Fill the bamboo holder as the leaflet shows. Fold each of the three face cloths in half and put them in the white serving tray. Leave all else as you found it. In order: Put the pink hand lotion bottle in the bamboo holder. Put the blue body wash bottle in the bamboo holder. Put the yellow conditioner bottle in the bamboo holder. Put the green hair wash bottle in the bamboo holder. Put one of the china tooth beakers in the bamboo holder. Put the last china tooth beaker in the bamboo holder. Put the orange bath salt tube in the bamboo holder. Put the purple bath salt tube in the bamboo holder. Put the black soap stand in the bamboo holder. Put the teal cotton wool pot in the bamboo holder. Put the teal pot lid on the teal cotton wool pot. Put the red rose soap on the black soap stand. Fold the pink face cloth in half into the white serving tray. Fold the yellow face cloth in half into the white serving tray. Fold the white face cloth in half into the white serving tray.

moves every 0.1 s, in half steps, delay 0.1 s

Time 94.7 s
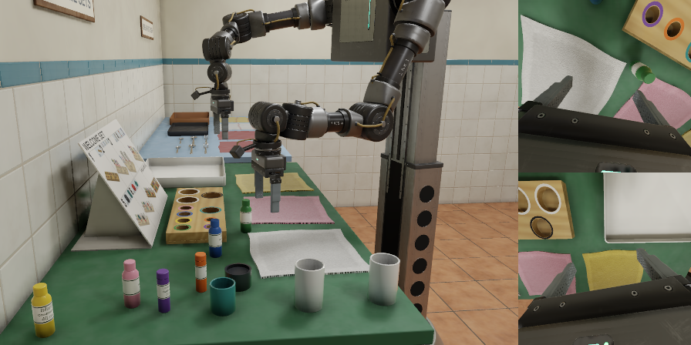C514 R465567643500600500469500595110e477473697 L504589522500600500468500595110e573541556

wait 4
Le494498506
hold
L500498500
L502492496500494502500e492498504
L504482492502486504500e494498508
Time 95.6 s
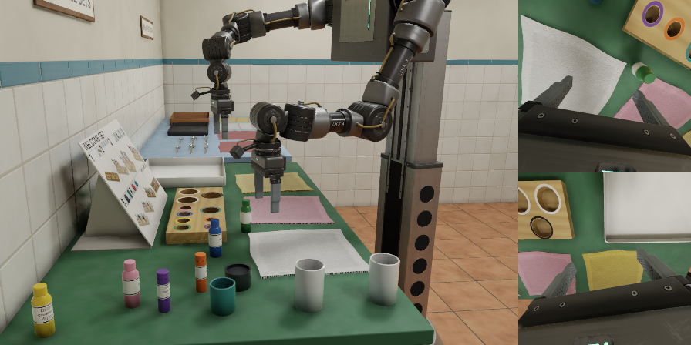C514 R465567643500600500469500595110e477473697 L504589522500600500468500595110e572541557

L506472488502478508500e496500510
L505464486504472510500
L505460482502468510500
L505460482502466510500
L505460482502466510500
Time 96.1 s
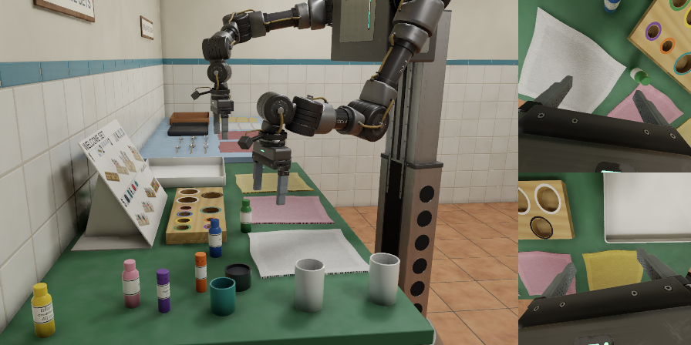C514 R465567643500600500469500595110e477473697 L505581518493600501448495586110e571541560

L505460482504468510500
L505460482504468510500
L505460480504468510500
L505460480502466510500
L505460482502466510500
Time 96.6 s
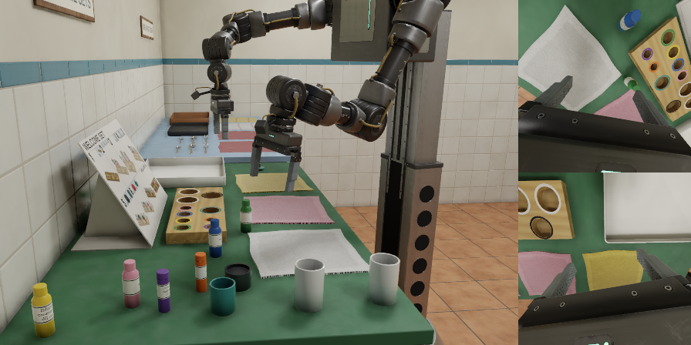C514 R465567643500600500469500595110e477473697 L506572514484599501429488569110e570541562

L507460482502468510500
L507460480502468510500
L505458480504466510500
L505460480504468510500
L505460480502468510500
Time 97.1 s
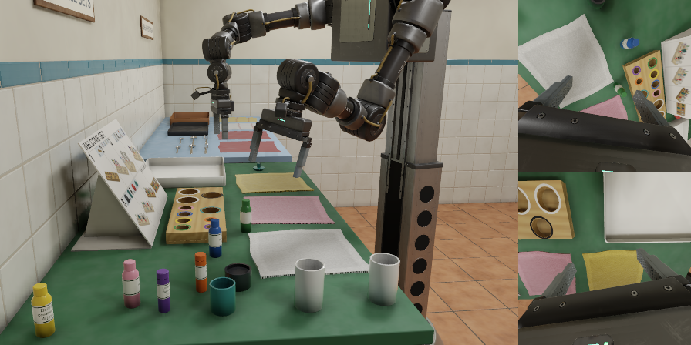C514 R465567643500600500469500595110e477473697 L508561508475597498413478543110e569540561

L507460480502468510500
L507458480502466510500
L507458480504466512500
L505458480502468510500
L505460480502470510500
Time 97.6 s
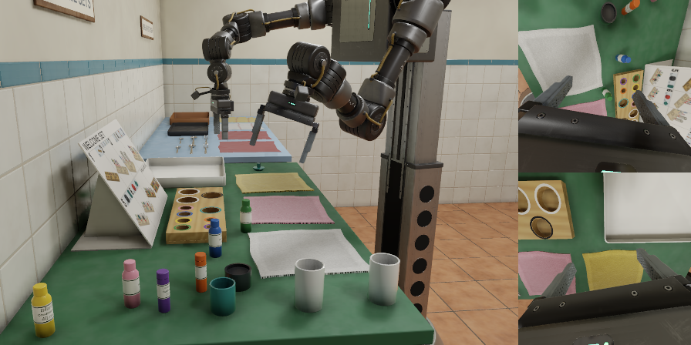C514 R465567643500600500469500595110e477473697 L509552504468595493407470519110e569540559

L505470484502476508500
L504480490502484506500
L502490494
hold
hold
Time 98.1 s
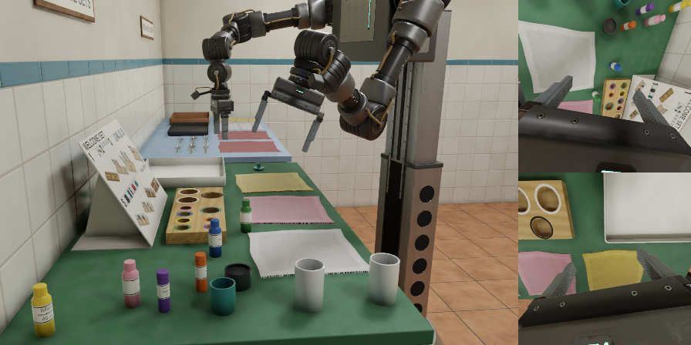C514 R465567643500600500469500595110e477473697 L510545500464593488407464502110e569539556

hold
hold
L498494498496500498500
L494486492490502498500e498498490
L488476486484508497500
L481466483478512495500
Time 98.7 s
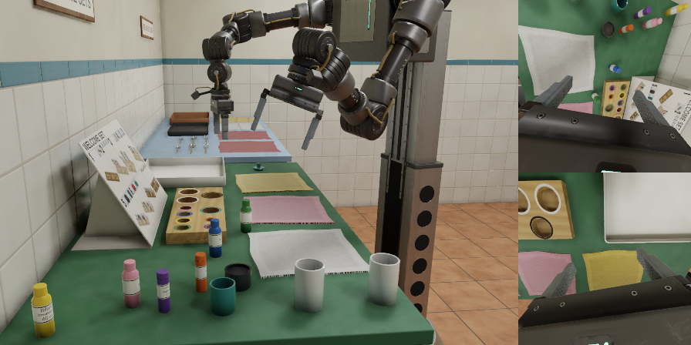C514 R465567643500600500469500595110e477473697 L509543499465592484406466506110e569539554

L475458479470514493500
L471450477462516493500e508486452
L469444477458520492500e508482446
L467440479452524490500e510478438
L465442483447526486500e513476429
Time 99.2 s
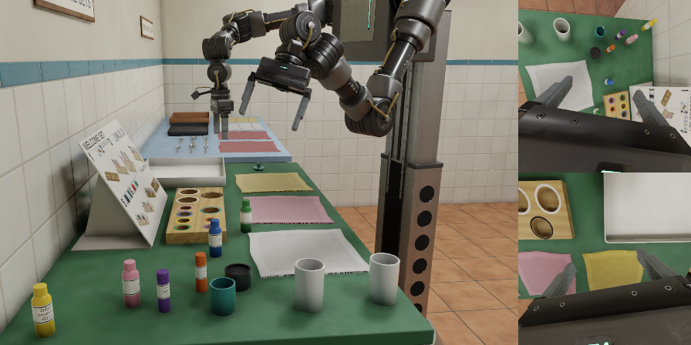C514 R465567643500600500469500595110e477473697 L502530493468585459407479530110e571535541

L466446489443530484500e517470423
L470454493441532482500e521466421
L472462497439536480500e527460417
L474470501441538484500e533452413
L470474507448542494500
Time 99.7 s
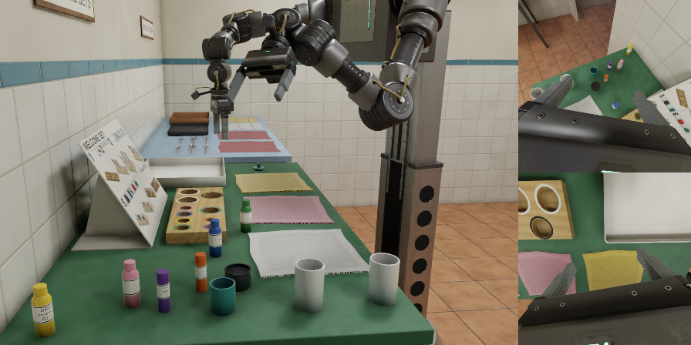C514 R465567643500600500469500595110e477473697 L494519492463562430419515556110e577526521

L467480519460548503500
L467490535476554509500
L470510545492556508500
L476532543504552500500e537402419
L487550530514546490500e524398431
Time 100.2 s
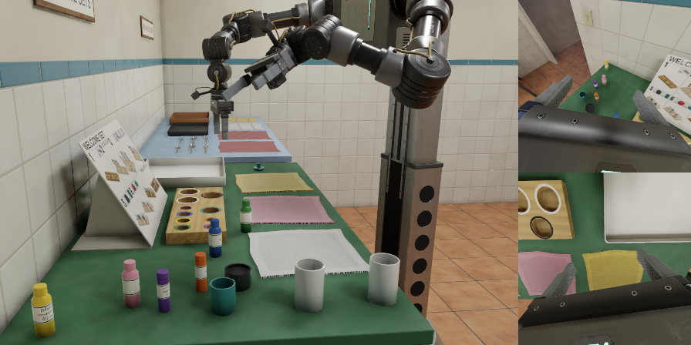C514 R465567643500600500469500595110e477473697 L487519499435546439444526579110e586511502

L506564510523534481500e516404445
L532574489529522473500e518406453
L561576470533510467500e527408459
L588574455533498463500e533414465
L610568446535488461500e537422473
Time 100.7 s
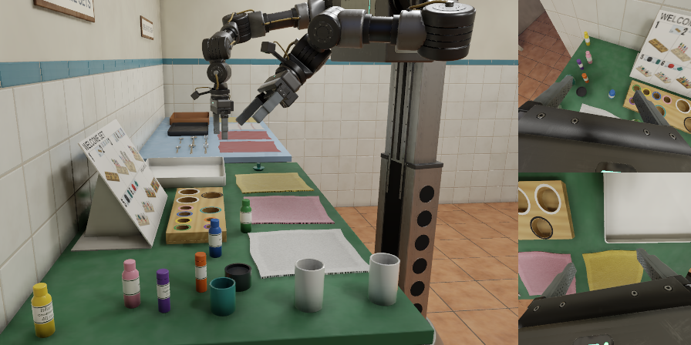C514 R465567643500600500469500595110e477473697 L497537496439572466466515593110e594483487

L626562443535480461500e541430479
L632550445535472461500e541438483
L634542453533468463500e542448487
L629532461531466467500e542458491
L621526472527466471500e538468495
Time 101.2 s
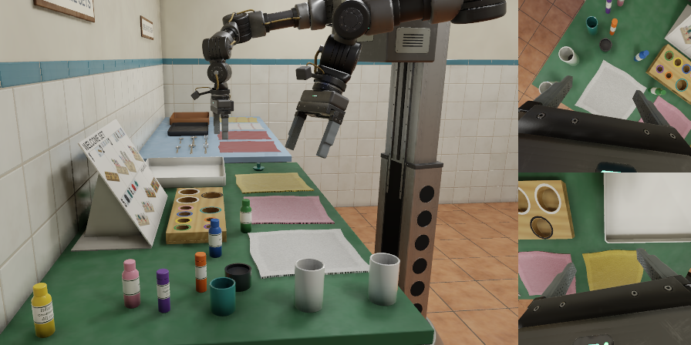C514 R465567643500600500469500595110e477473697 L529550484472594480448502585110e606468482

L609518480523468475500e534474497
L592512487519472479500e530476497
L574508491517476481500
L556504496513482486500
L536504499508488492500
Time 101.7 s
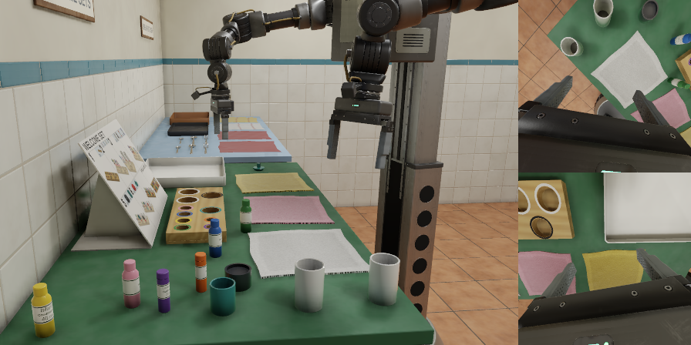C514 R465567643500600500469500595110e477473697 L551553480492599492430500571110e613463481

L518502499504494496500
L506500500
hold
hold
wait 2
B500500502
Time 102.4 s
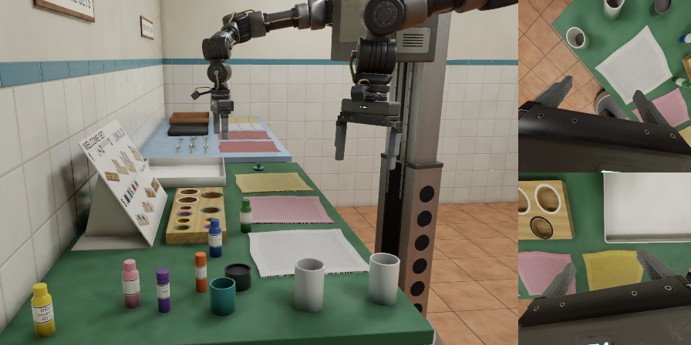C514 R465567643500600500469500595110e477473697 L554553480494600494428500569110e614463481

B501500508
B502500518
B502500529
R502500496 L504502498 B503500537
B504500545
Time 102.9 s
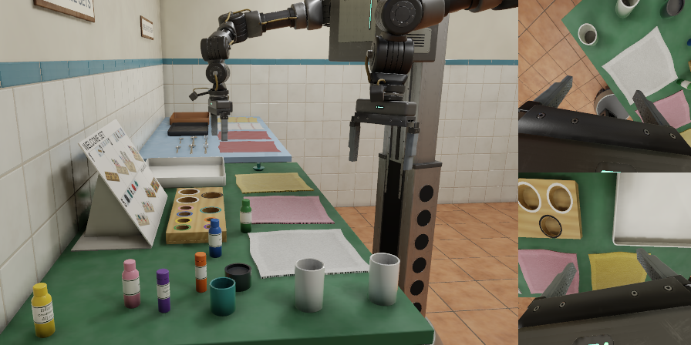C514 R464567632500600500461500592110e473473686 L566553476494600493423500563110e626463482

R502498498 L504500500500498500500 B504500552
L502500500 B505500559
R500498500 B506500565
R500500498 B506500571
B506500575
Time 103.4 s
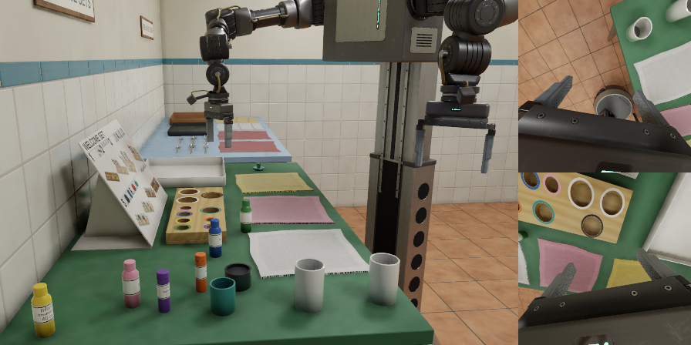C514 R468567602500600500443500582110e465473660 L599553470496600492411500545110e653463487

L502500500 B507501579
B507501580
B507501581
L500498502 B506501581
B506501579
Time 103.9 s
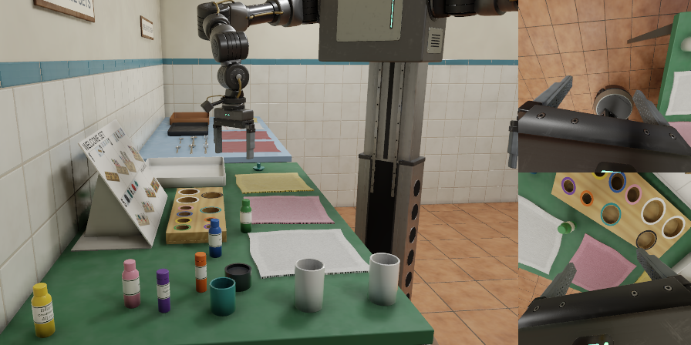C514 R483567560500600500421500562110e463473616 L648554473499600491401500517110e693463505

B507501576
B507501572
B506501568
B505501560
B504500555
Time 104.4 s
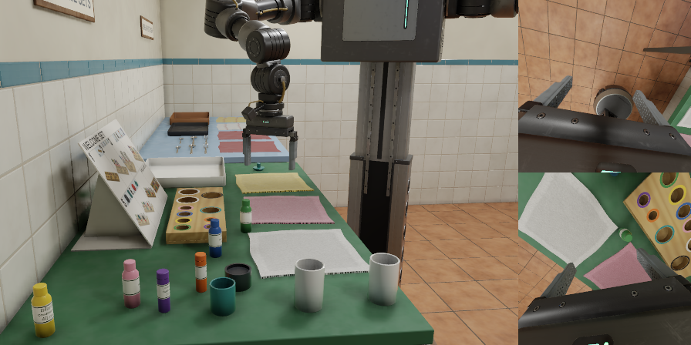C514 R510567525500600500407500536110e477473568 L693554491501600491401500487110e730463539

L498498502 B504500547
B503500540
R496500502 B502500532
L496500498 B502500522
B501500512
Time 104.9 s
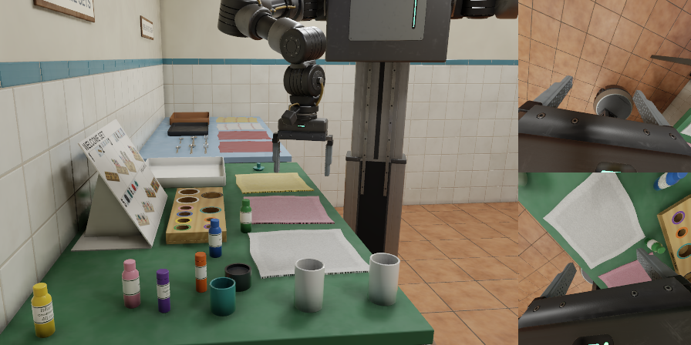C514 R526567512500600500403500522110e487473551 L712554504502600492404500473110e742463556

R496500502 L496498498 B503500504
B513500500
B528500499
B542500499
L498508486502502500500 B550500498
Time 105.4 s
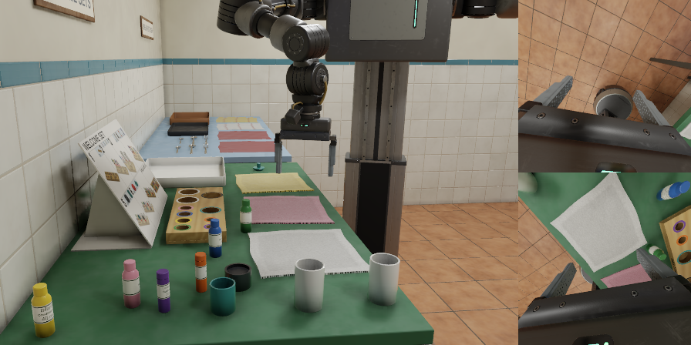C514 R525566505500600499402500521110e486473544 L711552498502600491404500472110e741463551

B551500498
B544500498
B531500499
L502492514 B514500500
B504500498
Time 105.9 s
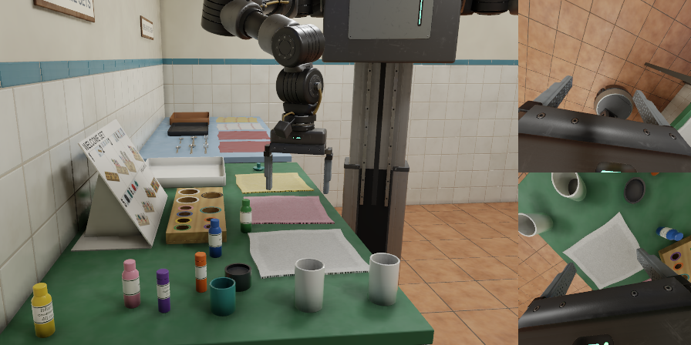C514 R519568480500600501402500522110e480473521 L705554472502600493403500474110e735463528

B500500492
B501500485
B504500477
L492506486 B506500469
B507500462
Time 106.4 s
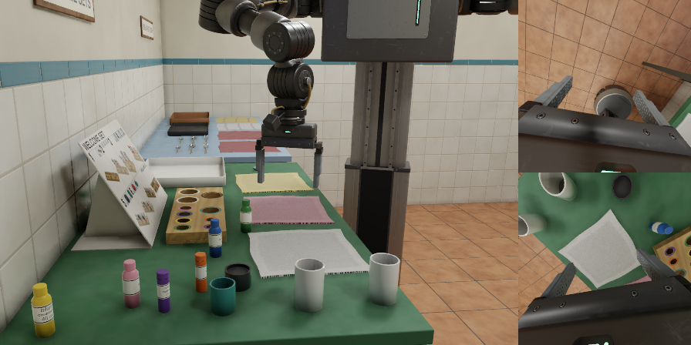C514 R511567486500600500404500528110e474473527 L696553465501600491402500480110e729463516

R496502500 L496498498 B508500456
B508500451
B509500444
L498500500 B510500439
R498502498 B511499434
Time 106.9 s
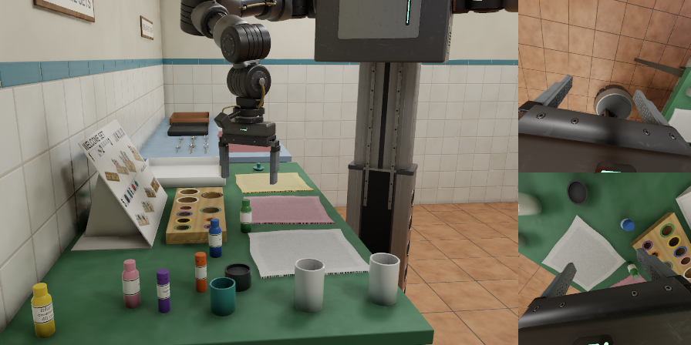C514 R488567501500600500412500547110e460473547 L665553444500600491400500500110e707463486

B512499430
B513499426
R498498504 B513499423
B513499420
B514499418
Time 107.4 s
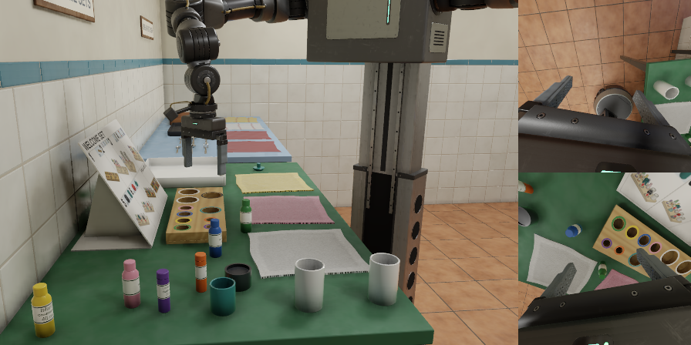C514 R460567528500600500428500570110e446473581 L614554423497600492404500528110e667463452

L498498500 B514499417
B515499415
B514499417
B514499417
B514499416
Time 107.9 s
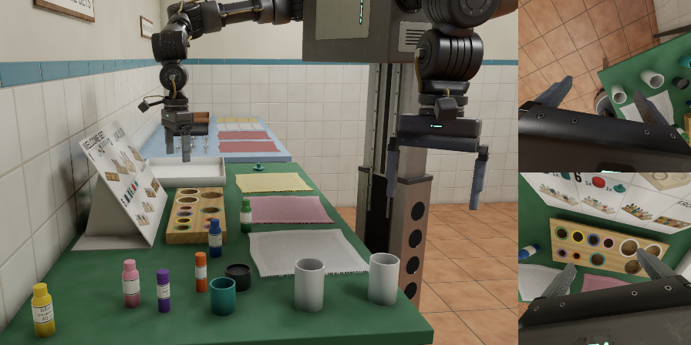C514 R440567565500600500453500588110e443473621 L553554418495600493417500556110e613463430

B514499419
B513499423
B513499426
L502500500 B512499428
B511499433
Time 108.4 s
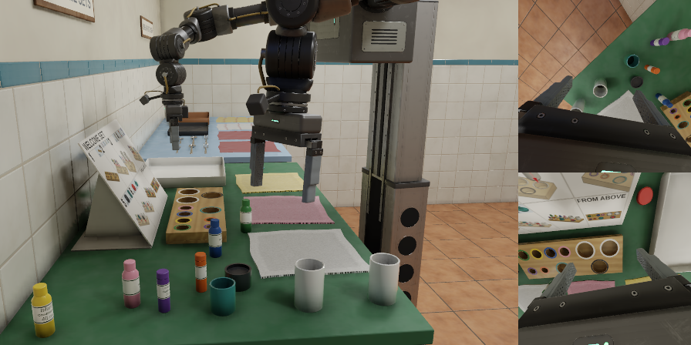C514 R432567605500600500481500598110e452473657 L499553431493600495437500578110e559463425

B511499438
B510499443
L502500500 B508499450
B508499455
R502498498 L504500498 B507500463
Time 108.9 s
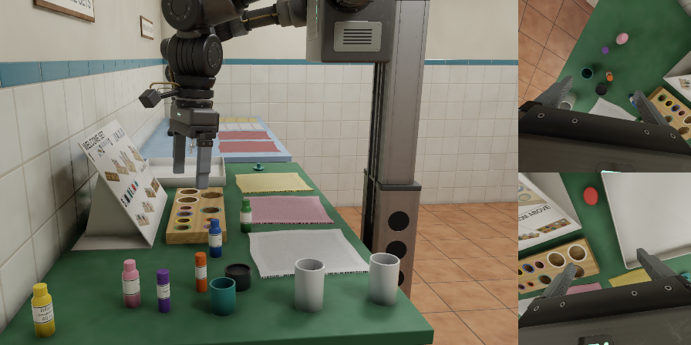C514 R434567634500600500502500600110e464473680 L463553450492600496455500589110e521463431

B505500469
L502500498 B504500476
R500498498 B503500483
R500500496 L504498498 B502500490
hold
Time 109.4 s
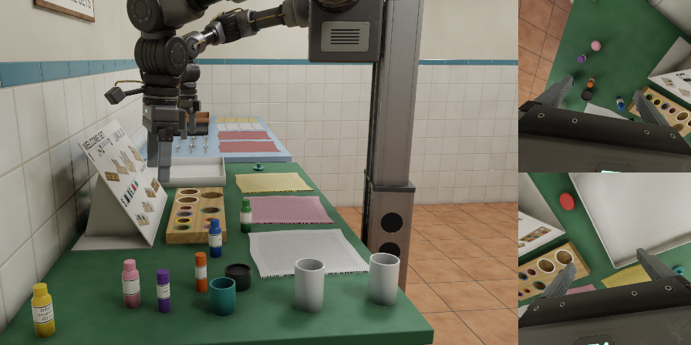C514 R437567645500600500510500599110e470473688 L450553459492600497462500593110e506463436

L502500498
hold
hold
hold
L496512494500498498460
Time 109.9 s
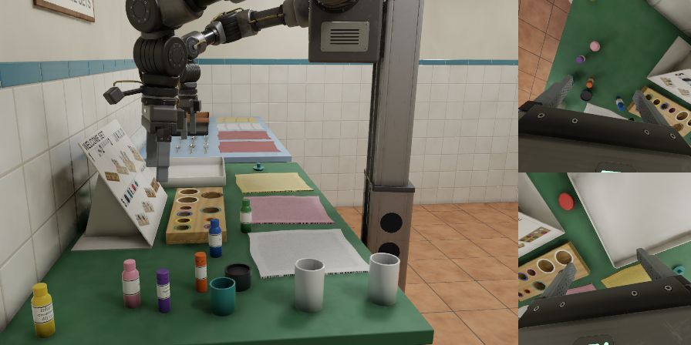C514 R437567644500600500510500599110e470473688 L451553459492600497462500593110e506463436

L489528484500498498460
L483548473502496496460
L479562465502494496460
L477568461502492496471
L475568461502492496500
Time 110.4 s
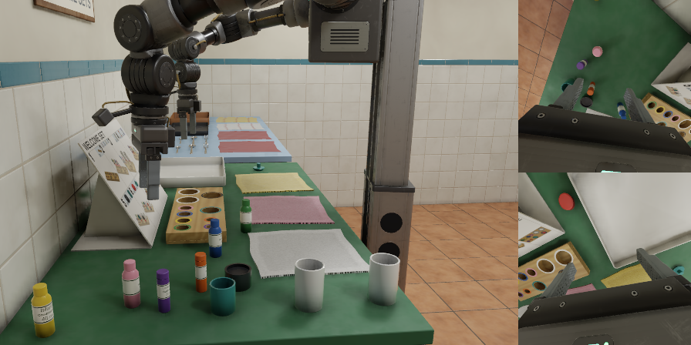C514 R437567644500600500510500599110e470473688 L446565452495600498458500591061e501468438

L475566463502494496500
L477566463502494496500
L479568465502492496500
L481570471502492496500
L487576480
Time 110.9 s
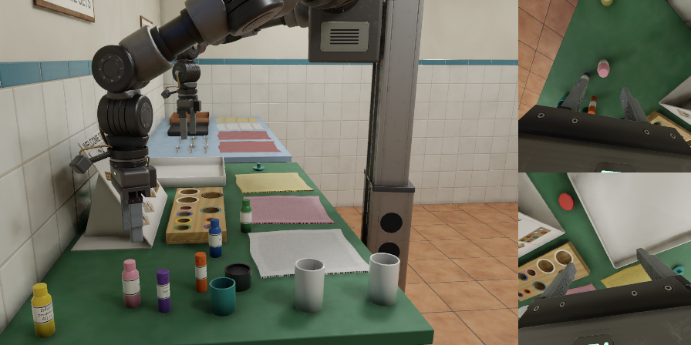C514 R437567644500600500510500599110e470473688 L441583444500600500453500588060e491478446

L492578488
L498578494
L500576498
L500560500
L500540500
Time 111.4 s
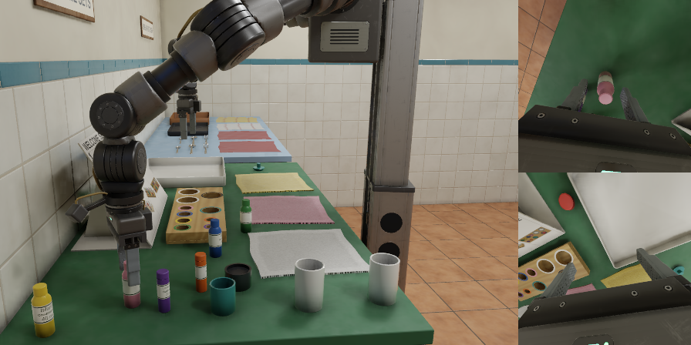C514 R437567644500600500510500599110e470473688 L440600442500600500452500588060e486489454

L500518500
hold
hold
hold
hold
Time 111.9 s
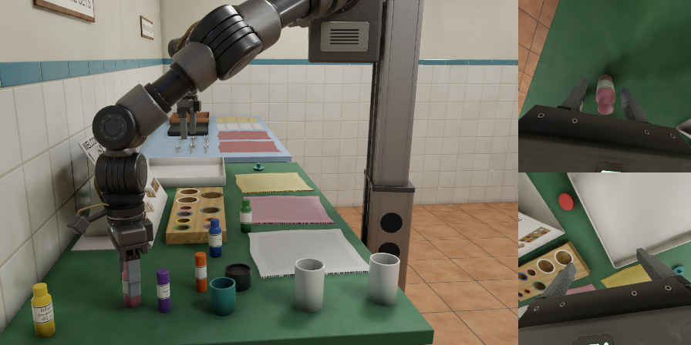C514 R437567644500600500510500599110e470473688 L440604442500600500452500588060e485494458

L498500502500500500495
hold
hold
L500500502500500500495
hold
L502500500500500500495
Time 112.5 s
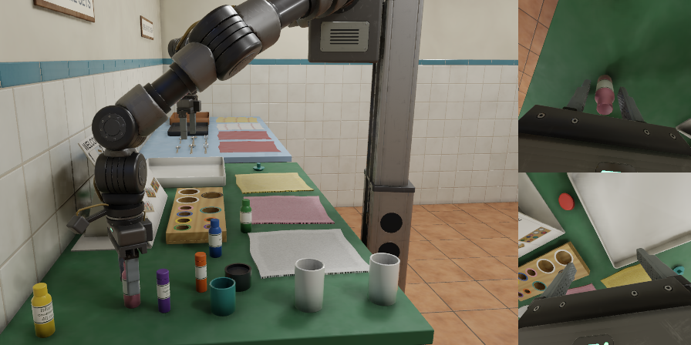C514 R437567644500600500510500599110e470473688 L439604442500600500452500588050e484494458

hold
L500498500500500500495
Le494494500
L500498500500500500495
hold
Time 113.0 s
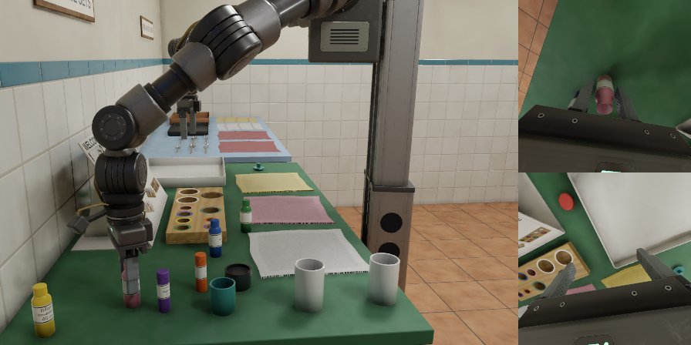C514 R437567644500600500510500599110e470473688 L440604442500600500452500588035e484493458

L500500500500500500495
hold
L500500500500500500495
hold
L500500500500500500495
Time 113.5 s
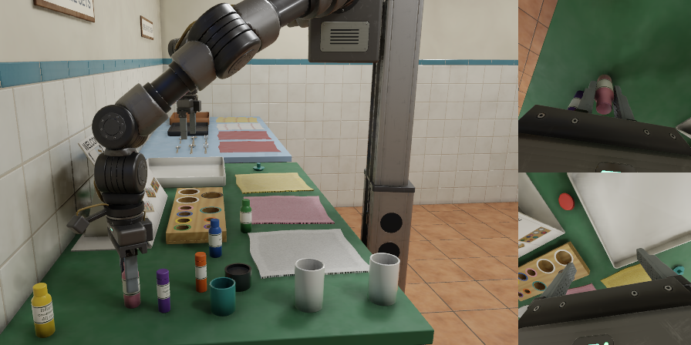C514 R437567644500600500510500599110e470473688 L440604442500600500452500588029e484493458

hold
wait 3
L500480500500504500500
L500460502500508500500
L500438506500514500500
L503430516500518500500
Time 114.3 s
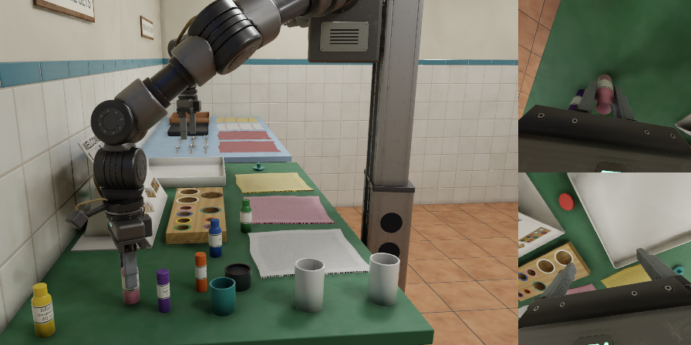C514 R437567644500600500510500599110e470473688 L439599442500600500456500590029e486487454

L503440536500526500500
L504462558500534500500
L505484576500538498500
L503494584502540498500e486488506
L505498588502540500500
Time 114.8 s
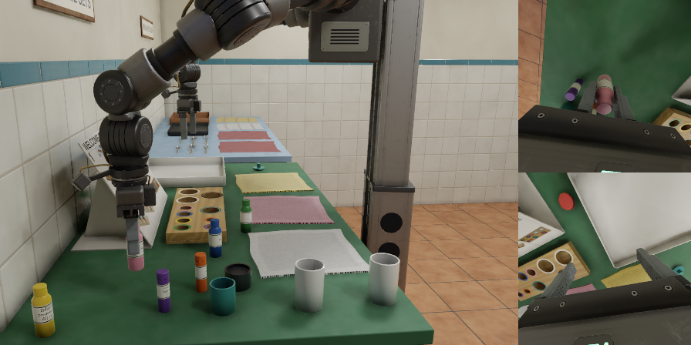C514 R437567644500600500510500599110e470473688 L440588453500600499477501597029e488481449

L505498588500540500500
L507498590500538500500
L505498590500540500500
L505498588502540500500
L503498590502538500500
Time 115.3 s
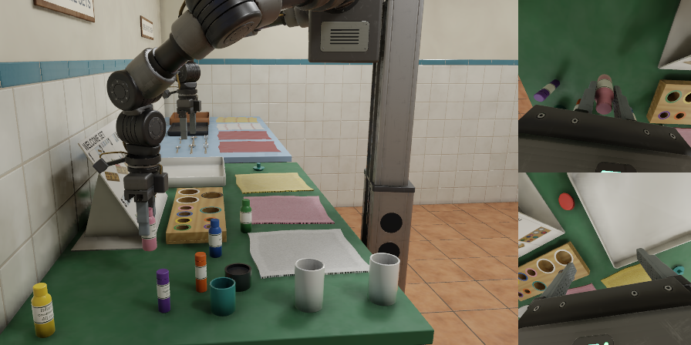C514 R437567644500600500510500599110e470473688 L441588477500600500515500599029e483481454

L503498590500538500500e465502533
L505498590500540500500e459500539
L505496588500540498500e461504541
L505496590500540498500e464508543
L503498588500538500500e464506545
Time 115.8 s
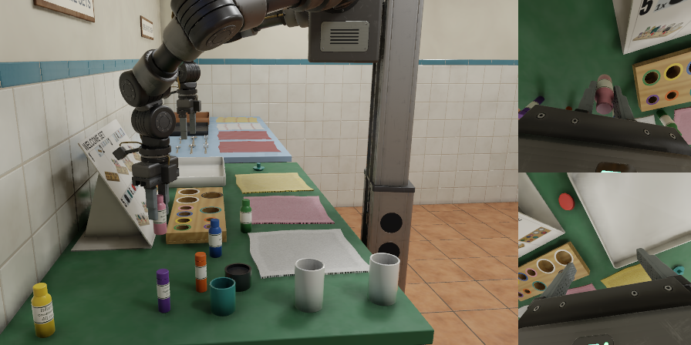C514 R437567644500600500510500599110e470473688 L442588496500600500544500590029e476481461

L505498588500538500500
L505498588500540500500
L507498588500540500500
L505498588500540500500
L505498588500538500500
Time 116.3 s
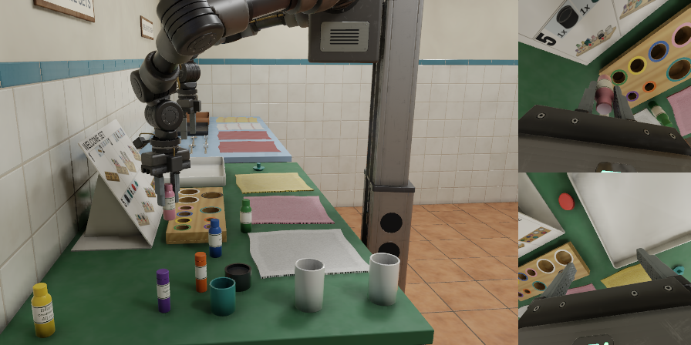C514 R437567644500600500510500599110e470473688 L444587521500600500574500567029e465484477

L505498590502538500500
L505498588500538500500e467502573
L505498588500540500500e467498577
L505496590500540500500
L505498588500538500500
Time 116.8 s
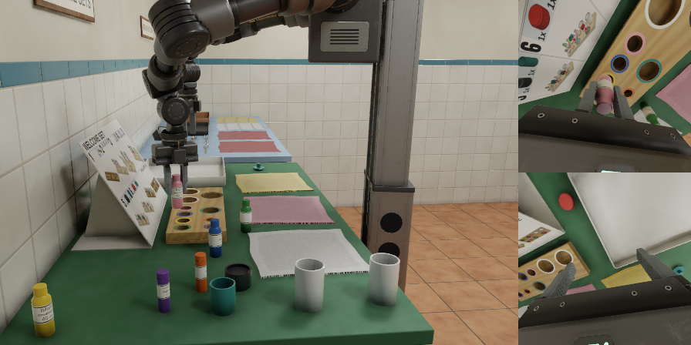C514 R437567644500600500510500599110e470473688 L445587543500600500592500539029e457485495

L503500586500538500500
L505514574500534500500
L504528558500526500500
L501536532
L500534512502504502500
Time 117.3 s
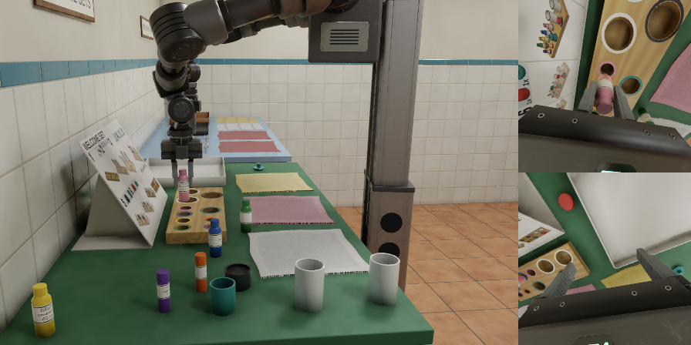C514 R437567644500600500510500599110e470473688 L446589560501600499599499513029e454488509

hold
L502508498
L500500498500500500500
hold
hold
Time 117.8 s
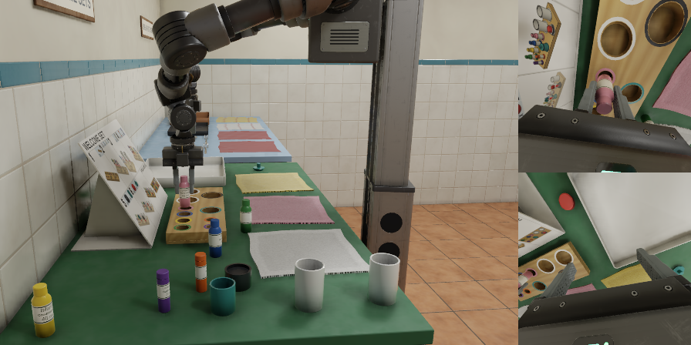C514 R437567644500600500510500599110e470473688 L446594561500600500599500511029e455491511

hold
L502500500
L502502502
L502502504
L502504504
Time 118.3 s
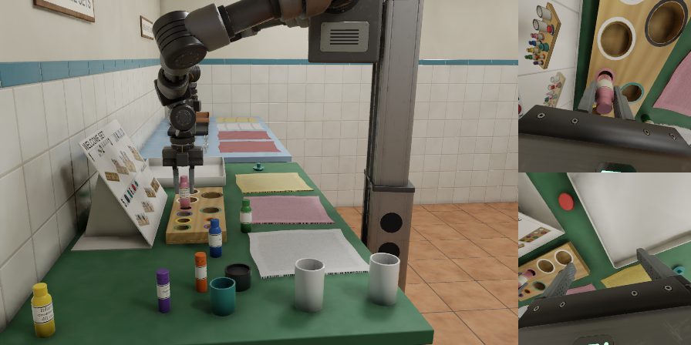C514 R437567644500600500510500599110e470473688 L446594561500600500599500511029e455491511

L500504504
L500506502
L500506500
L502508500
L500508500
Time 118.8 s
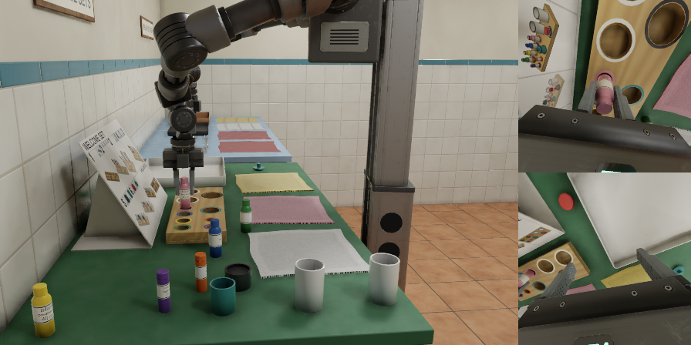C514 R437567644500600500510500599110e470473688 L446596562500600500599500511029e456492512

L500508500
L500506500
L500506500
L500508500
L502508500
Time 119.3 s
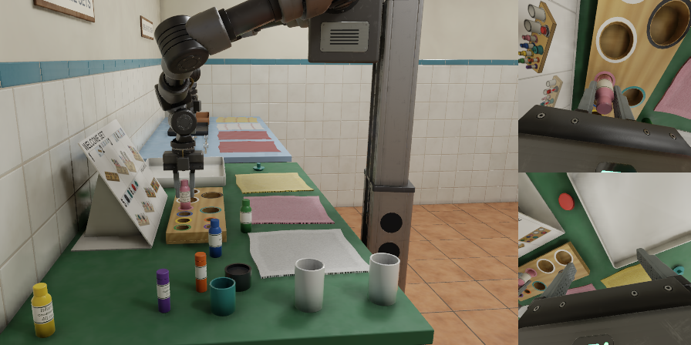C514 R437567644500600500510500599110e470473688 L446598562500600500599500512029e456494513

L502508500
L500508500
L500508500
L500506500
L500506500
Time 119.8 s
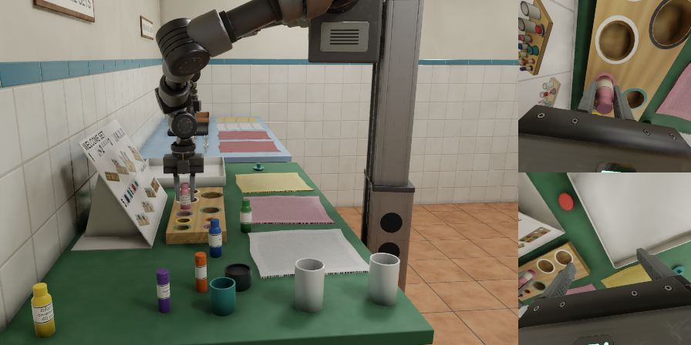C514 R437567644500600500510500599110e470473688 L446600562500600500599500511029e457495513

L500508500
L500508500
L500508500
L500508500e498500510
L500500500e500500500
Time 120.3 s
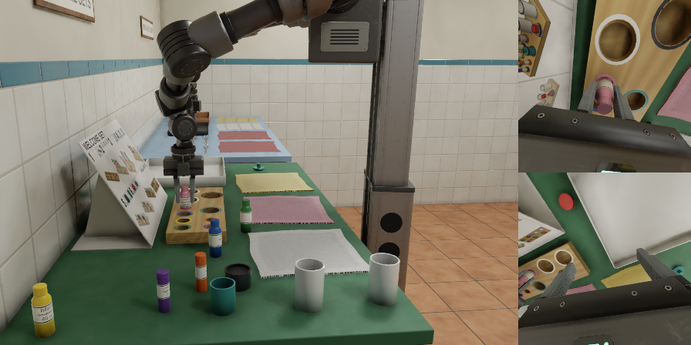C514 R437567644500600500510500599110e470473688 L446601562500600500599500512029e457495514

hold
hold
hold
hold
hold
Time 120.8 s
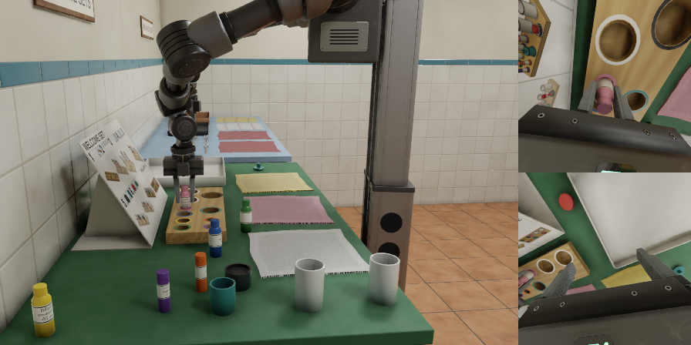C514 R437567644500600500510500599110e470473688 L446601562500600500599500511029e457496514

L500500500500500500531
L500500500
hold
hold
hold
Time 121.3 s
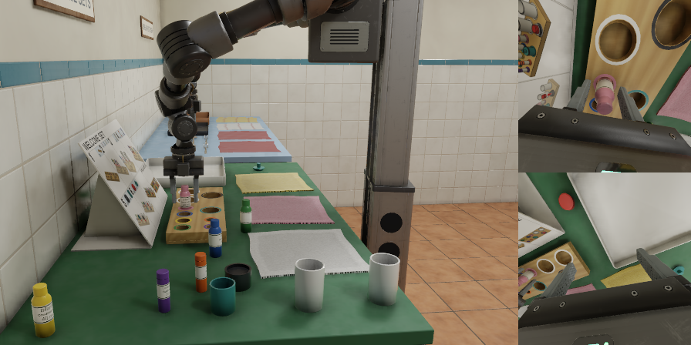C514 R437567644500600500510500599110e470473688 L446601562500600500599500511057e457496514

hold
hold
hold
L500480500
L500458500
L500430500
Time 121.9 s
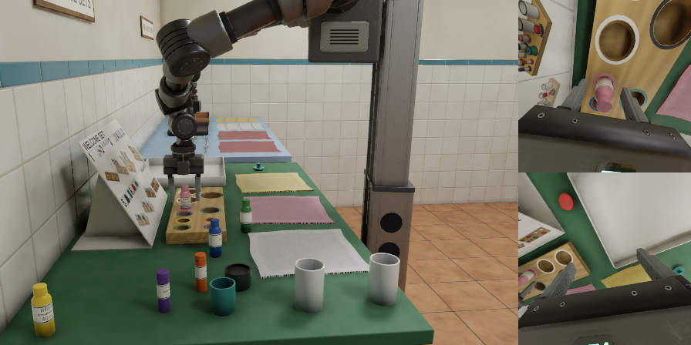C514 R437567644500600500510500599110e470473688 L446597562500600500599500512060e456493512

L502416498
L504414492
L509426478500496498500
L520452453500488498500
L531478429500482498500e511482430
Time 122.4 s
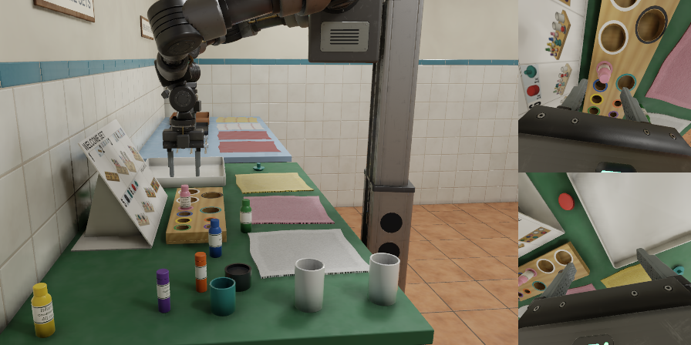C514 R437567644500600500510500599110e470473688 L447580559500600501599500513060e454484507

L537496415500478500500e519490421
L539500411500478500500e527494413
L541502406500478500500
L539502409500478500500
L539502409500476498500
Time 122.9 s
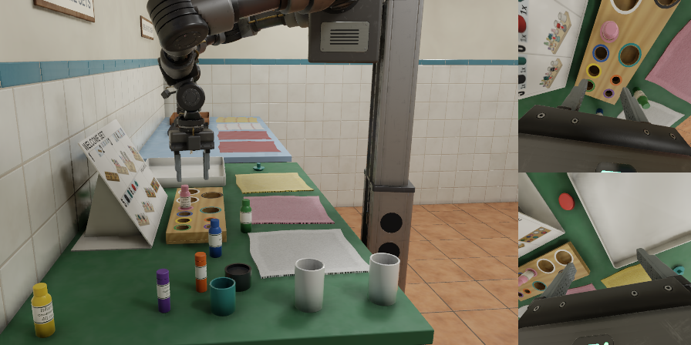C514 R437567644500600500510500599110e470473688 L457579536500600500594500533060e461481482

L541502410500478498500
L541502408498478500500
L539502409498478500500
L539502409500476500500
L539504411500478500500e567484422
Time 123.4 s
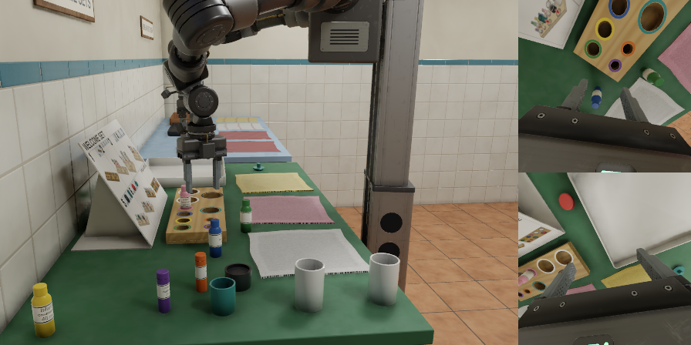C514 R437567644500600500510500599110e470473688 L467579513500600500586500551060e475480460

L537510415500478500500e566486434
L531520427500480500500e560496448
L520546451e539514473
L511572474
L504588492
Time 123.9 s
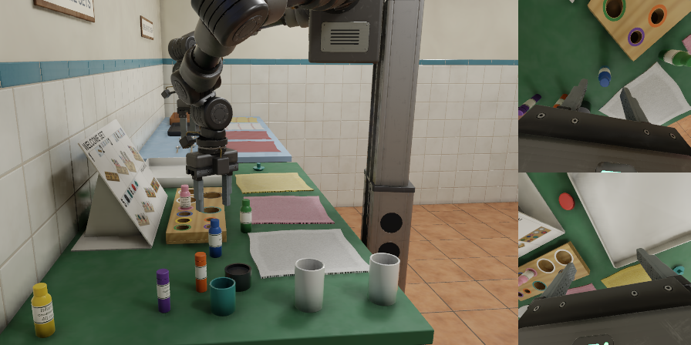C514 R437567644500600500510500599110e470473688 L473586498500600500579500562060e487479450

L500590500
L500572502
L500548500
L502522500500498500500
hold
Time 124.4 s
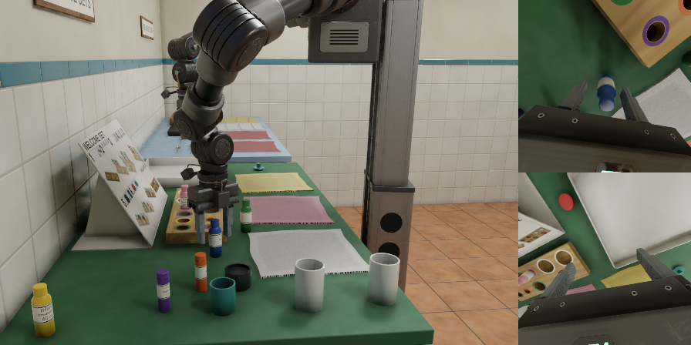C514 R437567644500600500510500599110e470473688 L473604497500600500579500562060e487491454

L500500502
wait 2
L500498504500500500495
L500498508
hold
L498500502500500500495
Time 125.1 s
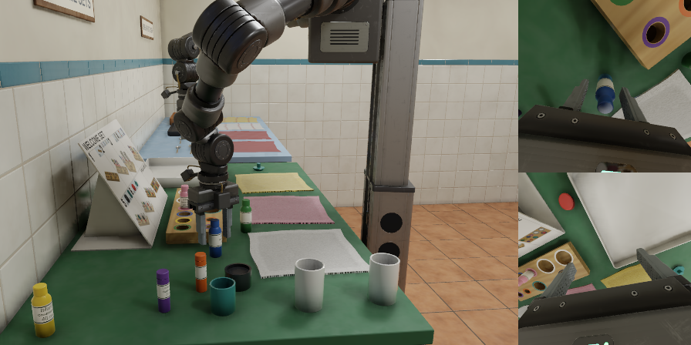C514 R437567644500600500510500599110e470473688 L473604499500600500578500562055e486491455

hold
L500500500500500500495
hold
L502500500500500500495
hold
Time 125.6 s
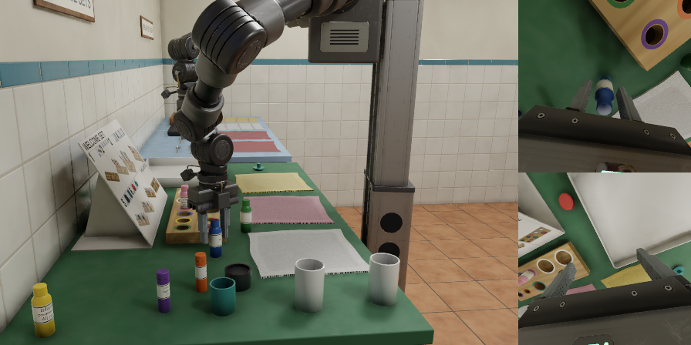C514 R437567644500600500510500599110e470473688 L473604499500600500578500562040e486491455

L500500500500500500495
hold
L500500500500500500495
hold
L500500500500500500495
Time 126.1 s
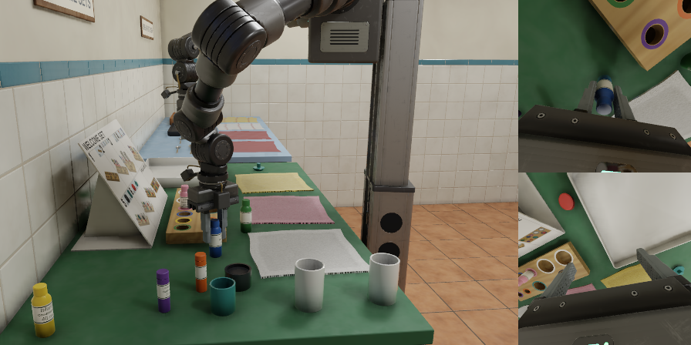C514 R437567644500600500510500599110e470473688 L473604499500600500578500562030e486491455

hold
hold
L500482500500502500505
L500462500500506500500
L500438502500508500500e497460484
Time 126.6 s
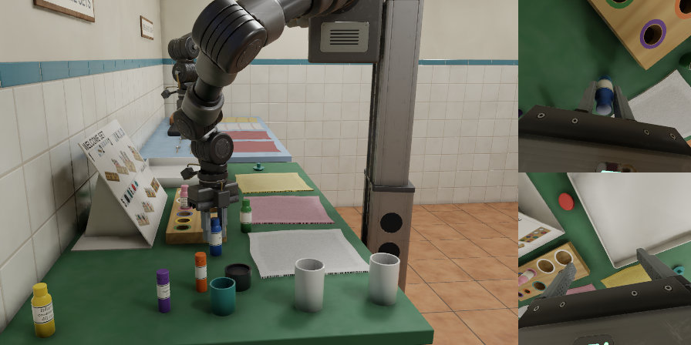C514 R437567644500600500510500599110e470473688 L473600498500600500579500561029e487489454

L498426506500510500500e494454486
L489434522500514500500
L480456543500518500500
L468480563500520500500
L461494573500520500500
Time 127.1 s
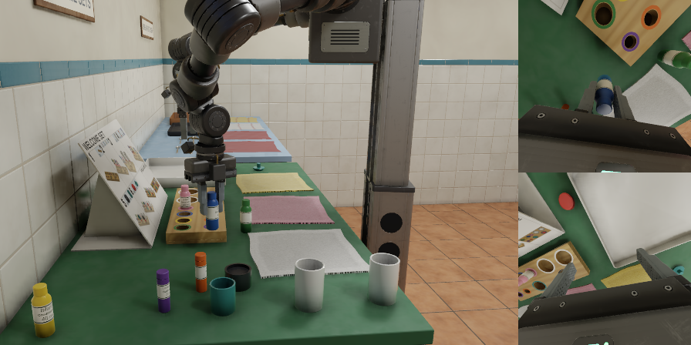C514 R437567644500600500510500599110e470473688 L470587506500600500586500550029e481483456

L457500580500522500500
L457500582500522500500
L459500582500522500500e443506578
L461500579500522500500
L461500579500522500500
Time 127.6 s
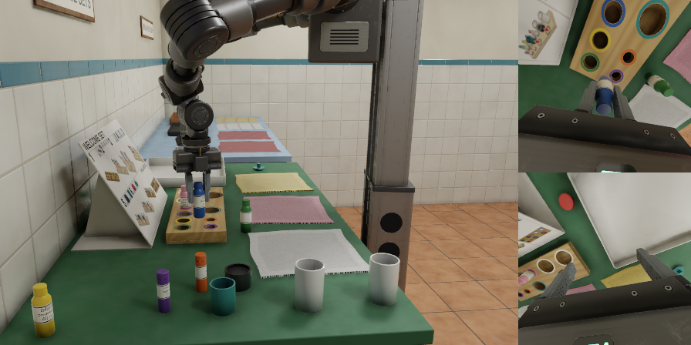C514 R437567644500600500510500599110e470473688 L460588524500600500594500535029e469486470

L459500580500522500500
L459500580500522502500
L461502579500522502500
L464512569500520500500
L472522555500516500500
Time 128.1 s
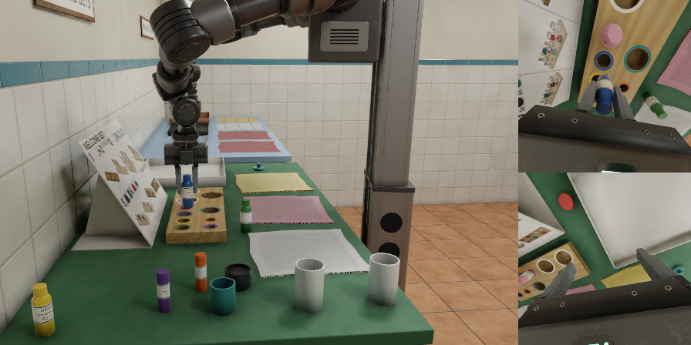C514 R437567644500600500510500599110e470473688 L449589545500600500599500515029e458488494

L483528533
L494528512e499514522
L500520500
hold
hold
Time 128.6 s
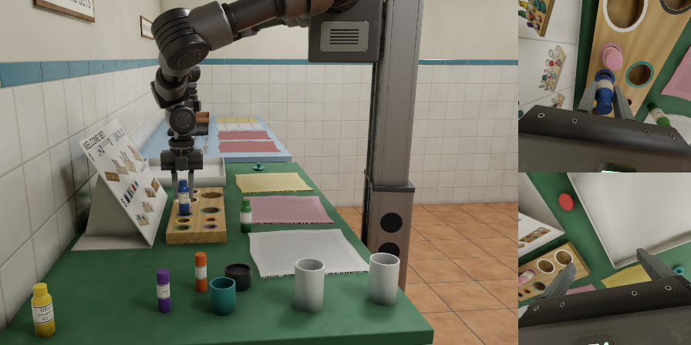C514 R437567644500600500510500599110e470473688 L447594549500600500599500511029e458491499

hold
hold
L500500500
L500502500
L502504500
L502504500
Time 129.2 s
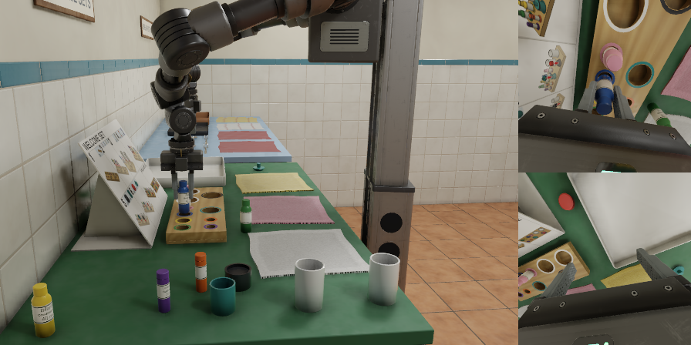C514 R437567644500600500510500599110e470473688 L447595549500600500599500512029e458491499

L502506500
L500506500
L500508500
L500508500
L502508500
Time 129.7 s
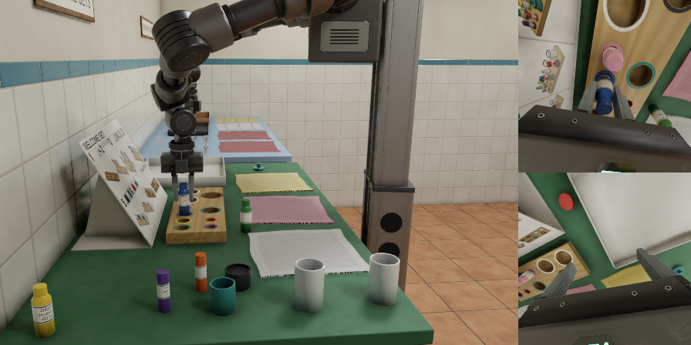C514 R437567644500600500510500599110e470473688 L447596549500600500599500511029e458492500

L500508500
L500508500
L500508500
L500508500
L500508500
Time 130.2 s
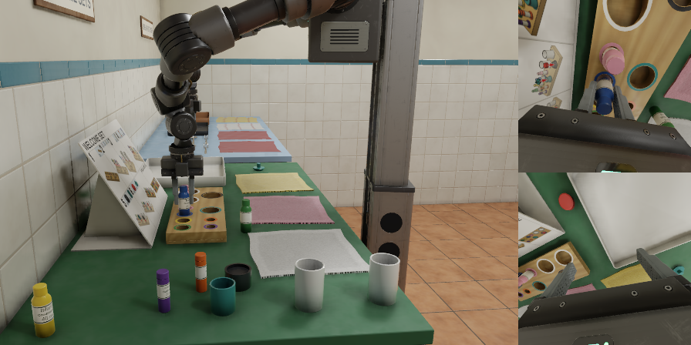C514 R437567644500600500510500599110e470473688 L447598549500600500599500512029e459494500

L500508500
L502508500
L502508500
L500508500
L500508500
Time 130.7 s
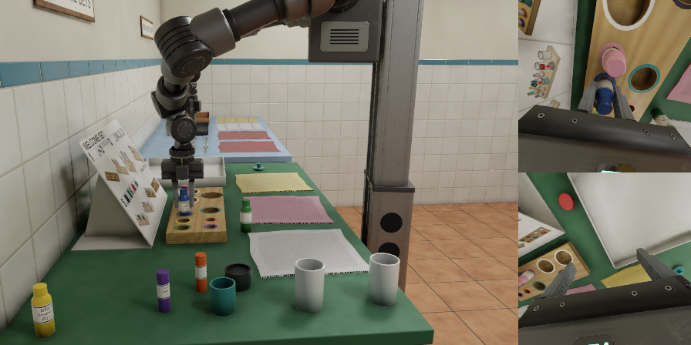C514 R437567644500600500510500599110e470473688 L447601549500600500599500512029e459495501

L500508500
L500500500
hold
hold
hold
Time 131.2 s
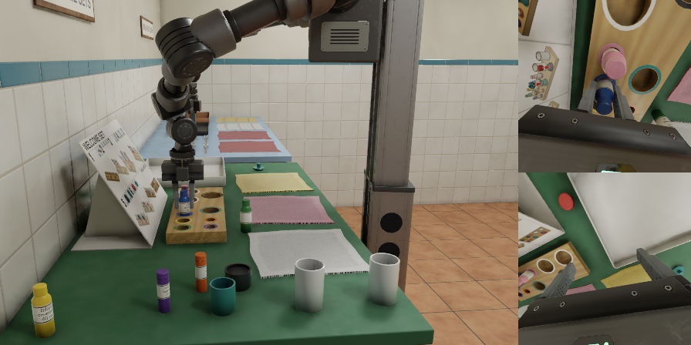C514 R437567644500600500510500599110e470473688 L447601549500600500599500511029e459495501

hold
hold
L500500500500500500531
hold
hold
hold
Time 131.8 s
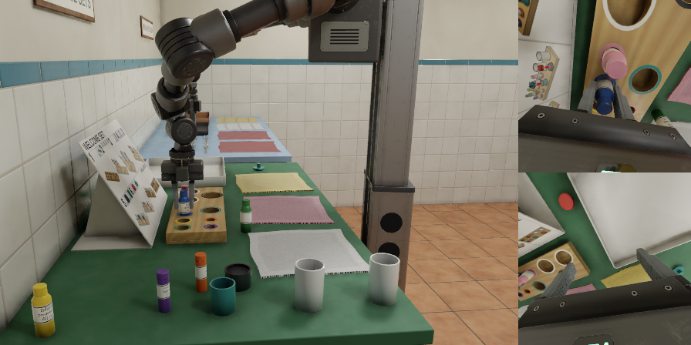C514 R437567644500600500510500599110e470473688 L447601549500600500599500512037e459495501

hold
hold
hold
hold
L502480500
L502456500
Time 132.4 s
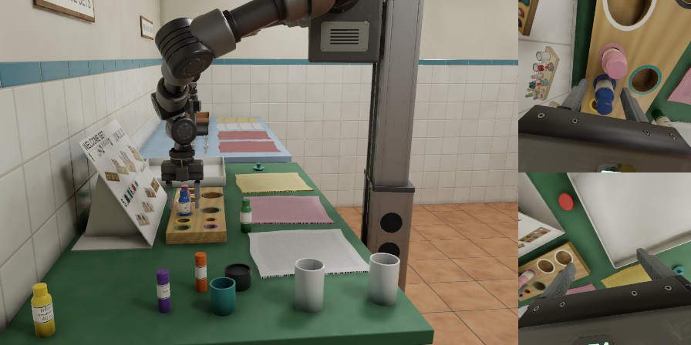C514 R437567644500600500510500599110e470473688 L447600549500600500599500511060e459495501

L500426500
L500410498
L500412488500496500500
L499430476502490500500
L496456458502478502500e508466448
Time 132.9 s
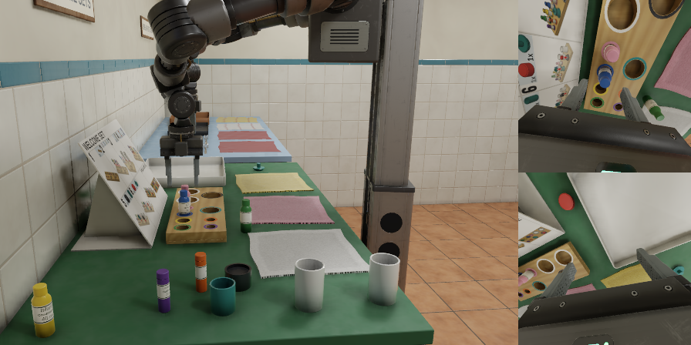C514 R437567644500600500510500599110e470473688 L447581547499600501599500514060e457484493

L494474444504468506500e520476431
L496488434506462506500e529488425
L495492430506462506500e537494421
L495494428506462508500e541494422
L495496428506462508500e543494426
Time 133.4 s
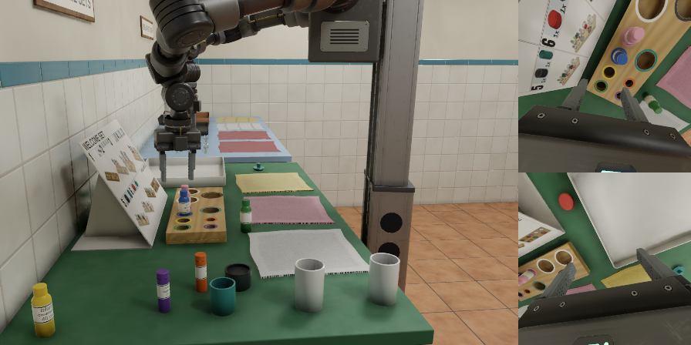C514 R437567644500600500510500599110e470473688 L446577533494600504591504540060e462480480

L495496428506460508500
L493496430506460506500
L493494428506462506500
L493494426506462508500
L495496428506462508500
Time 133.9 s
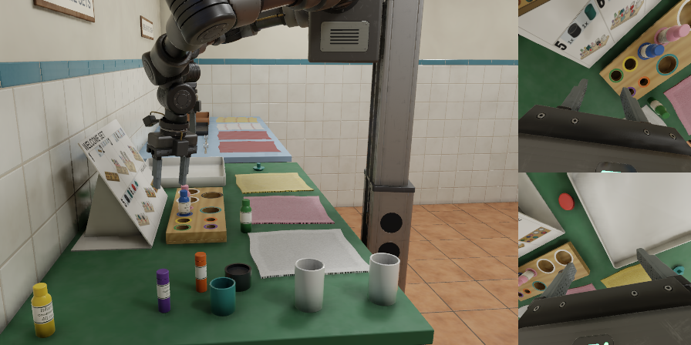C514 R437567644500600500510500599110e470473688 L444576515487599506572506569060e473479462

L495496426506460508500
L493494428506462508500
L493494426506462508500e550484454
L493494428506462508500e547482460
L493494426506462506500
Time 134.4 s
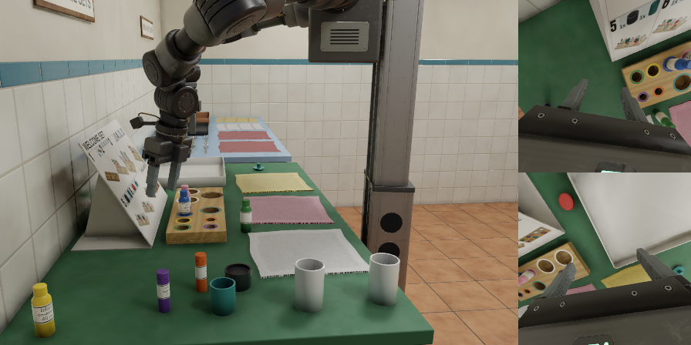C514 R437567644500600500510500599110e470473688 L443575495477597505542505591060e489476447

L495494426506462506500
L495494426506462508500
L493494428506460508500
L491496426506460508500
L481498423504462508500
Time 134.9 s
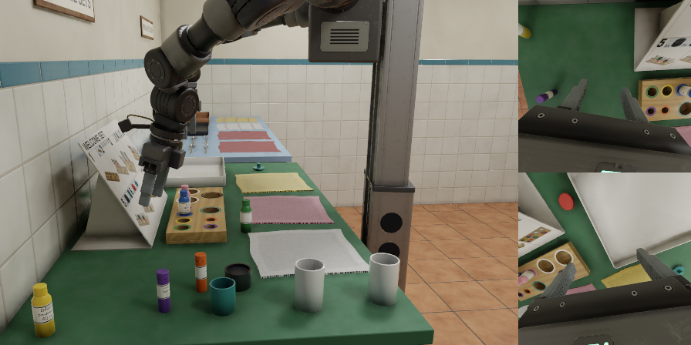C514 R437567644500600500510500599110e470473688 L441573477470596502509501600060e500473440

L471500417500462510500
L461500411496462510500
L455502408496462512500
L453502408496462512500e494500502
L455502408494462512500
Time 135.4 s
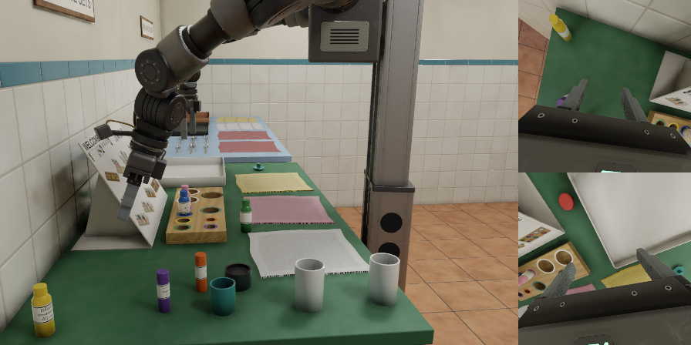C514 R437567644500600500510500599110e470473688 L433574457464593491480501598060e503473438

L453500410494462512500
L453502408496462512500
L453502408496462512500
L457504409494464510500
L466502431496472508500
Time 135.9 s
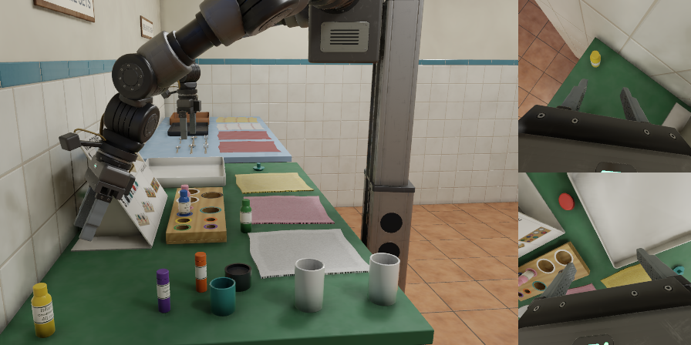C514 R437567644500600500510500599110e470473688 L420574431460588474447501585060e498476442

L478500455498482506500
L491498480498490504500
L498498494
hold
hold
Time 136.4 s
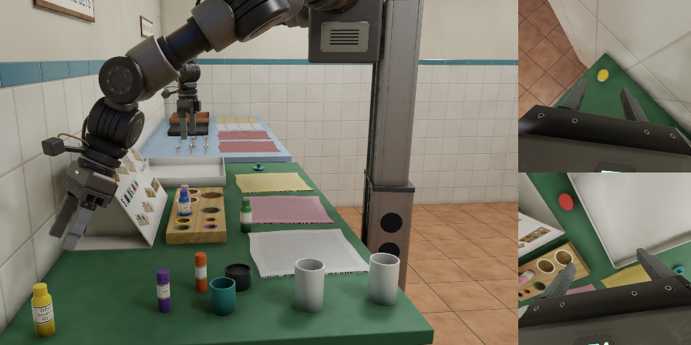C514 R437567644500600500510500599110e470473688 L417574425460587470439500579060e496478443

hold
R500504500 L500504500
R500516500e500516500 L500516500e496512502
R500532500e500532500 L502532500e496528502
R500548500e500546498 L500548502e496544502
R500554500e500550498 L500556500e498550502
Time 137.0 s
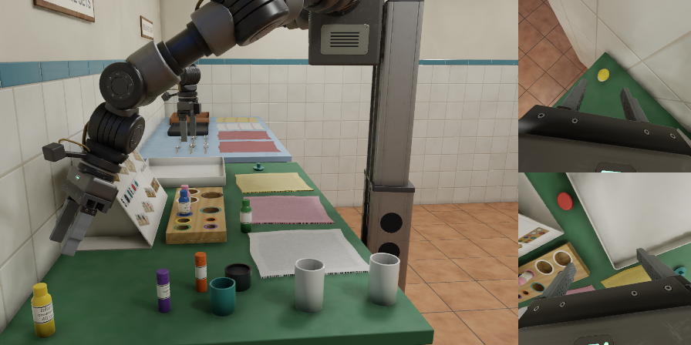C514 R437572644500600500510500599110e470479688 L417579425460587470439500579060e495483444

R500552500e500550500 L500552500e498550502
R500546500e500546500 L500546500e500546500
R500542500e500544500 L500542500e500544500
R500540502e500542502 L502540500e500542500
R500532502e500536502 L500532500e504536496
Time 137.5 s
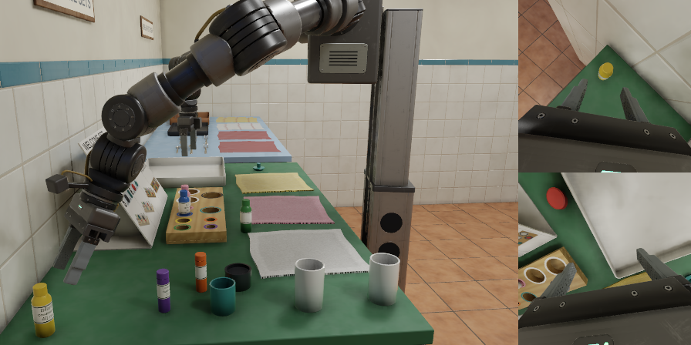C514 R437584644500600500510500599110e470490688 L417591425460587470439500579060e495495444

R500516500e500520502 Le506522494
R500504500
L502498500
hold
hold
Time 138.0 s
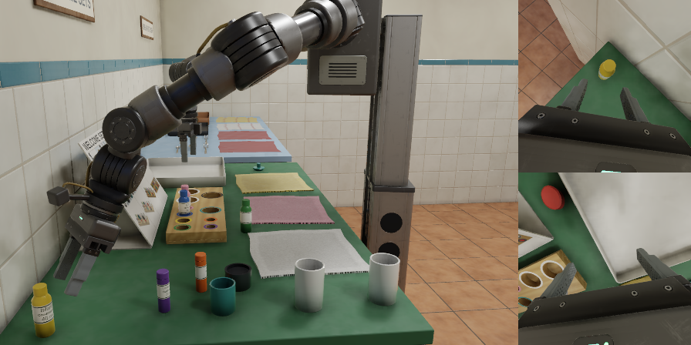C514 R437587644500600500510500599110e470493688 L417594425460587470439500579060e496497443

hold
L492508496
L486516489
L477526481
L471532475
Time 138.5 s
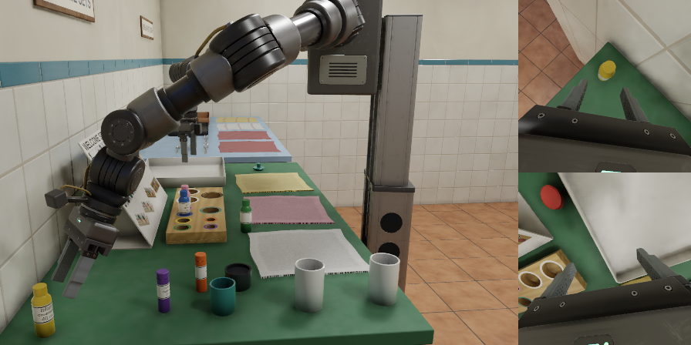C514 R437587644500600500510500599110e470493688 L416596424460587470439500579060e494499445

L465536473
L465536473
L473528479
L484518487
hold
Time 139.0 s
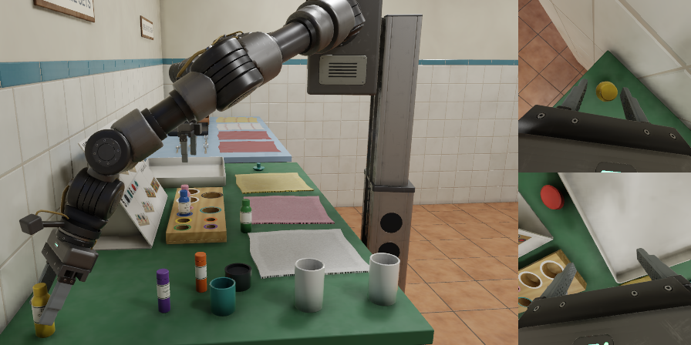C514 R437587644500600500510500599110e470493688 L408605418460587470439500579060e484509456

L498502498
hold
hold
hold
L500498500500500500495
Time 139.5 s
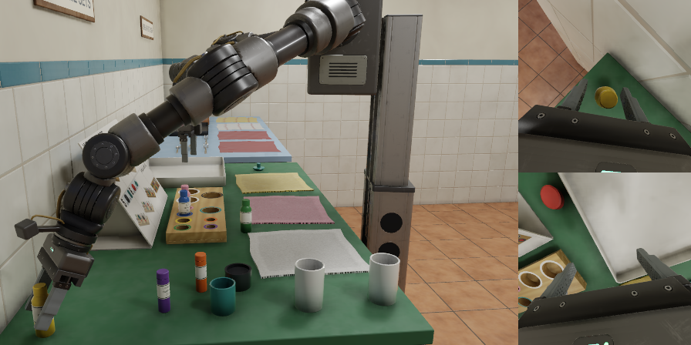C514 R437587644500600500510500599110e470493688 L407605417460587470439500579060e483510457

hold
L502498500500500500495
hold
L500500500500500500495
hold
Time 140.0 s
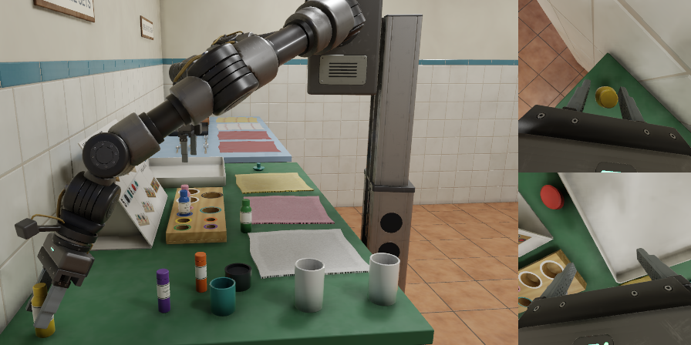C514 R437587644500600500510500599110e470493688 L407605417460587470439500579046e483509457

L500500500500500500495
hold
L500500500500500500495
hold
L500500502500500500495
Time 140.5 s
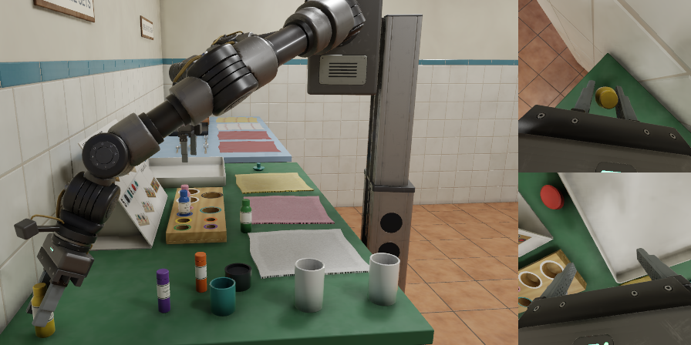C514 R437587644500600500510500599110e470493688 L407605417460587470439500579036e483510457

hold
L502498500500500500495
hold
L500500500500500500495
hold
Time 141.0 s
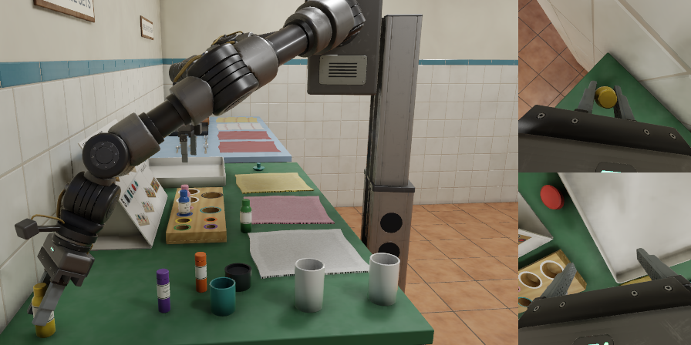C514 R437587644500600500510500599110e470493688 L407605417460587470439500579030e483510457

hold
hold
L502480502500502500500
L504458504500504500500
L508432508500508500500
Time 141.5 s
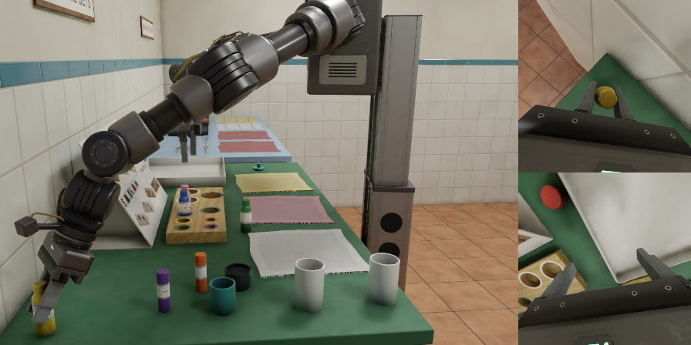C514 R437587644500600500510500599110e470493688 L407602418460587470440500580029e485506454

L512418514500510500500e540434447
L519426525500516500500e542436450
L525446537500524500500
L530470551500532500500
L534486557502536500500
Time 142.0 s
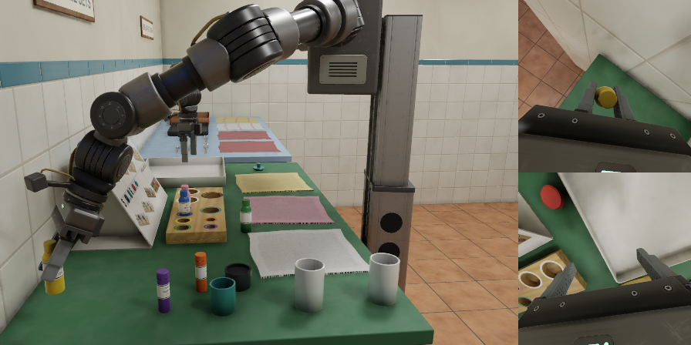C514 R437587644500600500510500599110e470493688 L411587424456586475452501588029e493494444

L540496563502538500500
L542498567500540500500
L542498567500540500500
L540496569502540500500
L540498567502540500500
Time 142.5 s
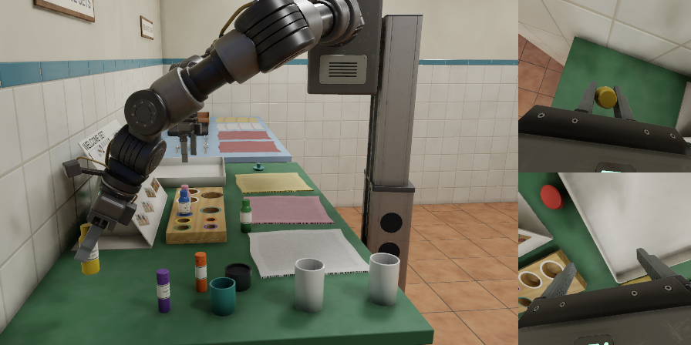C514 R437587644500600500510500599110e470493688 L422586441450587493486500599029e507490436

L542498567500540500500
L544500566500540500500
L544498566500540500500
L544498568502540500500
L544498566502540500500
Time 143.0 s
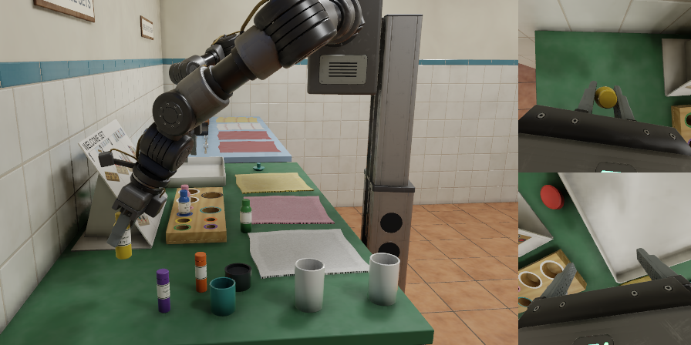C514 R437587644500600500510500599110e470493688 L433585458451587510520500598029e514488433

L544498566500540500500
L544498566500540500500
L544498566500540498500
L544498566500540498500
L542498567500540500500
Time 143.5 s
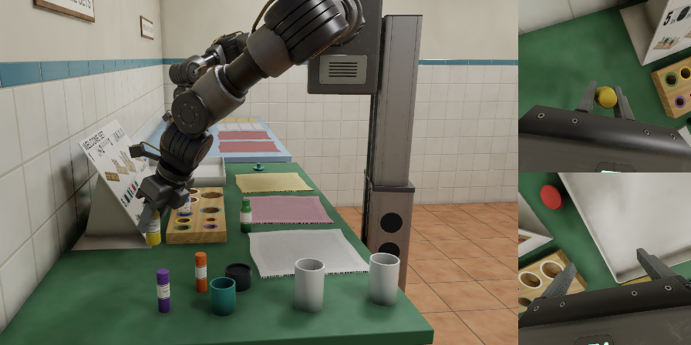C514 R437587644500600500510500599110e470493688 L443585472457587524549500587029e517487432

L538500569500540500500
L529502575502538500500
L519502585502538500500e460508513
L507504594500536500500e445510520
L498506598500536500500e437520526
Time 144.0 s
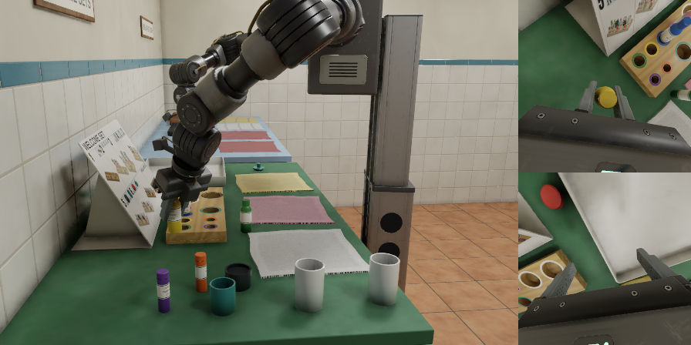C514 R437587644500600500510500599110e470493688 L450586494468586539577500563029e511488434

L496508600500536498500e433528532
L496508600500538500500e431526536
L496508600500538500500e425522543
L496508598500536500500
L496506600500536500500
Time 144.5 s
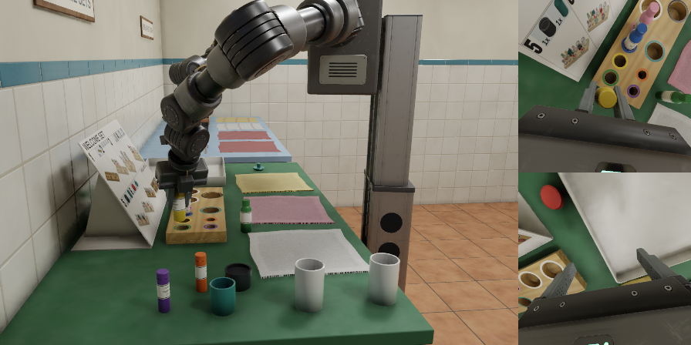C514 R437587644500600500510500599110e470493688 L449588516481587546592500539029e497493441

L496508598500536500500
L495516588500532500500
L497526572500528500500
L500532542500516500500
L501532516500506500500e485516521
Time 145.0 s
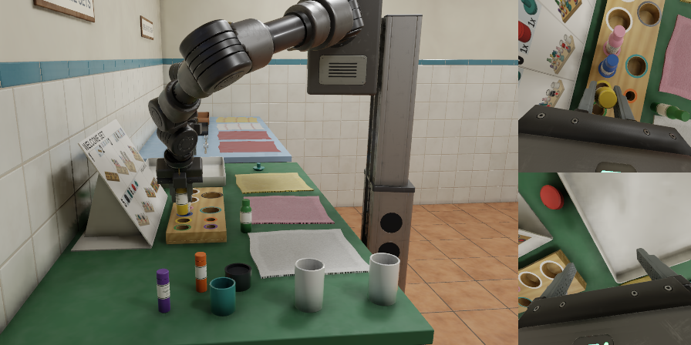C514 R437587644500600500510500599110e470493688 L448593538495587550599500511029e479501457

L502520500e494506508
L502508498
hold
hold
hold
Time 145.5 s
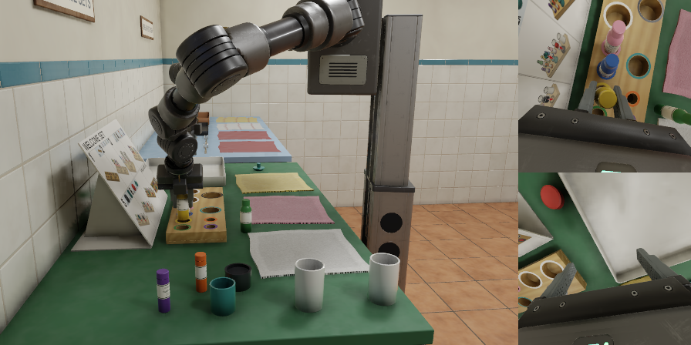C514 R437587644500600500510500599110e470493688 L448596538495587550599500511029e478502458

L500500502
L500502504
L500504506
L500504504
L500504502
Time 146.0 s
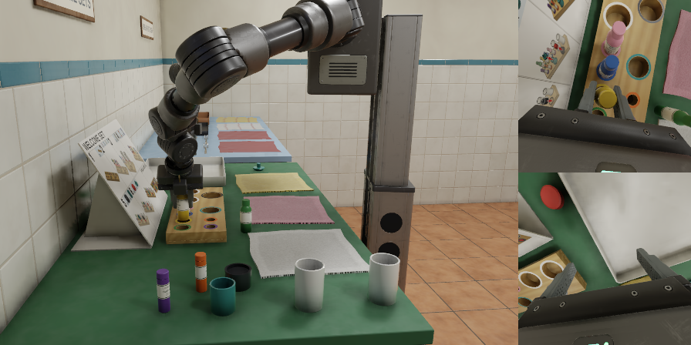C514 R437587644500600500510500599110e470493688 L448596539495587550599500511029e478502459

L502506500
L502508500
L500508500
L500508500
L500508500
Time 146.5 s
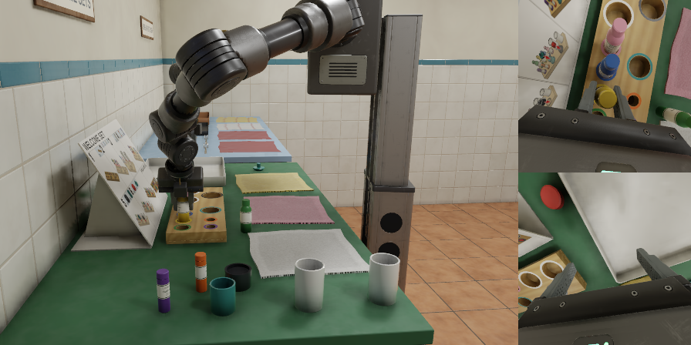C514 R437587644500600500510500599110e470493688 L448598539495587550599500511029e478503459

L500508500
L500508500
L502508500
L502508500
L500506500
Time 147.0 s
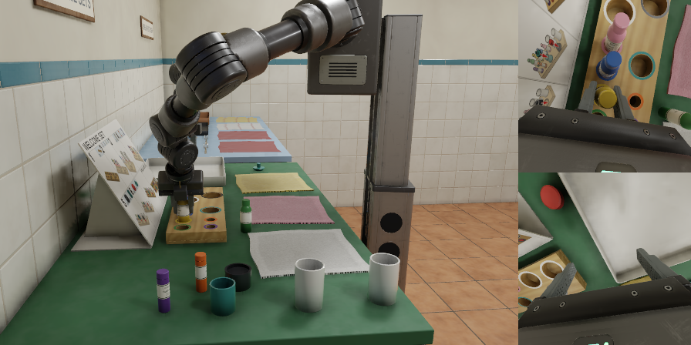C514 R437587644500600500510500599110e470493688 L449600539495587550599500511029e478505460

L500506500
L500508500
L500508500
L500508500
L500508500
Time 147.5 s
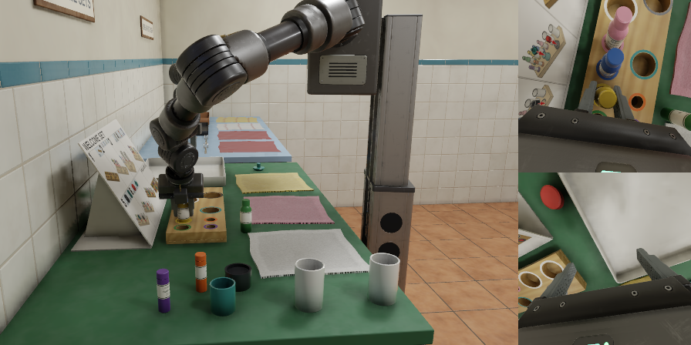C514 R437587644500600500510500599110e470493688 L448602539495587550599500511029e478506460

L500508500
L500500500
hold
hold
hold
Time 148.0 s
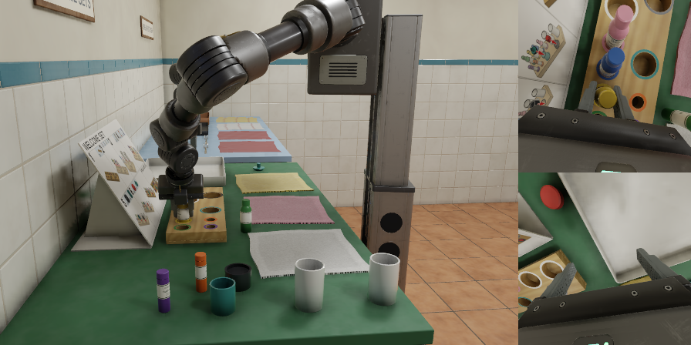C514 R437587644500600500510500599110e470493688 L448603539495587550599500511029e478506460

hold
hold
L502500500500500500531
hold
hold
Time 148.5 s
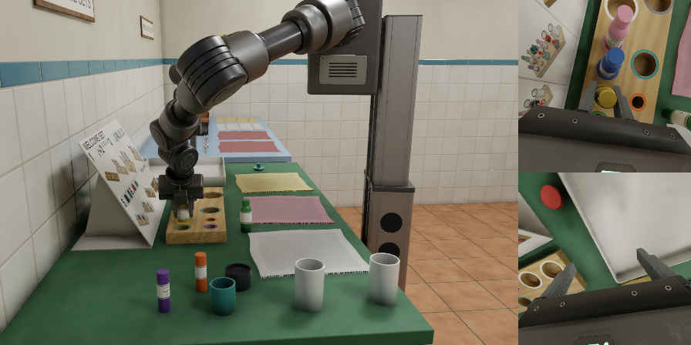C514 R437587644500600500510500599110e470493688 L448603539494587550599500511029e478506460

hold
hold
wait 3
R500498500 L500498500
R500488500e500488500 L500488500e500488500
R500472500e500472500 L500470500e500472500
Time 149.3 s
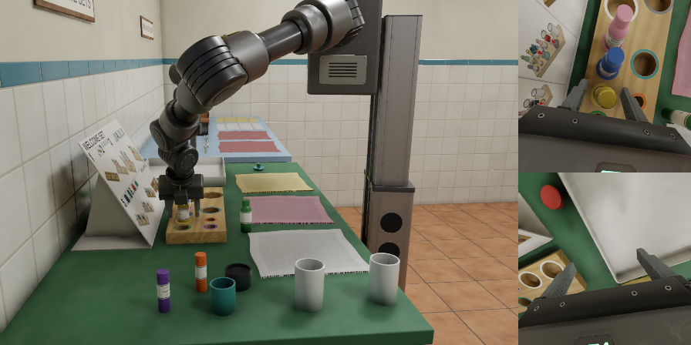C514 R437587644500600500510500599110e470492688 L449602539495587550599500511060e478506460

R500454500e500456500 L500454500e500456500
R502444500e500448502 L500444500e500448498
R502444500e500448502 L500444500e500448498
R502448500e500452502 L500448500e500452498
R500456500e500456500 L500456500e500456500
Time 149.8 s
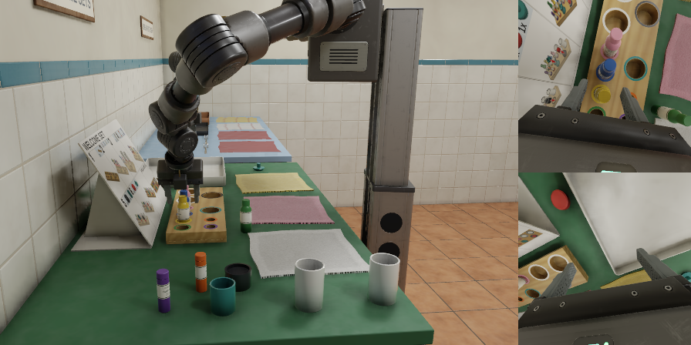C514 R437575644500600500510500599110e470480689 L449590539495587550599500511060e478494460

R498458500e500458500 L500460500e500458502
R500466500e500462498 L500466500e498462504
Re500474498 L500480500e498474504
hold
R500500500
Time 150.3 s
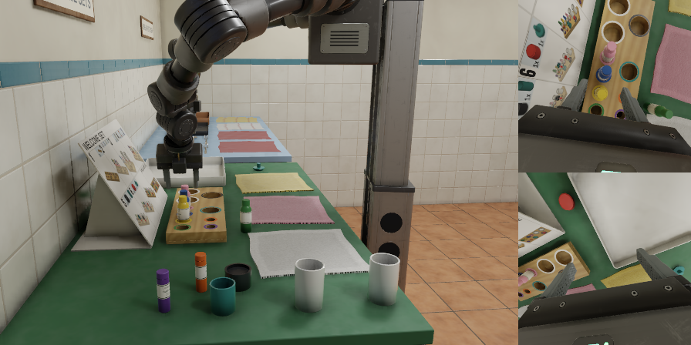C514 R437567644500600500510500599110e470473688 L448582539494587550599500511060e478486460

hold
hold
hold
L516498499494498498500
L534500499488496498500
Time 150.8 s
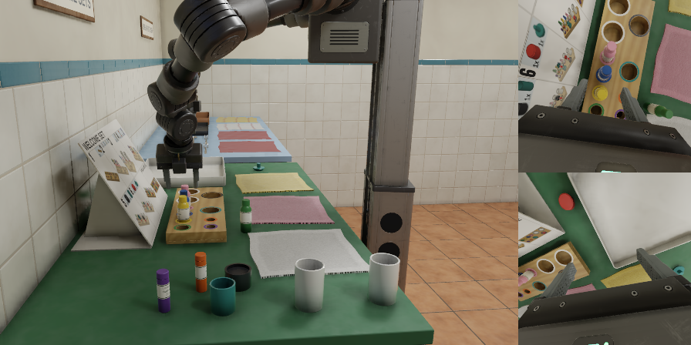C514 R437567644500600500510500599110e470473688 L449583539494587549599500511060e478486460

L554502498480494497500
L570502495476492495500
L580502495472492493500
L582502495472490493500
L580502497472490495500
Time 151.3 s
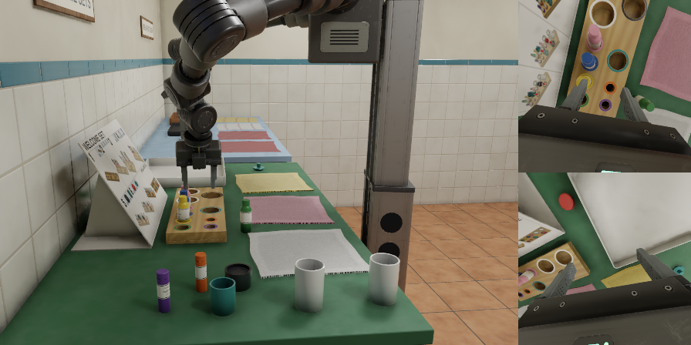C514 R437567644500600500510500599110e470473688 L464583538496595532598499517060e476487463

L580502495472490495500e464508551
L582502495472492493500e454508568
L578502495472492493500
L570510495474492493500
L556520496476492495500
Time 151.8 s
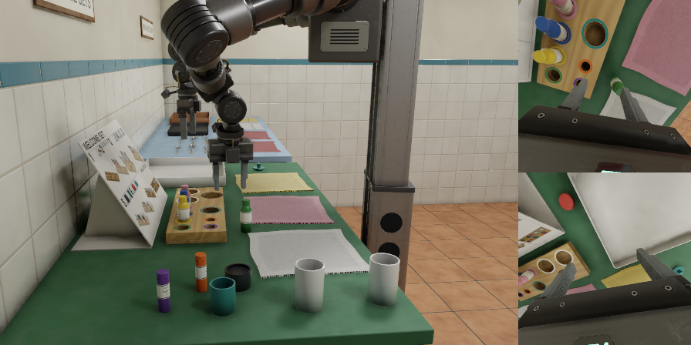C514 R437567644500600500510500599110e470473688 L482584537498599511597499525060e468489474

L538542495
L518560497
L508574498
L502574498
L500558498
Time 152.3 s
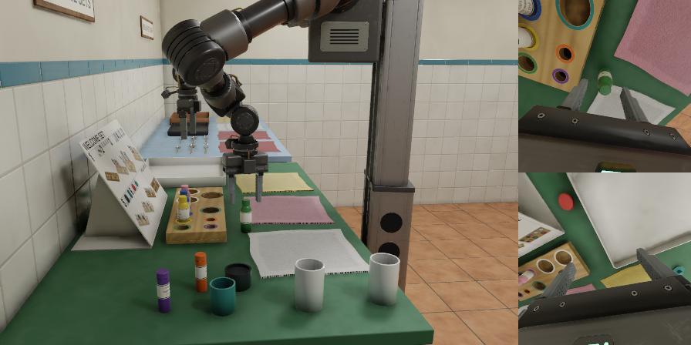C514 R437567644500600500510500599110e470473688 L490597536500600500596500528060e469502484

R500500502 L500536500e510518506
L500518502
L500506502500500500500
hold
hold
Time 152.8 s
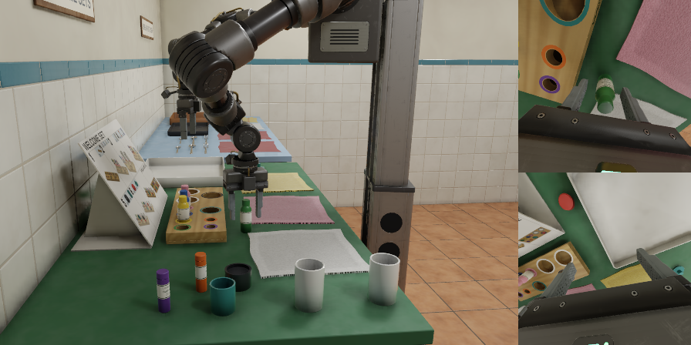C514 R437567644500600500510500599110e470473688 L490604536500600500596500528060e470504484

L500498498500500500495
L500498500
hold
L500500502500500500495
hold
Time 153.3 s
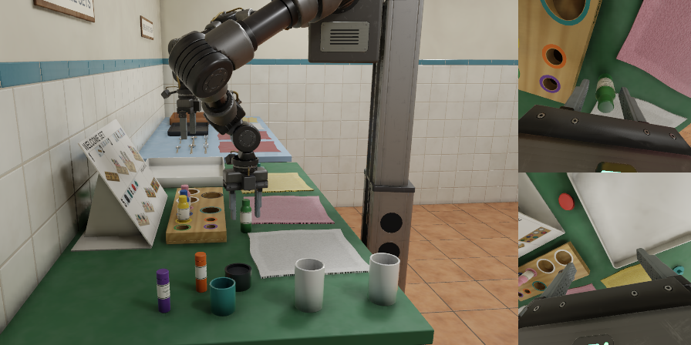C514 R437567644500600500510500599110e470473688 L490603536500600500596500528055e470504484

L502500500500500500495
hold
L500500500500500500495
L500500500
L500500500500500500495
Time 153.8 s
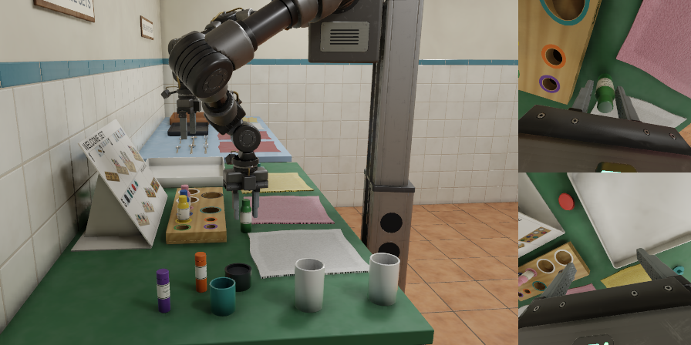C514 R437567644500600500510500599110e470473688 L490604536500600500596500528040e470504484

hold
L500500500500500500495
hold
L500500500500500500495
hold
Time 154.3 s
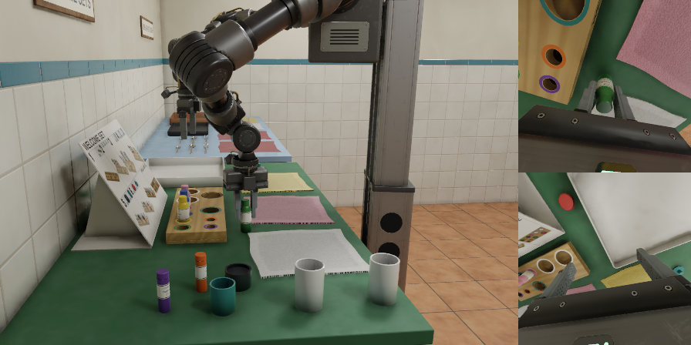C514 R437567644500600500510500599110e470473688 L490604536500600500596500528030e470504484

hold
L500500500500500500505
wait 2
L500484500
L500466500500502500500
L500442500
L496430498500502500500
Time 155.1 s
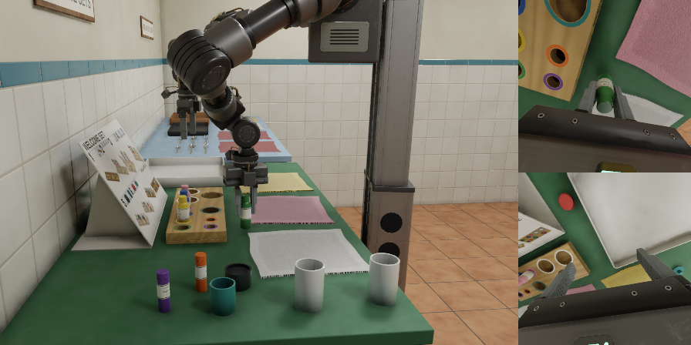C514 R437567644500600500510500599110e470473688 L490598536500600500596500528029e468501484

L482438495500504500500
L466456489498506500500
L445476482498508500500
L431490476500508500500e499462472
L421498473500508500500e503466470
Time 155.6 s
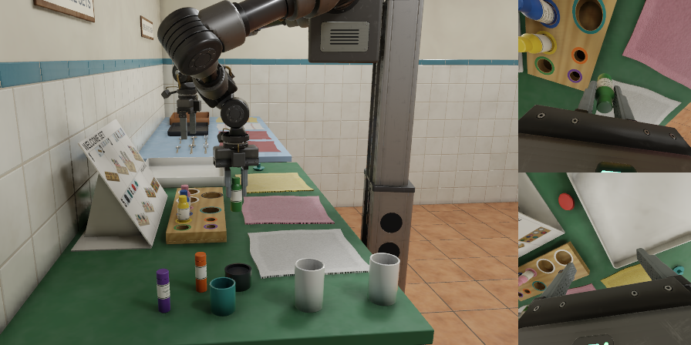C514 R437567644500600500510500599110e470473688 L480588533500600500597500523029e465490480

L421502473500508500500e503472474
L423500473500508500500e501476482
L423500475500510502500e499476484
L423498475500510502500
L423502475500508500500
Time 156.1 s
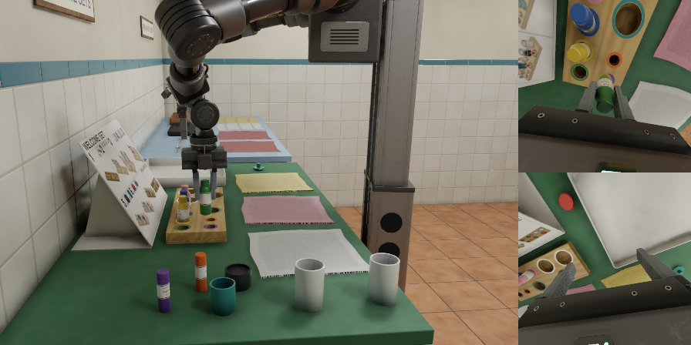C514 R437567644500600500510500599110e470473688 L463588527500600500599500516029e465485476

L433512476500506500500
L447524482500506500500
L470530491
L488526496
L500516500500500502500
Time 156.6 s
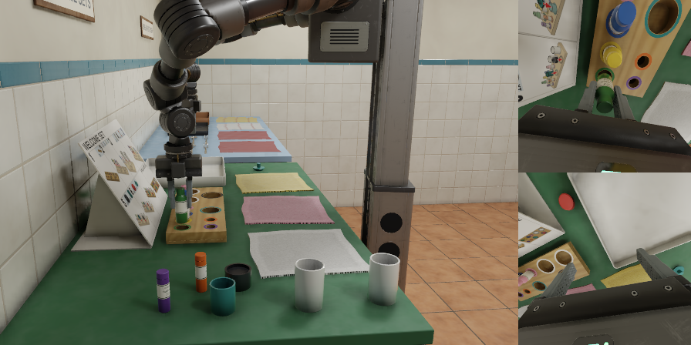C514 R437567644500600500510500599110e470473688 L450593523501600500599499511029e465485477

hold
hold
hold
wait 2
L502502500
L504504500
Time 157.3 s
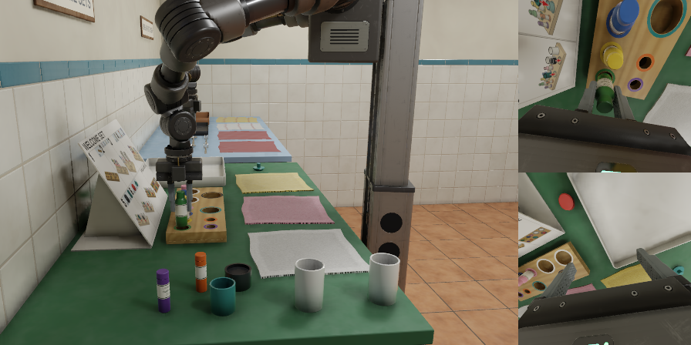C514 R437567644500600500510500599110e470473688 L450594523500600500599500511029e465486477

L504504500
L502504500
L500506500
L500508500
L500508500
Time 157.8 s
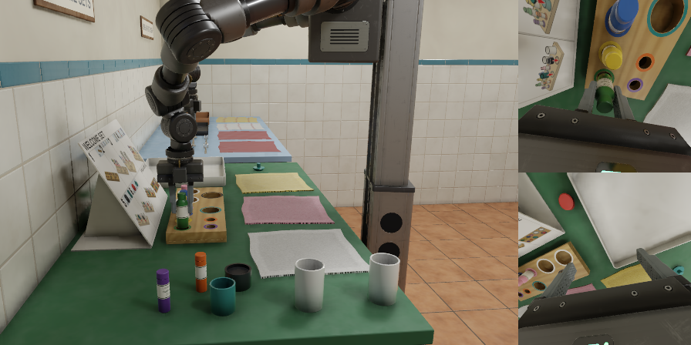C514 R437567644500600500510500599110e470473688 L450596523500600500599500511029e466487477

L500508502
L500506502
L500506500
L500508500
L500508500
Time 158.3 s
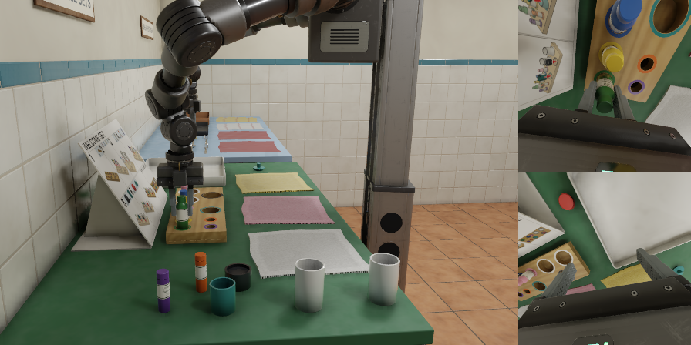C514 R437567644500600500510500599110e470473688 L450597523500600500599500511029e466489478

L500508500
L500508500
L502508500
L500508500
L500508500
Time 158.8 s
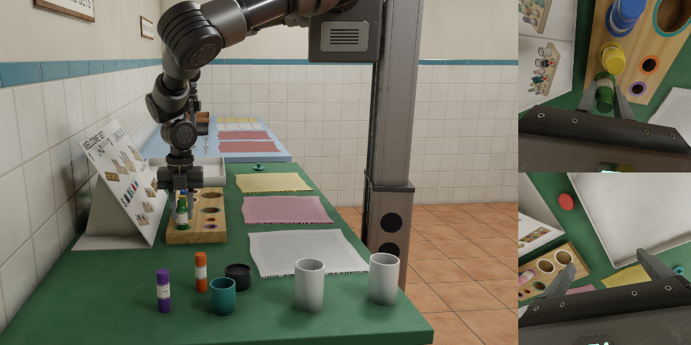C514 R437567644500600500510500599110e470473688 L450600523500600500599500511029e466490479

L500508500
L500508500
L500508500
L500500500
hold
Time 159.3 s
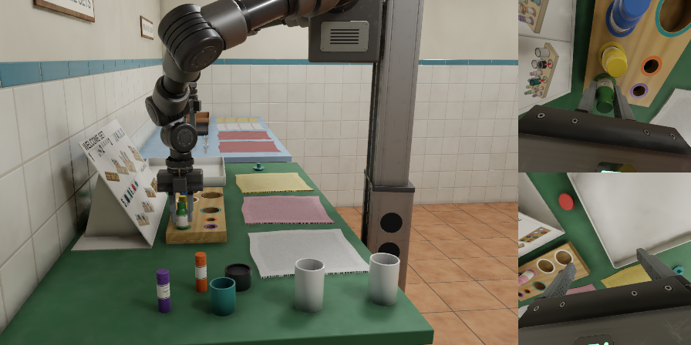C514 R437567644500600500510500599110e470473688 L450601523500600500599500511029e466491479

hold
hold
hold
hold
L502500500500500500531
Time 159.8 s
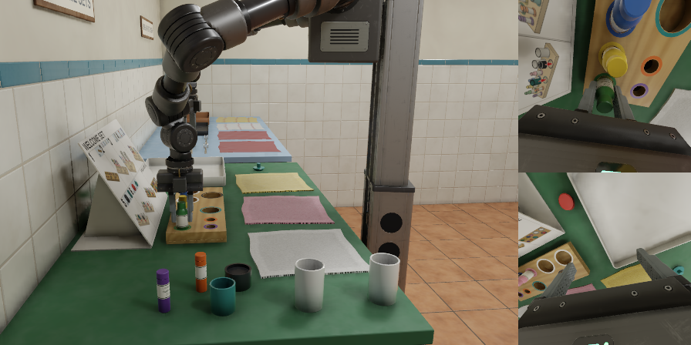C514 R437567644500600500510500599110e470473688 L450601523500600500599500511029e466491479

hold
hold
hold
hold
hold
R508500508500502500500 L500480500500500500526
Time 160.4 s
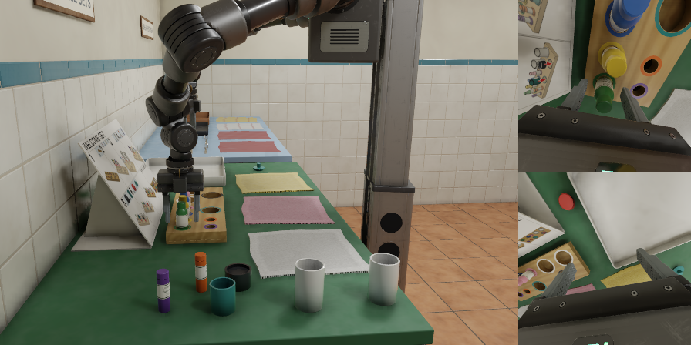C514 R437567644500600500510500599110e470473688 L450601523500600500599500511060e466491479

R519502517 L500458500
R533504529500504500500 L500430500
R543504536500506500500 L504414498
R547504540500508500500 L513418486500494500500
R545504540500508500500 L527438471500488500500
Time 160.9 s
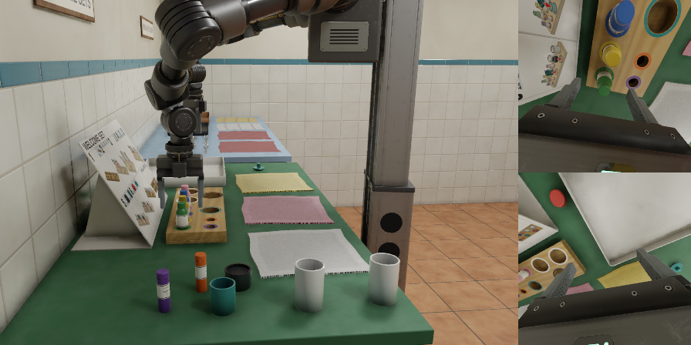C514 R443568650500600500514500599110e474474697 L451587522500600500599500511086e466482473

R545504540500508500500 L546468450500482498500e530474447
R545504540500508500500 L560488434500478498500
R547504540500508500500 L569500425500474498500
R547504538500508500500 L569502425500474500500
R547504540500508500500 L569502423500472500500
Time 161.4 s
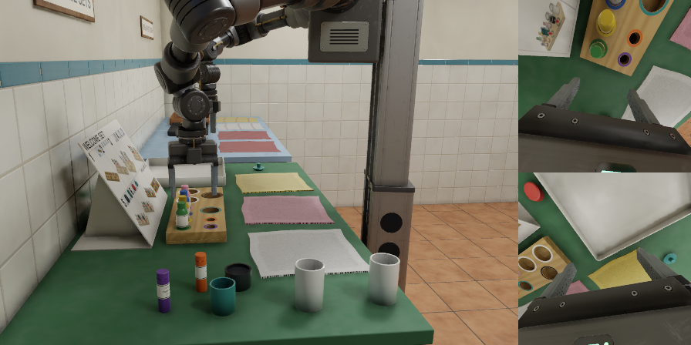C514 R453569659500600500520500598110e481475707 L462581510500600500596500526086e475478461

R545504540500508500500 L567502426500472500500
R545504540500508498500e533494539 L569502425500474500500
R545506540500506498500 L569500425500474500500
R545504540500506500500 L569500423500474500500
R547504540500508500500 L567502426500474500500
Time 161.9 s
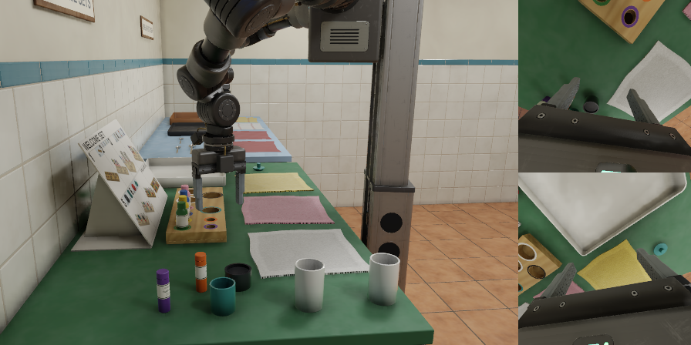C514 R466570670500600500527500596110e492474720 L481581490500600500587500550086e499475441

R547504540500508500500 L567502426500474500500
R545506540500508500500 L569500425500474500500
R543506540500508500500 L567500426500472500500
R545504540500508500500 L567500426500472500500
R547504540500506500500 L567502426500474500500
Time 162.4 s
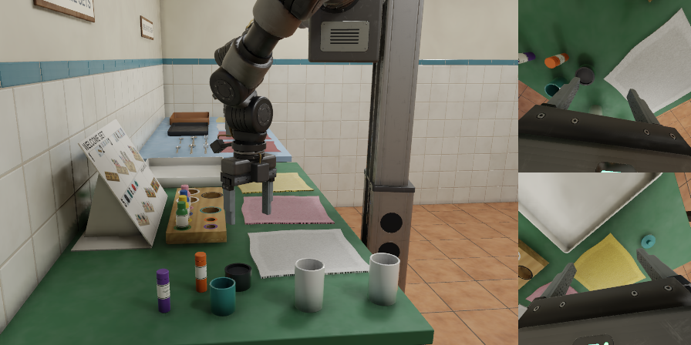C514 R477571680500600500533500594110e504475729 L497582471500600500572500569086e522467431

R545504540500506500500 L569500425500474500500
R545506540500508500500 L569500425500474500500
R543504540500508500500 L567500428500474500500
R545504540500508500500 L565504428500474500500
R543504540500508500500 L562510432500474500500
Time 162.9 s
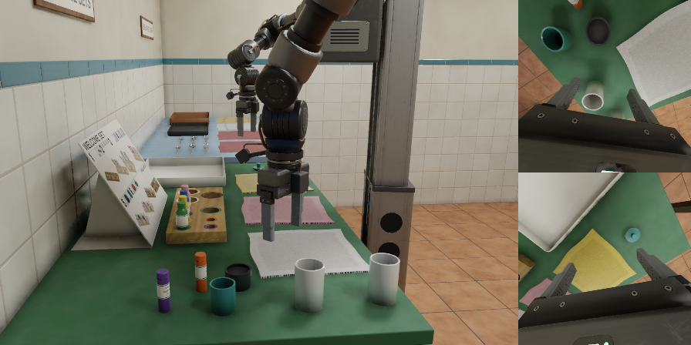C514 R489572690500600500539500592110e518474737 L515582453500600500555500584086e539458428

R545506538500508500500 L544532448500482500500
R543506538500506498500 L527558467500490500500
R533504531500506500500 L511580486
R521502519 L504590496500498500500
R510500510 L498576500
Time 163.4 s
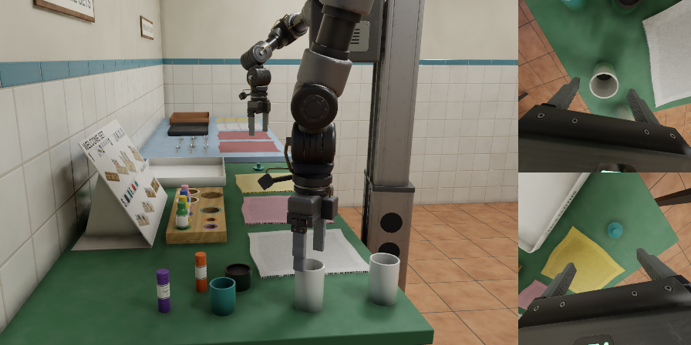C514 R499573699500600500544500590110e530472742 L523594443500600500545500589086e531466429

L500550502
L500522502e492522504
Re494496498
L502500500
hold
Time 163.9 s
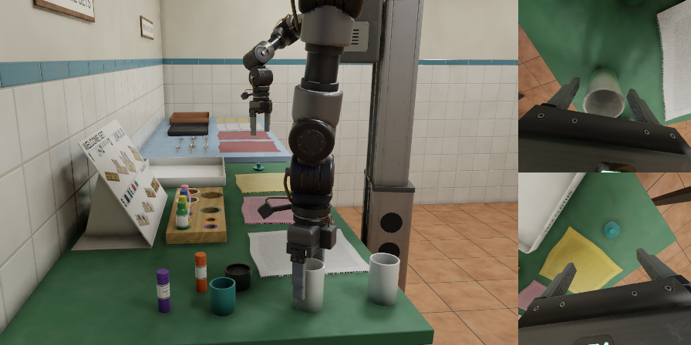C514 R500573700500600500545500590110e530471742 L523603443500600500545500589086e527472431

hold
hold
hold
L500498500500500500495
hold
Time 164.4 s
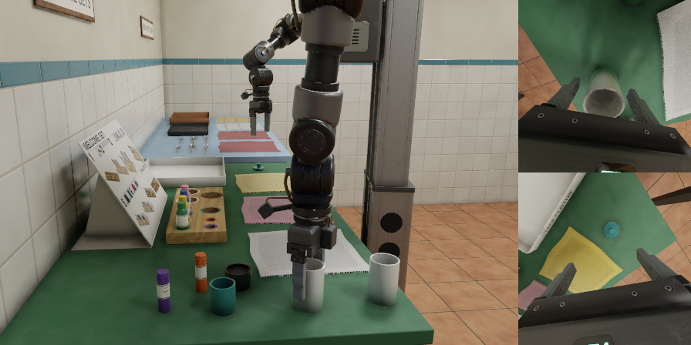C514 R500573700500600500545500590110e530471742 L523604443500600500545500589086e527472431

L500500500500500500495
L500500500500500500495
hold
L500500500500500500495
hold
L500500500500500500495
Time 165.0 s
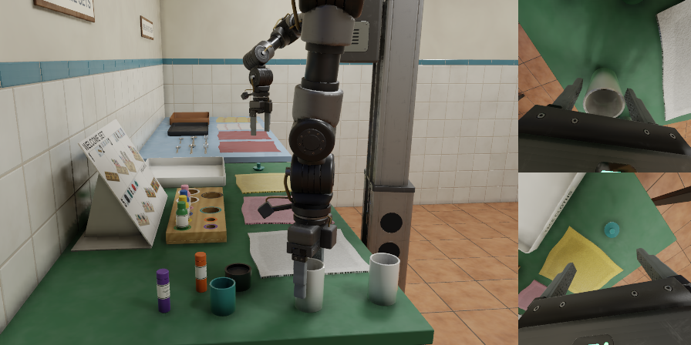C514 R500573700500600500545500590110e530471742 L523604443500600500545500589076e527472431

hold
L500500500500500500495
hold
L500500500500500500495
hold
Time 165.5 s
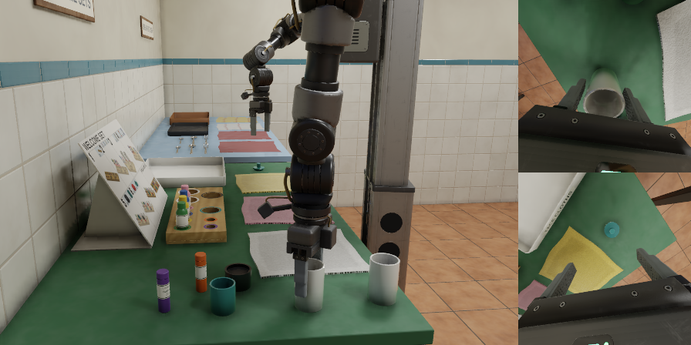C514 R500573700500600500545500590110e530471742 L523604443500600500545500589061e527472431

L500500500500500500495
hold
L500500500500500500495
hold
L502500500500500500495
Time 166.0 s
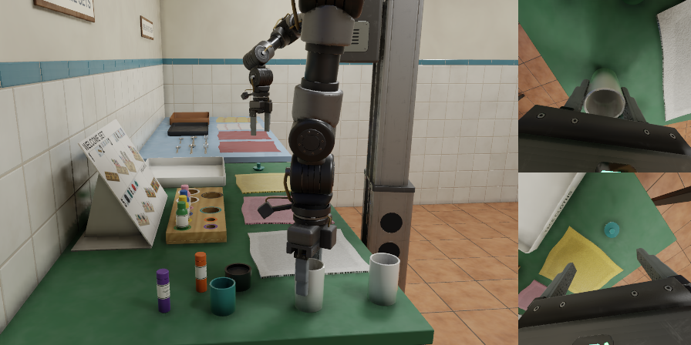C514 R500573700500600500545500590110e530471742 L523604443500600500545500589055e527472431

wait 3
L500480500
L500458502500502500500
R500500500 L496434508500504500500
L493424518500508500500
L485434537500512500500
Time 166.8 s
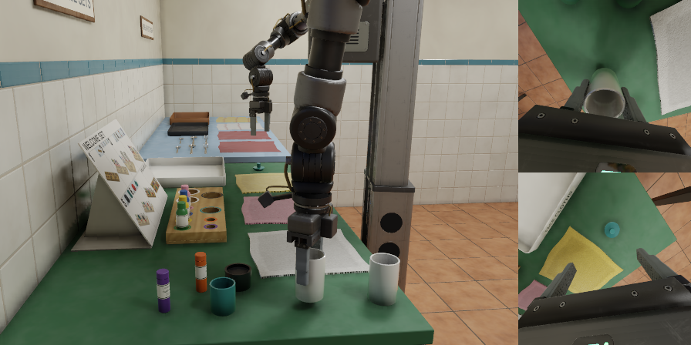C514 R500573700500600500545500590110e530471742 L523597444500600500546500589055e531466429

L478458559500514500500
L469482579500516500500
L463494589500518500500
L463500595500518500500
L465500595500518498500
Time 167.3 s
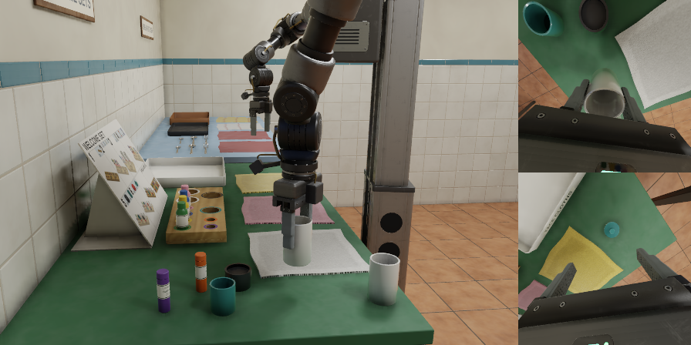C514 R500573700500600500545500590110e530471742 L517587459500600500557500582055e532463429

L463498597500518500500
L463498595500518500500
L463500597502518500500
L463500597502518500500e407554543
L463498595500518500500e398552554
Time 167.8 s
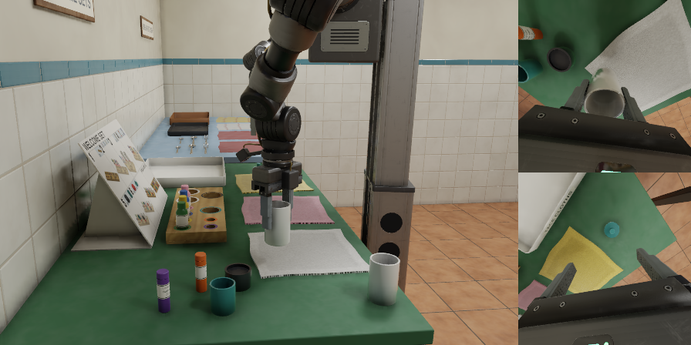C514 R500573700500600500545500590110e530471742 L508587483500600500569500573055e516476434

L461498595500518500500e394552566
L463498597500518498500e397554576
L463498597500518500500e395548588
L465498597500518500500
L463500597500518500500
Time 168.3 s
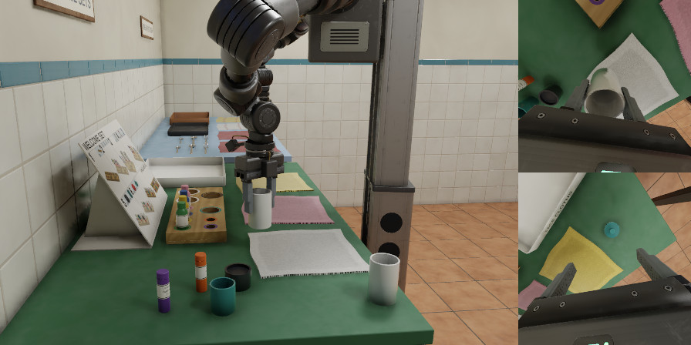C514 R500573700500600500545500590110e530471742 L498587509500600500580500560055e486491455

L463500595500516500500
L463498595500516500500
L463498597500518500500
L465498595498518500500
L465498595500518500500e444502610
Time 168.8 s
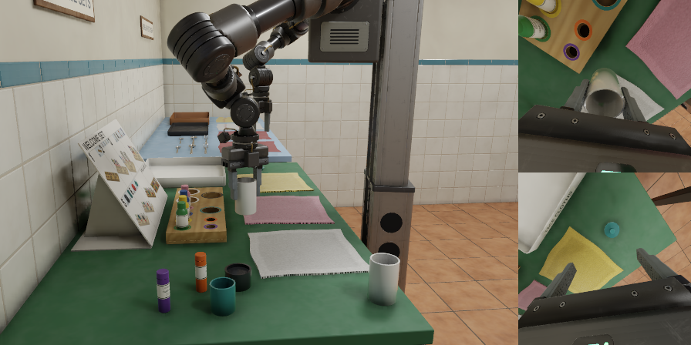C514 R500573700500600500545500590110e530471742 L489587533500600500588500547055e467496481

L463498597500518500500e442482612
L463498595500518500500e452478608
L459498594500518500500e466484599
L455500590500516500500e477492585
L447500586502514500500e483492577
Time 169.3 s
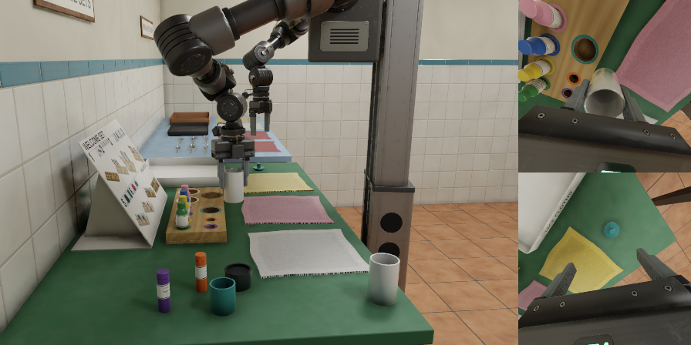C514 R500573700500600500545500590110e530471742 L480587554500600499594500534055e458494503

L441500582502512500500
L437500578502510502500
L433500576500510502500
L433502578500510502500
L433502580500512500500
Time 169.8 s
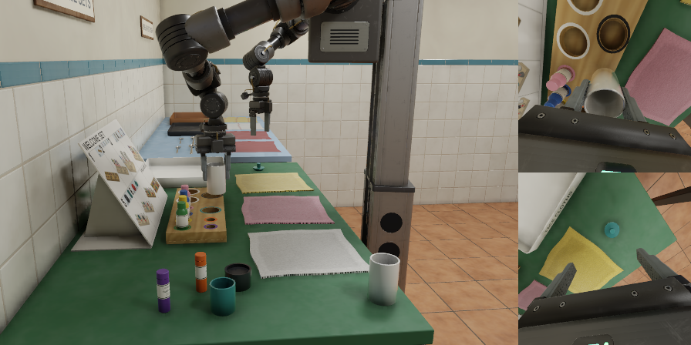C514 R500573700500600500545500590110e530471742 L464587577500600500597500523055e455491525

L435502578500512500500
L435500578500510502500
L435502576500510502500
L440510570502510502500
L448520560502508502500
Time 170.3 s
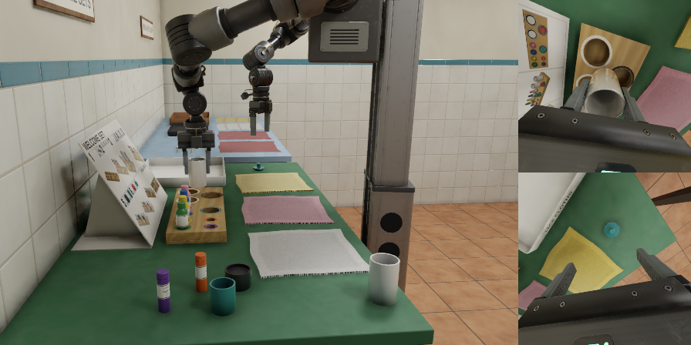C514 R500573700500600500545500590110e530471742 L448588596501600500599499514055e457490546

L467528537500504502500
L487530514
L498522500
hold
hold
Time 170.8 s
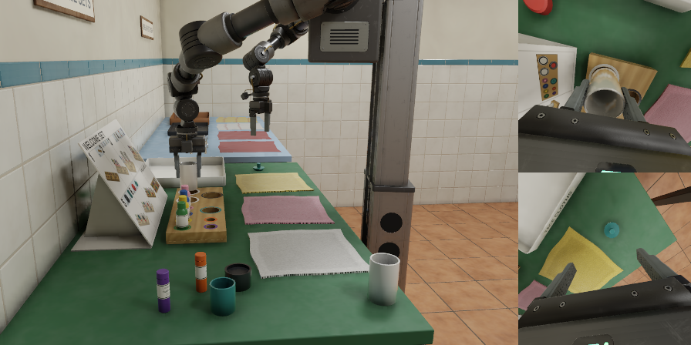C514 R500574700500600500545500590110e530471742 L442594603500600500599500511055e461493555

hold
hold
hold
L500502498
hold
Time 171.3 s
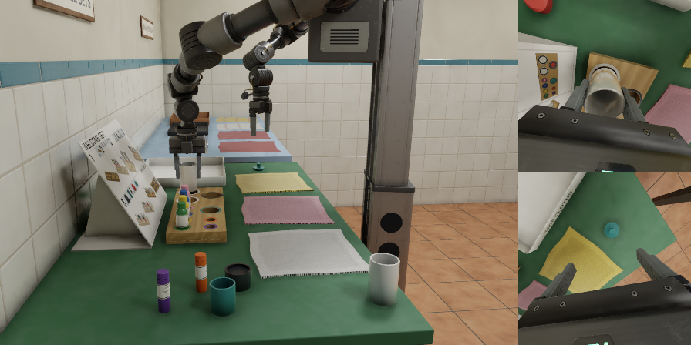C514 R500574700500600500545500590110e530471742 L442594603500600500599500511055e461493554

L502504496
L502504498
L500506498
L500506500
L500506500
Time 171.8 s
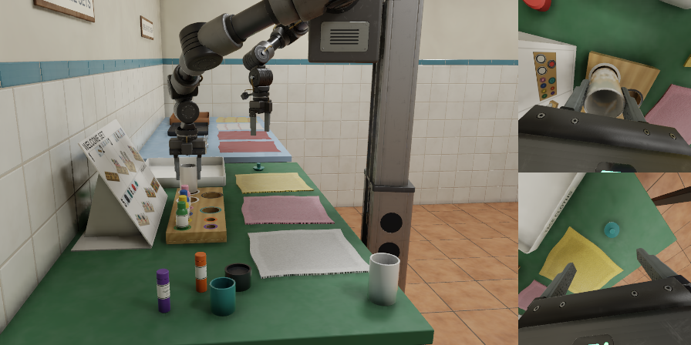C514 R500573700500600500545500590110e530471742 L442595602500600500599500511055e461494554

L500506500
L500508500
L500508500
L500508500
L502506500
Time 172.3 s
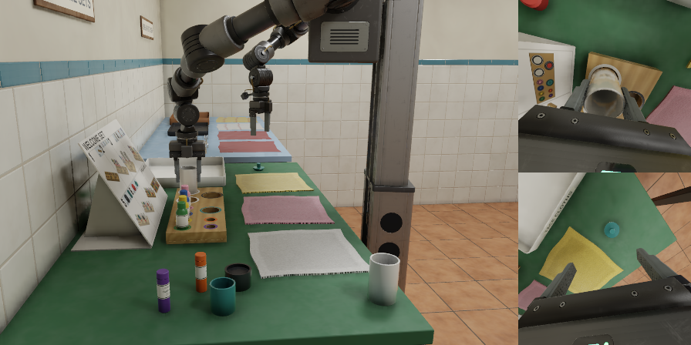C514 R500573700500600500545500590110e530471742 L442597602500600500599500511055e462495555

L502506500
L500508500
L500508500
L500508500
L500506500
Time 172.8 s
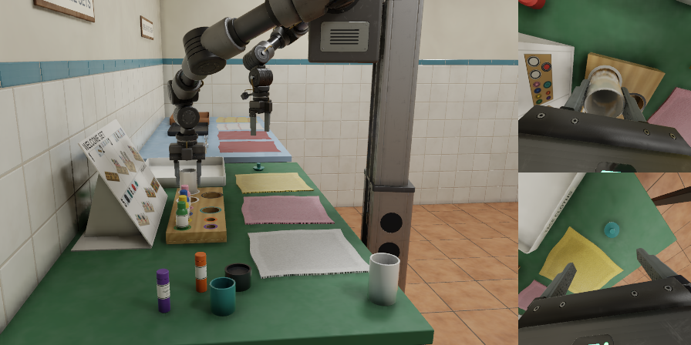C514 R500573700500600500545500590110e530471742 L442599602500600500599500511055e464496556

L500506498
L500506498
L500508500
L500508500
L500498500
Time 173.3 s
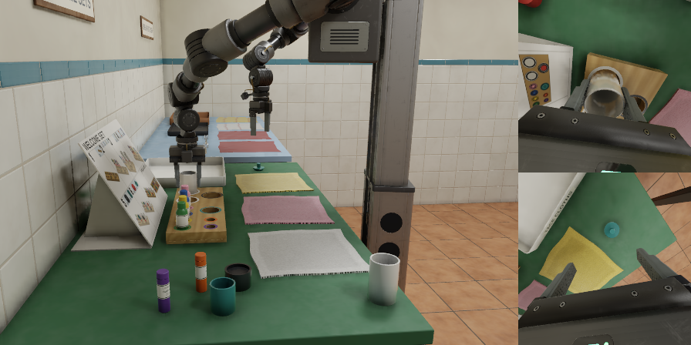C514 R500573700500600500545500590110e530471742 L442601602500600500599500511055e464497557

hold
hold
hold
hold
hold
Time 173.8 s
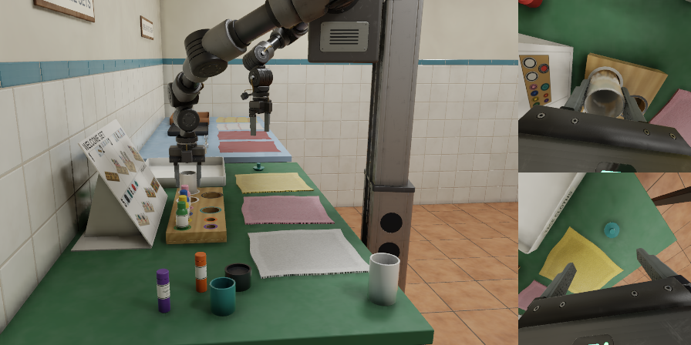C514 R499574700500600500545500590110e530471742 L442601602500600500599500511055e464497557

L502500500500500500531
hold
hold
hold
hold
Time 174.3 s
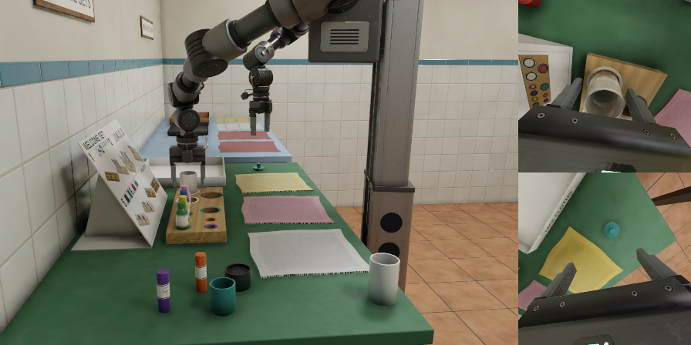C514 R500573700500600500545500590110e530471742 L442601602500600500599500511086e464497557

hold
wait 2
L500478500
L500454500
L500426498
L504412494
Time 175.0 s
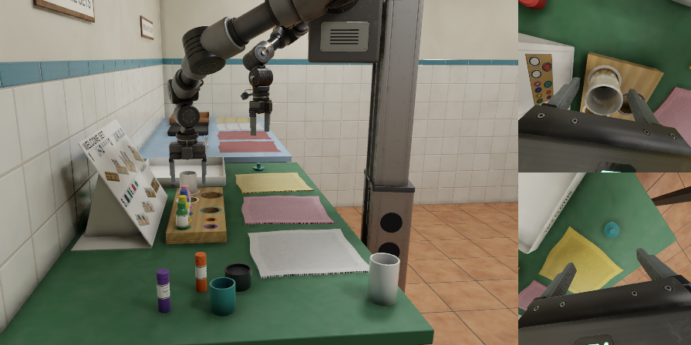C514 R500574700500600500545500590110e530471742 L442595602500600500599500511086e461493553

L513420474500496498500
L524444451500490498500
L537474427500486498500e477490411
L547492410500482500500e484504400
L553500404500482500500e490506400
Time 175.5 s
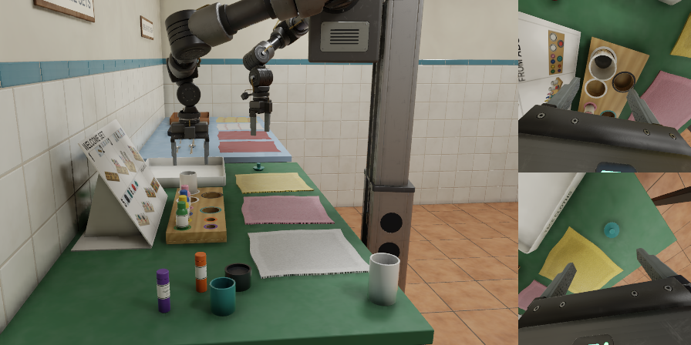C514 R500574700500600500545501590110e530471742 L448581592500600500598500518086e454487535

L553502402500482500500e491492406
L553502404500482498500e495488412
L553502404500480498500
L553502406500480498500
L553502404500480498500
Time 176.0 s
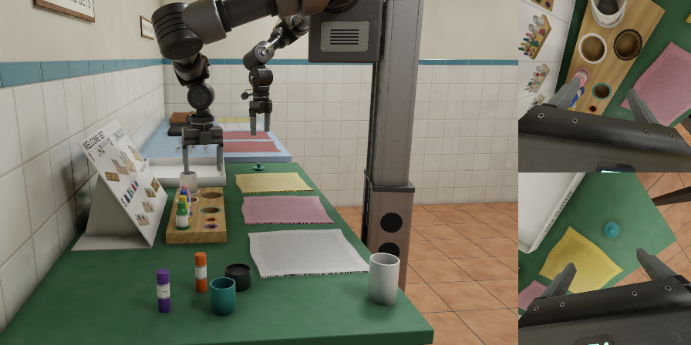C514 R500573700500600500545500590110e530471742 L459581570500600500595500533086e453486516

L553502402500482498500
L553502402500482500500
L553502404498482500500e529502411
L551500404498480500500e533496411
L551500404500480498500e541494406
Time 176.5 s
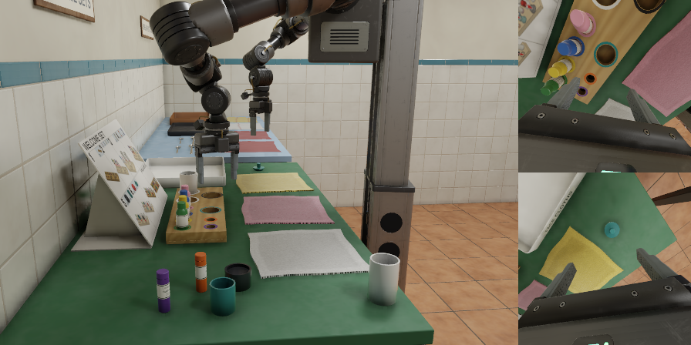C514 R500573700500600500545500590110e530471742 L473582544500600500587500549086e460488488

L553502402500480498500
L553502404500482500500
L553502404500482500500
L553502406500482500500
L553500404500480500500
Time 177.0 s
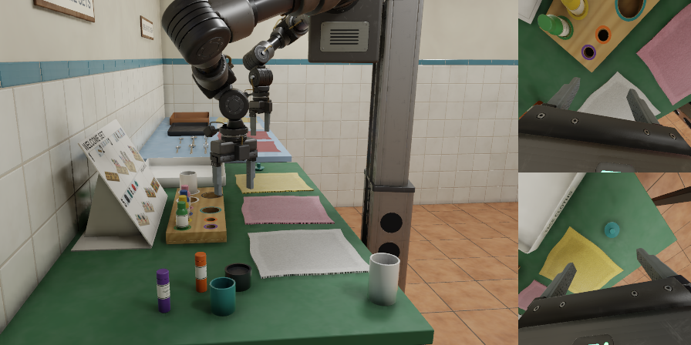C514 R500573700500600500545500590110e530471742 L486582520500600500578500563086e476487462

L551500404500480500500
L551500406500482500500
L559502410500482500500
L567502418500480500500
L577502423500478500500
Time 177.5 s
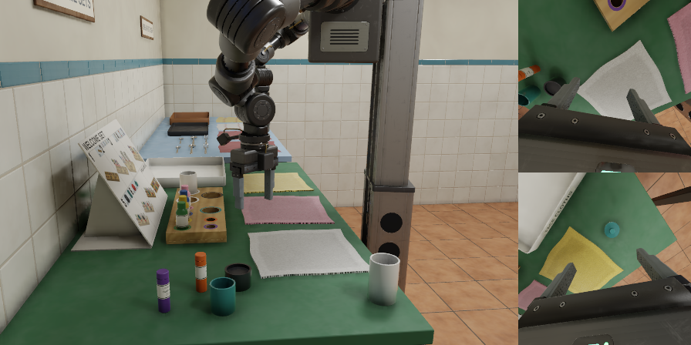C514 R500573700500600500545500590110e530471742 L500582497500600500566500575086e502480440

L584500429500478500500
L586500433500480500500
L586500433500480500500
L584502433500478500500
L586502433500478500500
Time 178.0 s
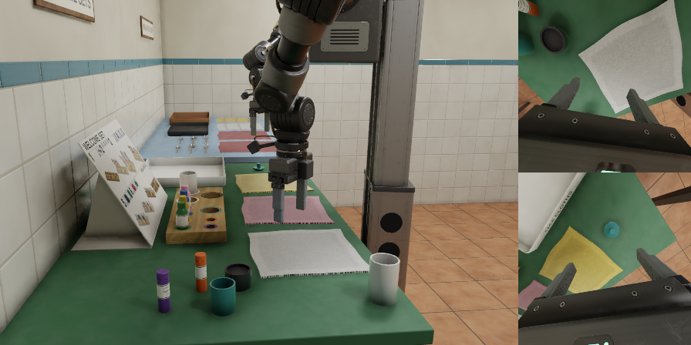C514 R500573700500600500545500590110e530471742 L518582481500600500553500585086e523471431

L584502433500478500500
L584500433500478500500
L584500435500480502500
L586502433500480502500
Re500500500 L584502433500478500500e508482500
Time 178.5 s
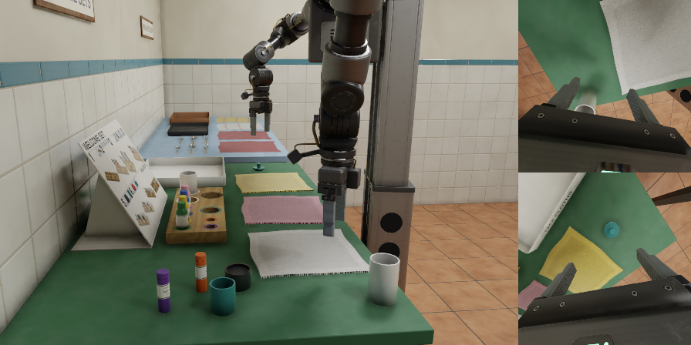C514 R500573700500600500545500590110e530471742 L542583463500600500535500594086e539458428

L582504433500478500500e496498498
L566522448500484500500
L549546460500488500500
L525576479
L512592492500496500500
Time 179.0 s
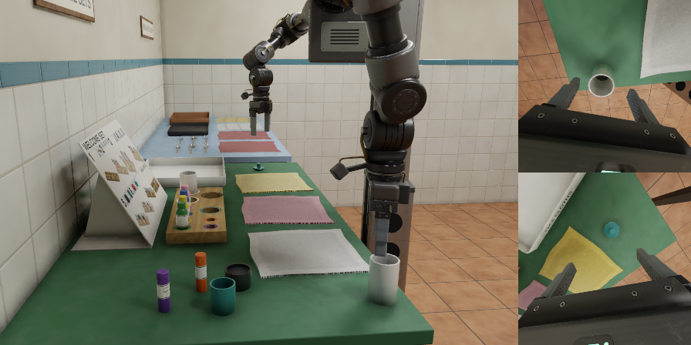C514 R500573700500600500545500590110e530471742 L558589449500600500521500598086e536466429

L500580502
L500552502
L500524500
L500508500
hold
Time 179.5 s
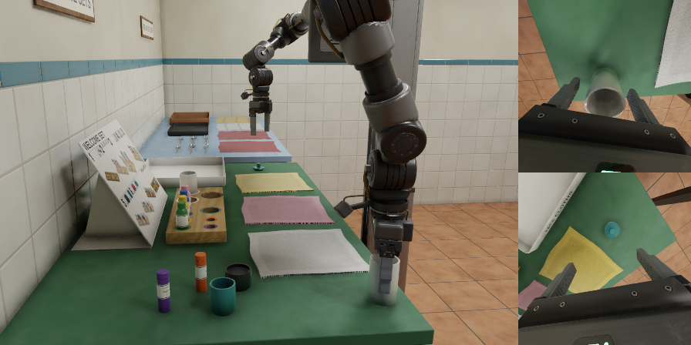C514 R500573700500600500545500590110e530471742 L559603449500600500520500598086e534479431

hold
hold
L500500500500500500495
hold
L502500500500500500495
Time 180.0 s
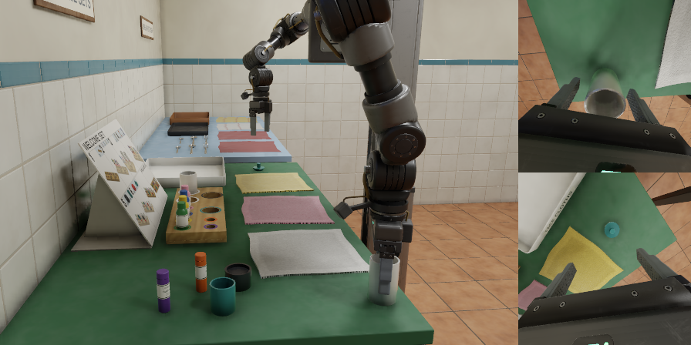C514 R500573700500600500545500590110e530471742 L559604449500600500520500598081e534479431

L502500500500500500495
hold
hold
L500498500500500500495
hold
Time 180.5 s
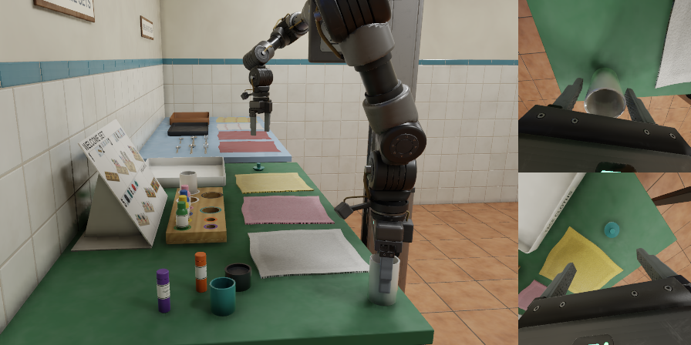C514 R500573700500600500545500590110e530471742 L559604449500600500520500598071e534479431

L500500500500500500495
hold
L498500500500500500495
hold
L500500500500500500495
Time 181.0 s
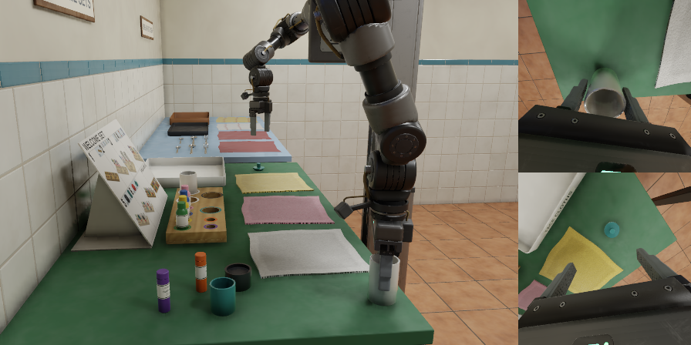C514 R500573700500600500545500590110e530471742 L559603449500600500520500598061e534479431

hold
L502500500500500500495
hold
L500500500500500500495
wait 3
L500480500500502500500
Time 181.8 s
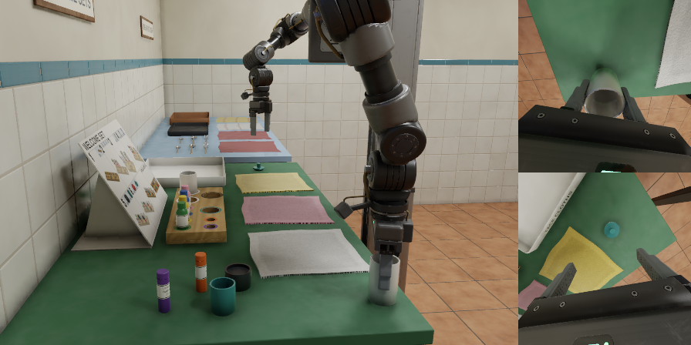C514 R500573700500600500545500590110e530471742 L559604449500600500520500598054e534479431

L498456502500504500500
L492434506500506500500
L483426519500508500500
L465442535500512500500
L448466550500516500500
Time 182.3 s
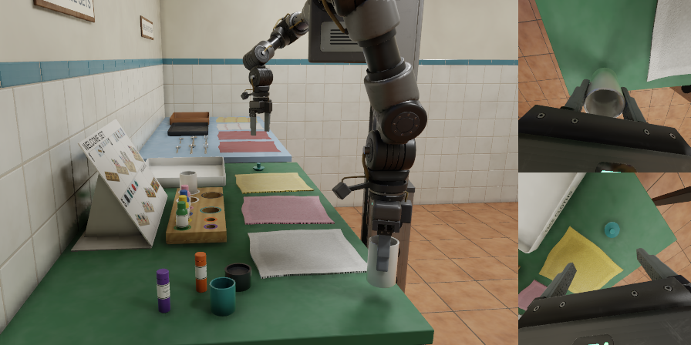C514 R500573700500600500545500590110e530471742 L557591451500600500525500597054e536464429

L436484562500518500500
L428492569500520500500
L425496573502520500500
L425498575502520500500
L425498575500520500500
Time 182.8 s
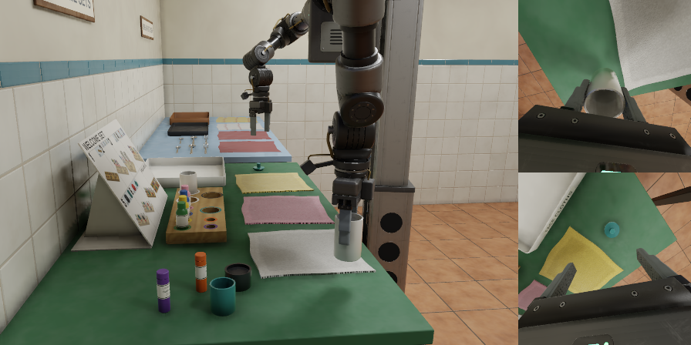C514 R500573700500600500545500590110e530471742 L540588467500600500540500592054e533466429

L425496573500520500500
L423496575500520500500
L427496575500518500500
L427498575500518500500
L427498573500520500500
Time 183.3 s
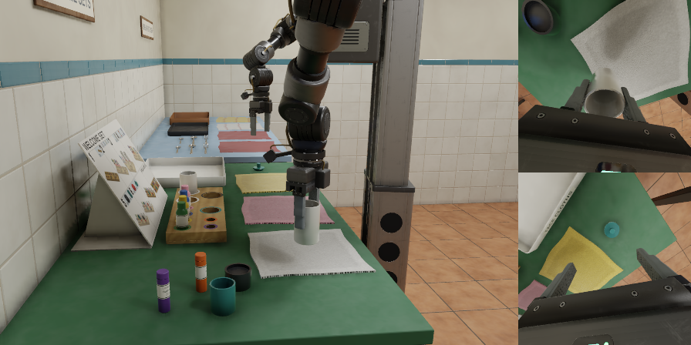C514 R500573700500600500545500590110e530471742 L523587484500600500553500585054e524476432

L427496575500520500500
L431496577500520500500
L439498580498522500500
L447498586498524498500
L453498592498524500500e386548600
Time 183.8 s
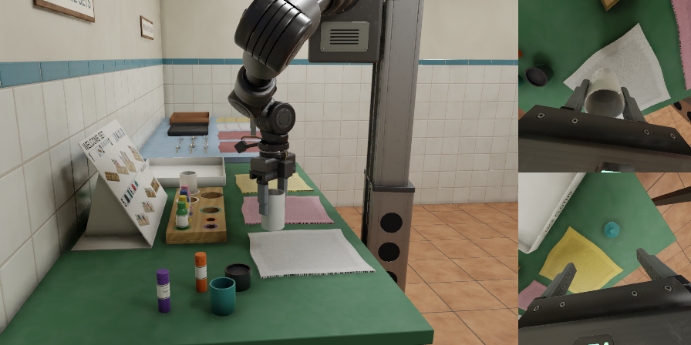C514 R500573700500600500545500590110e530471742 L504586505500600500569500573054e497494449

L457498596500524500500e392536610
L462500599500526500500e388516618
L461500597500526500500e388496626
L461498595500526500500e402488626
L461498595500524500500e418482623
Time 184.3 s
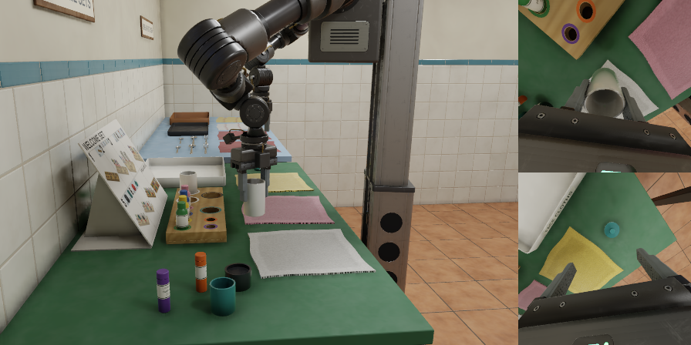C514 R500573700500600500545500590110e530472742 L494586529500600500583500556054e470498478

L461498597500524500500e434484618
L459498596500524500500
L459498598500524500500
L461498597500524500500e471492597
L461498595500524500500e470474603
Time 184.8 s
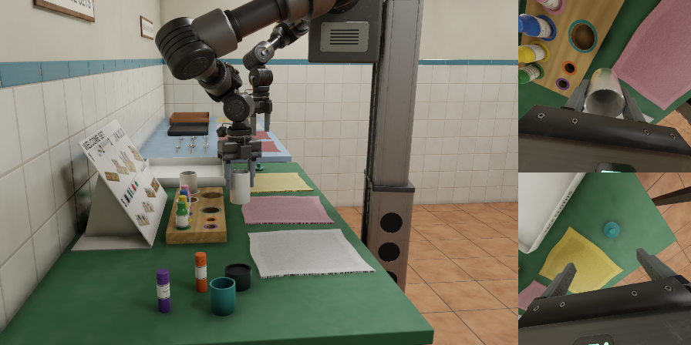C514 R500573700500600500545500590110e530471742 L485586551500600500592500540054e459495500

L459498596502526500500e473468597
L451498586502524500500
L445500574500522500500
L430502555500516500500
L415502539500510502500
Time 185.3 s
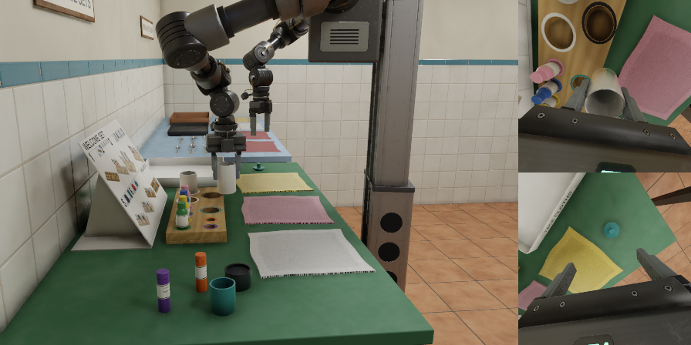C514 R500574700500600500545500590110e530471742 L472586575501600500598499518054e454490524

L403504523502506502500
L403508517502506500500
L406514513500506500500
L420522511500506502500
L450530506
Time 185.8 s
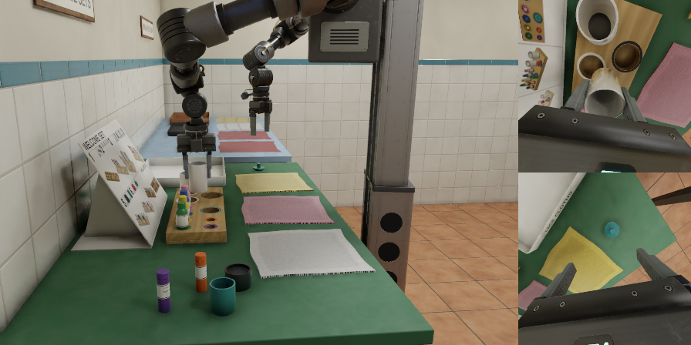C514 R499573700500600500545500590110e530471742 L451588580501600500599499513054e453488528

L480532503
L500520500
L502508498
hold
hold
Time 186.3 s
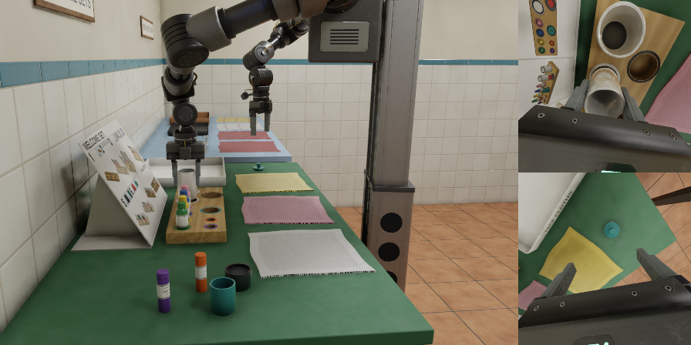C514 R500573700500600500545500590110e530471742 L444594581500600500599500511054e455491531

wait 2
L500502498
hold
L502504498
L502504500
L500506500
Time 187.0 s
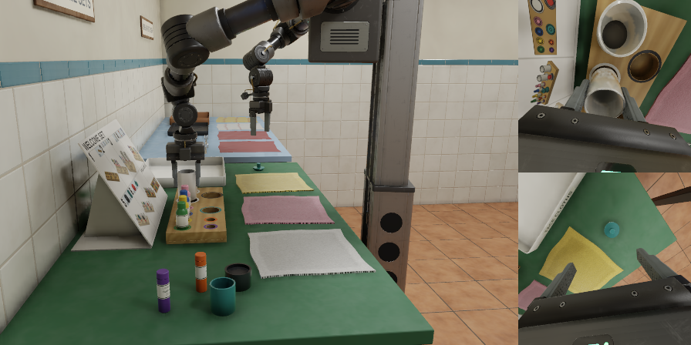C514 R500573700500600500545500590110e530471742 L444595581500600500599500511054e455491531

L500506500
L500508500
L500508500
L500508500
L500506500
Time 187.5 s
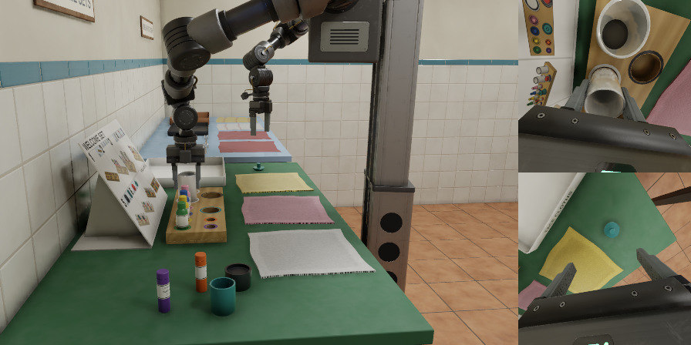C514 R500573700500600500545500590110e530471742 L444597581500600500599500511054e456492532

L500506500
L500506500
L500508500
L500508500
L502508500
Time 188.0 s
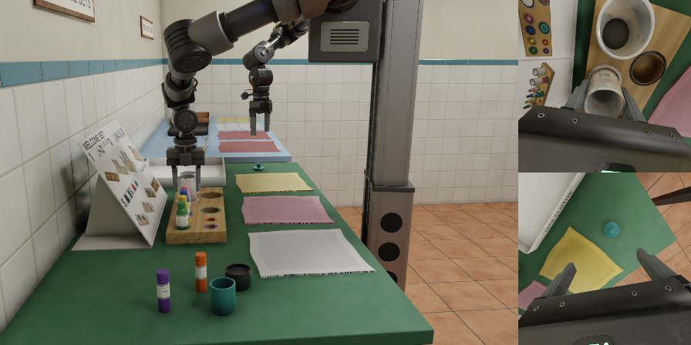C514 R500573700500600500545500590110e530471742 L444599581500600500599500511054e456494532

L502508500
L502506500
L500506500
L500508500
L500508500
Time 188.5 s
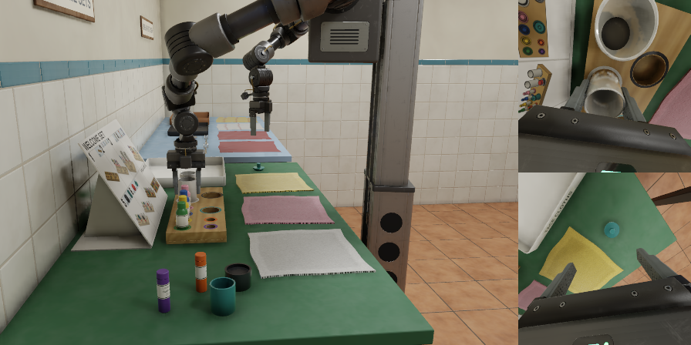C514 R500573700500600500545500590110e530471742 L444601581500600500599500511054e457496533

L500500500
hold
hold
hold
hold
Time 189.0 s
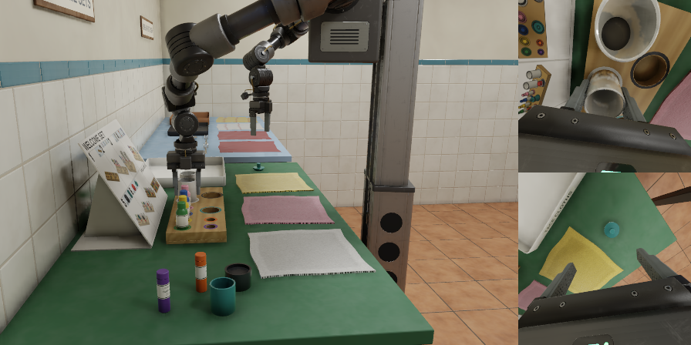C514 R500573700500600500545500590110e530471742 L444601581500600500599500511054e457496533

hold
L500498498500500500526
L500500498
hold
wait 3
L500480500
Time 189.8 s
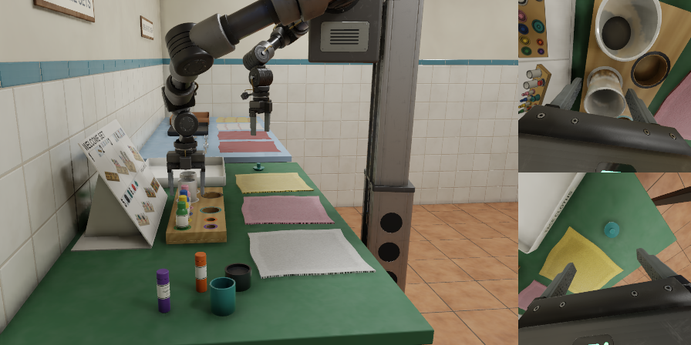C514 R500573700500600500545500590110e530471742 L444601581500600500599500511080e457496533

L500458500
L500428500
L502416496
L503416484500498500500
L507432468500494498500
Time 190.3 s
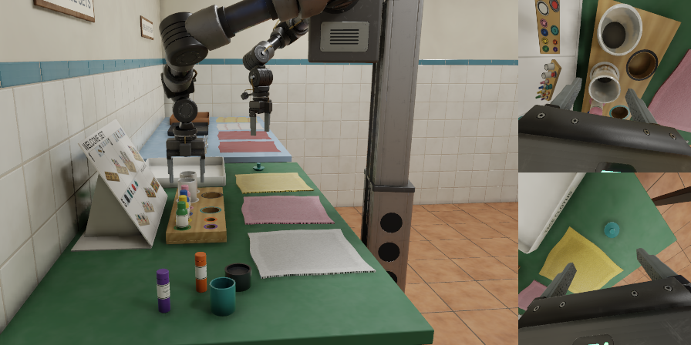C514 R500573700500600500545500590110e530471742 L444587580499600500599501511080e453486527

L512462442500486498500e492472436
L517486417500480498500e499486418
L520500401500478500500
L520504399500478500500
L522504399500476500500
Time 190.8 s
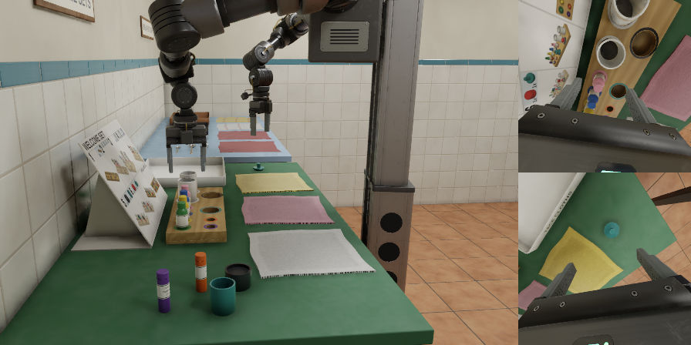C514 R500574700500600500545500590110e530471742 L448580563500600500597500525080e453483506

L521502403500478498500
L521502403500478498500
L521504403500478500500e531492411
L520504401498478500500
L520502401498478500500
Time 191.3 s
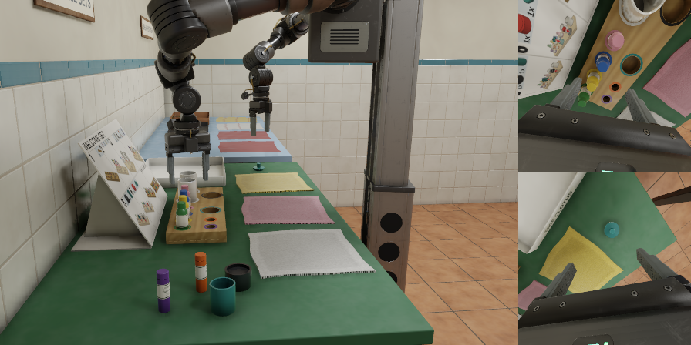C514 R500574700500600500545500590110e530471742 L453581538500600500590500543080e460482483

L523502403500478500500
L522504401500476500500
L520504399500476500500
L520502401500478500500e555482426
L520502401500478500500
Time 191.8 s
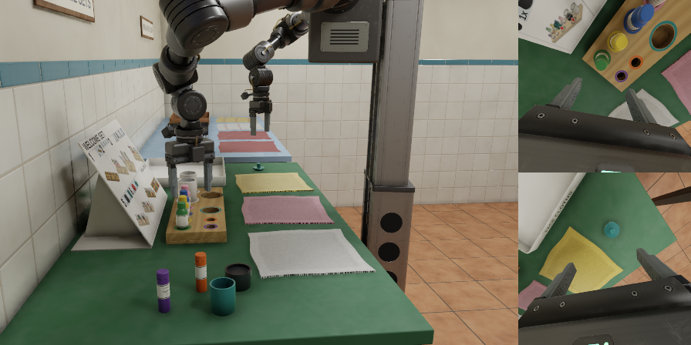C514 R500573700500600500545500590110e530471742 L458582514500600500580500560080e474479462

L521502403500478500500
L521504403500478500500
L520504401500478500500
L520504401500476500500
L520502401500476500500
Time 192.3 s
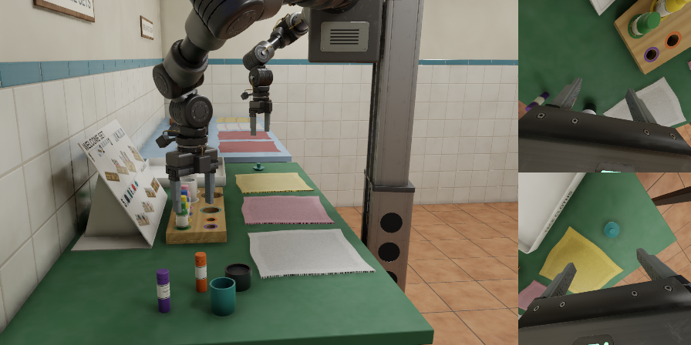C514 R500573700500600500545500590110e530471742 L463582489500600500567500574080e491475446

L520502401500478500500
L521502403500478500500
L521504403500478500500
L519504409500478500500
L514504441
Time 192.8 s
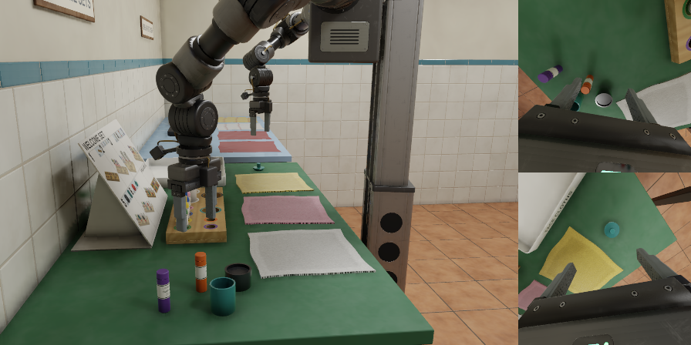C514 R500573700500600500545500590110e530471742 L469583465500600500551500586080e506472437

hold
L500500498
hold
hold
hold
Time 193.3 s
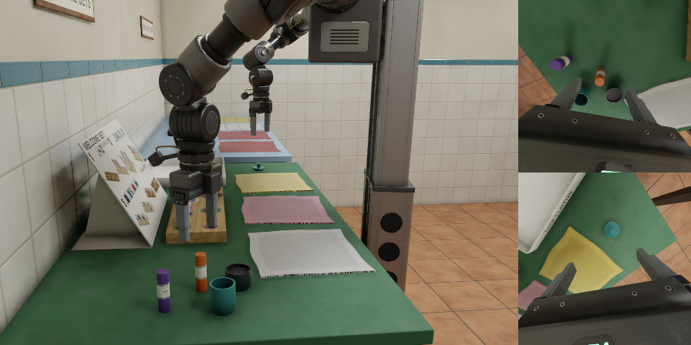C514 R499574700500600500545500590110e530471742 L470584460500600500548500588080e507471436

L503526486500496500495e492506504
L505552474500494500500e482518511
L505578478500496500495
L502586490500498500495
L500574500
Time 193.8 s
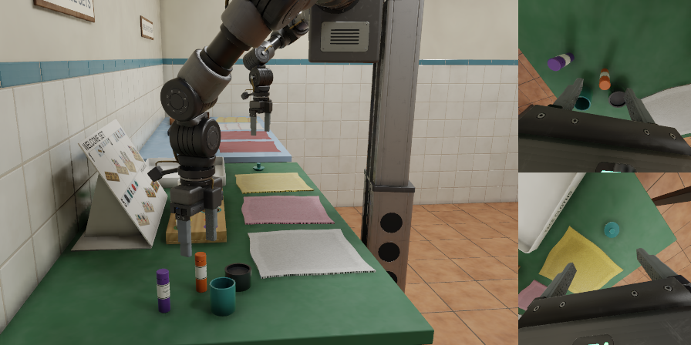C514 R500573700499600500545500590110e530471742 L470595456500600500545500589075e503477439

L500550502
L500522500500500502495
hold
L500500500500500500495
hold
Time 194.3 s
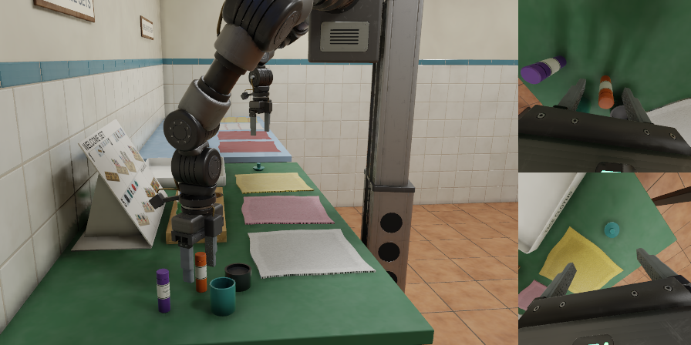C514 R500573700500600500545500590110e530471742 L470604456500600500545500589062e501481442

L500500500500500500495
hold
L500498500500500500495
hold
L500500502500500500496
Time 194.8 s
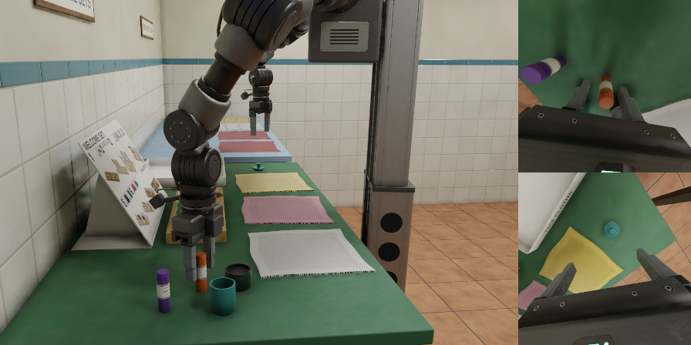C514 R500573700500600500545500590110e530471742 L470604456500600500545500589052e501481442

hold
L498500504500500500496
hold
L500500502500500500496
hold
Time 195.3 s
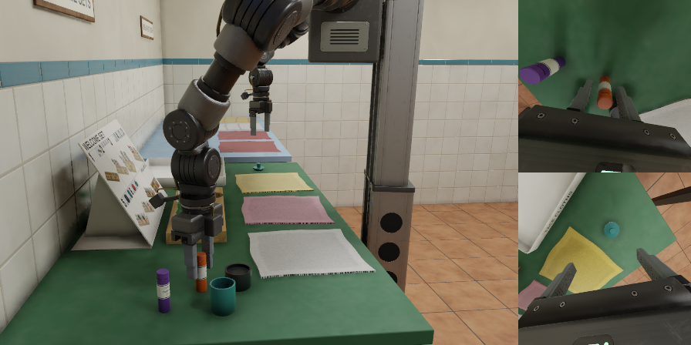C514 R500573700500600500545500590110e530471742 L470604457500600500545500589039e500482442

L500500500500500500496
hold
L500500500500500500496
hold
L500500500500500500496
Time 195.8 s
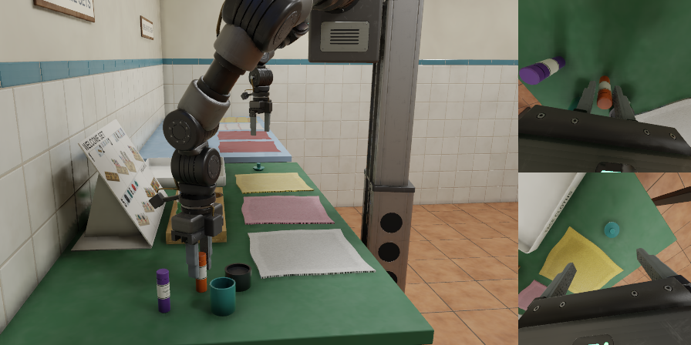C514 R500573700500600500545500590110e530471742 L470604457500600500545500589032e500482442

hold
L500500500500500500496
hold
L500500500500500500496
hold
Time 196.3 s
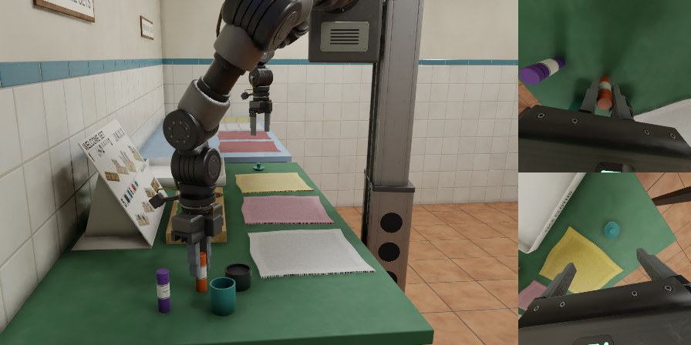C514 R500573700500600500545500590110e530471742 L470604457500600500545500589024e500482442

L500498500500500500496
hold
L500500500500500500496
hold
L500490500
L500470500500502500500
L500446500500504500500
L502424502500506500500
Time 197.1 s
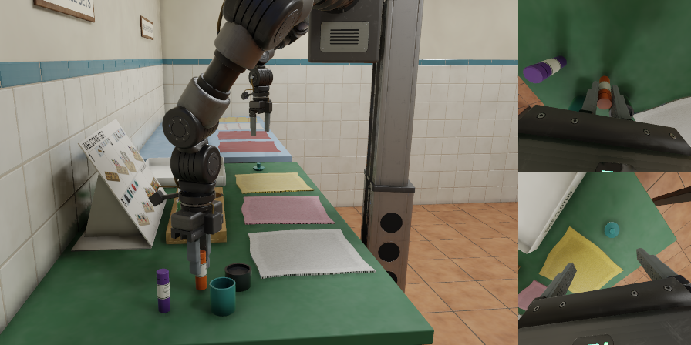C514 R499573700500600500545500590110e530471742 L470601457500600500545500589021e501480441

L503424516500512500500
L499444538500518500500
L496468564500524500500e480488507
L495488582500530498500
L493498594500532500500
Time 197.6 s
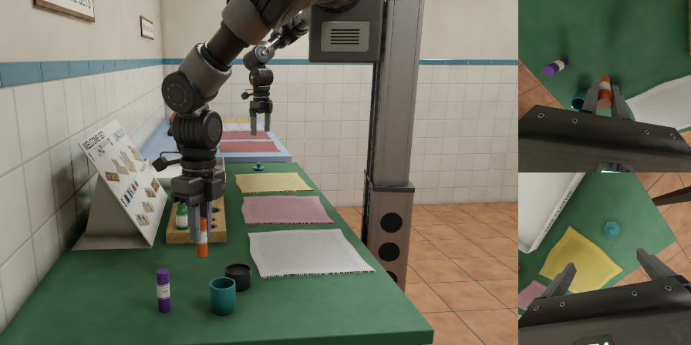C514 R500573700499600500545500590110e530471742 L470586466500600500558500582021e502473439

L496502598500534500500
L498502598500532500500
L498502598500532498500
L498502598500532500500
L496502598500532500500e434518554
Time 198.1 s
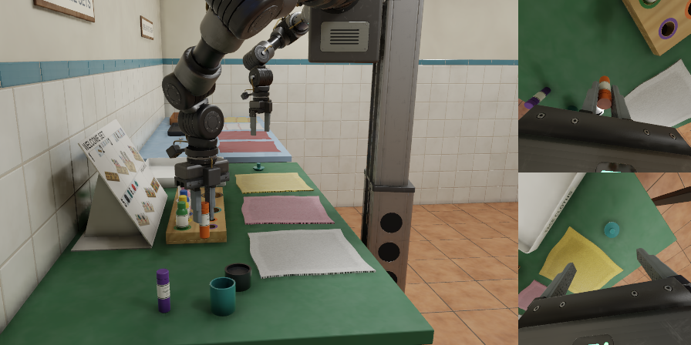C514 R500573700499600500545500590110e530471742 L469587490500600500578500562021e489478448

L496502598500532500500
L493500596500532500500
L496500598500532500500
L497500596500532500500
L497502596500532500500
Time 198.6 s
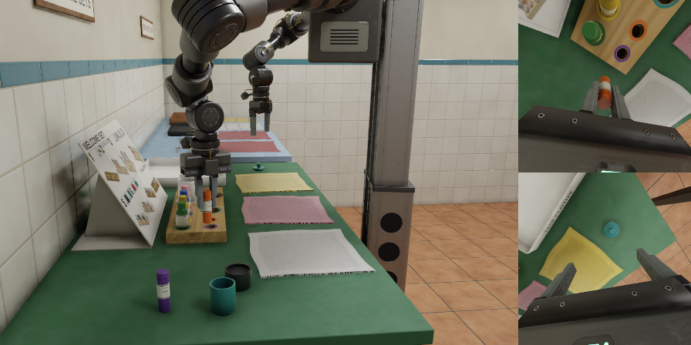C514 R500573700500600500545500590110e530471742 L468587512500600500591500541021e476483461

L495502596500532500500e445518588
L495508590500530500500e451516588
L497518578500526500500e463520579
L498528556502520500500
L499532528
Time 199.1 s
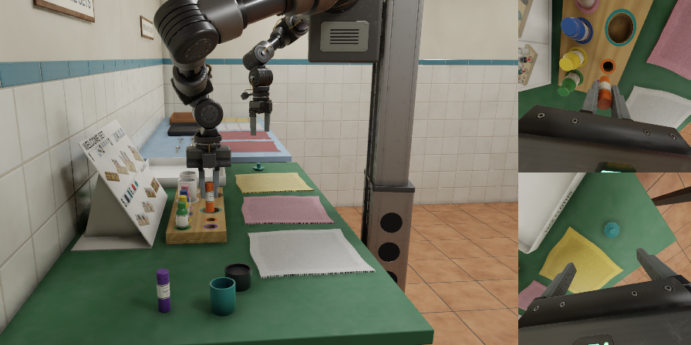C514 R500574700500600500545500590110e530471742 L467590536500600500599500514021e462489484

L500526506
L502514498500500500500
hold
hold
hold
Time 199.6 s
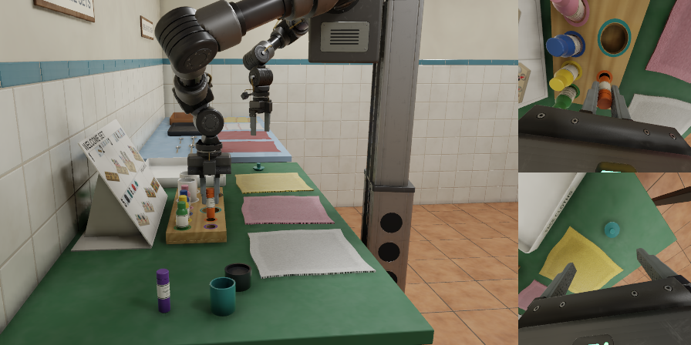C514 R500573700500600500545500590110e530471742 L467594538500600500599500511021e463492486

hold
L500500500
L500502502
L498504504
L498504504
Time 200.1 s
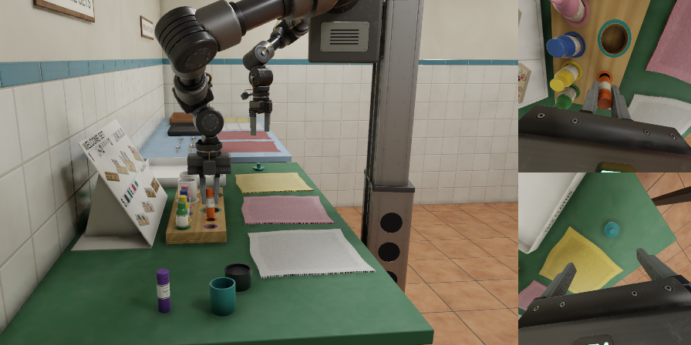C514 R500573700500600500545500590110e530471742 L467594538500600500599500511021e463492486

L498504502
L500506500
L500508500
L502508498
L502508500
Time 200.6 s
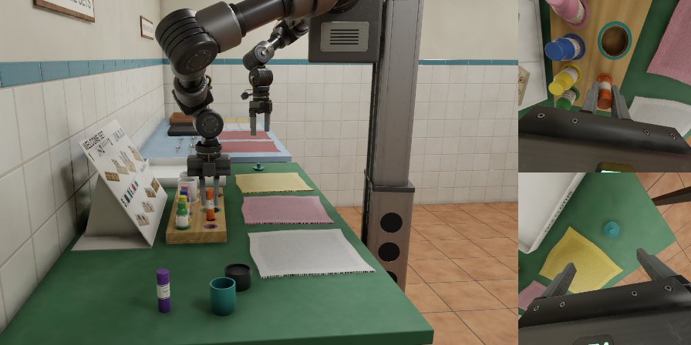C514 R500573700500600500545500590110e530471742 L466595539500600500599500511021e463493487

L500508500
L500508500
L500506500
L500508500
L500508500
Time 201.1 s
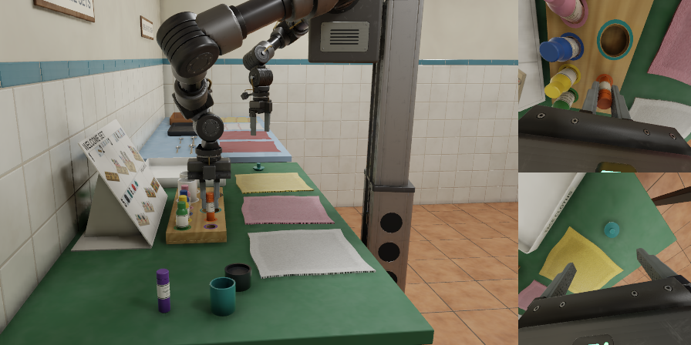C514 R500573700500600500545500590110e530471742 L467597539500600500599500511021e463494487

L500508500
L500508500
L500508500
L500508500
L500508500
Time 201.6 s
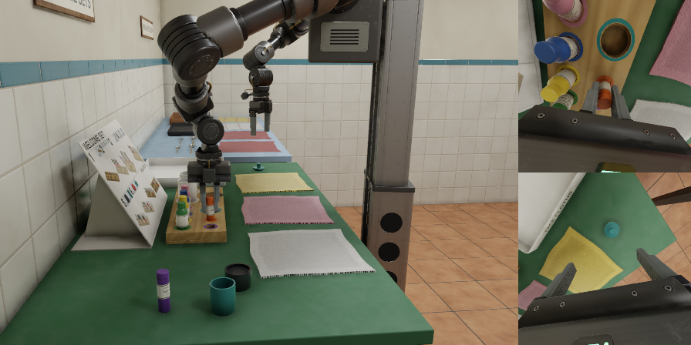C514 R500573700500600500545500590110e530471742 L466600539500600500599500511021e464496487

L500508500
L500508500
L500508500
L500500500
hold
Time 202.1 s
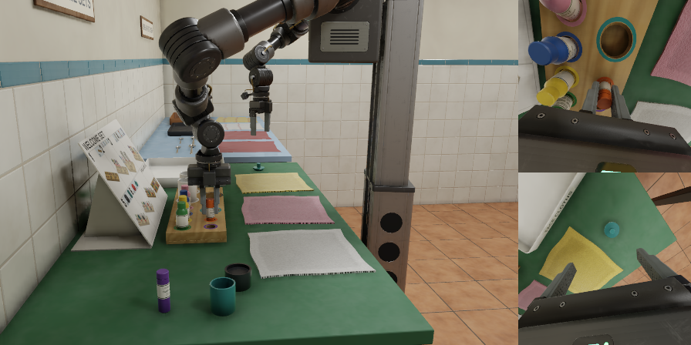C514 R500573700499600500545500590110e530471742 L466601539500600500599500511021e464496488

hold
hold
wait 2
L500500500500500500523
hold
hold
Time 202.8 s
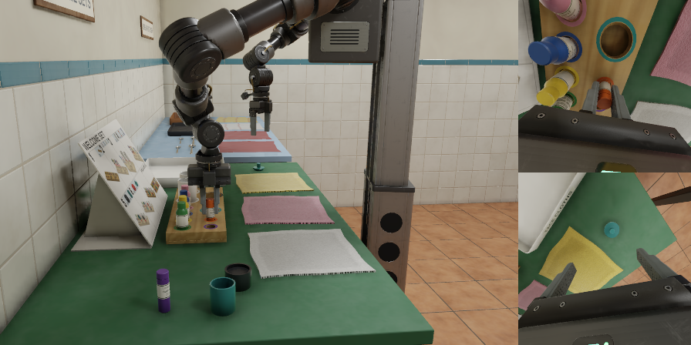C514 R500573700500600500545500590110e530471742 L466601539500600500599500511021e464496488

hold
hold
hold
hold
hold
L500480500
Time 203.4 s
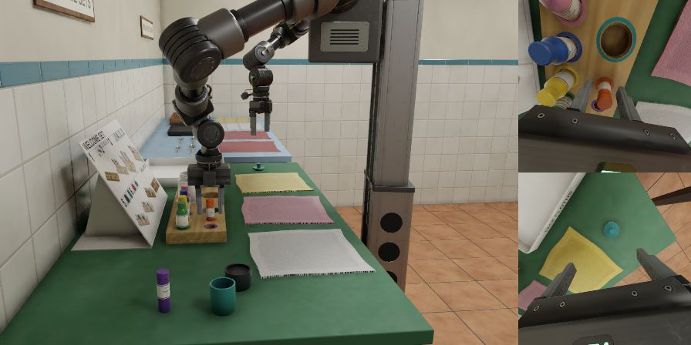C514 R500573700500600500545500590110e530471742 L466601539500600500599500511044e464496488

L500458500
L500428500
L502414496
L497420480500494500500
L496442458500486500500
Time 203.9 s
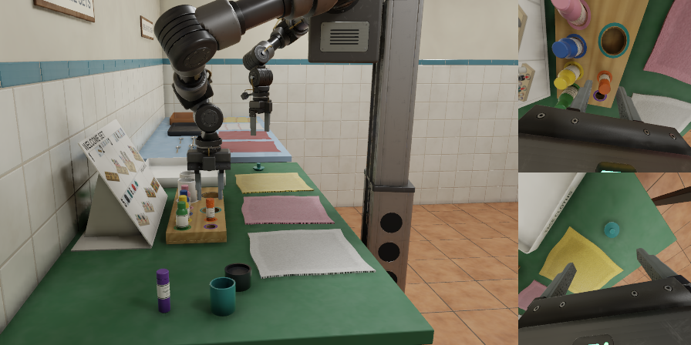C514 R500573700500600500545500590110e530471742 L466587538500600500599500511044e462487483

L493470430500476498500e524464435
L491492410500470498500e537472423
L490504398500466500500
L490504398500466500500
L488502398500466500500
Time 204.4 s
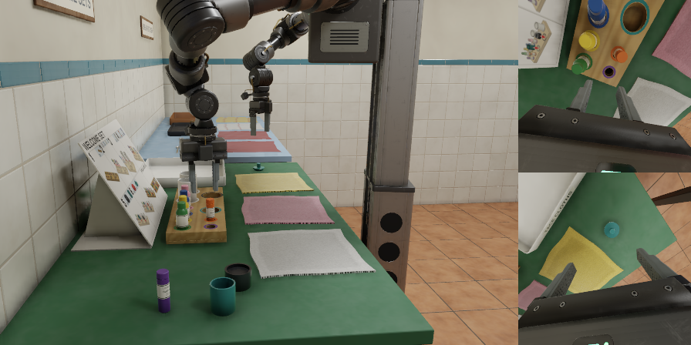C514 R500573700500600500545500590110e530472742 L464582519500600500594500534044e472480464

L488502400500468500500
L490504398498468500500
L490504398500466500500
L490504396500466500500e554478450
L488504398500466500500
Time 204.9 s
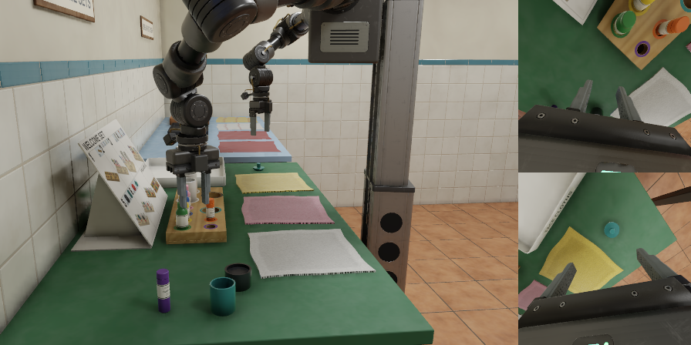C514 R500573700500600500545500590110e530471742 L462583494500600500581500559044e487476449

L488504398498466500500
L490504398498466500500
L490504398500466500500
L488502400500466502500
L488504396500466502500
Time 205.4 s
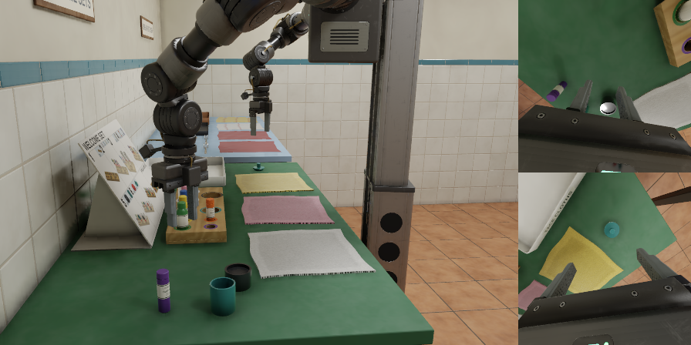C514 R500573700500600500545500590110e530471742 L459584469501600500560499580044e497473441

L490504398500466500500
L488504400500466500500e514496492
L488506402498468500500e502496498
L491522418498474500500
L494544442500480500500
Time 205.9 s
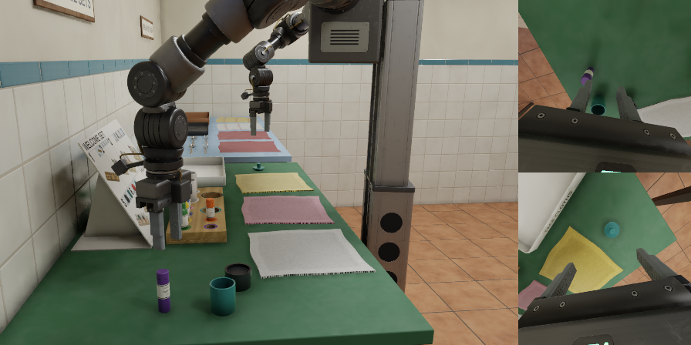C514 R500573700499600500545500590110e530471742 L456585444500600500535500594044e500473440

L499572468
L500586488
L500574500
L500550502498500502500
L500524500
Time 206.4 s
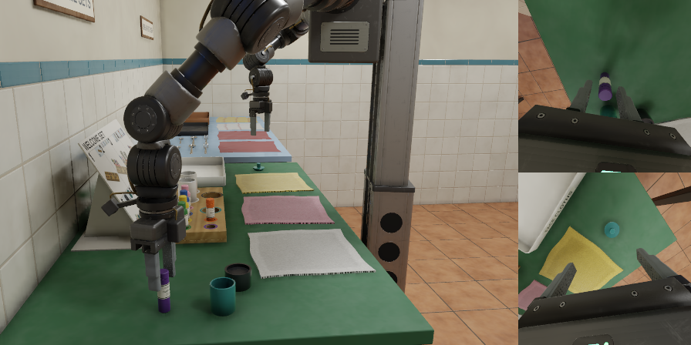C514 R499573700500600500545500590110e530471742 L456602438501600501529499596044e495485446

hold
L500500500
hold
hold
L500500500500500500496
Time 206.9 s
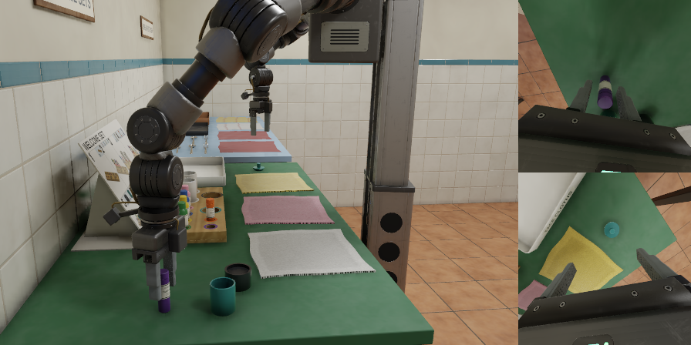C514 R500573700500600500545500590110e530471742 L456604438500600500529500596044e495486446

hold
L500498500500500500496
hold
L500500500500500500496
hold
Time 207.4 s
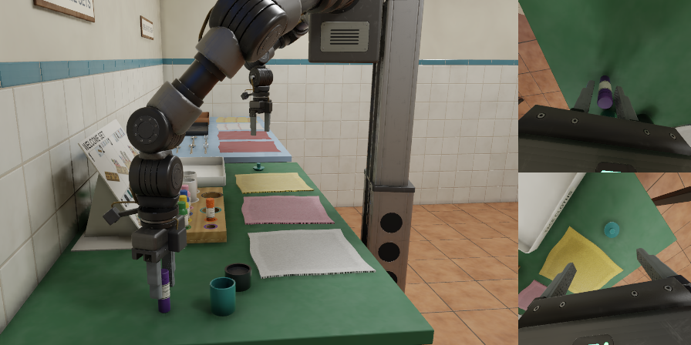C514 R500573700500600500545500590110e530471742 L456604438500600500529500596033e495486446

L500500500500500500496
hold
L500500500500500500496
hold
L500500500500500500496
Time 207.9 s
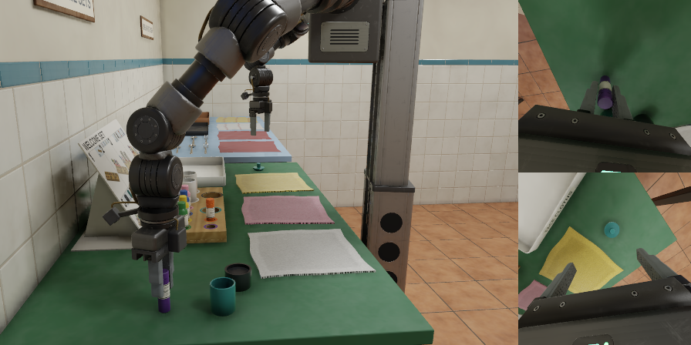C514 R500573700500600500545500590110e530471742 L456604438500600500529500596025e495486446

hold
L502498500500500500496
hold
L500500500500500500496
hold
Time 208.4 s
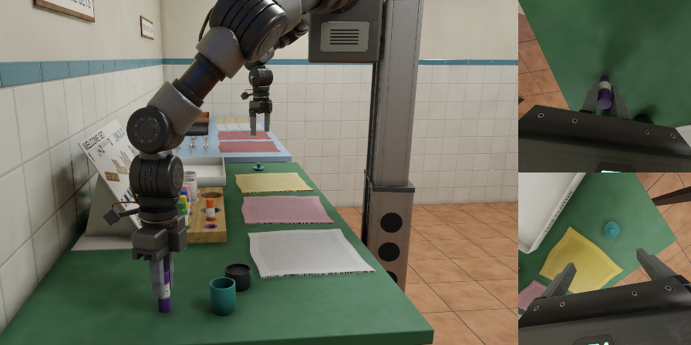C514 R500573700500600500545500590110e530471742 L456604438500600500529500596021e495486446

hold
L500498500500500500505
hold
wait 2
L500482500500502500500
L500462500
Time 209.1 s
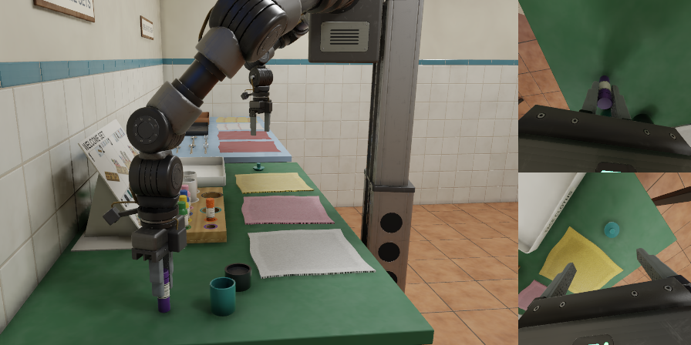C514 R500573700500600500545500590110e530471742 L456603438500600500529500596021e495485446

L500436502500506500500
L502424506500508500500
L505432522500514500500
L509454542500522498500
L514476562500528498500e502478494
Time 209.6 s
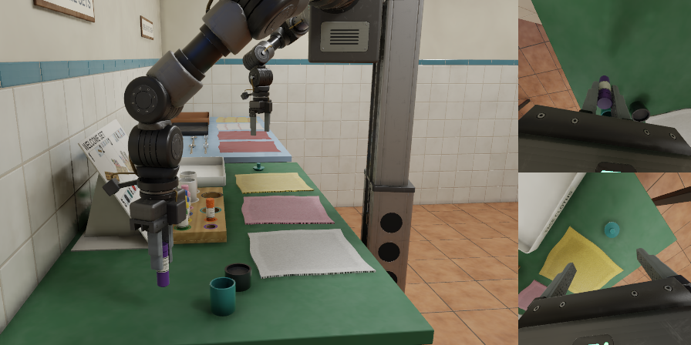C514 R500573700499600500545500590110e530471742 L456589440500600500536500593021e501475440

L517490575500532500500
L517500581500534500500
L517500583502534500500
L519500583502534500500
L519500583500534500500
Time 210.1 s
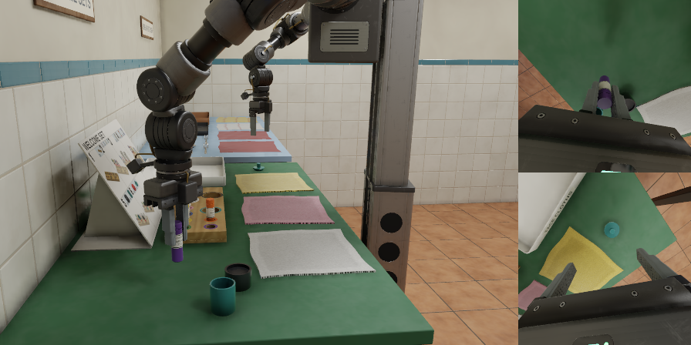C514 R500573700500600500545500590110e530471742 L460587459500600500561500579021e499473440

L519502583500536500500
L517500583500536498500
L519500585502534498500e465508523
L517500583502534500500
L519500583500534500500
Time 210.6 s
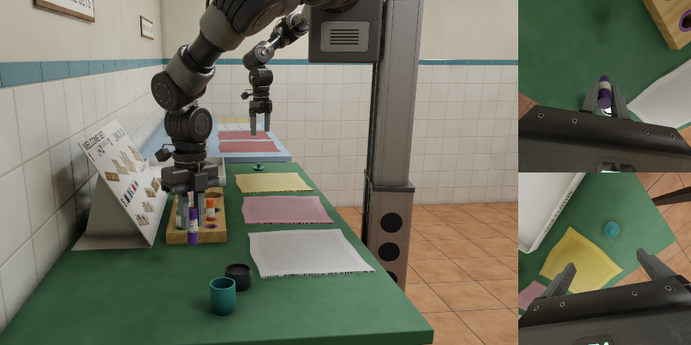C514 R500573700500600500545500590110e530471742 L465587480500600500582500558021e492476445

L519500583500534500500
L517500583500534500500
L515500584500534500500
L509500586500530500500e446518552
L503502588500526500500e442518560
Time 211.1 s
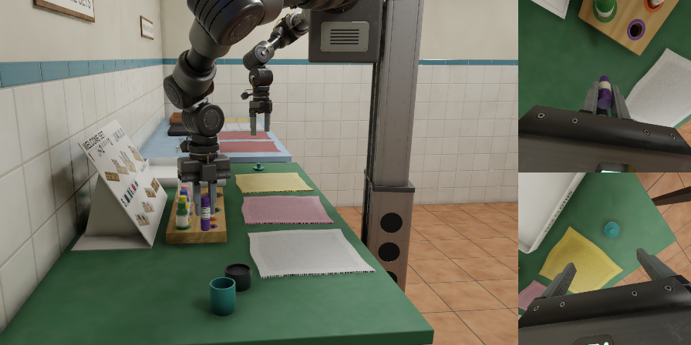C514 R500573700500600500545500590110e530471742 L469587501500600500595500531021e481481455

L497502590500524500500e440518568
L495504590500522498500
L495514580500518498500
L494526564500514500500
L497532536
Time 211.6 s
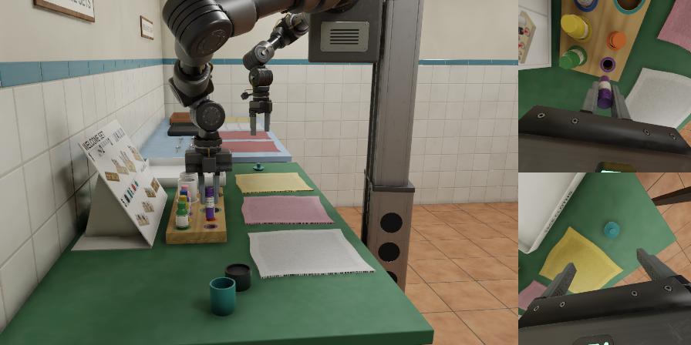C514 R500574700500600500545500590110e530471742 L468589522501600500599499513021e469487472

L499530514
L500520500
hold
hold
hold
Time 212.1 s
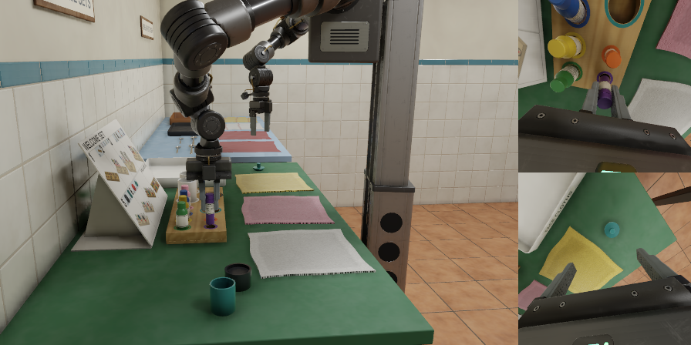C514 R500573700500600500545500590110e530471742 L468594525500600500599500511021e469490474

hold
L502500500
L502502498
L502504498
L502504498
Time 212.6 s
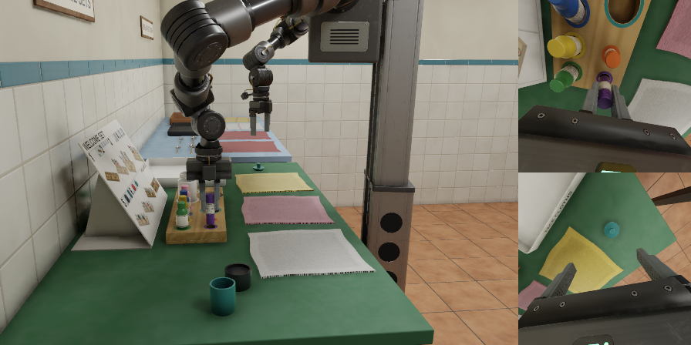C514 R500573700500600500545500590110e530471742 L468594525500600500599500511021e469490474

L502506500
L500506500
L500508500
L500508500
L500508500
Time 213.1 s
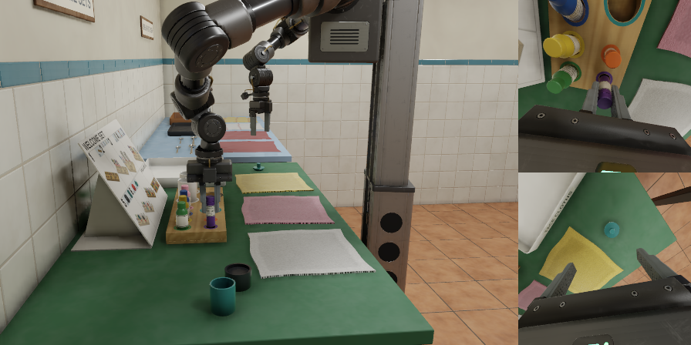C514 R500573700500600500545500590110e530471742 L468596525500600500599500511021e469491474

L500508500
L500508500
L500508500
L500508500
L500508500
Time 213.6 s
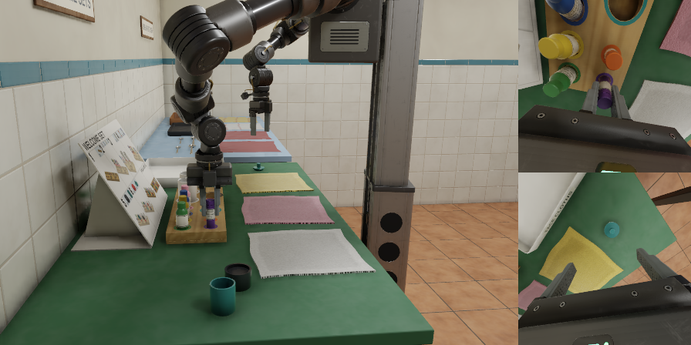C514 R500573700500600500545500590110e530471742 L468598525500600500599500511021e470492475

L500508500
L500508500
L500508500
L500506500
L500506500
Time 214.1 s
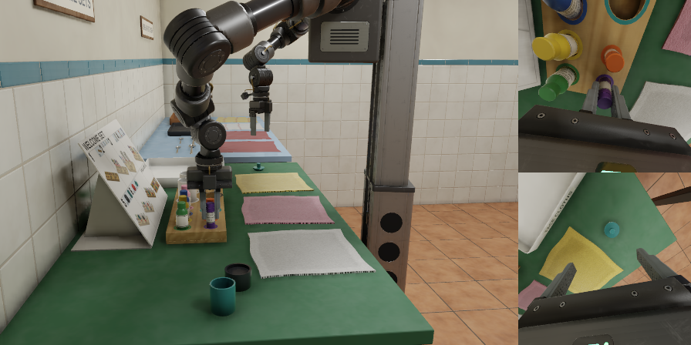C514 R500573700500600500545500590110e530471742 L468600525500600500599500511021e470494475

L500508500
L502508500
L502508500
L502508500
L500500500
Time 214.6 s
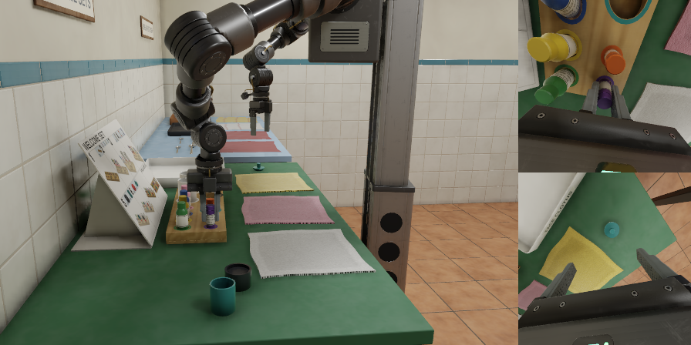C514 R500573700499600500545500590110e530471742 L468601525500600500599500511021e470495475

hold
hold
hold
hold
hold
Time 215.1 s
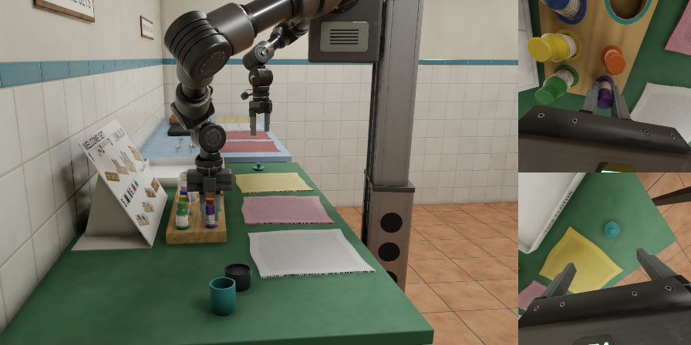C514 R500573700500600500545500590110e530471742 L468601525500600500599500511021e470495475

L502500500500500500540
L502500500500500500540
L500500500500500500540
L500500498500500500540
L500500500500500500539
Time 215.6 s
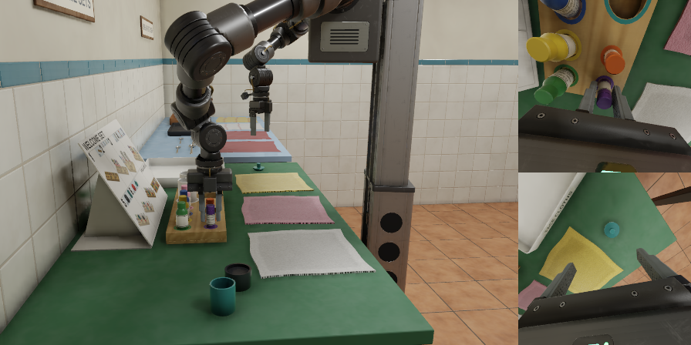C514 R500573700500600500545500590110e530471742 L468601525500600500599500511042e470495475

hold
hold
hold
hold
hold
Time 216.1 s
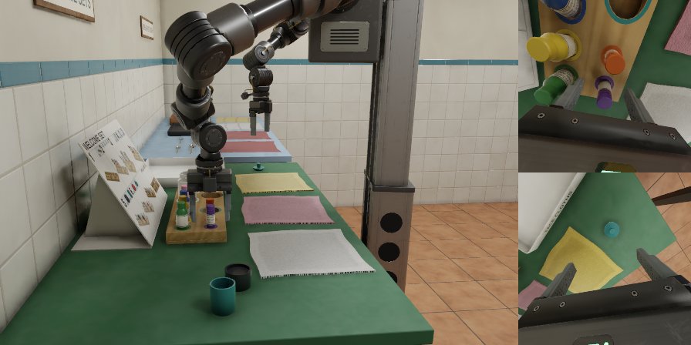C514 R500573700500600500545500590110e530471742 L468601525500600500599500511074e470495475

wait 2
L500482500
L500460498
L500434498
L502422496
L507432480500496500500
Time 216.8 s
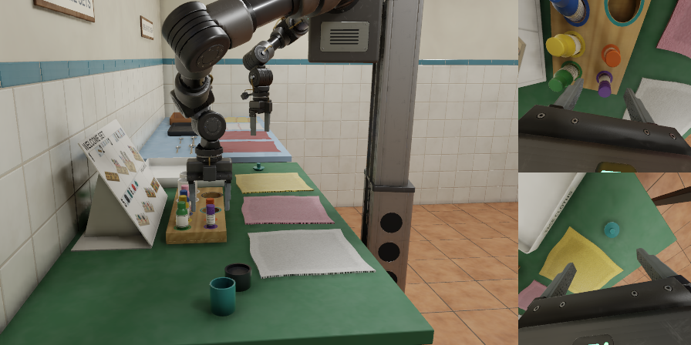C514 R500573700500600500545500590110e530471742 L468590525500600500599500511074e469488472

L513454460500492500500
L520482435500486498500e536474441
L525500421500484498500e550480432
L529510413500482500500e563486426
L529512411500480500500e568486430
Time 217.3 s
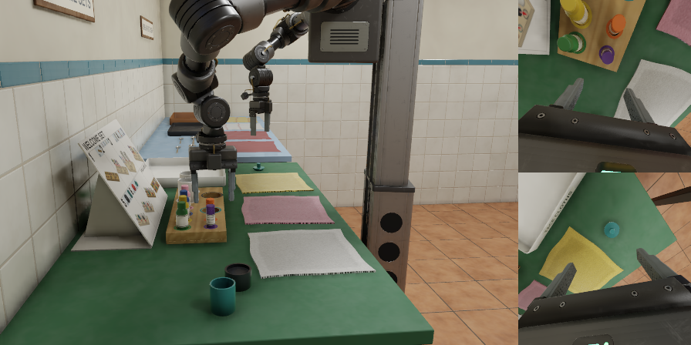C514 R500573700500600500545500590110e530471742 L472585511500600500598500521074e475482461

L529510411500480500500
L529510411500480500500
L529510413500482500500
L529510411500482500500
L529510411500482500500
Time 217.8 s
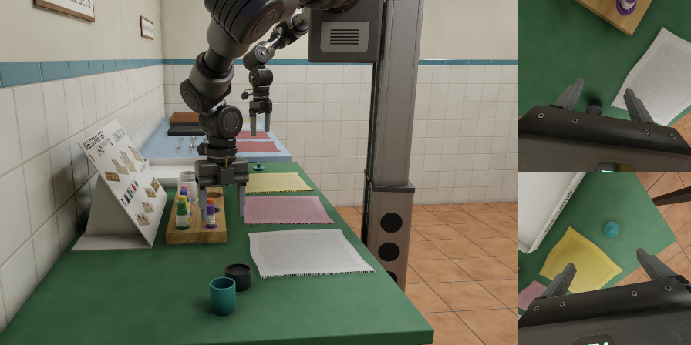C514 R500573700500600500545500590110e530471742 L480588487500600500592500538074e497478443

L529510411500480500500
L529510411500480500500
L529512413500482500500
L523524429500486500500
L518542445500488500500
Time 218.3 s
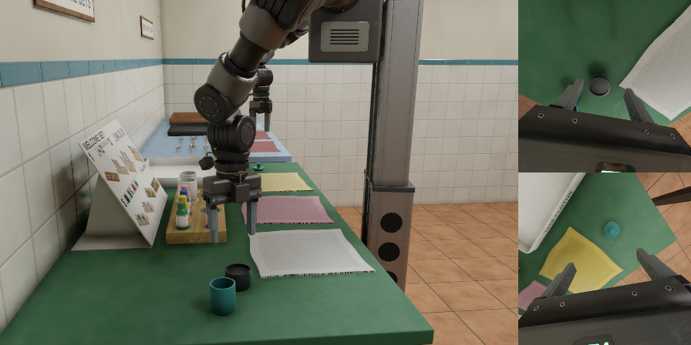C514 R500573700499600500545500590110e530471742 L487591466501600500585499552074e512473435

L509564470e484524511
L504578488
L500566498
L500544500
L500522500
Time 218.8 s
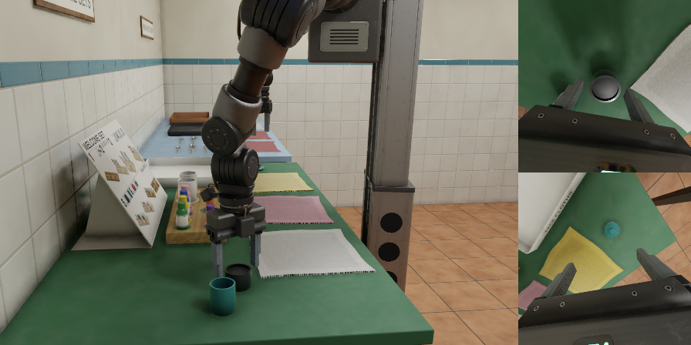C514 R499573700500600500545500590110e530471742 L488607462501600500584499555074e507481439

hold
hold
hold
hold
L500500502500500500494
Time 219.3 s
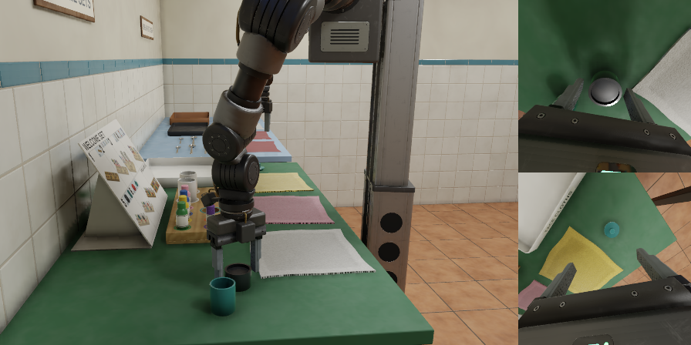C514 R500573700500600500545500590110e530471742 L488608462500600500584499555074e507482439

L502500504
hold
L500498502500500500494
hold
L500500500500500500494
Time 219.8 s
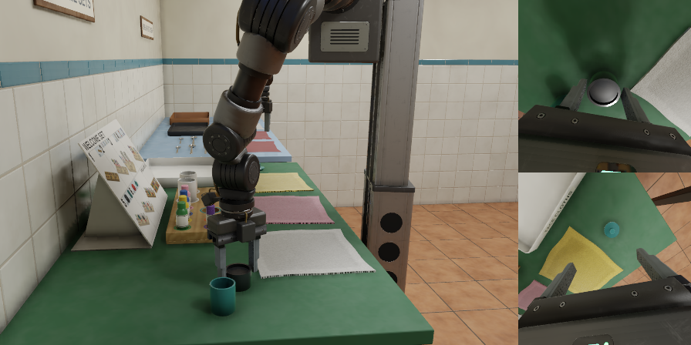C514 R500573700500600500545500590110e530471742 L489608463500600500584499555063e507482439

hold
L500500498500500500494
hold
hold
hold
L500500500498500500494
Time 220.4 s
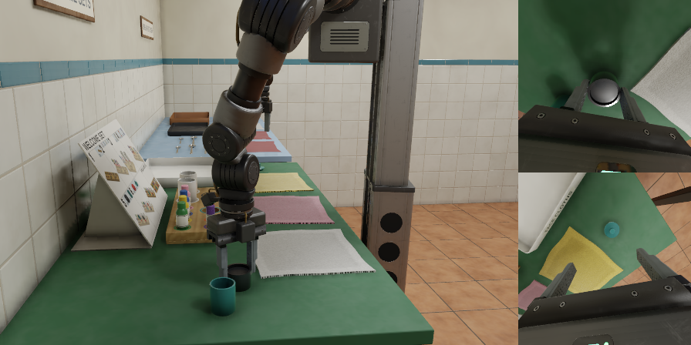C514 R500573700500600500545500590110e530471742 L489608462501600500584499555055e507482439

hold
hold
hold
L500480500
L500456502
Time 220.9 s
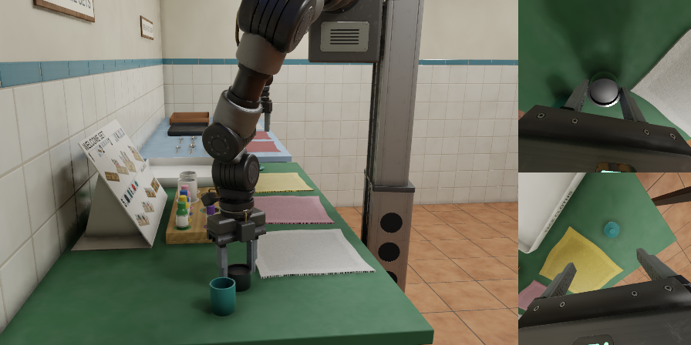C514 R500573700500600500545500590110e530471742 L489607462501600500584500555055e507482439

L500430504500502502500
L500418512
L499426534500506500500
L498446560502508498500
L495468584500510498500
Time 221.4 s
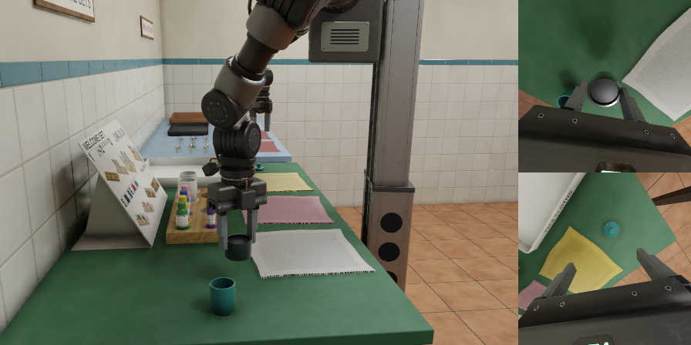C514 R500573700499600500545500590110e530471742 L489590468500600500586500552055e512473435

L493480596500510500500e445516526
L494484602500512500500
L494484602500510500500
L496484604500510500500
L496486604500510500500
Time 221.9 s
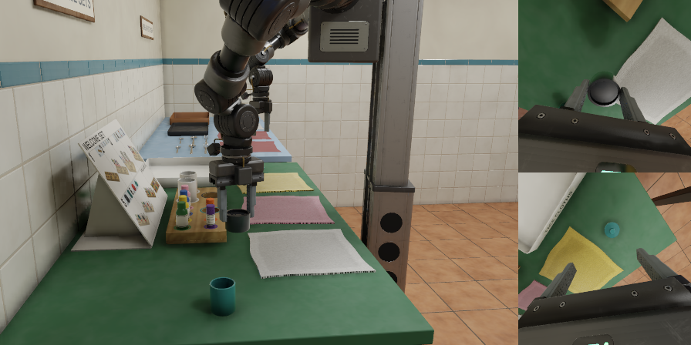C514 R500573700500600500545500590110e530471742 L487586493500600500590500544055e496479444

L496486602502512500500e414526569
L496486602502512498500
L494486600500510498500
L492488602500510500500
L490492604500512500500
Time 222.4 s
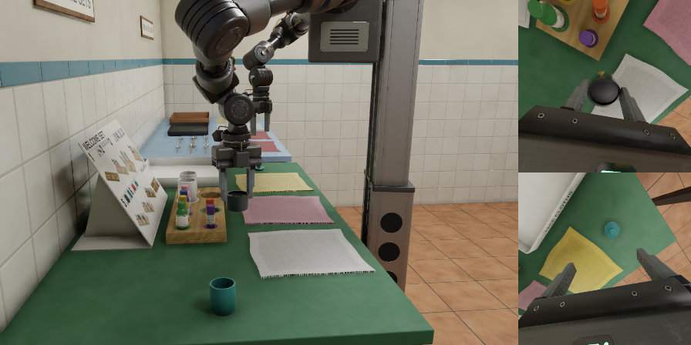C514 R499573700500600500545500590110e530471742 L485583519500600500594500535055e475486464

L488496605500512500500
L484498603500512500500e436514618
L484498603500512500500e444508618
L484498601500512500500e454506614
L484498603500510500500
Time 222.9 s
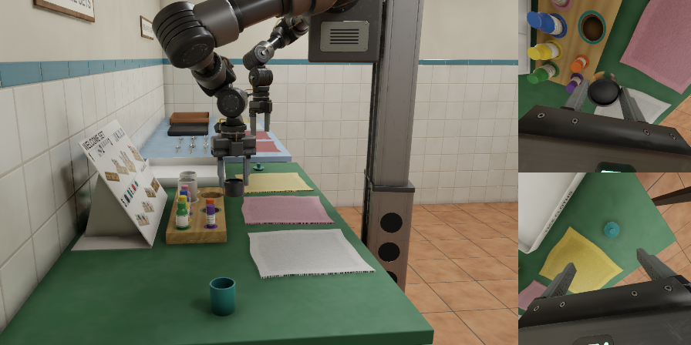C514 R499573700500600500545500590110e530471742 L482582544500600500597500525055e459490492

L482500603500512500500
L480502603500512500500e474492609
L473506597500510500500e478482605
L463510593500508502500e485484595
L455516590502506500500e497500580
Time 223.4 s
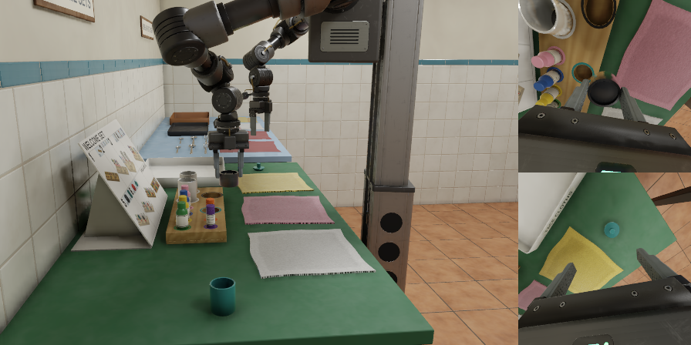C514 R500573700500600500545500590110e530471742 L475584569500600499599500517055e454488519

L453518588502506500500e503504576
L451520586502506500500e507508578
L451522584500506502500
L461536571500504502500
L472548553500504502500
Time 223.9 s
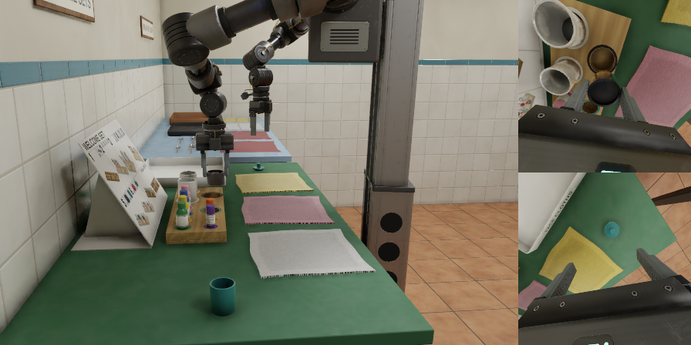C514 R500573700500600500545500590110e530471742 L464590590500600500599500512055e456491538

L483550527
L494538508
L500522498
hold
hold
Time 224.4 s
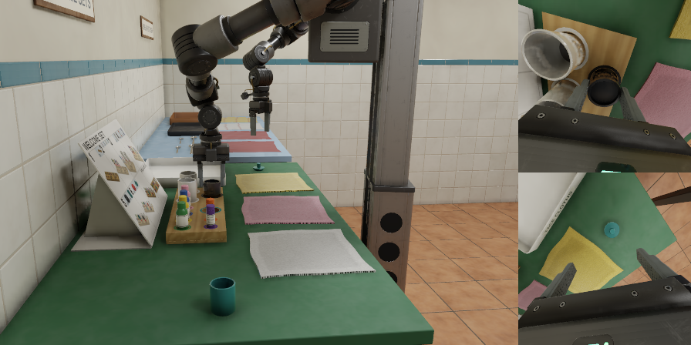C514 R500573700500600500545500590110e530471742 L462598594500600500599500511055e459496543

hold
hold
hold
hold
hold
hold
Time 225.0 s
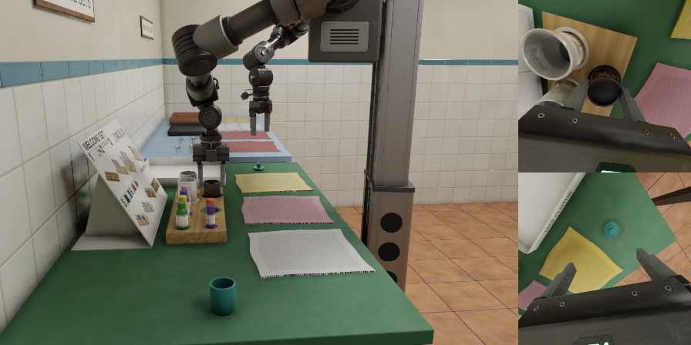C514 R500573700500600500545500590110e530471742 L462598594500600500599500511055e459496542

L500500500
L500502500
L500504500
L500504500
L500504500
L500506500
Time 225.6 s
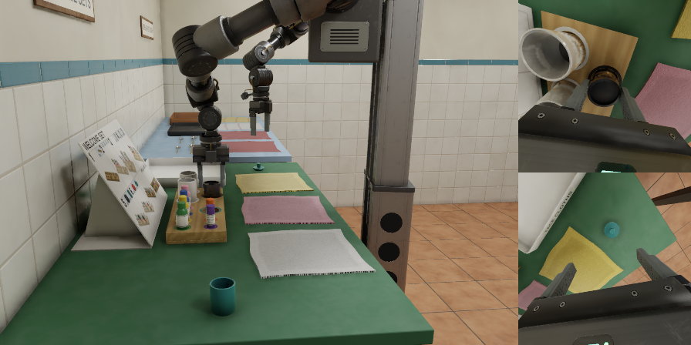C514 R500573700500600500545500590110e530471742 L462599594500600500599500511055e459496543

L500508500
L502508500
L502506500
L500506500
L500508500
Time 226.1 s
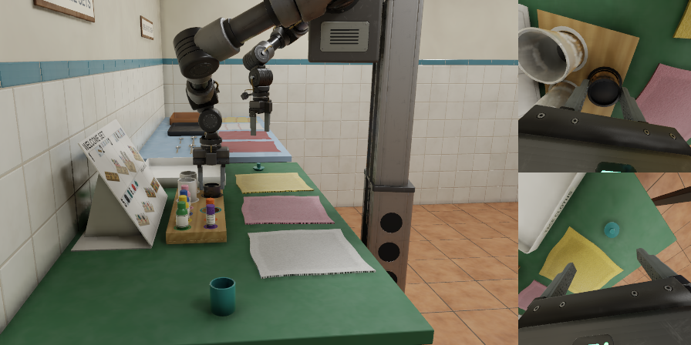C514 R500573700500600500545500590110e530471742 L462601594500600500599500511055e460498543

L500508500
L500506498
L500506498
L500508500
L500508500
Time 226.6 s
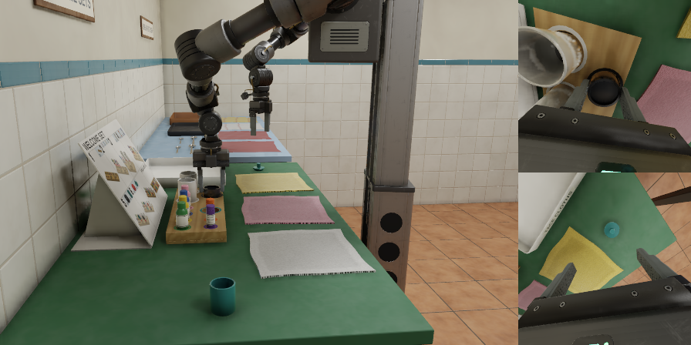C514 R500573700500600500545500590110e530471742 L462603594500600500599500511055e461499543

L500508500
L502506500
L502506500
L500508500
L500508498
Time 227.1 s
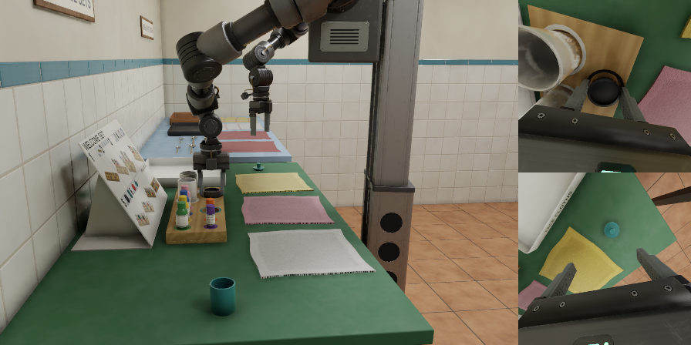C514 R500573700500600500545500590110e530471742 L462605594500600500599500511055e461500544

L500498500
hold
hold
hold
hold
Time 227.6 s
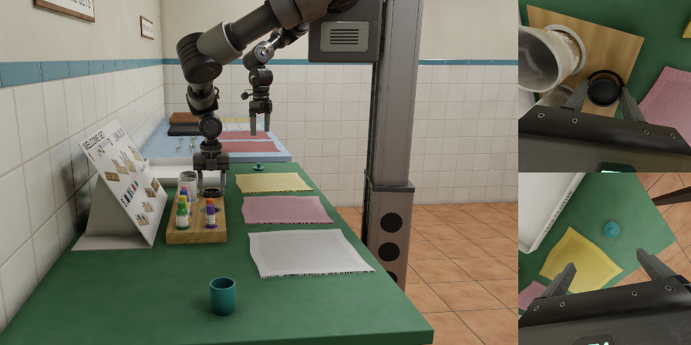C514 R499574700500600500545500590110e530471742 L462605594500600500599500511055e461500544

hold
L500500498500500500512
hold
hold
hold
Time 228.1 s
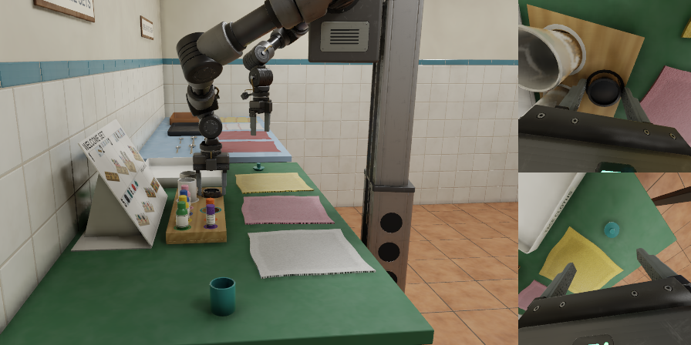C514 R500573700500600500545500590110e530471742 L462605594500600500599500511067e461500544

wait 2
L500480500
L500456500
L500426500
L502410496
L501410486500498500500
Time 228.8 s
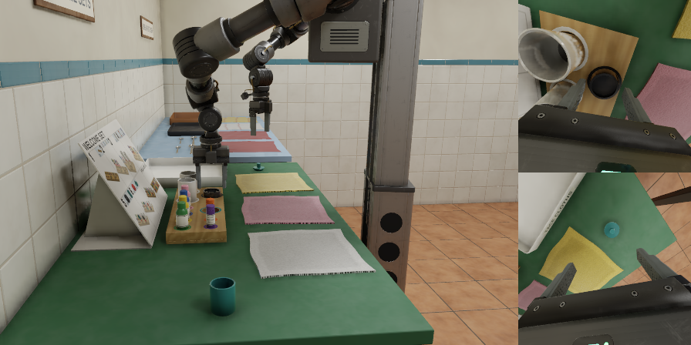C514 R500574700500600500545500590110e530471742 L462595594500600500599500511067e457493541

L505426470500496498500e475450463
L510456440500492498500
L515480415500488498500
L518496399500486500500
L520500395500486500500
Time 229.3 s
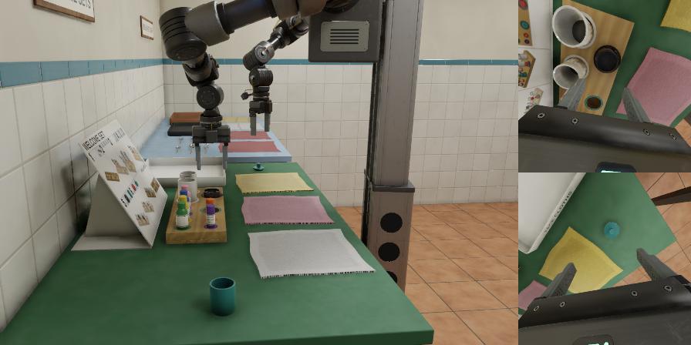C514 R500574700500600500545501590110e530471742 L464582581500600500599500517067e453487524

L520500393500486500500e504496400
L520500395500486498500
L518500397500486498500
L518502397500486498500
L518500395500486500500
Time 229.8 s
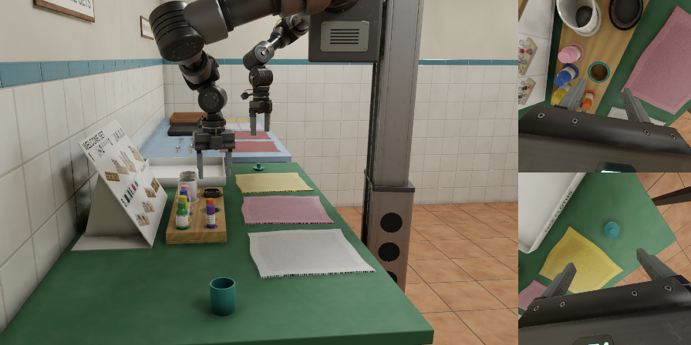C514 R500573700500600500545500590110e530471742 L468582557500600500596500528067e455486504

L520500395498486500500
L520500397498486500500e538488399
L520500397500486500500e546482398
L518500397500486500500
L518500397500486500500
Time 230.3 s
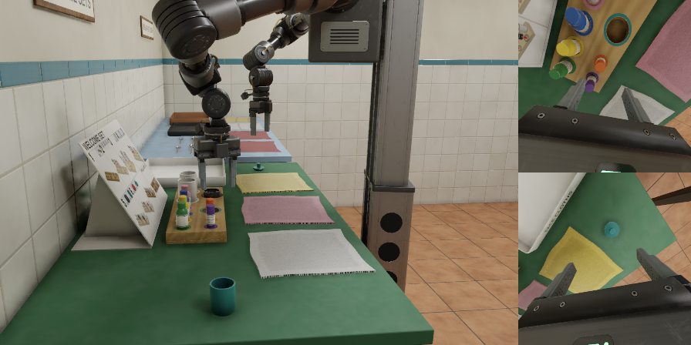C514 R500573700500600500545500590110e530471742 L473582531500600500592500539067e464484478

L518502397500486500500
L518500395500486500500
L516502395500486500500
L514506395500486500500
L510508396500486500500e578472433
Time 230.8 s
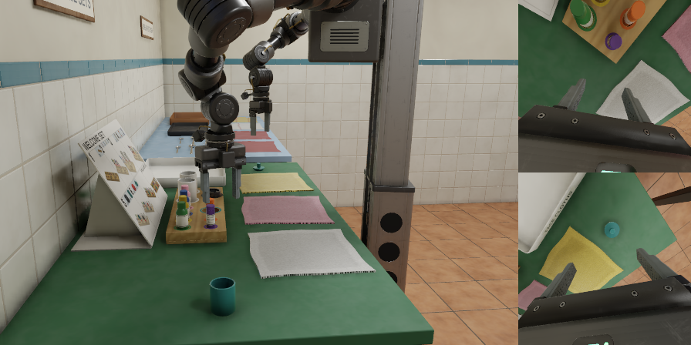C514 R500573700500600500545500590110e530471742 L477582506500600500586500550067e483479453

L508508396500486500500
L506508396500486500500
L508510396500484500500
L508510396500484500500
L508510396500486500500
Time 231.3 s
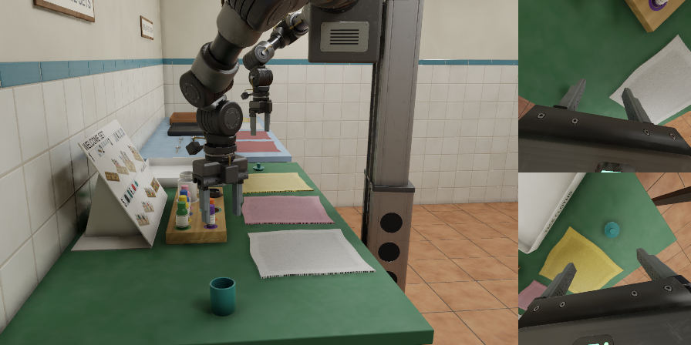C514 R500573700500600500545500590110e530471742 L480585477500600500579499562067e505472437

L508508396498486500500
L508508396498486500500
L508510398500486500500
L508512398500486500500
L507524412500488502500
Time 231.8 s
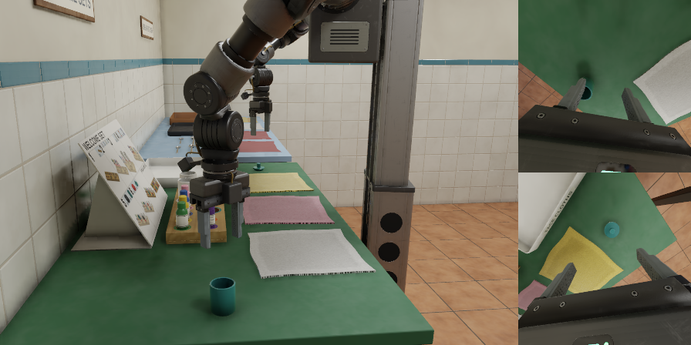C514 R500573700500600500545500590110e530471742 L482587451501600500571499571067e516469433

L505540430498490502500e490512504
L504568458
L499584482
L502576498
L500550502500500500500
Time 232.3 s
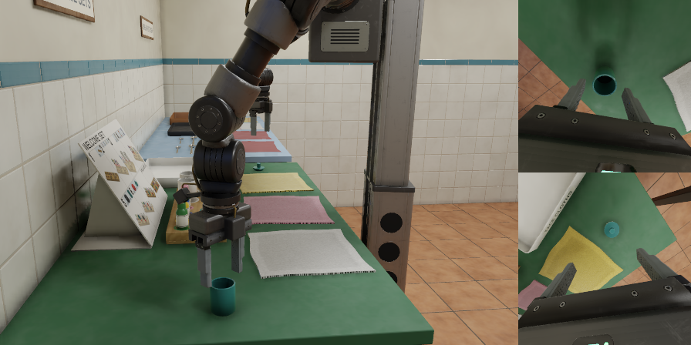C514 R500573700500600500545500590110e530471742 L483600439500600500566500575067e512475435

L502524500
hold
hold
hold
hold
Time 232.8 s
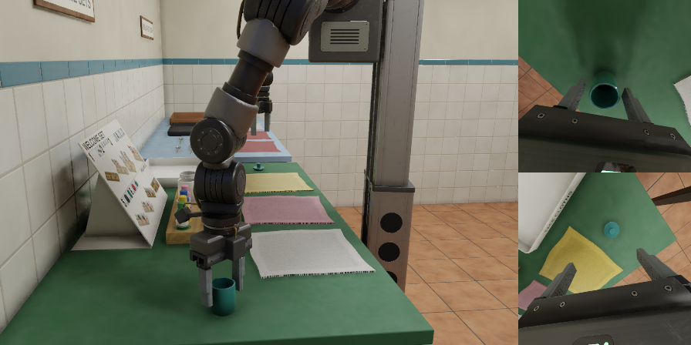C514 R500573700499600500545500590110e530471742 L483606439500600500566500575067e509479437

L498500500500500500495
hold
L500500502500500500495
L500498502500500500495
L500500500
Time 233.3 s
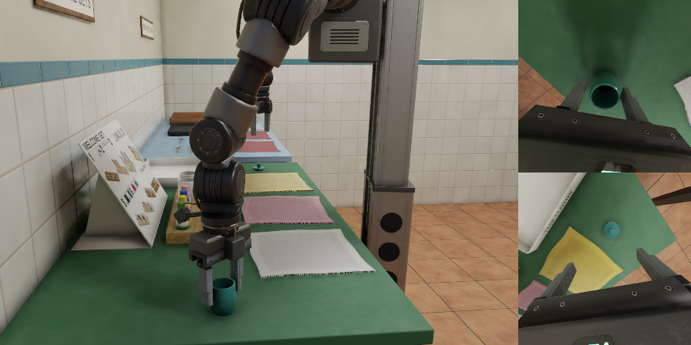C514 R500573700500600500545500590110e530471742 L483606439500600500566500575062e508480437

L500500500500500500495
hold
L500500500500500500495
hold
L500500500500500500495
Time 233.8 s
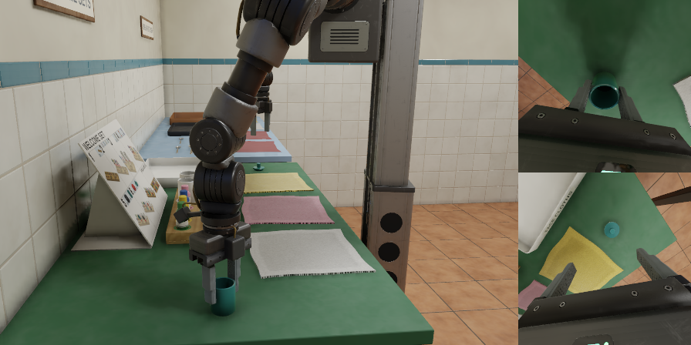C514 R500573700500600500545500590110e530471742 L483606439500600500566500575047e508480437

hold
L500500500500500500495
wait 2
L500480500500502500504
L500458500
L500430500500504500500
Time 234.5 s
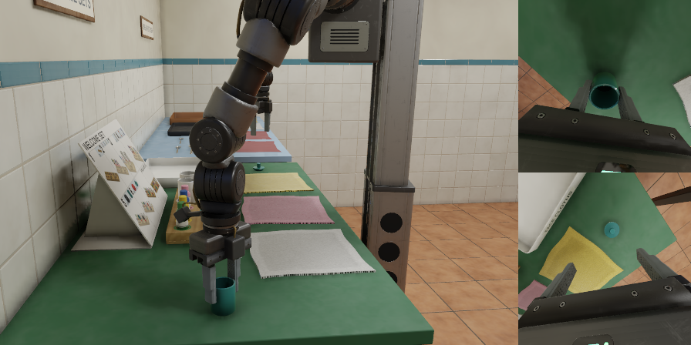C514 R499573700500600500545500590110e530471742 L483604439500600500567500574046e510477436

L500416506500506500500
L499420524500508500500
L498440548500512500500
L495464572500516498500
L491480588500518498500
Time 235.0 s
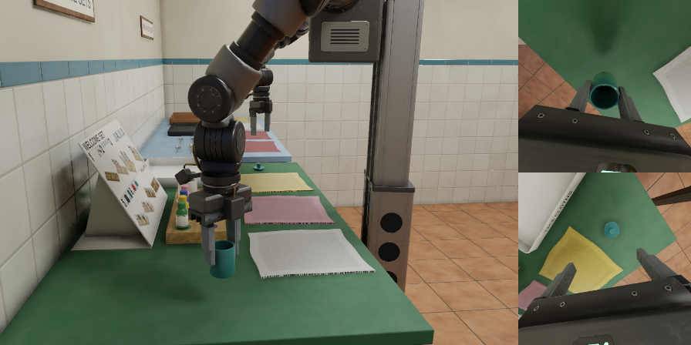C514 R500573700499600500545500590110e530471742 L482587445500600500572501569046e517468432

L490486598502520500500e466506511
L490486600502520500500e457506516
L492486600500520500500
L494486600500520500500
L494488600500520500500
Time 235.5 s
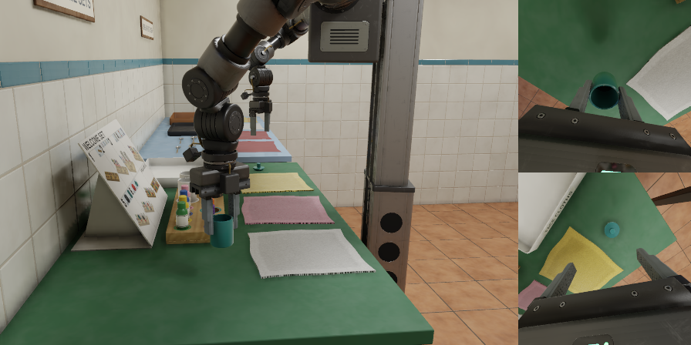C514 R500573700500600500545500590110e530471742 L480584466500600500582500558046e510469435

L494488598500520500500
L492488598500520500500
L490486598502520500500e426518549
L492486598502520498500e418514557
L490488600500518498500
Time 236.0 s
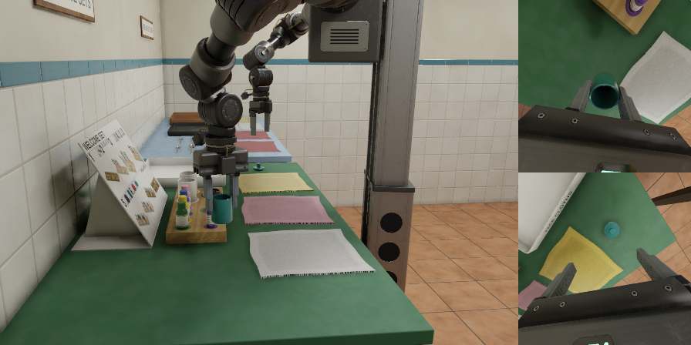C514 R500573700500600500545500590110e530471742 L478580494500600500591500541046e490475447

L486492599500516500500
L481496597500514500500
L479498597500514500500
L477498597500514500500
L477500597500512500500e433512594
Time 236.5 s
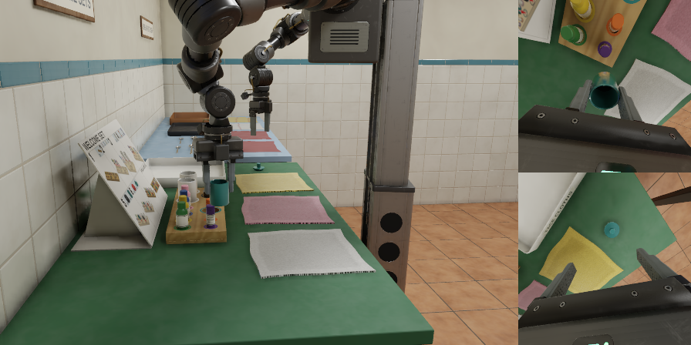C514 R500573700500600500545500590110e530471742 L474579518500600500596500528046e470480467

L477500597500512500500e437506598
L478500599500512500500
L477500597500512500500
L477498597500514500500
L477500595502512500500
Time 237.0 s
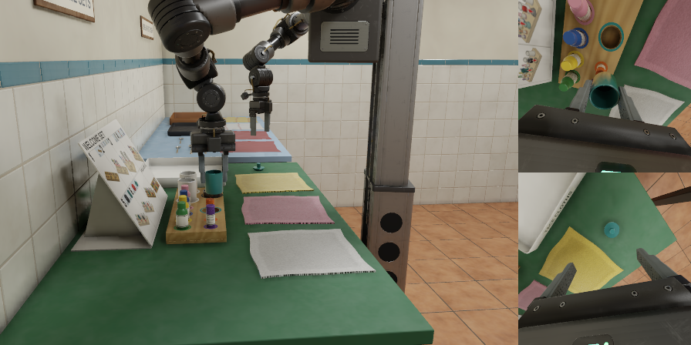C514 R500574700500600500545500590110e530471742 L468579542500600500598500518046e457482491

L481516579500510500500
L486538561500508500500
L493566534
L496582512502502502500e515550519
L500572498
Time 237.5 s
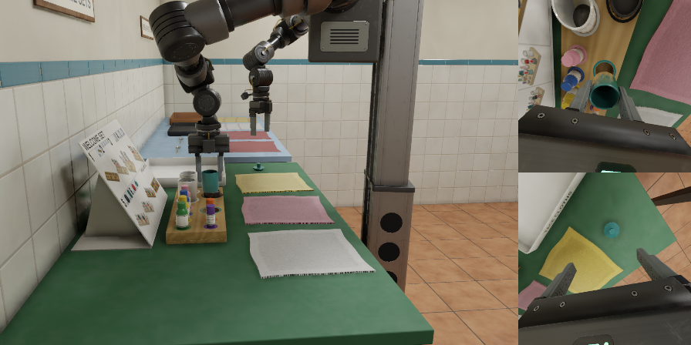C514 R500574700500600500545500590110e530471742 L464586558501600499599499511046e455488504

L500548496
L500522498
hold
L500500500
hold
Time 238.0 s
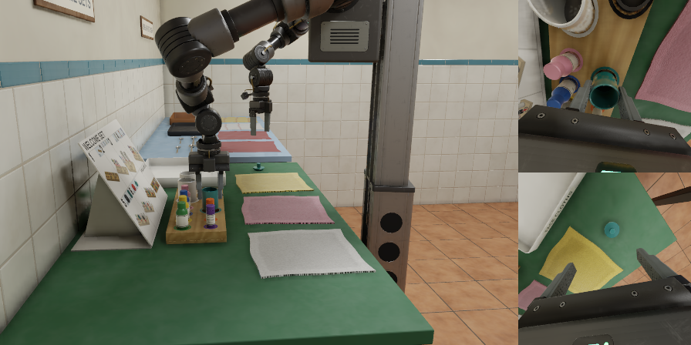C514 R500573700500600500545500590110e530471742 L464597557500600500599500511046e458495505

hold
hold
L502500500
L502502500
L502504502
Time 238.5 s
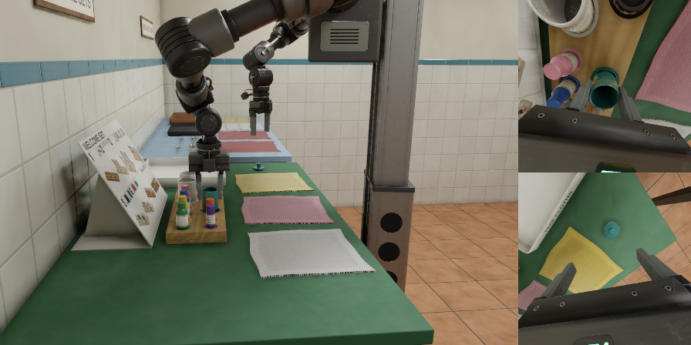C514 R500573700500600500545500590110e530471742 L464597557500600500599500511046e458495505

hold
L502504500
L500506500
L500508500
L500508500
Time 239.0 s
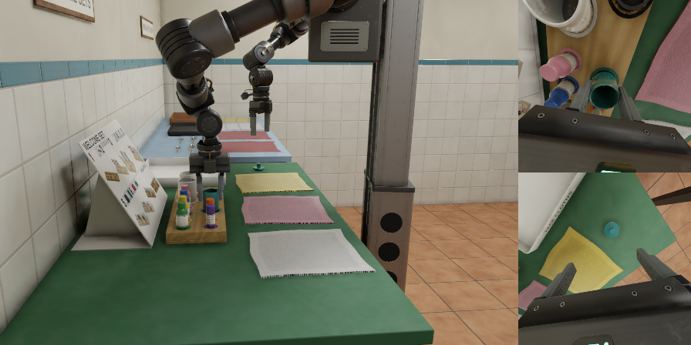C514 R500573700500600500545500590110e530471742 L465598558500600500599500511046e458496506

L502508500
L500508500
L500508498
L500506498
L500508498
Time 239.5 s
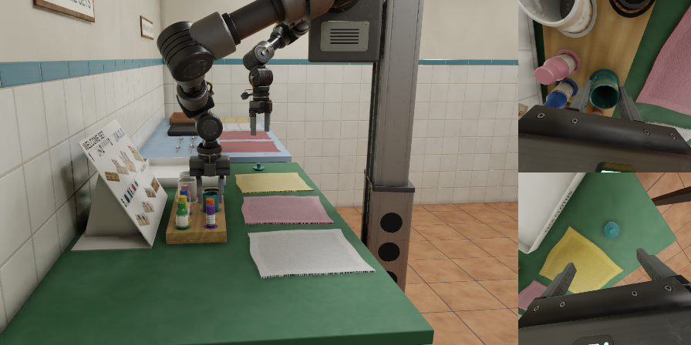C514 R500573700500600500545500590110e530471742 L465600558500600500599500511046e459497506

L500508500
L500508500
L500508500
L500508500
L502508500
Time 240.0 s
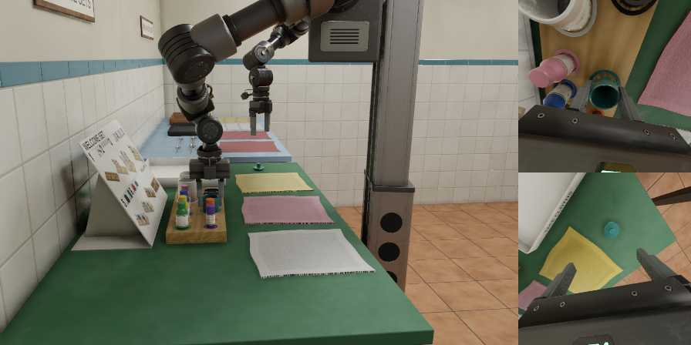C514 R500573700500600500545500590110e530471742 L465603557500600500599500511046e460499506

L500506500
L500506500
L500508500
L500508500
L500500500
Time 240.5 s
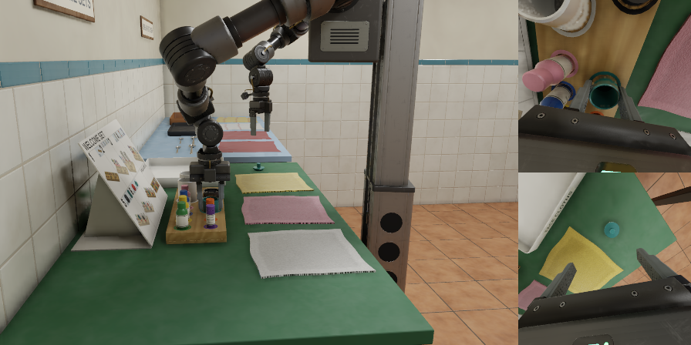C514 R500573700499600500545500590110e530471742 L465604558500600500599500511046e460499507

hold
hold
hold
hold
hold
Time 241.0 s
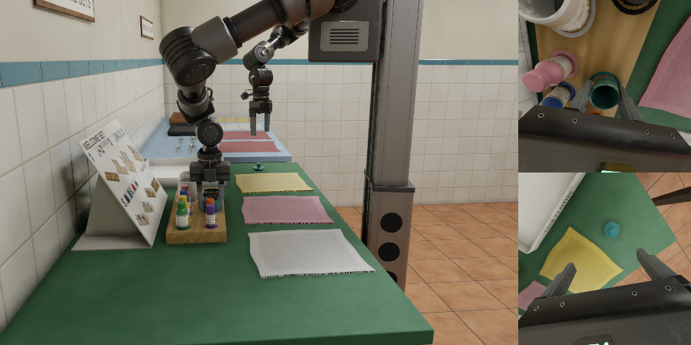C514 R500573700500600500545500590110e530471742 L465604558500600500599500511046e460500507

L500500498500500500514
hold
hold
hold
hold
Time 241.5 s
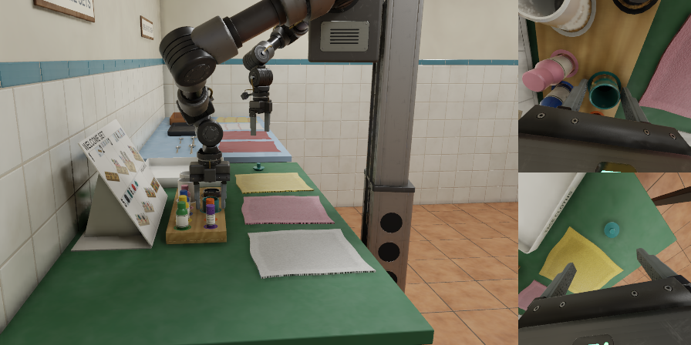C514 R500573700500600500545500590110e530471742 L465604557500600500599500511060e460500506

hold
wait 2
R500506502500496500460 L500484500
R498516506500492500460 L500464500
R498526512500488500460 L500442500
R497532514500484500500 L502428500
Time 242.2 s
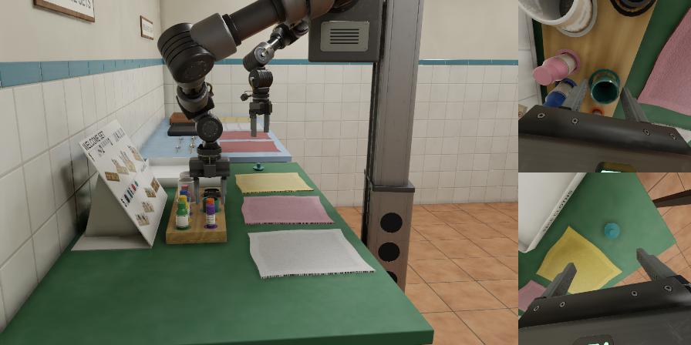C514 R499576701500600500540500592095e530472742 L465598557500600500599500511060e459496505

R497536516500482500460 L500418500
R497538516500482500462 L502422496e480444495
R499538516500480500500 L509434484e486450487
R497536514500480502500 L521450469e495464472
R497534514500482502500 L532466451500498498500e508484454
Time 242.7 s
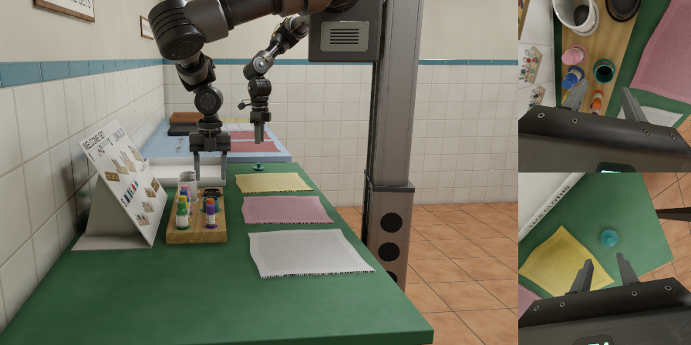C514 R498586705500600500524500597042e529476741 L467580555500600500599500511060e455484501

R496532512500482500500 L540480439e514490443
R498534512500482500500 L546486430500496500500
R498536510500484500500 L546488430
R498544508 L546488430
R498548506 L544488434498498498500
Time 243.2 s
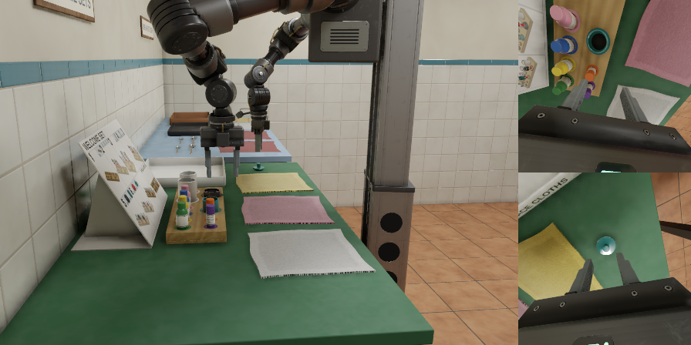C514 R498595708500600499512501599042e528480740 L477576538500600500599500513060e460482485

R500538504 L534490449
R500526502 L525494465500498500500
R500512500 L511498484
L504500494
hold
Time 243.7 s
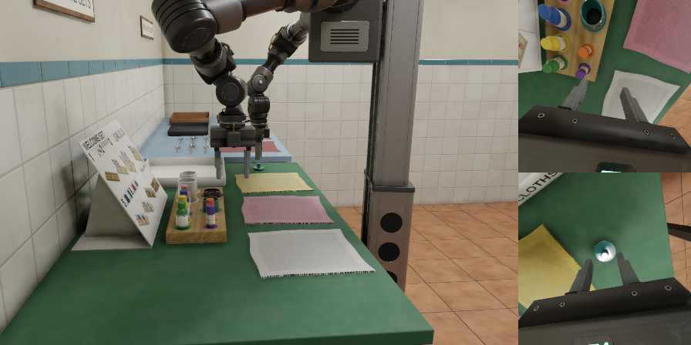C514 R498601708500600499512501599042e526484738 L482575531500600500599500515060e464482477

hold
R500508500
R500520500
R500534498
R500540498e486522487
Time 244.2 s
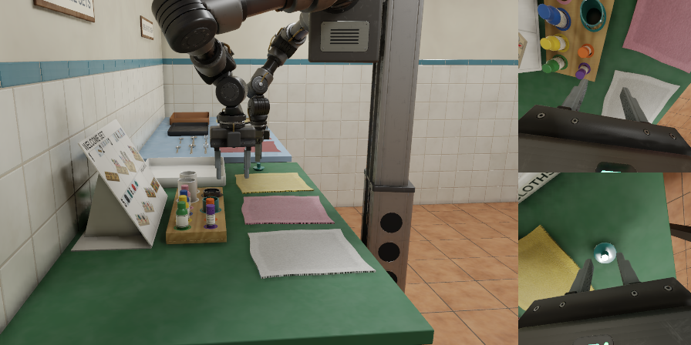C514 R498604708500600499512501599042e526485738 L482575531500600500599500515060e464482477

R500534500e484518487
R502522500
R502510500
hold
R500500500
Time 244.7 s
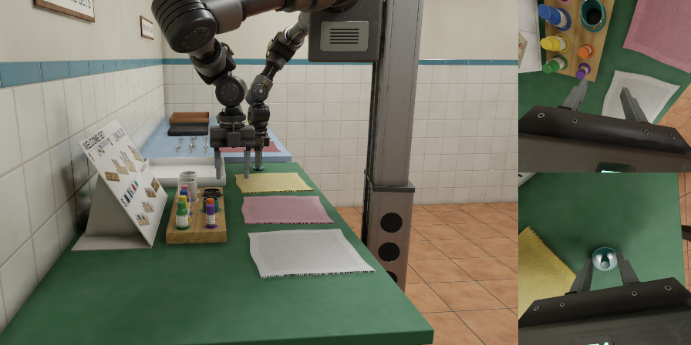C514 R498610708500600499512501599042e523489735 L482575531500600500599500515060e464482477

hold
hold
R500500500500498500495
hold
R500500500500500500495
hold
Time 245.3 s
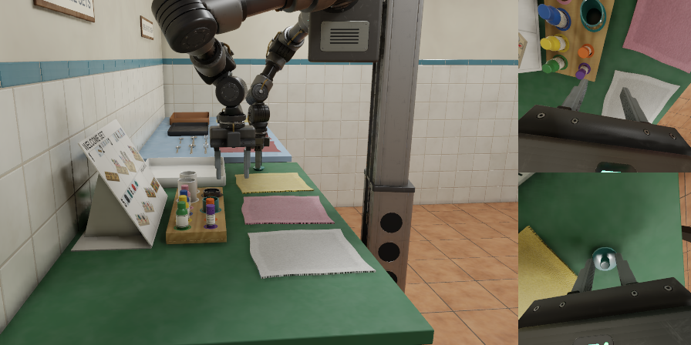C514 R498610708500600499511501599034e523489735 L482575531500600500599500515060e464482477

R500500500500500500495
hold
R500500500500500500495
hold
R500498500500500500495
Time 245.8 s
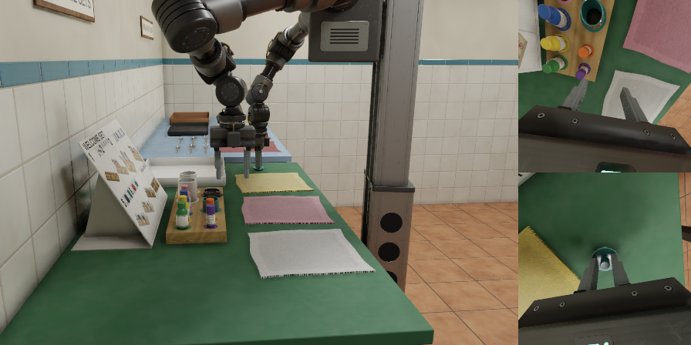C514 R498610708500600499511501599024e523489735 L482575531500600500599500515060e464482477

hold
R500500500500500500495
hold
R500500498500500500495
hold
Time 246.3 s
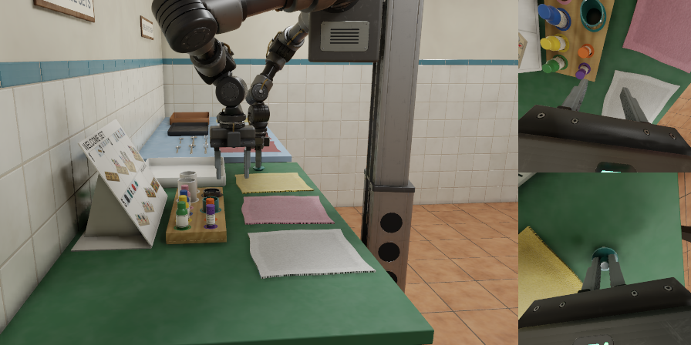C514 R498610708500600499511501599015e523489735 L482575531500600500599500515060e464482477

hold
R500500500
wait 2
R500484500
R500466500500498500500
R500442500
R500430498500496500500
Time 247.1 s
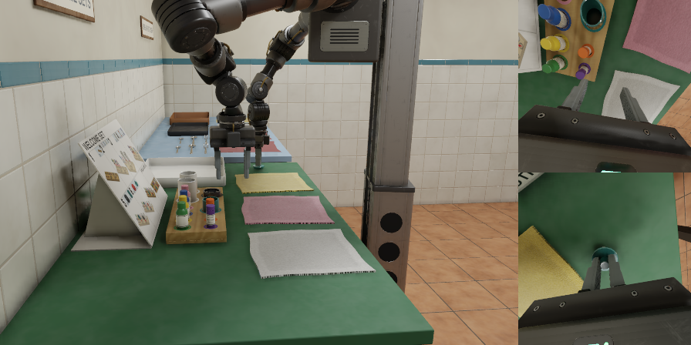C514 R498606708500600499510501599015e525485737 L482575531500600500599500515060e464482477

R494428488500490500500
R485438479500486500500
R475450465502480500500
R466462453502474500500
R462470443500470500500e445494480
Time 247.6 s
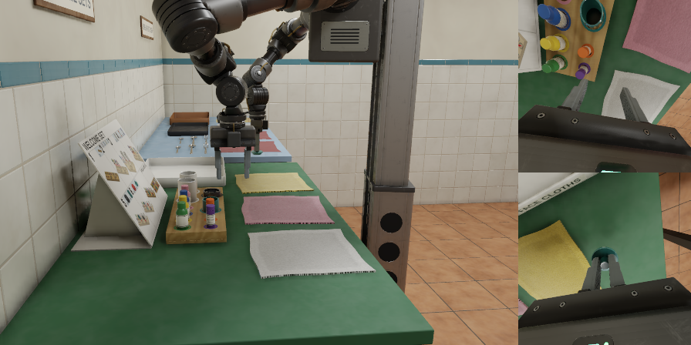C514 R494590703499600500499500600015e523479738 L482575531500600500599500515060e464482477

R460472441500468500500
R462472441500468500500
R464472443500470500500
R470478455500476500500
R481486471500486498500
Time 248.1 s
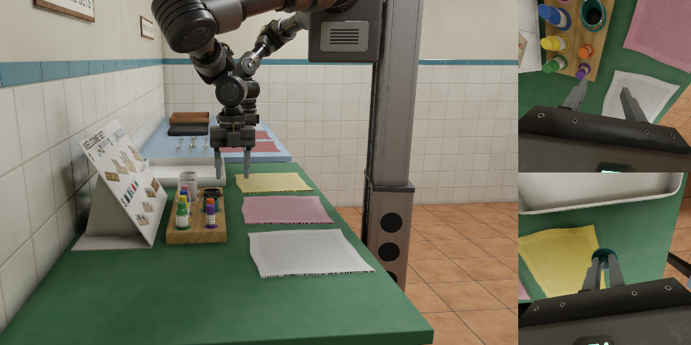C514 R486584690499600500475500597015e512478734 L482575531500600500599500515060e464482477

R490494486500494500500
R496498496500498500500
hold
hold
hold
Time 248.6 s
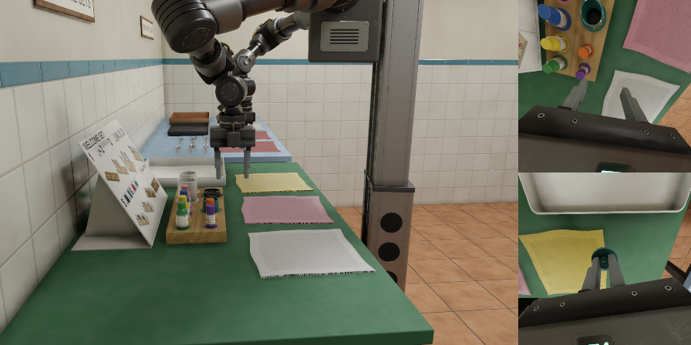C514 R483582686500600500468500595015e508478731 L482575531500600500599500515060e464482477

B500500501
B500500509
B500500525
B500500542
R498498494 L502500496 B500500555
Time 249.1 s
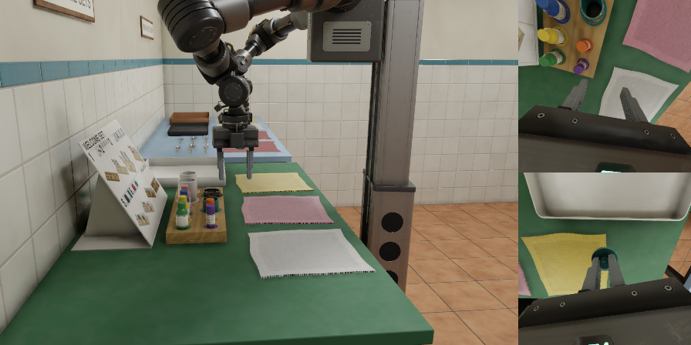C514 R476582681500600499462500592015e498478727 L486574525500600500598500521060e471482471

B500500562
L502500496 B500500566
B500500563
B500500555
B500500541
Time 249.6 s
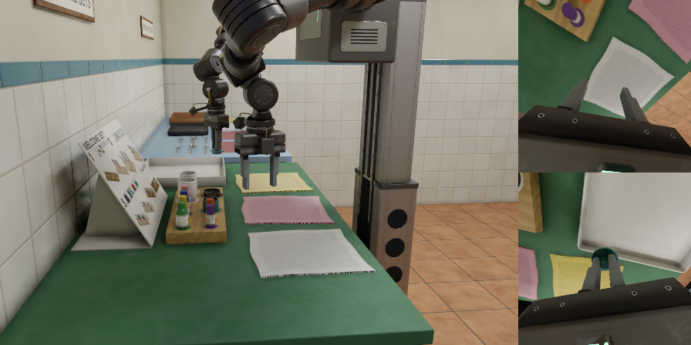C514 R458582658500600500443500582015e472478711 L501575509500600500591500542060e495482454

B500500525
L498500502
R502500504
L498500504
hold
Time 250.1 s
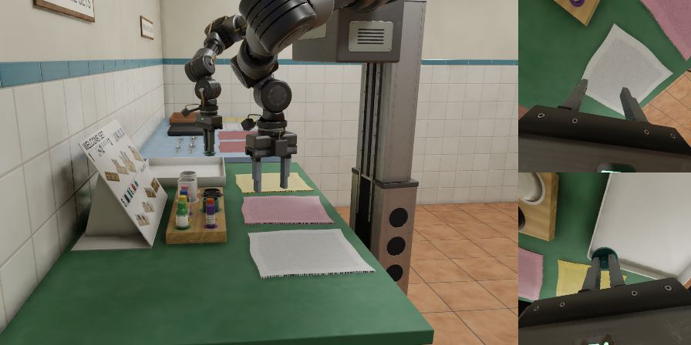C514 R454582652500600500438500579015e462478702 L506575505500600500588500547060e507482449

R500500500
hold
hold
hold
R505500482500494500500
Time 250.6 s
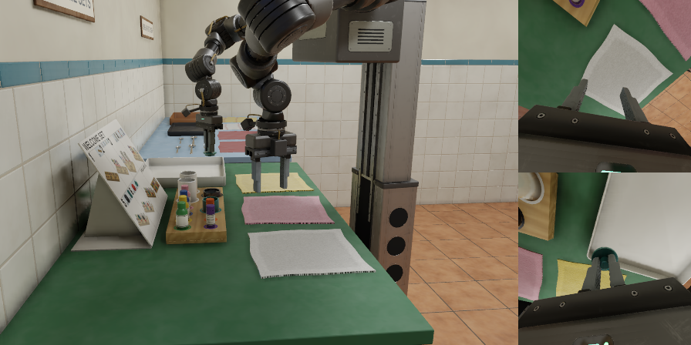C514 R454582652500600500438500579015e462478703 L506575505500600500588500547060e506482449

R513498462500488500500
R520498433500482500500
R525496413500478500500
R529496403500474500500
R529496403500472500500e455516406
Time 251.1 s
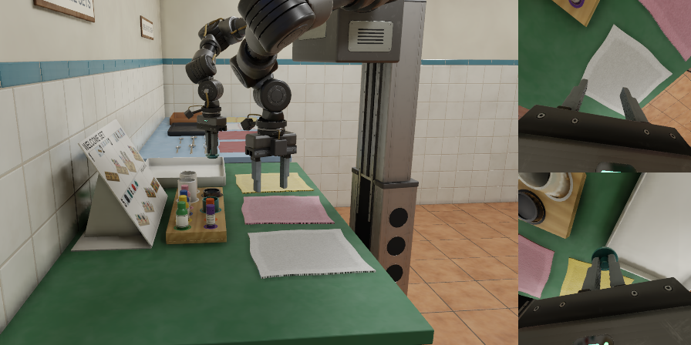C514 R459582636500600500427500568015e455483689 L506575505500600500588500547060e506482449

R529498405500472500500e458514399
R527498407500474500500e464514397
R529498405500474500500
R527496405500472500500
R525498403500472500500
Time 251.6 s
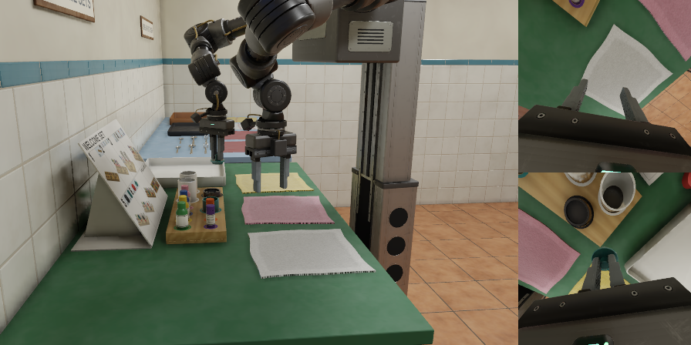C514 R465581612500600500413500549015e446486664 L506575505500600500588500547060e506482449

R521500403500474498500
R513502405500478500500
R505502404500482500500e498502398
R498504402500484500500e502500400
R492506402500486500500e509500406
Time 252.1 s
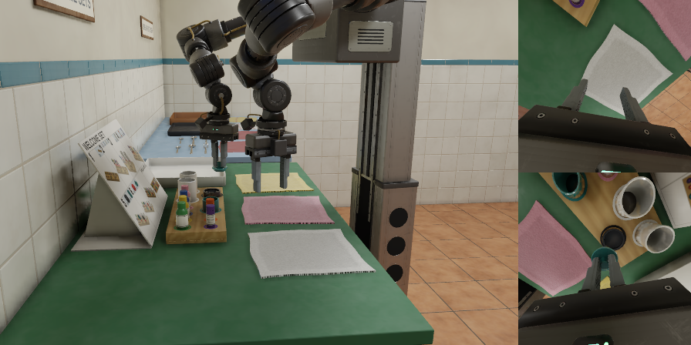C514 R468582588500600500405500532015e445488638 L506575505500600500588500547060e506482449

R490508402500486500500e513500409
R490508402498486500500
R488508402498486502500
R489508408498486502500
R491506428500488500500
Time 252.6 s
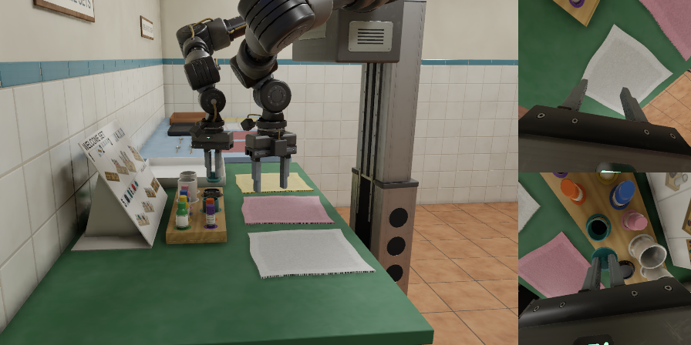C514 R466584566500600500402500521015e448489620 L506575505500600500588500547060e506482449

R494504452500492500500
R497500476
hold
hold
hold
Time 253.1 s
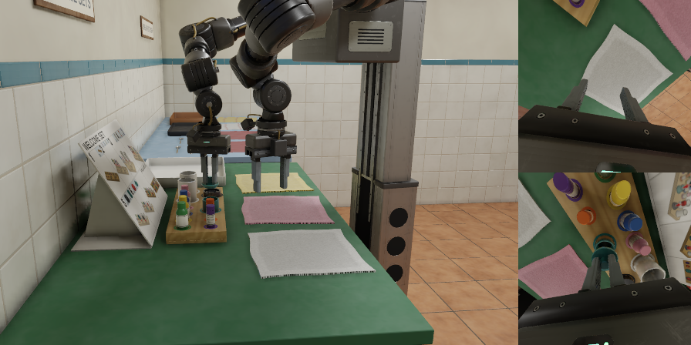C514 R465584557500600500401500516015e452489610 L506575505500600500588500547060e506482449

hold
hold
R500502500
R500506500
R500510498
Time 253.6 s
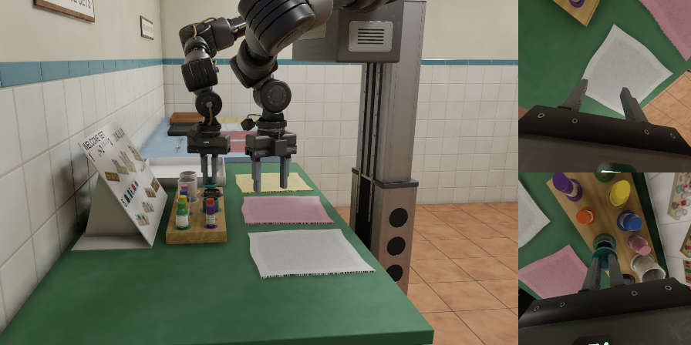C514 R465585557500600500401500517015e452489610 L506575505500600500588500547060e506482449

R500512498
R500512498
R500512500
R500512500
R500512502
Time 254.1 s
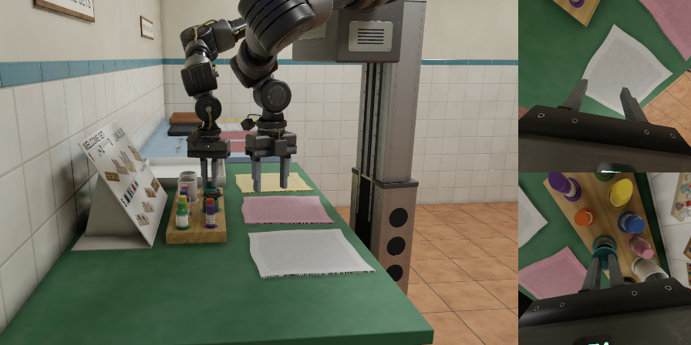C514 R464588557500600500401500516015e453491609 L506575505500600500588500547060e506482449

R500512502
R500512500
R500512500
R500512500
R502512500
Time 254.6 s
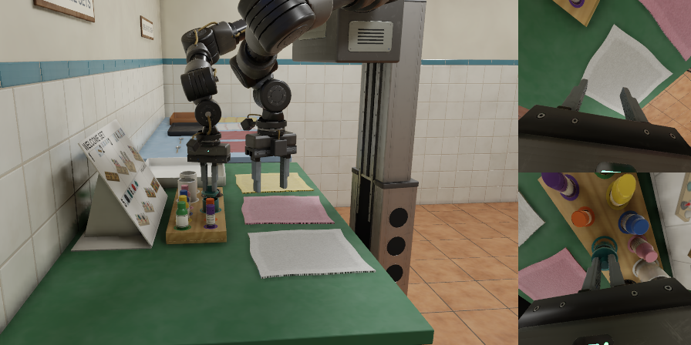C514 R464591557500600500401500516015e454493609 L506575505500600500588500547060e506482449

R502512500
R500510500
R500508500
R500508500
R500508500
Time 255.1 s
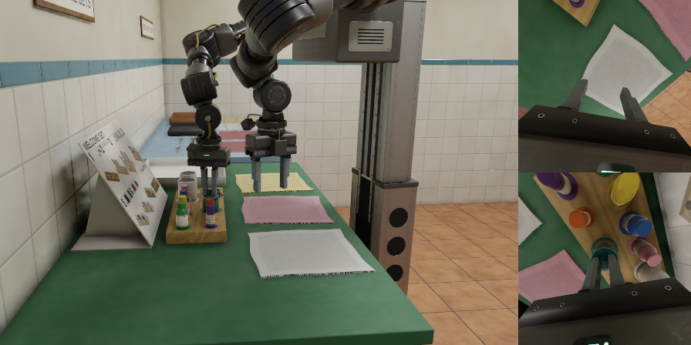C514 R465594557500600500401500517015e455495609 L506575505500600500588500547060e506482449

R500508500
R500506500
R500506500
R500506500
R500500500
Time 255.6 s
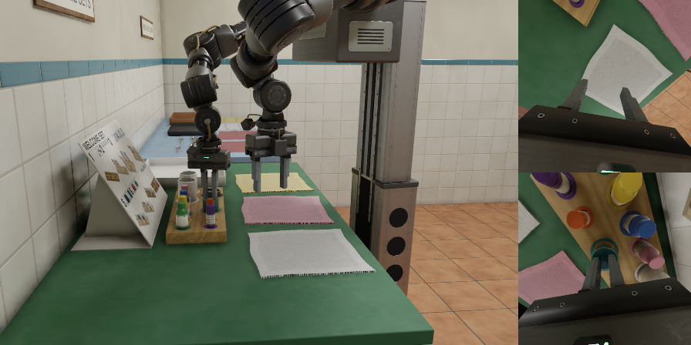C514 R464595557500600500401500516015e455496609 L506575505500600500588500547060e506482449

hold
hold
hold
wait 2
R500500500500500500540
R502500500500500500540
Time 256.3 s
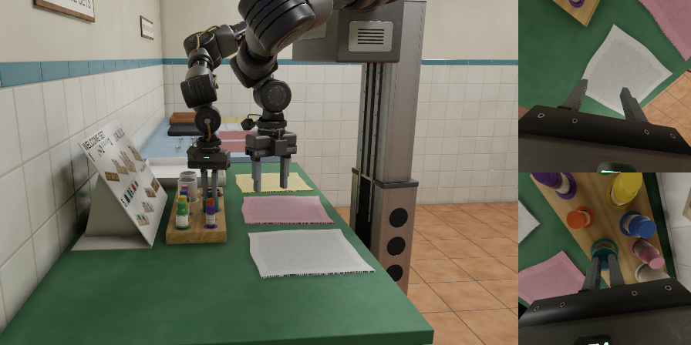C514 R464595557500600500401500517015e455496609 L506575505500600500588500547060e506482449

R502500500500500500540
R502500500500500500532
hold
hold
hold
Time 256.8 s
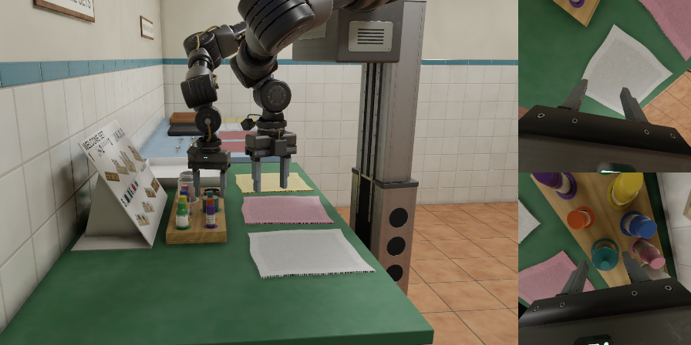C514 R465595557500600500401500517062e456496609 L506575505500600500588500547060e506482449

hold
R500480502
R498460502
R494438510
R493434520
R484446543500496500500
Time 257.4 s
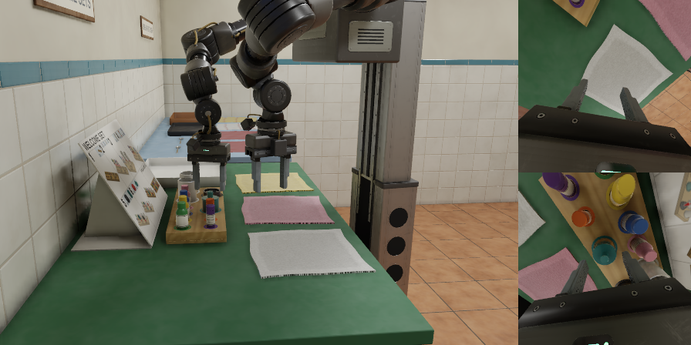C514 R464587558500600500401500517062e452490612 L506575505500600500588500547060e506482449

R474470563500494500500
R467490581500492500500
R465498589500492500500e475486581
R463502591500492500500e477480585
R463502591500492500500e483484587
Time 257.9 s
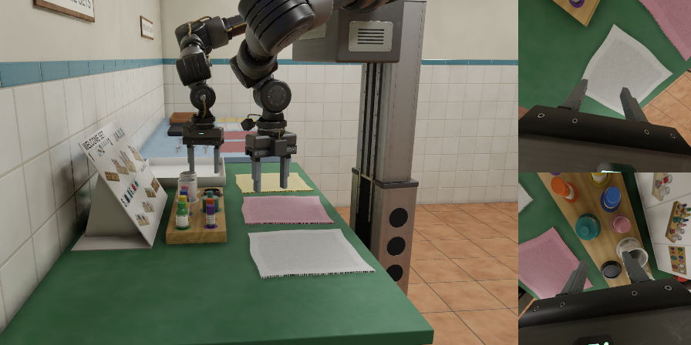C514 R457581575500600500401500511062e445485631 L506575505500600500588500547060e506482449

R463502593502492500500
R463502593502492500500
R463502591500492500500
R463502591500494500500
R463500593500492500500
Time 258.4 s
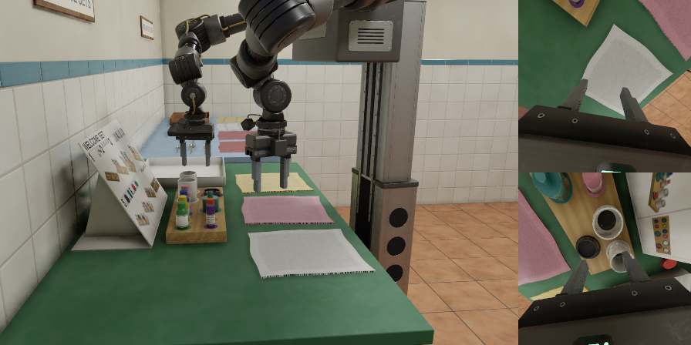C514 R448582598500600500400500504062e443482653 L506575505500600500588500547060e506482449

R465500591500492500500e507482582
R465502591500492500500e509478578
R463504587500494500500
R453506576500494500500
R444510560500494500500
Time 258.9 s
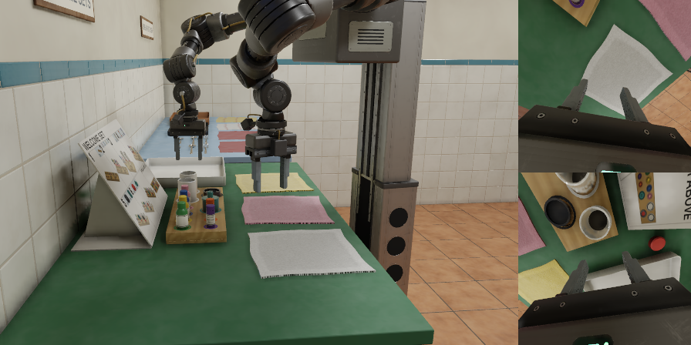C514 R439582621500600500400500498062e446478672 L506575505500600500588500547060e506482449

R429516539500494500500
R419522523
R410526507500498500500
R408528503500498500500
R410530501500496500500
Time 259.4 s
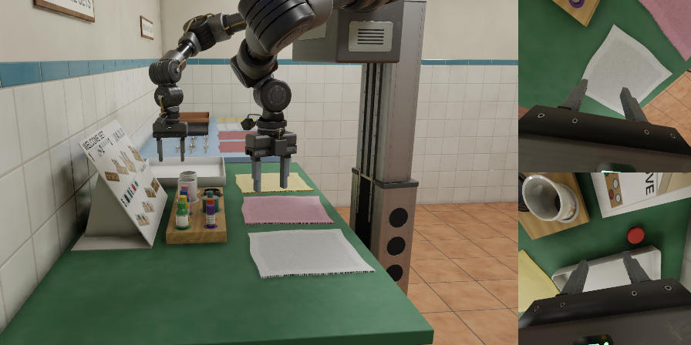C514 R422587628500600500400500494062e446480670 L506575505500600500588500547060e506482449

R418536499
R438550494
R460564489
R482560487
R496544490
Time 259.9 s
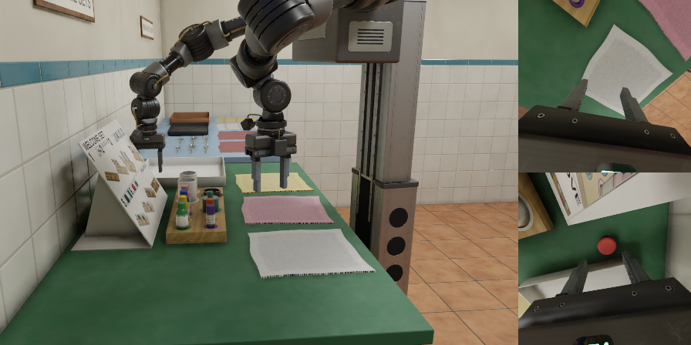C514 R404599627501600499400501493062e446492649 L506575505500600500588500547060e506482449

R500522494
hold
R500502500
hold
hold
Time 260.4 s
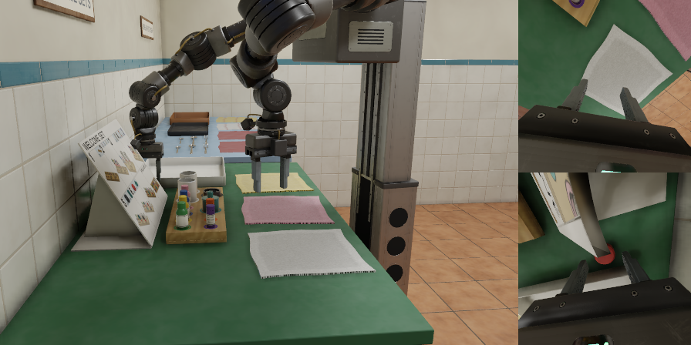C514 R403603626500600500400500493062e447495646 L506575505500600500588500547060e506482449

hold
R500506500
R500516500
R502528500
R500534500
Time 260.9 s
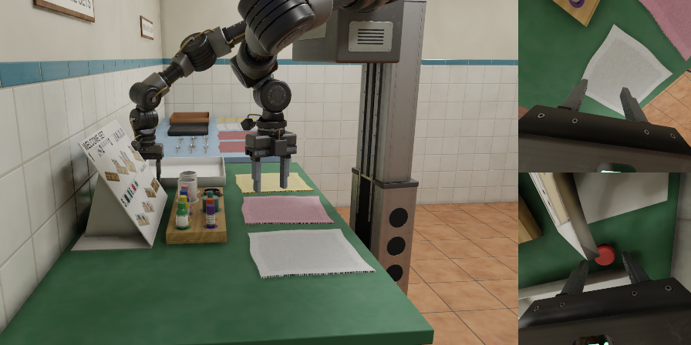C514 R403606626500600500400500493062e448497643 L506575505500600500588500547060e506482449

R502530500
R500520498
hold
hold
hold
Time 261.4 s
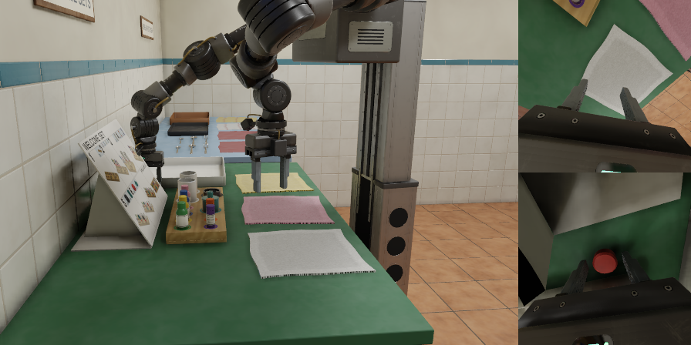C514 R403611626500600500400500493062e451502638 L506575505500600500588500547060e506482449

R500500502500500500495
hold
R500500500
R500500500500500500495
hold
R500500500500500500495
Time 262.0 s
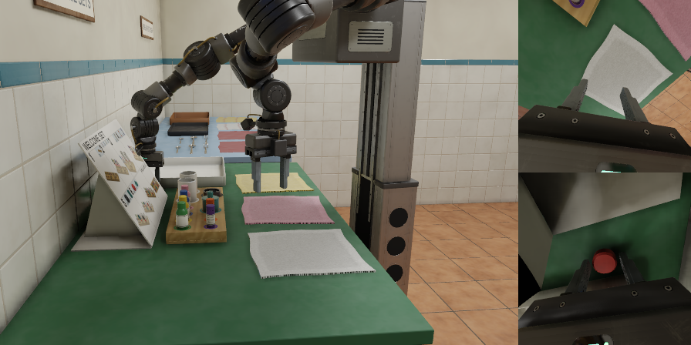C514 R403611626500600500400500493052e451502638 L506575505500600500588500547060e506482449

hold
R500500500500500500495
hold
R502500500500500500495
hold
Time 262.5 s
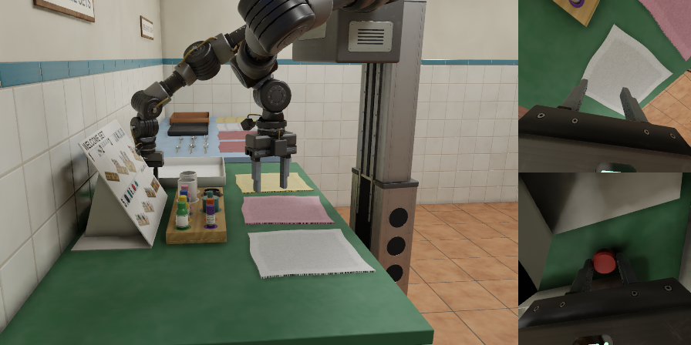C514 R403611626500600500400500493041e451502638 L506575505500600500588500547060e506482449

R500500500500500500495
hold
hold
hold
R500482504
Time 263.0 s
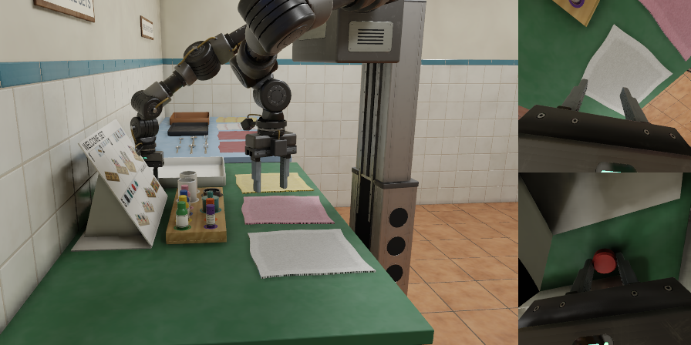C514 R403611626500600500400500493041e451502638 L506575505500600500588500547060e506482449

R502462506
R500434510e467428573
R506420512
R518420511
R534434509
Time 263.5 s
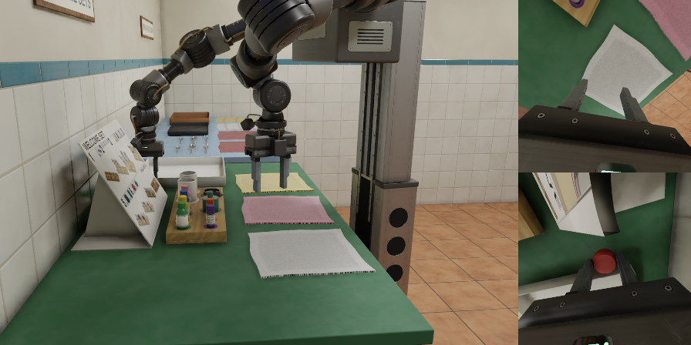C514 R404598628500600500400500493041e445487654 L506575505500600500588500547060e506482449

R558454506
R574474505
R588486503
R592490503
R594490501e512492546
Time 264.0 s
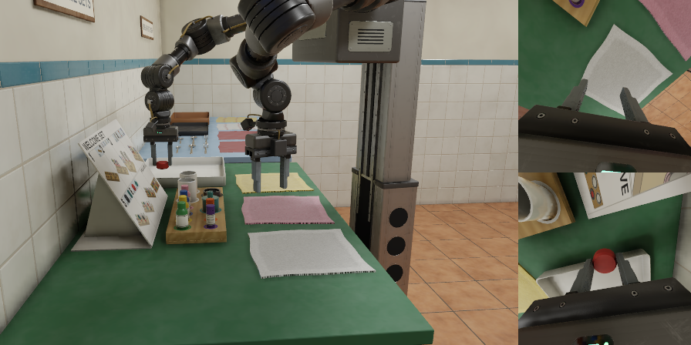C514 R420589629500600500400500493041e447482671 L506575505500600500588500547060e506482449

R596492501e511494538
R594492503e511498534
R594492503
R594492503
R592492497
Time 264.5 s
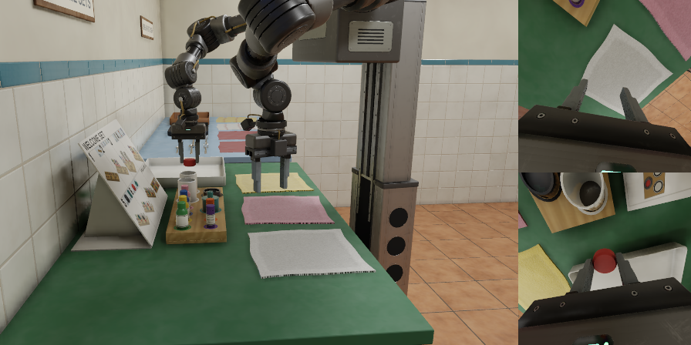C514 R444587629500600500400500493041e450482680 L506575505500600500588500547060e506482449

R575494481
R559496462
R538498439
R521500421e477510417
R513502409
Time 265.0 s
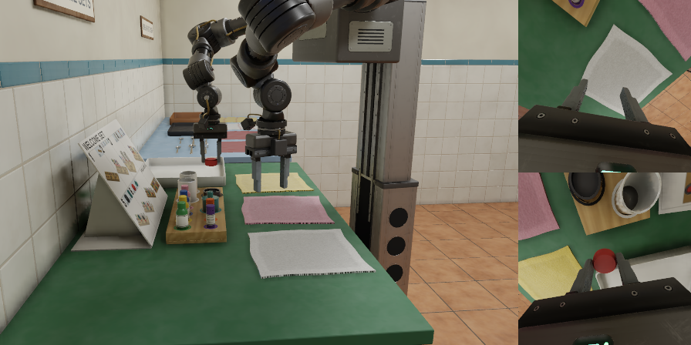C514 R459586621500600500400500493041e447485670 L506575505500600500588500547060e506482449

R509502408
R509502408
R507506414
R505522428
R504538448
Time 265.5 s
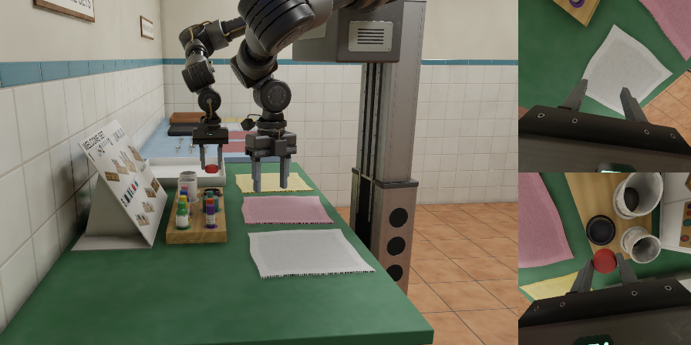C514 R461587599501600500400501493041e445490648 L506575505500600500588500547060e506482449

R503542472
R502536490
R500520500
hold
hold
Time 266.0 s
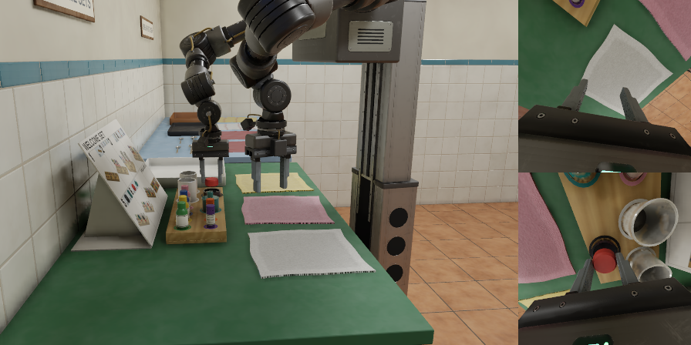C514 R462595593501600500400501493041e447495644 L506575505500600500588500547060e506482449

hold
hold
R498502500
R498506498
R500510496
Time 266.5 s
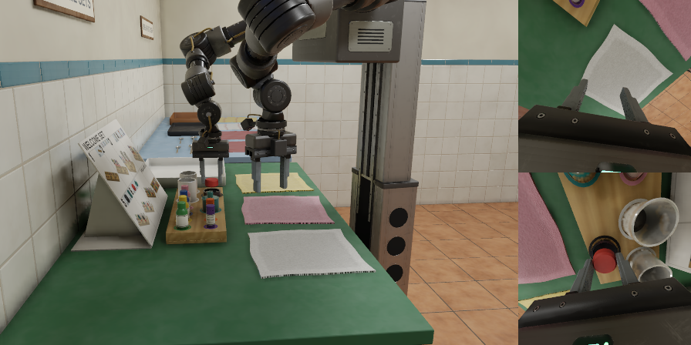C514 R462595593500600500400500493041e447495644 L506575505500600500588500547060e506482449

R502512496
R502512498
R500512498
R500512500
R500510500
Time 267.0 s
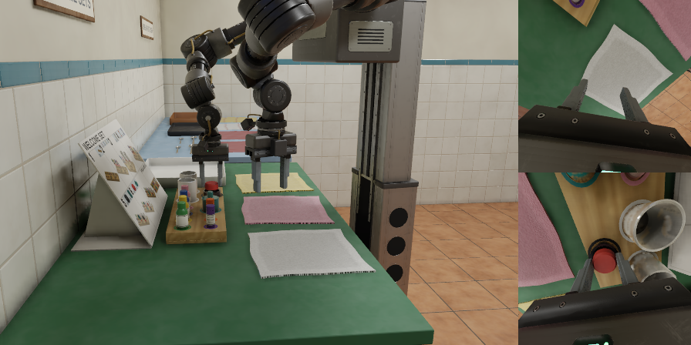C514 R461599593500600500400500493041e448497643 L506575505500600500588500547060e506482449

R500510500e500500494
R500508500
R500506500
R500506500
R500506500
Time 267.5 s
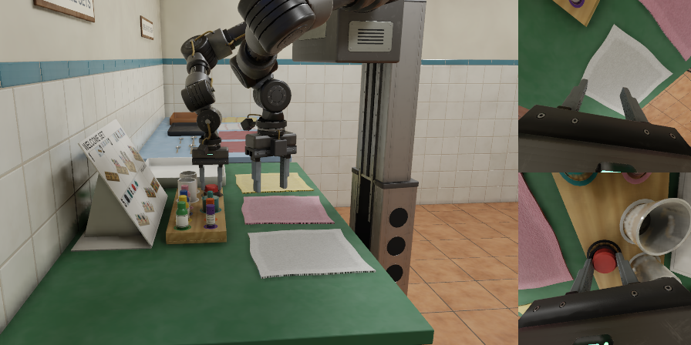C514 R461601593500600500400500493041e448498643 L506575505500600500588500547060e506482449

R500500500
hold
hold
hold
hold
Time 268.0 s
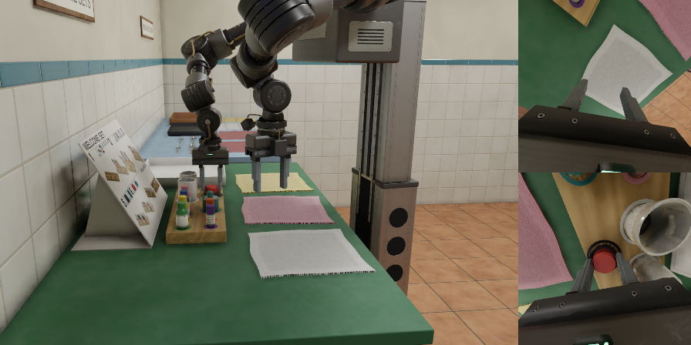C514 R461601593501600500400501493041e449498643 L506575505500600500588500547060e506482449

hold
R500500500500500500517
hold
hold
hold
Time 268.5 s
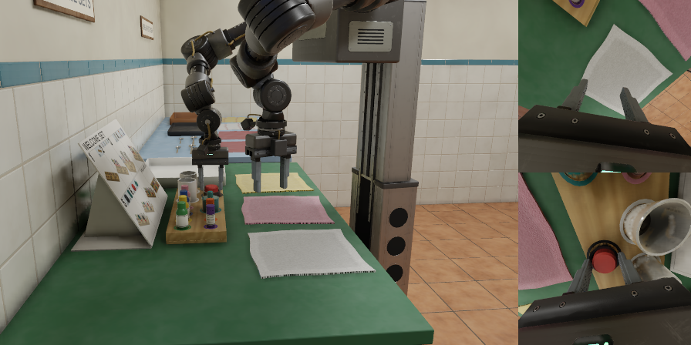C514 R461601593500600500400500493058e449498643 L506575505500600500588500547060e506482449

hold
hold
R502484502 L495504514500502500495
R500464502 L489508528500506500500
R500442500 L482514549500510500495
R502432500500498500500 L476518561500514500495
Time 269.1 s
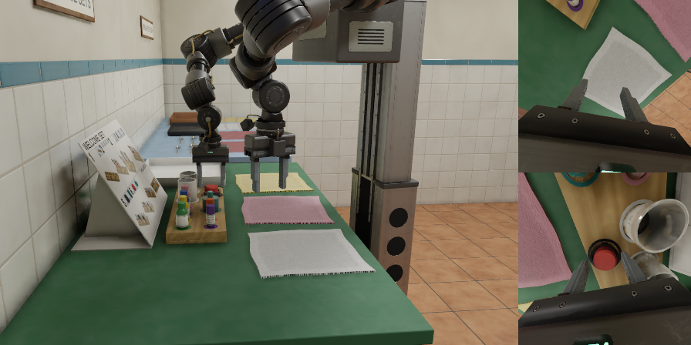C514 R462596593500600500400500493058e447494644 L505576509500600500589500545055e502484454

R512436496500496500500 L474520567500514500495
R526450489502494500500 L474520567500514500500
R547470476502490500500 L474520567500514500500
R563488468500486500500e504502448 L474518567500514500500
R573502465500482500500 L474520567500514500500
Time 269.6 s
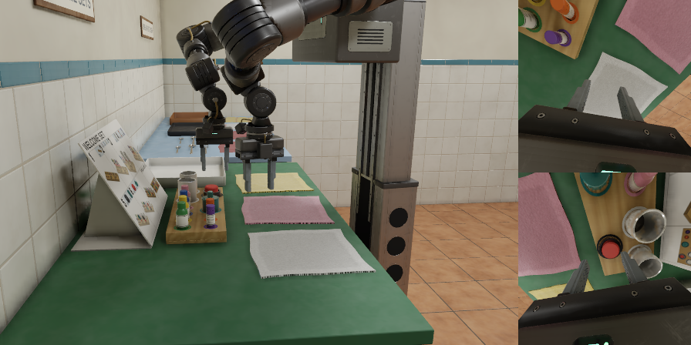C514 R468584589500600500401500487058e445489638 L498581525500600500594500534050e491490471

R571504465500482500500 L474518565500514500500e466512567
R557504474500486500500 L480514553500512500500
R537502483500492500500 L485508535500508502500
R520502493 L495504516
R508500496
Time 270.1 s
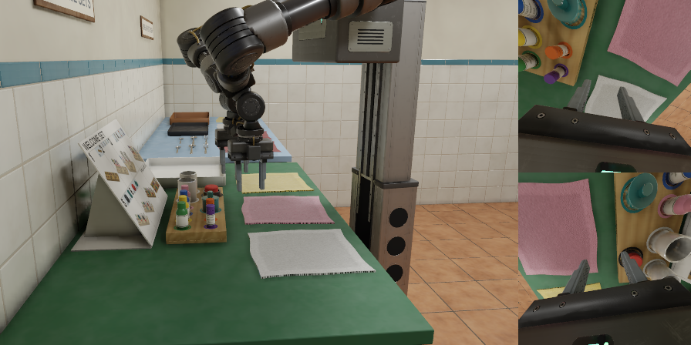C514 R481585583500600500403500476058e448492627 L493584538500600500597500525050e485493482

hold
hold
hold
L500500500 B496500497
B485500488
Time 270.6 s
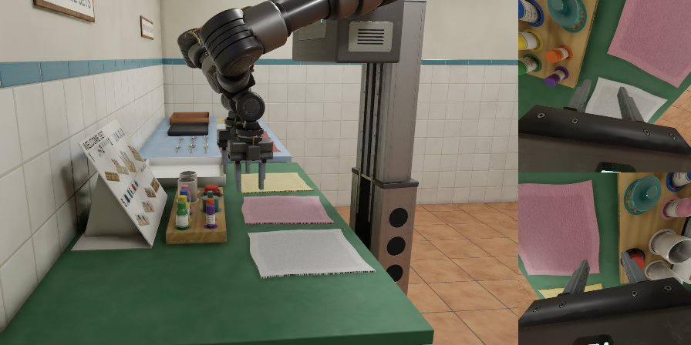C514 R482585583500600500403500476058e449492628 L493584538500600500597500524050e486493483

B469501475
B456501464
L512494508 B449502459
R512496506 B447502457
L502500502500502500500 B451502461
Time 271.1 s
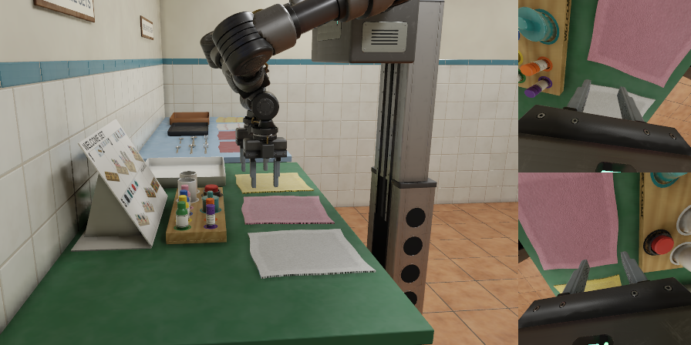C514 R503584597500600500401500488058e478492647 L508584551500600500599500513050e496493498

L494504496 B461501471
B476501482
R492502494 L494502494 B492500494
hold
L494502498
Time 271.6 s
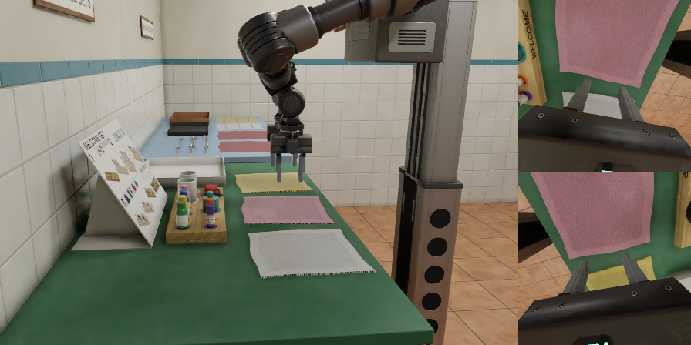C514 R518584604499600500400499495058e493493655 L520584558500600500600500504050e502493505

hold
L504498500500498500500
hold
hold
hold
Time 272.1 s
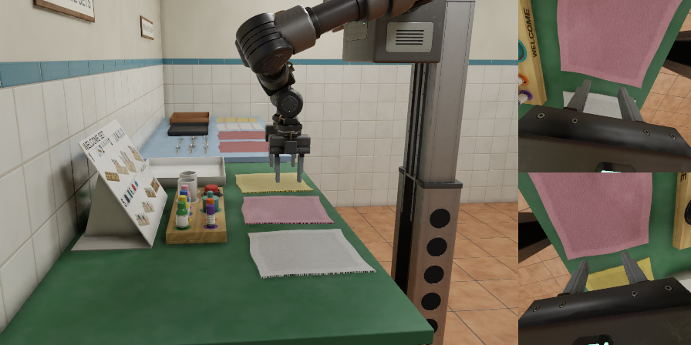C514 R518584604500600500400500495058e493492655 L520584558500600500600500506050e502493505

R498514500500500500495 L498514500
R500530500 L500530500
R502548500500500500497 L502548500
R500560500 L502560500
R500568500 L500570500
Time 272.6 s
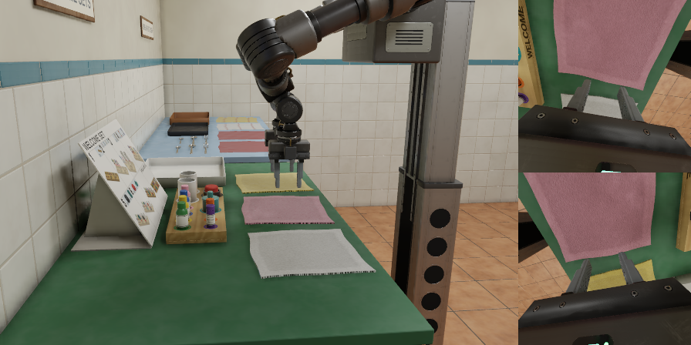C514 R517591604500600500400500495050e495498655 L520591558500600500600500505050e504499505

R500570500 L498570500
R500570500 L500570500
R500564498e520534495 L502566500e520534505
R500550500e514524494 L502552500
R500532500 L500532500
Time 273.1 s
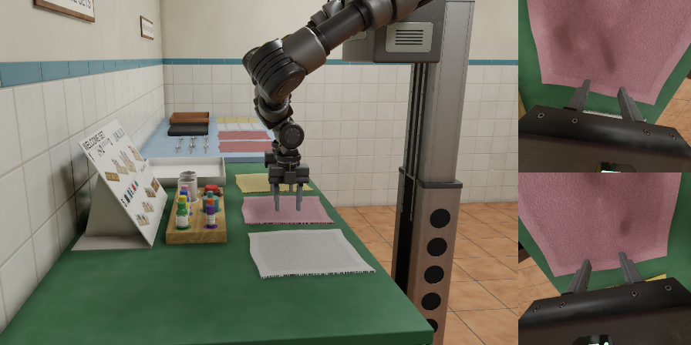C514 R517608604500600500400500495050e500508654 L520609558500600500600500505050e510508506

R500516500 L500516500
hold
hold
hold
R500500500 L500500498
R500504500 L500502498
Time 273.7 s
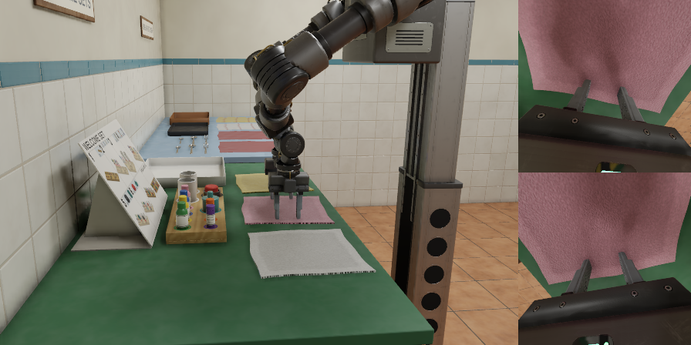C514 R517611604500600500400500495050e501509654 L520612558500600500600500505050e510509506

R500506500 L500504500
R502506500 L500506500
R500504500 L500506500
R500504500
R500506500 L500504500
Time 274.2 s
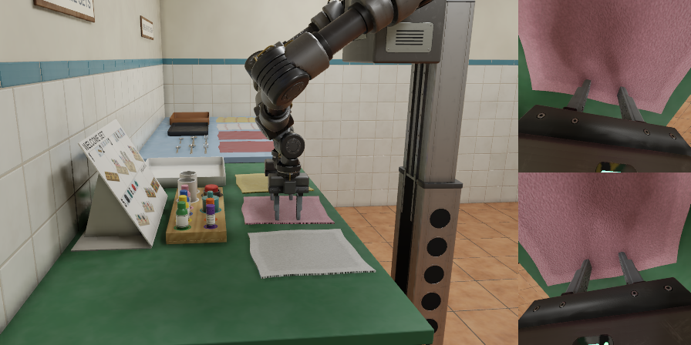C514 R517612604500600500400500495050e501510654 L520612558500600500600500505050e511510506

hold
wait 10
R500504500500500498497 L500506500500500500497
L500504500
R500504500500500500497
L500504500500500500497
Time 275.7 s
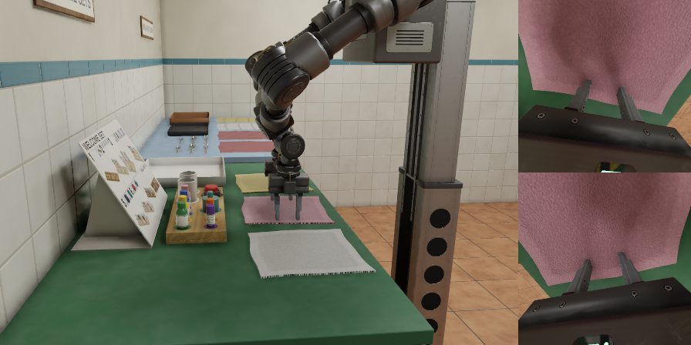C514 R517613604500600500400500495046e501510654 L520612558500600500600500505048e511510506

R500504500500500500497
L500504500500500500497
R500506500500500500497
L500506500500500498497
R500504502500500500497
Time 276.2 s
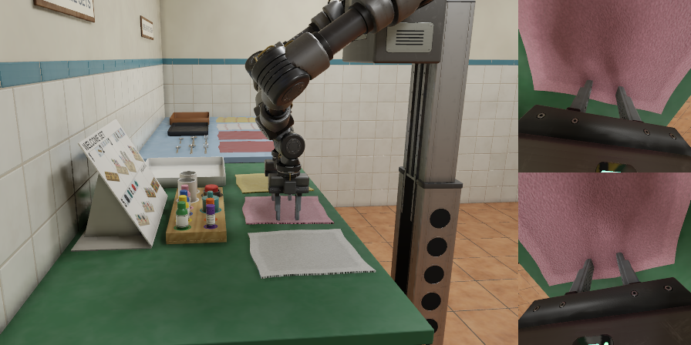C514 R517613604500600500400500495042e501510654 L520613558500600500600500506042e511510506

L500504500500500500497
R500504502500500498497
L502504500500502500497
R500506502500500500497
L502504500500500500497
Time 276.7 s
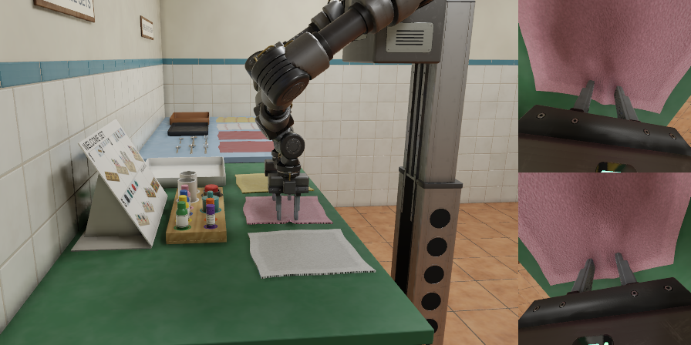C514 R517613604500600500400500495036e501510654 L519612558500600500600500505038e511510506

R500504502500500500497
L500506500500500498497
R500506500502500500497
L500504500500500500497
R500504502500500500497
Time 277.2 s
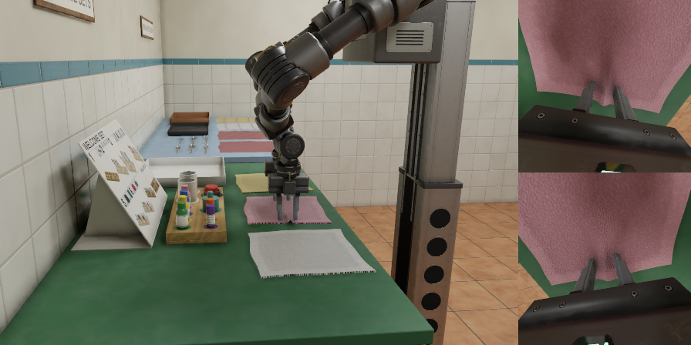C514 R517613604500600500400500495032e502510654 L519612558500600500600500505032e511510506

L502504500502500500497
R498506502500500500497
L500506500500500500497
R498504502500500500497
L500504500500500500497
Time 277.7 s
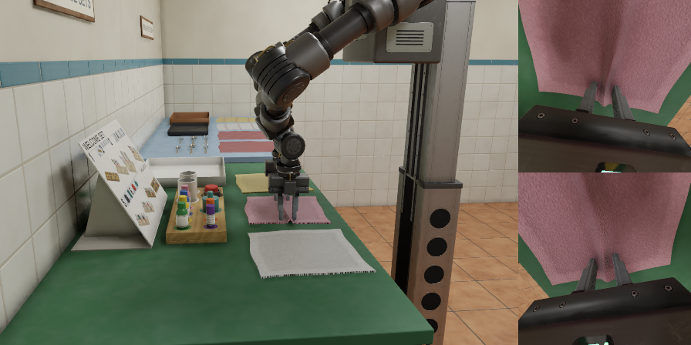C514 R517613604500600500400500494026e502510654 L520613558500600500600500505028e511510506

R498506502500500500497
L500504500500500498497
R500504502502500500497
L500506500500500500497
R500506500500500500497
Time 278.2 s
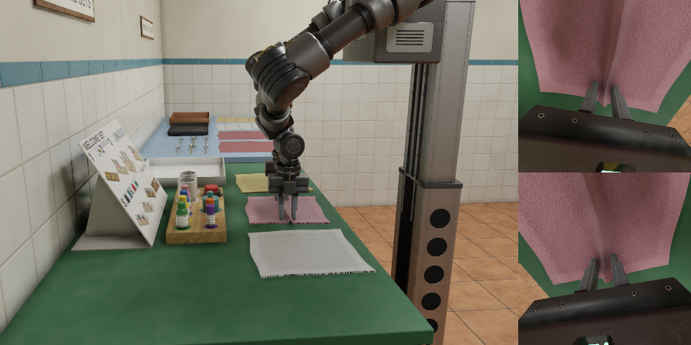C514 R517613604500600500400500494022e501510654 L519613558500600500600500505022e511510506

L502504500500500500497
R498504502500502498497
L500506500500500500497
R498506502500500500497
L500504500500500500497
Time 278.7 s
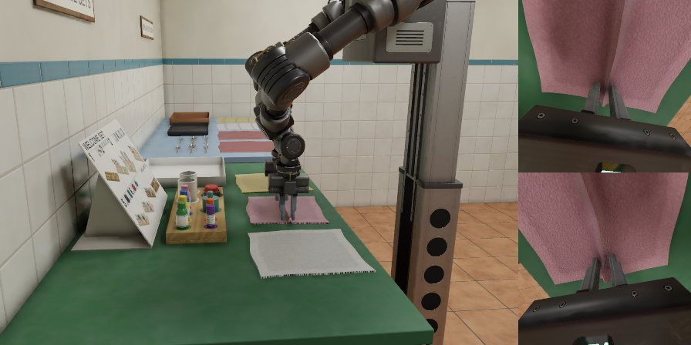C514 R517613604501600500400501495017e501510654 L520613558500600500600500505018e511510506

R500504502500500500497
L500506500500500498497
R500506502502500500497
L500504500500502500497
R500506502500500500497
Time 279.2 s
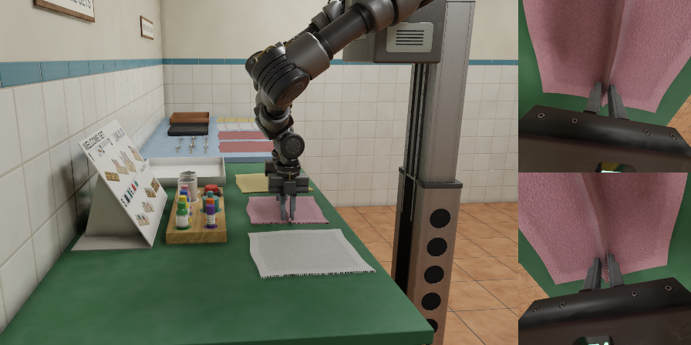C514 R517613604500600500400500495013e502510654 L519612558500600500600500506013e511510506

L502504500500500500497
R500504502500500500497
L500506500500500500497
hold
R498506502500500500497 L500504498
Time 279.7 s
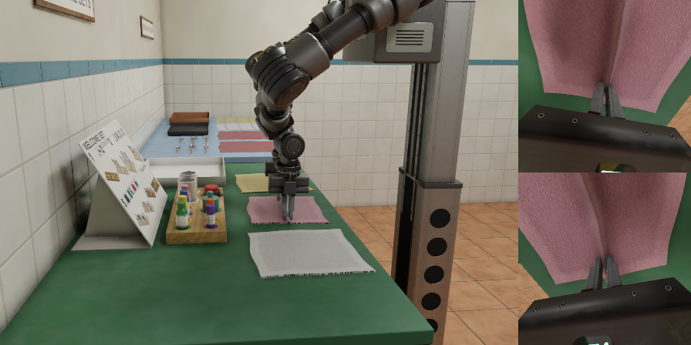C514 R517612604500600500400500494009e502510654 L520613558500600500600500505006e511510506

hold
hold
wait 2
R498504502502500500507
L500506500
hold
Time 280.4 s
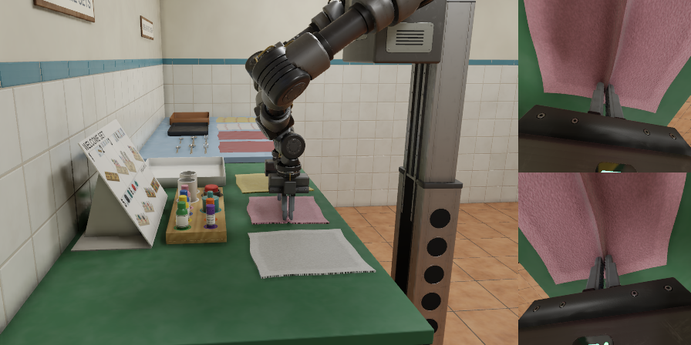C514 R517612604500600500400500494006e502510654 L520613558500600500600500505006e511510506

R498506502
hold
L500504498
hold
hold
L500506500
R498504502
hold
hold
R498506502 L500504498
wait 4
R498504502 L500506500
hold
hold
R498498502500502500492 L500498498500500498492
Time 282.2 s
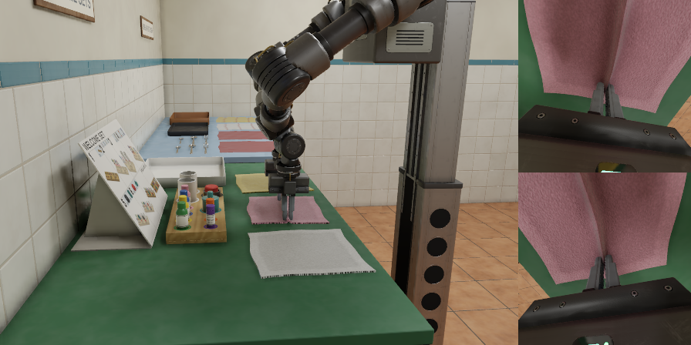C514 R517612604500600500400500494006e502510654 L520613558500600500600500505006e511510506

R498488502 L500488498
R498476500500500500497 L500476498
R500466500 L500466500
R500460500 L500462500
R500460500 L500460500
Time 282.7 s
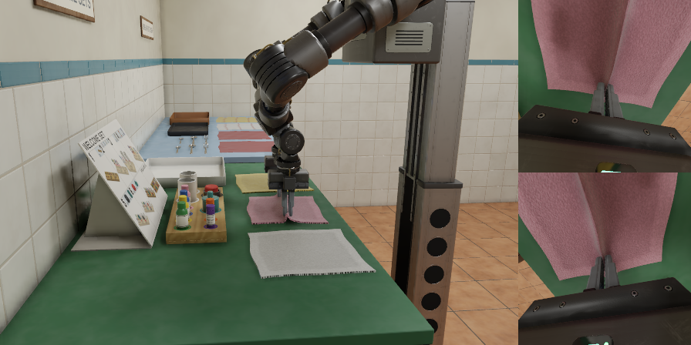C514 R517607604500600500400500495004e500507655 L520607558500600500600500505004e509507505

R500460500 L500460500
R500462502 L500462500500500500500
R500462500 L500462500
R500462500 L500462500
R502462500e486472497 L500462500
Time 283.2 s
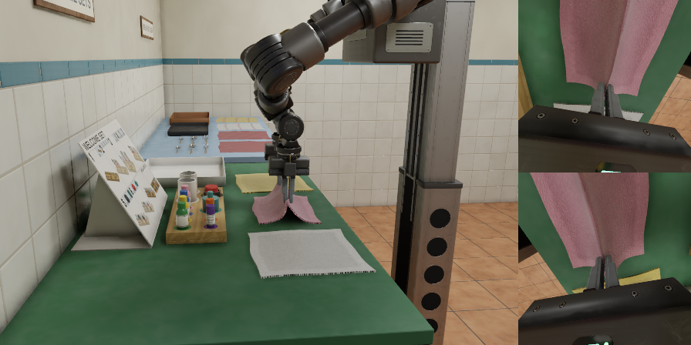C514 R517598604500600500400500495004e497502656 L519598558500600501600500505004e506502504

R500460500 L502462500
R500462500 L502462500e484470505
R500462500 L500462500
R500462500e484462493 L500460500
R500460500e480450487 L500460500e482462507
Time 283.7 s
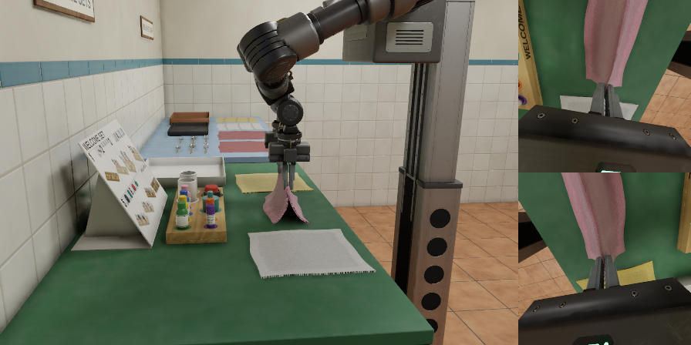C514 R517588604500600500400500495004e493494655 L519588558500600500600500505004e503495504

R500460500e482452487 L500460500e476452513
R502462500e486462493 L500462498e478454513
R500462502e488466498 L500462500
R500460500e488458492 L500462500
R500460500e486448487 L500460500e486458508
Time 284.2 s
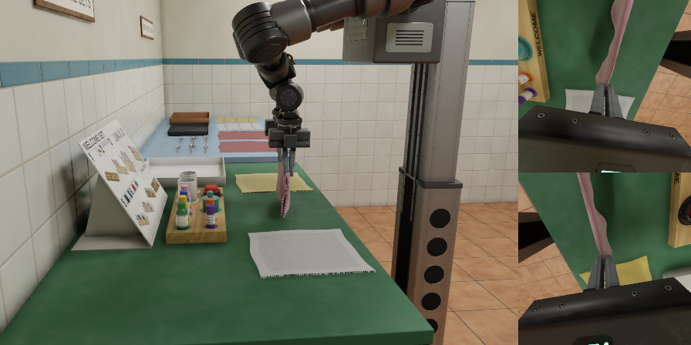C514 R517578604500600500400500495004e490484652 L519578558500600500600500505004e499485506

R500462500e488452486 L502462498e485450515
R500470500e492466494 L502470498e486456512
R500482502 L500480500
R500492502
L500498500
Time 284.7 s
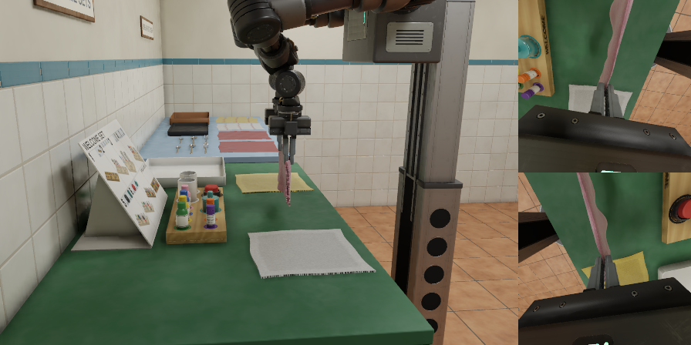C514 R517571604500600500400500495004e488476650 L519571558500600500600500505004e496476508

hold
hold
hold
hold
hold
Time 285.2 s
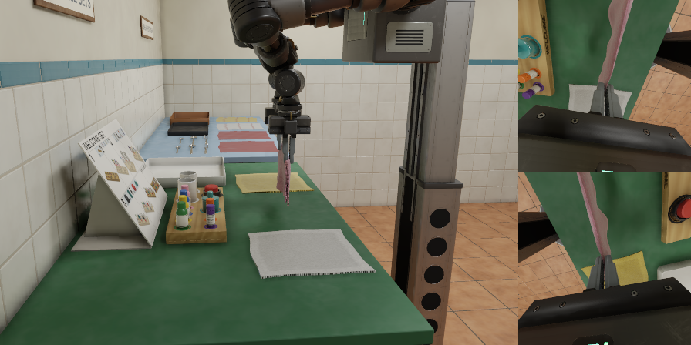C514 R517571604500600500400500495004e488476650 L519571558500600500600500505004e496477508

hold
hold
hold
hold
hold
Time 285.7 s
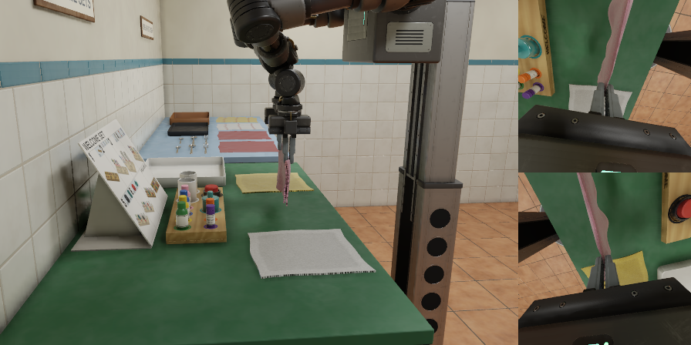C514 R517571604500600500400500495004e488476651 L519571558500600500600500505004e496477508

hold
hold
B500500496
B501500489
B501500479
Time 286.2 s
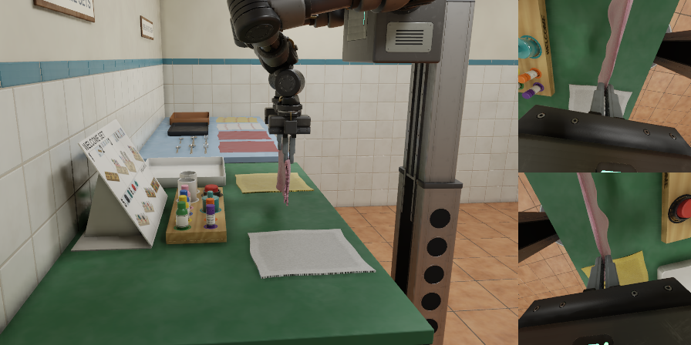C514 R517571605500600500400500495004e488476652 L519571558500600500600500504004e495477509

B502500470
L500498504 B502500462
B503500455
L500500502 B503500449
R502500502 B503500441
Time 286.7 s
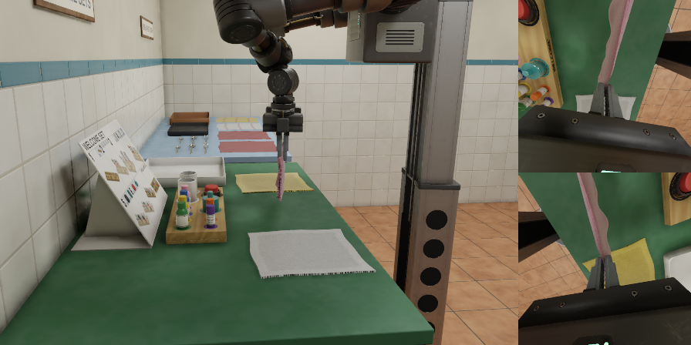C514 R518571614500600500400500507004e495476664 L515571568500600500600500493004e486476521

R502500502500502500500 B504500435
B504500430
B504500427
L500500502500502500500 B505500422
B505500420
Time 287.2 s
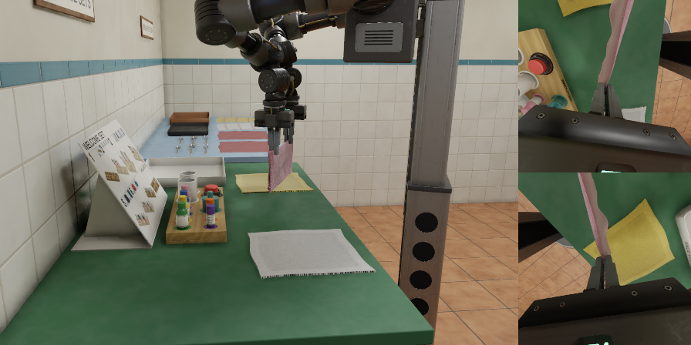C514 R526571637500600500406500535004e520476694 L510571594501600500594500466004e467477561

B505500419
B505500418
B505500419
B505500420
B505500421
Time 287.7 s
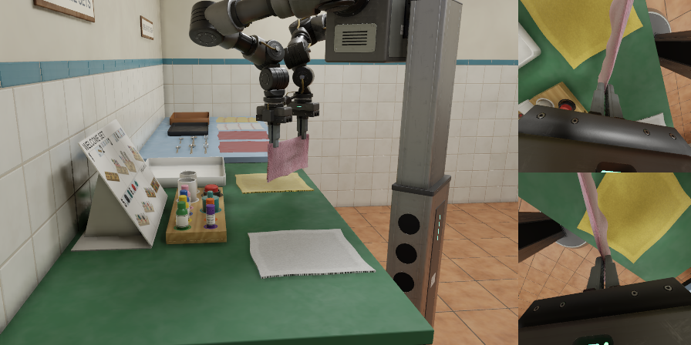C514 R541571658500600500421500561004e552476714 L512571622501600500579499438004e462477603

B504500425
B504500430
B504500435
B504500441
B503500449
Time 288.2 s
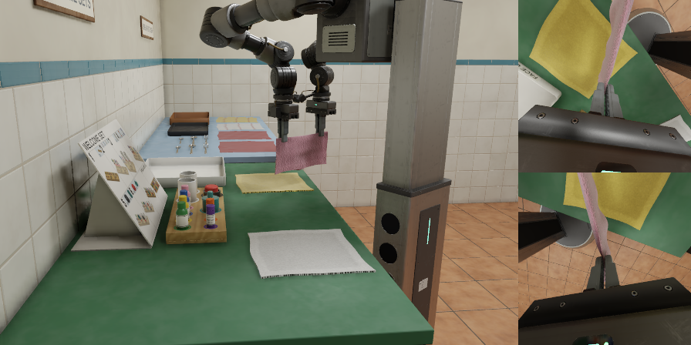C514 R559571672500600500440500580004e583476723 L521571645501600500559500420005e467477639

B503500455
L498498496 B502500463
B502500472
R498498498 B502500480
B501500488
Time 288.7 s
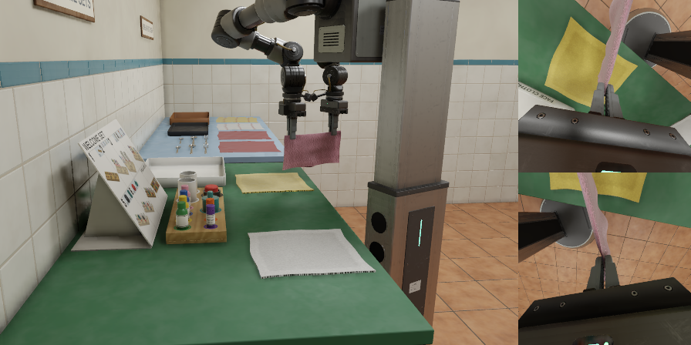C514 R569571677500600500453500588004e599476724 L529571656501600500547500412005e473476656

B503500496
B513500500
B528500501
B542500500
L494506512498500500500 B549500500
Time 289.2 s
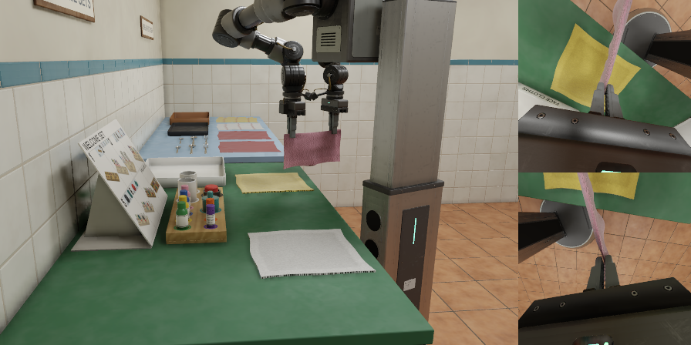C514 R567570683500600501454499589004e595476733 L526570662500600501546501411005e468476666

B551500500
B545500500
B533500500
B516500500
B504500503
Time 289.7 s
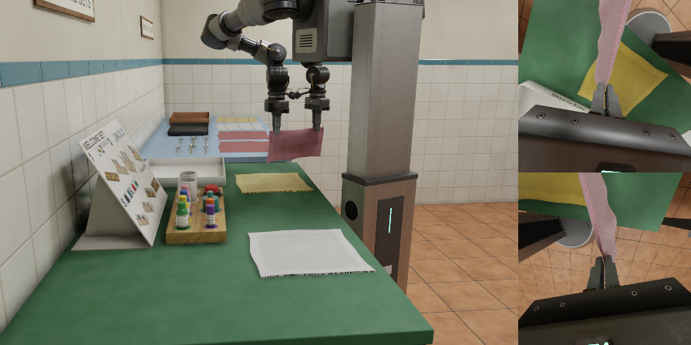C514 R555571706501600499454501589004e585476751 L514571685501600499546499411005e459477684

B501500512
B503500523
R496502502 L496500500 B506500534
L490504506 B509500544
B511500553
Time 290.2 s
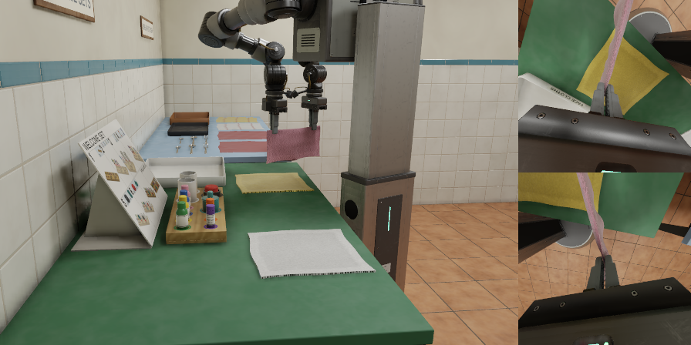C514 R549571704500600500447500585004e571476753 L510571680500600500553500415005e453477674

B512500559
R502496494500498500500 B513501565
L502498494 B514501571
L498500498500498500500 B514501576
L496502500 B515501578
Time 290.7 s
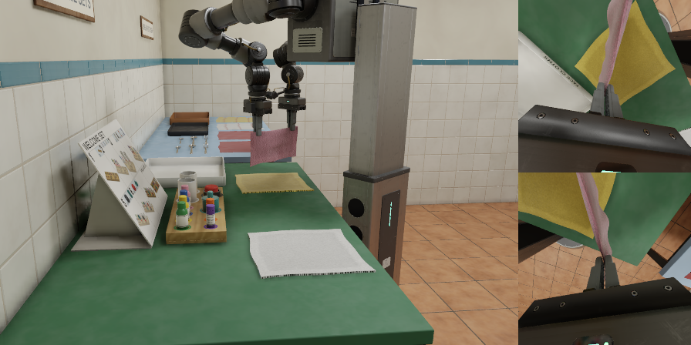C514 R528571701500600500430500571004e543476754 L495571669500600500570500428005e442476653

B516501580
B516501579
B515501577
B515501575
B514501569
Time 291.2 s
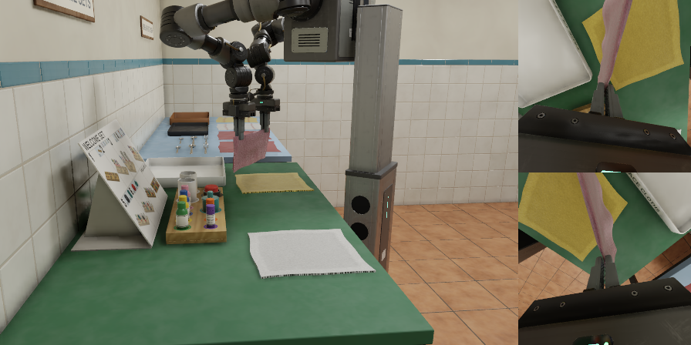C514 R502571689500600500412501547004e501476745 L480571649501600500588500453004e434477618

B512501563
B511501556
B510501547
B508500538
L502498502 B505500529
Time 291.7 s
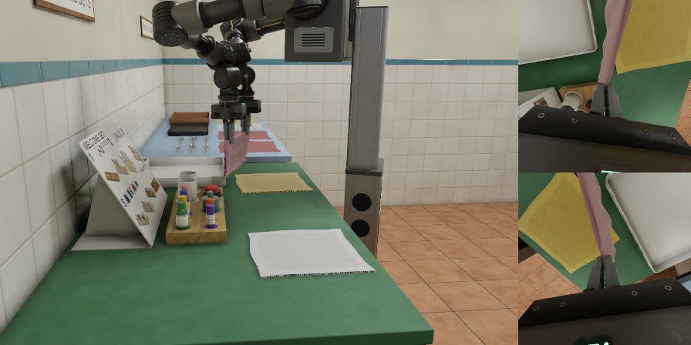C514 R485571675501600500403501526004e471476729 L473571631501600500597500474004e435477590

B503500520
B502500509
R502500504 L502500502
hold
L500500502
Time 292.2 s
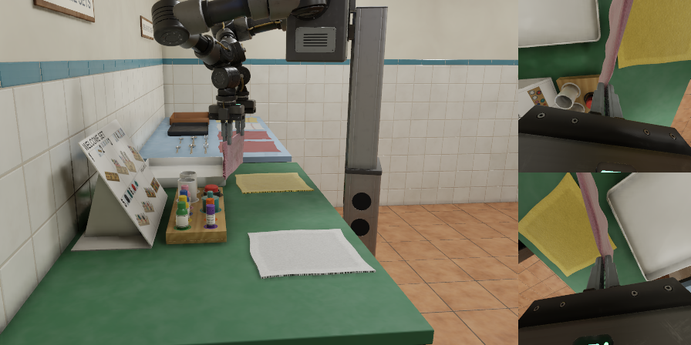C514 R481571671500600500402500520004e464476724 L472571626500600500598500480004e437477583

hold
hold
hold
hold
hold
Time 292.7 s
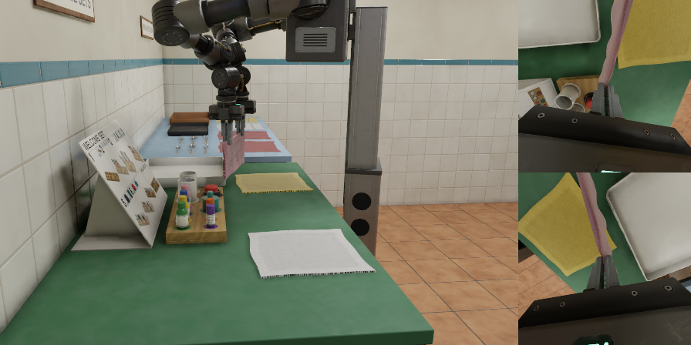C514 R481571671500600500402500520004e464476724 L472571626500600500598500480004e437477583

hold
hold
hold
hold
hold
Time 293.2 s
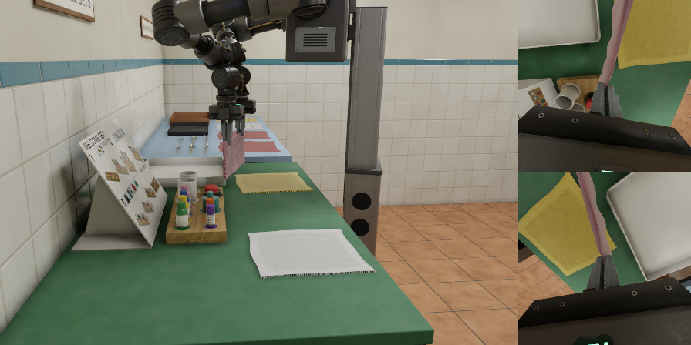C514 R481571671500600500402500520004e464476724 L472571626500600500598500480004e437477583

hold
R488500504500498502500 L490500504500498502500
R474500509500498504500 L478500509500498504500
R458500513500496506500 L464500513500496506500
R447500518500494506500 L455500518500494508500
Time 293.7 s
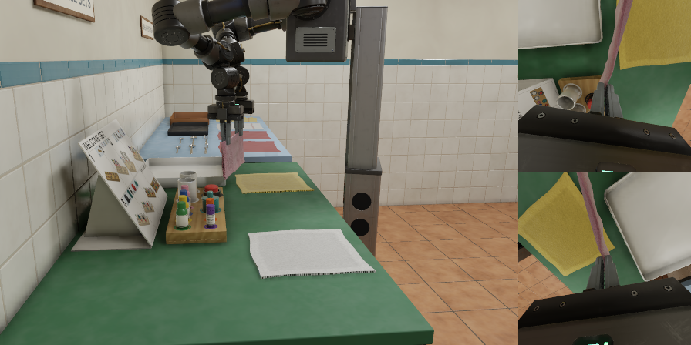C514 R478571672499600500402499519004e464475726 L469571627499600500598501481004e437476583

R441500520500494508500 L449500520500492508500
R441500520500494508500 L447500520500494508500
R441500518500494510500 L447500520500494508500
R439500520500494510500 L449500520500494510500
R439500520500494510500e503486516 L449500520500494510500
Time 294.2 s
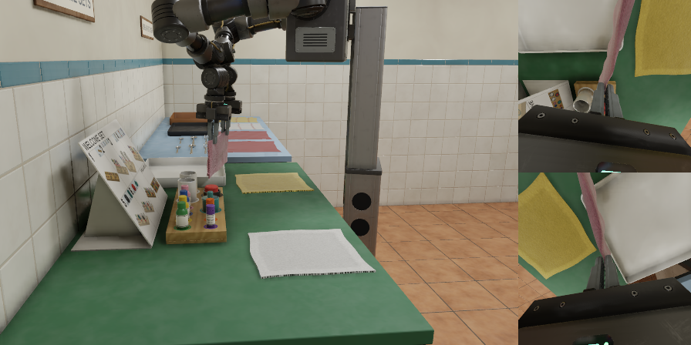C514 R465571677493600500401493514004e465474730 L458571631493600500599507486004e436475584

R441498520500494508500 L449500520500494510500
R439498520500494508500 L447498520500494508500
R441500520500494508500 L449500518500494508500
R441500518500494510500 L449500518502494510500e498488510
R439500518500494510500 L449500520502494510500e501492516
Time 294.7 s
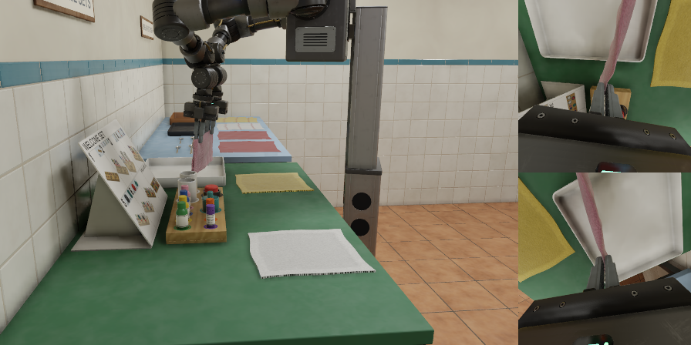C514 R448571682486599500401486509004e466471734 L443571637486599500599514491004e436473587

R439500518500494510500 L449498520500494510500
R439498520500494510500 L449498520500494508500
R441498520500494510500 L449500520500494510500
R441498520500494508500 L447500520500494510500
R441500518500494508500e498496496 L449500520500494510500
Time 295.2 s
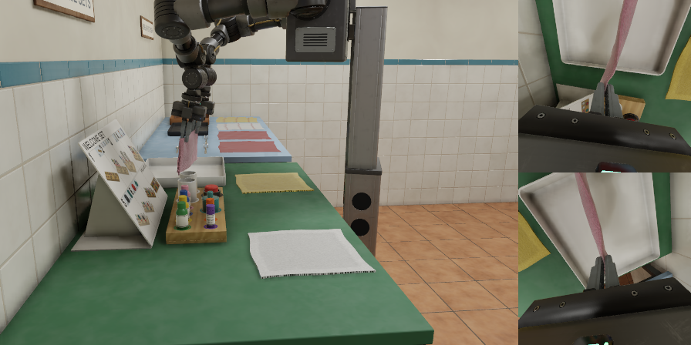C514 R433571687478598499402479504004e466470736 L430571641478598499598522496004e437472591

R439500520500494510500e498496496 L449498520500494508500
R439498518500494510500e498496496 L449498518500494510500
R441498518500494510500e500498500 L449498518500494510500
R441498518500494510500 L449500520502494510500
R441500520500494508500 L449500520502494508500
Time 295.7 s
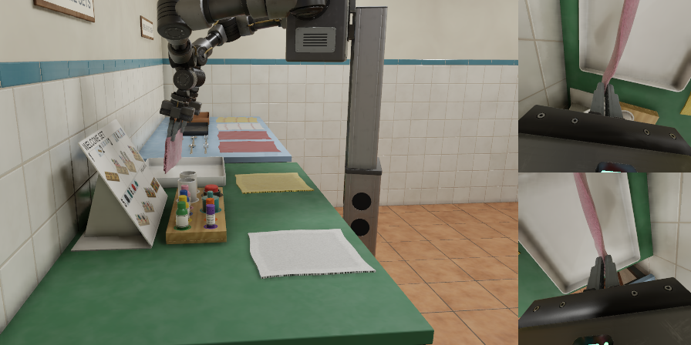C514 R417571692472596498404472499004e466470735 L417571646471596498596529501004e438472597

R441500520500494508500 L449500520500494508500
R441500518500494510500 L449498518500494510500
R441500518500494510500 L449498518500494510500
R441498518500494510500 L449498520500494510500e509502532
R441498518500494510500 L451502518500494510500e511504536
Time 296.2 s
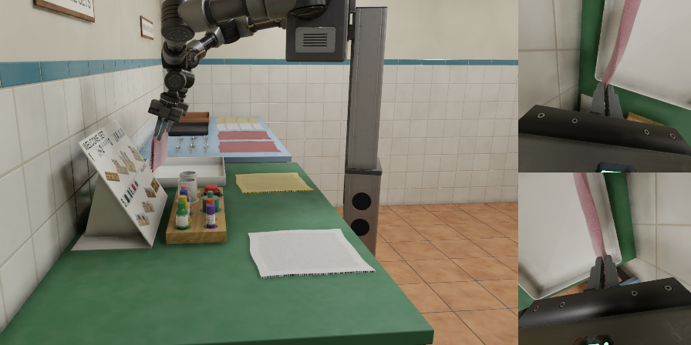C514 R402571696465594497406465494004e465472732 L404571651465594497593535506004e440474603

R445502518500494508500 L457506516500494510500
R453512516500496508500 L464516513500496508500
R462524511500496508500 L474526509500496506500
R476538507 L484538505
R488546502500500504500 L492544500500500504500
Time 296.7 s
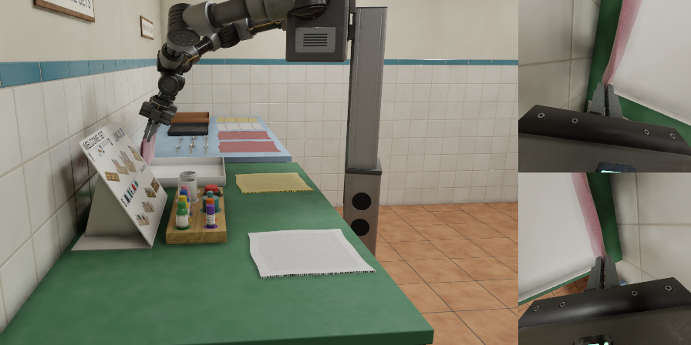C514 R390574700460591495409459490004e465478727 L395575654460591495591541510004e443479611

R496542500 L498538500
R498530500 L500526500
hold
R500504500500500502500 L500504500
L500500500
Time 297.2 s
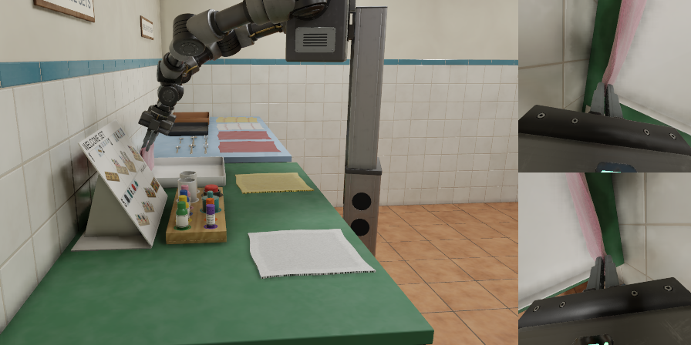C514 R389582700459591495410458490004e466483724 L395582655458591496590542510004e445483612

hold
hold
hold
R500498500
hold
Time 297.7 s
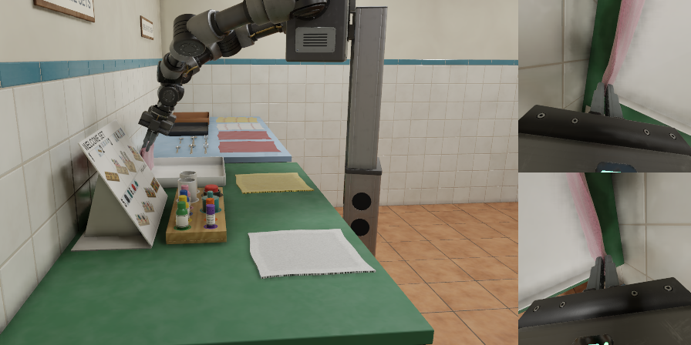C514 R389582700458591495410458490004e466484724 L395582655458591496590542510004e445484612

hold
hold
hold
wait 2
R504502500 L504502500
R510506502 L510506502
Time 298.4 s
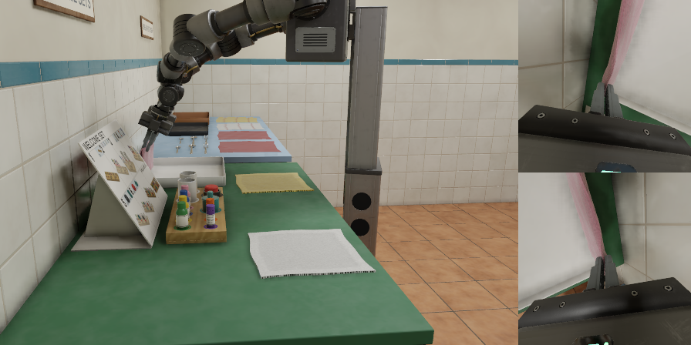C514 R389582700458591495410458490004e466483724 L394582655458591496590542510004e445484612

R516512501 L516512501
R520514503e502500514 L520514501
R524516501 L522516501
R522516503 L522516503
R522518503 L522516501
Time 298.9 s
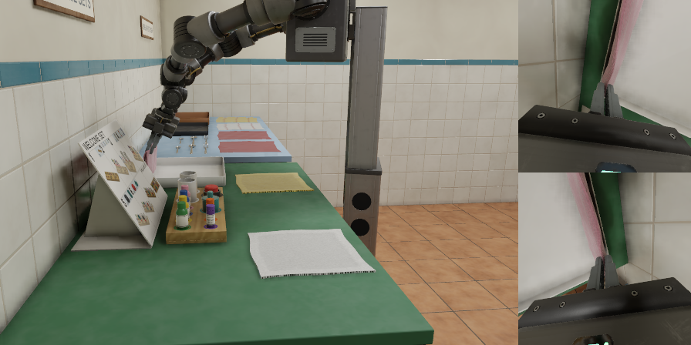C514 R394585701458591495410458490004e467484728 L399585655458591496590542510004e446486612

R522516503 L524516503
R522516501 L522516501
R520516501 L522518501
R522518501e511516518 L520518501
R522518503e513520520 L522520503
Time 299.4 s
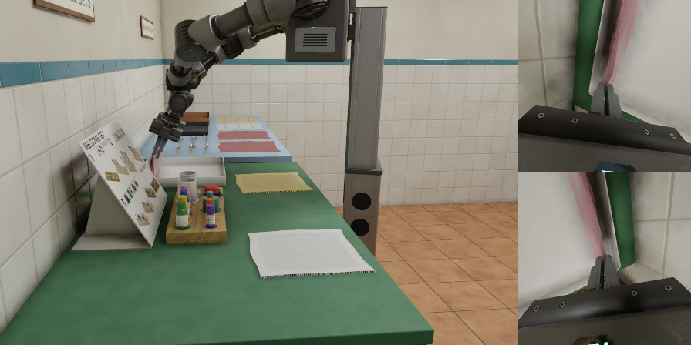C514 R399589701458591495410458490004e468486730 L404589656458591496590542510004e447488611

R522520503 L522520503
R520520503 L522518503
R514514501 L516514501
R510510500 L510510500
hold
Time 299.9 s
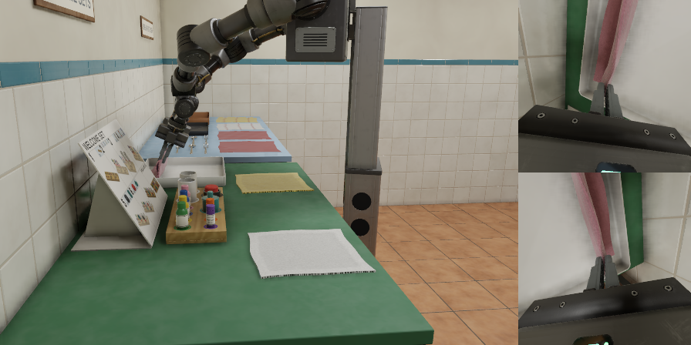C514 R404594702458591495410458490004e471490734 L409594656458591496590542509004e448492612

hold
hold
R504504502500500502500 L504504502500500502500
R508508502 L508508502
R514514501 L514514501
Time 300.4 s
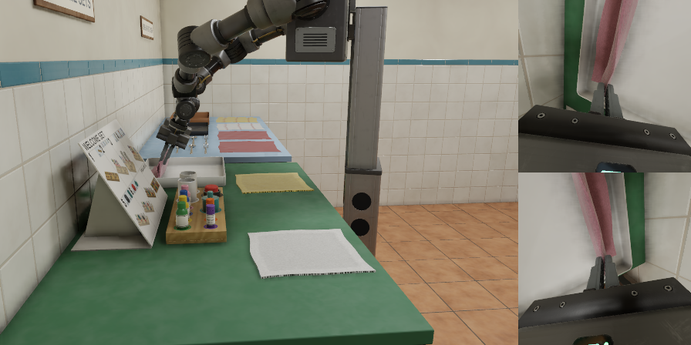C514 R405595702458591495410458490004e471491734 L410595656458591496590542510004e449493612

R514516501500500504500 L514516501500500504500
R516520501 L516520501
R518520501500500504500 L518520501500500504500
R518520501 L518520501
R518520501500500504500 L518520501500498504500
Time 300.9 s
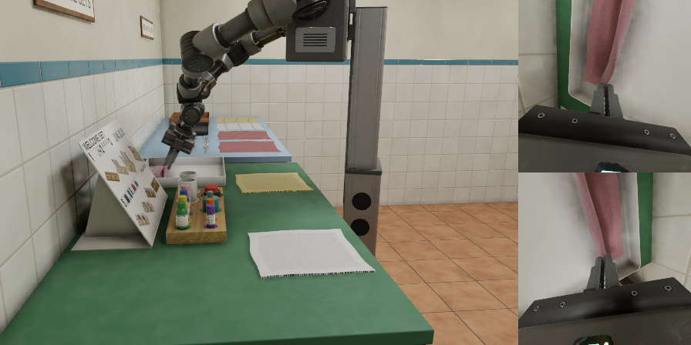C514 R408599702456590495411456491004e473493736 L413599657456590496589544509004e450496613

R518520501 L516520501
R518520501500498504500 L518520501498500504500
R518518503 L518518501
R518516503498500504500 L520516501500500504500
R520516503498500504500 L522516503500500504500e510522496
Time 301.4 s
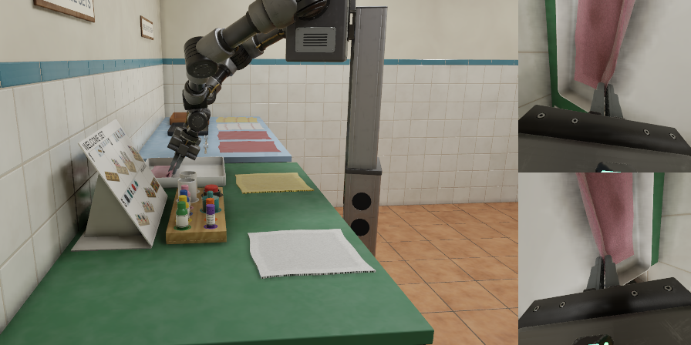C514 R413604703454588495412453490004e476497739 L418605657454588495588547510004e454501614

R524516501500500504500 L522516503500500504500e512526494
R524516501500500504500 L524516501500500504500e512524494
R522512501500500506500 L522512501500500504500e512520496
R518510501e517516515 L518510501500500504500
R512506502e514516513 L512506502
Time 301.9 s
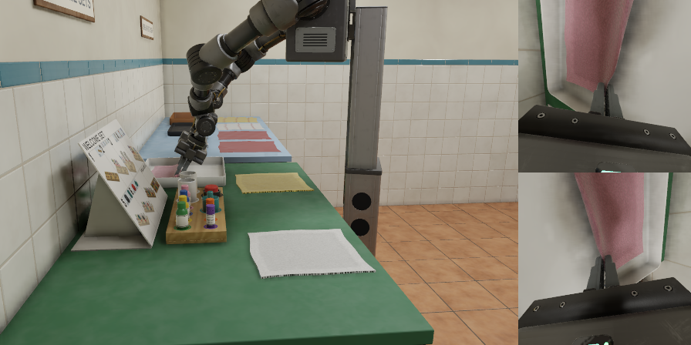C514 R419608703451587495414450490004e479500742 L424608658451587495587549509004e456506613

hold
L502500500
hold
hold
R500500500500500500522 L500500500498500500522
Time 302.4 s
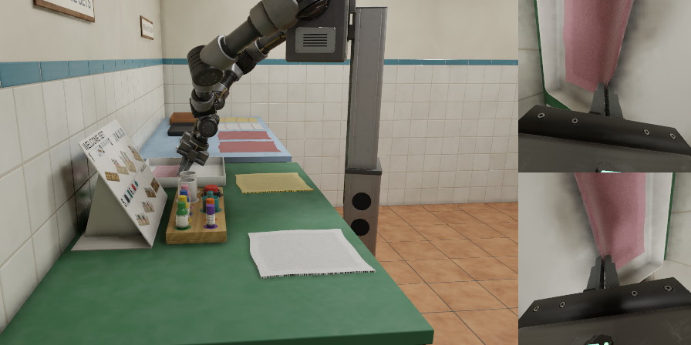C514 R419608704451587495414450490004e480502743 L424608658451587495586550510004e456506613

hold
hold
hold
hold
hold
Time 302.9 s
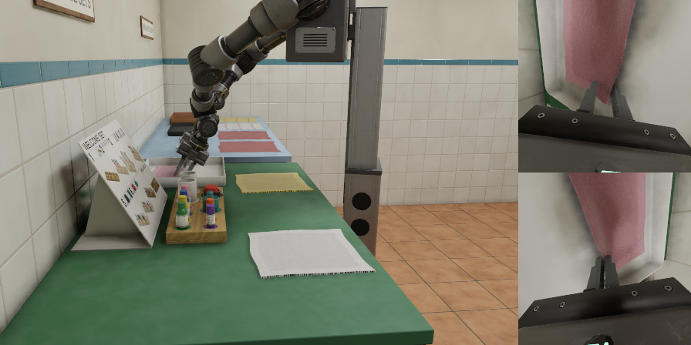C514 R419608704451587495414450490004e480502743 L424608658451587494586550509026e457506614

hold
hold
hold
hold
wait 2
R508492500 L506494500
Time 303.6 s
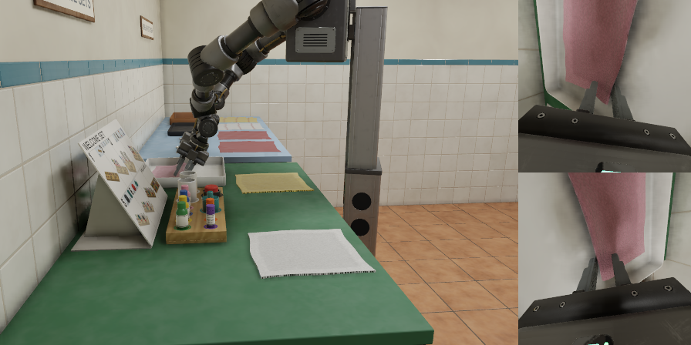C514 R419608704451587495414450490026e480502743 L424608658451587494586550509026e457507614

R514486501 L512486502
R520476503 L522476503
R526468503 L526468503
R528464503500500498500 L528464501502500498500
R526464501500500494500 L524464501502500496500
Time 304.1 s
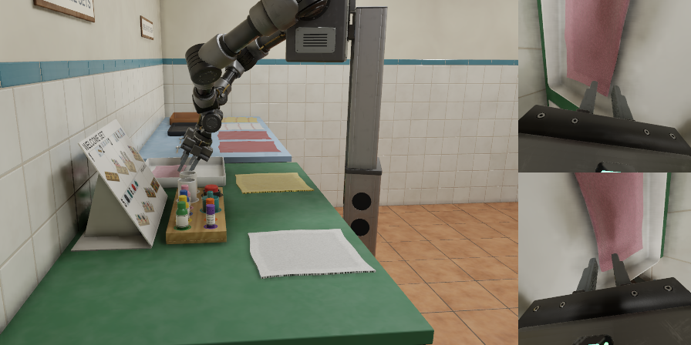C514 R424602704451587495414451490026e481497749 L429602659451587495586549509026e454504612

R522466503502500492500 L522466501500500492500
R522466501502500490500 L520464501500500490500
R520464503502500490500 L520464501502500490500
R520462503500500490500 L522464503502500490500
R522462503500500490500e492464510 L524462503500500490500e488478500
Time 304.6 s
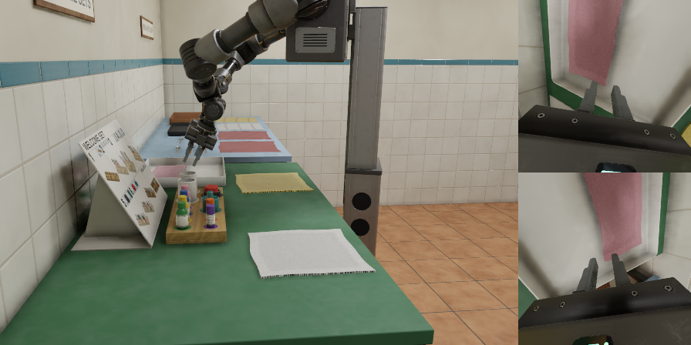C514 R430593705458590495410457490026e481491754 L435594659458590496590543510026e451500609

R522460501502500490500e490464508 L522460503500500490500e488474502
R522462501502500490500e492468506 L520462503502500490500e486466504
R520464501502500490500 L520464501502498490500e484462507
R514472501502500492500 L516470501500500492500e486464508
R510482502502500494500 L512482500500500494500e492474508
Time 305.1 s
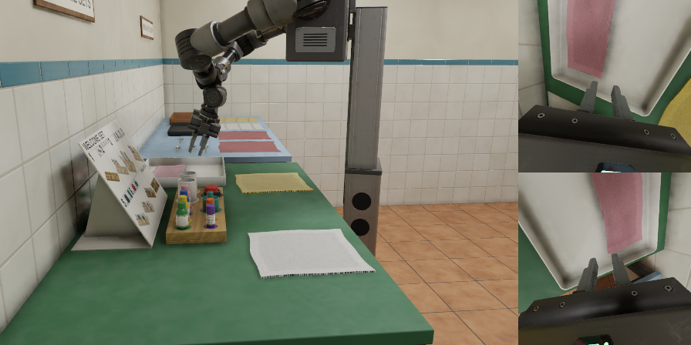C514 R435585705465593496407464490026e479483756 L440584660465594497593535510026e448492610

R506490502 L506492500
hold
hold
hold
R518500493500500498524 L518500493500500498524e498492504
R538500487500500494500 L540500487500500496500e496484506
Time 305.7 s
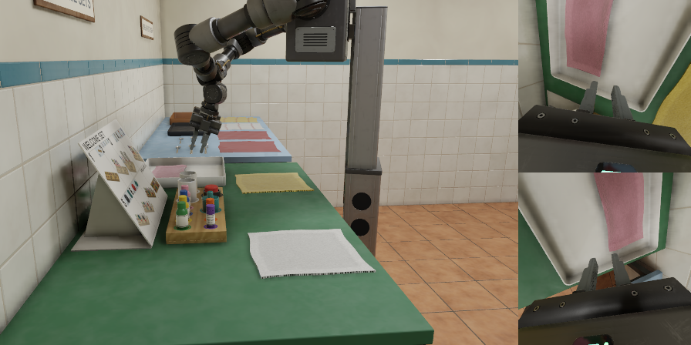C514 R436583706466594497407466490026e479482756 L441584659466594497594534510026e447490611

R563500478500498490500 L565500480502498492500e494476510
R581500471502498490500 L583500473502498488500e497474514
R591502469502498488500 L595502469501498486500e499480514
R593502467501498486500 L597502467501498486500e502496508
R591502469501498486500 L597502467501498486500e506510504
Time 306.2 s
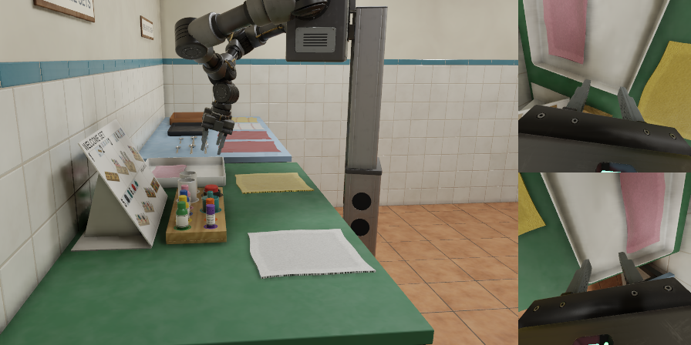C514 R453584699474596497404474488050e479484754 L459584654474597498596526512050e446486613

R591502469504498488500 L593502469501498486500e506502512
R591502469504498488500 L593502469501498486500e511502520
R591502467501498486500 L593502469500498488500
R591502469501498486500 L597500469499498486500
R591502471501498486500 L595500471501498486500
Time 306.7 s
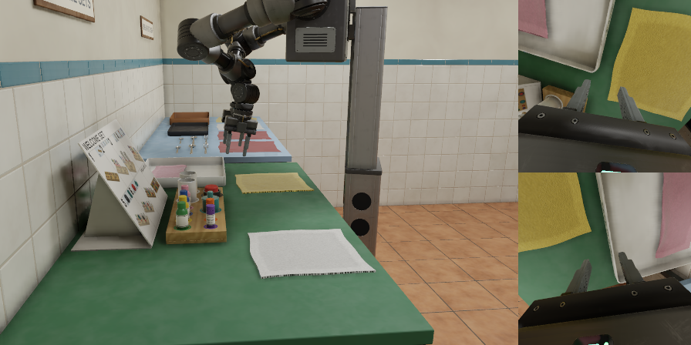C514 R474584692484599498402483487050e476487748 L480584646484599499598516514050e448487616

R591502469501496486500 L595502469501498486500
R591502467501498486500e484522441 L595502469502498488500
R591500467504498488500 L595502469502498488500
R589500471504498488500 L591500471502498488500e529530523
R571500477502498490500 L571500477502498490500e525524519
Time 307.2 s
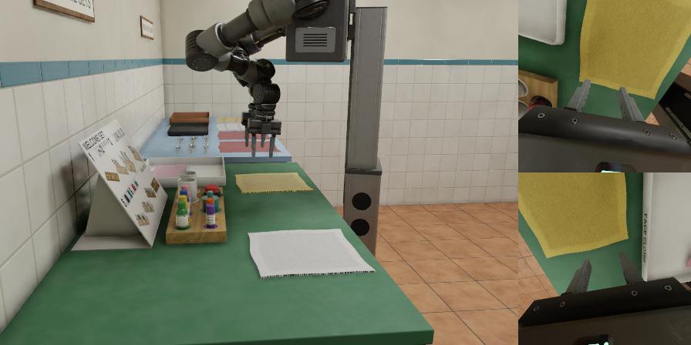C514 R499584684496600500401496484050e472494732 L506585638496600500599504516050e455497621

R543500484500498492500 L548500486500500492500e516516513
R522502493 L522502493
L508500498
L500500500
hold
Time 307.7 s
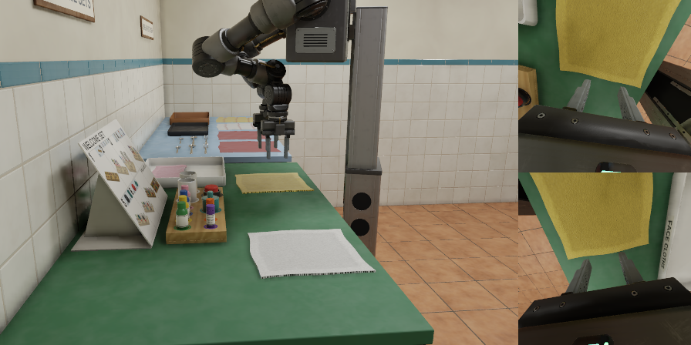C514 R507585681500600500401500483050e472497728 L514585635500600500599500516050e458500623

hold
hold
R500514500 L500514500
R500528500 L498530500
R500548500502502500500 L498548500
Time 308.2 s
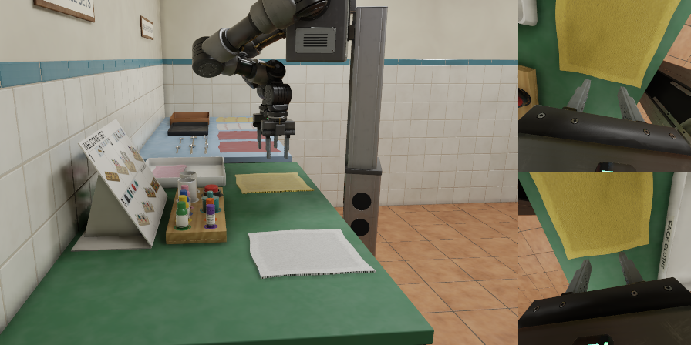C514 R507585681500600500401500483050e472497728 L514585635500600500599500516050e458500622

R500560498 L498560500
R498568500 L498568498
R500570500 L498570498e514552451
R500568500 L498568500e518556445
R500566500 L500566500e522558441
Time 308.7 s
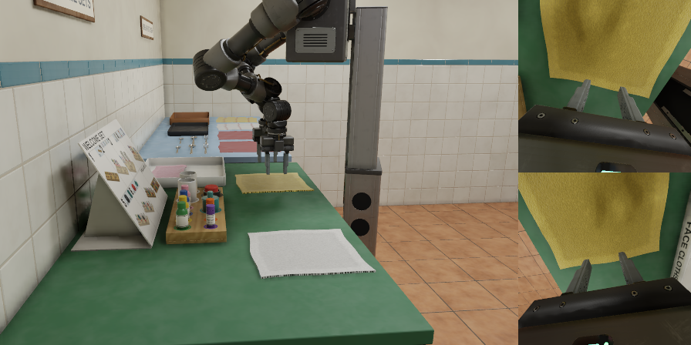C514 R507602681500600501401501484050e481509732 L514602635500600500599500516050e461514611

R500552500 L500550500e520548451
R498534500 L500534498e515532465
R498514500 L498516500e507516482
R500504500
hold
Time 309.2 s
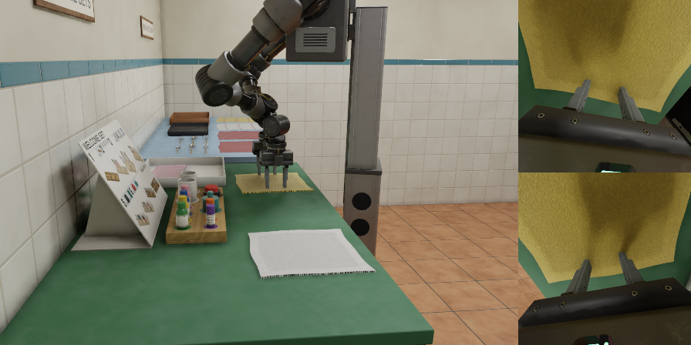C514 R506611681500600501401500484050e484514733 L514612635500600500599500516050e464521603

hold
hold
R500502500 L500500500
R500504500 L500502500
R500506500 L500504500
L502506500
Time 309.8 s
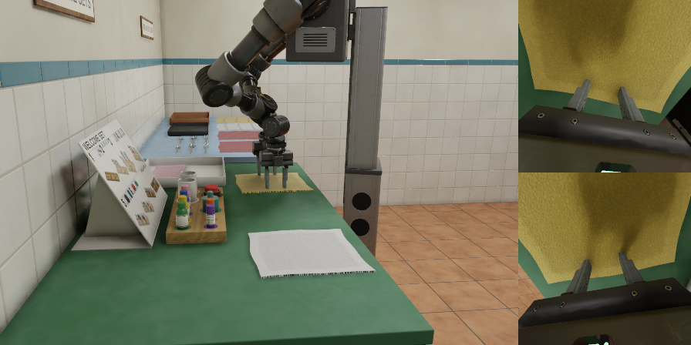C514 R506612681500600500401500484050e485514733 L513612635500600500599500516050e464521603

R500504500 L500506500
R500506500 L500506500
R500506500
R500506500
hold
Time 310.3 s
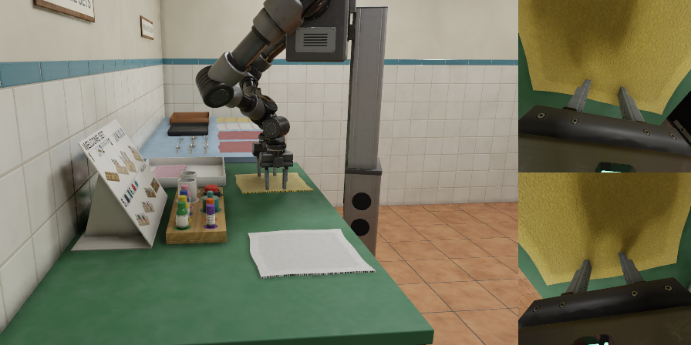C514 R506613681500600500401500484050e485514733 L513612635500600500599500516050e465521603

R500504500
hold
hold
hold
hold
R500502500
hold
hold
R500504500
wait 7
R500504500500500500497 L500502500500500500497
hold
L500504500
R500504500500500500497 L500504500500500500497
hold
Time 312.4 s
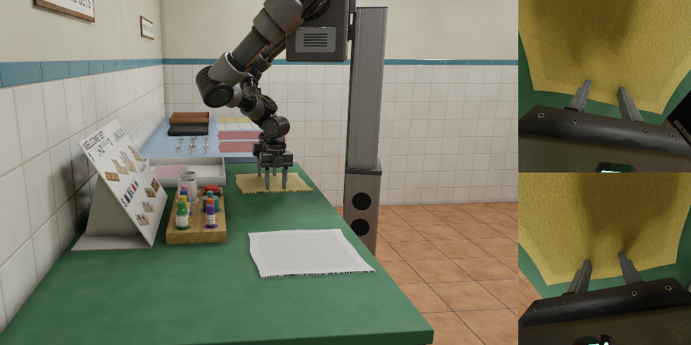C514 R506613681500600500401500484048e485514733 L513612635500600500599500516048e465521603

R500506500500500500497 L502504500500500500497
hold
R500504500500502500497 L500504500500500500497
hold
R500504500500500500497 L500502498500500500497
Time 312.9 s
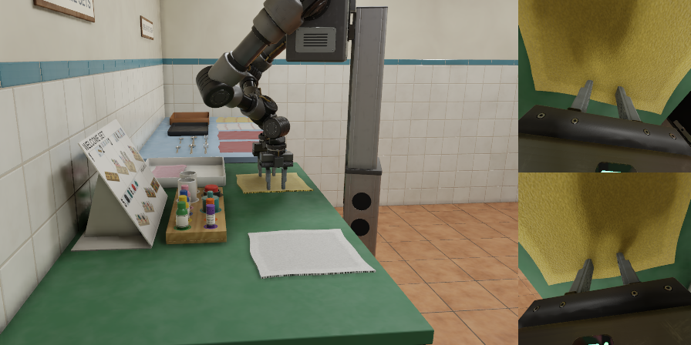C514 R506613681500600500401500484043e485514733 L514613635500600500599500516042e465522603

hold
R500504500500500500497 L500504498500500500497
hold
R500504500500500500497 L500504500500500500497
hold
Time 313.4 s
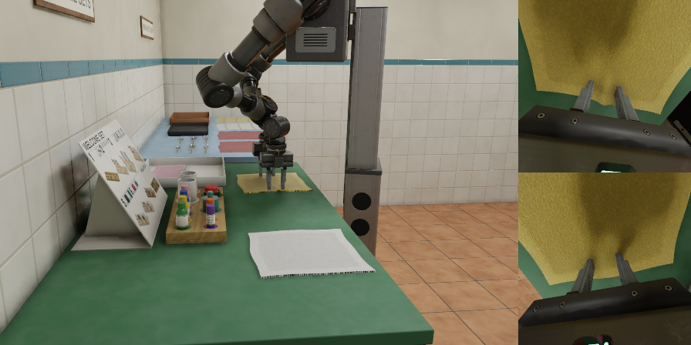C514 R506613681500600500401500484039e485514733 L514612635500600500599500516038e465522603

R500504500500500500497 L500504500500500500497
hold
R500504500500500500497 L500504498500500500497
hold
R500506500500500500497 L500504498500500500497
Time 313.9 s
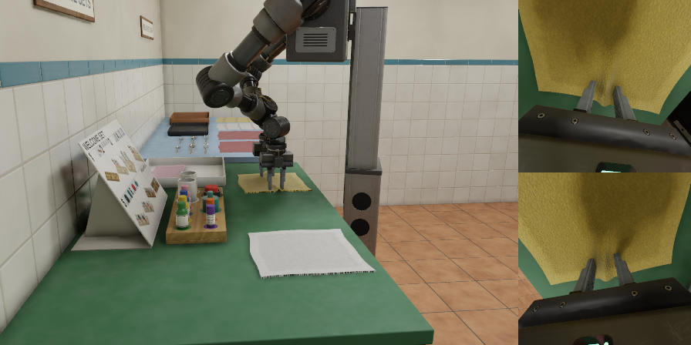C514 R506613681500600500401500484033e485514733 L514612635500600500599500516032e465522603

hold
R500504500500500500497 L500504500500500498497
hold
R498504500500500500497 L500504500500500500497
hold
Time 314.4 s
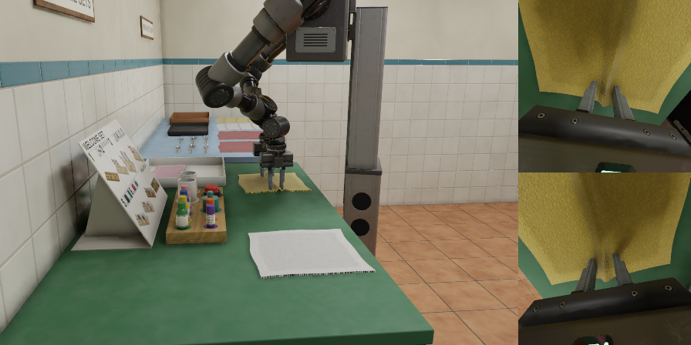C514 R506613681500600500401500484028e485514733 L514613635500600500599500516026e464522602

R500504500500500500497 L500504500500500500497
hold
R500504500500500500497 L500504498500500500497
hold
R500504500500500500497 L500504500500500500497
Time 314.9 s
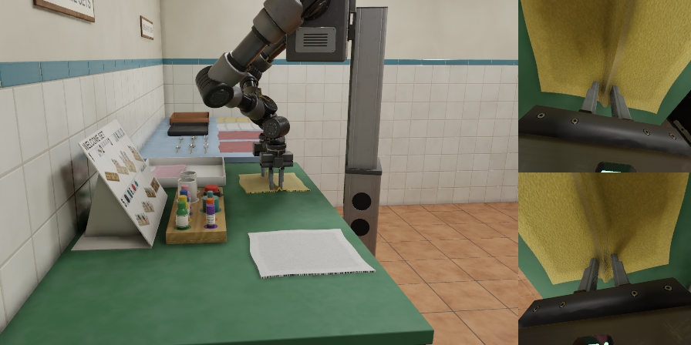C514 R506613681500600500401500484024e485515733 L514612635500600501599500516022e465522602

hold
R498504500500500500497 L500504500500500500497
hold
R498504500500500500497 L500504500500500500497
hold
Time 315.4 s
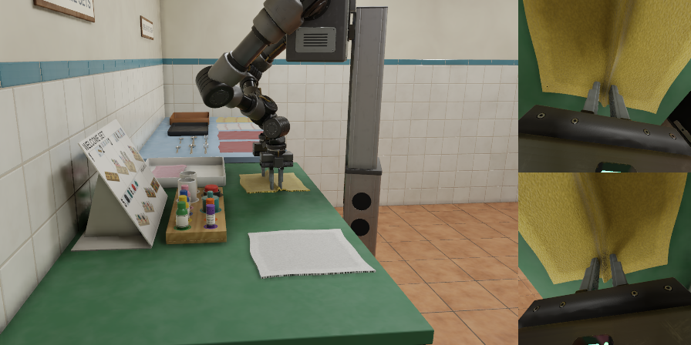C514 R506613681500600500401500484018e485514733 L514612635500600501599500516017e465522602

R500504500500500500497 L500504498500500500497
hold
R500506500500500500497 L500504500498500498497
hold
R500504500500500500497 L500504500500500500497
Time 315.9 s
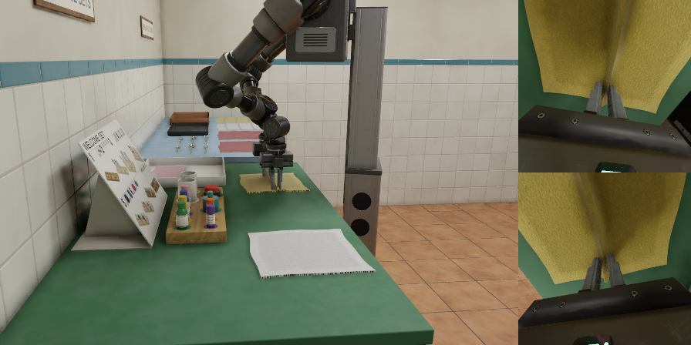C514 R506613681500600500401500484015e485515733 L514612635500600500599500516013e464522603

hold
R498504500500500500497 L500504500500500500497
hold
R498504500500500500497
hold
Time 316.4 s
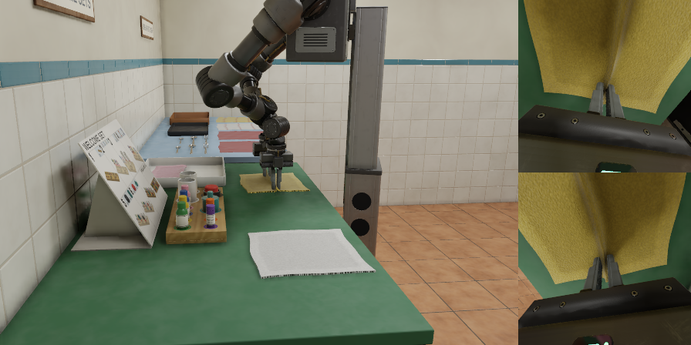C514 R506613681500600500401500484008e485515733 L514613635500600500599500516007e465522602

hold
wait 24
R500498502500500500497 L500496498500500500497
R500488502 L500486498
R498476500 L500476500
R498466500500500500497 L500466500
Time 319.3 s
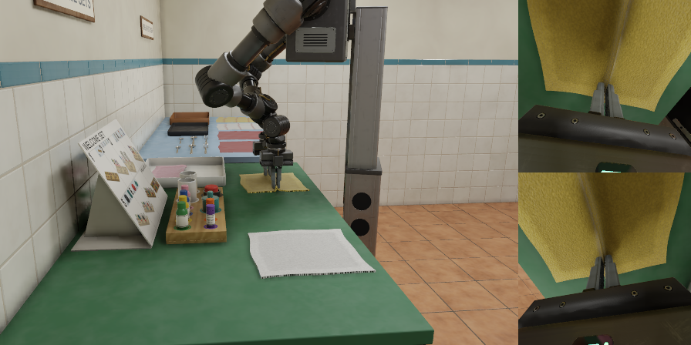C514 R507611681500600500401500484005e485514734 L513611635500600500599500516005e464521603

R500462500 L502462500
R500462500 L502460498500500500497
R500460500 L500462500e489478522
R500460500 L498462500e485466533
R500462500 L500462500e483458541
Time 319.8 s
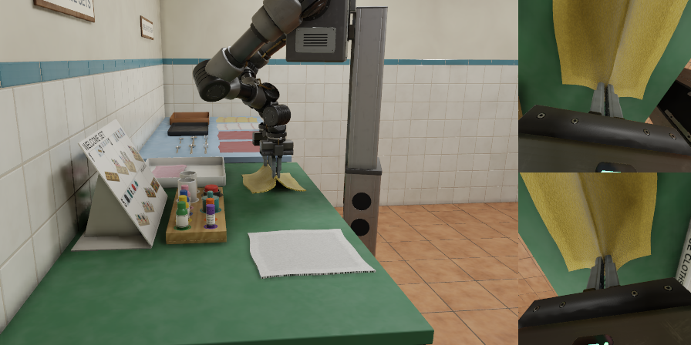C514 R506600681500600500401500484004e480509733 L514600635500600501599500516004e461515608

R500462500 L500460500e485458539
R500462500 L502460500e487456540
R500460500 L502460498e488452542
R500460500 L500462498e489456536
R500460500 L500462500
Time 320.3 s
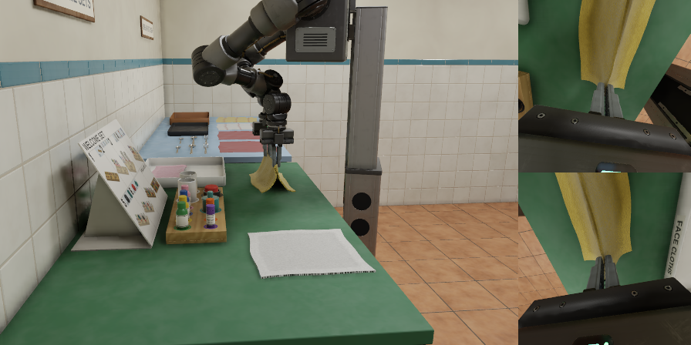C514 R506590681500600500401500484004e476502731 L514590635500600501599500516004e458504618

R500462500e471458479 L500462500
R498462500e467448471 L500462500e493460530
R494464498e471450477 L496464498e491448534
R492466498e480460487 L490466496e489450524
R484470499 L482468497
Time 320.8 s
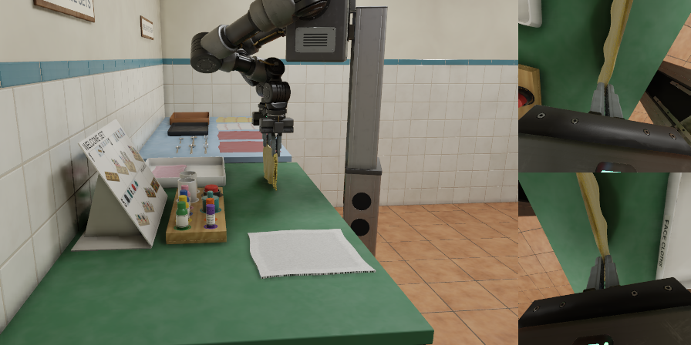C514 R505581681500600500401500484004e469492726 L512581635500600501599500516004e456494625

R476474497 L476474497
R470476495 L470476495
R468478495 L468478493
R468478493 L468478493
R468478495 L468478495
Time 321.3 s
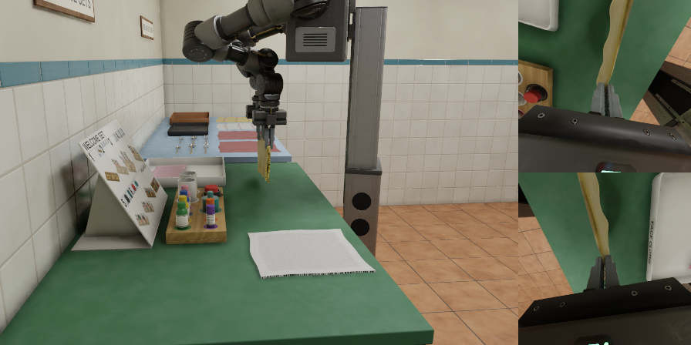C514 R498575680500600500401500484004e467484727 L505575634500600500599500516004e450486620

R468478495 L470478495
R470478495 L470478495
R476482497 L476484497
R484488497 L484490497
L494494498
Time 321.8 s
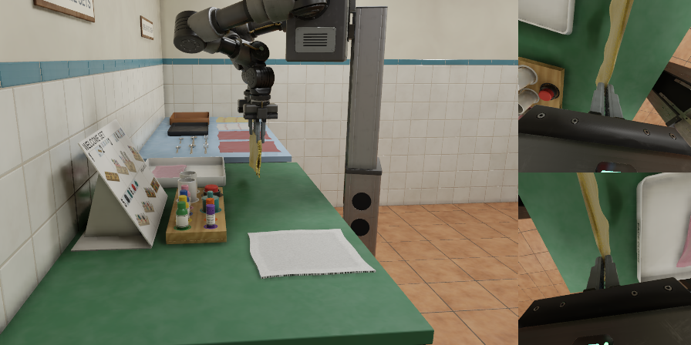C514 R492570679500600500401500484004e466478728 L499570633500600500599500516004e445481614

hold
hold
hold
hold
hold
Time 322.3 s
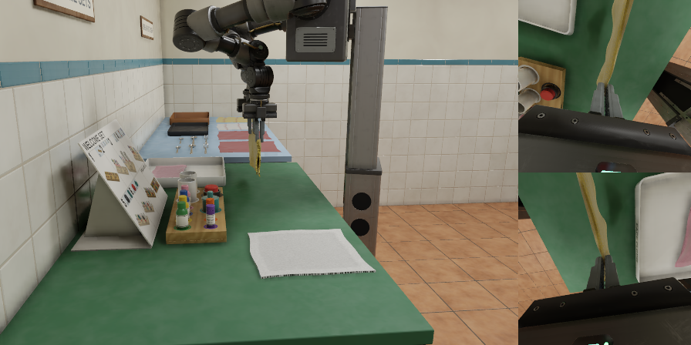C514 R492570679500600500401500484004e466478728 L499570633500600500599500516004e445480614

hold
hold
hold
hold
hold
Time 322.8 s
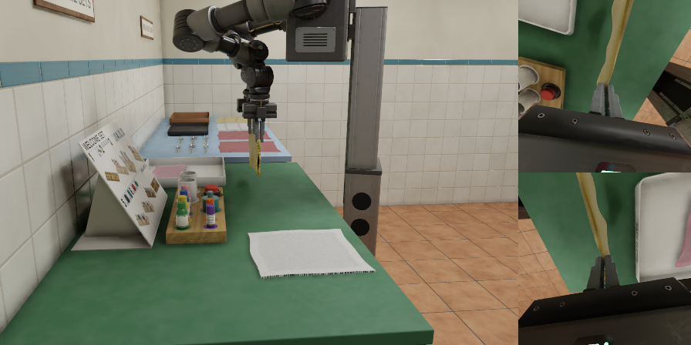C514 R492570679500600500401500484004e466478728 L499570633500600500599500516004e445480614

hold
R488500504500500502500 L488500504
R474500511 L474500509500500502500
R459500517498502506500 L459500515498500506500
R447500522498502508500 L447500520498502508500
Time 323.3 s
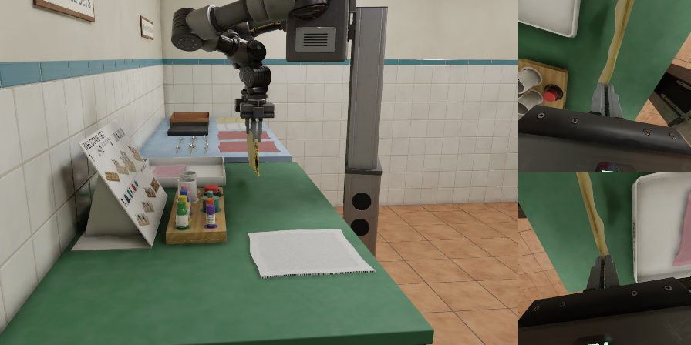C514 R489570680499600500401499484004e466478730 L496570634499600500599501515004e444480613

R441500524498502508500 L439500524498502508500
R441500524500500508500 L439500524500502508500
R441500524500500508500e507482532 L439500522500500508500
R441498522498502508500 L439500522498500508500
R441498522498502508500 L439500522498502508500e494478496
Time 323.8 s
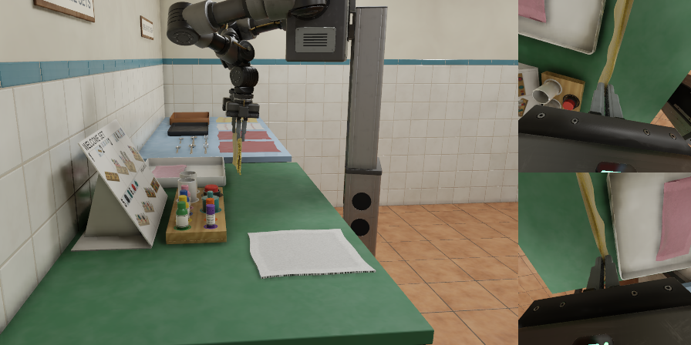C514 R474570686493600499401493485004e468475739 L481570640493600499599507514004e442476609

R443500524498502508500 L441500522498502508500
R441500526498500510500 L441498524500502508500
R441500524498500510500 L441498522500500508500
R441498522500502508500 L439500522500500508500
R443500522500502508500 L439500522498502510500
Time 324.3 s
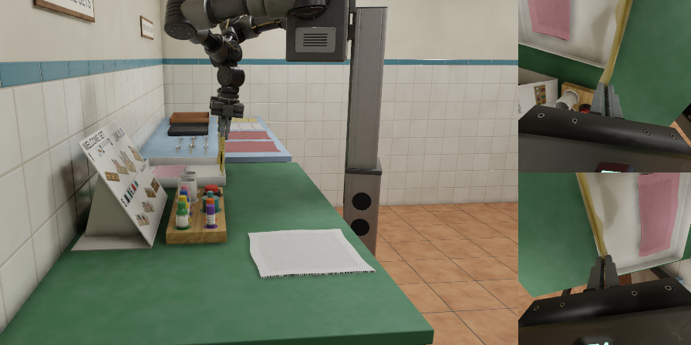C514 R458570692486599498402485487004e471472747 L464570646486599498598514513004e440471607

R441500522498502508500 L439500522498502510500
R443500524498502510500e506492514 L441498524498502508500
R441498526498502510500 L441498524500500508500
R441498524500500508500 L441498524500500508500e502490510
R443500522498500508500 L441500520500502510500e502490510
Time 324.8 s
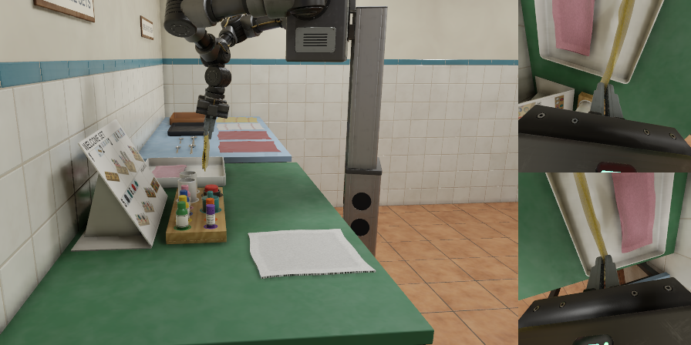C514 R443570698479598497403479488004e473471750 L449570652479598498597521512004e441469608

R441500522498502508500 L439500522498502508500e505490516
R443500524498502510500 L441500522498502508500
R447502522500502508500 L443502522498502508500
R453510518500502508500 L451510518500502508500
R460520513500500508500 L458520513500500508500
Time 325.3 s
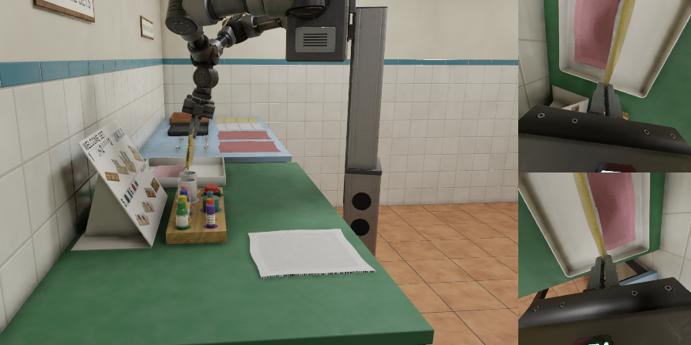C514 R430571703473596497404473489004e473471751 L435571657473596497596527510004e442468612

R472536509498500506500 L472536507500500506500
R484546505 L482546505500500506500
R494542502500500504500 L490542502
R496528500 L496528500
L500514500
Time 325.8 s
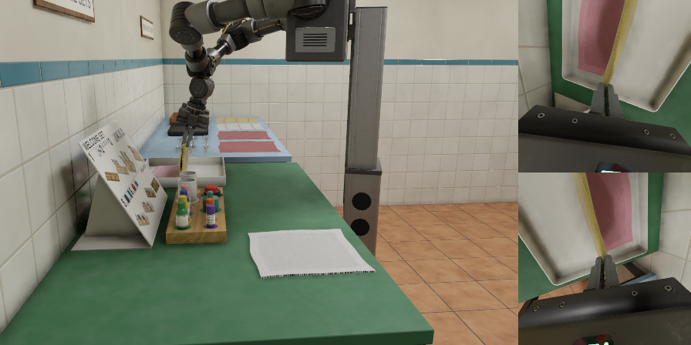C514 R425580705470595497405469489004e474478750 L430580659470595497595530510004e444476613

R500504498
hold
L500498498
hold
hold
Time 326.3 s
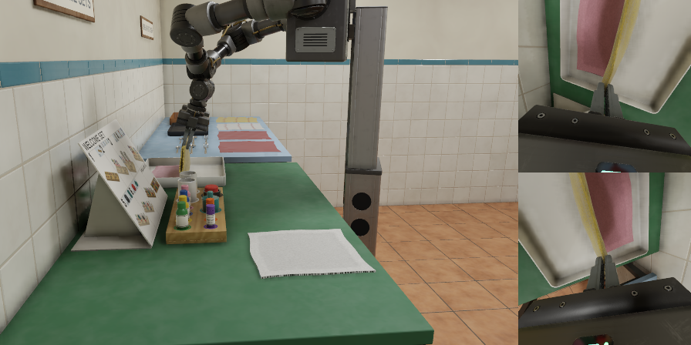C514 R425581704469595497405469489004e474479749 L430581658470595497595530510004e444476613

hold
hold
hold
hold
hold
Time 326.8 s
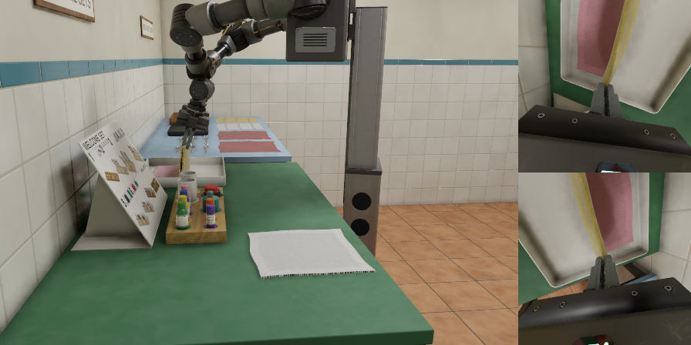C514 R425581704469595497405469489004e474479749 L430581658470595497595530510004e444476613

hold
hold
hold
hold
hold
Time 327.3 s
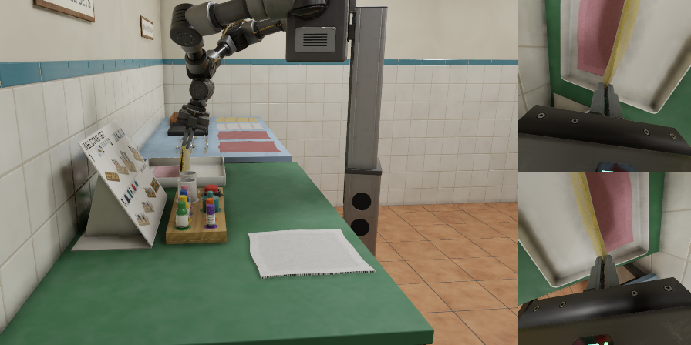C514 R425581704469595497405469489004e474479749 L430581658470595497595530510004e444476613

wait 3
R504504500 L504504500
R506508500 L506510502
R512514502 L512514502
R516516501 L516516501
R520518501 L520516501
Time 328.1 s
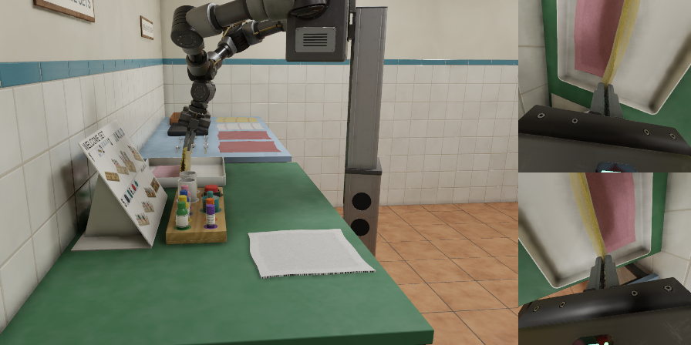C514 R427583705470595497405469489004e475481750 L432583659470595497595530510004e445478614

R520516501 L522516501
R522514503e506506508 L522516501e506520502
R522514503e506504508 L522516501e508528500
R522516503e506508508 L522516503e508530498
R522516501 L520514501e508528500
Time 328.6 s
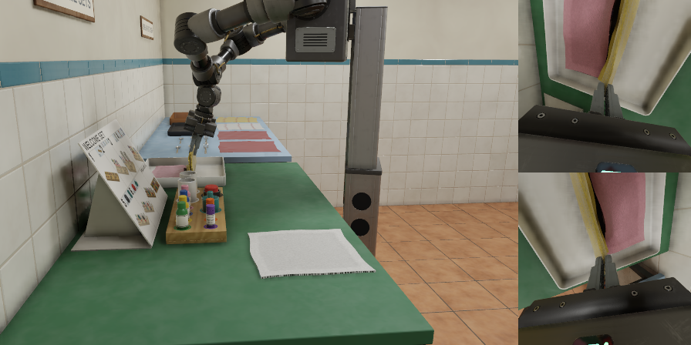C514 R433587705469595497405469489004e477483752 L438587659470595497595530510004e446484614

R522516503 L522516501
R522516503 L520516501500500502500
R520518501 L520518503
R520518501 L520518503
R518518501 L520518501
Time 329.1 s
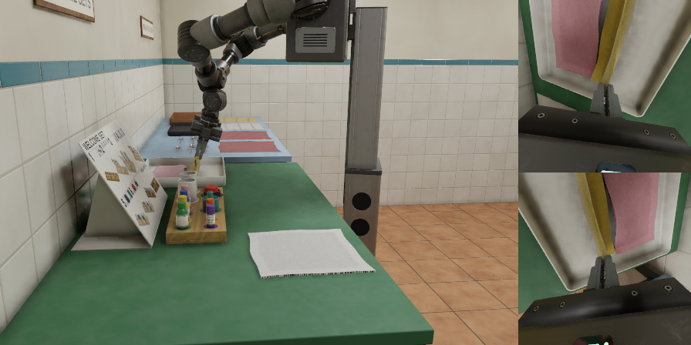C514 R438592706469595497405469489004e479486753 L443591660469595497595531510004e448489615

R518518503 L518518501
R514514501 L514514501
R508510502 L508510500e506516498
R504504500 Le504512496
hold
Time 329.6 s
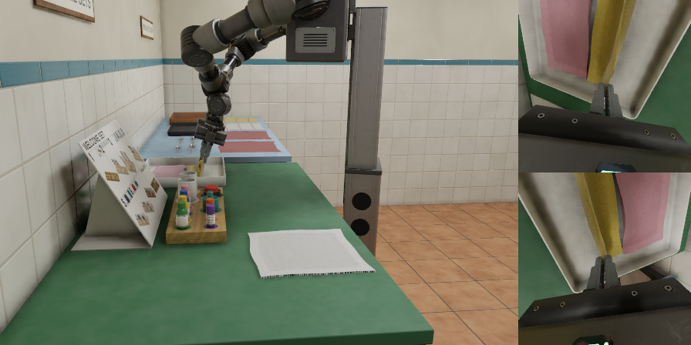C514 R441595706469595497405469489004e480488754 L446595660469595497595531510004e450492616

hold
hold
hold
R504504500 L504502502
R506508500 L508508502
R512514502 L512514502
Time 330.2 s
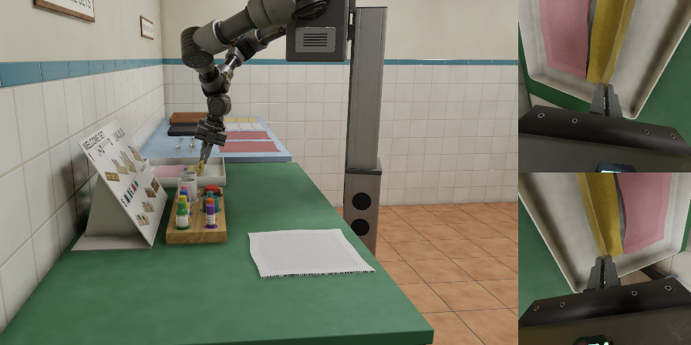C514 R442596706470595497405469489004e480489754 L447595660469595497595531510004e451493616

R514516501 L514516501500500500500
R518518501 L516518501
R518518501500500498500 L518518501500500498500e510524498
R518520503 L518520501e512530494
R516518501 L516520499e512530494
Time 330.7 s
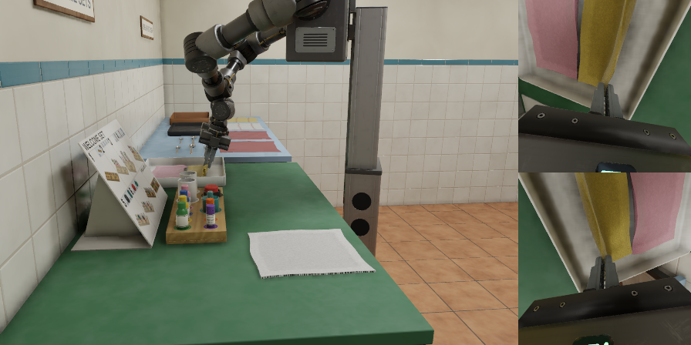C514 R446600707471596497405470489004e482492754 L451600661471596497595530510004e453498616

R516518501 L516520499e512522498
R516520501 L518518501500500500500
R516520503500500498500 L518518503
R518520501 L516520501500500498500
R516518501 L516520501
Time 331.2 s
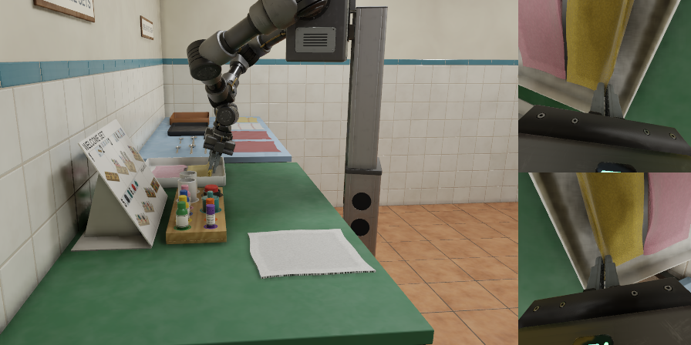C514 R449605707471596497405471489004e484495755 L454604661471596497595529510004e455502616

R516520501500500498500 L514518501500500498500
R512514502 L514514501
R508510500 L510510500
R504504500e496498496
hold
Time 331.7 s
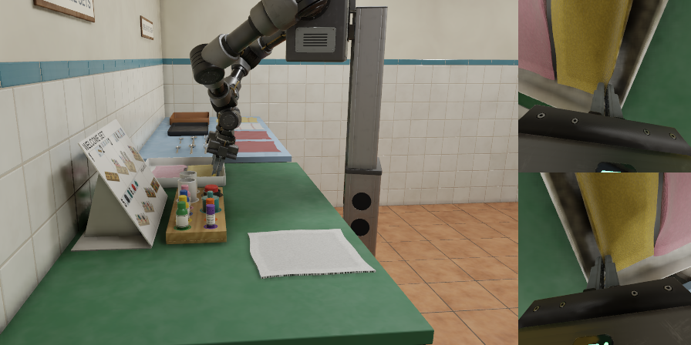C514 R452608707472596497405472489004e485498754 L457608661472596497595528510004e458505617

L500500500
hold
hold
R500500500500500500514 L500500500500500498514
hold
hold
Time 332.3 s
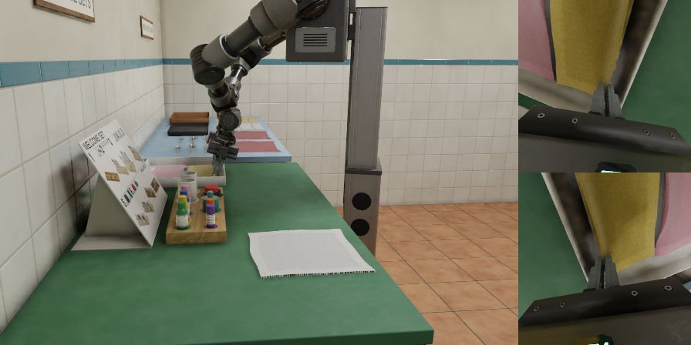C514 R452608707472596497405472489011e484497754 L457608662473596497596527510004e458505617

hold
hold
hold
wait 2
R504490500 L502490500
R506480500 L506480500
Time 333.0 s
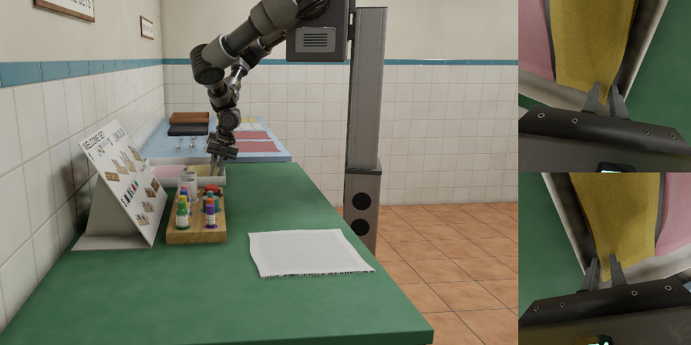C514 R452608707473596497405472489018e484497754 L457608661473596497596527510018e458505617

R508468502 L508468500
R510460502 L512462502
R514456501502500496500 L514456501500500498500
R516456501502500494500 L516456501500500494500
R516456501502500490500 L516456501502500492500
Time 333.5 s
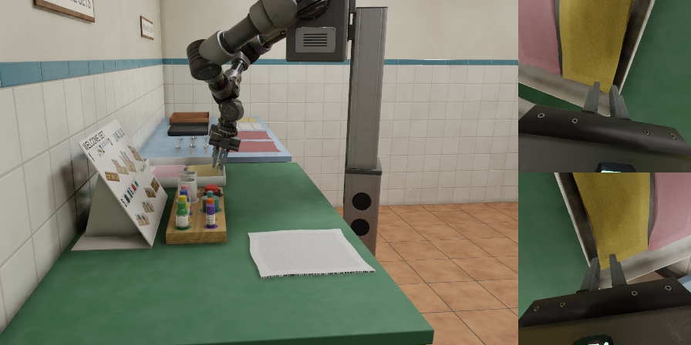C514 R455599708474597497404474489018e484491758 L460598662474597497596526510018e455501616

R516456501500500490500 L518456499502500490500e484472497
R516456501500500490500 L516456501502500490500e484470499
R518456503502500490500 L518456501500500490500e482462503
R518458501502500490500 L518456503500500490500e482454509
R516458501502500490500 L518458503500500490500e482446513
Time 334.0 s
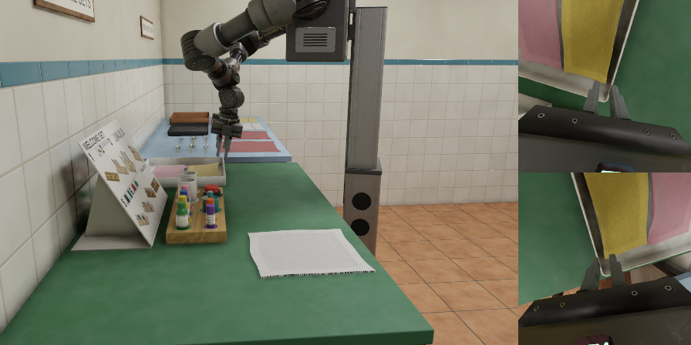C514 R459587708482598498402482489018e482483760 L465587662482598498598518511018e450492616

R514468501502500492500 L514468501e486456510
R510478500 L508480500500500496500e492472506
R504490500 L504490500e496484502
hold
hold
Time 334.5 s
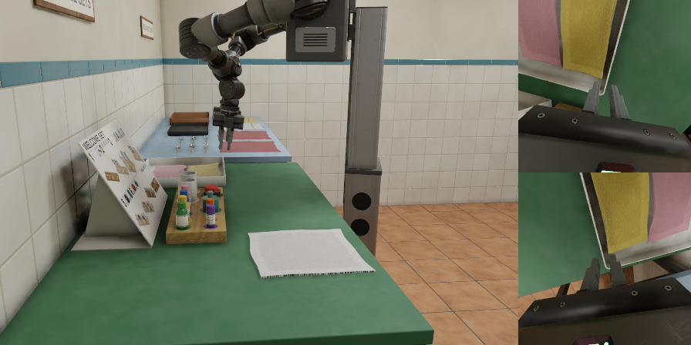C514 R461583708486599499402486489018e481479760 L466582662486599499598514511018e449486618

hold
hold
B497500500
B488500500
B476500500
R506496498500500500500 L508496498500500500500 B464500501
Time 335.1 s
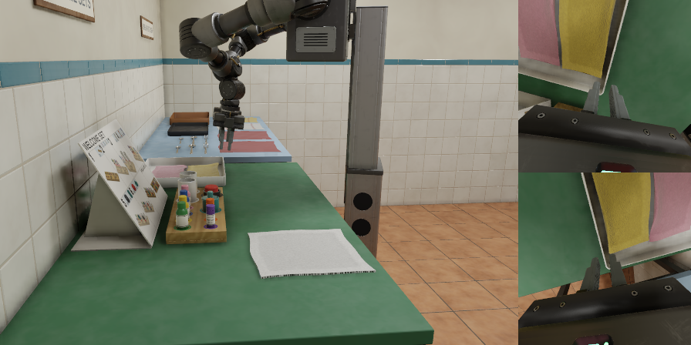C514 R463583708486599498402486489018e483479760 L468583662486599498598514511018e451486617

B454500501
B445500501
L504498498 B440500500
B437500501
B437500501
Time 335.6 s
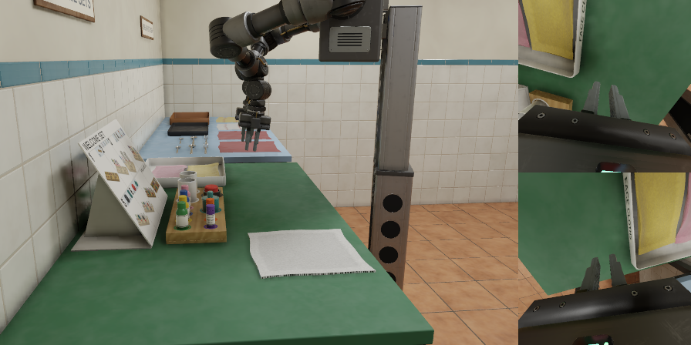C514 R489583703486599498402486489018e508479754 L494582657486599498598514511018e476485612

B439500501
B444500501
B453500501
B462500501
B473500500
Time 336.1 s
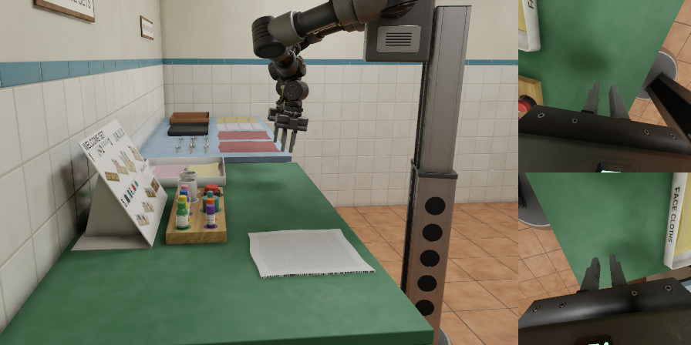C514 R520582696486599498402486488018e538479748 L526582650486599498598514511018e507486605

B486500500
B496500502
B502500506
B504500513
B506500521
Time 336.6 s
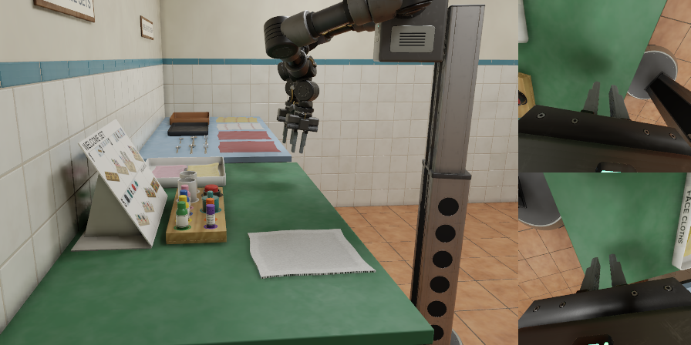C514 R525583694486599498402486487018e543479745 L531582648486599498598514512018e514486602

B507500528
B509500534
B510500540
R498500498 B512501547
L498502498 B514501552
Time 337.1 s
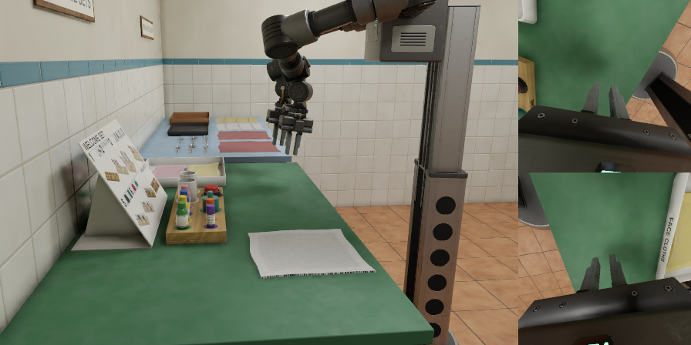C514 R515583683486599497404486477018e528479737 L526582638486599497596514523018e513486592

L500500496 B516501556
B517501562
B517501567
R500500498 B518501570
B520501573
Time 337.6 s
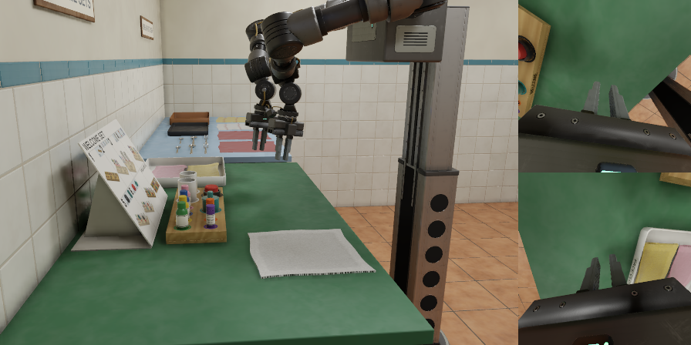C514 R494583654488599493413486454018e490479706 L516582613488599493588514546018e516486563

B521502578
R500500498 B521502580
B522502581
B522502581
B522502582
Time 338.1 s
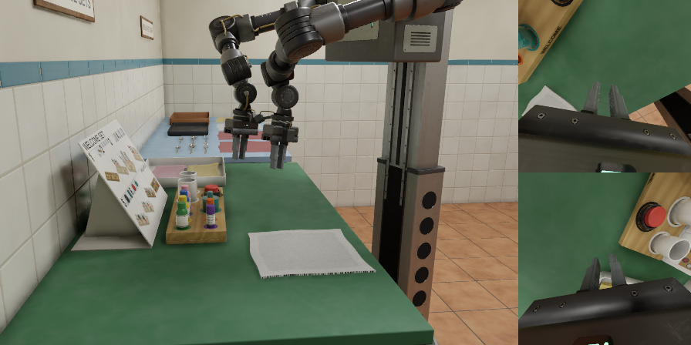C514 R480583619490599490428486432018e465479671 L512582585490599490572514568018e525486538

B522502582
L502500500 B522502583
B522502583
B522502582
B521502579
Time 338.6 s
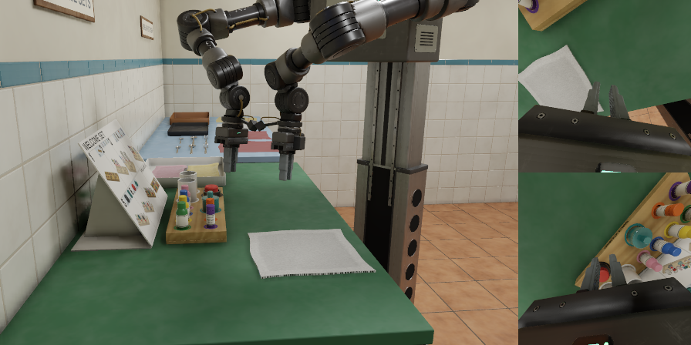C514 R477583574494599488453486413018e446479620 L518582552494599488547514587018e545486512

B520502575
B519502571
B518502569
B517502564
B516502561
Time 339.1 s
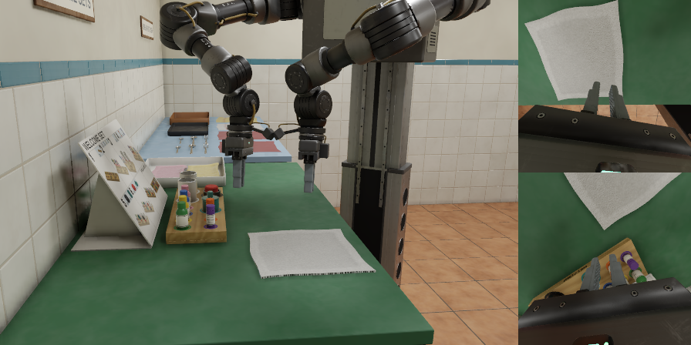C514 R487583535497599487480486403018e444479570 L532582525497599487521514597018e569486494

B514502554
B513501549
B512501544
L498498502 B510501538
B508501532
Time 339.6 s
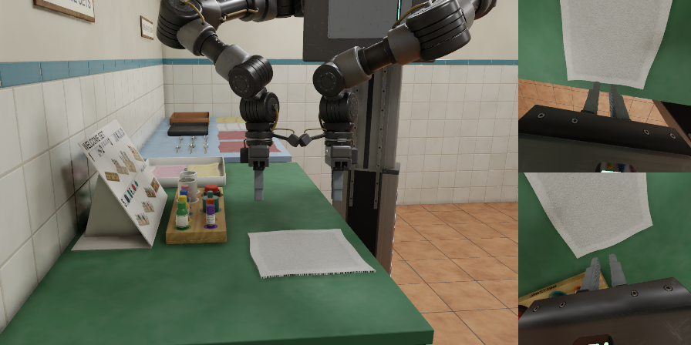C514 R501583507500599486501486401018e453479530 L548582508500599486499514599018e592486485

R498500502 B507501527
B505501520
B503501512
R498498504 L498500504
R498498504
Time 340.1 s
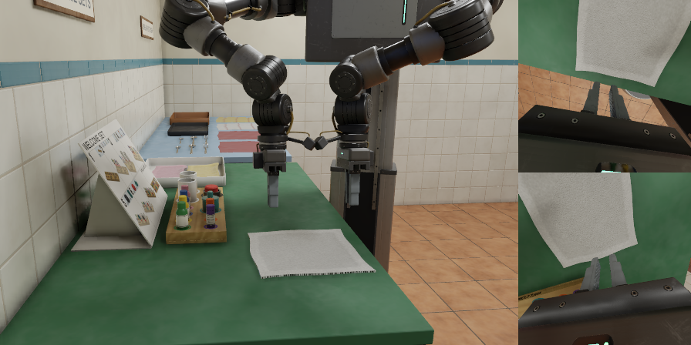C514 R508583499501599486509486401018e456479520 L554582503501599486492514599018e598486484

hold
hold
hold
R500512500502500500532 L500512502502500500532 B500500500
R496524504506498500500 L496524506504498500500
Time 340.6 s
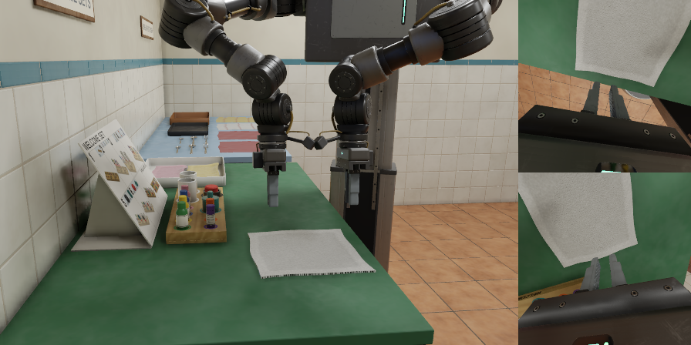C514 R507583499501599486509486401018e456479520 L554583503501599486492514599018e598486484

R494542506508496502500 L492542510508496502500
R492550506510496502500 L490552510510496502500
R492558506512496502500 L492558510512496502500
R492558506512496502500 L492558512512496502500
R494558506512496502500 L492558512512496502500
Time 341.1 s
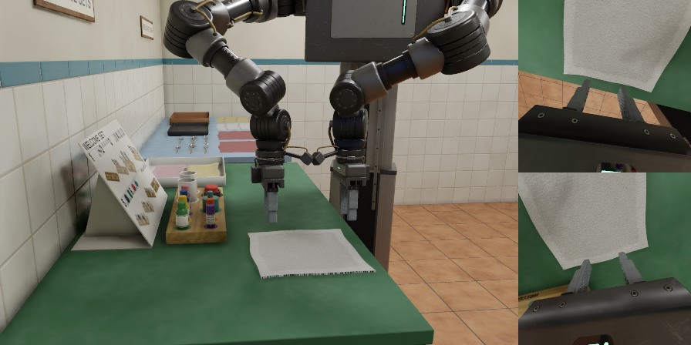C514 R506594501501600495512495401050e460487520 L552594506501600494489506599050e599495488

R494554506510498502500 L492556510510498502500
R494556504e522532499 L494558506506498502500
R498558502e522532501 L496560504
R498546500 L498546502
R500530502 L500528500
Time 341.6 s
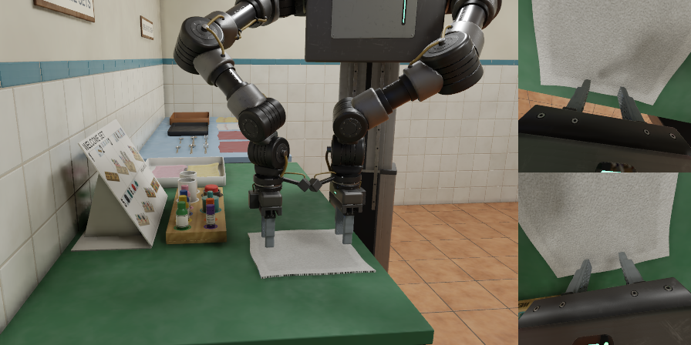C514 R505609501500600500513500401050e466496520 L550609508500600500487500599050e598505494

R500512500 L502514500
hold
hold
hold
R500500500
R500504500 L500502500
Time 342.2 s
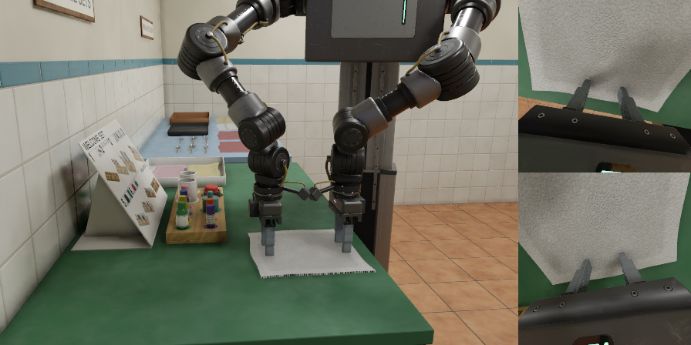C514 R505611502500600500513500401050e466497521 L550612508500600500487500599050e598506495

R500506500 L500504500
R500506500 L500506500
R500504500 L500506500
R500504500 L500506500
R500506500
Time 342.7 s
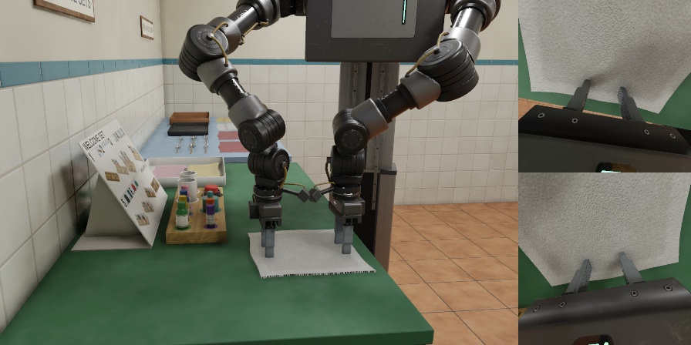C514 R504612502500600500513500401050e467498521 L550612508500600500487500599050e598506495

hold
hold
hold
R500506500
hold
R500504500
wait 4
R500506500
hold
hold
R500504500
hold
hold
R500504500500500500497 L500506500500500500497
R500506500
L500504500500500500497
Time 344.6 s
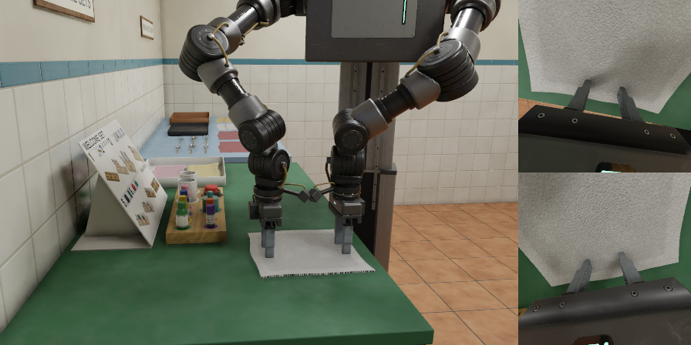C514 R504613502500600500513500401048e467498521 L550613508500600500487500599049e598506495

R500504500500500498497
L502504500500500500497
R500506500500500500497
L502506500500500500497
R500504500500500500497
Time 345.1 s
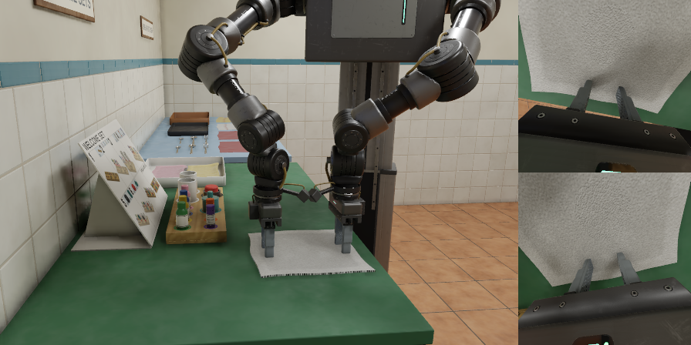C514 R505613502500600500513500401044e467498521 L550613508500600500487500599043e598506495

L502504500500500500497
R500506500502500500497
L502506500500500498497
R500504500500500500497
L502504500500500500497
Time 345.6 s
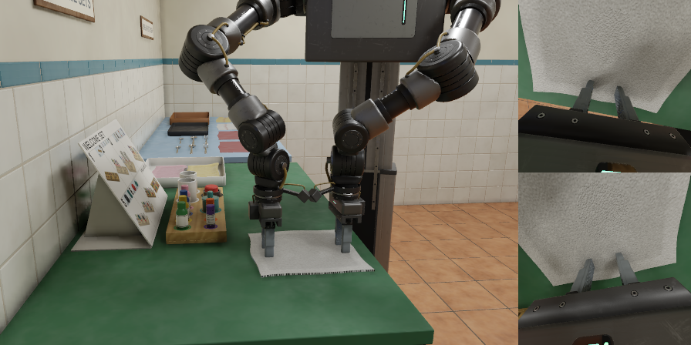C514 R505612501500600500513500401038e467498521 L550613508500600500487500599039e598506495

R500506500500500500497
L502506498500500500497
R500506500500500500497
L502504498500500500497
R500504502500500500497
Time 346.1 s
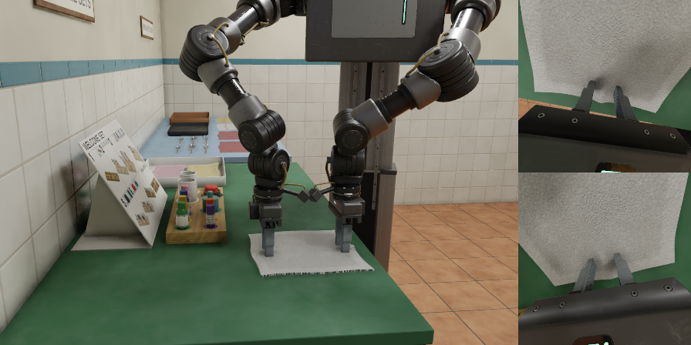C514 R505613501500600500513500401035e467498521 L550612508499600500487500599033e598506495

L502506498500500498497
R500506500502500500497
L502504500500500500497
R500506500500500500497
L500506498500500500497
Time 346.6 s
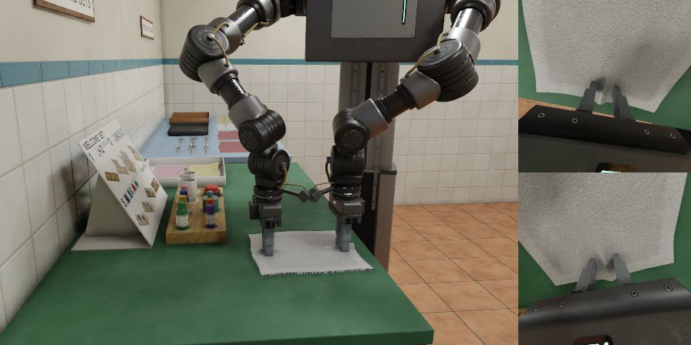C514 R505613501500600500513500401029e467498521 L550612508500600500487500599028e598506495

R500504500500500500497
L502504500500500500497
R498506500500498500497
L502506498500500500497
R500506502500500500497
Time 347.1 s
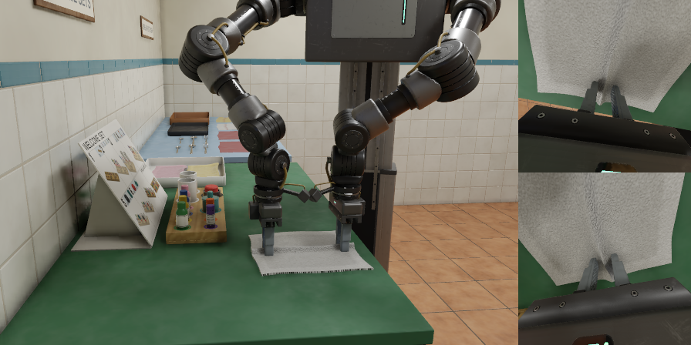C514 R505613501500600500514500401025e467498521 L550613508499600500487500599023e598507495

L502504498500500498497
R500504500502500500497
L500506500500500500497
R500506500500500500497
L502504500500500500497
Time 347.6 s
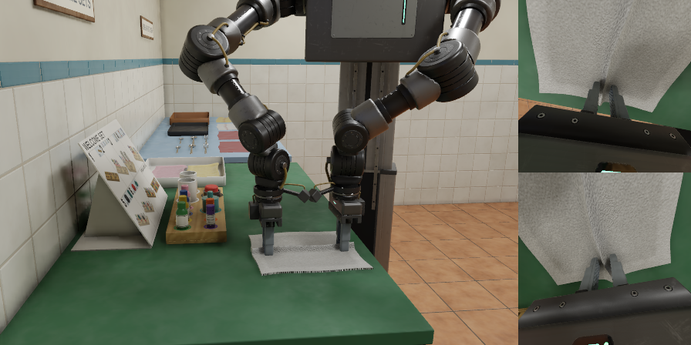C514 R505613501500600500513500401019e467498521 L550613508500600500487500599019e598507495

R498506502500500500497
L502506500500500498497
R498506502502500500497
L502504500500500500497
R498504500500500500497
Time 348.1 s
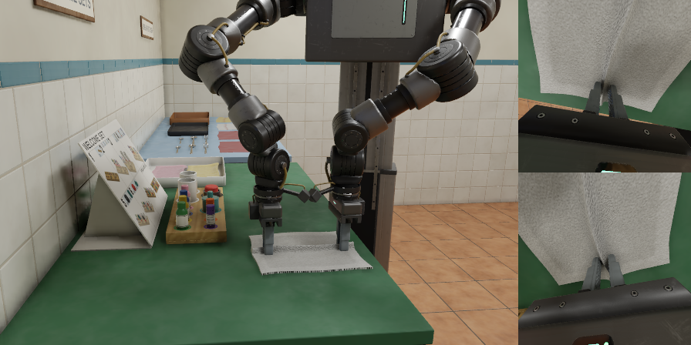C514 R505613501500600500513500401015e467498521 L550612508500600500487500599013e598507495

L502506498500500500497
R500506502500500500497
L502506498500500500497
R500506500500500500497
L500504500
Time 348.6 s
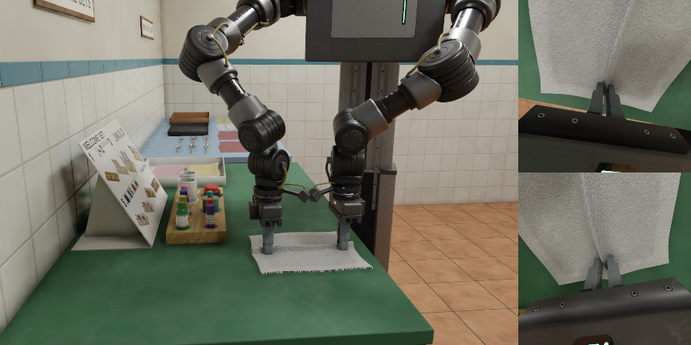C514 R505613501500600500513500401008e467498521 L550613508499600500487500599008e598507495

hold
hold
L502506500
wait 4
L500504500
hold
hold
R500504500 L502506500
hold
R500506500
R500506500502500500497
hold
L500504500
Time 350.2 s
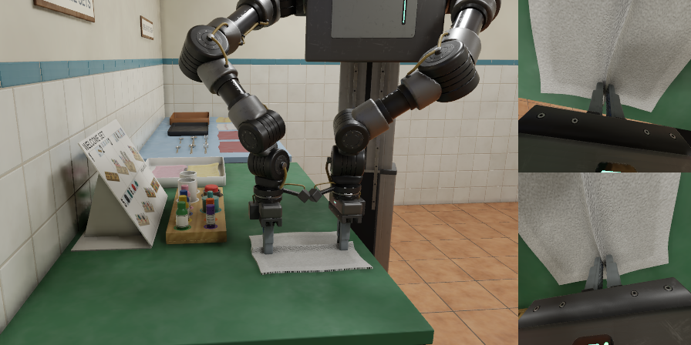C514 R505613501500600500513500401005e467498521 L550613508499600500487500599008e598507495

hold
L502506500
hold
R498506502500500500507
hold
L500504500
hold
hold
L502506500
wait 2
R498498502500500500492 L502498500500500498497
R498490502 L502490500
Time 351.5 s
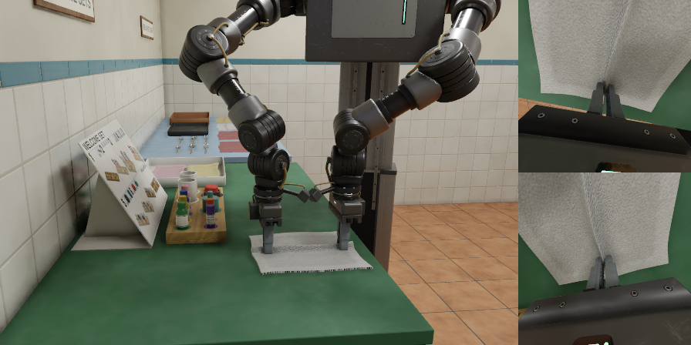C514 R505612501500600500513500401005e466498521 L550612508500600500486500599007e598507495

R498478500 L500478500
R500468500 L500468500
R502462500 L500464500
R502462500 L502462500
R500462498 L502464500
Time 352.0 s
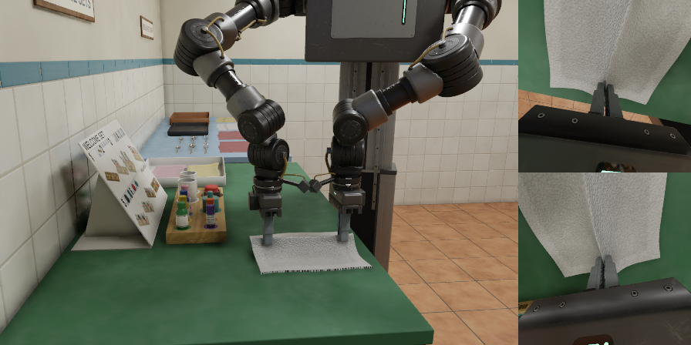C514 R505605501500600500513500401004e463493520 L550605508500600500487500599005e599503492

R498464500 L500464500502500500497
R498464500 L500464500
R500462500 L500464500
R500462502 L502464500e499474486
R500462500 L502464500
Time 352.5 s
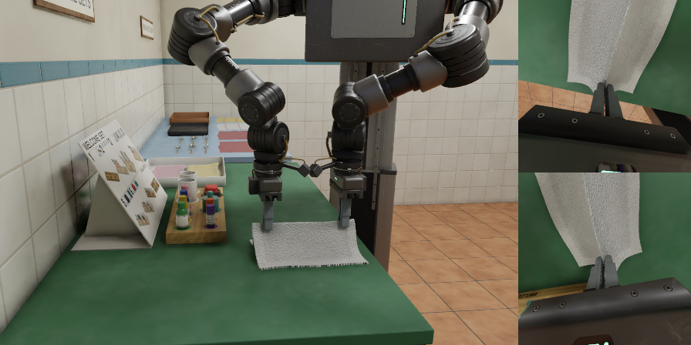C514 R505596501500600500513500401004e461488520 L550597507500600500486500599004e600499489

R500464500e494468492 L500462500
R500464498e496470492 L500462500
R500464500 L500464500
R500464502 L502464502
R502464502 L502464502
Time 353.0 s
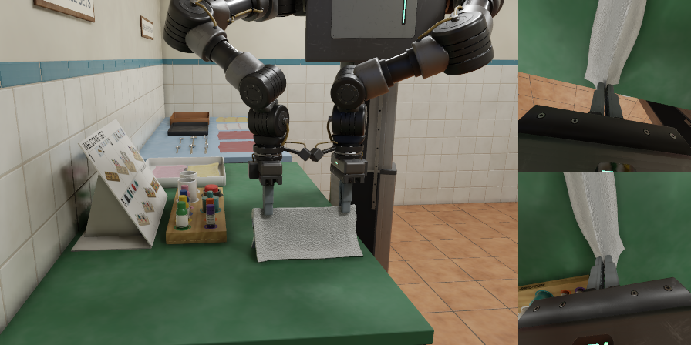C514 R504586501500600500513500401004e458480519 L550587508500600500486500599004e600492485

R504464502 L502466502
R508468506 L506470504500502500500
R512472510 L512470508e500468488
R518476513 L518474509e499460486
R523478515500502500500 L524478513500502500500e504468488
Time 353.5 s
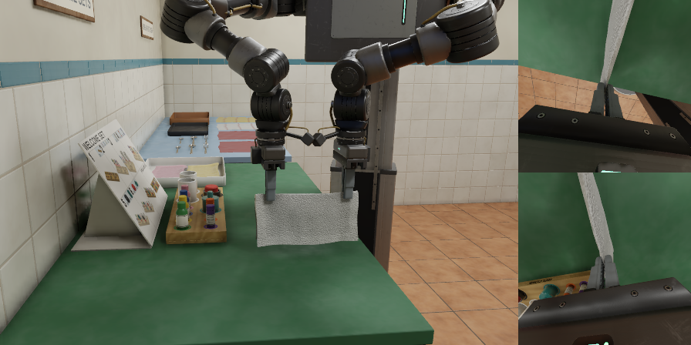C514 R506579503500600500513500401004e458476518 L552579508500600500487500599004e601487483

R527480517 L527480515
R529480517500502500500 L529480515
R527480519 L529480515500502500500e508476490
R527480519500502500500 L529480515e502466490
R527482519500502500500 L529480515500502498500e502468490
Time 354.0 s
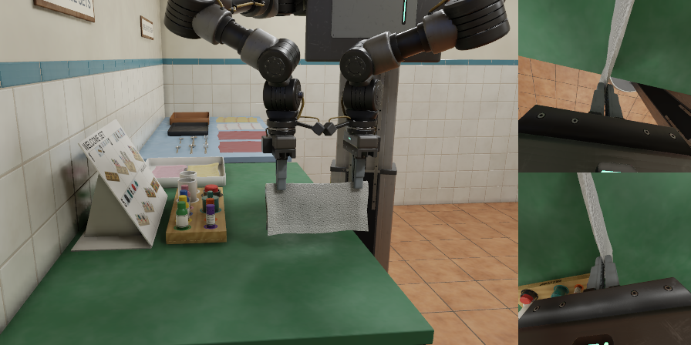C514 R513574508500600500511500401004e461474515 L559574512499600500489500599004e603479480

R525482519500502500500 L527482517502502498500e508482492
R525482517 L527482515e508486494
R525480517502502500500 L527482515500504500500
R520486513 L522486511
R514490509500502500500 L514490507
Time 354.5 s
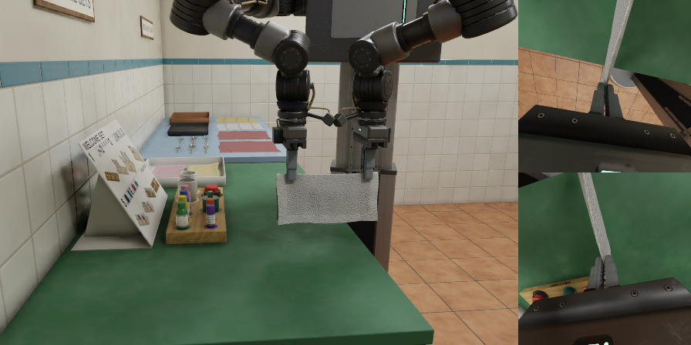C514 R519569512500600500510500401004e464472513 L565570516500600500491500600004e604475478

hold
L502498502
hold
hold
hold
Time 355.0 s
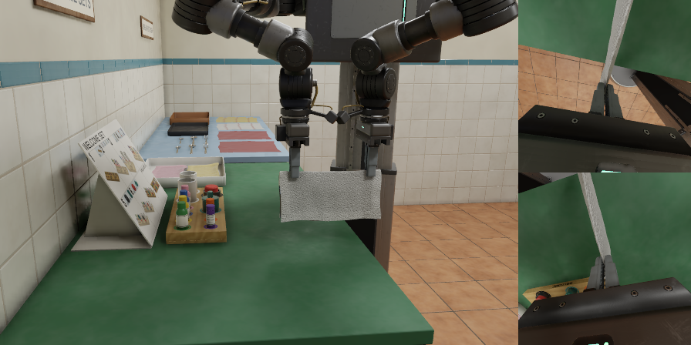C514 R520569512500600500510500400004e466472512 L566569516500600500491500600004e605474478

hold
hold
hold
hold
hold
hold
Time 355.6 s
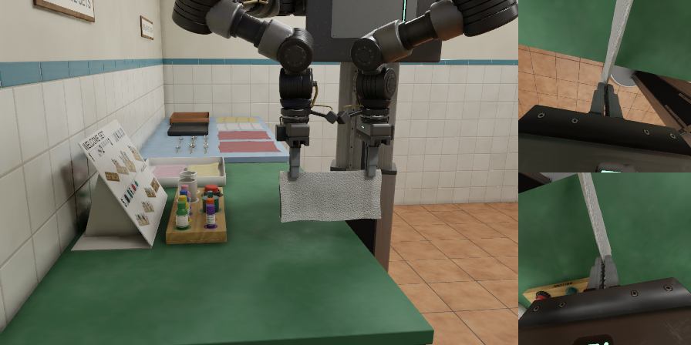C514 R520569512500600500510500400004e466472512 L566569516500600500491500600004e605474478

hold
hold
B500500498
B498500493
B496500486
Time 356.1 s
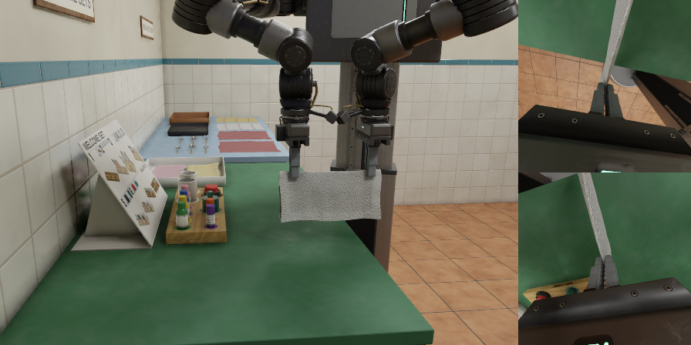C514 R520569513500600500509500400004e465472513 L566569517500600500492500600004e604474478

B494500478
B493500471
B491500465
R498500502 L498500502 B489500459
B487501452
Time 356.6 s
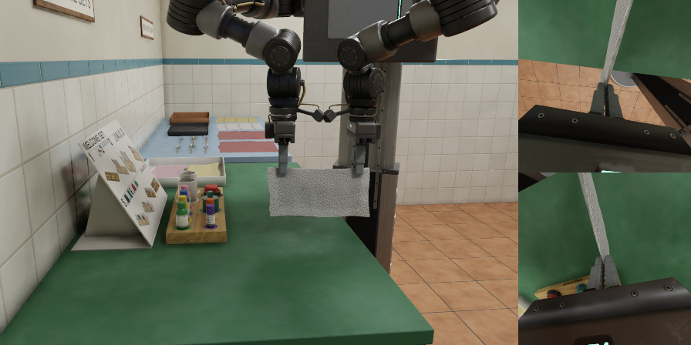C514 R512569525500600500497500400004e458472531 L558569523500600500503500600004e592475480

B486501447
B485501442
B484501438
R500498502500502500500 B482501432
L500500500500502500500 B481501428
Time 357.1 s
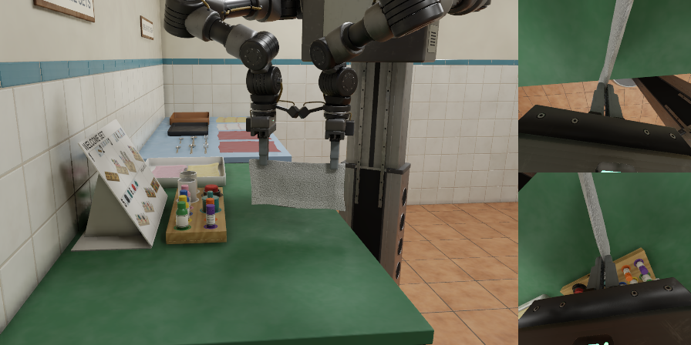C514 R501569547500600500477500403004e450472560 L546569536500600500523500597004e573475486

R500498502 L500498502 B480501425
B480502423
B479502419
B478502419
B478502419
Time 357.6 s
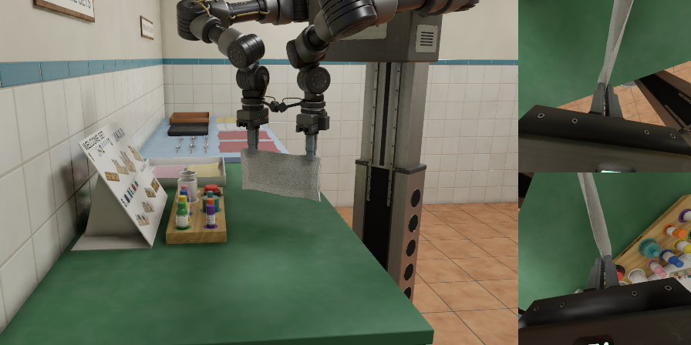C514 R494569583501600500449500414004e449472610 L534569560500600500551500586004e546474503

B478502417
B478502418
B478502419
B479502419
B479502420
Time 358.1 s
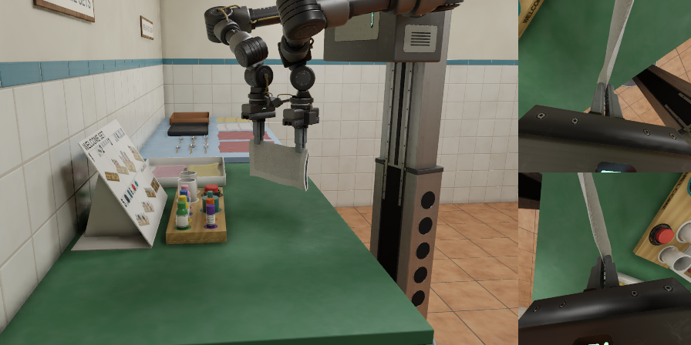C514 R499569622501600500425500434004e465472661 L530569587500600500575500566004e523474530

B480502424
B481502428
B482502430
R500500498 B482502434
B483502438
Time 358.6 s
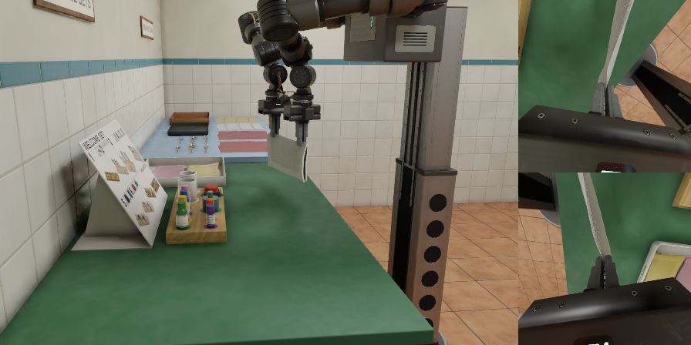C514 R514569654500600499409500458004e492472702 L533569612500600500591500542004e511474559

L502500498 B485501445
B487501449
B489501454
B490501460
R498500498 B491501466
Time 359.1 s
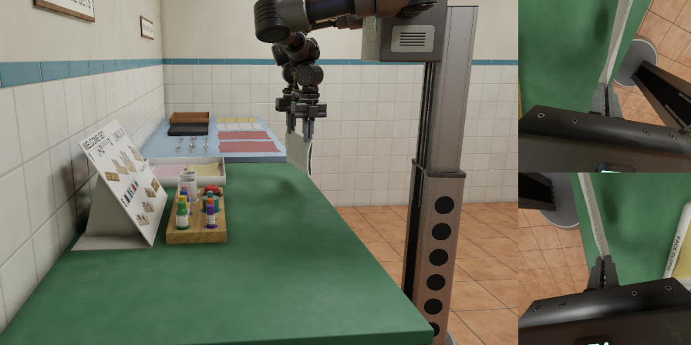C514 R531569674500600499402500478004e523472728 L541569629500600500598500522004e507475585

B493501473
B495501480
B497501487
R498500496502500500500 L498500496
B505501497
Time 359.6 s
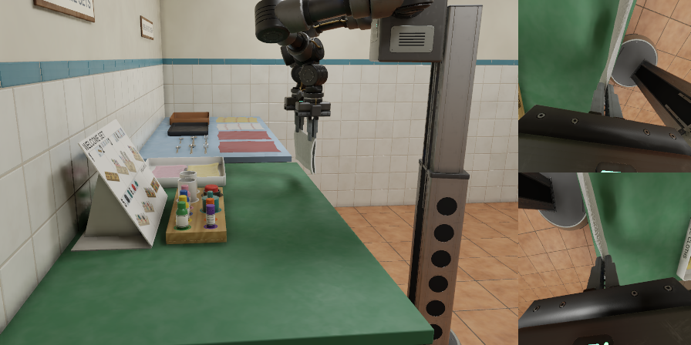C514 R537569679500600500401500484004e532472733 L544569634500600500599500515004e507475592

B515501499
B528501497
B539500494
L490504502500500498500 B549500492
B555500494
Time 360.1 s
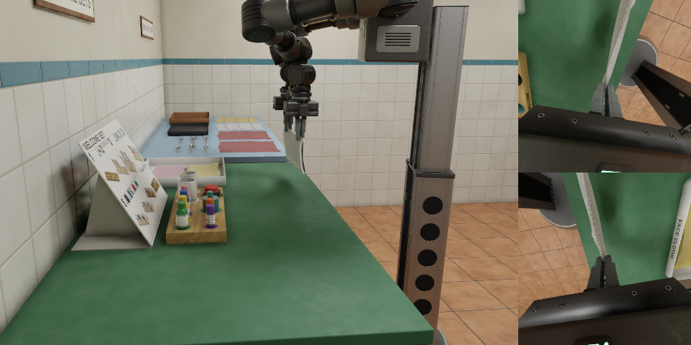C514 R523568680500600500401500483004e520472733 L530569634500600500599500516004e497474593

R496502502 B560500495
B562499495
B561499495
B559499497
B552499498
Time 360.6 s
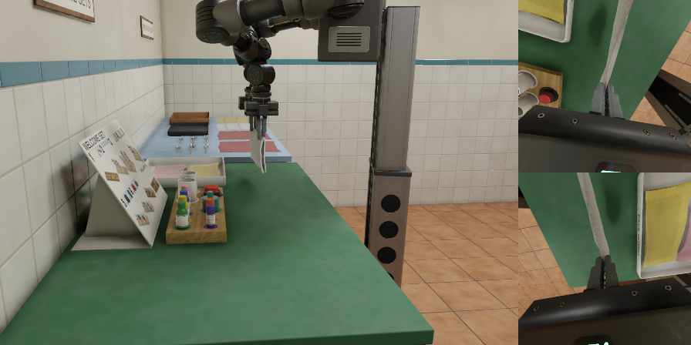C514 R490569685500600500401500483004e488472739 L497569640500600500599500516004e464475597

B545499498
B535499499
B523499499
B510499500
hold
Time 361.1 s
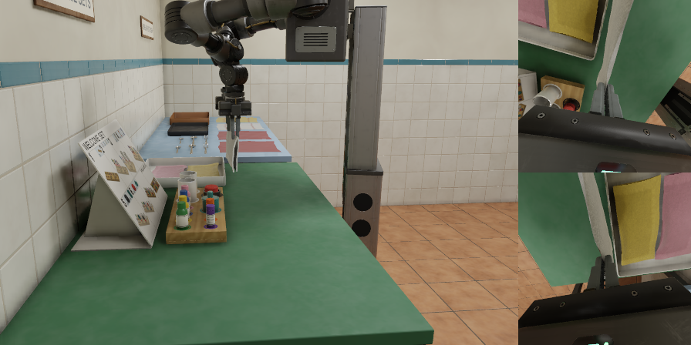C514 R470569689501600500401501484004e466472743 L477569643501600500599499516004e442475601

hold
hold
hold
hold
hold
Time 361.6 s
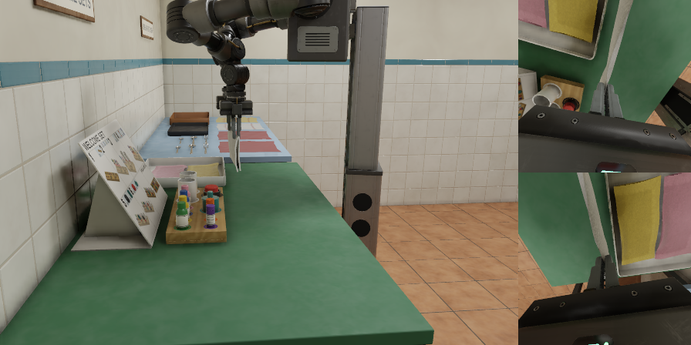C514 R471569688500600500401500484004e466472742 L478569643500600500599500516004e442475601

hold
hold
hold
hold
B500500500
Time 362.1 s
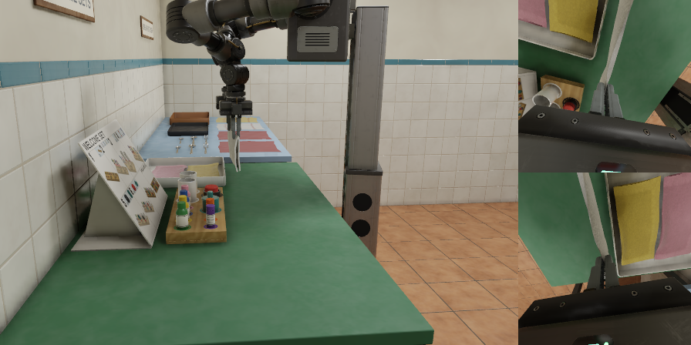C514 R471569688500600500401500483004e466472742 L478569643500600500599500516004e442475601

hold
hold
hold
hold
hold
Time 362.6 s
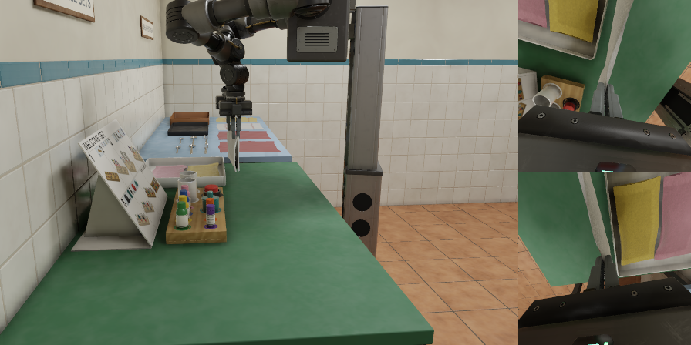C514 R471569688500600500401500483004e466472742 L478569643500600500599500516004e442475601

hold
hold
hold
hold
hold
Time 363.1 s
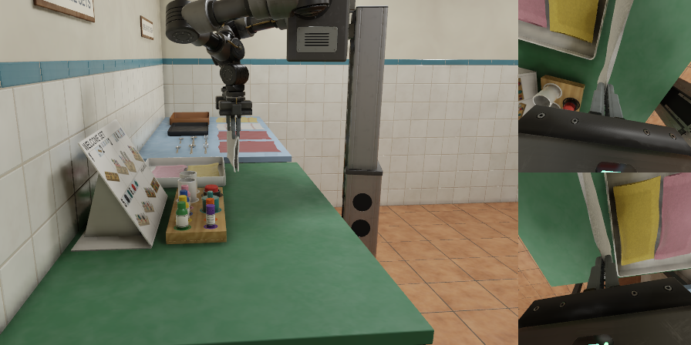C514 R471569688500600500401500483004e466472742 L478569643500600500599500516004e442475601

hold
hold
hold
hold
hold
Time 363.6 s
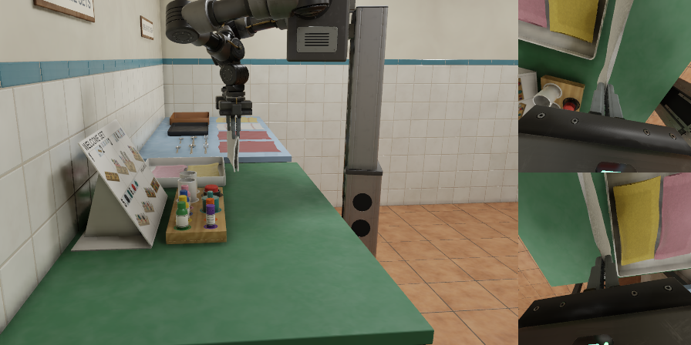C514 R471569688500600500401500483004e466472742 L478569643500600500599500516004e442475601

hold
hold
hold
hold
hold
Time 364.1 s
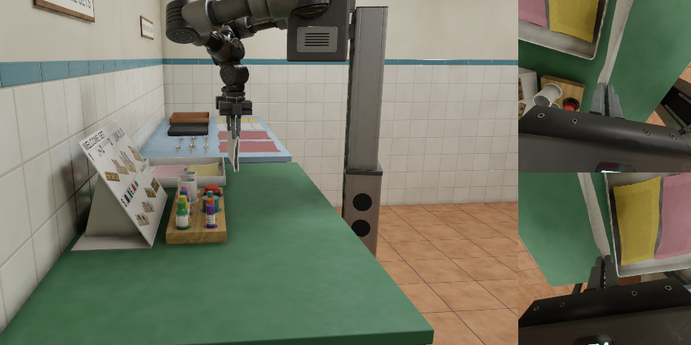C514 R471569688500600500401500483004e466472742 L478569643500600500599500516004e442475601

hold
hold
hold
hold
hold
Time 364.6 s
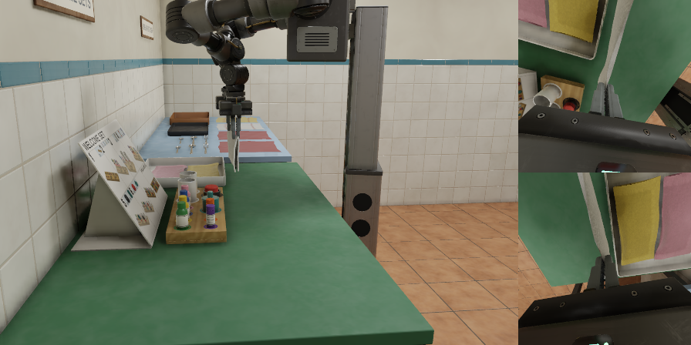C514 R471569688500600500401500483004e466472742 L478569643500600500599500516004e442475601

hold
hold
hold
hold
hold
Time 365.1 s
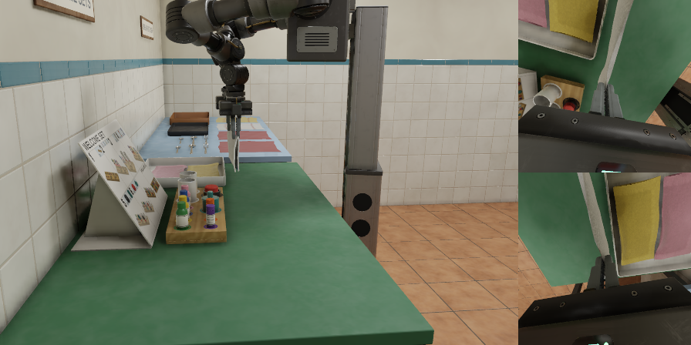C514 R471569688500600500401500483004e466472742 L478569643500600500599500516004e442475601

hold
hold
R488500502500500502500 L488500502500500502500
R474500505500502504500 L474500503500502504500
R456500508500502506500 L454500506498502506500
R444500508498502508500 L442500508498502508500
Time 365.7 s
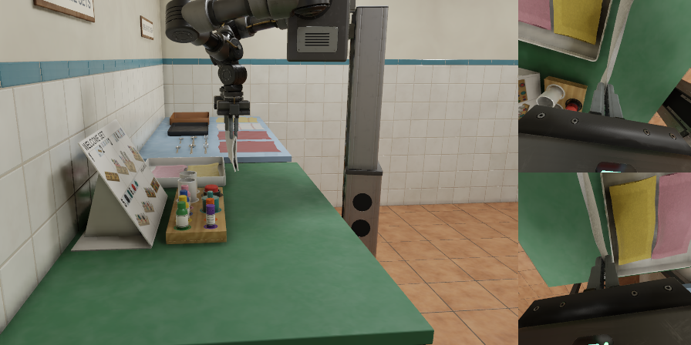C514 R468569689499600500401499484004e466472743 L475569643499600500599501516004e442474601

R438500510498502508500 L436500510498502508500
R438500510498502508500 L436500510500502508500
R436498510498502510500 L434498510500502510500
R438498510498502510500 L436498510498502510500
R438498510498502510500 L436500508498502510500e498484502
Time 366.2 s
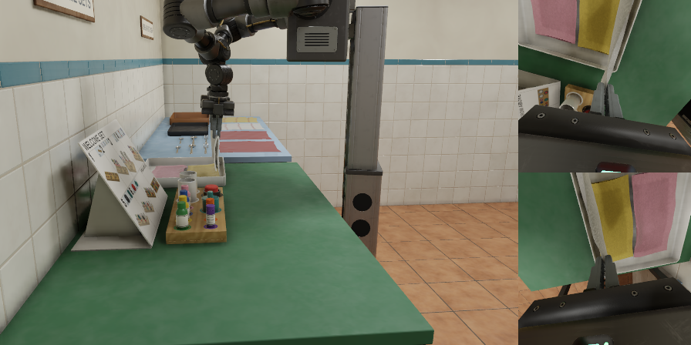C514 R451569692491600499402491485004e467471745 L457569646491600499599509515004e441471599

R438500510498502510500 L436500510498502510500e498484502
R438500510500502510500 L436498510498502510500e500488506
R438500510500502510500 L436498510498500510500e500490506
R438498510498502510500 L434500508500500510500e500492504
R438498510498502510500 L436500508500502510500
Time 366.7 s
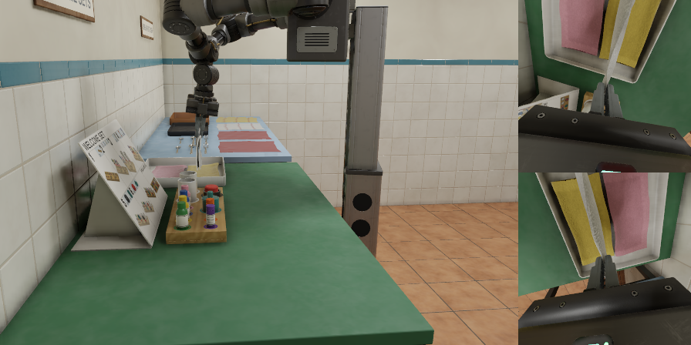C514 R435569694484599498402483486004e467470745 L441569648484599498598517514004e441468600

R436498510498502510500e496492494 L436500510498502508500
R436500510498502510500 L436498510498502508500
R438498510498502510500 L436498510498502510500
R438498510498502510500 L436498510498502510500
R438498510500502510500 L436500510498502510500
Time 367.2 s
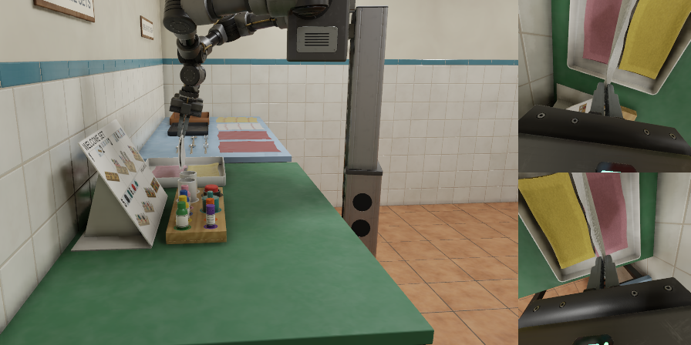C514 R421569696477597497404477488004e466470743 L427569651478597497597523512004e441468602

R438500510500502510500 L436500510500502510500
R438500510498502508500 L436500508500500510500
R438498510498500508500 L436498508500500510500
R438498510498500510500 L436498510498502510500
R442502510498502510500 L438500510498502510500
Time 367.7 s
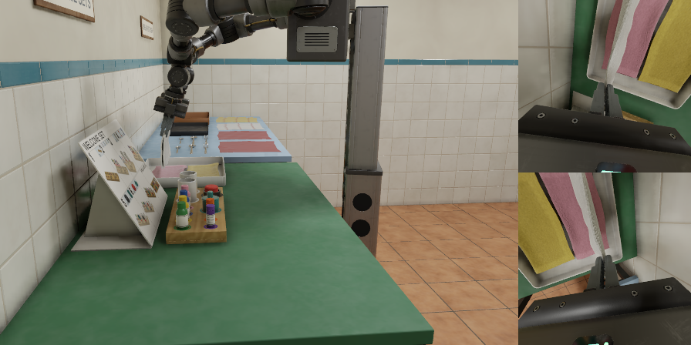C514 R404569699470595496405469489004e464471738 L409569654470595497595530511004e443469606

R448508510498502510500 L446506508498502510500e511522518
R456516506500502508500 L454516508498502510500e512534514
R466530503500502508500 L466532503500500508500e513546516
R478544501 L478544501500500506500e516548513
R490540500500500504500 L488540500
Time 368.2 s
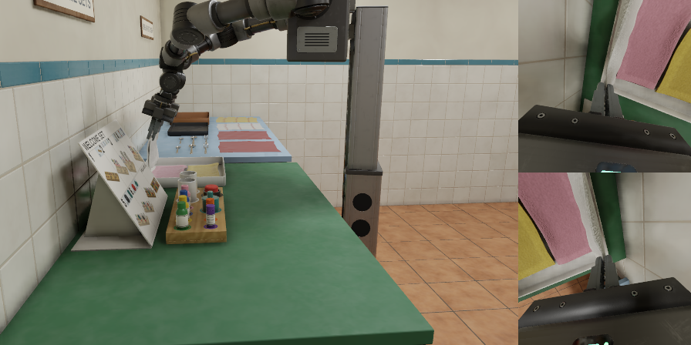C514 R394573701464593496407464490004e463475734 L399573655464593496593536510004e446475610

R496528500 L494528500
R498512500 L498514500
hold
hold
hold
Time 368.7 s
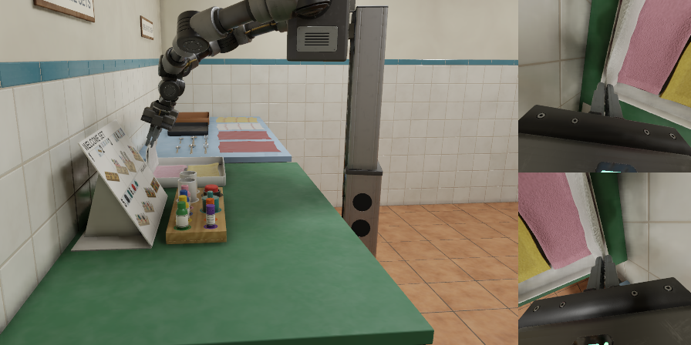C514 R393578701463593496408463490004e463480731 L398578655463593496593537510004e448481612

hold
hold
hold
R502500500 L500500500500500502500
hold
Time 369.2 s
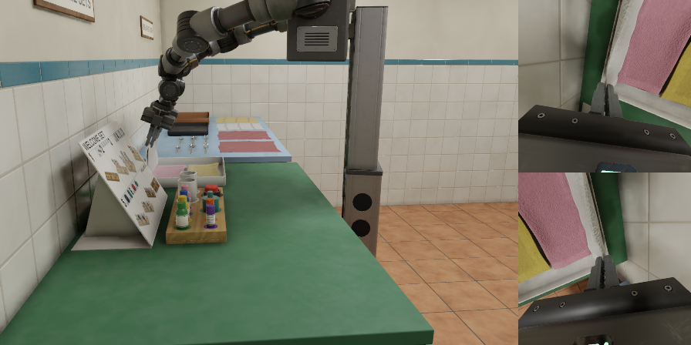C514 R393578701463593496408463490004e463480731 L398578655463593497592537510004e448481612

hold
hold
hold
hold
R504502500 L506502500
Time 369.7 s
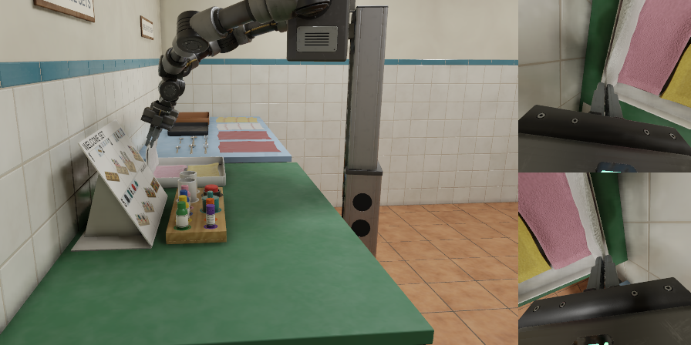C514 R393578701463593496408463490004e463480731 L398578655463593497592537510004e448481612

R510506502 L510506500
R518512501 L518512501
R522514503 L522514503
R522516503498500502500 L524516503
R522516503 L524516501
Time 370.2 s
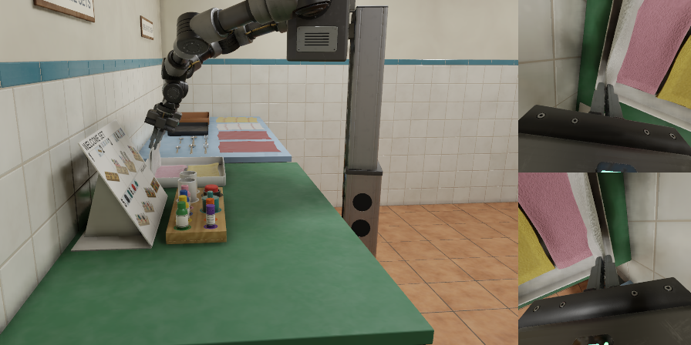C514 R397581701463593496408463490004e464481733 L402581655463593497592537510004e448482611

R524516501500500502500 L524516501498500502500
R524516503500500502500e507502516 L524516501
R524516503 L524516503500500502500
R524516503 L522518503
R522518501500500502500 L522518503500500502500
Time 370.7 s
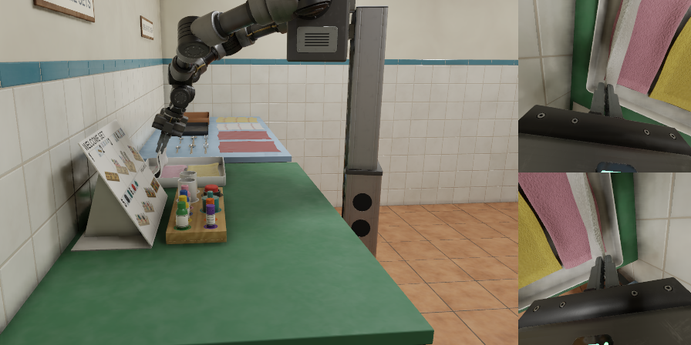C514 R403585702462592496408462490004e467483737 L408585656462592496592538510004e449485611

R522518503 L522518501
R522518503500500502500 L522518501500500504500
R522518503500500502500 L522518501e506522496
R520520501 L522520501e508526498
R520520501500500502500 L518520501500500502500
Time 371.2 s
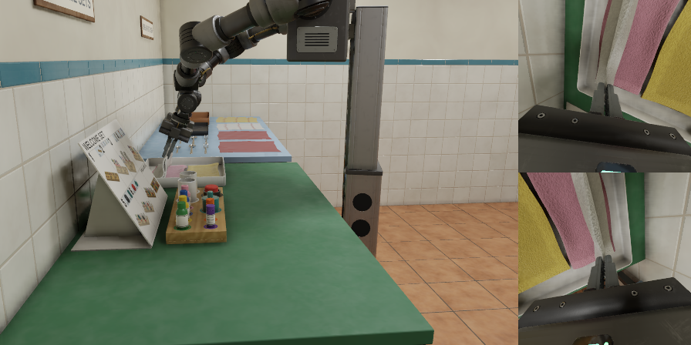C514 R409590702461592496409461490004e469486741 L414590657461592496591540510004e451490610

R514516501 L514514501
R508510502 L510510502
R504504500500500502500
hold
hold
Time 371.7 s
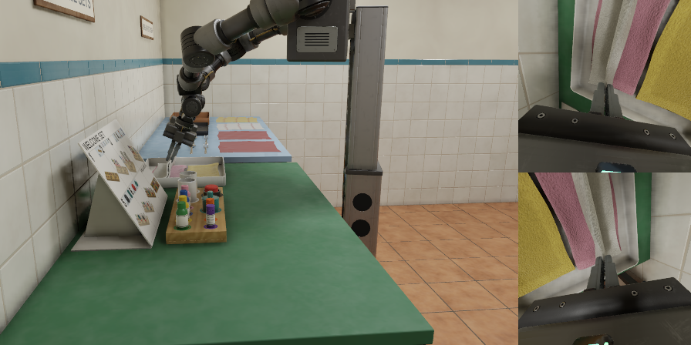C514 R411592703460592496409460490004e470488742 L416593657460592496591540510004e451492610

hold
R504504500 L504504500498500502500
R508508502 L508510500
R512516502500500502500 L512516502
R514520501 L514518501500500502500
R516522501 L518522501
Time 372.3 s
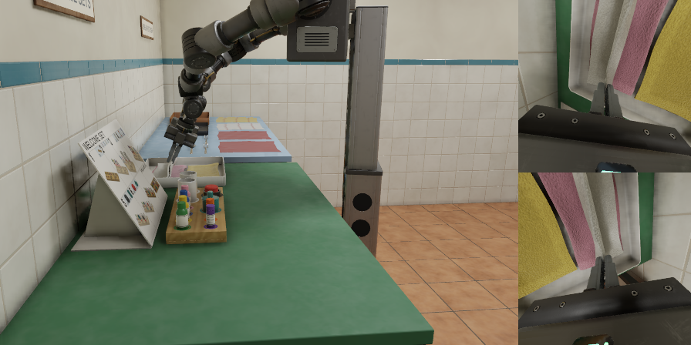C514 R412595703460591496409459490004e471490742 L417595657459591496591541510004e453494611

R516520501498500502500 L518522501
R518522501 L518522503500500502500e512524498
R518522503500500502500 L518522503e514528498
R516522503500500504500 L516522501
R518522501 L516522501500500504500
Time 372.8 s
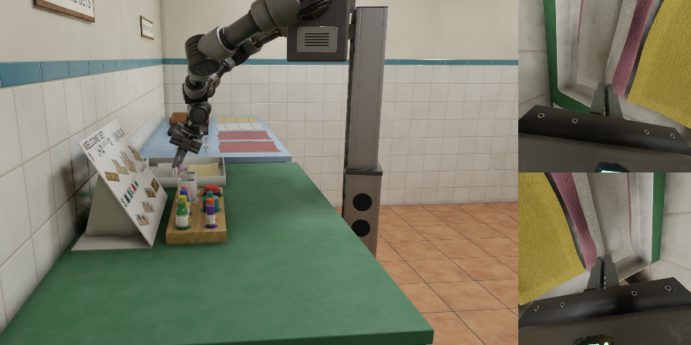C514 R417600703459591495410458490004e474494743 L422600658459591496590542510004e456500611

R518522501 L518520501
R516518501500500502500 L518520501500500504500
R512516502 L514516501
R508510500500500502500 L508510502
R504504500 L504506500
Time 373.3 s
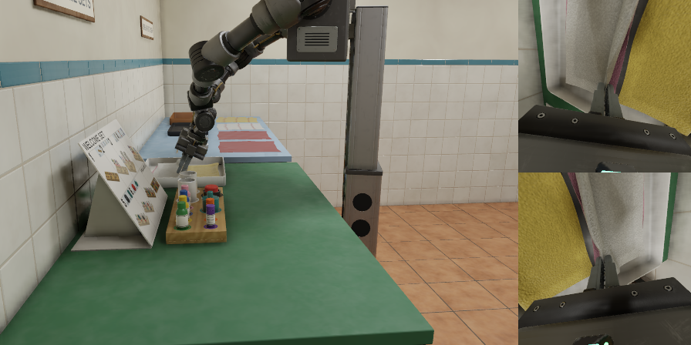C514 R420605704457590495410457490004e476497744 L425605658457590496589544510004e458503612

hold
R500500500 L500500498
hold
hold
hold
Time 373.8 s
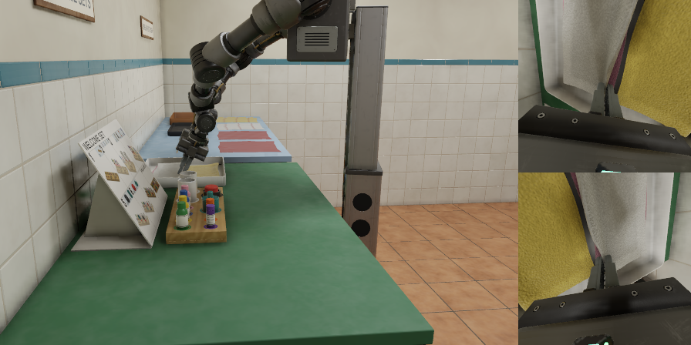C514 R421605704457590495410457490004e476497744 L426606658457590496589544510004e459504612

R500500500500500500518 L500500500500500500518
hold
hold
hold
hold
hold
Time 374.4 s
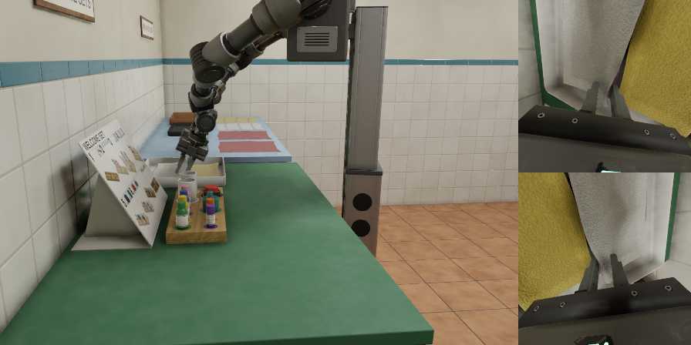C514 R421605704457590495410457490022e476497744 L426606658457590496589544510022e459504612

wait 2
R506492500 L504492500
R510484500 L510484500
R518472501e501478520 L518472501
R524464503e501472526 L526466503
R526462503e501470526 L526462503500500498500
R524464503500500496500 L524462503500500496500
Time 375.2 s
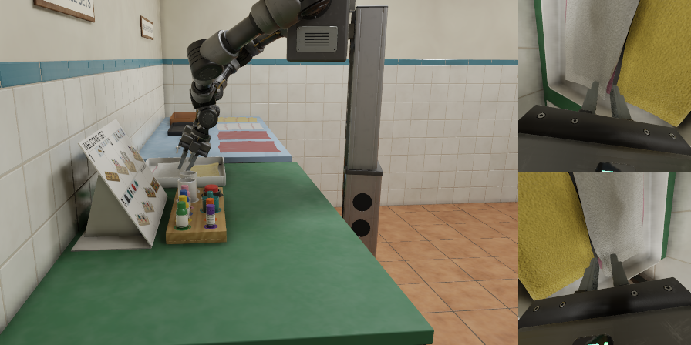C514 R425600704457590495410457490022e477492749 L430600658457590496589544510022e456501610

R522464503500500492500 L520464501500500494500
R520464501502500492500 L520464501500500492500
R522464503502500492500 L522464501500500490500
R522462501502500492500 L524462503502500492500
R522462503500500492500 L524462503502500492500e488476498
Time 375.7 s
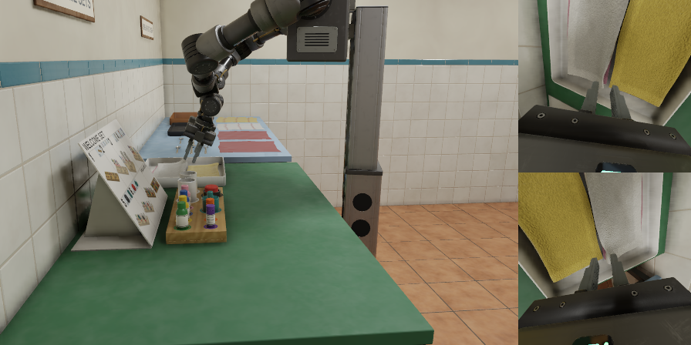C514 R430592705461592496408461490022e476487753 L434592659461592496592539510022e453497609

R522462503502500492500 L522462503500500492500
R524462503502500492500 L522462501500500492500
R522464501502500492500 L520464501500500492500e488472502
R516472501500500494500 L516472501500498494500e490472504
R510480500500500496500 L512482500500498496500e492472508
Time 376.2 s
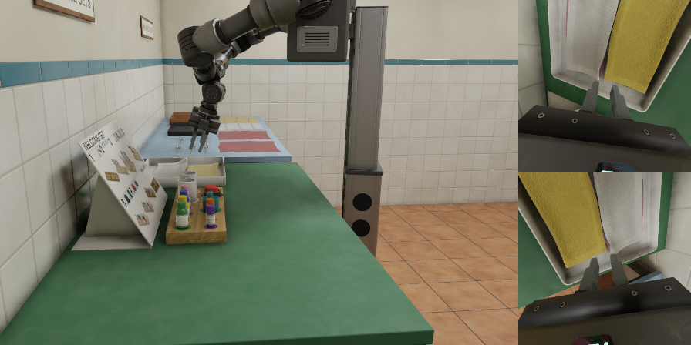C514 R436581706468595497406468489022e476479756 L440582660468595497594532510022e450490609

L506490502e496484504
hold
R500500500 L500500500
hold
hold
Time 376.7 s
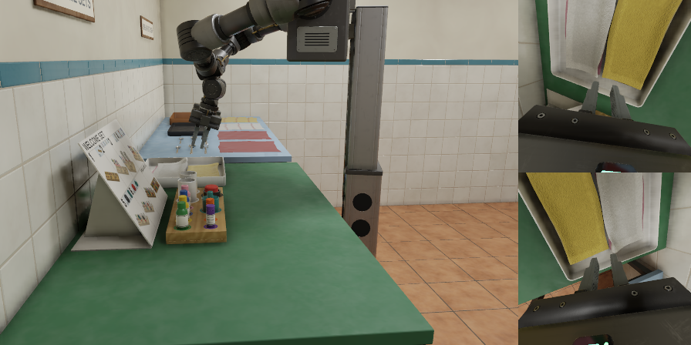C514 R437580706469595496406469489022e476478757 L441580660469595497595531511022e449488609

R518496497500500496540 L518496497500502496540e496490500
R536492493502500492540 L536492495502502494540e494478504
R560488488502500490540 L560488490502500490540e492466508
R576484485502500488540 L576484485501500486540e492460512
R588482485501500484540 L587482483501500484540e494464512
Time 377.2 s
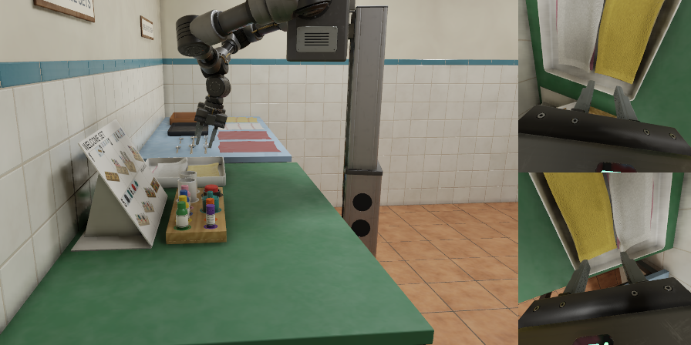C514 R447578704475597497404475489070e476476757 L452578658475597498596525510050e448482611

R588482485501500484540 L587482483501500484540e496476506
R587484483501500484500 L587482483501500484540e498476510
R585484483501500484500 L585484481501500482534e500480510
R583482483503500484500 L583484483501500484500e500490506
R585482483503500482500 L588482485501500484500e502502504
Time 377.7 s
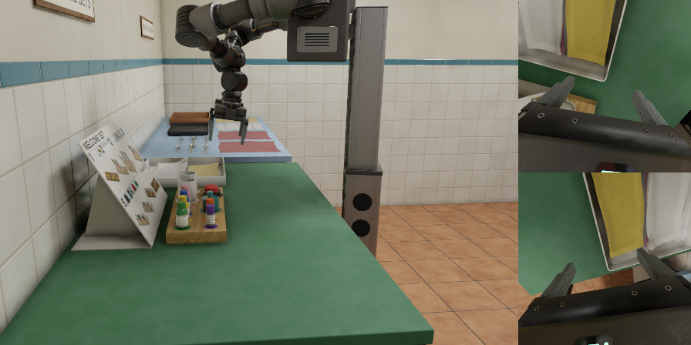C514 R468573700488599498401488489110e474474755 L473573654488599499599512511110e447477613

R587484483501500482500 L588482485501500484500e504508506
R584484485501500484500 L581482483499500484500e504508506
R566486490502500488500 L566486488500500488500e504506506
R542492493502500492500 L544492492500500492500
R520496495 L520496497
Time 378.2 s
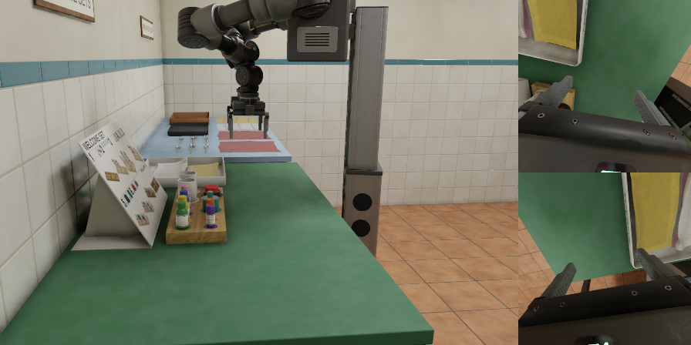C514 R485570697499600500401499489110e471474750 L490570651499600500599501511110e448478614

L506500498500500498500
R500500500
hold
hold
hold
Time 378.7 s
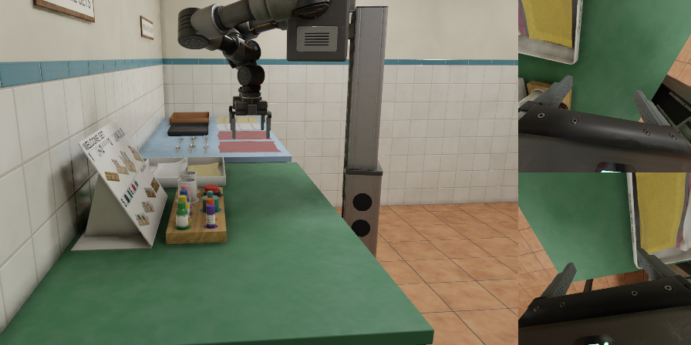C514 R487570696500600500401500489110e470474749 L491570650500600500599500511110e449479614

hold
hold
hold
hold
hold
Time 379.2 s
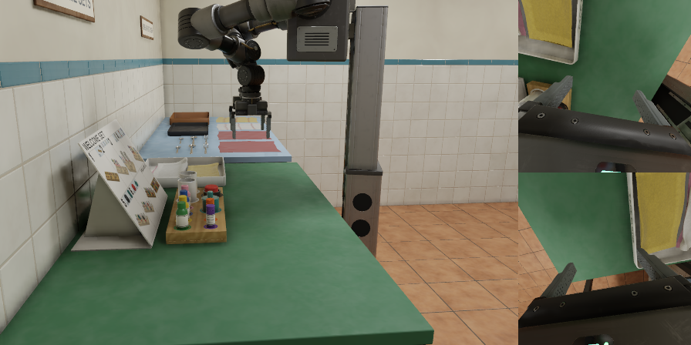C514 R487570696500600500401500489110e470474749 L491570650500600500599500511110e449479614

done
